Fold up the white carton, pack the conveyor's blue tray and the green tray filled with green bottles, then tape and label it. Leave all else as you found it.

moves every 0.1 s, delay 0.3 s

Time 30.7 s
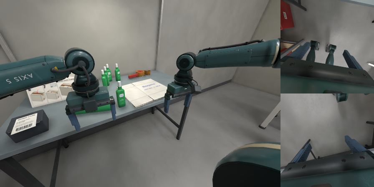C529 R540576342500600500409499459110e598507297 L458570313499600500591501541110e399527268 E476529

hold
E491499
E468497
E435495
E402493
E377491
E364490
E366490
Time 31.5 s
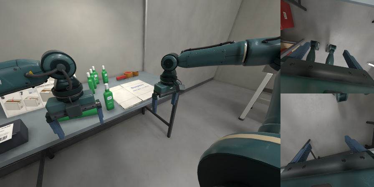C528 R504576349500600500425499434110e573508323 L434570298499600500576501566110e391527238 E459528

E383491
E412493
E448496
hold
hold
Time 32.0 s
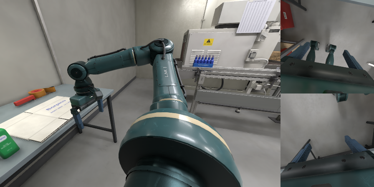C525 R432578332500600499475499403110e504509348 L403571250500600499525501597110e402528176 E425525

hold
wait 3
E503500
E517503
E542508
E574514
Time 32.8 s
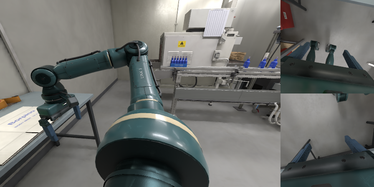C525 R424578326500600499483499401110e494509349 L401572242500600499517501598110e406529168 E420525

E604519
E630524
E647527
E655529
E653529
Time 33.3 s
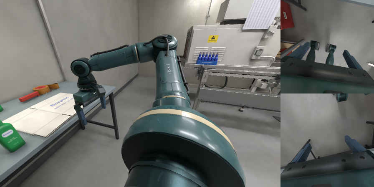C528 R461576344500600499452499412110e535508343 L412570272500600499548501587110e393527201 E439529

E640527
E619522
E590517
E556510
hold
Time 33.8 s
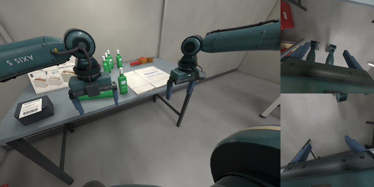C538 R565572330500600500402499480110e611504273 L478566321499600500598501520110e412523290 E489538

hold
hold
hold
hold
hold
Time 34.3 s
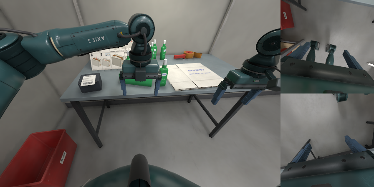C540 R584571316499600500400499499110e618503251 L497565323499600500600501500110e425522305 E500540

hold
R500497500 L500497500
R500491500e500491500 L500491500e500491500
R500484500e500483500 L500484500e500484500
R500479500e500479500 L500479500e500479500
R500475500e500478499 L500475500e501477500
R500474500e500477499 L500475500e500476500
R500477500e500478500 L500477500e500477500
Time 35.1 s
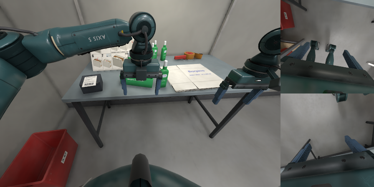C540 R584571315500600500400500500110e618503250 L497565323499600500600501500110e426522305 E500540

R500479500e500479500 L500479500e500479500
R500480500e500479500 L500480500e500480500
R500479500e500479500 L500479500e500479500
R500479500e500479500 L500479500e500479500
R500480500e500479500 L500480500e500480500
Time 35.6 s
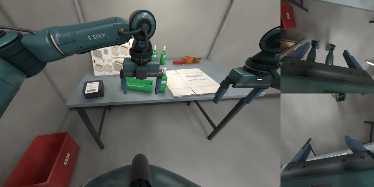C540 R584570316499600500400499500110e618502250 L497564323499600500600501500110e426521305 E500540

R500480500e500479500 L500480500e500480500
R500480500e500480500 L500480500e500480500
R500484500e500481501 L500484500e499482500
R500491500e501486501 L500491500e499487501
hold
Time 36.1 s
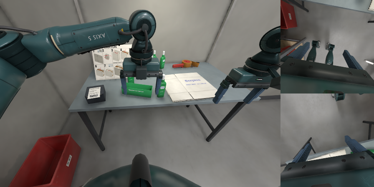C540 R584570316499600500400499500110e618501250 L497564323499600500600501500110e426520305 E500540

hold
hold
hold
hold
hold
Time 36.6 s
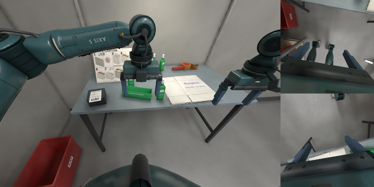C540 R584572315499600500400499500110e618503251 L497566323499600500600501500110e426522305 E500540

B503497499
B506493499
B509489498
B512485498
B515482497
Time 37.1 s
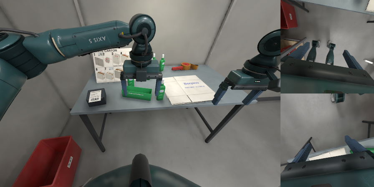C540 R584571316500600500400500500110e619503251 L497565323499600500600501500110e426522305 E500540

B518479497
B521476496
B523473495
B525470495
B527468495
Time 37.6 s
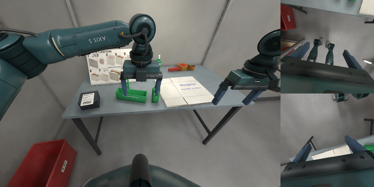C540 R584571316500600500400500500110e619503251 L497565323499600500600501500110e426522305 E500540

B529466494
B530464494
B531463494
B532462494
B532462494
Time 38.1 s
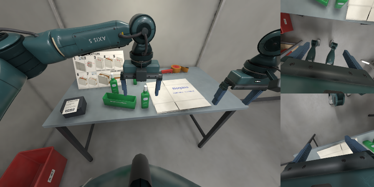C540 R584571316500600500400500500110e616503249 L497565323499600500600501500110e423522303 E500540

B533461494
B533461493
B532462493
B531464494
B530465494
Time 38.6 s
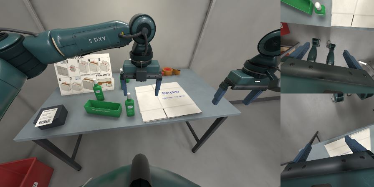C540 R584571316499600500400499500110e618503251 L497565323499600500600501500110e426522305 E500540

B528466494
B526468495
B525470495
B523473496
B520476496
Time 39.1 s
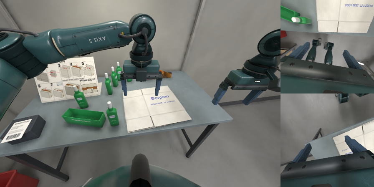C540 R584572315499600500400499500110e618503250 L497565323499600500600501500110e425522305 E500540

B517480497
B515483497
B512486498
B509490498
B505494499
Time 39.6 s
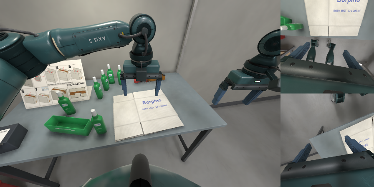C540 R584571316499600500400499500110e618503251 L497565323499600500600501500110e425522305 E500540

hold
hold
hold
hold
hold
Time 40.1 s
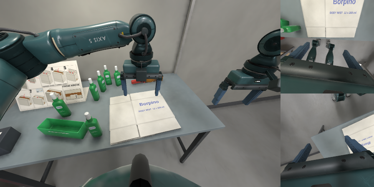C540 R584571316499600500400499500110e619503251 L497565323499600500600501500110e426522305 E500540

hold
L502501498499499499500
L506502496498498497500
L510503493496498495500e500501500
L514503490495496493500e499500500
L518503487493494491500e499501500
L522504483490492489500e497503500
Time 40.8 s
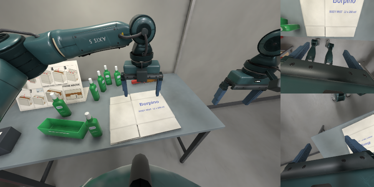C540 R584571316499600500400499500110e618503251 L499566322502600498600498502110e426523305 E500540

L526503480488491487500e499505501
L529500478486489486500e499504501
L531497476483486485500e499505501
L534493475480484484500e498506501
L535489476477482484500e498506501
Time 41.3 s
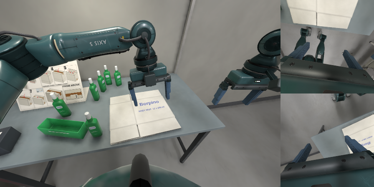C540 R584571316499600500400499500110e618503251 L511568313523596482596480518110e425524306 E500540

L536484478474479484500e498507501
L536479481471477485500e498507501
L535475487467475486500e498508501
L534473494464473487500e498508501
L531473503462471489500e498509501
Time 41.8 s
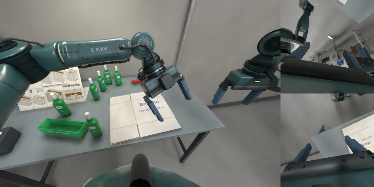C540 R584572316499600500400499500110e618503251 L530562300558572461575471559110e424527306 E500540

L527473512459470490500e498509501
L522477522457469492500e495507500
L517484531456469494500e496507500
L512493538454468495500e498510501
L506503542454467496500
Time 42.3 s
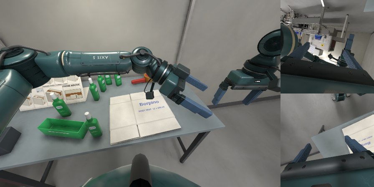C540 R584571316499600500400499500110e618503251 L547548301590528466530518594110e423531306 E500540

L499514545454467497500
L492526545454466499500
L485536542456466501500e499507500
L478545537458466503500
L471552530459466504500
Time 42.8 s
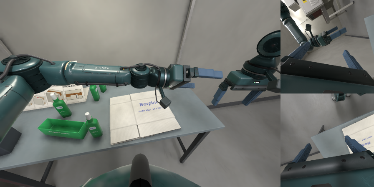C540 R584572316500600500400500500110e618503251 L550550323599511512485586548110e422536307 E500540

L465556522462466505500
L461559512465467507500e500505500
Re499498501 L458557504468468509500e500502500
Re499499499 L456553496471469510500e500503500
L454550489475471512500e500505501
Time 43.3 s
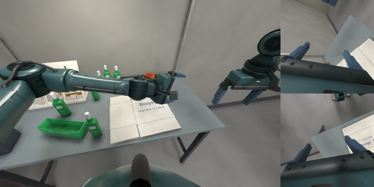C540 R584572316499600500400499500110e618503251 L534579339571547552477585453110e421540307 E500540

Re501502500 L455543484478473513500e500503500
L457536480481476512500e501502501
L459530478483479512500
L462524479486481512500
L467519480488484512500
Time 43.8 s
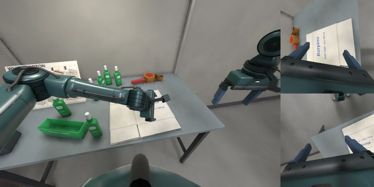C540 R584572315500600500400500500110e618503251 L509605333529582548500551414110e420542307 E500540

L473513482491487511500
L478509484493489509500
L482507488495492507500
L488504492496495505500
L494502495
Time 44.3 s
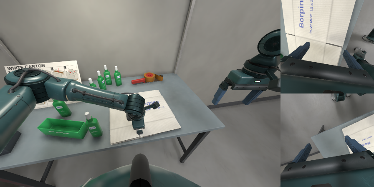C540 R584571316499600500400499500110e618503251 L493614323501594535517534408110e420544306 E500540

L498501498499499501500
L499500500
hold
hold
hold
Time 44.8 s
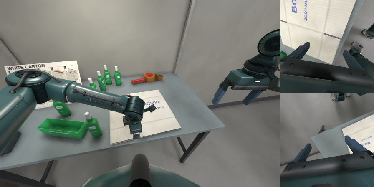C540 R584571316499600500400499500110e618503251 L488616320493595530522531407110e420544306 E500540

R502500502501500500500
R504500505503501500500
R506500509506502500500
R509500512509503500500e503502493
R513500516511503501500e503501491
R515500519513504501500e505504489
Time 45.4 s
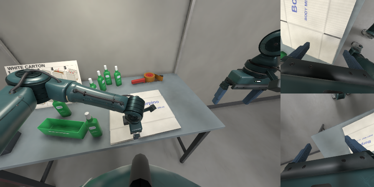C540 R586571318499600506400499502110e619504250 L488615320493595530522531407110e420544306 E500540

R517498522515504501500e506506488
R519496524517504500500e506507487
R521495526519504500500e507509486
R522493527521503501500e508511485
R522490528523502501500e509513484
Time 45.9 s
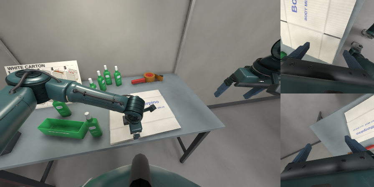C540 R595570330499594534400496508110e622506244 L488615320493595530522531407110e420544306 E500540

R520488528524501501500e508515485
R518486527525499501500e508517486
R514484526525497501500e508519486
R510482524526495501500e508521488
R505481522527493501500e508525490
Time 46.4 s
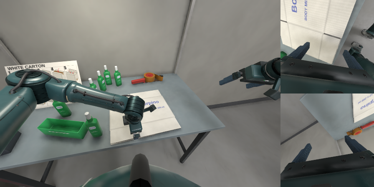C540 R604565344498574567401490508110e626514236 L488615320493595530522531407110e420544306 E500540

R499479520528490499500
R494480518529487496500
R489483517529485492500
R484489516528484487500
R481497516527484481500
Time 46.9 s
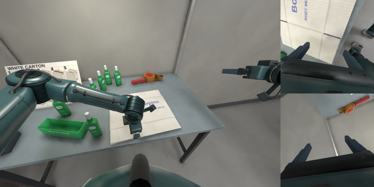C540 R605553357482527595402495483110e630527231 L488615320493595530522531407110e420544306 E500540

R479505517525485476500
R476513519524486472500
R469519521523487469500e492536531
R462526521522488467500e488533535
R455529519522487466500
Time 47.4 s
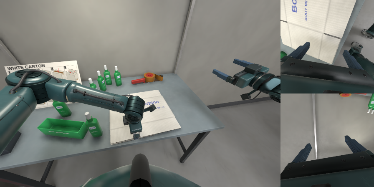C540 R593555366457494590419547465110e631550241 L488615320493595530522531407110e420544306 E500540

R449534517521486465500
R444536515521484465500
R439538512520482465500
R437539509521481465500
R438539505521479465500
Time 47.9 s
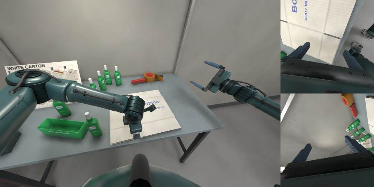C540 R566572376430496572476595482110e622566261 L488615320493595530522531407110e420544306 E500540

R440541502520478466500
R445540500520478467500
R451539498519477467500e469500532
R458536497518477468500e469497529
R465533497517477470500e469494527
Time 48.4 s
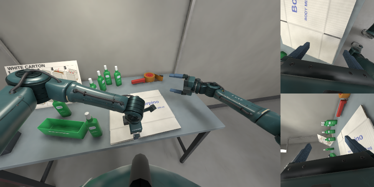C540 R533594377413524543538589526110e606570281 L488615320493595530522531407110e420544306 E500540

R472530498516477471500e469493525
R479527499515478472500
R485523501514480474500
R490518502512481476500
R494514502510483478500
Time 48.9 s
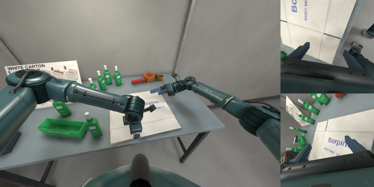C540 R517609376421558522555550566110e589567295 L488616320493595530522531407110e420544306 E500540

R497510504509485480500e478492511
R499507504508487482500e481494508
R500505504507489485500
R501503504506491488500
R501502503504493490500
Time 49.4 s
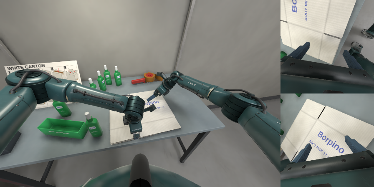C540 R514617378447583515542511590110e577562302 L488616320493595530522531407110e420544306 E500540

R502500503503495493500
R501500502501497496500
R500501501500499498500
hold
hold
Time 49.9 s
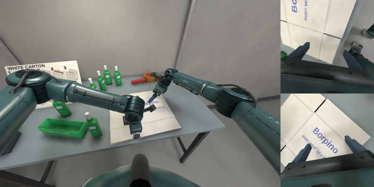C540 R515618380457589515534500594110e572559305 L488616320493595530522531407110e420544306 E500540

R500499500500500500460 L516500500500500500460
R500499500500500500460 L534500500500500500460
R500500500500500500460 L549500500500500500460
R500501500500500500462 L555500499500500500462e556505504
R500500500 L550500499e550504500
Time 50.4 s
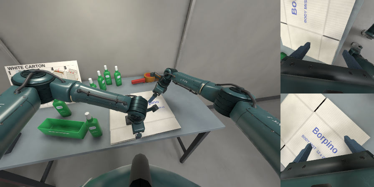C540 R515618380458589515534500594098e572559305 L496616320493595530522531407098e427545308 E500540

Re501502499 L540499500e539502498
L522500500
hold
hold
L500500500
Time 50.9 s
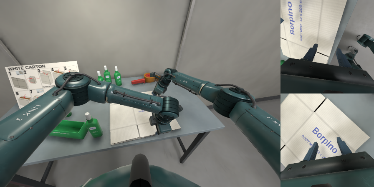C540 R514618380457589515534500594060e571559305 L518615320492595530522531407060e449547308 E500540

hold
hold
hold
R498512501 L507507502
R497524502500499500500 L514513505500499500500
R497529501 L517516506
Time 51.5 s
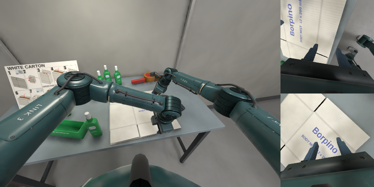C540 R515618380458589515534500594060e571559305 L519615320493595530522531407060e449547308 E500540

R499525500 L517516507
R500520499 L516522508
R500513500 L514526509
R501507500 L508524508
R500506500 L502519508
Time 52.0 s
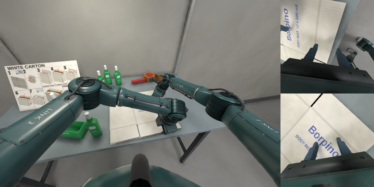C540 R513629380457589515533500594060e565565304 L526623323492595530523531408060e459553306 E500540

L498512509
L498505509
L498501508
L499501506
hold
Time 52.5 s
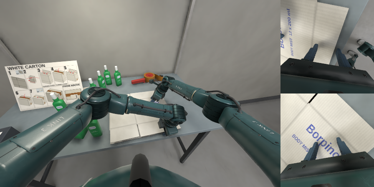C540 R514631381457589514533501594060e564565305 L529633327493595530522531408060e461558304 E500540

hold
L499494503501499500500
L499487503
L499481505e497487503
L498478507e497484504
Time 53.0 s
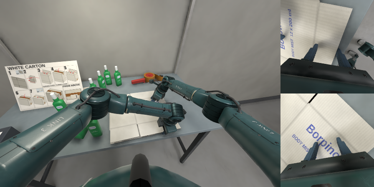C540 R514631381457589514533501594060e564565305 L528633329493595529522530407060e461558305 E500540

L497477510
L497477513
L495478517
L494480520500500500500
L493484524497500499500
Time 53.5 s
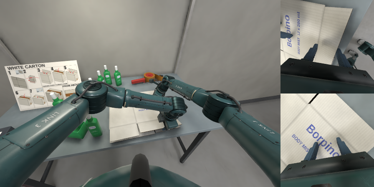C540 R513630381456589515533501594059e564565305 L528623331493595530523530407061e459551306 E500540

L493488526493499498500
L493493527488499497500
L494497524487500497500
L497500507498500500500
L502502488512499503500
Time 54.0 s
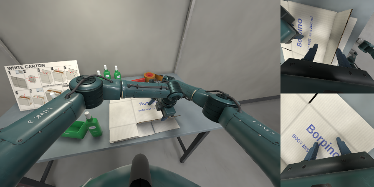C540 R513630381456589515533500594059e564565305 L525614341495598521523522405060e458549307 E500540

L504504480518499505500e499490501
L505507479519500505500
L505510479519500505500
L504511480518500504500
L497510482516501502500
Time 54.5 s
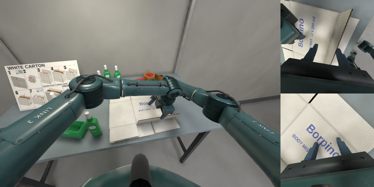C540 R513630381456589515533500594059e564565305 L526615338492595531523532408060e459547307 E500540

L488509484515503499500
L475507485515506495500
L465505485514509493500
L458502486512510491500
L456500487511510491500e455493505
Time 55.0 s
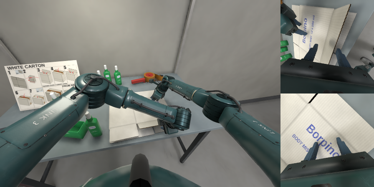C540 R513630381456589515533500594060e564565304 L523620328492580560519560422060e458547307 E500540

L460499488509510492500e459493502
L467499490507509493500e464494500
L481500494504505496500
L494500498501502499500
L500501500
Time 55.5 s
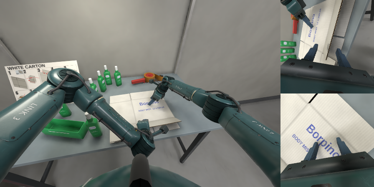C540 R513631381456589515533500594059e564565305 L502621320516565574517572433060e435544309 E500540

hold
hold
hold
L502504505502500500466
L503507509504501501464
L504509511505501501500e503514499
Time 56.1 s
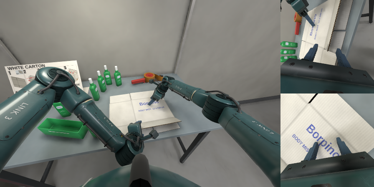C540 R513631381456589515533500594059e564565304 L498621319520563575516573434060e433544309 E500540

L504509512506501501472e497521498
L504509512504501501500e493522497
L504509512501501501486e491517497
L504508511500500500500e495511498
L503507509
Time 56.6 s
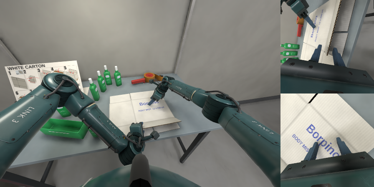C540 R513631381456589515533500594059e564565304 L500625324520557580514579440027e433552308 E500540

L502504505
hold
hold
L500500500500500500482
hold
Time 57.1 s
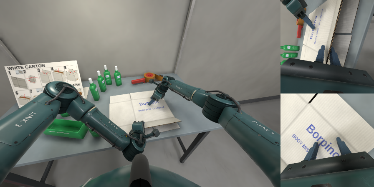C540 R513631381456589515533500594060e564565304 L502628329520557580514579440018e432555308 E500540

hold
hold
hold
hold
hold
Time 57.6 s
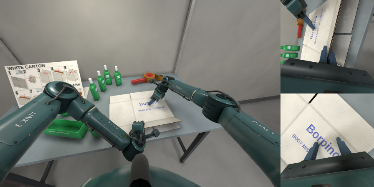C540 R513631381456589515533500594060e564565304 L502628329520557580513579440003e432555308 E500540

hold
R502483499
R502460500
R502445501
R503446498501499500500
R506447495503498500500
R509449491505497499500 L500499501499500500500
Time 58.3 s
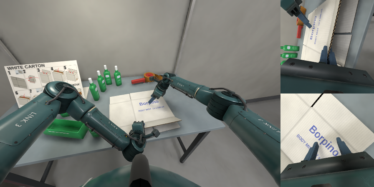C540 R514620381457589515533500594060e570558305 L502628328521557580514579440003e432555307 E500540

R511450487506495499500 L500491501496500500500
R512450485507495499500 L499481502492500499500
R512450484507495499500 L499472504489500497500
R512450483507494499500 L498464507486500496500e478462499
R513451483507494499500 L497456509482500496500
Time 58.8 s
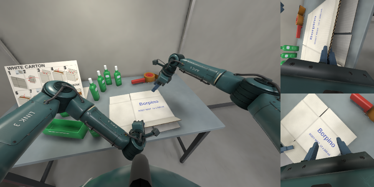C540 R519588375458588521527490596060e586546302 L501624329521562576514575435003e429551308 E500540

R513452483507495499500 L497450512479499496500
R510456481508494499500 L497448515477499495500e472460487
R508461479509493499500 L496448518476500494500e476478488
R505469475510492498500 L496451520476500494500e482488491
R502475471511492498500 L496456520477500495500
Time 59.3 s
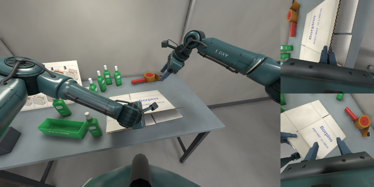C540 R525564366457586529518476596060e598536294 L500603334525580554519551416003e415529304 E500540

R499482467513491498500 L496463519479500495500
R496488464514490498500 L497469518482500495500
R493494463514490497500 L497476517485500496500
R490498464513490497470 L497481515488500497500
R484507471512491498500 L498490508493500499500
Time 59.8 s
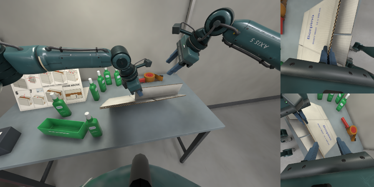C540 R527550348455578542500452588060e610533284 L498577346535592515522507403003e412526302 E500540

R476517480510493499500e501503499 L499497503
R468527489507494499500
R464532496506495499487
R472528503 L500501500499500500500
R484520509
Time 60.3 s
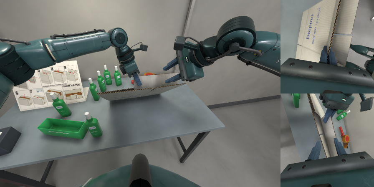C540 R516556334450570551486435575030e612535282 L497572350537593504522495403003e416526304 E500540

R489517513500500500500
R489518513 L500500500
R488517512
R489515511500500499494
R491513510
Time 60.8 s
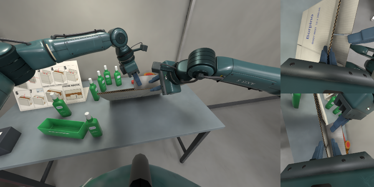C540 R506567338450569552484433573026e605541289 L497572350537593504522495403003e416526304 E500540

R493511508500500500474
R496507505
hold
hold
hold
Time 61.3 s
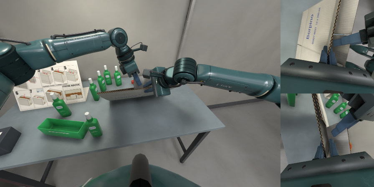C540 R501575343450570552483434573004e601544293 L496571351537593505523496403003e415526304 E500540

hold
R501482499494501499500 L500480501499501500500
R503465495487501497500 L499460506e509481498
R506461491484500496500 L496452511500501500500
R508466489483501497500 L492458513501501500500
R511470488483501497500 L488465516502501501500
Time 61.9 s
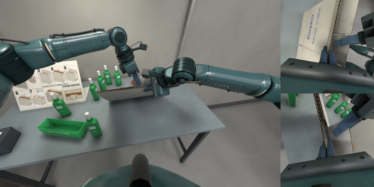C540 R501570343451573547483439577003e599539294 L496566351537593504522496403003e417522303 E500540

R515473487483501497500 L483472519
R520477487482501497500 L478480519502501501500
R524481489482502497500 L474489519502502501500
R530485492483503497500 L469500516502502501500
R535489496484503497500e508493493 L465508511502502501500e481504496
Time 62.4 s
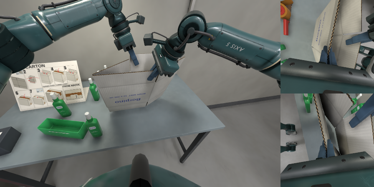C540 R508553335458589518479471593003e595529296 L490545360537593505522497402003e423516303 E500540

R540492504487504498500 L460512503502503501500e471505492
R544495511491504499500 L457511494e464507489
R544497520495504500500 L459507483500503500500e459507485
R538499525 L465504477e461505483
R525499521 L478502480
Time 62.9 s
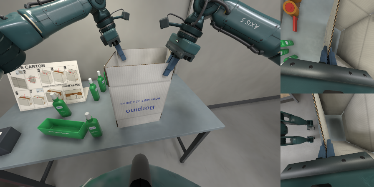C540 R524548334464593494478498597003e598527293 L474547365537593508521500402003e412518300 E500540

R512499511 L491502490
R499499497501503502500 L504502503
R489501487 L513504513
R478504483 L524507518
R472507483 L529509518
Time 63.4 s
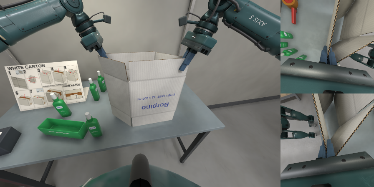C540 R537548342465593492480501598003e600527292 L462549358537592508520500402003e401519295 E500540

R476508489 L525510512
R485508495 L515510506
R492507498 L507509502500501500500
R496506499 L504508500
L502507500
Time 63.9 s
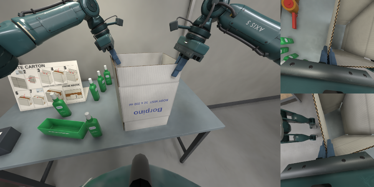C540 R526551334464593492481501598003e599529293 L473552366537593507519500402003e413521301 E500540

R499502502
R500501502500501502500
hold
R500501501500501502540 L502506500500501501540
R500501501500501502540 L501506501500501501540
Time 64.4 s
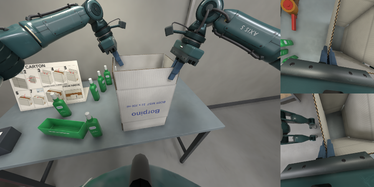C540 R525553334465593493481500598003e599530293 L474553367538592507519500402003e414522302 E500540

R500500501500501502540 L500505503499500501540
R500498500500500501534 L500499504500500501538
R500495499 L499495503
R499486500 L499486504
R499475500 L499475505e514485500
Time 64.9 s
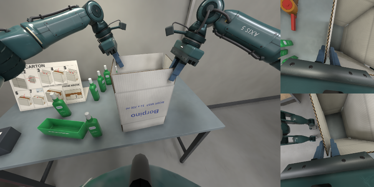C540 R525553334463593493482500598030e600530293 L474555367537593507518500402025e415522302 E500540

R500465500 L500465504e518480499
R501462500500502500540 L499461500e516481498
R501472504497508500540 L496472486e494487493
R502486507494515500540 L493486471e470493487
R505492509492522501540 L488490457e455495481
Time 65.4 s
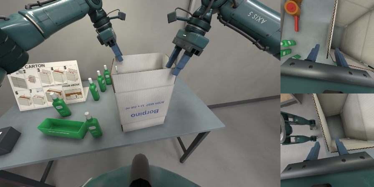C540 R525539334463593494483500598059e596523294 L474540369537593507518500402050e422515302 E500540

R510493509491527501533 L487489448e453496477
R515495506490529501500 L489490451e462497478
R517498503490530501500 L492492461499500500500
R519500502490530501500 L496496478
R519500501490529501500
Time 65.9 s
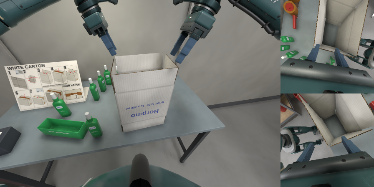C540 R529533338459591496524515596104e597520292 L469533347537593508518501402050e401511292 E500540

R519500501489529501500
R518500501489529501500e513496487 L500501500
R518500500489529500500
R519500500490529500500
R519500501490529501500 L500500500
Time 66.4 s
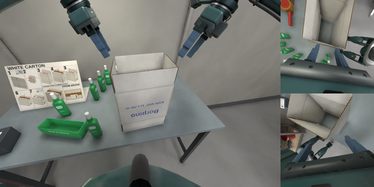C540 R539533339456590501570533564110e605519285 L468532341537593507518500402050e398511289 E500540

R519500501490528501500
R516500500491524501500
R512500500493519500500
R507500501496511500500
hold
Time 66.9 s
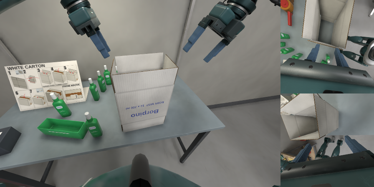C540 R548533339457590507589541518110e610519280 L467532341537593507518500402050e398511290 E500540

hold
hold
B504501505
B514503519
B528507537
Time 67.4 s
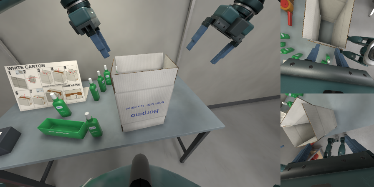C540 R551533339458590508591542503110e611519279 L468532341537593507518500402050e398511290 E500540

B537510550
B539510553
B534508546
B522505529
hold
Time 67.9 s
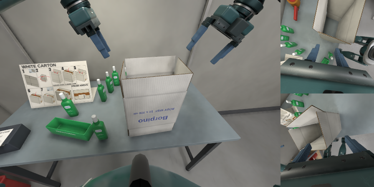C540 R551533339458590508591542503110e609519283 L467532341537593507518500402050e396511289 E500540

hold
hold
hold
hold
hold
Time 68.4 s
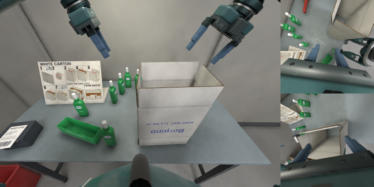C540 R551533339458590508591542503110e611519279 L468532341537593507518500402050e398511290 E500540

R500500499
hold
hold
hold
R501500499 L510505491500503497530
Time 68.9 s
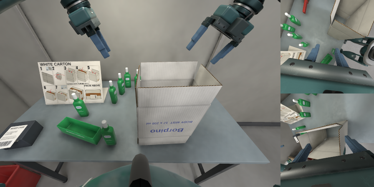C540 R551533339458590508591542503110e611519279 L468532341537593507518500402050e398511290 E500540

R502501498 L521510481501506494500
L529514473501509492500
R501500499 L533515469501510491500
L531514471500509492500e496510501
L524511477500507493500e497507501
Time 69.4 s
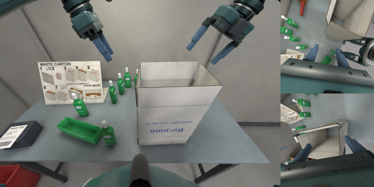C540 R551534338458590508591542503110e611519278 L475536334544590504510500401068e396515290 E500540

L513506487500504496500
L504502496500502498500
hold
hold
R502506500500504500500 L501507495500503500500
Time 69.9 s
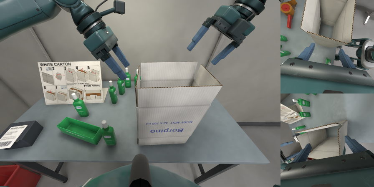C540 R551534338458590508591542504110e612519278 L486541324553585500500500400080e394519290 E500540

R503514499500506500500 L503514490500506500500
R503520499500504500500 L502520492
R500522500 L503521497
R489513501 L511512499
R479502502 L521500499e514493508
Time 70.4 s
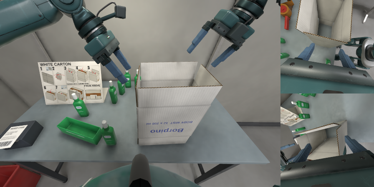C540 R552538338458590510591542499110e614522276 L487545321553585497494500400080e393522291 E500540

R475498502 L525497498500500498500
R476500501 L524499499500500495500
R475504497500497500500 L524504502500497493500
R474508492500494500500 L525508504500494493500
R474512490500492501500 L524513505500493493500
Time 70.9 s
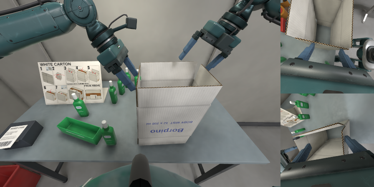C540 R544542339458590510591542498110e611522280 L495549321555584497494500400080e399521294 E500540

R476516490500493501500 L522516506500493493500
R480519492499496498500 L517519507500495493500e502511504
R484522495498499495500 L510520506500498494500e499512502
R487524498497500490500e486495511 L502520504500500495500e494513499
R491524500495501486500 L496522502500500496500
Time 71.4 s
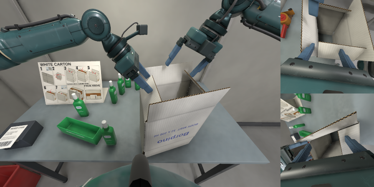C540 R531549335460591506591540508110e607523284 L508554323567575503505500400080e401526297 E500540

R494521501496501484500 L489522501
R496519502497501483500 L485520500500500501500
R498520502498500483500 L488517500
R499521501498499483500 L491511501
R499517500498499489500 L483497500
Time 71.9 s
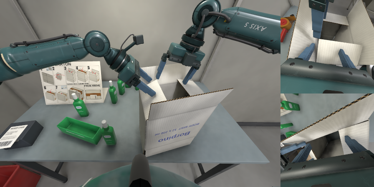C540 R527558334481598502598519505109e596518292 L507558324573568504505501400079e396531296 E500540

L470483499496499503470
L468470495498499500500
L473471488500500498500
R501504500 L484477477502501494500e479497479
L493482465502500490500e477502476
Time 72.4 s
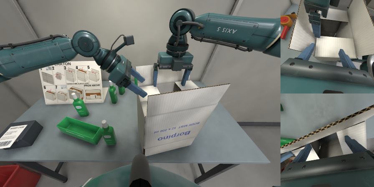C540 R526563334500600500600500505110e590516295 L496552323573569504506500400069e389530290 E500540

L498484458502500488500e477504474
L499486460502501489500
L500491475502501493500
hold
hold
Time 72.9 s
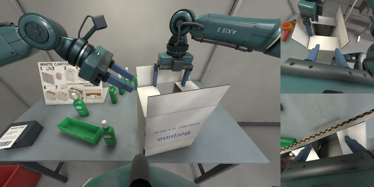C540 R526563334500600500600500505110e590516295 L491542305583555507505504400050e377531277 E500540

L500501501499500500500
hold
hold
L506499483498492500490
L512497466497484499500
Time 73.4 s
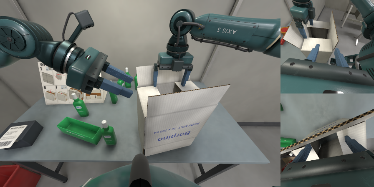C540 R526563334500600500600500505110e590516295 L491541302584553507505504400050e376532275 E500540

L518501471498486499500
L522510491499494500490
L524515504e519490522
L523515507499500500481e520492521
L519512505
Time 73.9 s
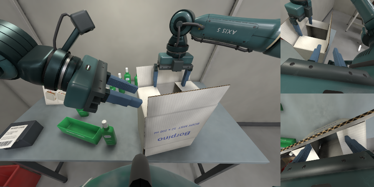C540 R526563334500600500600500505110e590517295 L498542292583553519522501402031e379524277 E500540

L515509503500500500479
L509506502
hold
hold
L500501503498500499500
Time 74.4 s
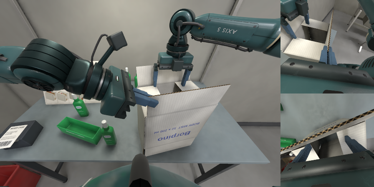C540 R526563334500600500600500505110e590516295 L508548294583553518522500402003e387521285 E500540

L498502509484500496500
L497503515469499493500
L497506517463499491500
L497508516461500491500
L497511514460500491500
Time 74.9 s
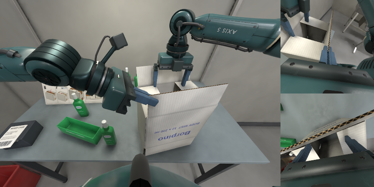C540 R526563334500600500600500505110e590516295 L507548297585552506521477405003e386527286 E500540

L498513512460499491500
L499515509460499491500
R501501502500500500460 L499514507463500491500
R500484504500496502460 L500509504476501494500
R499464507500492504460
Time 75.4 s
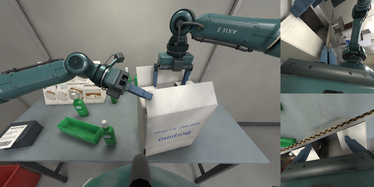C540 R526563334500600500600500506110e590516295 L505554305592531477513418445003e387549288 E500540

R495454507499491506460
R490457509499492508460 L500500499
R480466516498494513460
R472475521497497517460
R466484524496499519460
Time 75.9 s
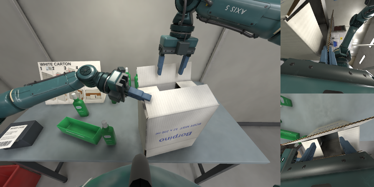C540 R523544338489599498597512520064e587512295 L505556306593521471509408462003e388555288 E500540

R465492523496500520460
R471508516497500517460
R479524509498500512467
R486537503499500508500
R490540498499500505500e512521502
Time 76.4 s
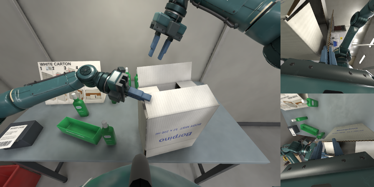C540 R507539348459591490589542520024e577516301 L505556306593521471509408462003e388555288 E500540

R497519490499500503500 Le500505499
R502494482
R505485477
R506488474
R505494476
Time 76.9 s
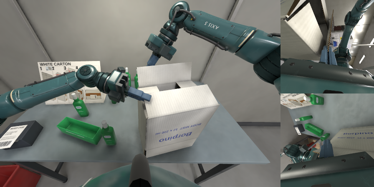C540 R503550344451586489584550519000e583524301 L505556306593521471509408463003e388556288 E500540

R505498478
R504501479 L500500501499499499500
R504505478
R504509479
R505513481
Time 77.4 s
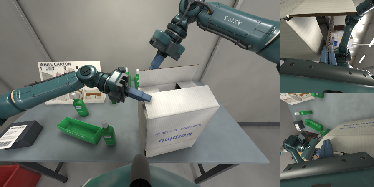C540 R506547332451587489584550519000e592523296 L505556306593521470509408462003e388556288 E500540

R504517483
R504521485
R503525488
R502525492 L499498502501498499500
R501518496 L499495500510498502500
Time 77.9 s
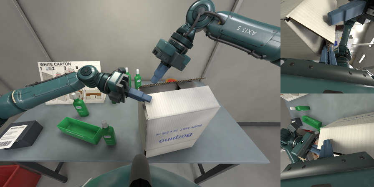C540 R508554323451586490584550519000e599526293 L505556306593521470509408463003e388556288 E500540

R500507498 L500491498521499504510
R500494500 L501489496527499505509
R499484504 L501490494528499506522
R498477509 L501492494523499505500e495475498
R497474513 L499493495517500504518e496480498
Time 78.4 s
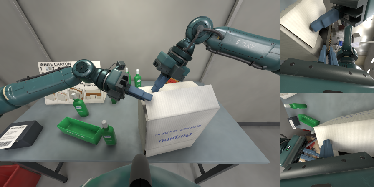C540 R508559320451586489584550519000e600528292 L506553304592533478513421440012e387550288 E500540

R497472515 L492493498509500502500e493490494
R496470516 L482490501503500501505e488497489
R496464515 L471486503e482500482
R497461512 L466484504e480501479
R498474506 L477489503e488501486
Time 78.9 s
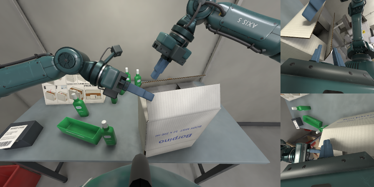C540 R507543328451587488584550519000e594522295 L500548303589543489518441421040e383542285 E500540

R499491502 L492496501e495501495
Le499500500
hold
L498499500
L487492503
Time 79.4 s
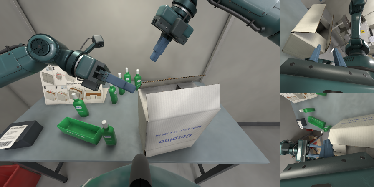C540 R506533330451587488584550519000e589516296 L492544304589543489518441421040e378542279 E500540

L473484506
L460476508
R500500500 L452471510e486494477
L449469511e488492479
L448469511e491493483
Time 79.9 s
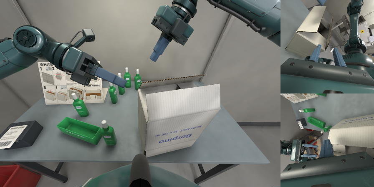C540 R506533330451587489584550519000e589517296 L479536306589543489519441421040e374541273 E500540

L448469511e494495488
L448469511e497493493
L448469511500501500500e499493497
L450469511e501490500
L457474509e503490504
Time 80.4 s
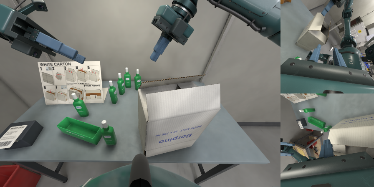C540 R506533330451587489584550519000e589517296 L453521312589543489519441421040e370537265 E500540

L467480507500500500500
L482489504
hold
L500500501
hold
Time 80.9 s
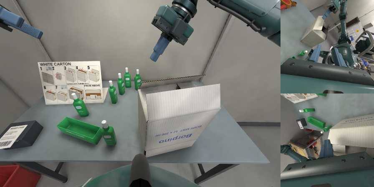C540 R506533330451587489584550519000e589517296 L433509316590543488518441421040e371533266 E500540

B500500499
B499501494
B498503483
B496505470
B495506458
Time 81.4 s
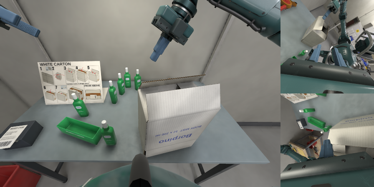C540 R506533330451587489584550519000e589517296 L433509316590543488518441421040e371533266 E500540

B494508448
B493509439
B493511432
B492512428
B492512425
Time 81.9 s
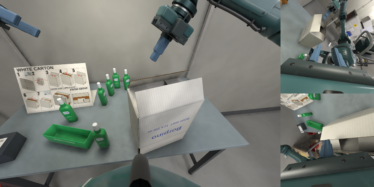C540 R506533330451587489584550519000e587517298 L433509316590543488518441421040e370533264 E500540

B492511424
B492511425
B492511429
B493511435
B494509442
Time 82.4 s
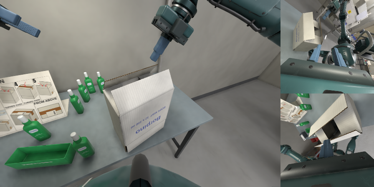C540 R506533330451587489584550519000e587517299 L433509316590543488518441421040e370533263 E500540

L500500500 B494507451
B495506462
B497504474
B499502486
B500501493
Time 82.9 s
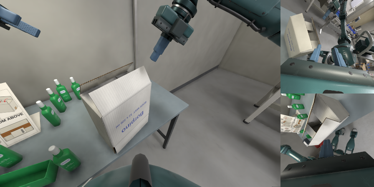C540 R506533330451587489584550519000e589517296 L433509316590543488518441421040e370533266 E500540

B499503489
B498505477
B497508464
B496510453
B496512444
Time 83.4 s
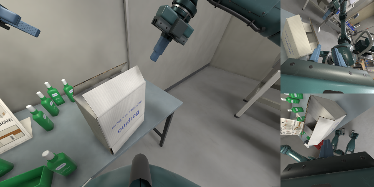C540 R506533330451587489584550519000e589517296 L433509316590543488518441421040e371533266 E500540

B495514436
B495516430
B495517426
B495517423
B495516424
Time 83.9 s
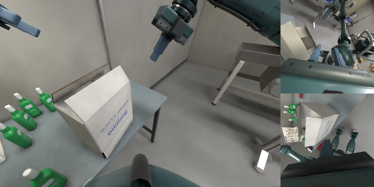C540 R506533330451587489584550519000e589517296 L433509316590543488518441421040e371533266 E500540

B495516427
B495515432
B495513438
B496511446
B497510455
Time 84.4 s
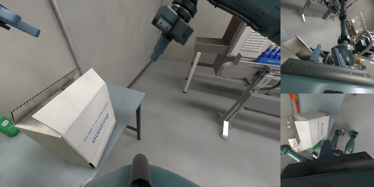C540 R506533330451587489584550519000e589517296 L433509316590543488518441421040e371533266 E500540

B497508466
B498505479
B499502491
hold
hold
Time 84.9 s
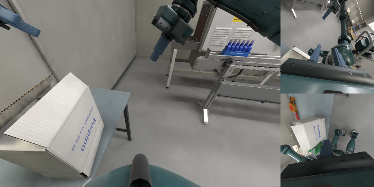C540 R506533330451587489584550519000e589517296 L433509316590543488518441421040e371533266 E500540

hold
hold
L490509497501496498520
L478519493501493497500
L467527490502490495500
L462532489502487495500
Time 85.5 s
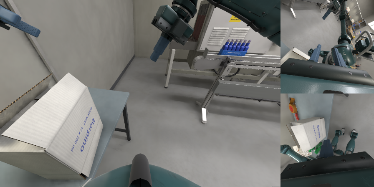C540 R506533330451587489584550519000e589517295 L431510316590542491519441421041e369534264 E500540

L460535488502485496500
L459535488502485497500
L458535488502485498500
L458536489502485499500
L458536489501485500500e505498458
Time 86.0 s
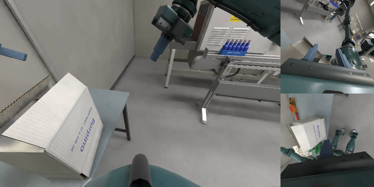C540 R506533330451587489584550519000e589517296 L414526310593535512532442425060e362539233 E500540

L458537490501485501500
L458538494501484503500
L457539499500484504500e505504480
L458540505500484505500e503509488
L459542512500484507500e500511496
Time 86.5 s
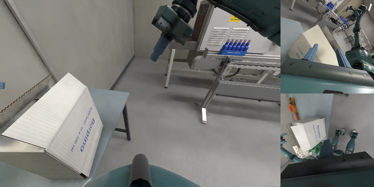C540 R506533330451587489584550519000e589517296 L390545305586534540552444435060e365537210 E500540

L460542518499484508500
L461542522499485509500
L461542523498485511500
L461542523498485512500
L462542523497486513500
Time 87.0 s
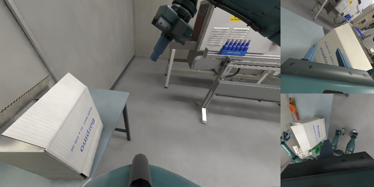C540 R506533330451587489584550519000e589517296 L365570311563544564577453456060e365541210 E500540

L462542523497487513500
L461542523496487514500
L460542523496487516500
L461542522495489517500
L462541521495490516500
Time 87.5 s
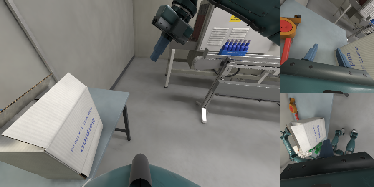C540 R506533330451587489584550519000e589516296 L344593324533559574594472480060e363542221 E500540

L467535519495491515500
L474527514496493512500
L486515508498496507500
hold
L500500501
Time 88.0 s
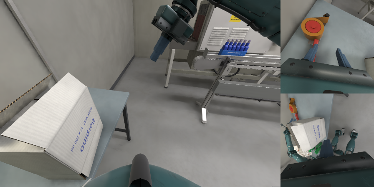C540 R506533330451587489584550519000e589516296 L325613333503570571600498498060e362544237 E500540

hold
L499502502499500500500
L495509508496500500500
L490516514494500500500
L488520517494501500500
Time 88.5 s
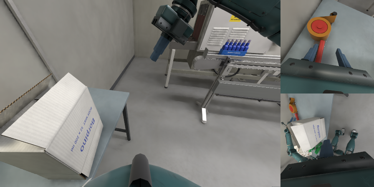C540 R506533330451587489584550519000e589517296 L324614334500571571600500499060e362545239 E500540

L489521515494501500500
L494521509
L498522503
L499522500e507521511
L499521500e509522509
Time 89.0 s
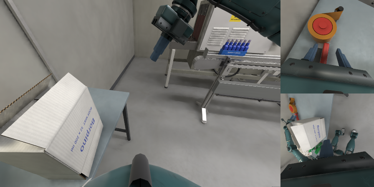C540 R506533330451587489584550519000e589516296 L319624341502577563600500498060e367553258 E500540

L499513500e506514506
L500504500e502505502
hold
hold
L500500500499500500460
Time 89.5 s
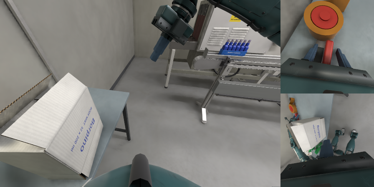C540 R506533330451587489584550519000e589517296 L319633341501577563600500498060e371561262 E500540

L500500500499500500460
L500500500500500500460
L500500500500500500460
L500500500500500500460
hold
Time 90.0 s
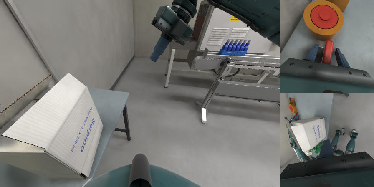C540 R506534330451587489584550519000e589517296 L319633341501578563600500498046e371561262 E500540

hold
hold
hold
hold
L501482501
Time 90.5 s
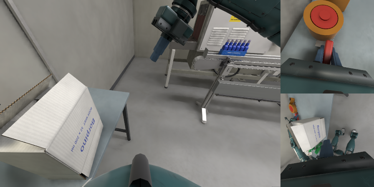C540 R506534330451587489584550519000e589517296 L319633341501578563600500498022e371561262 E500540

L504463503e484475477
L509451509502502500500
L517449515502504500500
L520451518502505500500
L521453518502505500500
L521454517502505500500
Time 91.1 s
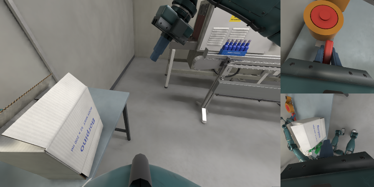C540 R506533330451587489584550519000e589516296 L324613346504579561600500494022e366550254 E500540

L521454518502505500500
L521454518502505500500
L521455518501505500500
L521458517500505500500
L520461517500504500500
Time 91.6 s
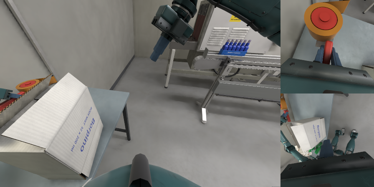C540 R506533330451587489584550519000e589517296 L335588355510577562599500485007e365544254 E500540

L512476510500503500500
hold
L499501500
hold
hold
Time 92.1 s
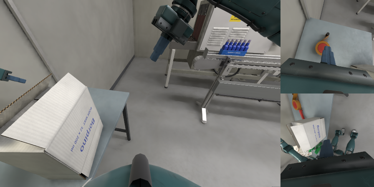C540 R506533330451587489584550519000e589517296 L342574361513578562598500480000e367540260 E500540

L504511495501497500540
L508524490502493500540
L510534485502490500540
L512539483503489500540
L514543481503488500538
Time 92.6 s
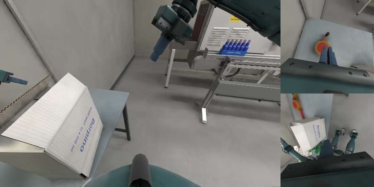C540 R506533330451587489584550519000e589517296 L343579359510577563599500484013e365542254 E500540

L514543480503487500500
L514543481503488500500
L514542482503488500500
L512535484503490500500
L510527487502492500500
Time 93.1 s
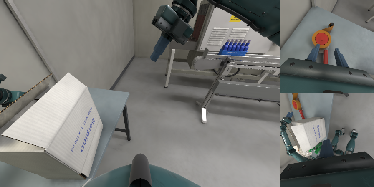C540 R506533330451587489584550519000e589517296 L352604348493573569600501509060e362544239 E500540

L505515493501495499500
hold
hold
hold
L496507509
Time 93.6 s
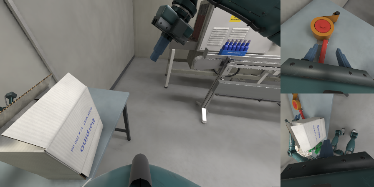C540 R506533330451587489584550519000e589517296 L355614343487571570598500518060e362544237 E500540

L492516518500501500500
L492520520
L493519516
L496520509
L498521504
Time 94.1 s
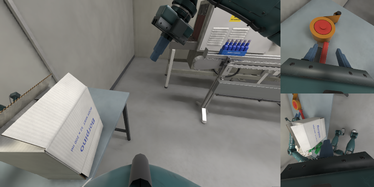C540 R506533330451587489584550519000e589517296 L353619349488571570598500518060e363547244 E500540

L499522501e503506512
L499521500e503504511
L500512500
hold
hold
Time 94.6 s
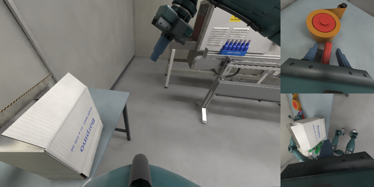C540 R506533330451587489584550519000e589516296 L351631352488571570598500518060e365551251 E500540

hold
L500500500500500500460
L500500500500500500460
L500500500500500500460
L500500500500500500460
L500500500500500500463
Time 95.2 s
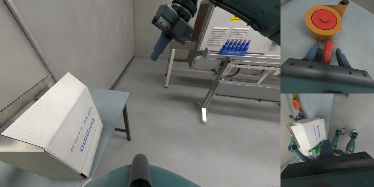C540 R506533330451587489584550519000e589516296 L352632352488571570598500518050e365551252 E500540

hold
hold
hold
hold
hold
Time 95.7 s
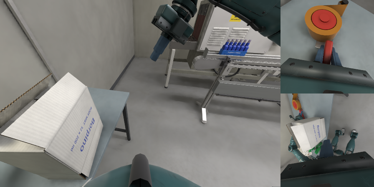C540 R506533330451587489584550519000e589516296 L352632352488571570598500518022e365551252 E500540

L501480501
L503460502500501501500
L508447507502503501500
L513445509502504500500
L516445512502504500500
L517445512502504501500
L517446512502504501500
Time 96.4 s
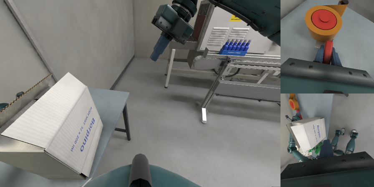C540 R506533330451587489584550519000e589516296 L354616353490572569599500515022e363546246 E500540

L517446511502504500500
L517447511502504500500
L518447511502504500500
L517448511501504501500
L517448511501504501500e504491514
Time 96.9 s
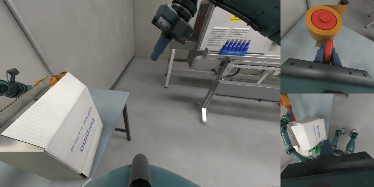C540 R506533330451587489584550519000e589516296 L364587359495572570600500508022e363542246 E500540

L517449510502503500500e505487515
L516452509502503500500e505488516
L512462507502503500500
L509473506
L504485503
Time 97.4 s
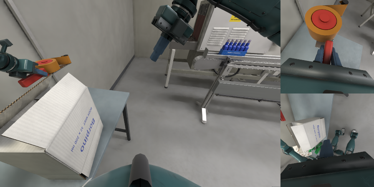C540 R506533330451587489584550519000e589517296 L373560364499572570600500501022e366538254 E500540

hold
hold
hold
L500498500502501501500 B500499502
B501496506
B502493511
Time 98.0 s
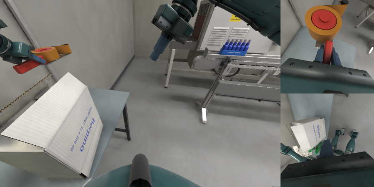C540 R506533330451587489584550519000e589516296 L376550366501571570600499499022e367536257 E500540

B503491515
B504488519
B505485524
B506483528
B507481532
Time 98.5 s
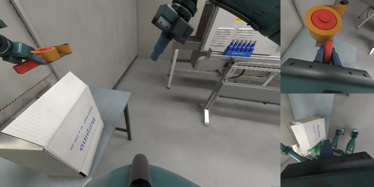C540 R506533330451587489584550519000e589516296 L376550366501571570600500498022e367536257 E500540

L500499500 B508478535
B509476539
B509474542
B510472546
B511470549
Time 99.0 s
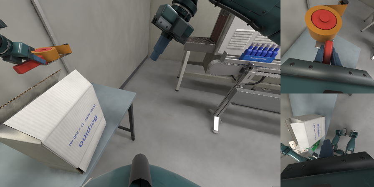C540 R506533330451587489584550519000e589516296 L376550367501571570600500498022e367536257 E500540

B512469552
B512467554
B513466556
B514465558
B514464560
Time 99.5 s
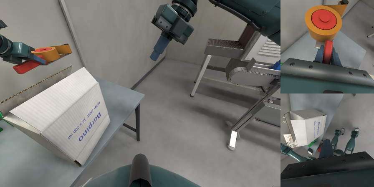C540 R506533330451587489584550519000e589516296 L376551366501571570600500498022e367536257 E500540

B514462562
B514462563
B515462564
B515462564
B515461564
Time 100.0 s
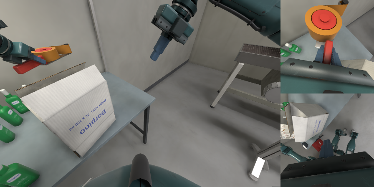C540 R506533330451587489584550519000e588516293 L376550366501571571600500498022e365536260 E500540

B515461564
B515461564
B514462563
B514463561
B514464560
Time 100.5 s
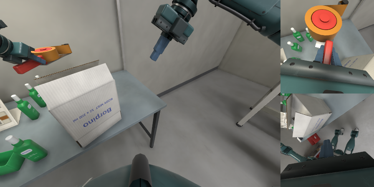C540 R506533330451587488584550519000e588516293 L376550366501571571600500498022e365536260 E500540

B514464559
B513465557
B512467555
B511468552
B511470549
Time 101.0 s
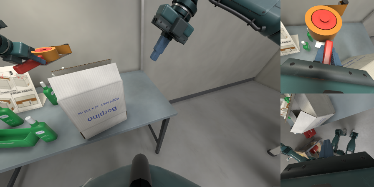C540 R506533330451587488584550519000e588516293 L376550366501571570600500498022e365536259 E500540

B511472547
B510474544
B509475540
B508477536
B507480533
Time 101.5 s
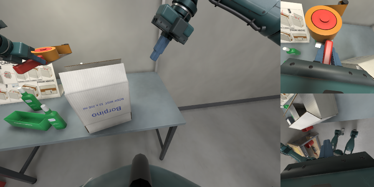C540 R506533330451587488584550519000e589516295 L376550366501571570600500498022e367536257 E500540

B506483529
B505485525
B504487521
B503490516
B502493512
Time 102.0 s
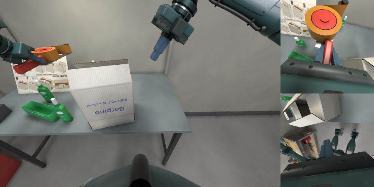C540 R506533330451587489584550519000e589516295 L376551366501571570600500498022e366536258 E500540

B502495508
hold
hold
hold
hold
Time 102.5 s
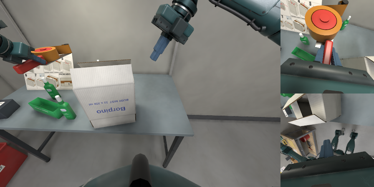C540 R506533330451587489584550519000e589516296 L376550366501571570600500498022e367536257 E500540

R503500505508496501540 L507496502501503504500
R505501511517492501540 L516492505501507507500
R507501516523488502540 L526488509501512512500
R508500519528486502540 L532485511500515515500
R509500520530485502540 L536483513500516517500
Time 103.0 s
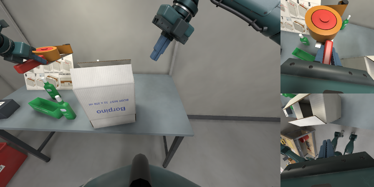C540 R507533333451587499582546534015e590517295 L380549368501571570599507491022e367535259 E500540

R509499520530485502540 L537483514501517517500
R508498520530485503540 L536484514501517517500
R507498519530486503540 L536483513500517517500e517484523
R506498516526488502540 L537483513500517517500
R505499511520490501540 L538482513501517517500
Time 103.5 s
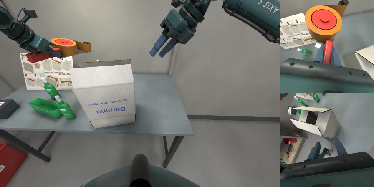C540 R512532344442576531564518575060e600523291 L400541375500573568584537461022e374530272 E500540

R503499506511495501537 L537484514501517517500
L536484514501517517500
R500500500500500500500 L536483514501517517500
L537483513500517517500
L538483511500517517500
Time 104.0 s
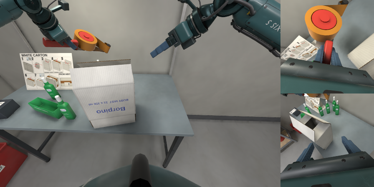C540 R513532349437565542555500584100e605528288 L418533382498574567555557439022e386522284 E500540

L538482508501517516500e528482514
L539482504501517516500
R498499498 L539482500501517517500
R488499492 L539482496500517517500
R476499484 L538482492500517516500
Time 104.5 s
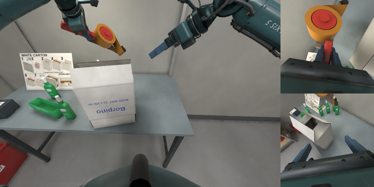C540 R513532349437566541555500584110e605528288 L439525387496574567511567426022e403513293 E500540

R465499477 L537483488500517516500
R457499472e482485510 L536483486500517516500
R454499471e478482511 L536483486500517516500
R453499472 L537483486500517516500
R451500477 L537483486500517516500e526484498
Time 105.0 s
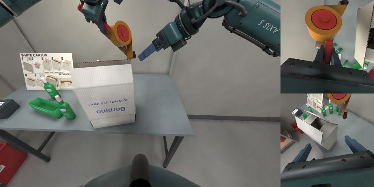C540 R496532338437566541555500584110e599524291 L462516382493574567461560430022e416506296 E500540

R449500485 L537483485500517516500e527484497
R448499498 L536483485499517516500e528486496
R449499510 L537484485499518516500e529488497
R451500520501500501500 L537484486500518516500e530489496
R454500527 L537484486500517516500e533489494
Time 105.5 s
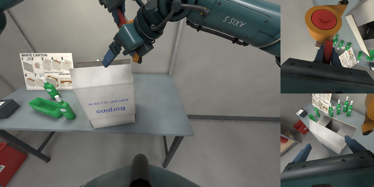C540 R469532330437566541555500584110e579515300 L482507374491573568424539448022e431498295 E500540

R455501530 L535483486500516516500e533489492
R457500530 L534484487500516515500
R463500526 L527488489500513511500
R472500520501500500500 L519492492500509508500
R485499512 L509495496
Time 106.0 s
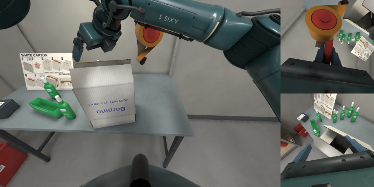C540 R444532345437566541554500584110e552515304 L501499367490571570404511476022e448493291 E500540

hold
hold
L500499500500500500500
R500500500
hold
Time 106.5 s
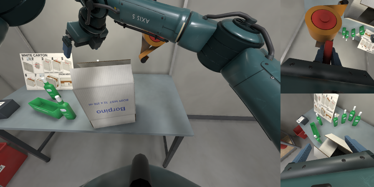C540 R438532349437566541555500584110e542516303 L505498365491570571402506481022e453492290 E500540

R500503500 L500499500500500500500
R498516499 L503498502
R497530498 L505498503
R499534498 L504499502
R500529499
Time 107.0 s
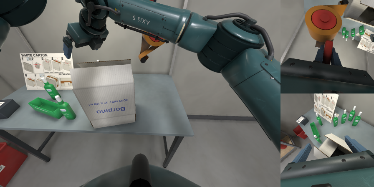C540 R438537348437565541554500584110e543518304 L505497366490570570402505481022e455493290 E500540

R500521499
R500513499500500500481 L500500499
R500511500 L499510500
R500512500499500499466 L498521500
R500514500 L497525500
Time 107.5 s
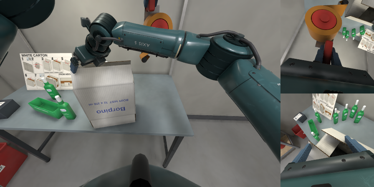C540 R437548348436565542555500584102e545523306 L506498367490570570402505481022e456493290 E500540

R499515500500500499470 L498525500
R500515500 L499525499
R501516501500500499480 L499526500e488506506
R502518502 L498525500e489505505
R502519502 L497526499e489507506
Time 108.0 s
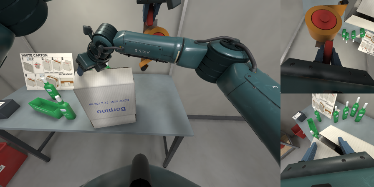C540 R437553348436565542554500584061e545526307 L505511367490570571402506481022e448497295 E500540

R502516501499500498500 L494525499e486508506
R502512501 L492522499e486507505
L494513499e491504503
Le497501501
R501506500
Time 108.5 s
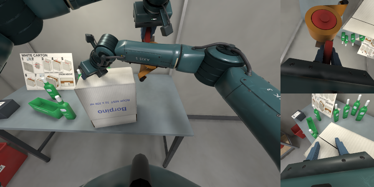C540 R437558348436564542554500584051e546529307 L503525366490570570402506481022e441501298 E500540

hold
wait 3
L500498501
hold
hold
hold
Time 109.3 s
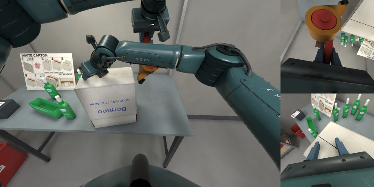C540 R437559348436564542554500584050e546529307 L502526366490571570402505481022e440501298 E500540

R500505500 L489500498
R500504500 L479500496
L477499496
L483497497
L490489499
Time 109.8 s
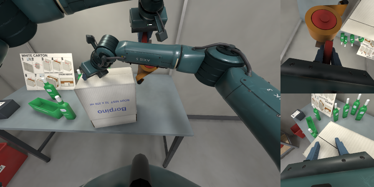C540 R437559348436565542554500584050e546529307 L497526365491570570402506481022e435501298 E500540

L495480500
L498475500
L498475499
L497478499e507489493
L496482500e505490494
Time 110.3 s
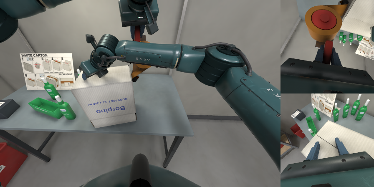C540 R437558348436565542554500584050e545529307 L493519365491571570402507481022e432499296 E500540

L495487500
L495491499
L496497499
L496502500
L497506500
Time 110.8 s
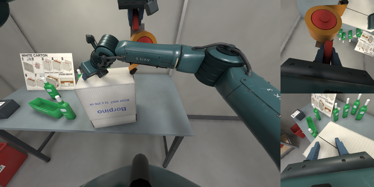C540 R437559348436565542554500584050e545529307 L491510364490570570402505481022e433495294 E500540

L499506500
hold
hold
hold
hold
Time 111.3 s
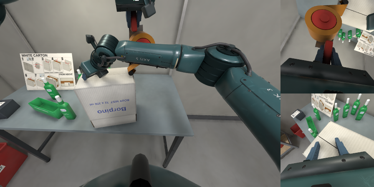C540 R437559348436565542554500584050e546529307 L490513364490570570402505481022e431496294 E500540

hold
L500500499
hold
L499500500
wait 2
L500501500
L500503500
hold
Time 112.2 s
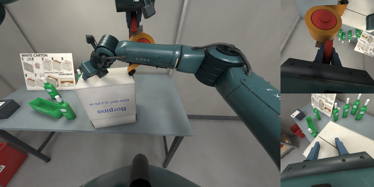C540 R437559348436565542554500584050e546529307 L490513364490570570402505481022e431496294 E500540

hold
L500503501
L500505501
hold
R500501501
hold
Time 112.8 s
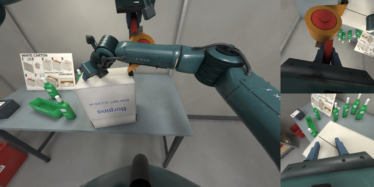C540 R437559348437565541554500584050e545529307 L490514364490570571402505481022e431497294 E500540

hold
L491504499499500498500
L481504497500500497500
L475505496500500496500
R499499501500500500540 L475505497499500496500
R500490501500500500540 L484506499
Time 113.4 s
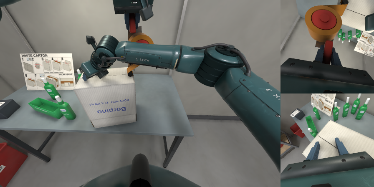C540 R437560348437565541554500584050e545529307 L485513363492570571402509481022e426497294 E500540

R502481500500502500540 L494506500499500500500
R512484496499509499540
R522494492498516499532 L500506501
R527499490499520499500
R528499489499521498500
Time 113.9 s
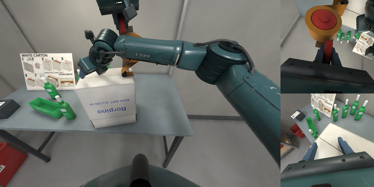C540 R440554347440566544559500581077e546525307 L480513362494569572402512481022e418499293 E500540

R528499489498521498500
R528500489498521499500
R528499489498521499500e502483494
R526501489498519498500
R516509493498512498500
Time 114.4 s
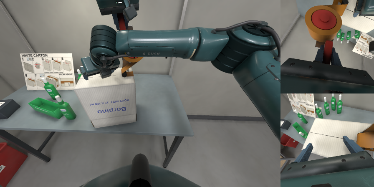C540 R456554340464569563587501549100e552516305 L480513362494569572402511481022e418498293 E500540

R505518498
R500518500
R499513500 L498506501
R500507500 L486505499499500497500e483503495
L473505496500500493500e467507491
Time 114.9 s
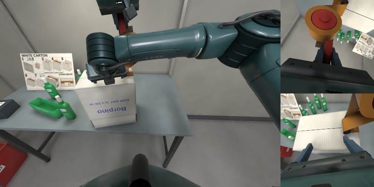C540 R462559338475571566593500536100e551515304 L480513362494570572402511481022e418498293 E500540

L465505495500500492500e461512489
L466506495500500492500e462514488
L467507495501500492500e463515486
L466508495501500492500
L465509495500500493500
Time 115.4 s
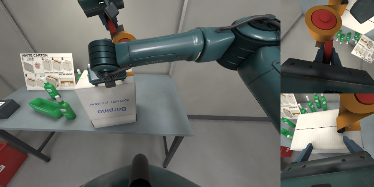C540 R462560338474570566593500536100e552515304 L467513359503568573405524482022e403502288 E500540

L466510495500500494500
L466510495500500494500
L465510495499500495500
L465510495499500495500
L466510495500500495500
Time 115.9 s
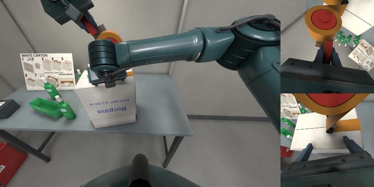C540 R462560338474570566593500536100e552515304 L450514356516563576411542483022e384513278 E500540

L466511495500500495500e479517475
L467512494500500494500e481516474
L467513494500500494500
L467514495500500495500
L466515495500500495500
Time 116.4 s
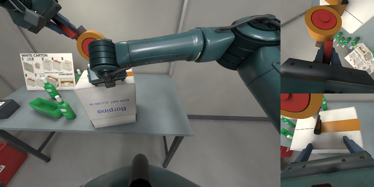C540 R462560338474570566593500536100e552515304 L432517352526558578419557485022e371523264 E500540

L466515495500500495500
L467515495500500495500
L467514495499500496500
L466514495499500496500
L467514495500500496500
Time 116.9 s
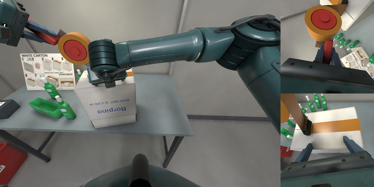C540 R462560338474570566593500536100e552515304 L415521349536549579431571488022e364534249 E500540

L467513495500500497500
L469511495500500498500
L474508496499500500500
L481506497499500502500
L488506498499500503500
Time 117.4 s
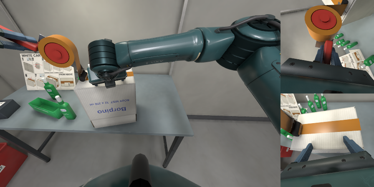C540 R462560338474570566593500536100e552515304 L398526346543541580442581490022e362539237 E500540

L492507499
L498505500
L503505501
L505504501
L506505501
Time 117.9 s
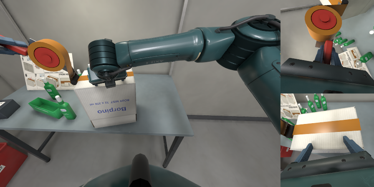C540 R462560338474570566593500536100e552515304 L391529345542543580440579488022e362540234 E500540

L507512501
R499502500 L506521501
L505528501
L503528500
L503517500
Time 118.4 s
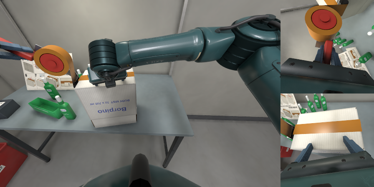C540 R463560338475570566593500536100e552515304 L393537345541544580439578488022e362541232 E500540

L503505500
hold
hold
L493497498
L482495496
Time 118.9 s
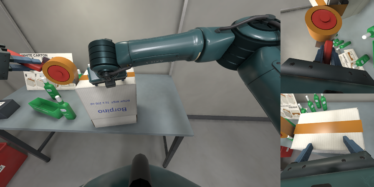C540 R463560338475571566593500536100e552515304 L393544345541544580438578488022e362541230 E500540

L471489495500500501500
L468481494499500507500
L468475494498499511500
L471474495498499512500
L482483497
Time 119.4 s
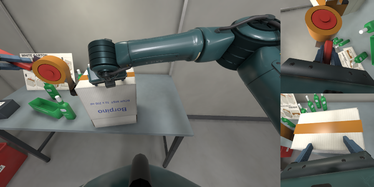C540 R462560338475570566593500536100e552515304 L383540343540547579436575488022e362541229 E500540

L494493499501500501500
hold
hold
R500490494
R501478488
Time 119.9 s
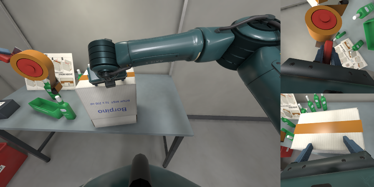C540 R462560338475570566593500536100e552515304 L375533341533552578427567486022e362540232 E500540

R503470486
R503472486 L501498499
R502483492
hold
hold
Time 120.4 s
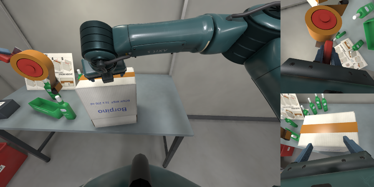C540 R463550332475571566593500536100e553510302 L375533341533552578427567486022e362540232 E500540

R500500500
hold
B503503500
B509508499
B515515498
B520520498
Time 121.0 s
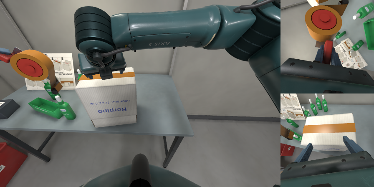C540 R463548332475571566593500536100e552509302 L375533341533552578427567486022e362540233 E500540

B525525498
B529529497
B532532497
B534534497
B535535497
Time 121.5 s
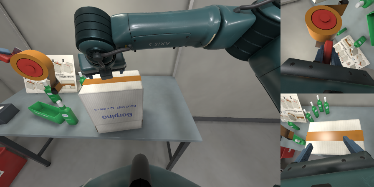C540 R463548332475571566593500536100e553509302 L375533341533552578427567486022e362540233 E500540

B536535496
B535534496
B532531497
B528528497
B525525498
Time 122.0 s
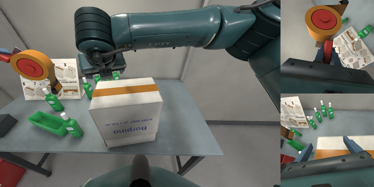C540 R463549332475571566593500536100e553509301 L375533341533552578427567486022e362540232 E500540

B520520498
B515515498
B509509499
hold
hold
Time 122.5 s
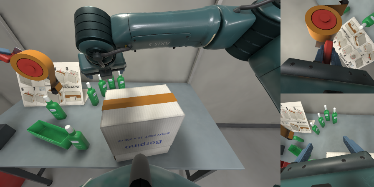C540 R463549332475571566593500536100e553509301 L375533341533552578427567486022e363540232 E500540

hold
hold
hold
L506506501498498496500
L514514503494495493500
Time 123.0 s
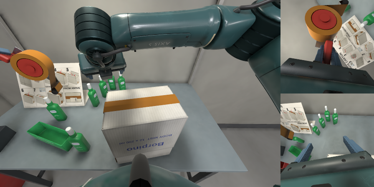C540 R463548332475571566593500536100e553509301 L375533341533552578427567486022e362540232 E500540

L522524505490493490500
L528531507488491488500
L531536507487490486500
L532536507486490485500
L533536507485489485500
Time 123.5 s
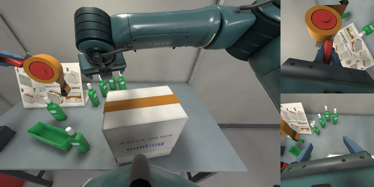C540 R463548332475571566593500536100e553509301 L383544344532558575439573470022e362540233 E500540

L534536507485489486500
L533536507486489485500
L533536507486489485500
L534536507486489485500
L534536507486489485500
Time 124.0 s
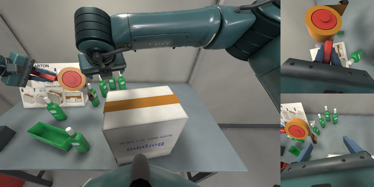C540 R463548332475571566593500536100e553509301 L401564348535568564468573440022e363540241 E500540

L533535507486489485500
L533535507485489485500e507503527
L534535507486490485500e509503528
L534534507487490485500
L534535507486489485500
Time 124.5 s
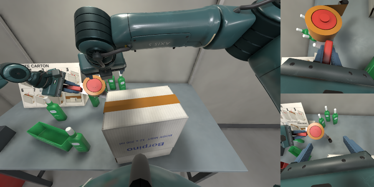C540 R463549332475571566593500536100e553509301 L420585352541575552501557418022e366543255 E500540

L534534507486489485500
L534534507486489485500
L534534507486489485500
L533533507487490486500
L531531507488490487500
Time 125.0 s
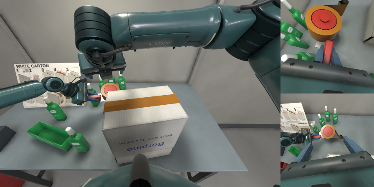C540 R463548332475571566593500536100e553509301 L438605357552575542531528409022e373548270 E500540

L525523506491492489500
L517515504494495491500
L508506502498497495500
L503502500
hold
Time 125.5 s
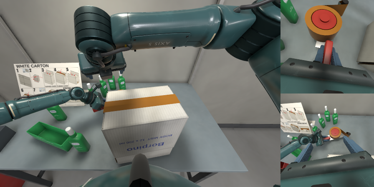C540 R463548332475571566593500536100e553509301 L453620360561571535549501413022e382558280 E500540

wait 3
L500497500
L500497499
L500497499
hold
hold
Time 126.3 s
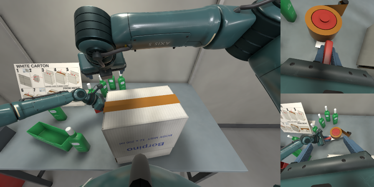C540 R463548332475571566593500536100e553509301 L454621360561571535550500413022e382558281 E500540

hold
L500505500
L500511500e503504502
L500516500
L500516500
L500514499
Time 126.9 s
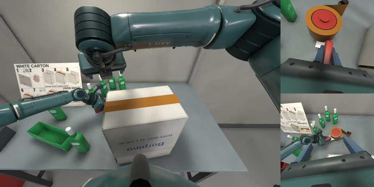C540 R463548332475571566593500536100e553509301 L454622360561571535550500413022e382559281 E500540

L501510500
L500507500
L500506499
hold
hold
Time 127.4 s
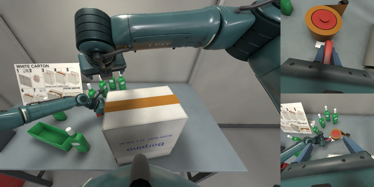C540 R463549332475571566593500536100e553509301 L454631360561571535550500413022e384563281 E500540

hold
L501500500500500500538
hold
hold
L499501499
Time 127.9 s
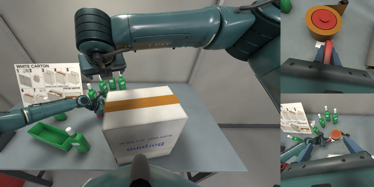C540 R463549332475571566593500536100e553509301 L454632360561571535550500413022e385564282 E500540

hold
hold
hold
hold
hold
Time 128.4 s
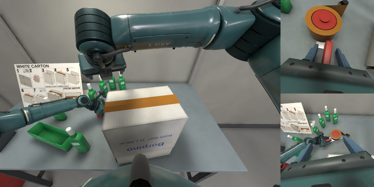C540 R463549332475571566593500536100e553509301 L454632360561571535550500413060e385564281 E500540

hold
L500497500
L500491500
L500482500
L500471500
R507501499500498502460 L500464500497500497500e493484498
R520502496500493506500 L502463498492501491500e496489500
R535503494499489510500 L503458497487502486500
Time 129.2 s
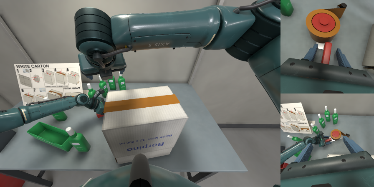C540 R463549332475571566593500536100e553509301 L454624360561571535550500414060e383560281 E500540

R546504493499485513500 L504447497483503482500
R551504491499483515500 L504440496481504480500
R552505490499483515500 L504439495481504480500e505491508
R553505489498483515500 L504442487482504482500e500489502
R553504488498482515500 L503449473483503483500
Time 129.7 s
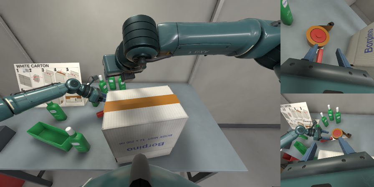C540 R483550328448564557582517555060e587521298 L455598359579559516542466416060e382556281 E500540

R551503488499482515500 L503465460484503485500e485505480
R547502490499484514500 L503484453487503488500e483515473
R545503492499486513500e529533451 L502498451488503490500e482515468
R544505492499486513500e520532456 L502504452489502491500e482508468
R543507490499485513500 L502506453490502492500
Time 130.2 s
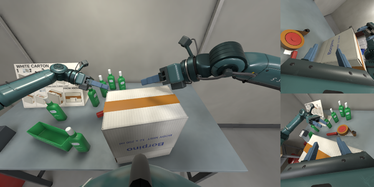C540 R508552323420548536556536575060e621539269 L456576345593537498524434429060e377556275 E500540

R540515490499484514500 L502507450490501493500
R536529491499483515500 L502508445490501494500
R526541492499482516500 L502508448491501496500
R513549493499482517500 L502506458492501498500
R504549494499484515500 L501505473
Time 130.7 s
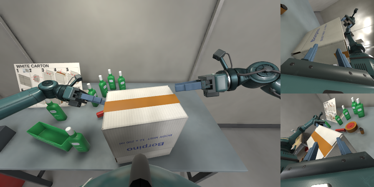C540 R531557318404527512524547585060e629550251 L458578318597521490512419443060e368556257 E500540

R500541496499487512500 L500503488498500500500
R499526497499491507500
R499512499500496503500
hold
hold
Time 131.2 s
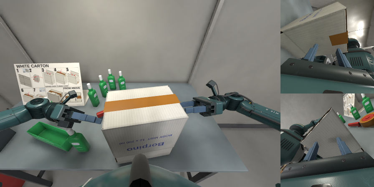C540 R537580316401501484487550585060e623565258 L458580303598517488509413451060e364553248 E500540

hold
hold
hold
L500501501
hold
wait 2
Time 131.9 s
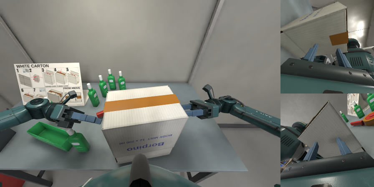C540 R537581315402500483485550585060e623566258 L458580303598517488509413451060e365553248 E500540

hold
R498500501 L498500499 B499499499
R496500501500499500500 L496500499 B499497497
R494500501 L494500500 B499496496
R493500502500499500500 L493500500500499500500 B499496496
R491500503 L492500500 B499495495
R489500503500499500500 L491500499500499500500 B499494494
R489501504500498500500 L490500500500498500500 B499493493
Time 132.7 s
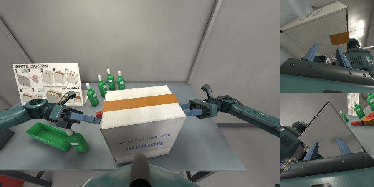C540 R535581316402500482484550585060e622567260 L456580303598517488509413451060e364552247 E500540

R489500504 L489500499500498500500 B498493493
R488499503500499500500 L489500499 B498493492
R488500503500499500500 L489499499500499500500e499500491 B498493492
R488501504500498500500 L489500500500498500500e499502490 B498493493
R489500503 L490501499e499501491 B499494494
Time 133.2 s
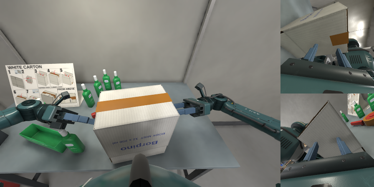C540 R529581318402500479482550585060e619569264 L451581302598517491511413451060e364550244 E500540

R490499502500499500500 L491500499500499500500e499500492 B499495494
R491500502 L491500500500499500500e499498494 B499495494
R492501502500499500500 L493500499500499500500e499498494 B499495495
R494500501 L495499499e500502496 B499496496
R496500501 L497500500
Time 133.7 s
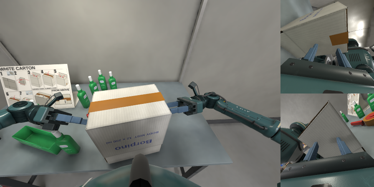C540 R523581319403500477480550584060e616571268 L445581302598517493512413452060e363550239 E500540

L498500500
hold
hold
R500500500
hold
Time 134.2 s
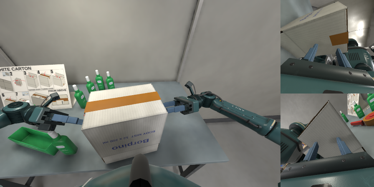C540 R521581320403500476479550584060e614572270 L443580302598517494512413452060e363550238 E500540

hold
R509485504501505495540 L490507507505501504500
R517469508501512490500 L481515516510501509500
R514456509502518485500 L485523527516501514500
R505449507502521481500 L493529537520501517500
R498446504502522480500 L496530542521500518500
R493449500502521481500 L497529541520499519500
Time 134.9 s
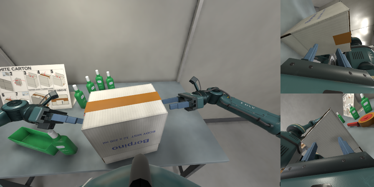C540 R525573322401510488494550586078e621562264 L438585307596527495519420443060e364555240 E500540

R486461493501520483500 L497526538518498518500
R479474486501518485500 L497523534516497515500
R474482482501517486500 L496522532515496514500
R471489479501517486500 L496521533515496514500
R468496478502518486500e474464538 L496521534515495515500e506505512
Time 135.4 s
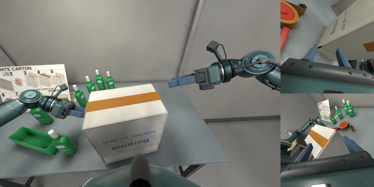C540 R519547319416546528547538580100e625542262 L436601329581557513542459419060e369568251 E500540

R467499477502518485500e461455546 L496520531514495514500
R467499475502519485500e443446549 L496517527511496512500
R466500473502519485500e427435541 L497515523509496510500
R468500475501518486500e420435527 L498509515506497506500
R473500477501516487500e423446513 L499502505503499502500
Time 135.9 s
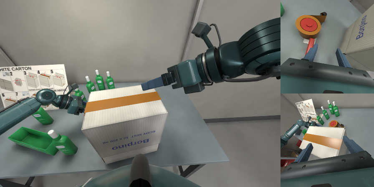C540 R504545308442563551576519563100e607520283 L434611345565569533553490416060e373572257 E500540

R483500485501510492500
R494500494 L500500499
hold
hold
R499500499 L501508510
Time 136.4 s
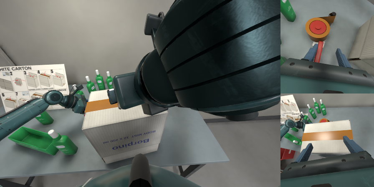C540 R491545297472570565592500540100e576497291 L434614350559571540556500417060e374573259 E500540

L503516519
L504520521
L503519518
L501520511
L500521504
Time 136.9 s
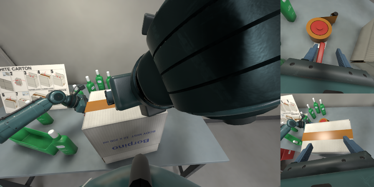C540 R491545297471570565591500540100e576497291 L434618355559571540556500417060e378577264 E500540

L500522501500500500500
L500521500
L501513500
hold
hold
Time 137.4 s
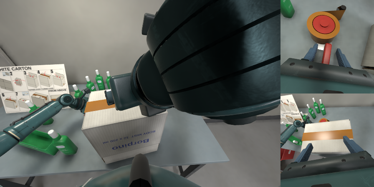C540 R491545297471571565591500541100e576497291 L435631360559571539556500417060e383582266 E500540

L500500500500500500460
L500500500500500500460
L500500500500500500460
L500500500500500500460
L500500500500500500462
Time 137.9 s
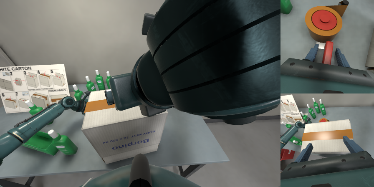C540 R491545297471571565591500541100e576497291 L435632360559571540556500417042e383583266 E500540

hold
hold
hold
hold
hold
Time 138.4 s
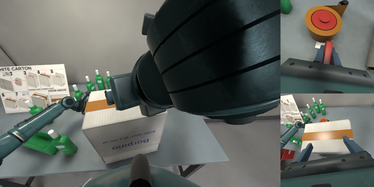C540 R491545297471571565591500541100e576497291 L435632360559571540556500417022e383583266 E500540

L499483500
L497467500
L494454501501499499500
L490452500501498499500
L487452500501497499500e486478495
L487454499501497499500
L487455499502497499500
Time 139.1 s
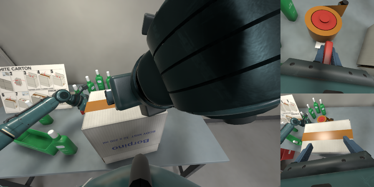C540 R491545297471571565591500541100e576497291 L431613359557572540558500418022e379576265 E500540

L488458499501497499500
L490467500501497499500
R500500500 L494476500
L497487500
hold
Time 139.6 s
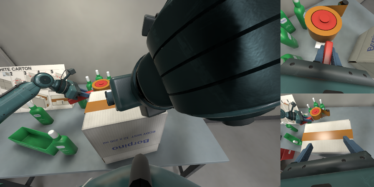C540 R491545297471571565591500541100e576497291 L426594359555571543562500422022e374567264 E500540

hold
hold
B498498497
B491491489
B482483479
L502496498502500499500 B475477473
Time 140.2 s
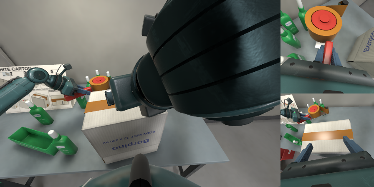C540 R491545297471571565591500541100e577497291 L425591359555571544562500422022e374566264 E500540

B474476472
B479480476
L499500501 B487488485
hold
hold
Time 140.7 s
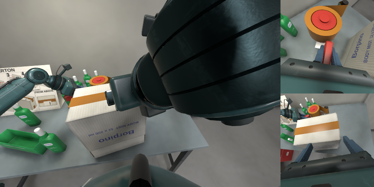C540 R491545297471570565591500541100e576497291 L424591359555571544562500422022e373566264 E500540

hold
hold
hold
hold
hold
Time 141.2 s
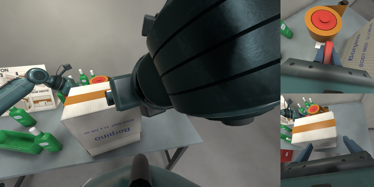C540 R491545297471571565591500541100e576497291 L425591359555571544562500422022e373566264 E500540

R489503505500498500500 L506492502502503503500
R477506512500497500500 L514484504503506507500
R468509517500496500500 L523475508505510511500
R463510519500494500500 L529469510507514515500
R466509517500495500500 L532463511508515517500
R474506513501496500500 L533462511507515517500
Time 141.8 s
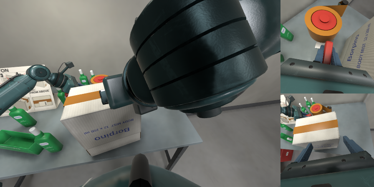C540 R483548302469571563590500544100e570499294 L430585360551575541555509417022e377565270 E500540

R485503507 L533462512507515517500
L534462512507516517500
R500500500 L534461512507516517500
L534461511508515517500
L533461508508515517500
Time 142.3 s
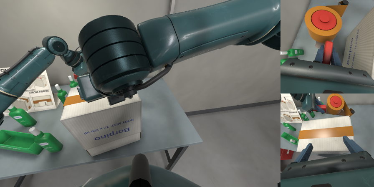C540 R471551307465571562587500549100e561503298 L448566367534586537521532408022e392554291 E500540

L534461504507516517500
L534460497507516517500
L533461491507515518500
L531462485507515518500e530462505
L532463480507516517500e525456499
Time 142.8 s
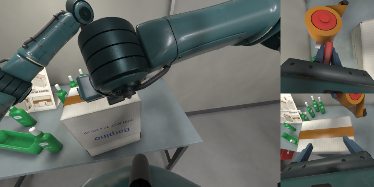C540 R471551307465570562587500549100e561503298 L467545370514590541479543412022e412535304 E500540

L531464477506516517500e521452492
L530464476506515517500e522449487
L530464476506515517500e524451483
L530464476506516517500e527455481
L530463476506515517500e531461479
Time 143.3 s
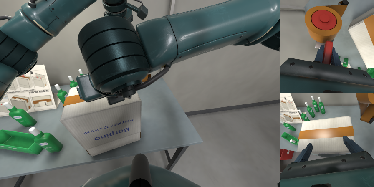C540 R471550307465570562587500549100e561503298 L482528360497588548444538427022e426511301 E500540

L530463476507515517500e532464477
L530464476507515517500e533468476
L528467478506514516500e531476478
L523474483504512513500e526484483
L516481489503508509500e518488485
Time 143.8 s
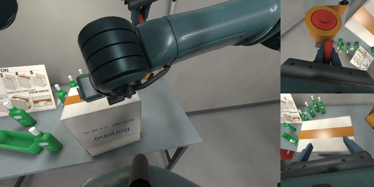C540 R471550307465570562587500549100e561503298 L500507346483577562413518454022e443490289 E500540

L507490494502504504500e508493492
L502496498e502497497
hold
hold
R499509498 L500512500501500500500
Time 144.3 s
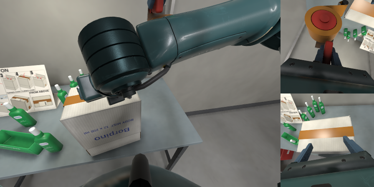C540 R471551307465570562587500549100e561503298 L508499340480571568406506466022e451485283 E500540

R498518496e494503503 L501525500
R498520497e495504503 L500531501
R500517499 L501531501499500500500
R500514499 L501531500
R500511500 L500530500
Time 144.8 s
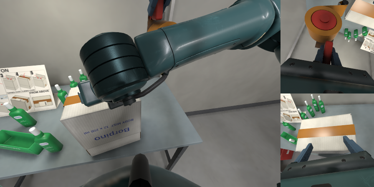C540 R470557306465570562587500549100e559504299 L508508341480570568406506466022e448487286 E500540

R500509499 L497528499
R500509499 L495527498e492505506
L493525497
L490523496500500500500
L486514496
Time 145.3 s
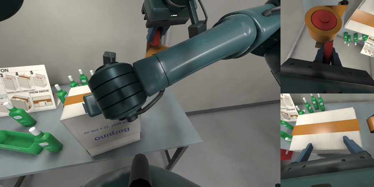C540 R470561307464570562587500549100e558506300 L507523341480571568406506466022e444492291 E500540

L482504495
L481499493
L483498493
L489499496
hold
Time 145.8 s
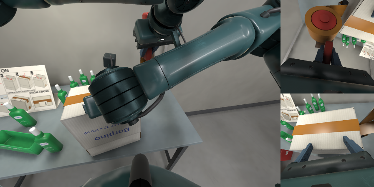C540 R470561306464569563587500550100e558506300 L499531338480571568406506466022e436494293 E500540

R500509500
hold
L496499500
L497492500
L497484500
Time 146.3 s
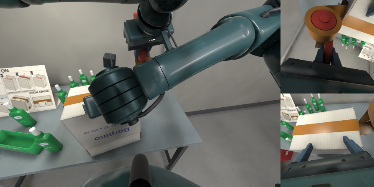C540 R470561307464569563587500549100e558506300 L497531337483570569406510467022e432494292 E500540

L497479499
L497477499
L497477499e508489491
L496478500e507489491
L495480499e505491492
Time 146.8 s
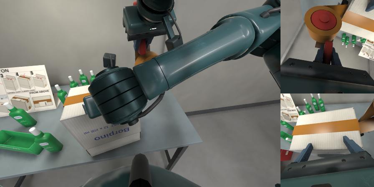C540 R470561307464569563587500549100e558506300 L497522337483571569406509467022e433492291 E500540

L493483498e504489490
L494488499e501489489
L495492499e498491491
L495497499e495496495
L495502499e495499498
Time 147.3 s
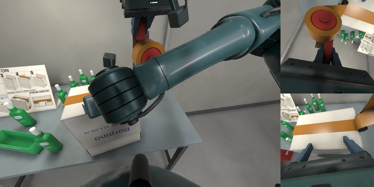C540 R470561307464569563587500549100e558506300 L495514337479571568406505466022e434486286 E500540

L496505500
L498504500
L499502500
L500501500
hold
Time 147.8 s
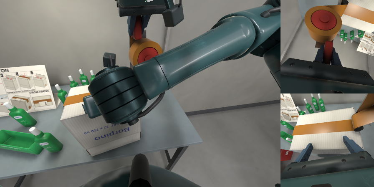C540 R470561306464569563587500549100e558506300 L493515336480570568406505466022e431485285 E500540

hold
L493501498
L486501496
L480501495
L478501494
L478501493
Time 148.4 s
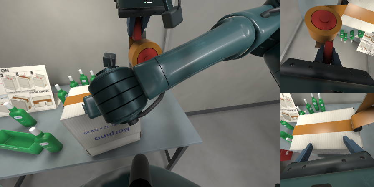C540 R470561307464569563587500549100e558506300 L490515335480570568406505466022e428486284 E500540

L480501494
L488501497
L496501500
hold
hold
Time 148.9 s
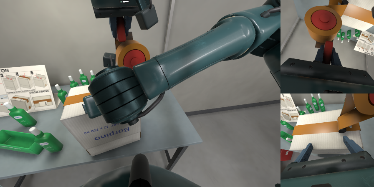C540 R470561307464569563587500550100e558506300 L481515331480570568406506466022e418487282 E500540

R503497495 L499491501
R505484489 L499481501e503492492
R504473487 L500470500e506484484
R504472486 L501467498e507483483
R503483492 L501478499e505490490
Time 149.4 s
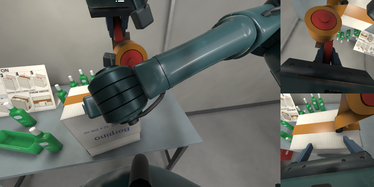C540 R471558304465570562587500549100e559504298 L480511331480571567406505466022e419485280 E500540

R501495498
hold
hold
hold
L500499499 B500504504
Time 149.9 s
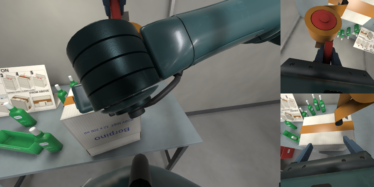C540 R472551300465570562587500549100e560500296 L480502331480571568406505466022e421481276 E500540

B499511510
B498519517
B497525522
B497529526
B497532528
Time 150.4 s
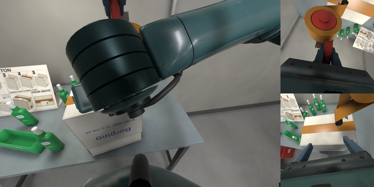C540 R472551300465570562587500549100e558500297 L480502331479571568406505466022e419481275 E500540

B496532529
B496531528
B497527525
B498522520
B498515514
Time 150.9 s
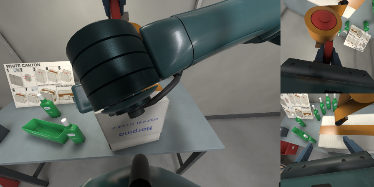C540 R472551300465570562587500549100e560500296 L480502331480571568406505466022e421481276 E500540

B499507507
B505502502
B519499500
B533499499
R500501504499499500500 B540500499
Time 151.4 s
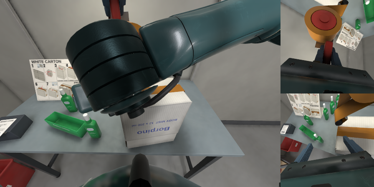C540 R473551301465570562587500549100e560500297 L480502331480571568406506466022e421481277 E500540

R500501502 B536501500
R500500499500500500500 B522501500
hold
R500498496
hold
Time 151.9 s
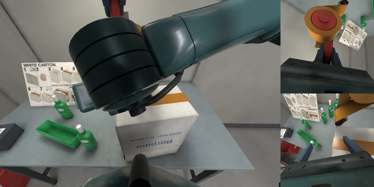C540 R473551300465571561587500550100e561501296 L480503331480571568406505466022e421481276 E500540

hold
hold
hold
hold
hold
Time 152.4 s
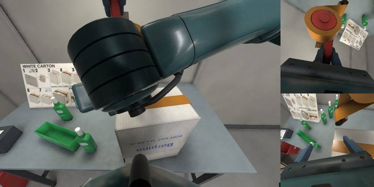C540 R473550300465571561587500550100e560501296 L480503331480571568406505466022e421481276 E500540

hold
R514501502493496498460 L496503507499497496500
R531501504486492495500 L491508517497494492500
R544502506479487495500 L487514529495491488500
R551502506475483496500 L483518536494488485500
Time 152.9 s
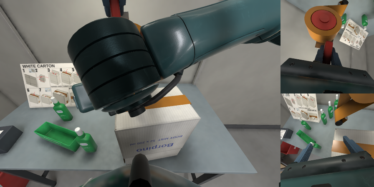C540 R475551301465573558586501552097e564502297 L480503332480571567407507465022e421481277 E500540

R554500506475480500500 L480522539494486483500
R555499505476479504500 L481525539494485483500e491520516
R554498505477479508500 L483532534493486482500e490520514
R553496506479479512500 L487539527493486482500
R553495507481481517500 L491545518494485482500
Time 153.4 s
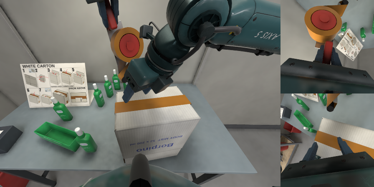C540 R502550304456589510566524571060e598522292 L470514351488583554422526443022e415491285 E500540

R553495507484483520500 L497549509494486482500
R553495508488486523500 L501552502493486482500e481526507
R552497510491490526500 L502552499493486481500e481525505
R548509510494494528500 L503552498493486481500e481527504
R540523509498497528500 L503552498493486482500e482529503
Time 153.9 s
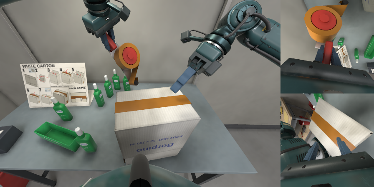C540 R527548308436571469530560575060e616541278 L466537360502590543449538423022e407505291 E500540

R525537507501502528500 L503552498493486482500e483530502
R511547504504505527500 L503551498493486481500e483532501
R503552503508509525500 L503552498493486481500e483533499
R499552503510512522500 L503552499493486482500e486531498
R499545502510513517500 L503551499493486482500e488530497
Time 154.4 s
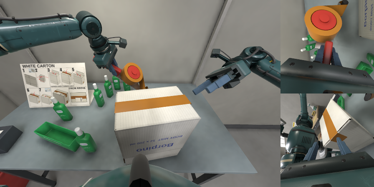C540 R548561313410524463487567573060e623555263 L468569360526591533489537408022e397521293 E500540

R499535502510511512500 L503550499493486481500
R500519501506507506500 L502550499493486481500
R500506500 L502550500493486481500
L502549500494486482500e495532495
L503546500494487483500
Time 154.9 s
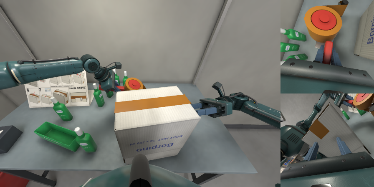C540 R547582314402500483485551585060e625563254 L470595360545584531522523405022e390539291 E500540

R500500500 L502535500496490487500
L501524500498493491500
L501511501499496494500
hold
hold
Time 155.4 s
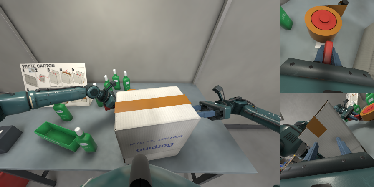C540 R547582315401500484486550585060e625563254 L470620360560572535549501413022e390555289 E500540

hold
hold
hold
L501497499
L501497499502500499500
hold
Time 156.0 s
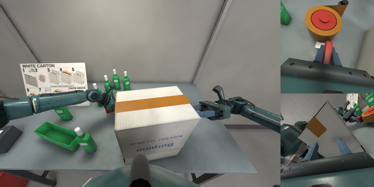C540 R547582315401500484486550585060e625563254 L471622360561571534549500413022e390556289 E500540

hold
L500504500
L500510500
L500515499
L500516500
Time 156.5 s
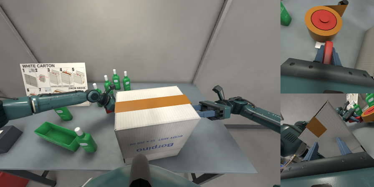C540 R547582315401500484486550585060e625563254 L471622360561571535549500413022e390556289 E500540

L500513500
L500510500
L500507500
L500506499
L500502500
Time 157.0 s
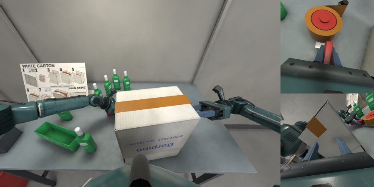C540 R547582315401500484486550585060e625563254 L471631360561571535549500413022e391561289 E500540

hold
hold
hold
hold
L501501500500500500538
hold
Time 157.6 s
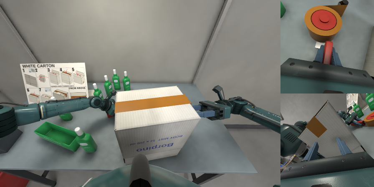C540 R547582315401500484486550585060e625563254 L471632360562570535550500413022e392562289 E500540

L500501499
hold
hold
hold
L500500500
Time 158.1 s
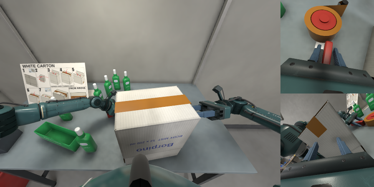C540 R547582315401500484486550585060e625563254 L471632360562570535550500413049e392563289 E500540

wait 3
L500499500
L500494500e500494502
L500487500e498489502
L500476500e495484501
L499468499498500499500
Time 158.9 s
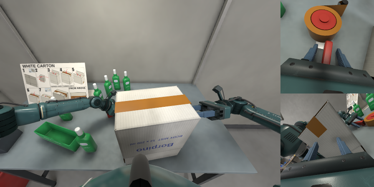C540 R547582315401500484486550585060e625563254 L471631360562571535550500413060e392562289 E500540

R497499499 L498463498493501494500
R495499498 L498461494486502488500
R497499499 L496453491480502482500
L496443487477503479500e493497494
L495440481477504478500e491494492
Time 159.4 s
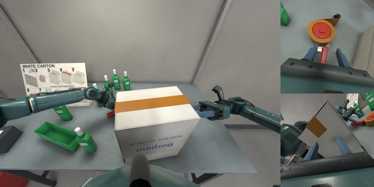C540 R546582314401500484486550585060e625563254 L470614359568568527548487413060e388556287 E500540

L495443473478504479500e488496488
L496457460480503481500e482500480
L498472448482503483500e478510470
L499485440483503485500e478517464
L500493438485502487500e480518461
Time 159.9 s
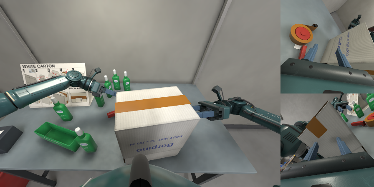C540 R546582314401500484486550585060e625563254 L468585345590543500529438427060e381555281 E500540

L501497439487502490500e480511459
L500499440489501492500e482500461
L500499449491501495500e485493467
L500500460493501497500e489489476
L501501478e494495486
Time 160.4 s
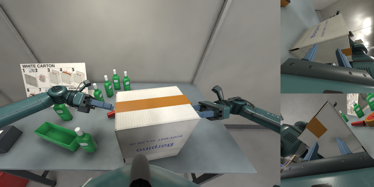C540 R546582314401500484486550585060e625563254 L467581313597521488511417445060e369560260 E500540

L501500492e498499495
hold
hold
hold
hold
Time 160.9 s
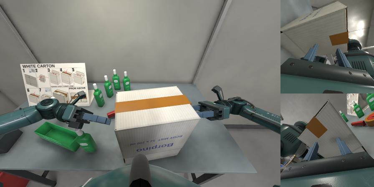C540 R546582314401500484486550585060e625563254 L467580302598517487508414450060e366557253 E500540

L499501501
L499502501
hold
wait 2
R487500498 L515503502
R475500496 L528505505
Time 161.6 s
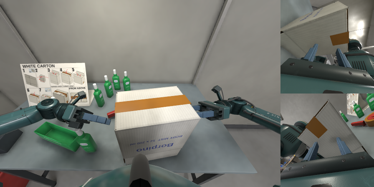C540 R546582314401500484486550585060e625563254 L467581302598517486508414450060e367557253 E500540

R476500497 L527504505
R484500498 L517501503
R490500498 L509500501
L509500500
hold
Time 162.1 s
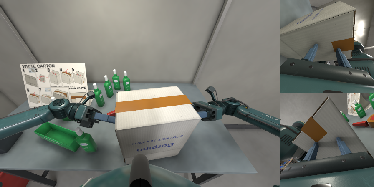C540 R539582313401500484486550585060e624565255 L476582304598517486508414450060e370562259 E500540

hold
R489487497 L509488499
R489475498499499500500 L509476500499500500500
R489470501493500500500 L508471504493499498500
R488472505486501500500 L507473509486498497500
R488476509483501499500 L507477512483497496500e506508509
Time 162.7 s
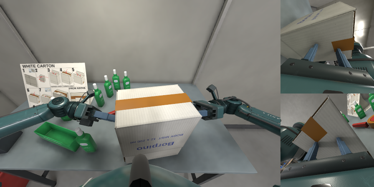C540 R539577314401500484486551585060e625563255 L476577305598517486508413451060e369561259 E500540

R488481509482502499500e498494509 L508483512482497496500e507513508
R488489509482502499500 L508490511482497496500e509516508
R489494509482503500500 L508496511482498497500e509517507
R489500509481503500500 L508501511481498497500e509518506
R489502509482503499500 L508504510481498497500e509517505
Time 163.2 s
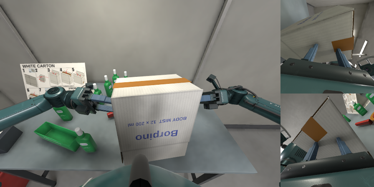C540 R538566319401499487491574566060e625559258 L475567311599506489503402479060e371564261 E500540

R489504508482503499500 L508505510481497498500e509517504
R489505508482504499500 L509505509482498498500e509516504
R490506507482504499500 L509507508481498498500e509515504
R490507507482503499500 L509507508481498498500e509514504
R489508507482503499500 L509507507481498499500e509516502
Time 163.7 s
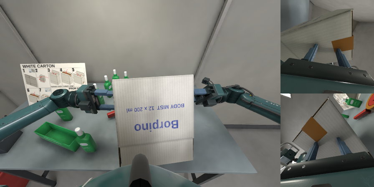C540 R538568325400498494496594534060e624559259 L475569319600497495498401516060e374572261 E500540

R489508506482503498500 L509507507481499499500e510517502
R490508505482503498500 L509508506481499499500e510516502
R490509505482503498500 L509508506481499499500e509513502
R490510504482503498500 L509509505481499500500e509513501
R490510503482503498500 L509509504481499500500e510514501
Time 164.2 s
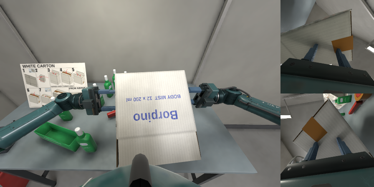C540 R538572328400500500500600504060e624559261 L474573323600495501495411546060e378578261 E500540

R491510503482503498500 L510509503481499500500e509513501
R491510502482503497500 L510509503481499500500e509511502
R491511501482503497500 L510510502481500500500e508509503
R491511500482502498500 L510510501481500500500
R491511499482502498500 L510510501481500501500
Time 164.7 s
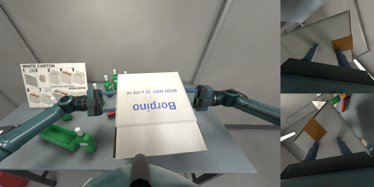C540 R538578331400505506503594467060e624558261 L475579327600498508493434575060e380583259 E500540

R490510498482502497500 L509510501481500501500
R490511497482502497500 L509510500481500501500
R491511497482502498500 L509510499481500502500
R491510496482501498500 L509510498481501503500
R491509495482501498500 L509510498481501503500
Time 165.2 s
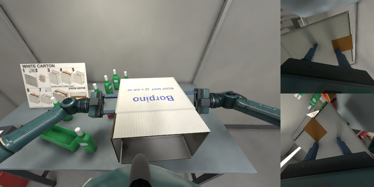C540 R538584332401512509504580440060e624557261 L475585329600502509493461592060e380582260 E500540

R491509494482501498500 L509510497482501503500
R491509494482501498500 L509510496481501503500
R491509493482501498500 L509510495481502503500
R491508493482501498500 L509509495481502503500
R491508492482501498500 L509508494481502504500
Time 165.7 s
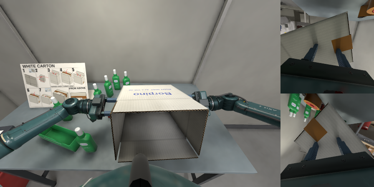C540 R539589330402519508504555416060e624556261 L475590329599510507494494600060e379579263 E500540

R490507492482501498500 L508508493481502504500
R490506491482501498500 L508508492482503503500
R491506491482500498500 L509507492482503503500
R492506491482501498500e498495506 L510506492481503503500e503495510
R491505490482501499500 L509506491481504503500e504495511
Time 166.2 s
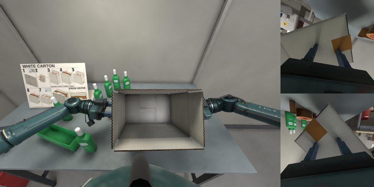C540 R539594327403526504503524403060e624554261 L475595327598517499496527596060e379577265 E500540

R491504490482500499500 L508505490482504503500
R491505490482500498500 L509505490482504503500
R491506489482501498500 L509506490481504503500
R491508489482501499500 L509508489481505502500
R491512489482500499500 L509513489482505502500
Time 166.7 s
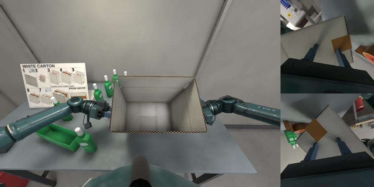C540 R540598322405531495501487401060e624552263 L476599323597521487498560580060e380574269 E500540

R492517489482500499500 L509517489482505502500
R491522488482500499500 L509521489482505502500
R491525489483500499500 L508524490484505501500
R491526492490499500500 L508525493490503500500
R491525496 L509524495e513517501
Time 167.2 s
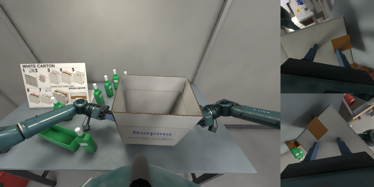C540 R540606317406531487499458409060e623554265 L476607319595519474499582557060e384576273 E500540

R491516498499499501500 L509515497e510514500
L509506498
R491500499
hold
R491500499
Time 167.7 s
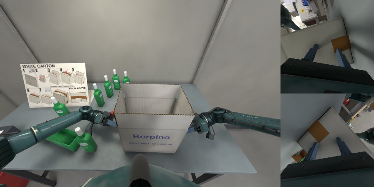C540 R540616316406530484499450413060e620558268 L476616318594517470500587550060e388582273 E500540

L508502498
R492499499 L507502498
R497499499 L502502498
R504498499 L495501499
R515496501 L484500501
R525495503500501500500 L477497505
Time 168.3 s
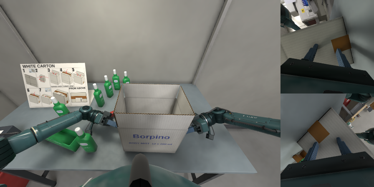C540 R540616315406530484499450413060e620558268 L475616318594517470501587550060e388582273 E500540

R528497502500504500500 L484498504
R529500500500507500500 L494499501
R529502500500509500500
R526502500500509500500
R516502500500506500500
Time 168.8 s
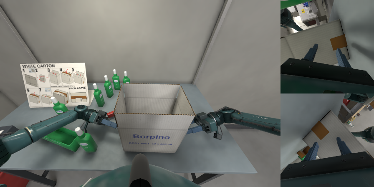C540 R552615316405530489494450414060e624556262 L468616319594517470500587550060e386581272 E500540

hold
hold
hold
hold
B498503496
B495509490
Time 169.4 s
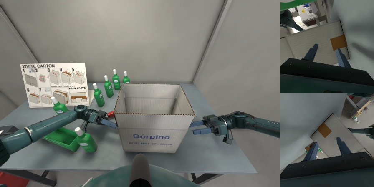C540 R559615316405530497487450414060e626555258 L468616319594517470500587550060e386581272 E500540

B493515483
B490521476
B488526470
B486530465
B485533462
B484535460
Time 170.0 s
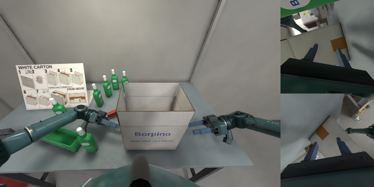C540 R559616316404530497487450414060e624555255 L468616319594517470500587550060e385580272 E500540

B484536459
B485535459
B485533461
B486531465
B487527469
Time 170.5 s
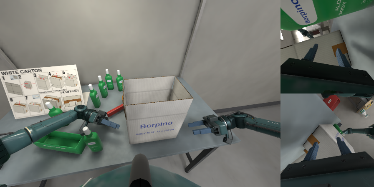C540 R559615316405530497487450414060e626555258 L469616319594517470500587550060e386581272 E500540

B490523474
B492517480
B495511487
B498505494
hold
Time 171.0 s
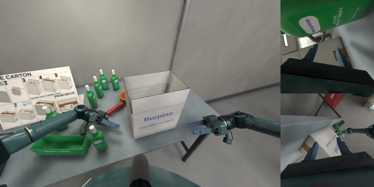C540 R559615316405530497487450414060e625555257 L469616319594517470500587550060e386581272 E500540

hold
hold
hold
hold
R495487500502498498460 L499491499506506502480
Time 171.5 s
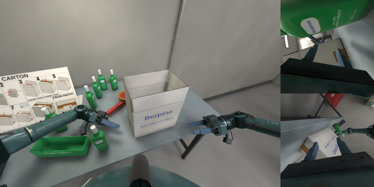C540 R559615316405530497487450414060e626555258 L468616319594517470500587550060e386580272 E500540

R489473500504495496460 L499480498512513503500
R484461500506493494460 L498471497517518504500
R481454499507492493460 L497466496521521505500
R481450499508491492460 L496464497522523506500
R481450500508491492500 L496464498522523507500
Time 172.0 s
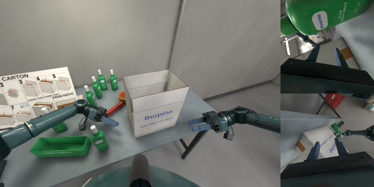C540 R555605316407535493490455411040e627551256 L468608318587526458507578563040e386576276 E500540

R480450501508491493500 L496464499522523506500
R480450500508491493500 L496464499522523506500
R479450500508491492500 L496465500522523506500
R478452503508491492500e490480522 L495464501522524506500
R473457511508491493500 L495464501522524506500e510467516
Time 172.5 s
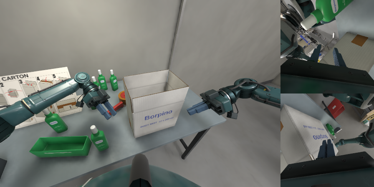C540 R543575315416552484501472404000e627543257 L466586317557560444534545582040e389563287 E500540

R468465519508491493500 L496464502522523506500e508459513
R464477527508491493500 L499464505522523506500e508451511
R463489534508491492500 L503465507522523506500e511447508
R463498538508491492500 L511470512522523506500e517447507
R463503540508492492500 L520477517521523506500e526452508
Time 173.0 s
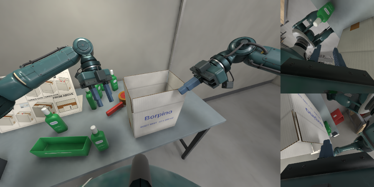C540 R529558323427565480513485402000e617532276 L464569318528584455563519575040e395543295 E500540

R463504541508492493500 L527486522521523506500e532464510
R464505539508492493500 L530494524522522505500e531479510
R469504534507493493500 L527498521519519504500
R476503527506494495500 L521500516514514503500
R488502515504497498500 L513500509508508502500
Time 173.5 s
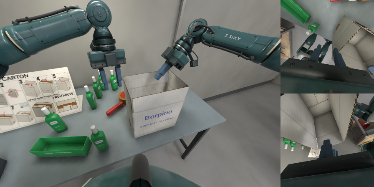C540 R508558344441578479528496404000e590526298 L475558327504599486589503545040e409521300 E500540

R497502505
hold
hold
hold
hold
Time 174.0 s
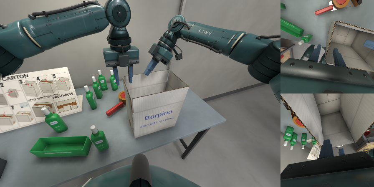C540 R502558351446582481533500406000e578525303 L481558332500600500595500533040e415519302 E500540

R501500501
hold
hold
hold
R497503498500501500500 L505514507500501501500
R494505497 L509528513499502503486
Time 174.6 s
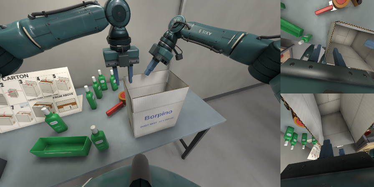C540 R502559351445582481533500406000e578525303 L481558332500600500595500533040e415519301 E500540

R494508498500501499500 L507531510
R494509498 L502525503500500501461
R492510497 L499515499
R492512497 L500506500
R492514497 L501502501
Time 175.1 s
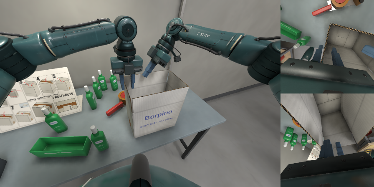C540 R499562350446582482531500405000e578525303 L484569335497600499595503531021e418525304 E500540

R492513497
R491512497
R492511498
R495505502 L500502500
R498499505 L500503500
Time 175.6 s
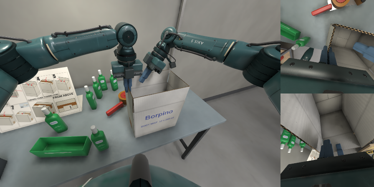C540 R495568348446582482531500405000e577528304 L484571335497600499595503531003e418525304 E500540

R498495508 L500504500
R496494511 L500505500
R494495518 L500506500
R493497523
R492501525
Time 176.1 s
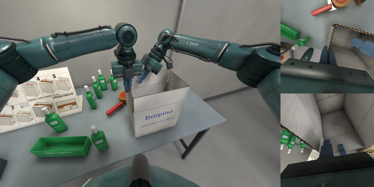C540 R493568351446582482531500405000e573529305 L484571336497600499595503531003e418526304 E500540

R493503524
R495503518
R499501508
R505499492
R510498477
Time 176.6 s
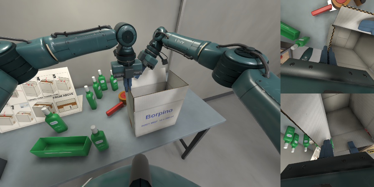C540 R489569362446582480532498405000e557531308 L484571336498600499594502533003e418526304 E500540

R512501467
R513501461
R513500459
R514500458
R514501458
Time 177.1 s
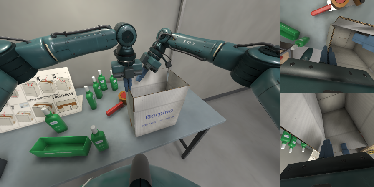C540 R493568348446582482531500405000e576528304 L484571336498600499595502532003e418526304 E500540

R514501458
R514500458
R513497461
R511495466
R509498471
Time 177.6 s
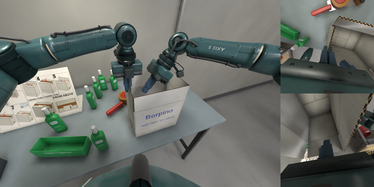C540 R502568324446582483531500405000e595527295 L484571336498600500595502532003e418526304 E500540

R508504473
R508510474
R508515475
R508521478
R507526481
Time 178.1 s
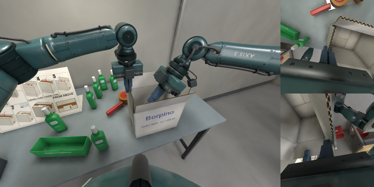C540 R506569311445582484531502405000e604526288 L484571335498600499595502530003e418526304 E500540

R505527486
R503525490
R502519494
R501510497
R500496499 L497504501
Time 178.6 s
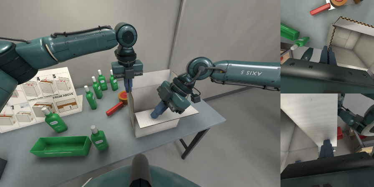C540 R508580304445582483531501405000e608531286 L484571335498600500595502530003e418526304 E500540

R499483502 L497502501500498501517
R498477508 L497501501
R496476513 L499500501500499501533
R495480515
R495484516
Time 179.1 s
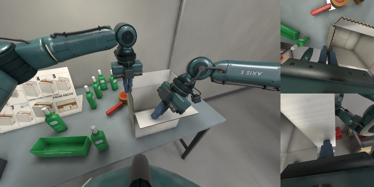C540 R508575305446582482531500405000e608529286 L484571335498600500595502531016e417526304 E500540

R496492511
hold
R500500500500500501500
hold
hold
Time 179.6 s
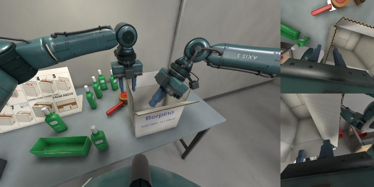C540 R506569311446582482531500405000e604527289 L484571335497600499595503532040e418526304 E500540

R500488500e499491498 L500494500
R500475500 L500487500e501491498
R500466500 L500476500e503485497
R500465500 L499469498
R500477500 L491471491500495500500
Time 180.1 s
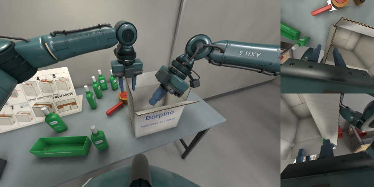C540 R506562311445582482531500405000e604523288 L484567335497600500595503532040e418524304 E500540

L481478482500489500500e479483487
L468483474500484500500e465480479
L460486469500481500500e457486475
L454499472500480499500e453500474
L452515478500479500500e453510473
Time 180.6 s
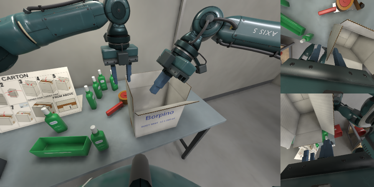C540 R506554311445582482531500405000e603520287 L473554326498600500588502548040e410514298 E500540

L452528484500479500500
L454535488500479500500
L455538489500479500500
L456537490500480500500
L456537490500480500500
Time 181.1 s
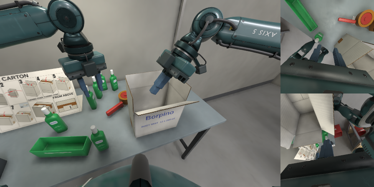C540 R506554311445582482531500405000e603520287 L451563317499600500565501576040e386520283 E500540

L456537490500479500500
L456537490500479500500
L456536490500480500500
L456537490500480500500
L457536490501480500500
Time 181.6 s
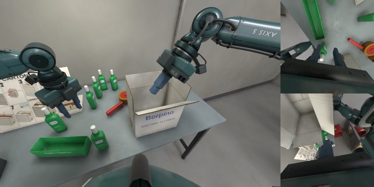C540 R506554311445582482531500405000e603520287 L426584312500600500531501595040e369533264 E500540

L463531491501483500500
L472523493500487500500
R500500500 L485513497500493501500
L495504500
hold
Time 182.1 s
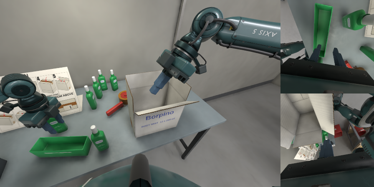C540 R506554311445582482531500405000e603520287 L405601307501600500498500600040e363541245 E500540

L500499500500500500500
L500501500
L501511500
L501521501
L501524501
L501524501
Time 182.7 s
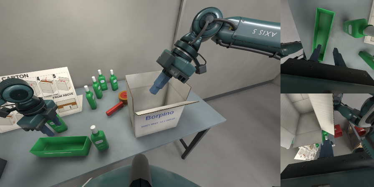C540 R506554311445582482531500405000e603520287 L404604307500600500496500600040e363541245 E500540

L500526501
L500527500500500500490
L500524500
L500519500500500500475
L500512500
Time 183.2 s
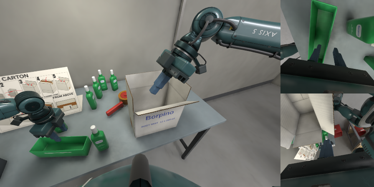C540 R506554311445582482531500405000e603520287 L404618307500600500496500600037e364543248 E500540

L500506500
L500503500
hold
hold
L500499500500500500488
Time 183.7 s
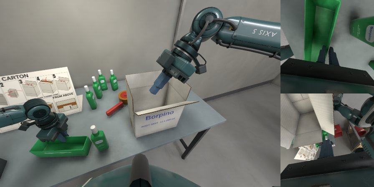C540 R506554311445582482531500405000e603520287 L404624307500600500496500600012e364544249 E500540

hold
L500500500
hold
hold
hold
hold
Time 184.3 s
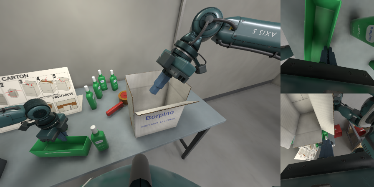C540 R506554311445582482531500405000e603520287 L404624307500600500496500600002e364544249 E500540

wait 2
L500484500
L500467500
L500459500
L500459500
L500459500
L500459500
L500467500
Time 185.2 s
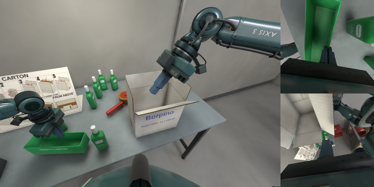C540 R506554311445582482531500405000e603520287 L404611307500600500496500600002e363542245 E500540

L500477500
L500488500
hold
hold
hold
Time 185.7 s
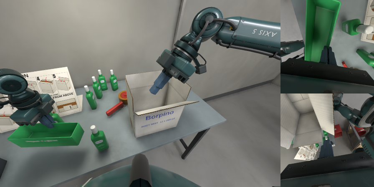C540 R506554311445582482531500405000e603520287 L404593307500600500496500600002e363540245 E500540

R500498500 L500498500e501496500
R500492500e500493500 L500492500e500489500
R500485500e500486500 L501484501e500483500
R500478500e500480500 L501478500e500480500
R500473500e500476500 L500474499e500478500
R500475500e500477500 L500475500e500477499
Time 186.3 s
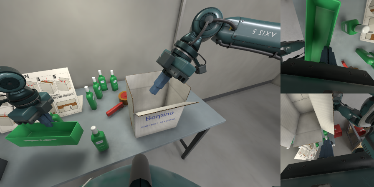C540 R506553311445582482531500405000e603519287 L404593307500600500496500600002e363538245 E500540

R500478500e500478500 L500477500e500478500
R500479500e500479500 L500478500e500478500
R500479500e500479500 L500479500e500479499
R500479500e500479500 L500479500e500479500
R500481500e501479500 L500481500e500479499
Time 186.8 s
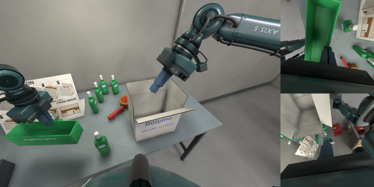C540 R506552311445582482531500405000e603518287 L405591307500600500496500600002e363538245 E500540

R500487500e501482500 L500487500e500481499
L500494500e500489499
hold
hold
R500498500
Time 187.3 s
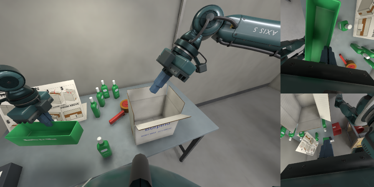C540 R506554311445582482531500405000e603520287 L404593307500600500496500600002e363540245 E500540

hold
hold
B499498499
B498494498
B496490497
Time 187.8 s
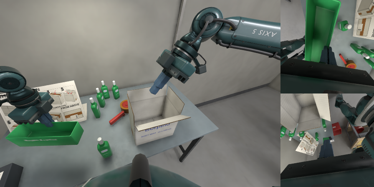C540 R506554311445582482531500405000e603520287 L405593307500600500496500600002e363540245 E500540

B494486496
B492482494
B490479492
B489476491
B488473491
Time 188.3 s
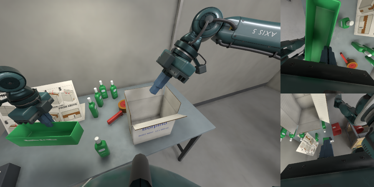C540 R506554311446582482531500405000e604520286 L405593307500600500496500600002e364540245 E500540

B487470490
L500500500 B485467489
B484465488
B484464488
B484464487
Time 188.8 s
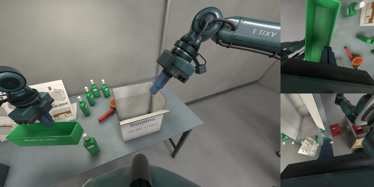C540 R506554311446582482531500405000e605520286 L405593307500600500496500600002e365540244 E500540

B483463487
B482462487
B483462487
B483463487
B484464487
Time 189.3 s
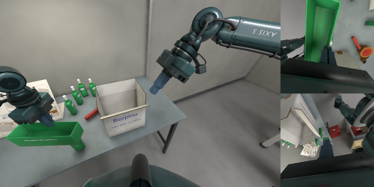C540 R506554311445582482531500405000e603520287 L404593307500600500496500600002e363540245 E500540

B484466488
B485467489
B486470490
B488472490
B489475491
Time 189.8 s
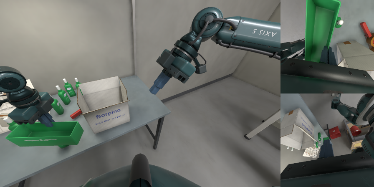C540 R506554311445582482531500405000e605520286 L404593307500600500496500600002e365540244 E500540

B491479493
B492482494
B493486495
B495490496
B497493498
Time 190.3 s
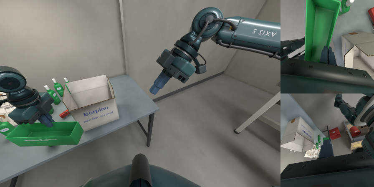C540 R506554311445582482531500405000e603520287 L404593307500600500496500600002e363540245 E500540

hold
hold
hold
hold
hold
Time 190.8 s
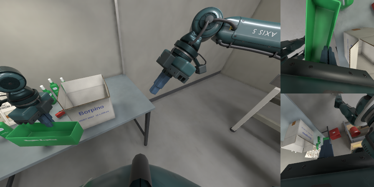C540 R506554311445582482531500405000e603520287 L404593307500600500496500600002e363540245 E500540

hold
L500492506500498500500
L500484513500497500500
L500475521500495500500
L500468527500493500500
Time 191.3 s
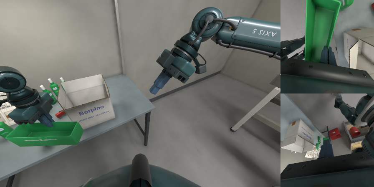C540 R506554311445582482531500405000e603520287 L404591309500600500494500600002e363539246 E500540

L500463531500492500500
L501463533500492501500
L502467536500491501500
L503472540500491500500e518483534
L505480544501491500500e521483534
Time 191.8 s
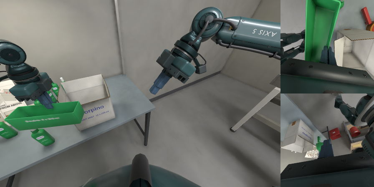C540 R506554311446582482531500405000e603520287 L405575323500600499482501598002e368533259 E500540

L506488547501492500500
L507497548501492501500
L508504548501492501500
L509507548501492500500
L508508545501492500500
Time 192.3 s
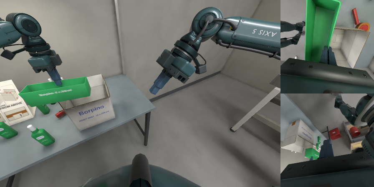C540 R506554311446582482531500405000e603520287 L408566349500600499465501594002e380526279 E500540

L506507535501494501500
L504505525501496501500
L502503513501498500500
hold
L499500500500500500500
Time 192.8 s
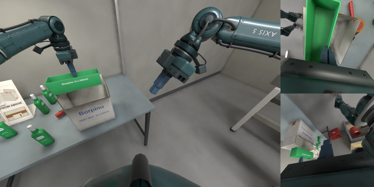C540 R506554311446582482531500405000e603520287 L411569367500600500455500589002e397527295 E500540

hold
hold
L500507501
L500515503e501503501
L500518504
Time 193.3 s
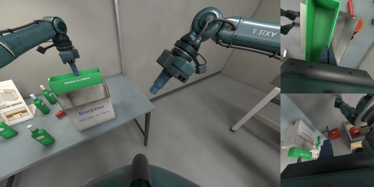C540 R506554311445582482531500405000e603520287 L411569369500600500454500589002e399527296 E500540

L500519504
L500530502
L500542500
L499547500
L500547500
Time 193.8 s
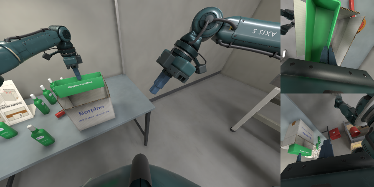C540 R506554311445582482531500405000e603520287 L411580370500600500454500589002e399531297 E500540

L501547500e500519500
L500547499e501518501
L500547500e504519501
L500547500
L500546500
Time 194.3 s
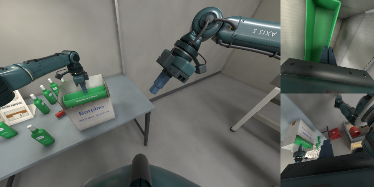C540 R506554311445582482531500405000e603519287 L411609370500600500454500589002e398542297 E500540

L500547500
L501547500
L500545499
L501535498
L502524496
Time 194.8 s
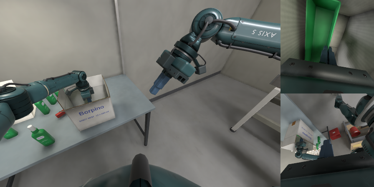C540 R506554311445582482531500405000e603520287 L411633370500600500454500589002e404556299 E500540

L503516495
L502512496
L501507498
L501504499
hold
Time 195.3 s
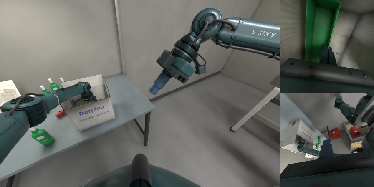C540 R506554311445582482531500405000e603520287 L412646368500600500454500589002e407564298 E500540

L500502500
hold
hold
L500502499500500500518
L500501499
L500499500
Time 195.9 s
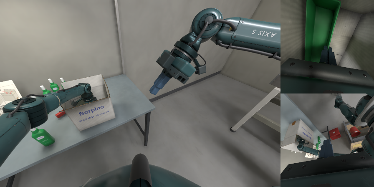C540 R506554311445582482531500405000e603520287 L412647368500600500454500589002e408564299 E500540

L500494501
L500484501
L499474501e488482500
L498466503
L497461505
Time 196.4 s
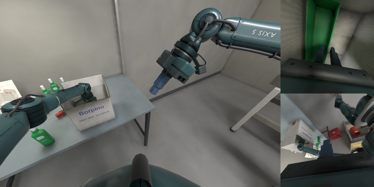C540 R506554311445582482531500405000e603520287 L412645368500600500454500589020e406562298 E500540

L498455504
L499451501
L499449500
L500449501e494475499
L500449501e497474498
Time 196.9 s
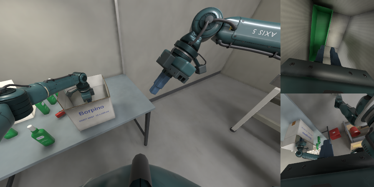C540 R506554311445582482531500405000e603520287 L411624370500600500454500589020e399550297 E500540

R501500501500499500540 L500451501e499477499
R503501504503492498540 L502461501e501482499
R506503507506484497540 L504471501499501500500e504487501
R508504512508477495540 L505471501499502500500e505485501
R510505515509473494540 L506467501500502500500
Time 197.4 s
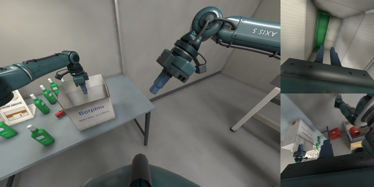C540 R506554311446582481533500406003e602520288 L411596370500600501454499589020e397538296 E500540

R511505515510471494540 L506469501
R512505515511470494540 L505476501
R512505516511470493540 L503487501
R512505517511470493540
R512505518511470493534 L500500500
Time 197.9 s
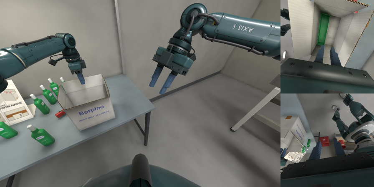C540 R512556319468591475577510437053e593520294 L414579371500600500457500590020e400530297 E500540

R512505518511470494500
R512504518510471494500
R511504518510471493500
R511504519511470493500
R511504519511470494500
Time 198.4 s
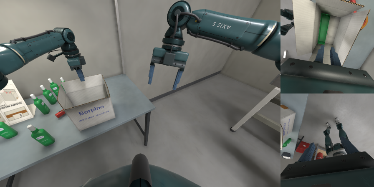C540 R518558328490598481599507485093e585519298 L415578371500600500456500590020e400530297 E500540

R511504519511470494500
R510504520511470494500e501496498 L500500500
R510503520510470494500
R510502520510470494500
R509503520511471494500
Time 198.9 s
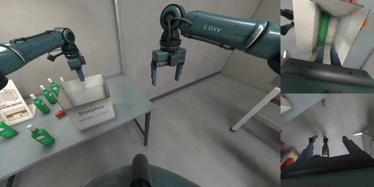C540 R524561339508600501591493540096e583518299 L415578371500600500456500590020e400530297 E500540

R508503520511471494500
R508503520510470493500
R508503520510470494500
R507503520511470494500
R507502519511471494500
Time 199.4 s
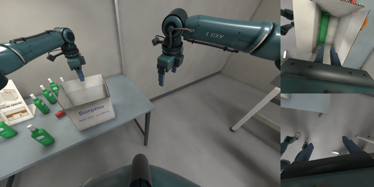C540 R529562351511595529550469581096e588519297 L415578371500600500456500590020e400530297 E500540

R506502516509475495500
R505502512506481496500
R502501507503489498500
hold
R500500500501500500500
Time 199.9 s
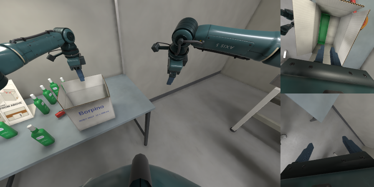C540 R532563360502588548506452587096e596523294 L415578371500600500456500590020e400530297 E500540

hold
hold
hold
hold
hold
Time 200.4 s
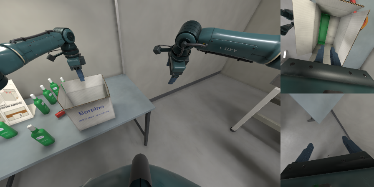C540 R532563361500586550500450586096e596523293 L415578371500600500456500590020e400530297 E500540

R499500500
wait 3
B501500499
B502498497
R500500500 B503495493
B505491489
B507488486
B508485483
B509483479
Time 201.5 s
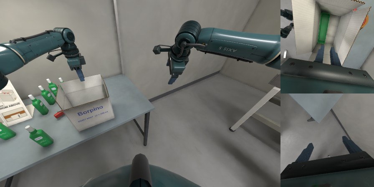C540 R532563361500586550500450586096e598523293 L415578371500600500456500590020e402530298 E500540

B511481475
B513478472
B514475469
B515473467
B516471464
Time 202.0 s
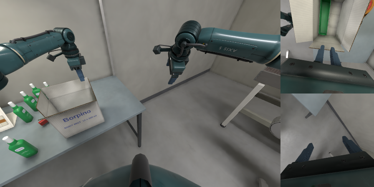C540 R532563361500586550500450586096e599523293 L415578371500600500456500590020e403530299 E500540

B518469461
B519467459
B519466457
B519464456
B520463454
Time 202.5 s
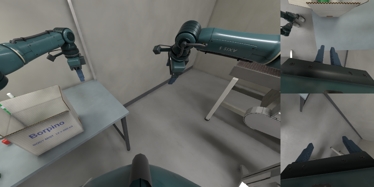C540 R532563360500586550500450586096e596523293 L415578371500600500456500590020e401530297 E500540

B521461452
B522461451
B522460451
B522460450
B522459450
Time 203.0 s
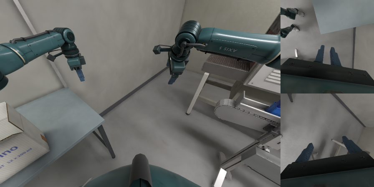C540 R532563360500586550500450586096e596523293 L415578371500600500456500590020e400530297 E500540

B522459450
B522460451
B522461451
B521461452
B521462452
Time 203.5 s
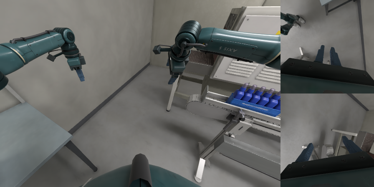C540 R532563360500587550500450587096e596523293 L415578371500600500456500590020e400530297 E500540

B520463454
B519464456
B519465458
B518468460
B517470462
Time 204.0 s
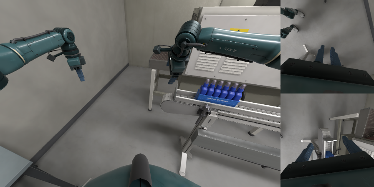C540 R532563360500587550500450587096e599523293 L415578371500600500456500590020e404530300 E500540

B516472464
B515474467
B513476471
B512479474
B511481477
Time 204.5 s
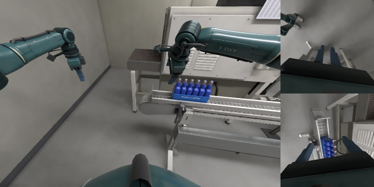C540 R532563360500586550500450586096e596523293 L414578371500600500456500590020e400530297 E500540

B510484479
B508487483
B506490487
B504492491
B503495494
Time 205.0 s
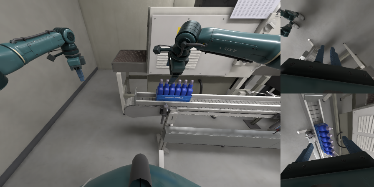C540 R532563360500587550500450587096e596523293 L414578371500600500456500590020e400530297 E500540

hold
hold
hold
hold
hold
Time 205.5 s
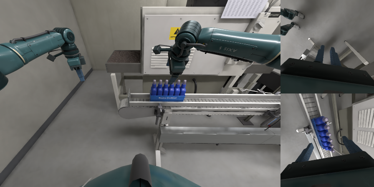C540 R532563360500587550500450587096e596523293 L414578371500600500456500590020e400530297 E500540

hold
hold
R495500494
R492500489500499500500
R494499492
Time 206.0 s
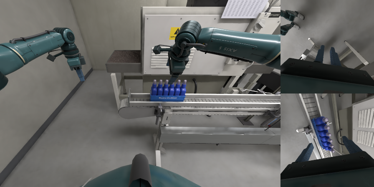C540 R532563361500586550500450586096e596523293 L415578371500600500456500590020e400530297 E500540

hold
R499500500
hold
R501502501
R506511505
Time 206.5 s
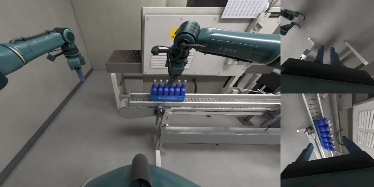C540 R530563357500586550500450586096e596523293 L415578371500600500456500590020e400530297 E500540

R512522510
R517533514
R519538516
R518536514500501499500
R514527511
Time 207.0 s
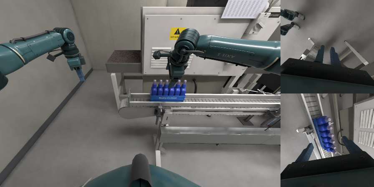C540 R535574362499587550500450587096e598527293 L415578371500600500456500590020e400530297 E500540

R507515506
hold
hold
hold
hold
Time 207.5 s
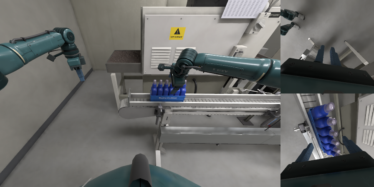C540 R540584366501587550500450587096e600533293 L415578371500600500456500590020e400530297 E500540

R500507504
R500515508500499500500
R500522511
R501525513
R500525512
R500523511
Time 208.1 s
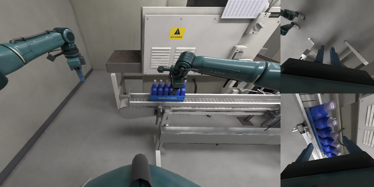C540 R540589369500587550499450587096e598536295 L415578371500600500456500590020e400530297 E500540

R500520508
R500516505500500500490
R500512503e498502502
R500509502
R500506501
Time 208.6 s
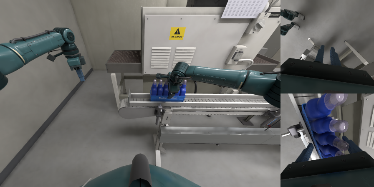C540 R540601375500587550500450587095e595542297 L415578371500600500456500590020e400530297 E500540

hold
R500502500
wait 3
R500502500500500500460
R500502500500500500460
R500503499499500500460
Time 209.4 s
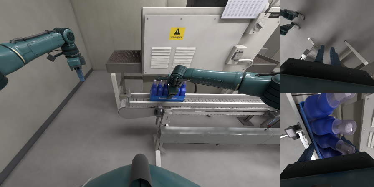C540 R540603376500586550500450586086e594542297 L415578371500600500456500590020e400530297 E500540

R501504501500500499460
R501504501500500499460
R501504501500500500460
R501504501500500500460
hold
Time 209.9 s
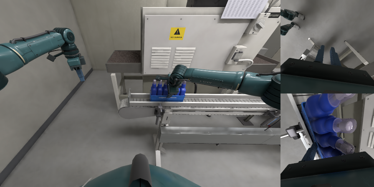C540 R540603375500587550500450587068e594542298 L415578371500600500456500590020e400530298 E500540

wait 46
R501501501
R501497501
R501491501
R501483501
R500473501
R498465501
R498464499
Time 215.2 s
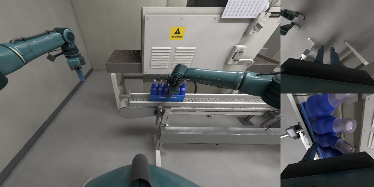C540 R540602375500587548500452587068e595541297 L415578371500600500456500590020e400530297 E500540

R499465500502500500500
R499465500503500500500
R499464500504500500500
R499464500505500500500
R499465500506500500500
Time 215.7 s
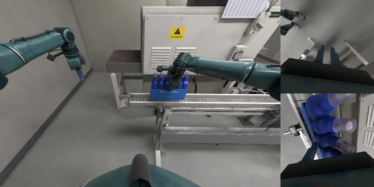C540 R540587375500587549500451587068e595535296 L415578371500600500456500590020e400530297 E500540

R499464500506500501500
R499464500505500501500
R500464500505500500500
R500465500506500500500e502485495
R499466499506500500500e501484495
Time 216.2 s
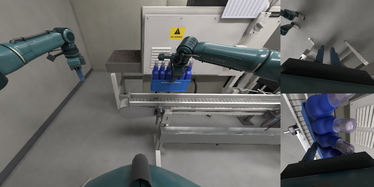C540 R540569376500583556500444583068e596528294 L415578371500600500456500590020e400530297 E500540

R500469499505500500500
R499472499504500500500
R500477499504500500500
R499482499504500500500
R500487499
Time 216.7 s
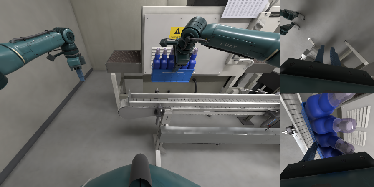C540 R540555376500579561500439579068e596522293 L414578371500600500456500590020e400530297 E500540

R499491499
hold
hold
hold
hold
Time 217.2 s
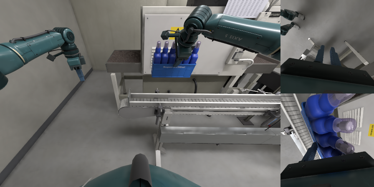C540 R540550377500578563500437578068e596520292 L415578371500600500456500590020e400530297 E500540

hold
R500495498
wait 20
B500501502
B500503505
B500505508
B500506510
B500507512
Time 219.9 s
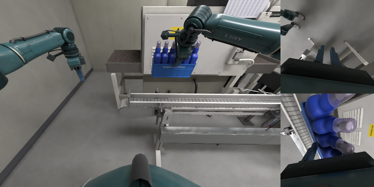C540 R540550377500578563500437578068e596521292 L414578371500600500456500590020e400530297 E500540

B500508514
B500509516
B500510516
B500510516
B500510516
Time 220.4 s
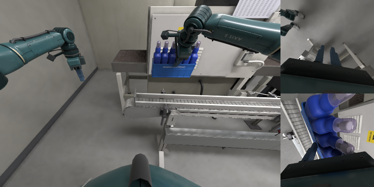C540 R540550377500578563500437578068e597521292 L414578371500600500456500590020e401530297 E500540

B501509516
B501508515
B500508514
B500507512
B500505509
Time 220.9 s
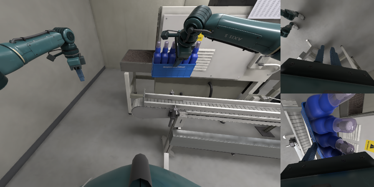C540 R540550377500578563500437578068e597521292 L415578371500600500456500590020e401530297 E500540

B500504506
R501495498 B500503504
hold
B500501503
B500503506
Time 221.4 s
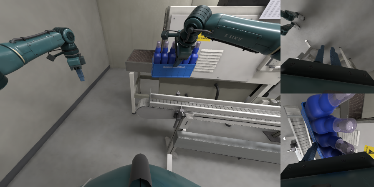C540 R540550377500578563500437578068e596521292 L414578371500600500456500590020e400530297 E500540

B500507511
B500510516
B500512520
B500514524
B500516528
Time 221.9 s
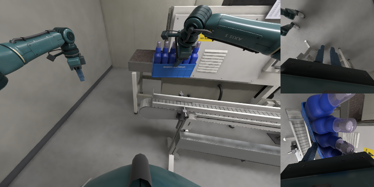C540 R540550377500578563500437578068e597520292 L415578371500600500456500590020e402530298 E500540

B500518531
B500521535
B500523539
B500525543
B500527546
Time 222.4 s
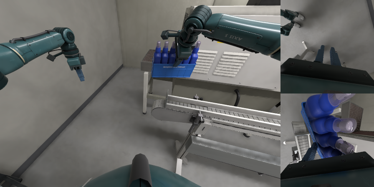C540 R540550377500578563500437578068e598520291 L414578371500600500456500590020e402530298 E500540

B499529549
B499531552
B499532555
B500534557
B499535560
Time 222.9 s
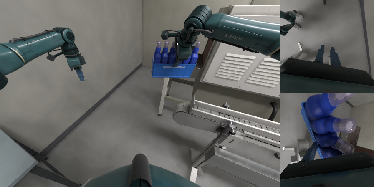C540 R540550377500578563500437578068e596520292 L414578371500600500456500590020e400530297 E500540

B499536562
B499537563
B499538564
B499539566
B499539567
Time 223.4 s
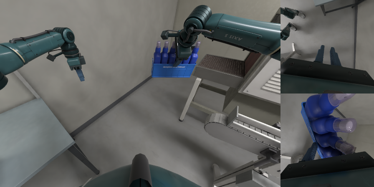C540 R540550377500578563500437578068e596521292 L414578371500600500456500590020e400530297 E500540

B499539567
B498540567
B498540568
B499540568
B499539567
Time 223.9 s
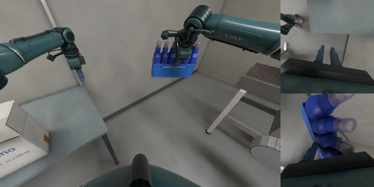C540 R540550377500578563500437578068e600520290 L414578371500600500456500590020e404530299 E500540

B499539566
B499538565
B499537564
B499537563
B499536561
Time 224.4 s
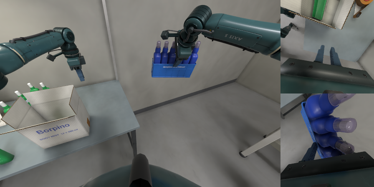C540 R540550377500578563500437578068e596521292 L415578371500600500456500590020e400530297 E500540

B499534558
B499533556
B499531553
B499530550
B500528548
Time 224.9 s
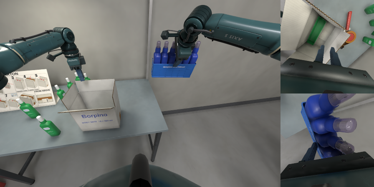C540 R540550377500578563500437578068e599521290 L415578371500600500456500590020e404530299 E500540

B500526545
B500524541
B500522537
B500520534
B500517530
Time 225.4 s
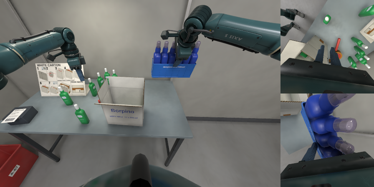C540 R540550377500578563500437578068e596520292 L415578371500600500456500590020e400530297 E500540

B500515526
B500513521
B500510517
B500507513
B500505509
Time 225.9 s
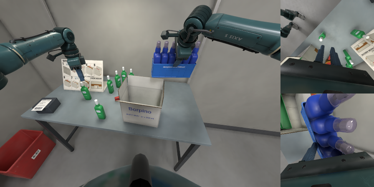C540 R540550377500578563500437578068e597520292 L415578371500600500456500590020e401530297 E500540

hold
hold
hold
hold
hold
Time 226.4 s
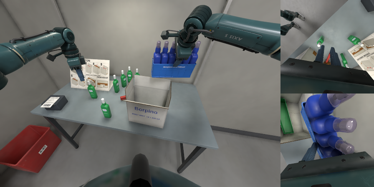C540 R540550377500578563500437578068e596520292 L415578371500600500456500590020e400530297 E500540

R499499499500500500500
hold
R500497498
hold
R497494497
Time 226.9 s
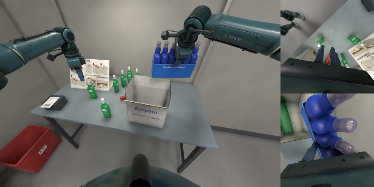C540 R540551377500578562500438578068e596521293 L415578371500600500456500590020e400530297 E500540

R494494498502501500500
R489494498501503500500
R485494498501504500500
R479494498501505500500
R475494498501506500500
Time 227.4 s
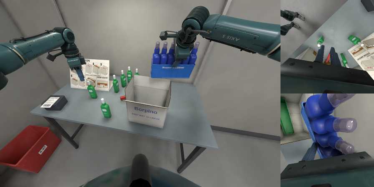C540 R538551377501578562502438578068e593520294 L414578371500600500456500590020e400530297 E500540

R471494498501506500500
R470493498501507500500
R470493498501507500500
R471493497502506500500
R475494497502505499500
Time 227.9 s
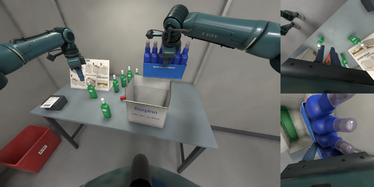C540 R524551376509579560511439578068e580518300 L415578371500600500456500590020e400530297 E500540

R480494498501504500500
R486494498501503500500
R490495498501502500500
R495495498
hold
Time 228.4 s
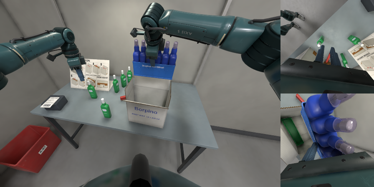C540 R511550376514579559519439577068e567516303 L415578371500600500456500590020e400530297 E500540

hold
hold
hold
hold
hold
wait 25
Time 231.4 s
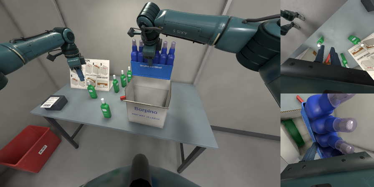C540 R511550376515580559519439577068e566516303 L415578371500600500456500590020e400530297 E500540

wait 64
R499496498501501500500
R500500500498501500500
R501506502495500501500
R502508503494500502500
R502509502494500502500
R501514500496500501500
R500520498
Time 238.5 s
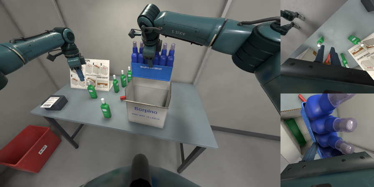C540 R511554378513584552521446582068e564518304 L415578371500600500456500590020e400530297 E500540

R500526498
R500528499
R500532498
R500534498
R500537497501500499500
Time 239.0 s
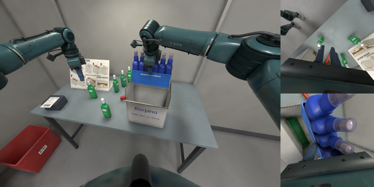C540 R511570378512586549522450584068e565525306 L415578371500600500456500590020e400530297 E500540

R500538497
R500540498
R499540498
R499538498
R499535498
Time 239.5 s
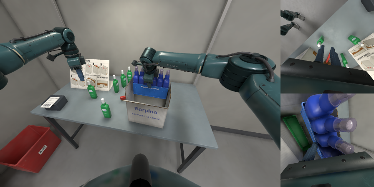C540 R512591378513586549522449583068e566536307 L415578371500600500456500590020e400530297 E500540

R500532498
R500529497
R500526498499500500500
R500523499498500500500
R500521499497500500500
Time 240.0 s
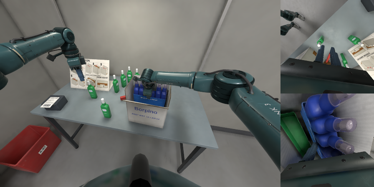C540 R512613378513586549522450584068e564547307 L415578371500600500456500590020e400530297 E500540

R500520500497500501500
R500516500497500501500
R500512500498500501500
R500508499499500500500
R499506499499499500500
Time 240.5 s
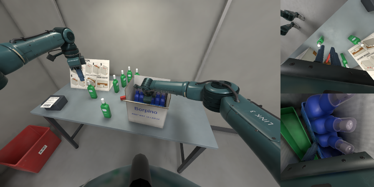C540 R512627379511590543522456587068e559556307 L415578371500600500456500590020e400530297 E500540

R499503499
R499499499500500500500
R499498498
hold
hold
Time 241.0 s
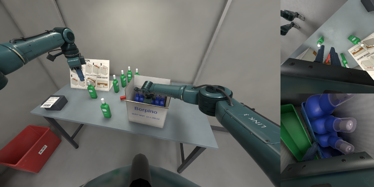C540 R511632379510590541522457588068e557558306 L415578371500600500456500590020e400530297 E500540

R500498499
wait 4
R500498498498500500500
R499498498497500500510
R499498496496500500504
R499497496495500501504
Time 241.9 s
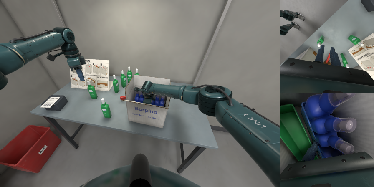C540 R511632379510591541522458588068e557558306 L415578371500600500456500590020e400530297 E500540

R500500496494500502500
R499500495494500502504
R499498496495500501500
R499494498496500500500
R500489499497500500500
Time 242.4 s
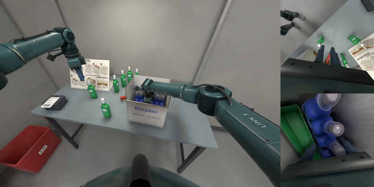C540 R511631377508594532523467591082e557558307 L415578371500600500456500590020e400530297 E500540

R500483498498500501500
R499475497
R499467497
R500461498
R500456500
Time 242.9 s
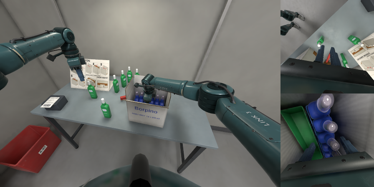C540 R510623376507596529523471593082e558554307 L415578371500600500456500590020e400530297 E500540

R500452501
R499450500
R499449500
R500450500 L499501499500500500525
R500457500 L495509495499498502500
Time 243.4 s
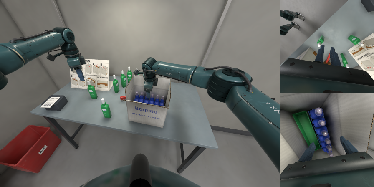C540 R511599376507595529523470593082e562541308 L415578371500600500456500590020e400530297 E500540

R500464500 L489519490497496505500
R499468501 L483528485495494507500
R499470501 L479533482495493509500
R500481500 L479535480495493509500
L480534480494493509500
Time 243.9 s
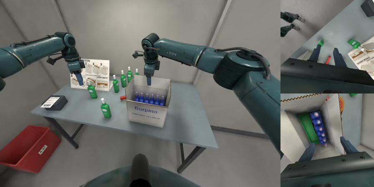C540 R510576376507595529523470593082e560530308 L410585367494600496452501588045e397533296 E500540

L482530484495493508500
L486523488496495506500e498505499
L492512493498497503500
L498503497
hold
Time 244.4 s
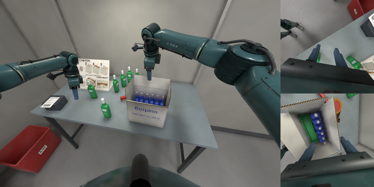C540 R511571376507595529523470593082e560528307 L400602357480597485441500581045e393538293 E500540

hold
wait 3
R501500500 L501499501
hold
hold
hold
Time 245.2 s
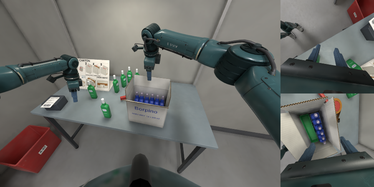C540 R511572376507595529523470593082e560528307 L400603357479597485440500580045e393538293 E500540

B502501498
B506505492
R500500501 B513511483
B521517475
B528522468
B533526461
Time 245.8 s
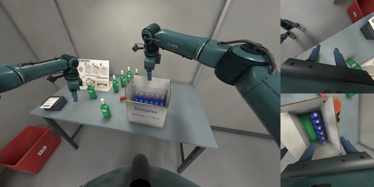C540 R511571376507595529523470593082e560528308 L400602357479597485440500580045e392538296 E500540

B537529456
B540532452
B542533449
B543533448
B542532450
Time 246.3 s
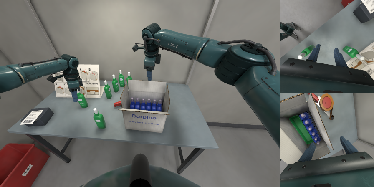C540 R511571376507595529523470593082e560528307 L400603357479597485440500580045e393538294 E500540

B540531452
B537529456
B532526461
B527522467
B521517474
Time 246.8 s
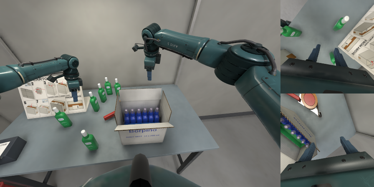C540 R511571376507595529523470593082e560528307 L400603357480597484440500580045e393538293 E500540

B514511482
B507506491
hold
hold
hold
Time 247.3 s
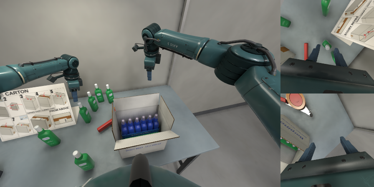C540 R511572376507596529523470593082e560528307 L400603357480597484440500580045e393538293 E500540

hold
hold
hold
R502500500 L500500500
R511500500 L501502502
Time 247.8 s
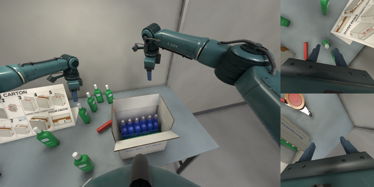C540 R511571376507595529523470593082e560528307 L400603357479597485440500580045e393538293 E500540

R522500500 L501504504
R532500500 L501503503
R537500499
R534500499
R526500500
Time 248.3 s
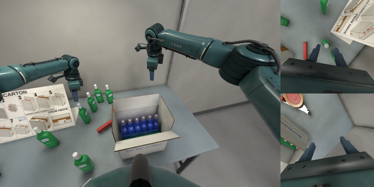C540 R517571376508595529523470593082e568528306 L400604358480597485440500580045e394539294 E500540

R514500500
hold
hold
hold
hold
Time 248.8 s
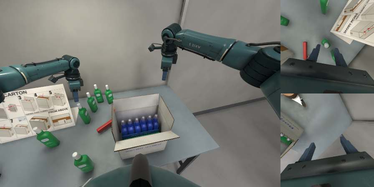C540 R531571376507595529523470593082e577529304 L400604358479597485440500580045e394539294 E500540

L501512501500507500500
L502524501500513500489
L500532500500511500500
L497533499500505500500
L497526498500502500500
L498515499
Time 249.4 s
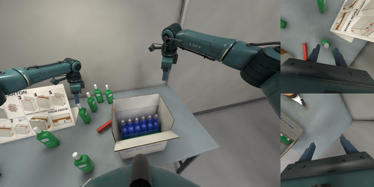C540 R531571376508595529523470593082e577529304 L400612358477597487451500587034e394543294 E500540

L499505499
hold
hold
hold
L500500500500500500466
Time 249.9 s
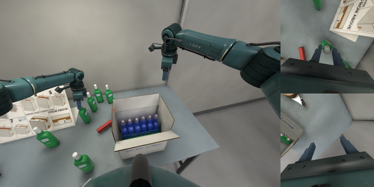C540 R531571376508595529523470593082e577529304 L399620358477597488453500588034e394547294 E500540

hold
hold
hold
hold
hold
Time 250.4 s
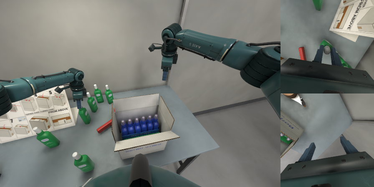C540 R531571376508595529523470593082e577529304 L399620358477597488453500588019e394547294 E500540

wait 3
L499501500
hold
hold
L500482500
Re500500500 L501463499500501500500e494479497
L506454499501505500500
R501500499 L512456496500510500500
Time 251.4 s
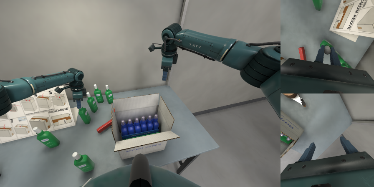C540 R531571376507595529523470593082e577529304 L399620357477597488453500588019e394546294 E500540

L519460494500517500500
L524463492500522500500
L527465491499524500500
L527466491499525500500
L527466492500525500500e499483496
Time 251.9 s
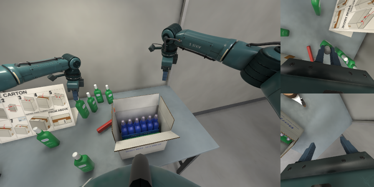C540 R531572376508595529523470593082e577529304 L407595355475597494476499597019e389534290 E500540

L527465492500524499500e500482496
L528465491500525499500e502484498
L528466491500525500500e503484498
L528466491500524500500
L528466492500524500500
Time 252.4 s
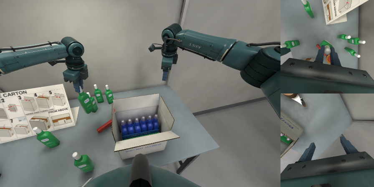C540 R531572376508595529523470593082e577529304 L422576350475597506523500597019e389525288 E500540

L528466492499524500500
L528466491499525500500
L528466491500525500500
L528465491501524500500e509483500
L529466491500524499500e511483500
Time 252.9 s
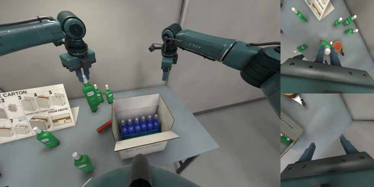C540 R531572376508595529523470593082e577529304 L436560346479597515561500579019e392518288 E500540

L530468490500525499500e512486502
L533471489500525500500e514487503
L536475488500524500500e517487505
L539482487500524500500e518490506
L541489486500524500500e518493508
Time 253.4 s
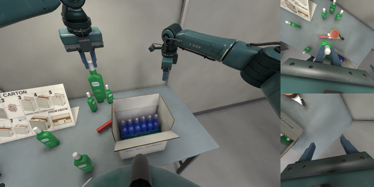C540 R531571376508595529523470593082e577529304 L452542340489597523590500543019e398510289 E500540

L543495485500525500500e519496509
R500500500 L543501484500525500500e519498509
L543505484500525500500
L543506484499524500500
L543506484499524500500
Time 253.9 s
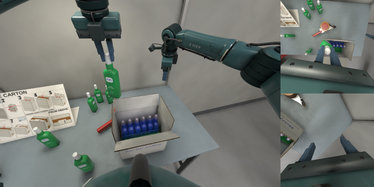C540 R531572376508595529523470593082e577529304 L474535333500597526600500497019e409506293 E500540

L543506484500525499500
L543507484500525499500
L542506484500524500500e527502508
L541506484500524500500e528501506
L538505485500523500500e527503506
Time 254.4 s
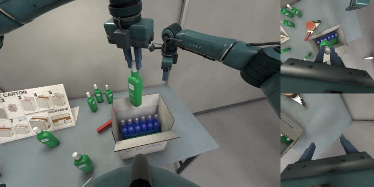C540 R531571376508595529523470593082e577529304 L500539323513597522585500448019e422508299 E500540

L530504488500518500500e523504505
L521506492500512499500e516504503
L511519496500506499500e505509504
L503533498
L499540500
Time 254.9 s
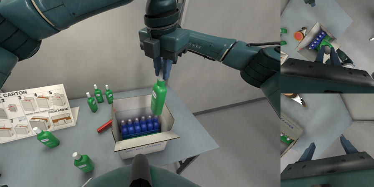C540 R531572376507595529523470593082e577529304 L517542316520597516562500422019e435510302 E500540

L499541500
L500541500
L500541500
L499541500e498517504
L499540499
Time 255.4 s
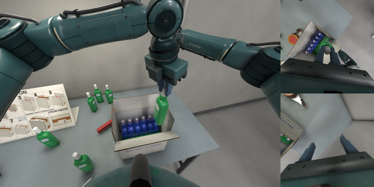C540 R531571376507595529523470593082e577529304 L519561315521597516560500420019e433520306 E500540

L499540499
L500539500
L500533500
L500524499
L500512499
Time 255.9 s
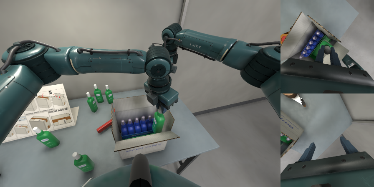C540 R531571376508595529523470593082e577528304 L519586316521597516560500420019e432531308 E500540

hold
hold
hold
L502505507495500499500
L504511514490500498500
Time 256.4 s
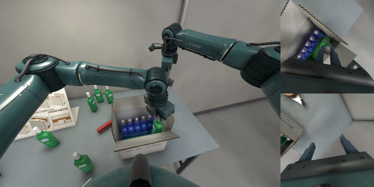C540 R531571376508595529523470593082e577528304 L519593315521597515560500420019e433535308 E500540

L502514516488500497500
L499514515489500497500
L497512514491500498500
L497510512493500499500e502509500
L498507510496500499500e501504500
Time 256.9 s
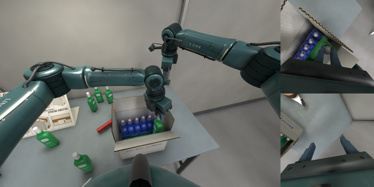C540 R531571376508595529523470593082e577528304 L520598322524597499560484421019e433542309 E500540

L499503507
L500500498504500501500
L502500490509500502500
L503503484512500503500
L503504483512500503500
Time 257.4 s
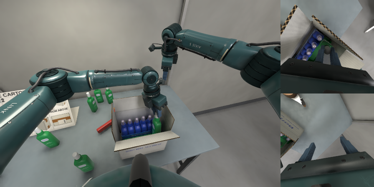C540 R531571376508595529523470593082e577528304 L519602326525597495559481422019e433544308 E500540

L503502489507500501500
hold
hold
hold
L501509494503500501500
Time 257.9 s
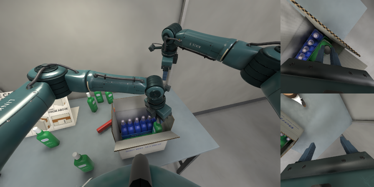C540 R531571376507595529523470593082e577528304 L520603320522597510560495420019e434541309 E500540

L502519490506500501500
L503523492504500500500
L504522497501500499500e506508500
L508517501500500498500e509507500
L512512502e512507500
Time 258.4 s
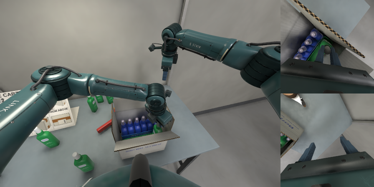C540 R531571376507595529523470593082e577528304 L521610317521596516560500420019e435544309 E500540

L510507502500500501500e512505500
L505505501500500502500
hold
hold
hold
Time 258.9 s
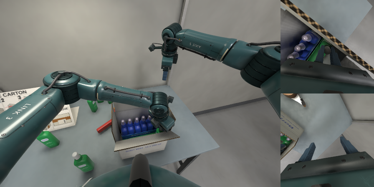C540 R531571376508595529523470593082e577528304 L526616318521596516560500420019e441547309 E500540

L500501500500500501515
hold
hold
hold
hold
L500500500
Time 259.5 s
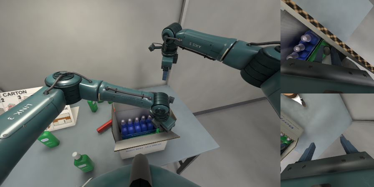C540 R531571376508595529523470593082e577528304 L526617318521597516560500420034e441547309 E500540

L500497500
L500490500
L501481500
L501473500
L499467500
L493462499
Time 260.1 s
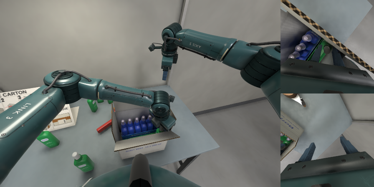C540 R531571376508595529523470593082e577528304 L526612317521597516560500420034e441545309 E500540

L486460498499499500511
L476468502499497501500e479481498
L467479507498494501500e470484496
L457483512497490501500
L448481515496488502500
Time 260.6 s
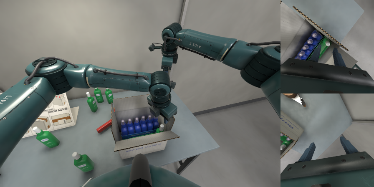C540 R531572376507595529523470593082e577529304 L518593318519597515562500422045e434536309 E500540

L444478516497487502500
L444478515497487502500
L444479515496487502500e460490482
L443480515496487502500e463490480
L442486515496488503500e464497479
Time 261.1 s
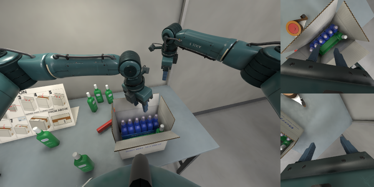C540 R531571376507595529523470593082e577528304 L489581326514598513579497438045e411530303 E500540

L441495516496488503500e467503479
L442506516496487502500e469504478
L443515515497487502500
L445522515497487502500
L446527514496487502500
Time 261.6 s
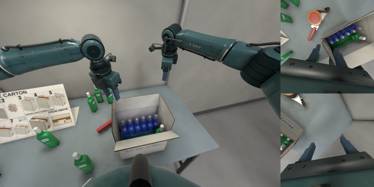C540 R531572376507595529523470593082e577529304 L460578334508599509590496457045e391529291 E500540

L447530514496487503500
L448530514497487503500
L448529514497488502500e489509488
L449528513497488502500
L456524511498489502500
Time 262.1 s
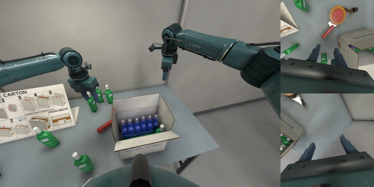C540 R531571376507595529523470593082e577529304 L428594342503600503598498483045e381537282 E500540

L466519509498492501500
L482510505499495501500
L495503502
hold
hold
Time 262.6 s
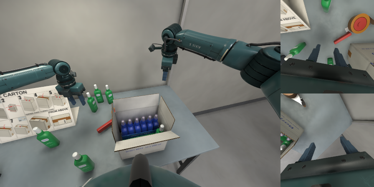C540 R531572376508595529523470593082e577529304 L410604347501600499600499497045e379541279 E500540

hold
hold
B499502505
B498507518
B496515536
B494522551
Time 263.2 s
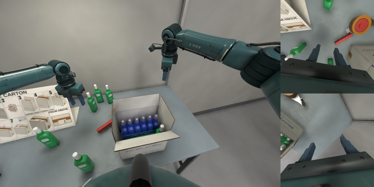C540 R531572376507595529523470593082e576529304 L410604347500600500600500498045e378541279 E500540

B492526559
B492525559
B494522552
B496516539
B498508521
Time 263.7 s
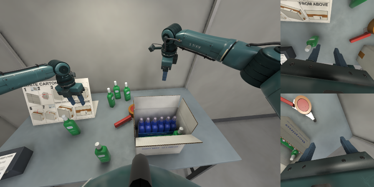C540 R531572376508595529523470593082e577529304 L410604347500600500600500498045e379541279 E500540

hold
hold
hold
hold
hold
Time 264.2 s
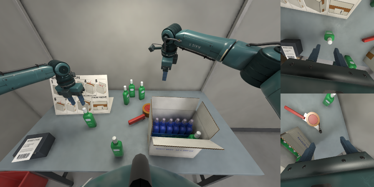C540 R531572376508595529523470593082e576529304 L410604347500600500600500498045e378541279 E500540

hold
hold
L501501501
L502501501
L502501501
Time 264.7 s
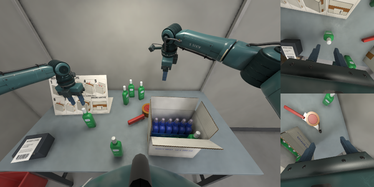C540 R531572376507595529523470593082e577529304 L410604347500600500600500498045e379541280 E500540

hold
hold
hold
L501510502500493500500
L503522503500486500489
L503532503500487500500
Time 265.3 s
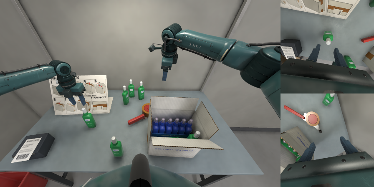C540 R531572376508595529523470593082e577529304 L411604347500600500600500498045e379541280 E500540

L502535502500491500500
L500527501
L500516500
hold
L500502500
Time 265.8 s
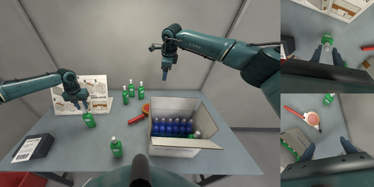C540 R531572376508595529523470593082e577529304 L412619349500600499599500516034e381547282 E500540

hold
hold
L500500500500500500466
hold
hold
hold
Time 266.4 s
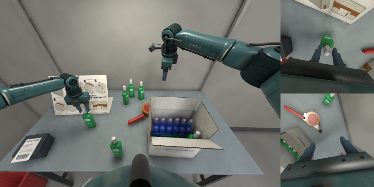C540 R531572376508595529523470593082e577529304 L412621349500600500599500516028e381548283 E500540

hold
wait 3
L500481500
L502463499e496482497
L509455497501504500500
L518457492500508500500
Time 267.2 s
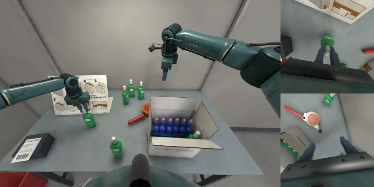C540 R531572376508595529523470593082e577529304 L412620348500600499599500516019e381547282 E500540

L528462487500514500500
L535467484500518500500
L538468482500519500500
L539469482500520500500
L539469482500520500500
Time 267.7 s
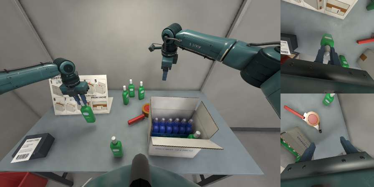C540 R531571376508595529523470593082e577529304 L423597343500600500600500497019e381538282 E500540

L539469482499520499500e512483510
L539469482499520499500
L538470482500519500500
L538470482500520500500
L539469483500520500500
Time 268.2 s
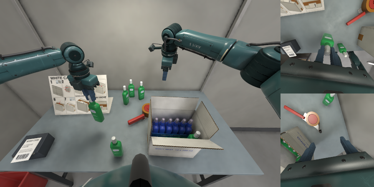C540 R531571376508595529523470593082e577528304 L442581334500600499593500463019e386530287 E500540

L539469483500520500500
L539469482500519500500
L539469482500519499500
L538469482500520499500e528480510
L539470482500520500500e533477509
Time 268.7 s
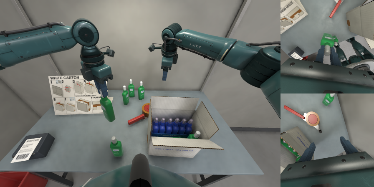C540 R531571376508595529523470593082e577528304 L464565324499600500573500432019e398522294 E500540

L541471483500520500500e534471504
L543475486500519500500e537474503
L545479488500519500500e541482505
L548485491500520500500e545490507
L550490494500520499500e547493505
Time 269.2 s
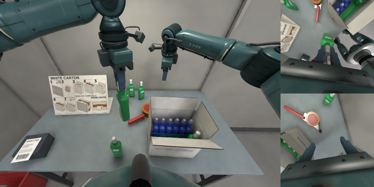C540 R531571376508595529523470593082e577529304 L488548314499600500539500408019e417509298 E500540

L551494497500519499500
L548497498500518500500
L538499499500514500500
L526503500500510499500
L512517501
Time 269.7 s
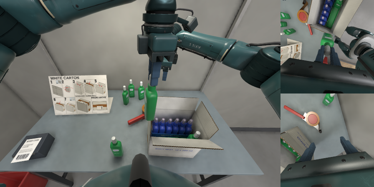C540 R531572376508595529523470593082e577529304 L515543311499600499503500400019e443506300 E500540

L503533501e498514507
L499541500500500500500e494516508
L499541500e495518508
L500541500e497518507
L500541500
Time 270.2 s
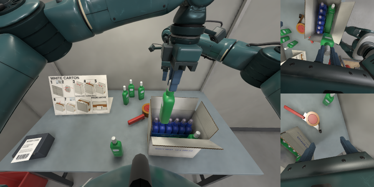C540 R531572376508595529523470593082e577529304 L522555311500600500494500400019e448512303 E500540

L499541500
L499540500
L500540500e500526506
L500539499e501525505
L500533499e501518503
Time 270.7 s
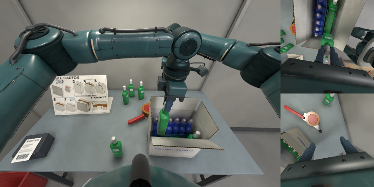C540 R531572376507595529523470593082e577529304 L522576311500600500494500400019e447523306 E500540

L500523500
L500512500
hold
hold
hold
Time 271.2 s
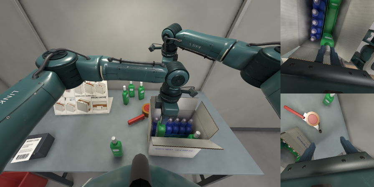C540 R531571376508595529523470593082e577529304 L522593311500600500494500400019e447532308 E500540

hold
L499505504495500500500
L499511509490500501500
L499514513488500501500
L501513514489500500500
L501512514490500500500
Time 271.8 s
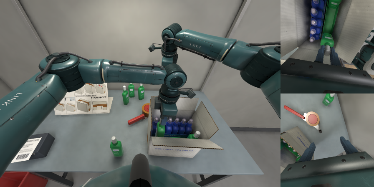C540 R531571376508595529523470593082e577529304 L521596313499600492494492400019e447536308 E500540

L501510513492500500500
L501506510
L501503507
L500501499505500500500
L499502490510500500500
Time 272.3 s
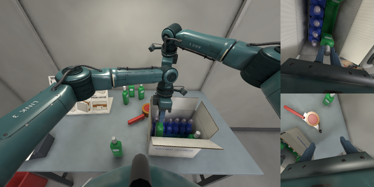C540 R531571376508595529523470593082e577529304 L522602320499597476494476403019e452543308 E500540

L499503484512500500500
L498504483511500500500e492490501
L499502489507500499500e494490500
Le497495500
hold
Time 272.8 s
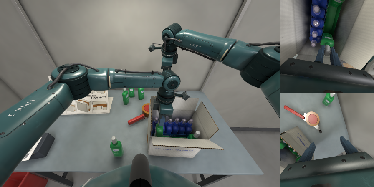C540 R531572376507595529523470593082e577529304 L521604315499600493494493400019e448540308 E500540

hold
hold
hold
L500509494503500500500
L499519490505500500500
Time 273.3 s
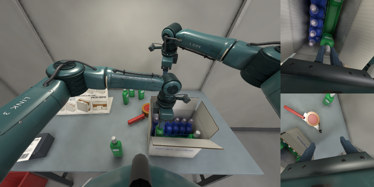C540 R531571376508595529523470593082e577528304 L521604314500600495494495400019e448538308 E500540

L498523491504500501500
L496522496501500502500
L491517499500500502500
L488512501
L489508501500500500500
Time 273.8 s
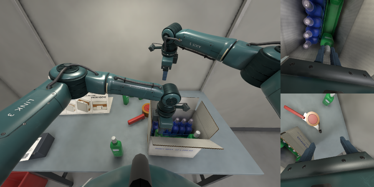C540 R531571376507595529523470593082e577528304 L520614311498600500494500400019e448542308 E500540

L494505500499500499500
L498502500
hold
hold
L500500499500500500515
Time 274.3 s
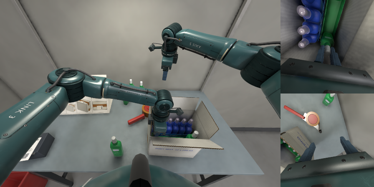C540 R531571376507595529523470593082e577528304 L516617311499600500495500400019e444544309 E500540

hold
hold
hold
hold
hold
hold
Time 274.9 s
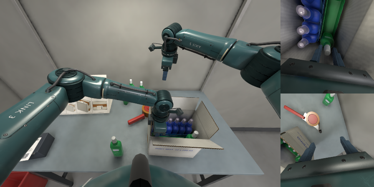C540 R531571376508595529523470593082e577528304 L516617311499600500495500400034e444544309 E500540

L500499500
L500494500
L500486500
L500477500
L500470501
L504464500e501478499
L510459500
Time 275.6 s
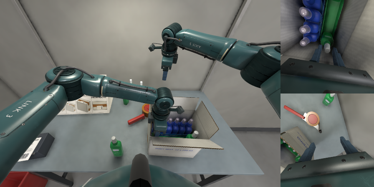C540 R531571376508595529523470593082e577528304 L516612311499600500495500400034e443541309 E500540

L511458499500499500500
L506463499500497500500
L498462500500494500500
L491456501500491500500e491474496
L478461502500490500500
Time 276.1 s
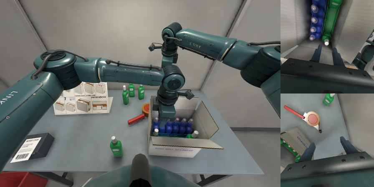C540 R531571376507595529523470593082e577528304 L520591310500600500497500400034e445530308 E500540

L462477503500491500500
L451493504500491500500
L447503504500490500500
L446508504499490501500
L446510504499490501500e449504486
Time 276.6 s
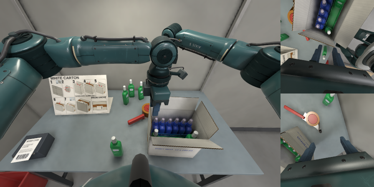C540 R531571376507595529523470593082e577528304 L505575312500600500514500401034e430522306 E500540

L452509504500491500500
L460507503500493500500
L473505501500495501500
hold
L499500500
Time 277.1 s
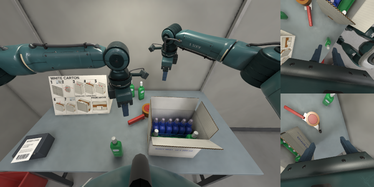C540 R531572376507595529523470593082e577529304 L478580314501600500531500405034e404526299 E500540

hold
hold
hold
hold
L500500500 B500500495
B499501487
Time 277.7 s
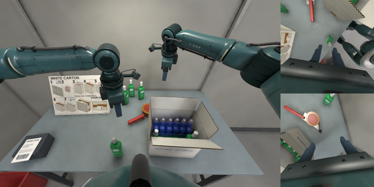C540 R531572376508595529523470593082e577529304 L475581314500600500533500405034e402526298 E500540

B498502477
B497503468
L500500500 B496503459
B495504451
B495505444
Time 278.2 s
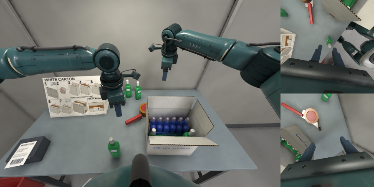C540 R531572376508595529523470593082e576529306 L475581314500600500532500405034e401526296 E500540

B494506438
B494506432
B493506427
B493507423
B493507421
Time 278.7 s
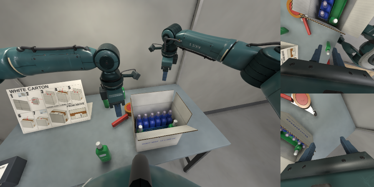C540 R531572376508595529523470593082e577529304 L475581314500600500533500405034e402526298 E500540

B493507420
B493507419
B493507420
B493507422
B493507425
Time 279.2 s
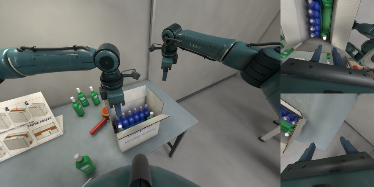C540 R531572376507595529523470593082e574529307 L475581314499600500532500405034e400526295 E500540

B493506429
B494506434
B495505440
B495504447
B496504455
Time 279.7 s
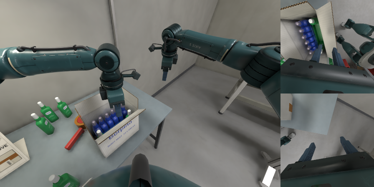C540 R531572376507595529523470593082e577529304 L475581314499600500532500405034e402526298 E500540

B496503463
B497502472
B498502481
B499501490
hold
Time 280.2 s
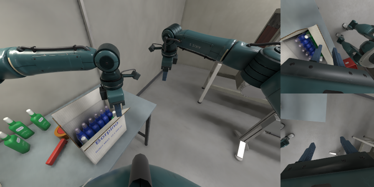C540 R531572376507595529523470593082e576529305 L475581314499600500532500405034e402526297 E500540

hold
hold
L497500500500499500511
L485500501501494500500
L470501501502488500500
L455501502503482500500
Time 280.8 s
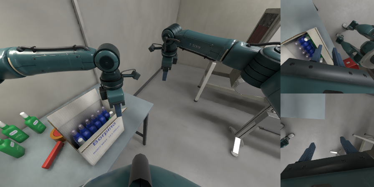C540 R531572376507595529523470593082e577529304 L475581314500600500533500405034e402526297 E500540

L446501502503479500500
L442501503503477500500
L442501502503477500500e462506458
L442502502503477500500e466507456
L443502502503477500500e472508457
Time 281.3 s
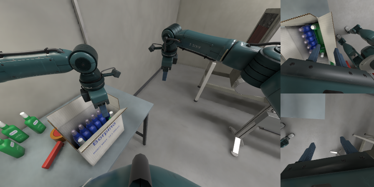C540 R531572376507595529523470593082e577529304 L454581315499600504558504419045e382530282 E500540

L443501503503477500500
L442501503503477500500
L442501502504477501500
L442501502504477501500
L442501503503477500500
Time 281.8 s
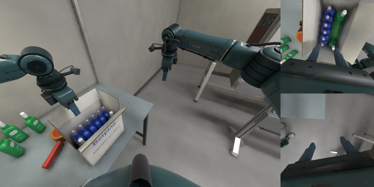C540 R531572376507595529523470593082e577529304 L419582317497599510590507456045e367535259 E500540

L442502502503477500500
L442502502503477500500
L442501503503477500500
L442503503503477501500
L443507503504477501500
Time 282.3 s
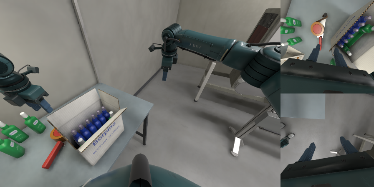C540 R531572376507595529523470593082e577529304 L387583318492599514600508499045e363540242 E500540

L444510503504477500500
L444513503503477500500
L445516504503477501500
L446519505504477501500
L447521505504477500500
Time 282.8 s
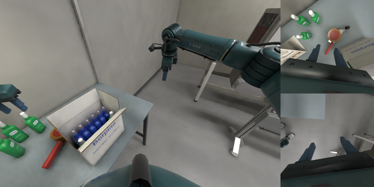C540 R531572376507595529523470593082e577529304 L358586319487598515592507538045e362541237 E500540

L447522504504477500500
Re499500500 L447523505504477501500e503498522
L448522505503478501500
L455517505503481501500
L467515503502485500500
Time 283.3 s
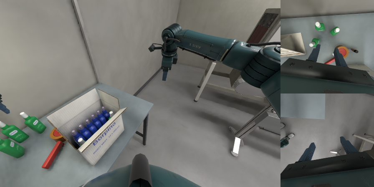C540 R531571376508595529523470593082e577529304 L325599321480597513564503577045e363541244 E500540

L482508503502492501500
hold
hold
L501500501500500500500
L500500501
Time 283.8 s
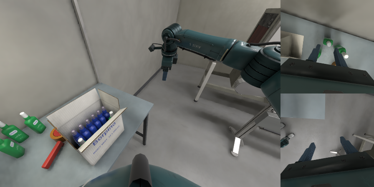C540 R531571376508595529523470593082e577528304 L310604322477597511545500589045e366542255 E500540

hold
L500502501
L500512504500498500500
L499523507500496500489
L497531506500497500500
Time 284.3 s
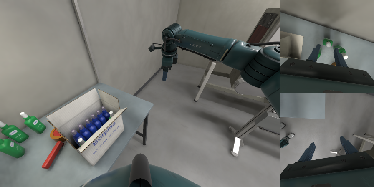C540 R531571376508595529523470593082e577529304 L310604322477597511545500589045e366542255 E500540

L496533504
L497525502
L498514502
L498505501
hold
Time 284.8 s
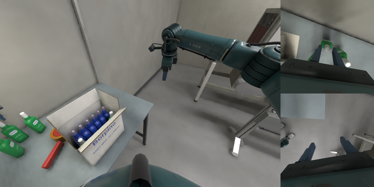C540 R531571376508595529523470593082e577528304 L309618325477597510541500591034e369548264 E500540

L500500500
hold
L500500500500499500466
hold
L500500500500500500500
hold
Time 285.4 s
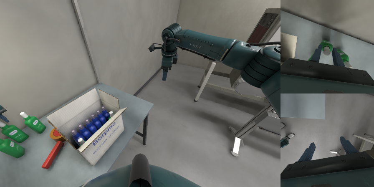C540 R531571376508595529523470593082e577529304 L308621325476597511541500591034e370549265 E500540

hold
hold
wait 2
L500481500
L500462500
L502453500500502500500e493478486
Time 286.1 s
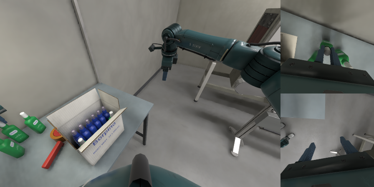C540 R531571376508595529523470593082e577529304 L308621325476597511541500591019e370549265 E500540

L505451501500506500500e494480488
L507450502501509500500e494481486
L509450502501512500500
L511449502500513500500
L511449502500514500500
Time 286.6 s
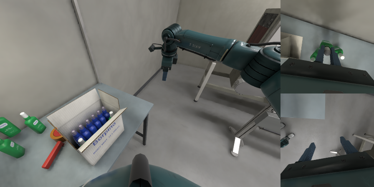C540 R531572376508595529523470593082e577529304 L310597326477597512548500588019e367539258 E500540

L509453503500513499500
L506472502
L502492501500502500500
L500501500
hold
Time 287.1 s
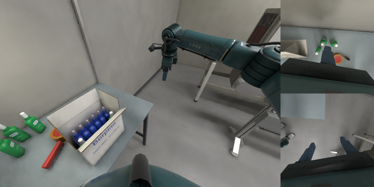C540 R531572376507595529523470593082e577529304 L315573327481597517566500575000e366533256 E500540

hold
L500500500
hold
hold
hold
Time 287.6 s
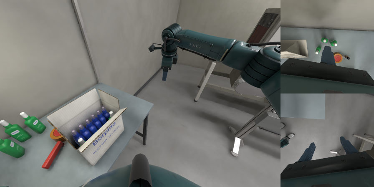C540 R531572376507595529523470593082e577529304 L315573327481597517566500575000e366533255 E500540

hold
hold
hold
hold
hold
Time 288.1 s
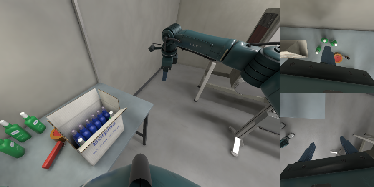C540 R531572376508595529523470593082e577529304 L315573327481597517566500575000e366533255 E500540

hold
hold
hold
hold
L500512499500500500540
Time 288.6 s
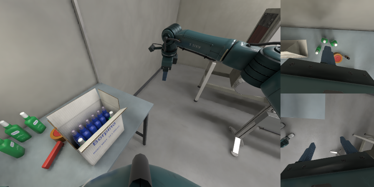C540 R531572376508595529523470593082e577529304 L315573327481597517566500575000e366533255 E500540

L499525498500501500540
L498536498500501500540
L498542498500501500540
L498545497500501500540
L499544498500501500535
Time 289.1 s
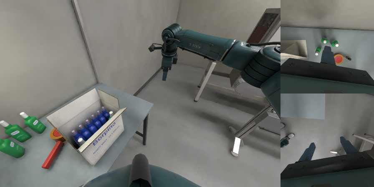C540 R531572376507595529523470593082e577529304 L315582326481597517567500575001e365536254 E500540

L499538498
L499529498
L500515499
L500504500
hold
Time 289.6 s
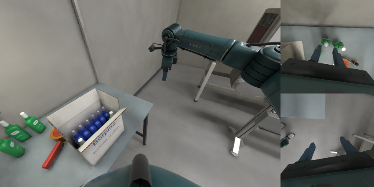C540 R531572376507595529523470593082e577529304 L314604325481597517567500574045e365542253 E500540

hold
L500500500
hold
L500506500
L499517501500501500500
L497527502500501500489
L496533503
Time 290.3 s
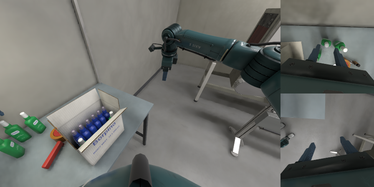C540 R531572376507595529523470593082e577529304 L314607325481597518568500574045e365542253 E500540

L497530503
L498519502e504504512
L498509501e503501507
L499502501
hold
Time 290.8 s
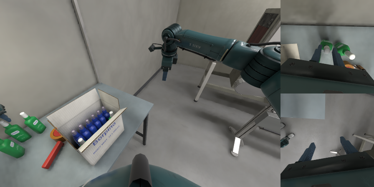C540 R531572376508595529523470593082e577529304 L312620326481597518568500573034e367547259 E500540

hold
hold
L500500500500500500466
hold
hold
hold
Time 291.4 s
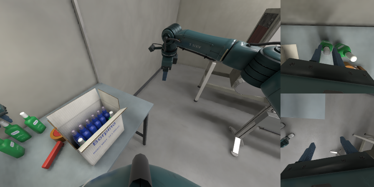C540 R531572376508595529523470593082e577529304 L312621326481597518568500573025e368547260 E500540

hold
hold
L500481500
L501462499
L509453497500503500500
L519455494500506500500
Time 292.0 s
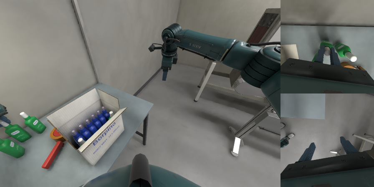C540 R531572376508595529523470593082e577529304 L312618326481597517568500573019e367546259 E500540

L528458491501509500500
L535462488501512500500
L539464487500514499500
L540464488500514499500
L540464488500513500500
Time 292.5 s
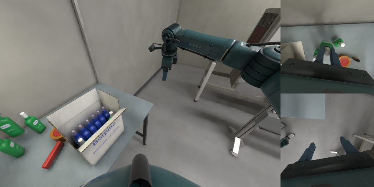C540 R531572376508595529523470593082e577529304 L321597323482596520575500566019e363541242 E500540

L540464488500513500500
L540464487500514499500
L540464487500514499500
L541464488500514499500
L540464488500514500500
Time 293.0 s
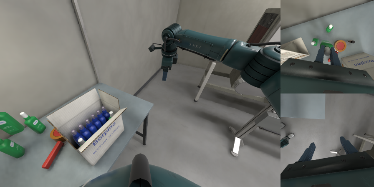C540 R531572376508595529523470593082e577529304 L343577316488596523589501545019e362542231 E500540

L540463488500514500500
L541463488500514499500
L543466490500513499500
L545469493500513500500
L549474499500514500500
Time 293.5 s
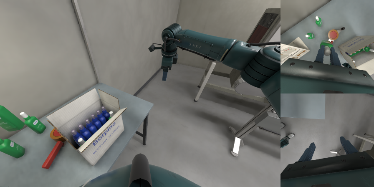C540 R531572376508595529523470593082e577529304 L364558309494596526598501521019e362541230 E500540

L551480505500514499500
L553488511500514499500e505483526
L553493516500514500500
L553496519500514500500
L553499520499514500500
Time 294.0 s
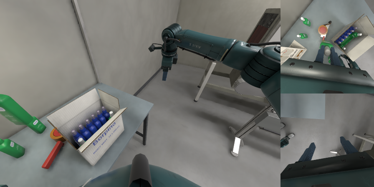C540 R531572376508595529523470593082e577529304 L392544309502596526600500494019e363535241 E500540

L552499520500513500500
L552500520500513499500e515482533
L551499520500514499500
L551498520500514500500
L550499520500513500500
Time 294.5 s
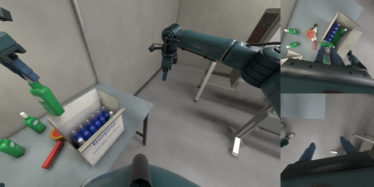C540 R531572376508595529523470593082e577529304 L418543318507597525596501472019e369526260 E500540

L546500518501512500500
L537500514501509499500
L526502509500506499500
L513516505500504500500e505502507
L503532502e495510499
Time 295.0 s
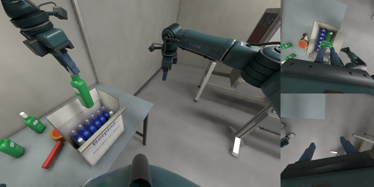C540 R531572376508595529523470593082e577528304 L444543328513597523586501450019e381519278 E500540

L499541500e491515496
L499542499
L500541499
L500540499
L500540499
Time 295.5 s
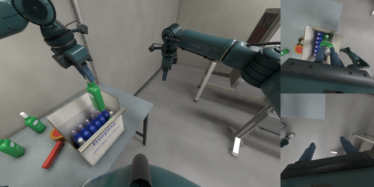C540 R531572376508595529523470593082e577529304 L449557330514596522584500446019e381524279 E500540

L500541500
L500541500
L500539500e497512499
L500532499
L500523499
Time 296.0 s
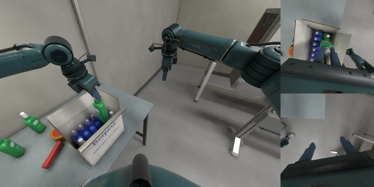C540 R531572376507595529523470593082e577529304 L449583330514596522584501446019e378534278 E500540

L500512499
L500503500
hold
hold
L496505501497500496500
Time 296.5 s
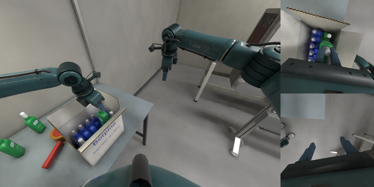C540 R531572376508595529523470593082e577529304 L449594330514597522584500446019e378538278 E500540

L493511503495501491500
L489514505494501489500
L488513507494500490500
L488512508494500492500
L489510507495500494500
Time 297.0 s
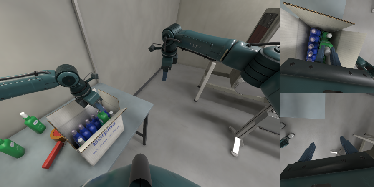C540 R531572376508595529523470593082e577529304 L446599332526595514583485445019e376541275 E500540

L491506506498500496500
L494503503500500499500
L501501499503500504500
L509501494505499508500
L513503492507500511500
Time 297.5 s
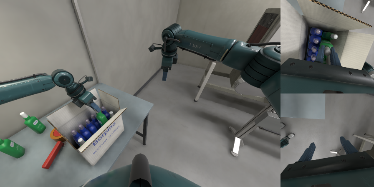C540 R531572376508595529523470593082e577529304 L442603335533594510581477446019e374544273 E500540

L514504491507500511500
L509503494504500507500
hold
hold
hold
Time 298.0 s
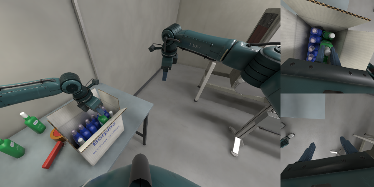C540 R531572376508595529523470593082e577529304 L447604331518596520584495445019e377543277 E500540

L505509497502500502500e503500504
L509519494503500504500e506501508
L508523496503500503500e507507508
L504522501502500500500e504511504
L504518504e503507504
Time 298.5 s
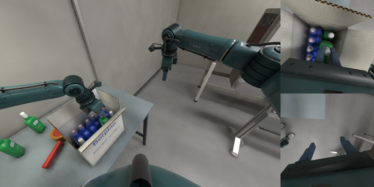C540 R531572376508595529523470593082e577529304 L449609330515596522584499445019e378543279 E500540

L505512507500500499500e505505506
L505506506499500500500
L503505503498500501500
hold
hold
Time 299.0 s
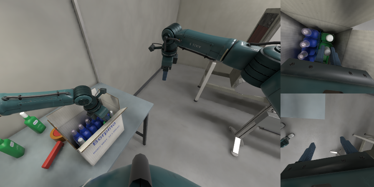C540 R531571376507595529523470593082e577528304 L451617332515596523584500445019e381547282 E500540

hold
L500500500500500500515
hold
hold
hold
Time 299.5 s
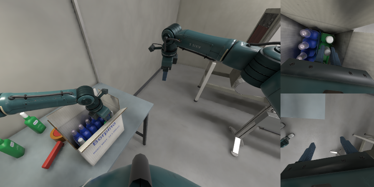C540 R531572376508595529523470593082e577529304 L452618333514597522584501445028e382547283 E500540

hold
L500499500
L500494499
L500486500
L500477500
L500470500
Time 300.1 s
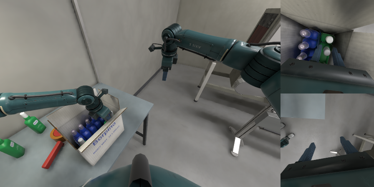C540 R531572376508595529523470593082e577529304 L452617333514597522584500445034e381547283 E500540

L499464498
L497459495
L489463495500497500511e492482489
L477475498500491500500
L463482500500484500500
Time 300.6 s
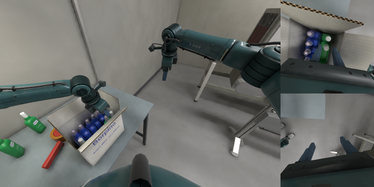C540 R531572376507595529523470593082e577529304 L451600332514596522584500445034e379540280 E500540

L452482500500479500500
L447479500500476500500
L445478500499475500500
L445479501500475500500
L445480501500476500500
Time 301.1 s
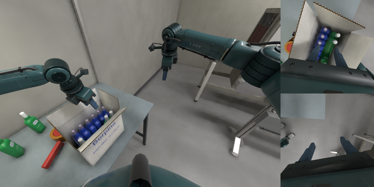C540 R531571376507595529523470593082e577528304 L430587331507596526596500474045e371536267 E500540

L444482501500476501500e492496477
L443488501499476501500
L442496502500475500500
L442506504500475500500
L443514505500476501500
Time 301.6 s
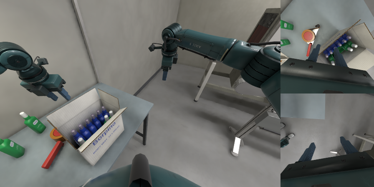C540 R531571376507595529523470593082e577529304 L399577332495597526598500520045e365536253 E500540

L446520505500476501500
L447523505500476501500
L447525506500475501500
L448525507500475501500
L448525507500476501500
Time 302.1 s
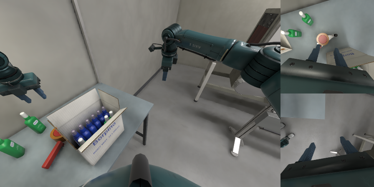C540 R531572376507595529523470593082e577529304 L369585334484597520579500562045e364539249 E500540

L448525506501476501500e506501517
L448526506501476501500e507501522
L453523506501478500500
L462519505500482500500
L475512504500488501500
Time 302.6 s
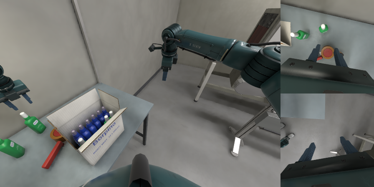C540 R531572376507595529523470593082e577529304 L340599337477597511542500591045e366540258 E500540

L490505503
L499501502501499501500
hold
hold
L499512504500505500500
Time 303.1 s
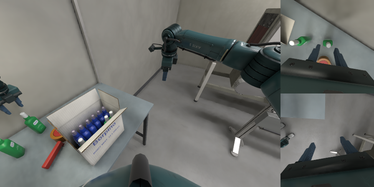C540 R531572376508595529523470593082e577529304 L328605338475597506524500597045e370543266 E500540

L498525506500509500489
L498533506500507500500
L497533504500504500500
L496524502
L497514502
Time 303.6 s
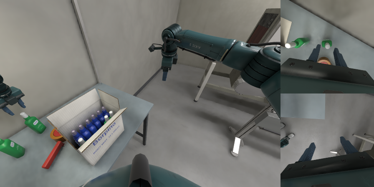C540 R531572376508595529523470593082e577529304 L327614340475597508532500595034e371546268 E500540

hold
hold
L500500499
hold
hold
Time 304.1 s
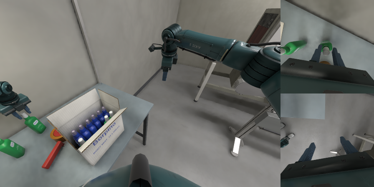C540 R531572376508595529523470593082e577529304 L326621341475597509533500594034e374550271 E500540

L500500500500500500466
hold
hold
hold
hold
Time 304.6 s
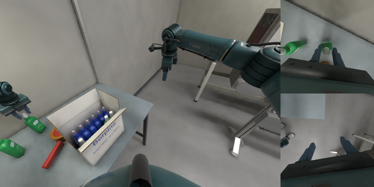C540 R531572376508595529523470593082e577529304 L326621341475596509533500594026e373550271 E500540

hold
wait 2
L500480500
L502461500500501500500
L510453500500506500500e490478483
L520455499500511500500e488481478
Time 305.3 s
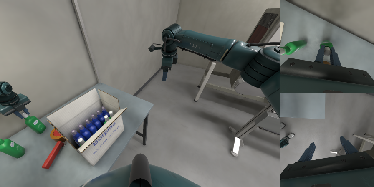C540 R531572376508595529523470593082e577529304 L326616340475597508534500594019e373549270 E500540

L531459498500517499500e489485474
L538462497500523499500e489490474
L542463496500525500500e492491476
L543463497501525500500
L543464497500525499500
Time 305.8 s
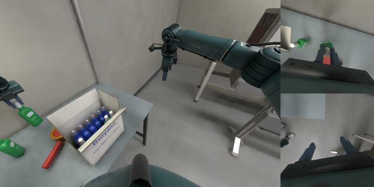C540 R531572376508595529523470593082e577529304 L341593339479597515560501580019e367540259 E500540

L543464497500525499500
L543463497500525499500
L543463497500525500500
L544463497500525500500
L544463496500526500500
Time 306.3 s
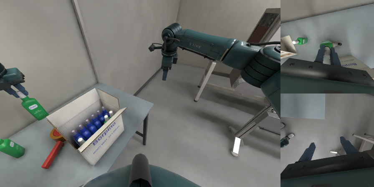C540 R531571376508595529523470593082e577528304 L362575338487597523587500549019e365536252 E500540

L544463496500526499500
L544464496500525499500
L543463497500525500500e506486513
L543463496500525500500e508483515
L545466495500525500500e509484516
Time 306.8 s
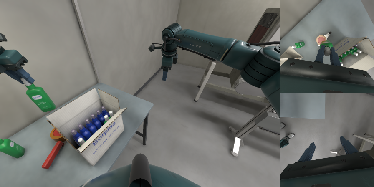C540 R531571376508595529523470593082e577528304 L385555335499597526600500503019e366532255 E500540

L547469494500525500500e510485517
L549476492500525499500e510487516
L552485490500524499500e510489515
L553496487500524500500
L553504486500525500500
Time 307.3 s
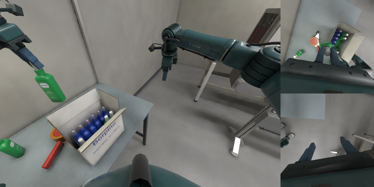C540 R531572376508595529523470593082e577528304 L413538331512597523588500453019e371524264 E500540

L551510486500524500500
L547512486500522499500
L537511488500518499500
L525510492500513500500e505498507
L513521496500506500500
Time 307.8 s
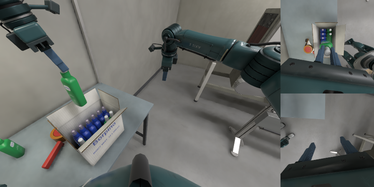C540 R531572376508595529523470593082e577529304 L441541324521596516560500420019e376522272 E500540

L504534499
L500541500
L499541500
L499541500
L500541500
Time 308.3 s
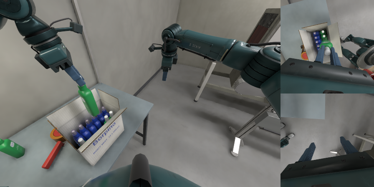C540 R531572376508595529523470593082e577529304 L446555322522596514553500415019e376527273 E500540

L500541500e496512496
L500540499e496512496
L500540499e497511497
L500539500
L499532500
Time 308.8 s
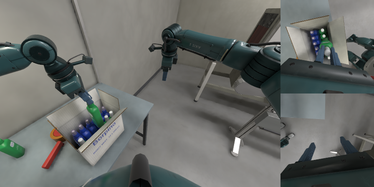C540 R531572376508595529523470593082e577529304 L446578322522596514553500415019e373535271 E500540

L500523499
L500512499
L500503500
hold
L500499500
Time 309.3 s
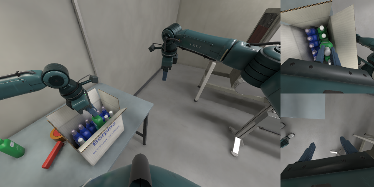C540 R531571376508595529523470593082e577528304 L446594322522596514553500415019e373540270 E500540

L499500500500500499500
L495505504498501496500
L490510508495501492500
L487513509493500490500
L487513509493500490500
L489512507495500492500
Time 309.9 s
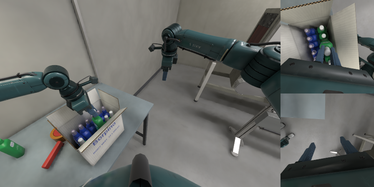C540 R531571376507595529523470593082e577528304 L443596324528595510552494415019e371541269 E500540

L490510507496500494500
L491506506497500496500
L494503504499500499500
L501501499503500504500
L508502494506500508500
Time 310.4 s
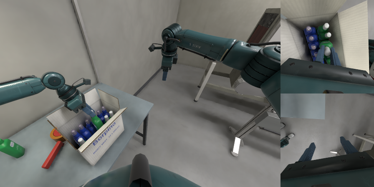C540 R531571376507595529523470593082e577529304 L438602328541591502550479416019e371545267 E500540

L512504491507500511500
L513504491507500512500
L509502494505500507500
hold
L500500500500500500500
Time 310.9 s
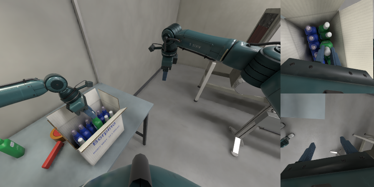C540 R531571376508595529523470593082e577529304 L441604326530595509552491415019e372544269 E500540

hold
L501501500500500501500
L504509497502500503500
L507518495503500504500
L507522497503500503500e503503506
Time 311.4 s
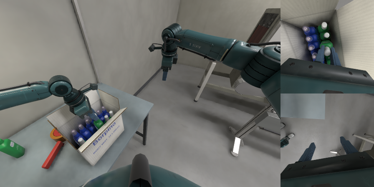C540 R531571376508595529523470593082e577529304 L443605325526596511552496415019e372544269 E500540

L505522500502500500500
L504517504
L503512505
L503507505
L503504504500500500500
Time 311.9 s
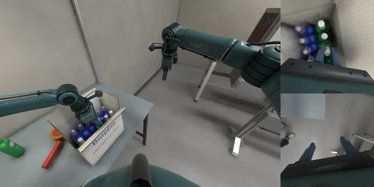C540 R531571376508595529523470593082e577528304 L446615324523596516553501415019e374546272 E500540

L501502502500500500500
hold
hold
L501501501500500500515
hold
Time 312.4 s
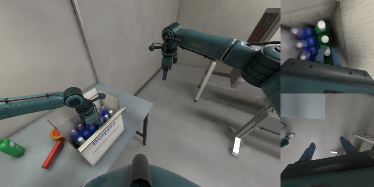C540 R531571376508595529523470593082e577528304 L447617325522596514553500415019e375547275 E500540

hold
hold
L499499499
hold
L500494500
L500486500
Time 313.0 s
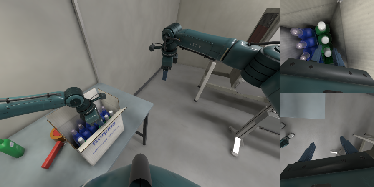C540 R531571376508595529523470593082e577528304 L447618326522596514553500415034e375547275 E500540

L500477500
L500470500
L500464500
L499459498
L499459498
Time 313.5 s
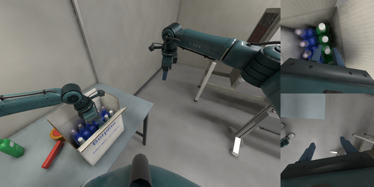C540 R531571376508595529523470593082e577528304 L447610326522596514553500415034e375544274 E500540

L499462499e499484498
L500465500
L500466500
L500474500
hold
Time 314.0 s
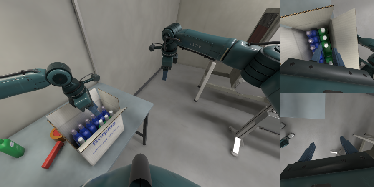C540 R531571376507595529523470593082e577528304 L446589325522596514553500415034e374537272 E500540

L500498500
hold
hold
B498501500
B490506500
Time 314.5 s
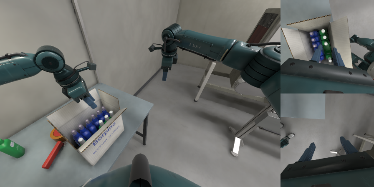C540 R531572376508595529523470593082e577529304 L446581325522596514553500415034e374535273 E500540

B479512500
L499499498 B469518500
B460523500
B453527501
B447529501
B445531500
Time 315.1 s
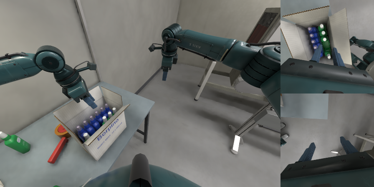C540 R531572376507595529523470593082e577529304 L446581325522596514553500415034e374535273 E500540

B445532500
B447531500
B450528500
B456525500
B464520501
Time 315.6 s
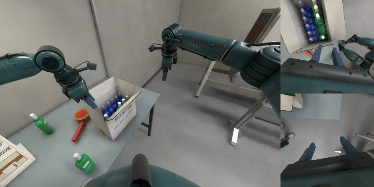C540 R531572376507595529523470593082e575529301 L446581325522596514553500415034e372535270 E500540

B474515501
B484509500
hold
hold
hold
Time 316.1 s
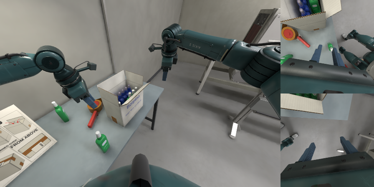C540 R531571376508595529523470593082e577529305 L447581325523596514553500415034e374536273 E500540

hold
hold
hold
hold
L500501500500501500511
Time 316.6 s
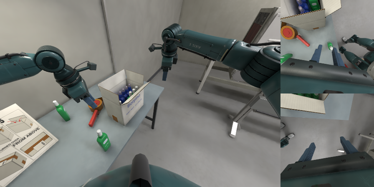C540 R531572376508595529523470593082e577529304 L446581325522596514553500415034e374535273 E500540

L500505497500507500500
L500511495500515500500
L500517493500522500500
L500520491500527500500
L500520490499529500500
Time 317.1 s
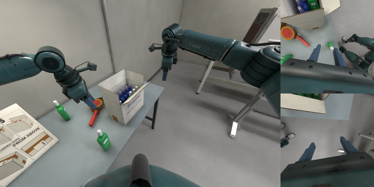C540 R531572376507595529523470593082e577529304 L446582324523596513546500411045e374537272 E500540

L500520491499528500500
L500521491500528500500
L500521491500529500500e502505504
L500521490500529500500e503503505
L500520491500528500500
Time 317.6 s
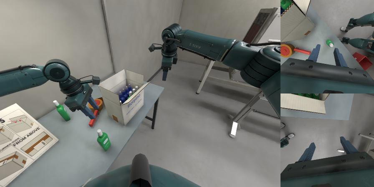C540 R531572376507595529523470593082e577529304 L446593319526597499497500400045e374542273 E500540

L499517492500524500500
L499513494500519500500
L499507496500510500500
L499502499500503500500
hold
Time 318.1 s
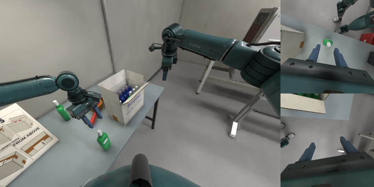C540 R531571376508595529523470593082e577528304 L446603315522597487450500414045e376544275 E500540

L500500500
L500502499500499500500
L501512498500495500500
L501524496500491500489
L502532496500493500500
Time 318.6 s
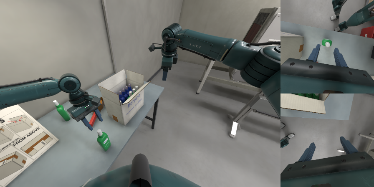C540 R531571376508595529523470593082e577528304 L446605314522597486445500416045e376545275 E500540

L504533497500496500500
L504524498
L502514498
L501506499
hold
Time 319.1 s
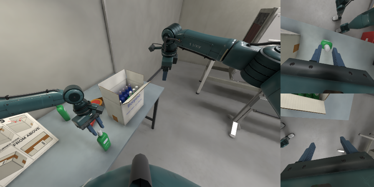C540 R531571376508595529523470593082e577528304 L447618312523597488454500411034e376550275 E500540

hold
hold
hold
L500499501
hold
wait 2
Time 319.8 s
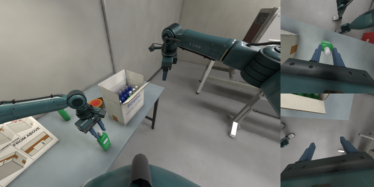C540 R531571376508595529523470593082e577528304 L448621312523597488454500411034e376551275 E500540

L500500500500500500466
hold
hold
hold
hold
hold
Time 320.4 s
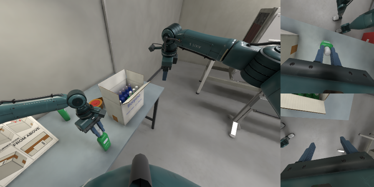C540 R531571376508595529523470593082e577528304 L448621312523597488454500411019e376551275 E500540

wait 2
L500481500
L500462501e498483499
L500453505501496500500
L500452509500491500500
L501451514500485500500
L501450519500480500500
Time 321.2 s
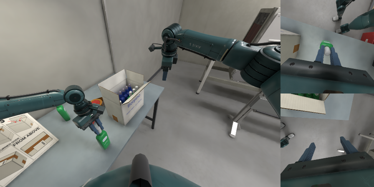C540 R531572376507595529523470593082e577529304 L448611313523597488454500411019e375546275 E500540

L501450521501479500500
L501450522501479500500e505481506
L500450522500478500500e507478507
L500450521500478500500e508478507
L500451521501478500500e510479508
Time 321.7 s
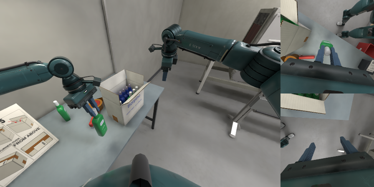C540 R531572376508595529523470593082e577529304 L448581323526597497489500401019e377537277 E500540

L501451523501478500500e513480511
L504453526501479500500e518477514
L509458530500479500500e523476517
L516466535500478500500e529477520
L522476540501478500500
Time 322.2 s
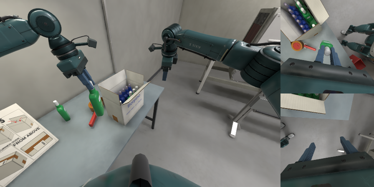C540 R531572376508595529523470593082e577529304 L448557334525597507527500404019e383525282 E500540

L527486543501478500500
L530494544501478500500
L530499543501479501500
L528500540501481501500
L523500532501484500500
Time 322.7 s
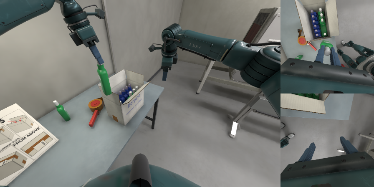C540 R531572376508595529523470593082e577529304 L461542357520597516566499425019e403515295 E500540

L516504523501489500500
L507519512501494500500e509505505
L502534504e492512502
L499541500e486518502
L499542499e488519503
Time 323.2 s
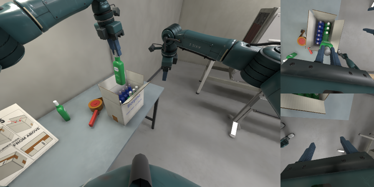C540 R531572376507595529523470593082e577529304 L471546372514597522583500445019e421515302 E500540

L500541499e490519503
L500541500e492518502
L500541500
L500541499
L500540499
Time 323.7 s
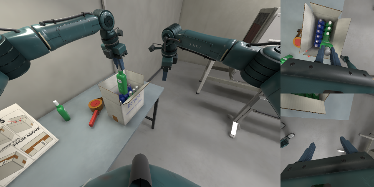C540 R531572376507595529523470593082e577529304 L471566372514597522583500445019e415525303 E500540

L499539500
L500533500
L500524499e500508501
L500512499
hold
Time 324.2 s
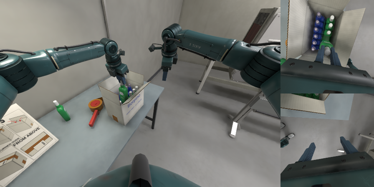C540 R531572376507595529523470593082e577529304 L471589372514597522583500445019e413535304 E500540

hold
hold
L498505503497500496500
L495511506494499492500
L491514507493499490500
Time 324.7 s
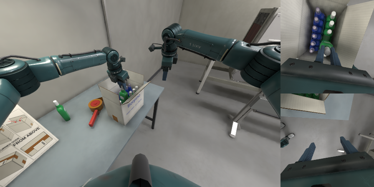C540 R531571376508595529523470593082e577528304 L471593372514597522583500445019e413536304 E500540

L489513508494500490500
L488512507495500491500
L490511506496500493500
L491506506
L494502504
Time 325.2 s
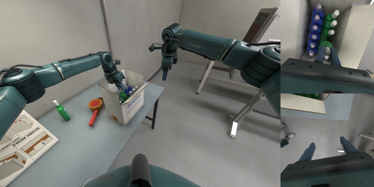C540 R531571376508595529523470593082e577528304 L466601376532594510582478446019e413544304 E500540

L502501499502500504500
L509502494505500508500
L513503491507500510500
L513503490507500510500
L509502494504500506500
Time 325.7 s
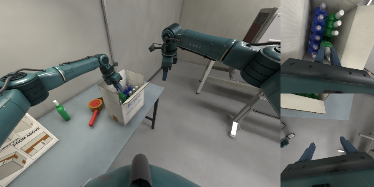C540 R531571376508595529523470593082e577528304 L466603376528595513582483446019e413545304 E500540

hold
hold
L500499499500500500500
hold
hold
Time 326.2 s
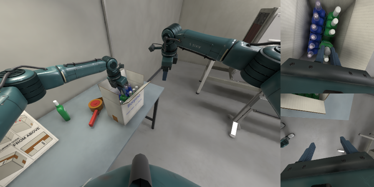C540 R531571376508595529523470593082e577528304 L470604374519596519583494445019e413543304 E500540

L504509497502500503500e503498502
L508519495503500505500
L506523494501500504500
L501522495499500502500
L497518494498500501500
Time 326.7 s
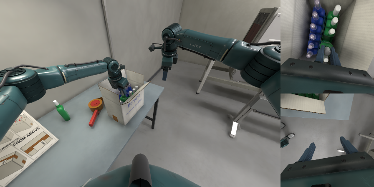C540 R531571376508595529523470593082e577528304 L472607372515597521584499445019e415542305 E500540

L496512493
L496507495501500499500
L497505497502500499500
L499503498
hold
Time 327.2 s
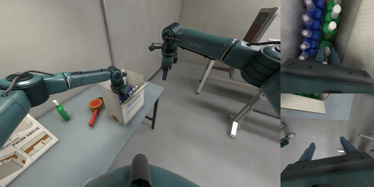C540 R531571376507595529523470593082e577528304 L471616369514597521584500445019e413546304 E500540

hold
hold
L500500500500500500515
hold
hold
hold
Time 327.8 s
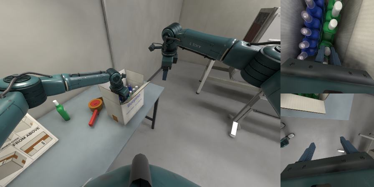C540 R531571376508595529523470593082e577528304 L471617369514597522584500445021e413547304 E500540

hold
L500498500
L500493500
L500486500
L499478500
L499470500e497482500
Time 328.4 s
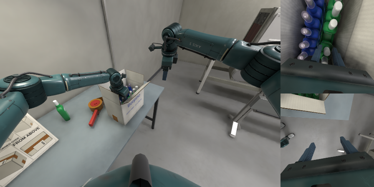C540 R531571376508595529523470593082e577528304 L471616369514597522584500445034e413546304 E500540

L501464502
L504459505
L497462504499500500511
L483470500500499500500
L467473496500498500500
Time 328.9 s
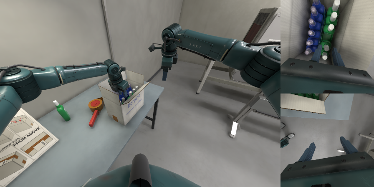C540 R531572376508595529523470593082e577529304 L471602370514597522584500445034e412539304 E500540

L456470493500497500500e469484483
L450469492500497500500e467484480
L447472492499497500500e467489477
L444481494499497500500e470495478
L442492494500497500500e470501476
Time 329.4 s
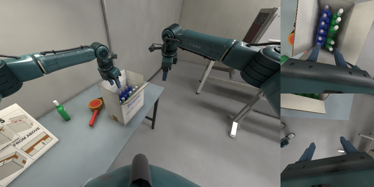C540 R531572376507595529523470593082e577529304 L453583368513597523586500449045e399531297 E500540

L441504495500497500500e472506476
L441513496500497500500e476508478
L442520497500497500500
L442522497499497500500
L443522497500497500500
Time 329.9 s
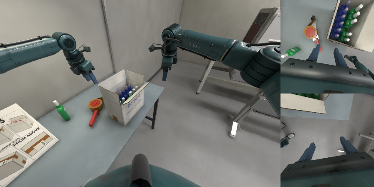C540 R531572376507595529523470593082e577529304 L424579365512597523588500453045e383532284 E500540

L443522497500497500500
L443522496500497500500
L443522497500497500500e494507491
L443522497500497501500e497506496
L444522497500497501500e500508500
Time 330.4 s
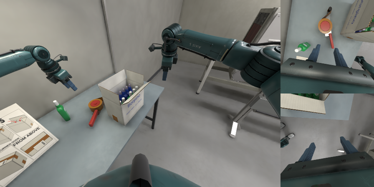C540 R531571376507595529523470593082e577528304 L390592363511597523591499458045e376538276 E500540

L449520497
L457516497500498500500
L472511498
L488505500
hold
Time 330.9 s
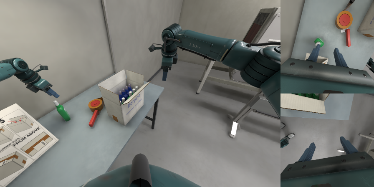C540 R531572376508595529523470593082e577529304 L361603361510597524593499463045e377543277 E500540

hold
hold
L502500503
L504500505500501500500
L503500504
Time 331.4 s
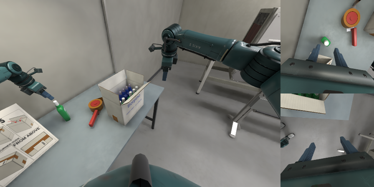C540 R531572376508595529523470593082e577529304 L358605361510597524593500463045e377544278 E500540

L501500502
hold
hold
L499510502500507500500
L498521504500514500489
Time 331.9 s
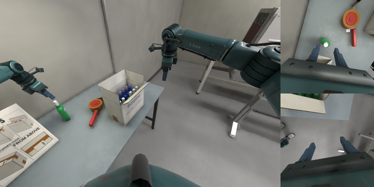C540 R531572376508595529523470593082e577529304 L359605363510597524593500462045e379544280 E500540

L500532506500513500500
L501535506501508500500
L501526505e533519526
L502514502e533514524
L503507500e521507515
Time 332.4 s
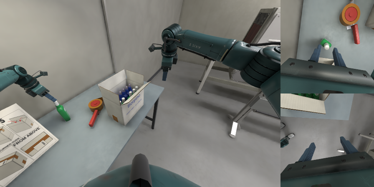C540 R531572376508595529523470593082e577529304 L359615365514597522585500448034e388552289 E500540

L499500501e509503507
Le502500503
hold
hold
hold
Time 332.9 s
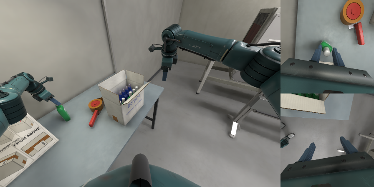C540 R531572376508595529523470593082e577529304 L359621365514597522585500447034e398556295 E500540

hold
hold
L500500500500500500466
hold
hold
hold
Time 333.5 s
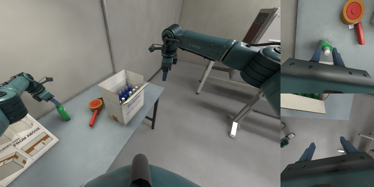C540 R531572376508595529523470593082e577529304 L359621365514597522585500447028e398556295 E500540

hold
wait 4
L499488501e477492487
L499476501e465483479
L498466501
L501466499
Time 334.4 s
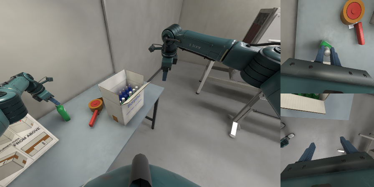C540 R531572376507595529523470593082e577529304 L359620365514597521585499447019e394554293 E500540

L501473500
L500488500
hold
hold
L500499500
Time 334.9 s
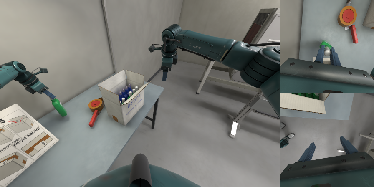C540 R531572376507595529523470593082e577529304 L359606366514597522585500447019e385547287 E500540

L502498501
L508495504
L518490508499499499500
L529484512499497498500
L540479515499497498500
L548474514499496499500
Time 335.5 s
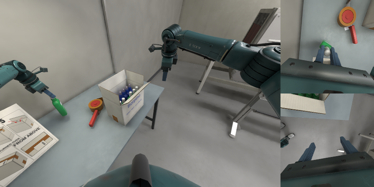C540 R531572376508595529523470593082e577529304 L361605367514597522585500447019e386546287 E500540

L554470512499495499500e502483501
L556468509499495499500
L557468504500494500500
L554469500501494501500
L548471495501495501500
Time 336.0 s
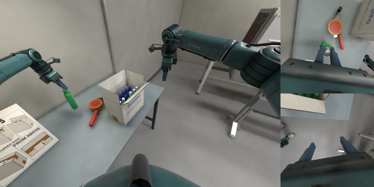C540 R531572376508595529523470593082e577529304 L386591374515597521589496454019e387538288 E500540

L541476493501495501500e502485501
L533481493501495501500
L523487494501497501500
L512493496
L504497498500499500500
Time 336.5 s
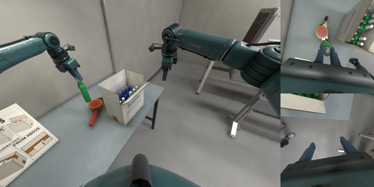C540 R531572376508595529523470593082e577529304 L414576372510597524593499464019e387531287 E500540

hold
hold
L505491496
L511483491500499500500
L518473486500498500500
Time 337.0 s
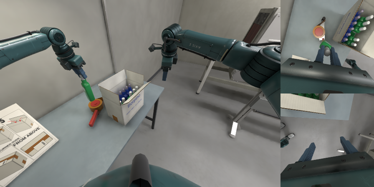C540 R531572376508595529523470593082e577529304 L417574371509597524594500465019e387530287 E500540

L523466482500497500500
L527461480500496500500
L528461479500496500500e505479498
L528460479500497500500e507478498
L529461480500497500500e510479500
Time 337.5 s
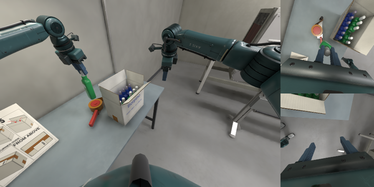C540 R531572376508595529523470593082e577529304 L427559363508597525595500470019e387524286 E500540

L532463485500497500500e516480505
L536467491500496500500e522480509
L541478504500496500500e531483515
L544489517501497500500e539487520
L542501528501497500500
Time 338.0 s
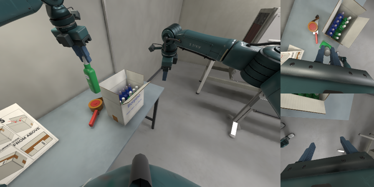C540 R531572376508595529523470593082e577529304 L444539354506597525597500476019e395512288 E500540

L539508533500496500500
L536511534500496500500
L534511532501497500500
L526509526501498500500
L518509518
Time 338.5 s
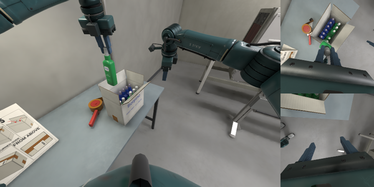C540 R531572376508595529523470593082e577529304 L465539366505597525598500482019e419510299 E500540

L508521510501499500500
L502535504e491513504
L499542500
L499540499
L500533499
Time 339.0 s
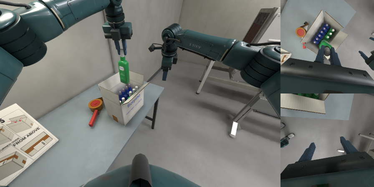C540 R531572376507595529523470593082e577529304 L475548377504596526599500486019e430515304 E500540

L500524499
L499513499
hold
hold
hold
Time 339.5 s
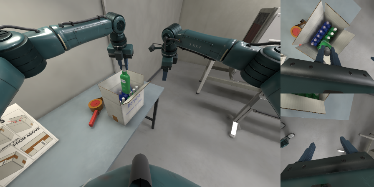C540 R531572376507595529523470593082e577529304 L475566376504596526599500486019e425522305 E500540

L502507501500501500500
L503515501500502500500
L502518500
L500514500
L499508500e499500500
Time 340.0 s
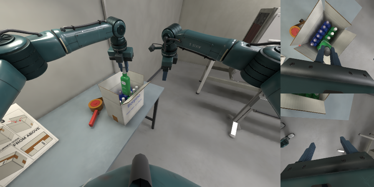C540 R531571376508595529523470593082e577529304 L476570377504597526599500484019e425524306 E500540

L500502500
hold
hold
L500510499
L500521499
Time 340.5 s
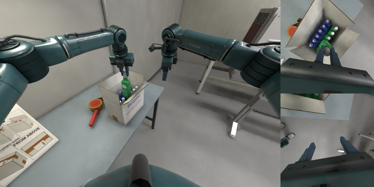C540 R531572376507595529523470593082e577529304 L476574377504596526599500484019e425525306 E500540

L499526500
L499524501
L500521500
L500518499
L500515499
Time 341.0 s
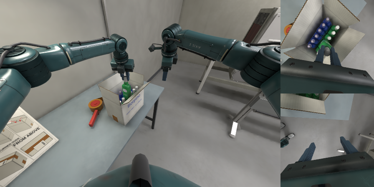C540 R531572376508595529523470593082e577529304 L476584377504596526599500484019e424530306 E500540

L500513499
L500507500
hold
hold
hold
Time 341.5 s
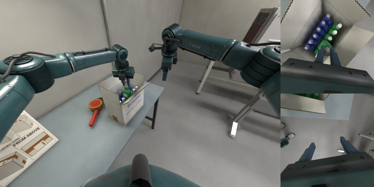C540 R531572376508595529523470593082e577529304 L476592377505596526599500484019e423535307 E500540

L495507503497500496500
L489515506494500492500
L486518508493500490500
L487515508493500490500
L488512507494500492500
L490510506496500494500
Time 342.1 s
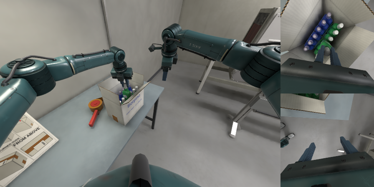C540 R531572376507595529523470593082e577529304 L473597379512597520598491484019e422540307 E500540

L492506506498500497500
L494502504
L502500499502500504500
L508502494505500508500e496490500
L513503491507500510500
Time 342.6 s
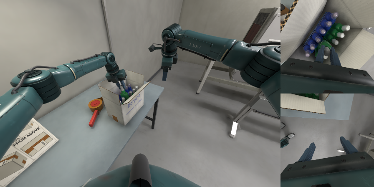C540 R531572376508595529523470593082e577529304 L467602383524596513596478485019e423545307 E500540

L513503490507500510500
L508502494505500507500
L503500498
L500500500
hold
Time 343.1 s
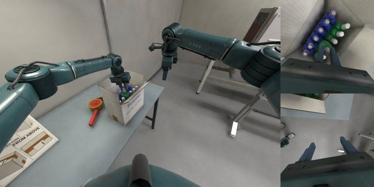C540 R531571376507595529523470593082e577528304 L473603379509597523599495484019e422540307 E500540

hold
hold
L504509497502500503500
L508519494503500505500
L507524495502500504500
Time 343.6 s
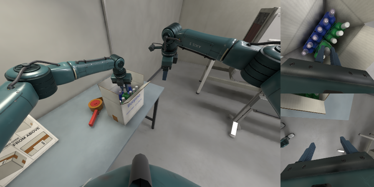C540 R531571376508595529523470593082e577528304 L473604379508597524599495484019e423540307 E500540

L503522498
L500518500
L500512500
L500507499
L500504499
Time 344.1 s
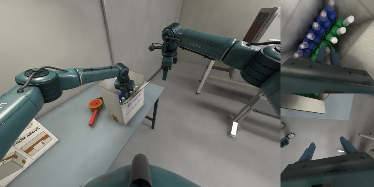C540 R531571376508595529523470593082e577528304 L475615377504596526599500484019e425545307 E500540

hold
hold
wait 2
L500500500500500500515
hold
hold
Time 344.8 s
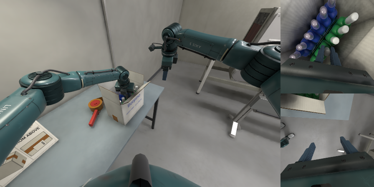C540 R531571376508595529523470593082e577528304 L475617377504596526599500484019e425546307 E500540

hold
hold
L500499500
L500494500
L500486500
L500477500
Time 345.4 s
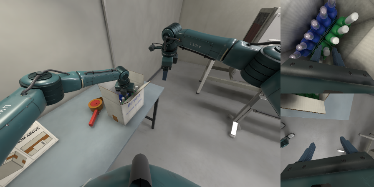C540 R531571376508595529523470593082e577528304 L475617377504596526599500484034e425546308 E500540

L500470500e497483500
L500464501e499478500
L501459502
L501459502
L501461501
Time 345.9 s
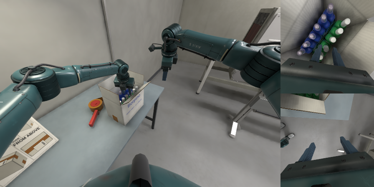C540 R531572376507595529523470593082e577529304 L475605377504596526599500484034e424540307 E500540

L500465500
L500467500
L500475500
L500488500
L500498500
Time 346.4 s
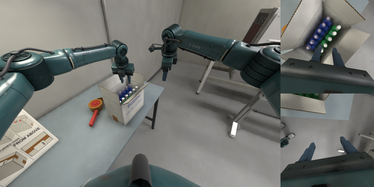C540 R531572376508595529523470593082e577529304 L475584378504596526599500484034e424531307 E500540

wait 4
L500501500
hold
hold
hold
B501499502
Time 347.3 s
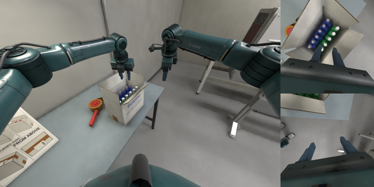C540 R531572376508595529523470593082e577529304 L476581378504596526599500484034e424530307 E500540

B502498510
B504496521
B506494532
B507492541
B509491550
B511489559
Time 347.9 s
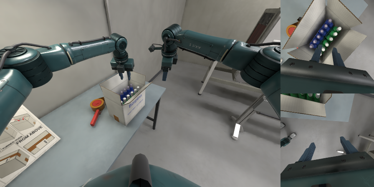C540 R531572376507595529523470593082e577529304 L475581378504596526599500484034e424530307 E500540

B512488566
B513487571
B514487575
L500500500 B515486578
B515486579
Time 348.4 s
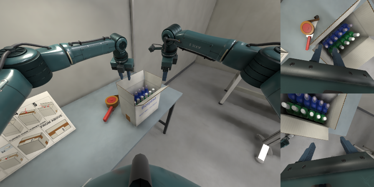C540 R531572376508595529523470593082e575529307 L475581378504596526599500484034e422529305 E500540

B514486578
B514487576
B513487573
B513488568
B511489561
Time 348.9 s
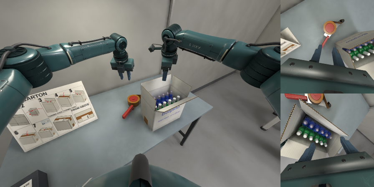C540 R531572376508595529523470593082e577529304 L475581378504596526599500484034e424530307 E500540

B510490553
B508491545
B506493536
B504496525
B503498514
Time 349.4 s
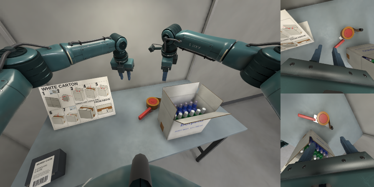C540 R531572376508595529523470593082e576529306 L476581378504596526599500484034e424530306 E500540

hold
hold
hold
hold
hold
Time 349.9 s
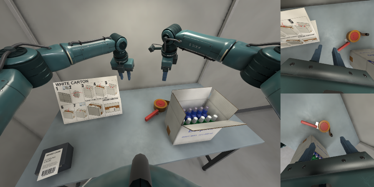C540 R531572376508595529523470593082e577529304 L476581378504596526599500484034e424530306 E500540

hold
hold
R513500494498506504528 L513501490501508498516
R528501488495513508500 L527502480503516497500
R541502483492519511500 L539503472505523496500
R547502480491522513500 L546503466505528494500
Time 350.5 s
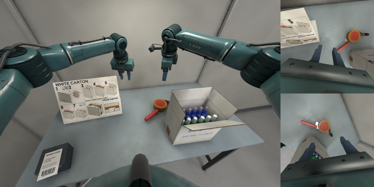C540 R533572375506596528527472592082e579529303 L478581376507596526598499479037e424530306 E500540

R549502479490524514500 L548504464505529494500e497504500
R549502479490524514500 L549504463505530494500
R549501479490524514500 L550504462505530494500
R549501479490524514500 L550504461505530493500
R549501480490524513500 L549503461505530493500
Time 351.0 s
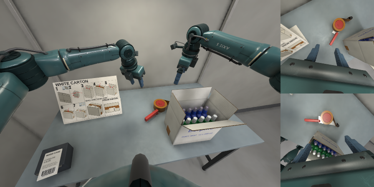C540 R558573365491599512566497575110e599533294 L502583358529592527575495434050e421532306 E500540

R549501481490524513500 L548504462505530494500e517510504
R549501481490524514500 L547506462505529494500
R547502481490523514500 L543511464505527494500
R539510485492518510500 L528520476503517496500
R528520489495512506500 L512526490
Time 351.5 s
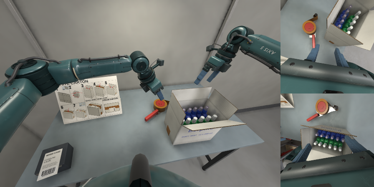C540 R585573354467595503588529537110e614537280 L528585337551585513528498404050e428539308 E500540

R514527495498506503500 L502519498
R505529498 L500507500
R501519499
R500506500
hold
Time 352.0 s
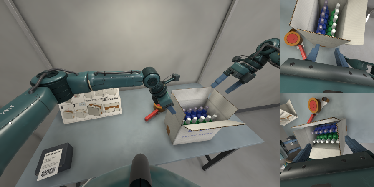C540 R597582349457590503589542515110e619543273 L536594330555583507513500401050e433546309 E500540

hold
hold
R491497497 L513496499
R482495495 L525493498e522495501
R479497495 L528497499501500498500e524497501
R477502496e502499497 L525504502501500495500
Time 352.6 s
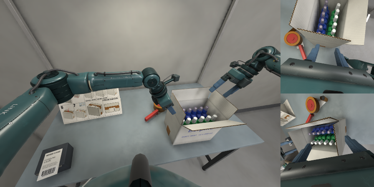C540 R597585349457590503589542516110e620543272 L536594331555583507514500401050e435546309 E500540

R476508497 L523509504501500494500
R476512497 L522513503501500494500
R477517497 L518518501501500494500
R480521498 L513521501501500494500
R484525499499500498500 L506521501500500494500
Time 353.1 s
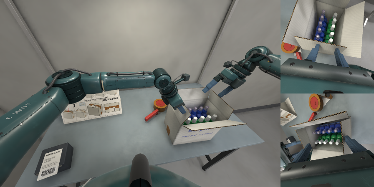C540 R585586347458591503590541516110e621543271 L550595331561579508514500401050e445549309 E500540

R488527499498500495500 L501519500500500495500
R491528500497501490500 L498518500500500496500
R494526501497501485500 L497516500500500497500
R496522500498501483500 L497512500
R498519500499500483500 L497509500500500500500
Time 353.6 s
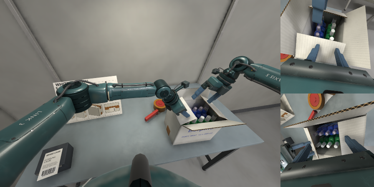C540 R576597346463593502592536515110e619546274 L555602332570571510514500401050e444557308 E500540

R500517500499500483500 L497507501
R500516500500500484500 L495504500500500501460
R501511500500500490500 L484492499500500502460
L474477496500500501460
L473475488500500498460
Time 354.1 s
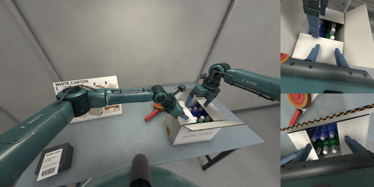C540 R574606346494600500599505513110e614546281 L555605331572569510513500401050e443560307 E500540

L479483478500500496500
L488492468501500494500
L494498460501500491500
L496502456501501490500
L497502457501501490500
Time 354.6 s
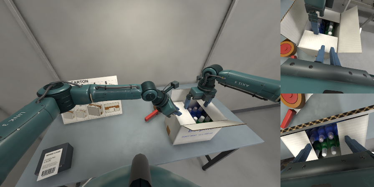C540 R574608346500600500599500513110e613546281 L543596322575565511514501401004e427556307 E500540

L502504462501500491500
L509507470501500493500
L521513485500500496500
L530518497
L522513501
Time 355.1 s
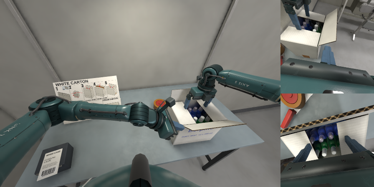C540 R574608346500600501599500513110e613546281 L543598301585551511513500401000e422572301 E500540

hold
hold
hold
L508505502e508500501
L515508503e515501501
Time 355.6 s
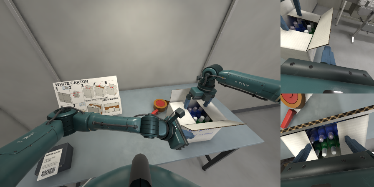C540 R574608346500600501599500513110e613546281 L552603300586550511513500401000e430577300 E500540

L512496505e511494504
L503481509e503485508
L498476515e497478510
L497478520
L497482526
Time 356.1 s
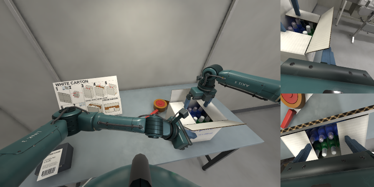C540 R574608346500600501599500513110e613546281 L556602301586550511513500401000e434575302 E500540

L496488529
L496493527
L497499524
L497504524
R501500500499500500460 L497507524e501489503
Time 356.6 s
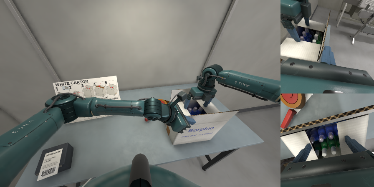C540 R574608346500600501599500513110e613546281 L554593314586550511513500401000e432563306 E500540

R500483502499500502460 L497507520
R499465505499500504460 L497507515
R497457509499500506460e497483504 L498505509e500500500
R495459514499500508460 L498504506501499500500e500501500
R491467523498500512460 L498505506e499503499
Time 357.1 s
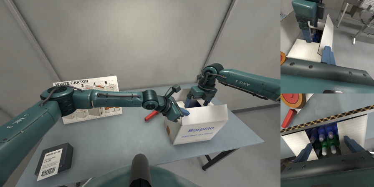C540 R574602346498600500599502513096e613543281 L553595324586550511513499401000e432559307 E500540

R487475531497500516460 L498508509
R485482537498500518460 L498514512
R484489538498500518460 L497520514
R485502530498501516460 L497522512
R486515522498501514463 L498522509
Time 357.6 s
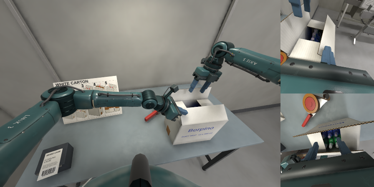C540 R569584358476597497596524513051e605539290 L553597327586549511513500401000e432560307 E500540

R488530512499500510500 L498518506
R489538502500500506500 L499512502
R495523489500501503500 L500499497
R501500479 L501487493
R504491475 L502477487e497484504
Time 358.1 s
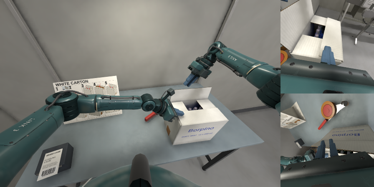C540 R562591369452588493587548512006e593546298 L552605331587549512514500401000e433564305 E500540

R504494474 L502475480
R503499476 L499479476
R503503476 L495482476
R503508476 L485484481
R503512475 L476483486
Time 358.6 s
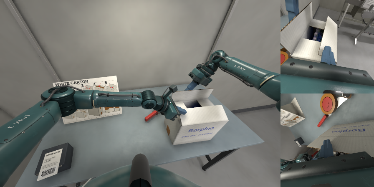C540 R562592357451587494586550511000e608547287 L552594323586550512514500401000e431558306 E500540

R503518477 L472482491
R503523479498499500500 L473483494
R502525483 L482489497
R503526487
R502520492
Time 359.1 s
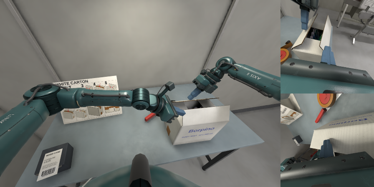C540 R563597348450587495586550511000e615550278 L541586317586550512514500401000e418555305 E500540

R502510495
R501496498
R501485501
R500478506
R499474511
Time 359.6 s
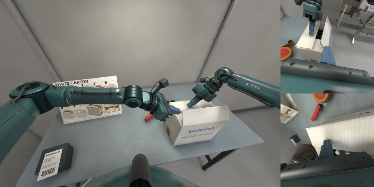C540 R564604344450586494586550511000e616552276 L538584317586550512513500401000e416554304 E500540

R498472515
R498471517
R498465516
R498460513
R498472507
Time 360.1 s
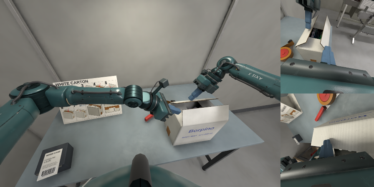C540 R563589350450587493586550511000e612547282 L538584317586550512513500401000e416554304 E500540

R499490502
hold
hold
hold
R500504500e501501499 L500504500e500501501
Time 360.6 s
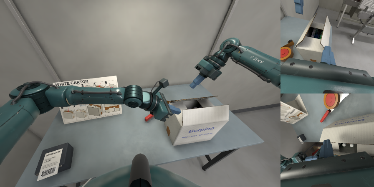C540 R562578354451587493586550511000e609543285 L538584317586550512513500401000e416554304 E500540

R500512500e501508499 L500512500e500508501
R501519500e500518500 L500519500e500518500
R500524500e500523500 L500524500e500523499
R500524500e500521500 L500524500e500522499
R500520500e500517500 L500520500e500519500
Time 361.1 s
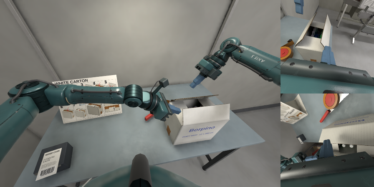C540 R562578354451587493586550511000e610542285 L538584317586550512513500401000e416553305 E500540

R500519500e500519500 L500519500e500519500
R500518500e500519500 L500518500e500519500
R500518500e500518500 L500517500e500518500
R500513500e500516500 L500513500e500515501
R500506500e500510500 L500507500e500508501
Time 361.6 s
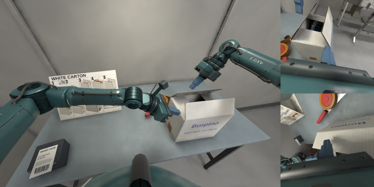C540 R562580354451587493586550511000e610543285 L538586317586550512513500401000e416554304 E500540

L500501500e499503500
hold
hold
hold
L497509512499496502540
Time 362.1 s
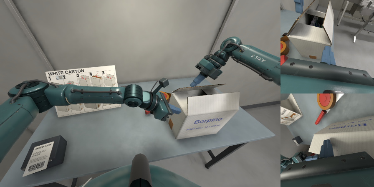C540 R562578354451587494586550511000e610542285 L538584317586550512513500401000e416553305 E500540

L493517525498492504540
L490525535498489505540
L488529542498487505540
L487531545497486506540
L487531545497485507534
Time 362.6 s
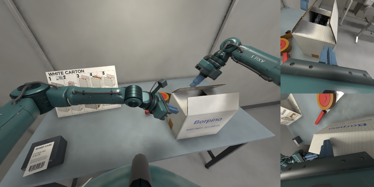C540 R562578354451587493586550511000e610542285 L536589324583553517521499402013e417555304 E500540

L487531544498485506500e512507502
L486531544498486506500
L486531544497486506500
L487530543497486506500
L489525537498488506500
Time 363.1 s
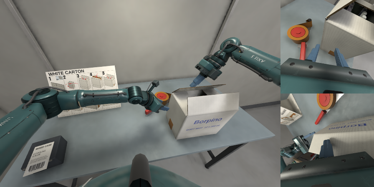C540 R562578354451587493586550511000e610542285 L529606348569563535546498411058e422560305 E500540

L491519528499490504500
L495511515499494502500
hold
hold
hold
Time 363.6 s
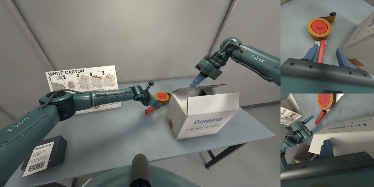C540 R562578354451587493586550511000e610542285 L523619367554571545565499424060e431564305 E500540

L500500501
hold
L503504504
L508512511
L511518515
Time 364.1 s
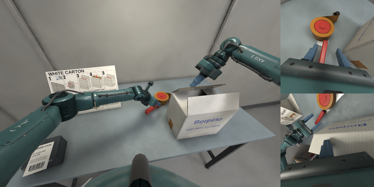C540 R562578354451587493586550511000e610542285 L523619368554571545565500424060e431564305 E500540

L511519514
L508520510
L504520505
L501522502e511508496
L500521501
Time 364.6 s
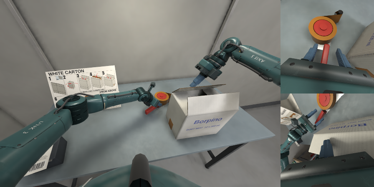C540 R562578354451587493586550511000e610542285 L528628374554571545565499424060e442568304 E500540

L500516500
L500508500
hold
hold
L500500499500500500460
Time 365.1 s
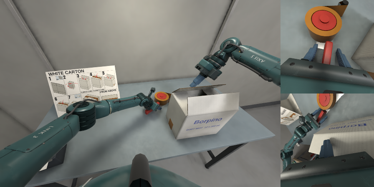C540 R562578354451587493586550511000e610542285 L528637375554571546565500424060e446572302 E500540

L500500500500500500460
L500500500500500500460
hold
hold
hold
L500500501500500500460
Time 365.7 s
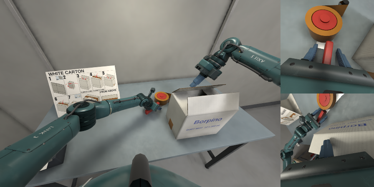C540 R562578354451587493586550511000e610542285 L528637374554571546565500424060e446573302 E500540

L500500501500500500460
L500500500500500500464
hold
hold
L500501500
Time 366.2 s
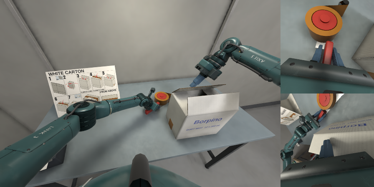C540 R562578354451587493586550511000e610542285 L528637375554571546565500424022e446573302 E500540

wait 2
R500486500 L500482500
R500471500 L500463500
R499463500 L501448502
R499466499 L500445501e485472510
R500479500 L500444501e486470509
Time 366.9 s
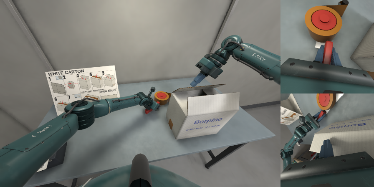C540 R563572353451587493586550511000e609540285 L528630374553572545565499424022e443569304 E500540

L501445501e490473507
L502446501e492473505
L500446501e492472504
L500446500
L500447501
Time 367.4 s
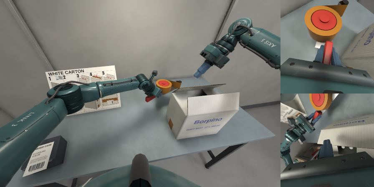C540 R562563354451587493586550511000e608536287 L528599374553572545565499424022e437554308 E500540

L500447501
L500447501
L501449500e501473499
L501452500
L500461500
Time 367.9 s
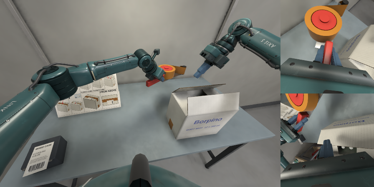C540 R562563354451587493586550511000e608536287 L528574374553572545565499424022e436540309 E500540

L500473500
L500486500
hold
hold
hold
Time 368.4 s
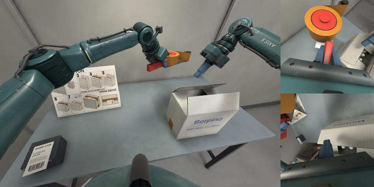C540 R562562354451587493586550511000e608536287 L528556374553572545565499424022e438531308 E500540

hold
L500499500502500499500 B500497500
B499494500
B499491500
B498489500
B498486500
B498483500
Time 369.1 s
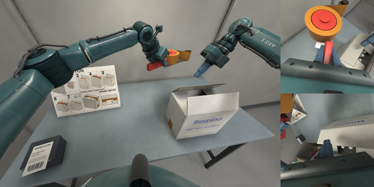C540 R562562354451587493586550511000e608536287 L528556374554571546565500424022e437531308 E500540

L501498500 B498480500
B497478501
B497475501
B497473500
B496471500
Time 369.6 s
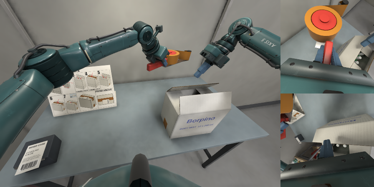C540 R562562354451587493586550511000e609536287 L528556374554571546565500424022e439531308 E500540

B496469501
B496467501
B496466500
B496465500
B496464501
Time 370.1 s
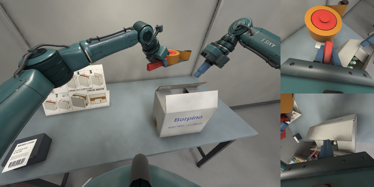C540 R563562354451587493586550511000e608536287 L528556374554571546565500424022e438531308 E500540

B495462501
B495461501
B495461500
B495461500
B495461501
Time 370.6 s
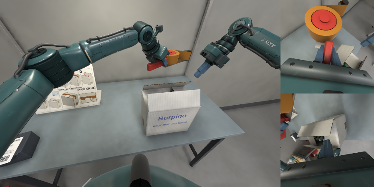C540 R563562353451587493586550511000e610536286 L528556374554571546565500424022e440531308 E500540

B495461501
B495461501
B495461500
B496462500
B496464501
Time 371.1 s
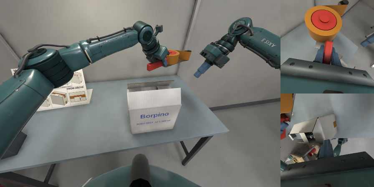C540 R562562354451587493586550511000e610536287 L528556374554571546565500424022e440531308 E500540

B496465501
B496466501
B496468500
B496470500
B496471500
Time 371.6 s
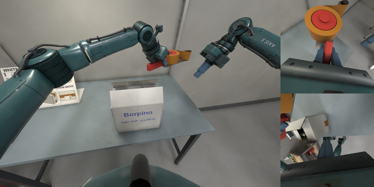C540 R563562354451587493586550511000e609536287 L528556374554571546565500424022e439531308 E500540

B497473501
B497476501
B497479500
B497481500
B498484500
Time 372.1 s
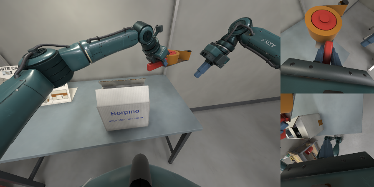C540 R562562354451587493586550511000e608536287 L528556374554571546565500424022e438531308 E500540

B499486500
B499489500
B499492501
B499495500
hold
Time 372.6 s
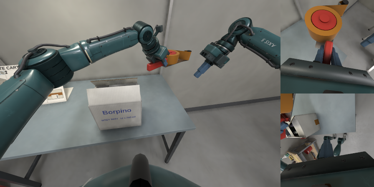C540 R562562354451587493586550511000e608536287 L528556374554571546565500424022e438531308 E500540

hold
hold
R496499499508496500540
R492498498517491500540 L500498499
R489496496524487500540 L499496498502503503500
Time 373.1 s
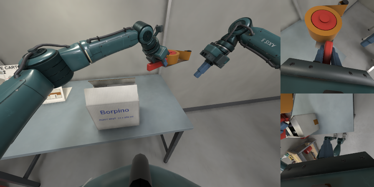C540 R562562354451587493586550511000e608536287 L528556374554571546565500424022e437531308 E500540

R486495495528485500540 L497494497504507506500
R485494495530484500540 L496491496506511510500
R484493496530483501540 L494489495507513514500
R484493495530483501540 L494487495508515516500
R485493495529484500540 L494488495508516516500
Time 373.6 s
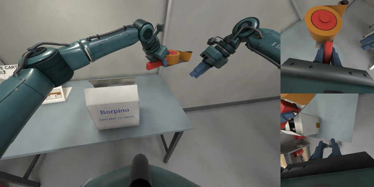C540 R556560352449584521579535551039e617539277 L527554373551574543557509418022e438529308 E500540

R487494495525487500540 L493488495508516516500
R487495495520489501540 L493487495508516516500
R480497492511494501535 L493487495508516516500
R471499487 L493487495509516516500
R460499482500500500500 L493487496509516516500
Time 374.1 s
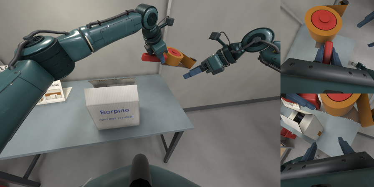C540 R548557349440567544560502580084e623543266 L523548370538583540523534409022e443522306 E500540

R452499478e492494516 L493487496508515517500
R449499476 L493487495507516517500
R449500476 L493486496507516516500e507484495
R448500477 L493486496507516516500
R448499478 L493486496508516516500
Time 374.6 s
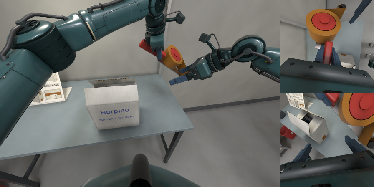C540 R529556340439566545559500581110e619542273 L520543368523587543486547413022e448515304 E500540

R447500483 L493486496508516516500
R445500489 L493486496507516516500
R444500498e453491536 L494486497507516516500
R445500507501500500500 L494486497508516516500
R447499516 L494486496508516516500
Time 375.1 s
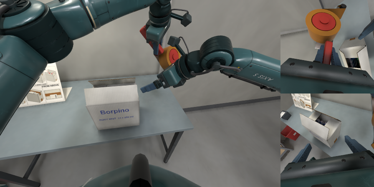C540 R497557329439566544559500581110e603539291 L516535366507586550441544432022e450508301 E500540

R449499522 L493485496507516516500
R449500524 L494485497507516516500
R450500525 L494485497507516516500e495488494
R450500525 L494486496507515515500e494487494
R452499525 L495486496507514514500
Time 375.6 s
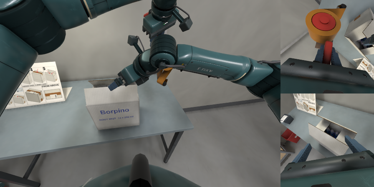C540 R471557336439566544559500581110e575537305 L513529364498580560415530457022e449503298 E500540

R459499521 L496489497505512512500
R468500517 L498492498503509508500
R483500510 L499495499502504504500
hold
R501499502
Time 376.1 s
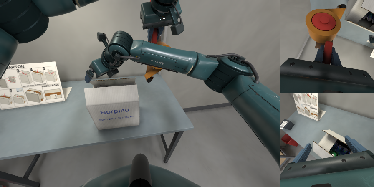C540 R444557348439566544559500581110e550536308 L510522363494571570401507485022e446498296 E500540

hold
L500499500500500500500
hold
hold
hold
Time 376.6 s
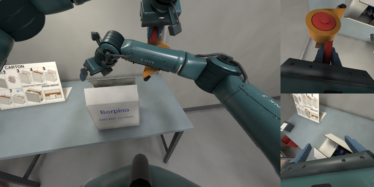C540 R443557349439565544559500581110e549536308 L510522363494571570401505486022e446498295 E500540

hold
L500498499
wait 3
R498517498 L500499499
R497533497
R497536497
R499529499
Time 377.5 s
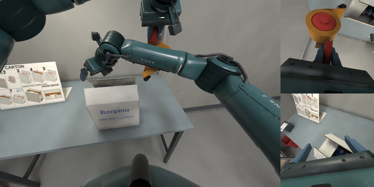C540 R442562349439566544559500581110e549537308 L510522362494571570401505486022e446498295 E500540

R500520499
R501514499500500499486e501503500
R500512500
R500512500499500500464 L500500500
R500514499 L501509499
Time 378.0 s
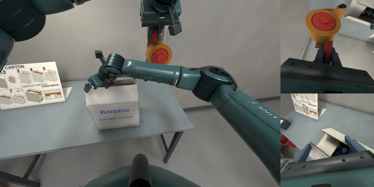C540 R442573348439565545559500581106e549544308 L510522362494571570401505486022e446498295 E500540

R500514499500499499466 L502520498499500500500
R500516500 L501524497498500500500
R501517500499500499476 L501524497498500499500
R502518501 L502524498
R502518501 L501525499499500500500e497506504
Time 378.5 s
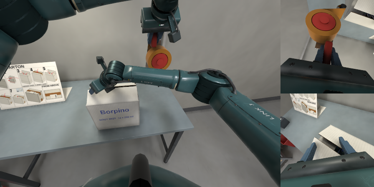C540 R441579348438565544558500581061e549547308 L510530362494572569401505486022e445501297 E500540

R502516501 L499525499
R502512500 L498524499
R501508500 L496523499
L494523500
L494524500
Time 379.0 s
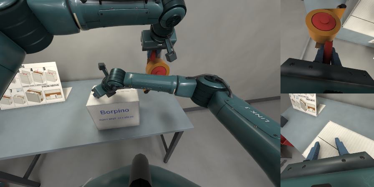C540 R441584348438565544558500581051e549550308 L510543361494573568401505486022e442506300 E500540

L494521500
L495512500
L498504499
hold
L500499500
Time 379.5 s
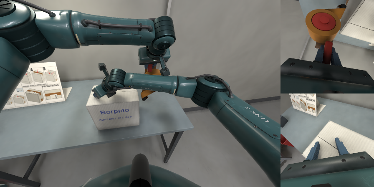C540 R442584348438565544558500581051e550550308 L507555361494573568401505486022e439510303 E500540

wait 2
L500499501
L500499502
hold
L499499501
hold
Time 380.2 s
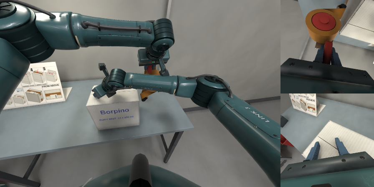C540 R442584348438565544558500581051e550550308 L507555361494573568401505486022e439510303 E500540

hold
L492499499
L484499498e484495497
L480499498
L483499498
L489500499
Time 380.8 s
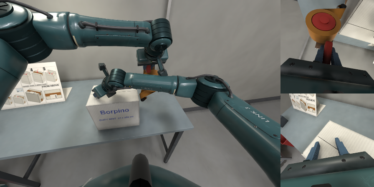C540 R442584348438565544558500581051e550550308 L503554361494573568401505486022e436510302 E500540

hold
L495501500
hold
L495500500
R500506500 L496493500
R500505500 L496486500
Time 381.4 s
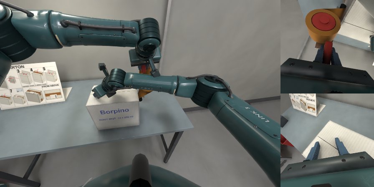C540 R442584348438565544558500581051e549550308 L500554360497573569401509486022e430509301 E500540

R500504500 L496481500
L496480500
L495478501
L494478500
R500504500500500499500 L492480500
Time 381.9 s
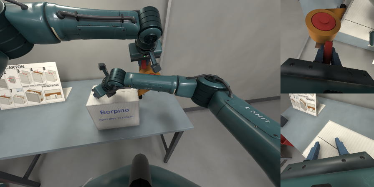C540 R442584348438565544558500581051e549550308 L501546360497573568401509486022e430507300 E500540

L491482500
L494487499
L495491500
L495497500
L496502500e496498498
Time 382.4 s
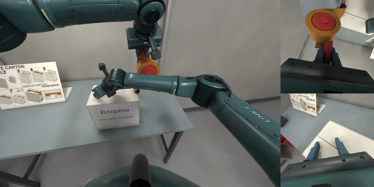C540 R442584348438565544558500581051e550550308 L498538360494573568401505486022e431503298 E500540

L498505500
L499504499
L499503500
hold
L500499500
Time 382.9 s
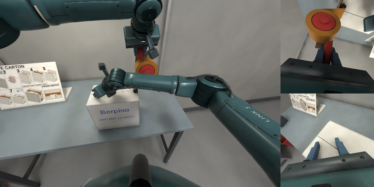C540 R442584348438565544558500581051e550550308 L496538359494573568401505486022e429503298 E500540

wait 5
L500500500
hold
hold
L500501500
L500503500
hold
hold
hold
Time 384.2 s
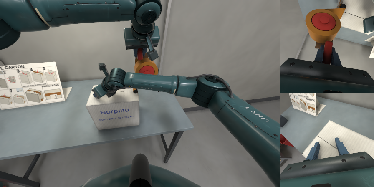C540 R442584348438565544558500581051e550550308 L496539359494573568401505486022e429503298 E500540

L491503499500500498500
L481503498500500496500
L474504497500500496500
R499503501499500499460 L475504497500500497500
R500494501499500499460 L484504499
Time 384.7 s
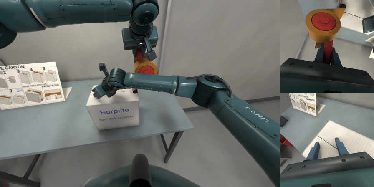C540 R442584348438565544558500581051e550550308 L491539359496573569401509486022e424503297 E500540

R503484499499501499460
R514479488499505499464 L499505501499500500500
R526483475499510499500
R532486469499512499500
R533487468498513498500 L497504500500500499500
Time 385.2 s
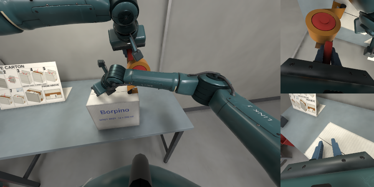C540 R445579346441566545561500579019e552547309 L486538358498572569402511486022e417504296 E500540

R533486469498513498500e517486500 L486504498500500496500
R532486469498512498500e516485499 L473504497500500493500
R532487468498512498500e511485498 L465504496500500492500
R531489470498512498500 L465505496501500492500e460512483
R520493481 L466506495501500492500e461511481
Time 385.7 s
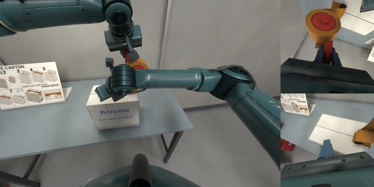C540 R462571329454569556577500564000e562541308 L481539357502572570402516486022e409506293 E500540

R507497494499503499500 L466507496500499492500
L465508496500499492500
L465509496500500493500
L465509495500500493500
L466510495500500494500
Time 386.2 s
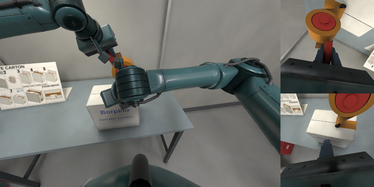C540 R471568320461571559584500554000e565536308 L463539354515568571407534487022e388514283 E500540

L466509495500500494500
L465509496500500494500
L466511496500500494500
L466512496500500494500
L466513495500500494500
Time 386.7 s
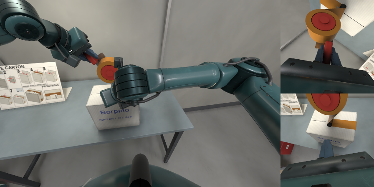C540 R471568320462571559584500554000e565536308 L443541352528562573415551488022e373525268 E500540

L466514495500500494500
L467515495500500494500
L467515496500500495500
L466515496499500495500
L466515495499500495500
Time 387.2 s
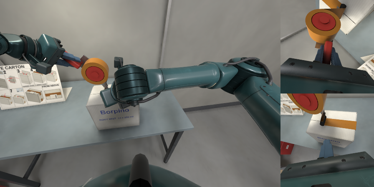C540 R471568320462571559584500554000e565536308 L427544349538555575425566490022e364535250 E500540

L467514495500500496500
L467514495500500496500
L466513495499500496500
L467512496499500498500
L473508497499500500500
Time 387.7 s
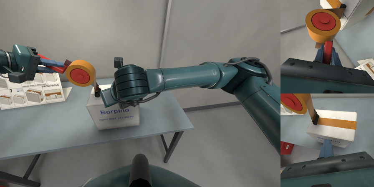C540 R471568320462571559584500554000e565536308 L410549347547545576437578492022e362541235 E500540

L480507497499500501500
L487506498
L493506499
L499505500
L502504500
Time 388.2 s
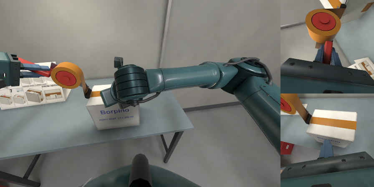C540 R471568320462571559584500554000e565536308 L397553345548545575440580491022e362542230 E500540

L505504500501500498500
L507505500
L507513500
L507521500
L507527500
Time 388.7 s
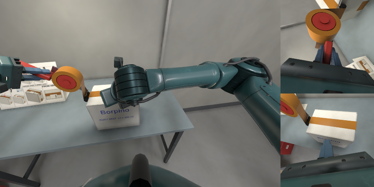C540 R471568320462571559584500554000e565536308 L397556345547546576438578491022e362542230 E500540

L506527500
L506517500
hold
L506498500
hold
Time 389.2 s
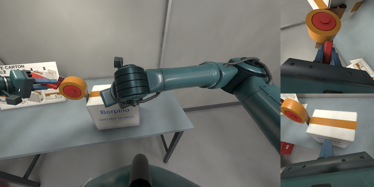C540 R471568320462571559584500554000e565536308 L398569345546546576437577491022e362542229 E500540

L504497500
L495497499
L485495497
L473488496500500502500
L468480495499500508500
L467475495499500511500
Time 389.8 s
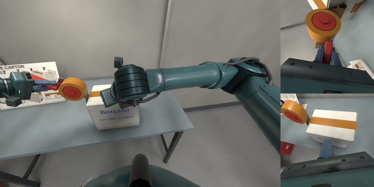C540 R471568320462571559584500554000e565536308 L393568344548545575439579491022e362542228 E500540

L470475495499499511500
L482483497499499506500
L494492499
L500498501
hold
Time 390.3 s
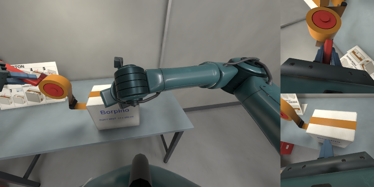C540 R471568320462571559584500554000e565536308 L379558342539555574427567489022e362542228 E500540

hold
hold
L501499499
L501499499501500500500
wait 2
R516497503 L507490502
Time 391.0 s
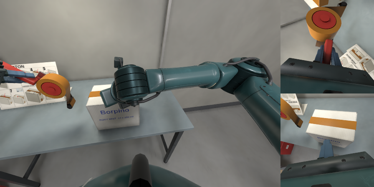C540 R471568320462571559584500554000e565536308 L379558342539555574426567489022e362542228 E500540

R533494506 L514481505
R548492509 L523470509
R556491510 L528463511500500499500
R561490511 L531459512
R561490512e563500464 L532457513
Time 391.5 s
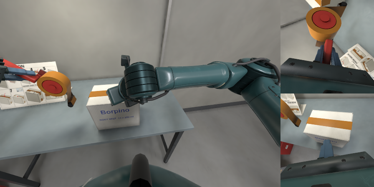C540 R481567322462571559584500554000e578537304 L383553344538555574426566489022e362541231 E500540

R560490512e557499459 L532456513
R558490511 L531456513
R551492509499500500500 L530458513
R540494507 L529461512e510481529
R522496504500500500500 L523468509
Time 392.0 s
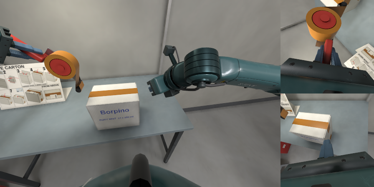C540 R516561329462571560584500555000e610538284 L402529352539555574426567489022e364536248 E500540

L516477506
L508489503
hold
hold
L500498499
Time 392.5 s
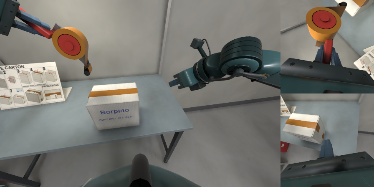C540 R527559331461571559584500555000e618539275 L412515356539555574426567489022e368528259 E500540

hold
B500502496
B499505490
R500500500 B498510483
B497514476
B496517468
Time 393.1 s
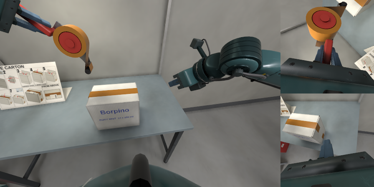C540 R527559331461571559584500555000e617539275 L412514356539555574426567489022e368528259 E500540

B495521462
B495524456
B495527451
B494530446
B494532442
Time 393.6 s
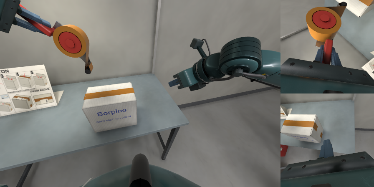C540 R527559331461571559584500555000e617539273 L412514356539555574426567489022e367528261 E500540

L500499499 B494534437
B494536434
B493538432
B493538431
B493539430
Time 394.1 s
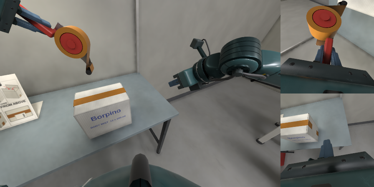C540 R527559331461571559584500555000e617539275 L413514356539555574426567489022e368528259 E500540

B494539430
B494538430
B494537432
B493536434
B493535437
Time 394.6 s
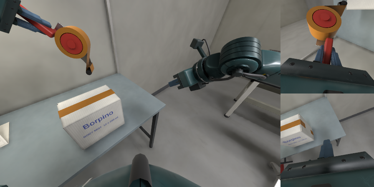C540 R527559331461571559584500555000e618539276 L413514356539555574426567489022e368528259 E500540

B494533440
B495531444
B495528449
B495524455
B495521461
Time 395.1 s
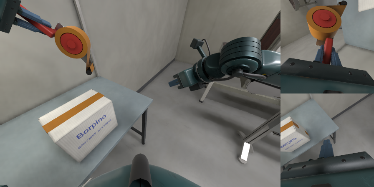C540 R527559331461571559584500555000e618539276 L413514356539555574426567489022e368528259 E500540

B496518467
B497515474
B498511480
B498507487
hold
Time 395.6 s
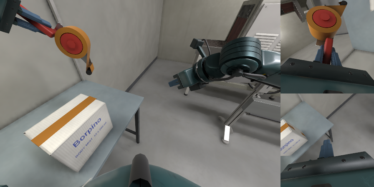C540 R527559331461571559584500555000e617539274 L413514356539555574426567489022e368528260 E500540

hold
hold
hold
hold
L500499499
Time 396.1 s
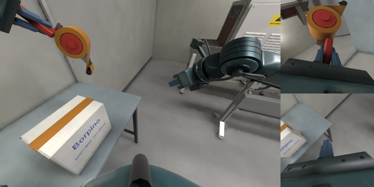C540 R527559331461571559584500555000e617539276 L413514356539555574426567490022e368528259 E500540

R500503500e500503500 L500502499e500503500
R500510500e500510500 L500509500e500510500
R500517500e500517500 L500516500e500517501
R500523500e500521499 L500521500e499520499
R500524500e501522499 L500523499e499521498
R501523499e501522499 L500522499e500522499
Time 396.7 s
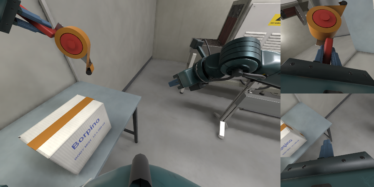C540 R527559331461571559584500555000e617540276 L413515356539555574426567489022e368530259 E500540

R500522499e500522500 L500521499e500522500
R500521500e500521500 L500519499e500521501
R500519500e500519500 L500518499e500519500
R500519499e500520500 L500518500e500519500
R500519499e500520500 L500518500e500519500
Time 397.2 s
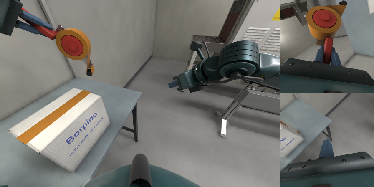C540 R527561331461571559584500555000e618539275 L412516356539555574426567489022e368529258 E500540

R500518500e500519500 L501517499e500519501
R500517500e500517500 L501516499e500518500
R500515500e500517500 L500514499e501517501
R500509500e499513501 L500508500e502513502
hold
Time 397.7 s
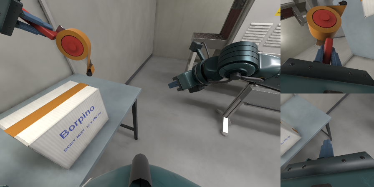C540 R527561331461571559584500555000e618540275 L413516356539555574426567490022e368530258 E500540

hold
hold
hold
hold
L495505500499497496500
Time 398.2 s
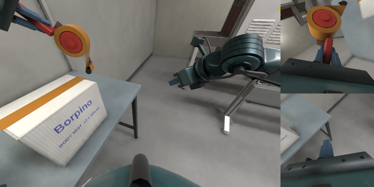C540 R527558331461571559584500555000e617538276 L413513356539555574426567490022e368527259 E500540

L489511500497493492500
L481518501496490488500
L476523501494487485500
L473527502493485483500
L472528502493484482500
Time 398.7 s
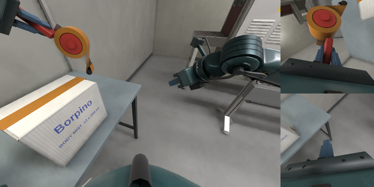C540 R527558331461571559584500555000e617538276 L409517356538554575432572482022e367530256 E500540

L472528502493483482500
L472528502493484482500
L472528502493484482500
L472528501493484482500
L472527501493484483500
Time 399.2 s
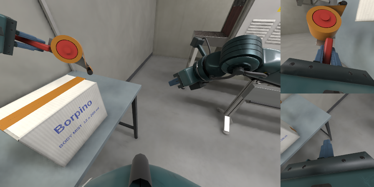C540 R527558331461571559584500555000e617538276 L393534358531553579471584455022e364536248 E500540

L472527501493484482500
L473528502494484482500
L472529502494484482500
L472528501493484483500
L472527501493484483500
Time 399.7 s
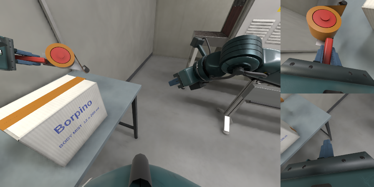C540 R527558331461571559584500555000e617538276 L379548359525555580510580441022e363539243 E500540

L473527501494484482500
L473528501494484482500
L473528501493484482500e501500505
L473528502493484483500e501500508
L473528502494484483500e501501510
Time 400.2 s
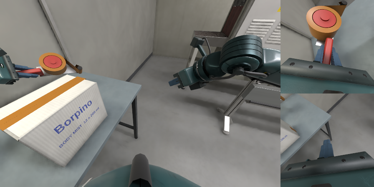C540 R527558331461571559584500555000e617538276 L362566360518559579557559442022e363541243 E500540

L473529501494484483500e501503511
L473527501494484483500e503503514
L473527501494484483500
L474526501495485483500
L476525501495486484500
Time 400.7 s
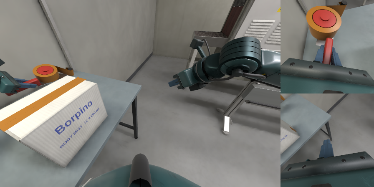C540 R527559331461571559584500555000e618538275 L348582361515564575584531456022e364542250 E500540

L481519501496488488500
L487513501498492492500
L493505500500496496500
hold
hold
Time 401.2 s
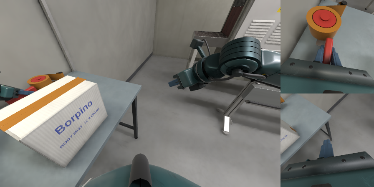C540 R527559331461571559584500555000e618538275 L335596362515569571598501479022e368547261 E500540

hold
hold
L500499500502500501500
L500502500
L500508499
L500513500
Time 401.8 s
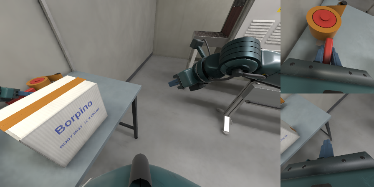C540 R527559331461571559584500555000e618538275 L334597362514569571598500481022e368547261 E500540

L500515500
L500514500
L500512500
L500509500
L501506500
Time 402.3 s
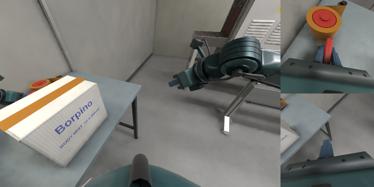C540 R527559331461571559584500555000e618538275 L334604362514568572598500480022e369550262 E500540

L500504500
hold
R500501500
hold
hold
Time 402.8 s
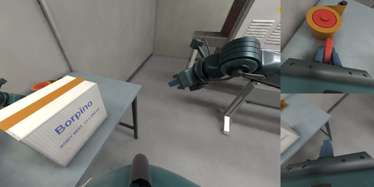C540 R527559331461571559584500555000e617538276 L334607362514567573598501481022e369552263 E500540

L500505500498500500538
hold
hold
hold
hold
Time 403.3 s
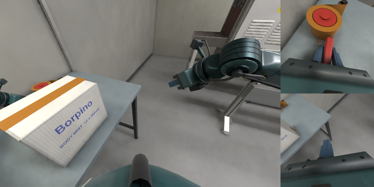C540 R527559331461571559584500555000e618538275 L334608362514569571598500481037e370552264 E500540

hold
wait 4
L500497500
L500491500
L500482499
L500471499
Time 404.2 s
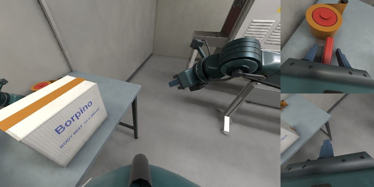C540 R527559331461571559584500555000e618538275 L334608362514569571598500481060e370552264 E500540

L504466503500501500500
L510468507500502500500
L517469511500503500500
L522462515500505500500
Re500500499 L526457517500506500500e504483509
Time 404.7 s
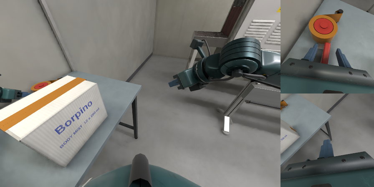C540 R527559331461571559584500555000e618538275 L336593363515569571598500479060e368546261 E500540

L527456517500505500500e505482510
L526456517500505500500e507484514
L526456517500505500500e509484518
L526456517500506500500e513482518
L526456517500506500500
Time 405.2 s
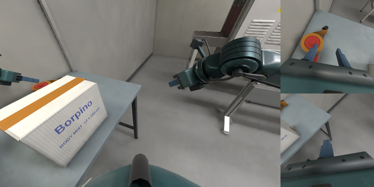C540 R527559331461571559584500555000e618538275 L350571372521569570595501470060e370538266 E500540

L524460516500505500500
L520467513500504500500
L513478508
L506490504
L501498501
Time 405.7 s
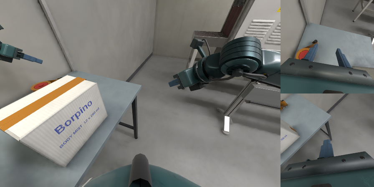C540 R527559331461571559584500555000e617538275 L362550380527569567592500462060e378528277 E500540

hold
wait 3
L499501500
hold
L499500500
hold
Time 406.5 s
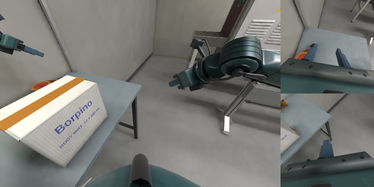C540 R527559331461571559584500555000e618538275 L364546381528569567592500461060e380527279 E500540

hold
hold
B499499504
B497498511
B494498518
B492497525
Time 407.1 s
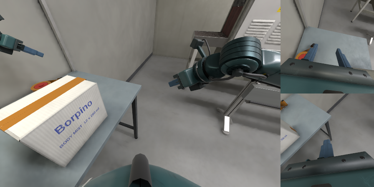C540 R527559331461571559584500555000e617538276 L364546381528569567592500461060e380527278 E500540

B490496533
B488494540
B486493546
B484492552
B483492558
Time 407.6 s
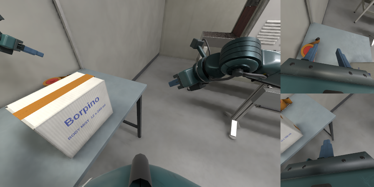C540 R527559331461571559584500555000e617538277 L364546381528569567592500461060e379527276 E500540

B481491564
B480490568
B479489571
B477489575
B476489578
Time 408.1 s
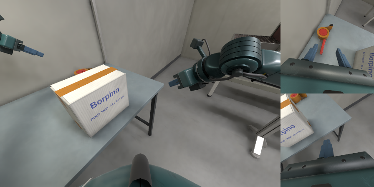C540 R527559331461571559584500555000e618538275 L364546381528569567592500461060e380527279 E500540

B476488581
B476487582
B476487583
B476488583
B475488583
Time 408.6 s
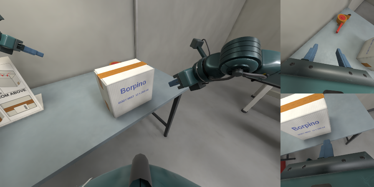C540 R527559331462571559584500555000e616538278 L364546381528569567592500461060e379527274 E500540

B475488582
B476488580
B477488577
B478489574
B480490570
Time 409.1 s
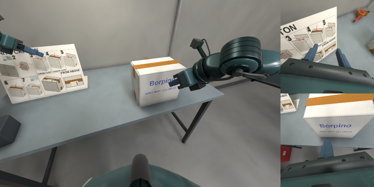C540 R527559331461571559584500555000e616538278 L364546381528569567592500461060e379527274 E500540

B481490565
B482491560
B483492555
B485493549
B487494543
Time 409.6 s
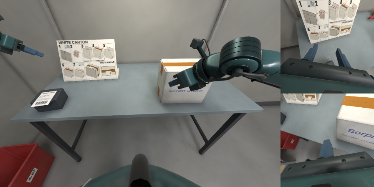C540 R527559331462571559584500555000e617538277 L364546381528569567592500461060e379527275 E500540

B489495536
B491496529
B494498522
B496499515
hold
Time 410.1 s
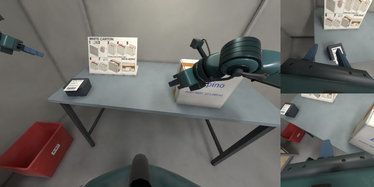C540 R527559331462571559584500555000e618538276 L364546381528569567592500461060e380527279 E500540

hold
hold
hold
hold
hold
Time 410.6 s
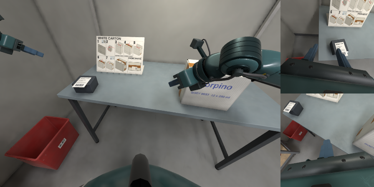C540 R527559331461571559584500555000e617538275 L364546381528569567592500461060e380527279 E500540

L505507497503502506465
L510514494506503511500
L513520490509504515500
L517524489511506519500
L521528487512507522500
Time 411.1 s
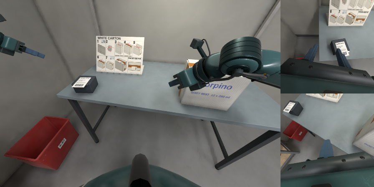C540 R527559331461571559584500555000e618538275 L367550380522567570590513459046e375529272 E500540

L524530486513508524500
L525531485514508525500
L524528486513508524500
L523525487512508522500
L521523488512507521500
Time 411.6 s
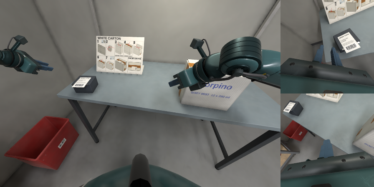C540 R527559331461571559584500555000e618538275 L378565372505554584568559457025e365538253 E500540

L520523488511506520500
L519521489511506519500
L519520490511506519500
L520520490511506519500
Re500500501 L520520489511506519500e501513500
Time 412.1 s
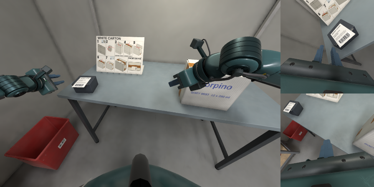C540 R527559331461571559584500555000e618538275 L389577366499538592538586465025e363542246 E500540

L520519489511506518500
L518517490510505516500
L511510494506503511500
L504504498502502504500
hold
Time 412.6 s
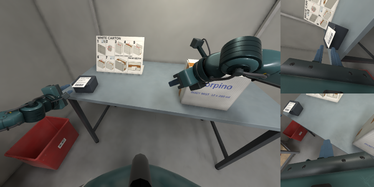C540 R527559331461571559584500555000e618538275 L400588360500519598504598481025e364548247 E500540

L500499500500500500500
L500499500
L500501501
L502507509500501500500
L505512519500502500500
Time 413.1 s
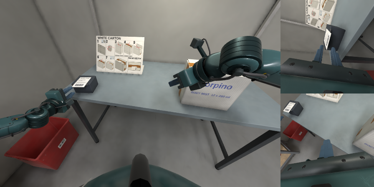C540 R527559331461571559584500555000e618538275 L401588359500518598500598482025e364548247 E500540

L504510523
L502504523
L500500521
L500500520
L500500517
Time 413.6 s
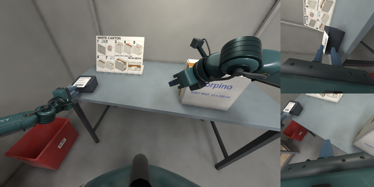C540 R527559331461571559584500555000e618538275 L402592370502517598500598483025e366552255 E500540

L501499513
L500499507
L500500502
hold
hold
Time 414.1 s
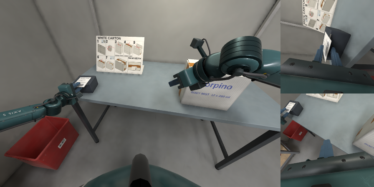C540 R527559331461571559584500555000e618538275 L402592377502518598500598482025e369554261 E500540

L500500500500500500475
hold
hold
hold
hold
hold
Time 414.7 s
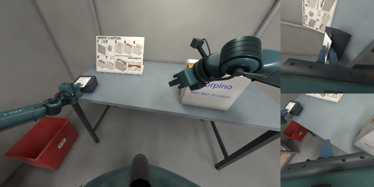C540 R527559331461571559584500555000e618538275 L402592377502518598500598482003e369554261 E500540

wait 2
L500501500
L500497499
L500491499
L500484498
L500479496
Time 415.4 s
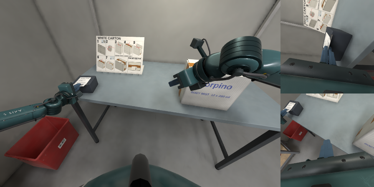C540 R527559331461571559584500555000e618538275 L402591377502517599500599483000e369553261 E500540

L500474497
L500472497
L500472497
L499474497
L500478497
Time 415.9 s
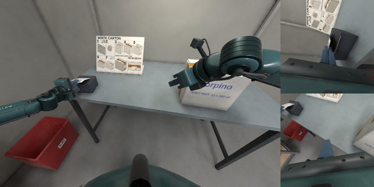C540 R527559331461571559584500555000e618538275 L402580375502517598500598483000e367549258 E500540

L500487499
L500495500
hold
L500500500
R500499501499501500500
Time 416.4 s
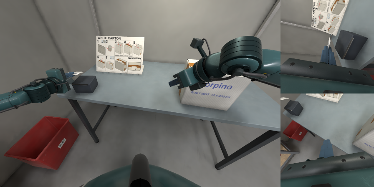C540 R527559331461571559584500555000e618538275 L402570374502517598500598483000e366546255 E500540

R502497504496507502500
R504494508492514505500
R505491511487521508500
R506489514484525509500
R506488515484527509500
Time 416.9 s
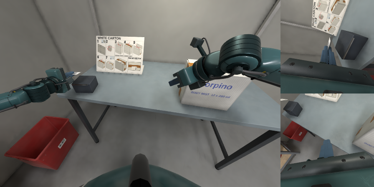C540 R527558333464573559587504548000e616537278 L402570374502517598500599483000e366546255 E500540

R507488514484527509500
R507487514483527509500
R506488514483527509500e484486513
R505488513484527509500
R506488513484528509500
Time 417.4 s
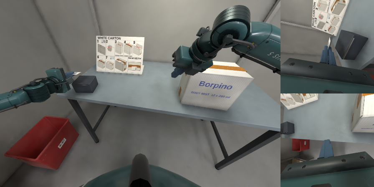C540 R531552340477584549596528498000e608532286 L402570374502517598500599483000e366546255 E500540

R506487513483528510500
R505487513483527510500
R504487513484526509500
R504488513484527509500
R504487513484527509500
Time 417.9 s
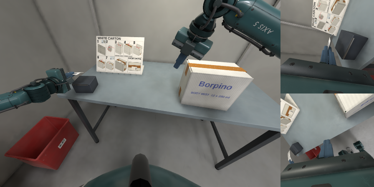C540 R534545347481594530574534442000e599526292 L402570374502517598500599483000e366546255 E500540

R504487514484527509500
R503487514483527509500
R503487513484526509500
R502488511487523508500
R502491509490518506500
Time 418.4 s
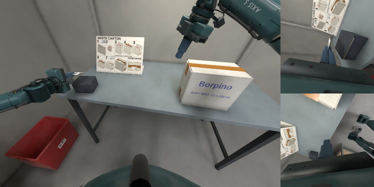C540 R536538355475596510529518406000e589521297 L402570374502517598500599483000e366546255 E500540

R501495505494509503500
hold
hold
hold
B502497498
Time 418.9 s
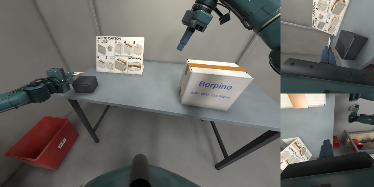C540 R537533359466594500497499400000e583519299 L402570374502517598500599483000e366546255 E500540

R500500501500501500500 B505492495
B508486492
B511481489
B514476487
B517472485
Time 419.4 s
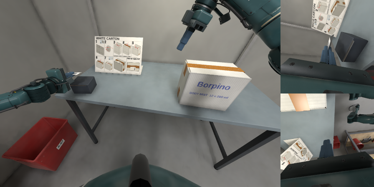C540 R537533360466594501497500400000e583519299 L402570374502517598500599483000e366546255 E500540

B519468483
B520466481
B520465480
B520464479
B520464480
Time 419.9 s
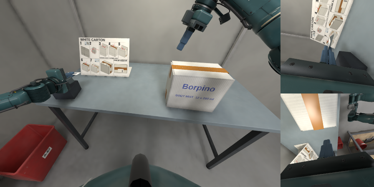C540 R537533360466594501497500400000e580519299 L402570374502517598500599483000e364546253 E500540

B520466481
B519468482
B517472484
B514476486
B511480489
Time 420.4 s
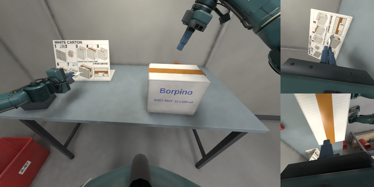C540 R537533360466594501497500400000e583519299 L402570374502517598500598483000e366546255 E500540

B508485492
B505491495
hold
hold
hold
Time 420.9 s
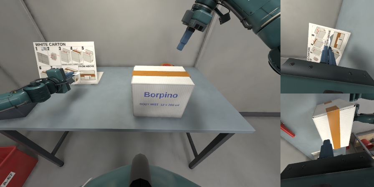C540 R537533360466594501497500400000e582519299 L402570374502517598500598483000e365546255 E500540

hold
hold
hold
R501499499 L507495500499499501500
L516489499498499503500
L527482498496499504500
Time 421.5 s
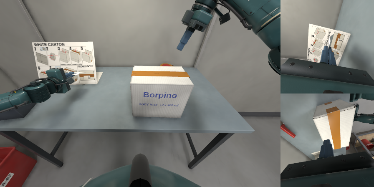C540 R537533360466594501497500400000e583519299 L402570374502517598500599483000e366546255 E500540

R501500500 L533478498494499505500
L538475498492500505500
L540474498491501505500
L541474498490504504500
L542475497488506503500e515476524
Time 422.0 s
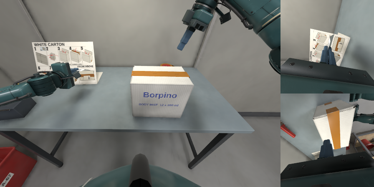C540 R537533359466594501497500400000e583518299 L417560373499526597493596474000e369542263 E500540

L542474497488509503500e516474522
L543474497488512502500e517475520
L543475497488514501500
L544474496488517500500
L545473495489521499500
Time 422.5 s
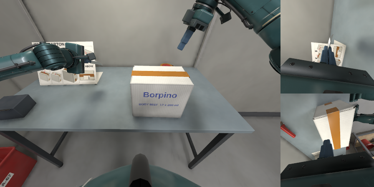C540 R537533359466594501497500400000e583518299 L440546372509545589482588457000e377530276 E500540

L546474495490524498500
L547474494492527496500
L547474493495529495500
L549478492497531493500
L552484491499533491500e525510523
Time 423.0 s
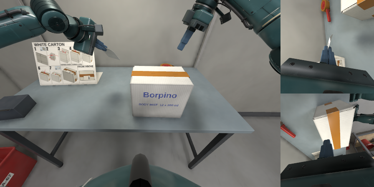C540 R537533359466594501497500400000e583519299 L464531369542560568464580452000e387521285 E500540

L553494491502533488500e526518524
L553501489504533486500
L550508488506533484500
L545512488508531483500
L534511491507524485500
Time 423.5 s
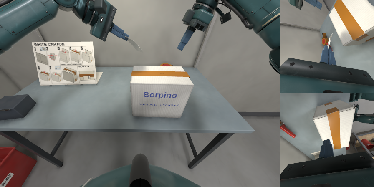C540 R537533359466594501497500400000e583518299 L492524364583548529457587477000e401529298 E500540

L523508494505517488500
L512504496503509493500
hold
hold
hold
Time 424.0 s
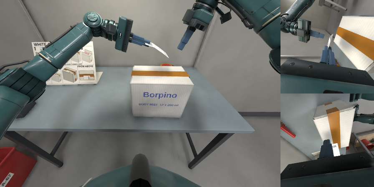C540 R537533359466594501497500400000e583518299 L508529360597526497474597500000e416545305 E500540

R500500500
hold
hold
R499500500
hold
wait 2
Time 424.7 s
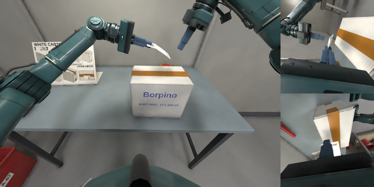C540 R537533359466594501497500400000e583518299 L508529360597526497474597500000e416545305 E500540

R498503499 L503509501e500502500
R495506499 L505517501e500506500
R492509501 L504522501e500510500
R490511501 L501523500
R488513500 L500523500
R487514500 L500523500
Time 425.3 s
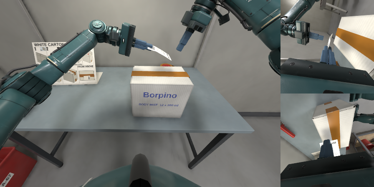C540 R535535359466594501497500400000e583520299 L510535360597526497474597500000e416547305 E500540

R486516501 L499521500
R486519501 L498519500
R489521500 L497517500
R493521500 L497514500
R497520500 L498508501
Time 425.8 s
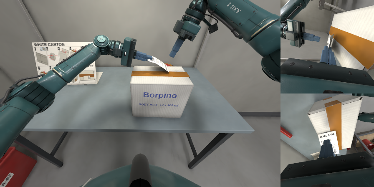C540 R529543360466594501497500400000e583524301 L510546360597526497474597500000e414555304 E500540

R499518500 L499503500
R500516500 Le498495501
R500514500
R500508500
hold
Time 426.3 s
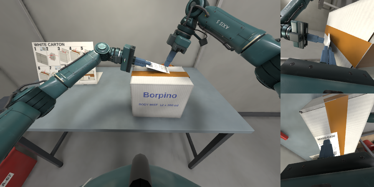C540 R526554360466594501497500400000e585530301 L509551360597526497474597500000e413556303 E500540

hold
L499499500500500500514
R501503500
R501503500500500499500
hold
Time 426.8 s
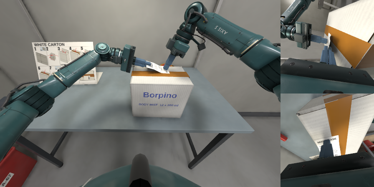C540 R526555360465594501497500400000e585531301 L509551360597526497474597501000e413556303 E500540

hold
hold
L499500501
L497500501
L491498500
L484496500
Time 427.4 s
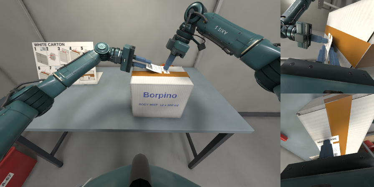C540 R526555360466594502497500400000e586531301 L508551361597526497474597501014e413556303 E500540

R500500500 L476494501
R499495500 L470492501
R493492501 L465489502500500500540
R484494501 L462486501500501500540
R483501501 L463482501500501500540e484488493
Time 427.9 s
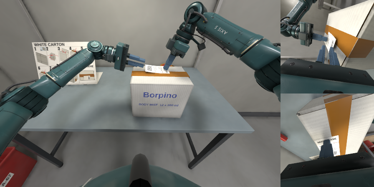C540 R525554360466594501497500400000e585530301 L496548361597526498474597501014e407555301 E500540

R490508500 L468479501500500500540
R497509500 L473476501500500500540
L476474501500500500540
R499500500 L482479501500500500540
R498495500 L492490500500500500540
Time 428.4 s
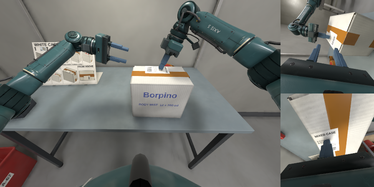C540 R520556360466594501497500400000e581530303 L478537361597526497474597501057e400550298 E500540

R492492501 L499498500500500500539
R484494501
R483501500 L500500500
R490508500
R497509500
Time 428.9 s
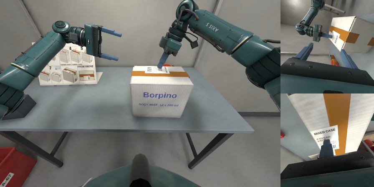C540 R515553360466594501497500400000e578529304 L475532361597526497474597501102e399547297 E500540

R500505500
R500500500
R498495500
R492492501
R484494501
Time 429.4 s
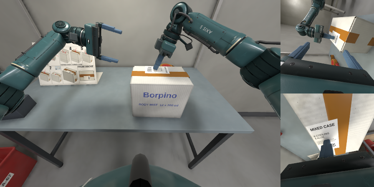C540 R513555360466594501497500400000e577530304 L475533361597526497474597501110e399547297 E500540

R483501501
R490508500
R497509500
R500505500
R501499500
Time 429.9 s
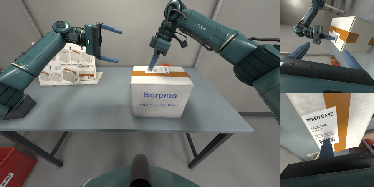C540 R507555360466594501497500400000e572529305 L475533361597526497474597501110e399547297 E500540

R501493500
R501482500
R503472500
R509464500500500500540
R517458500500500500540
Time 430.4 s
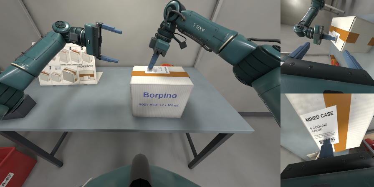C540 R508550360466594501497500400000e572527305 L475533361597526497474597501110e399547297 E500540

R524455499500500500540
R530454499500500500540
R525465499500500500540
R512484499500500500540
R502497500500500500540
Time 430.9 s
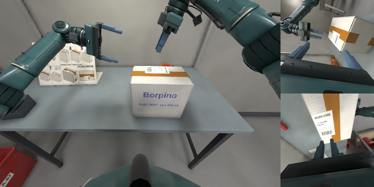C540 R519527360466594501497500400034e569515302 L475533361597526497474597501110e399547297 E500540

R500501500500500500540 L500500501
R500500500500500500540
R500500500500500500540
R500500500500500500536
R500501500
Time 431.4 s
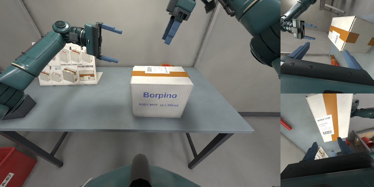C540 R521525360466594501497500400079e569512301 L475532362597526497474597501110e399547298 E500540

hold
hold
hold
hold
hold
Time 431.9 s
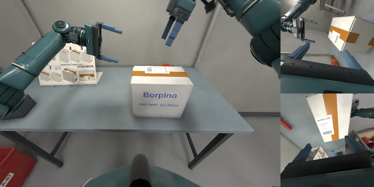C540 R521526360466594501497500400110e569512301 L475532362597526497474597501110e399547298 E500540

hold
hold
hold
hold
hold
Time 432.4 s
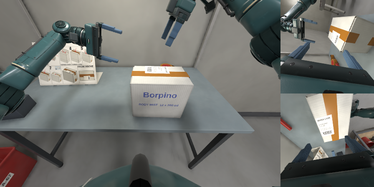C540 R521526360466594501497500400110e569513301 L475532362597526497474597501110e399547298 E500540

hold
hold
hold
hold
hold
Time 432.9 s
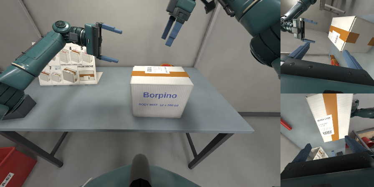C540 R521526360466594501497500400110e569513301 L475532362597526497474597501110e399547298 E500540

done
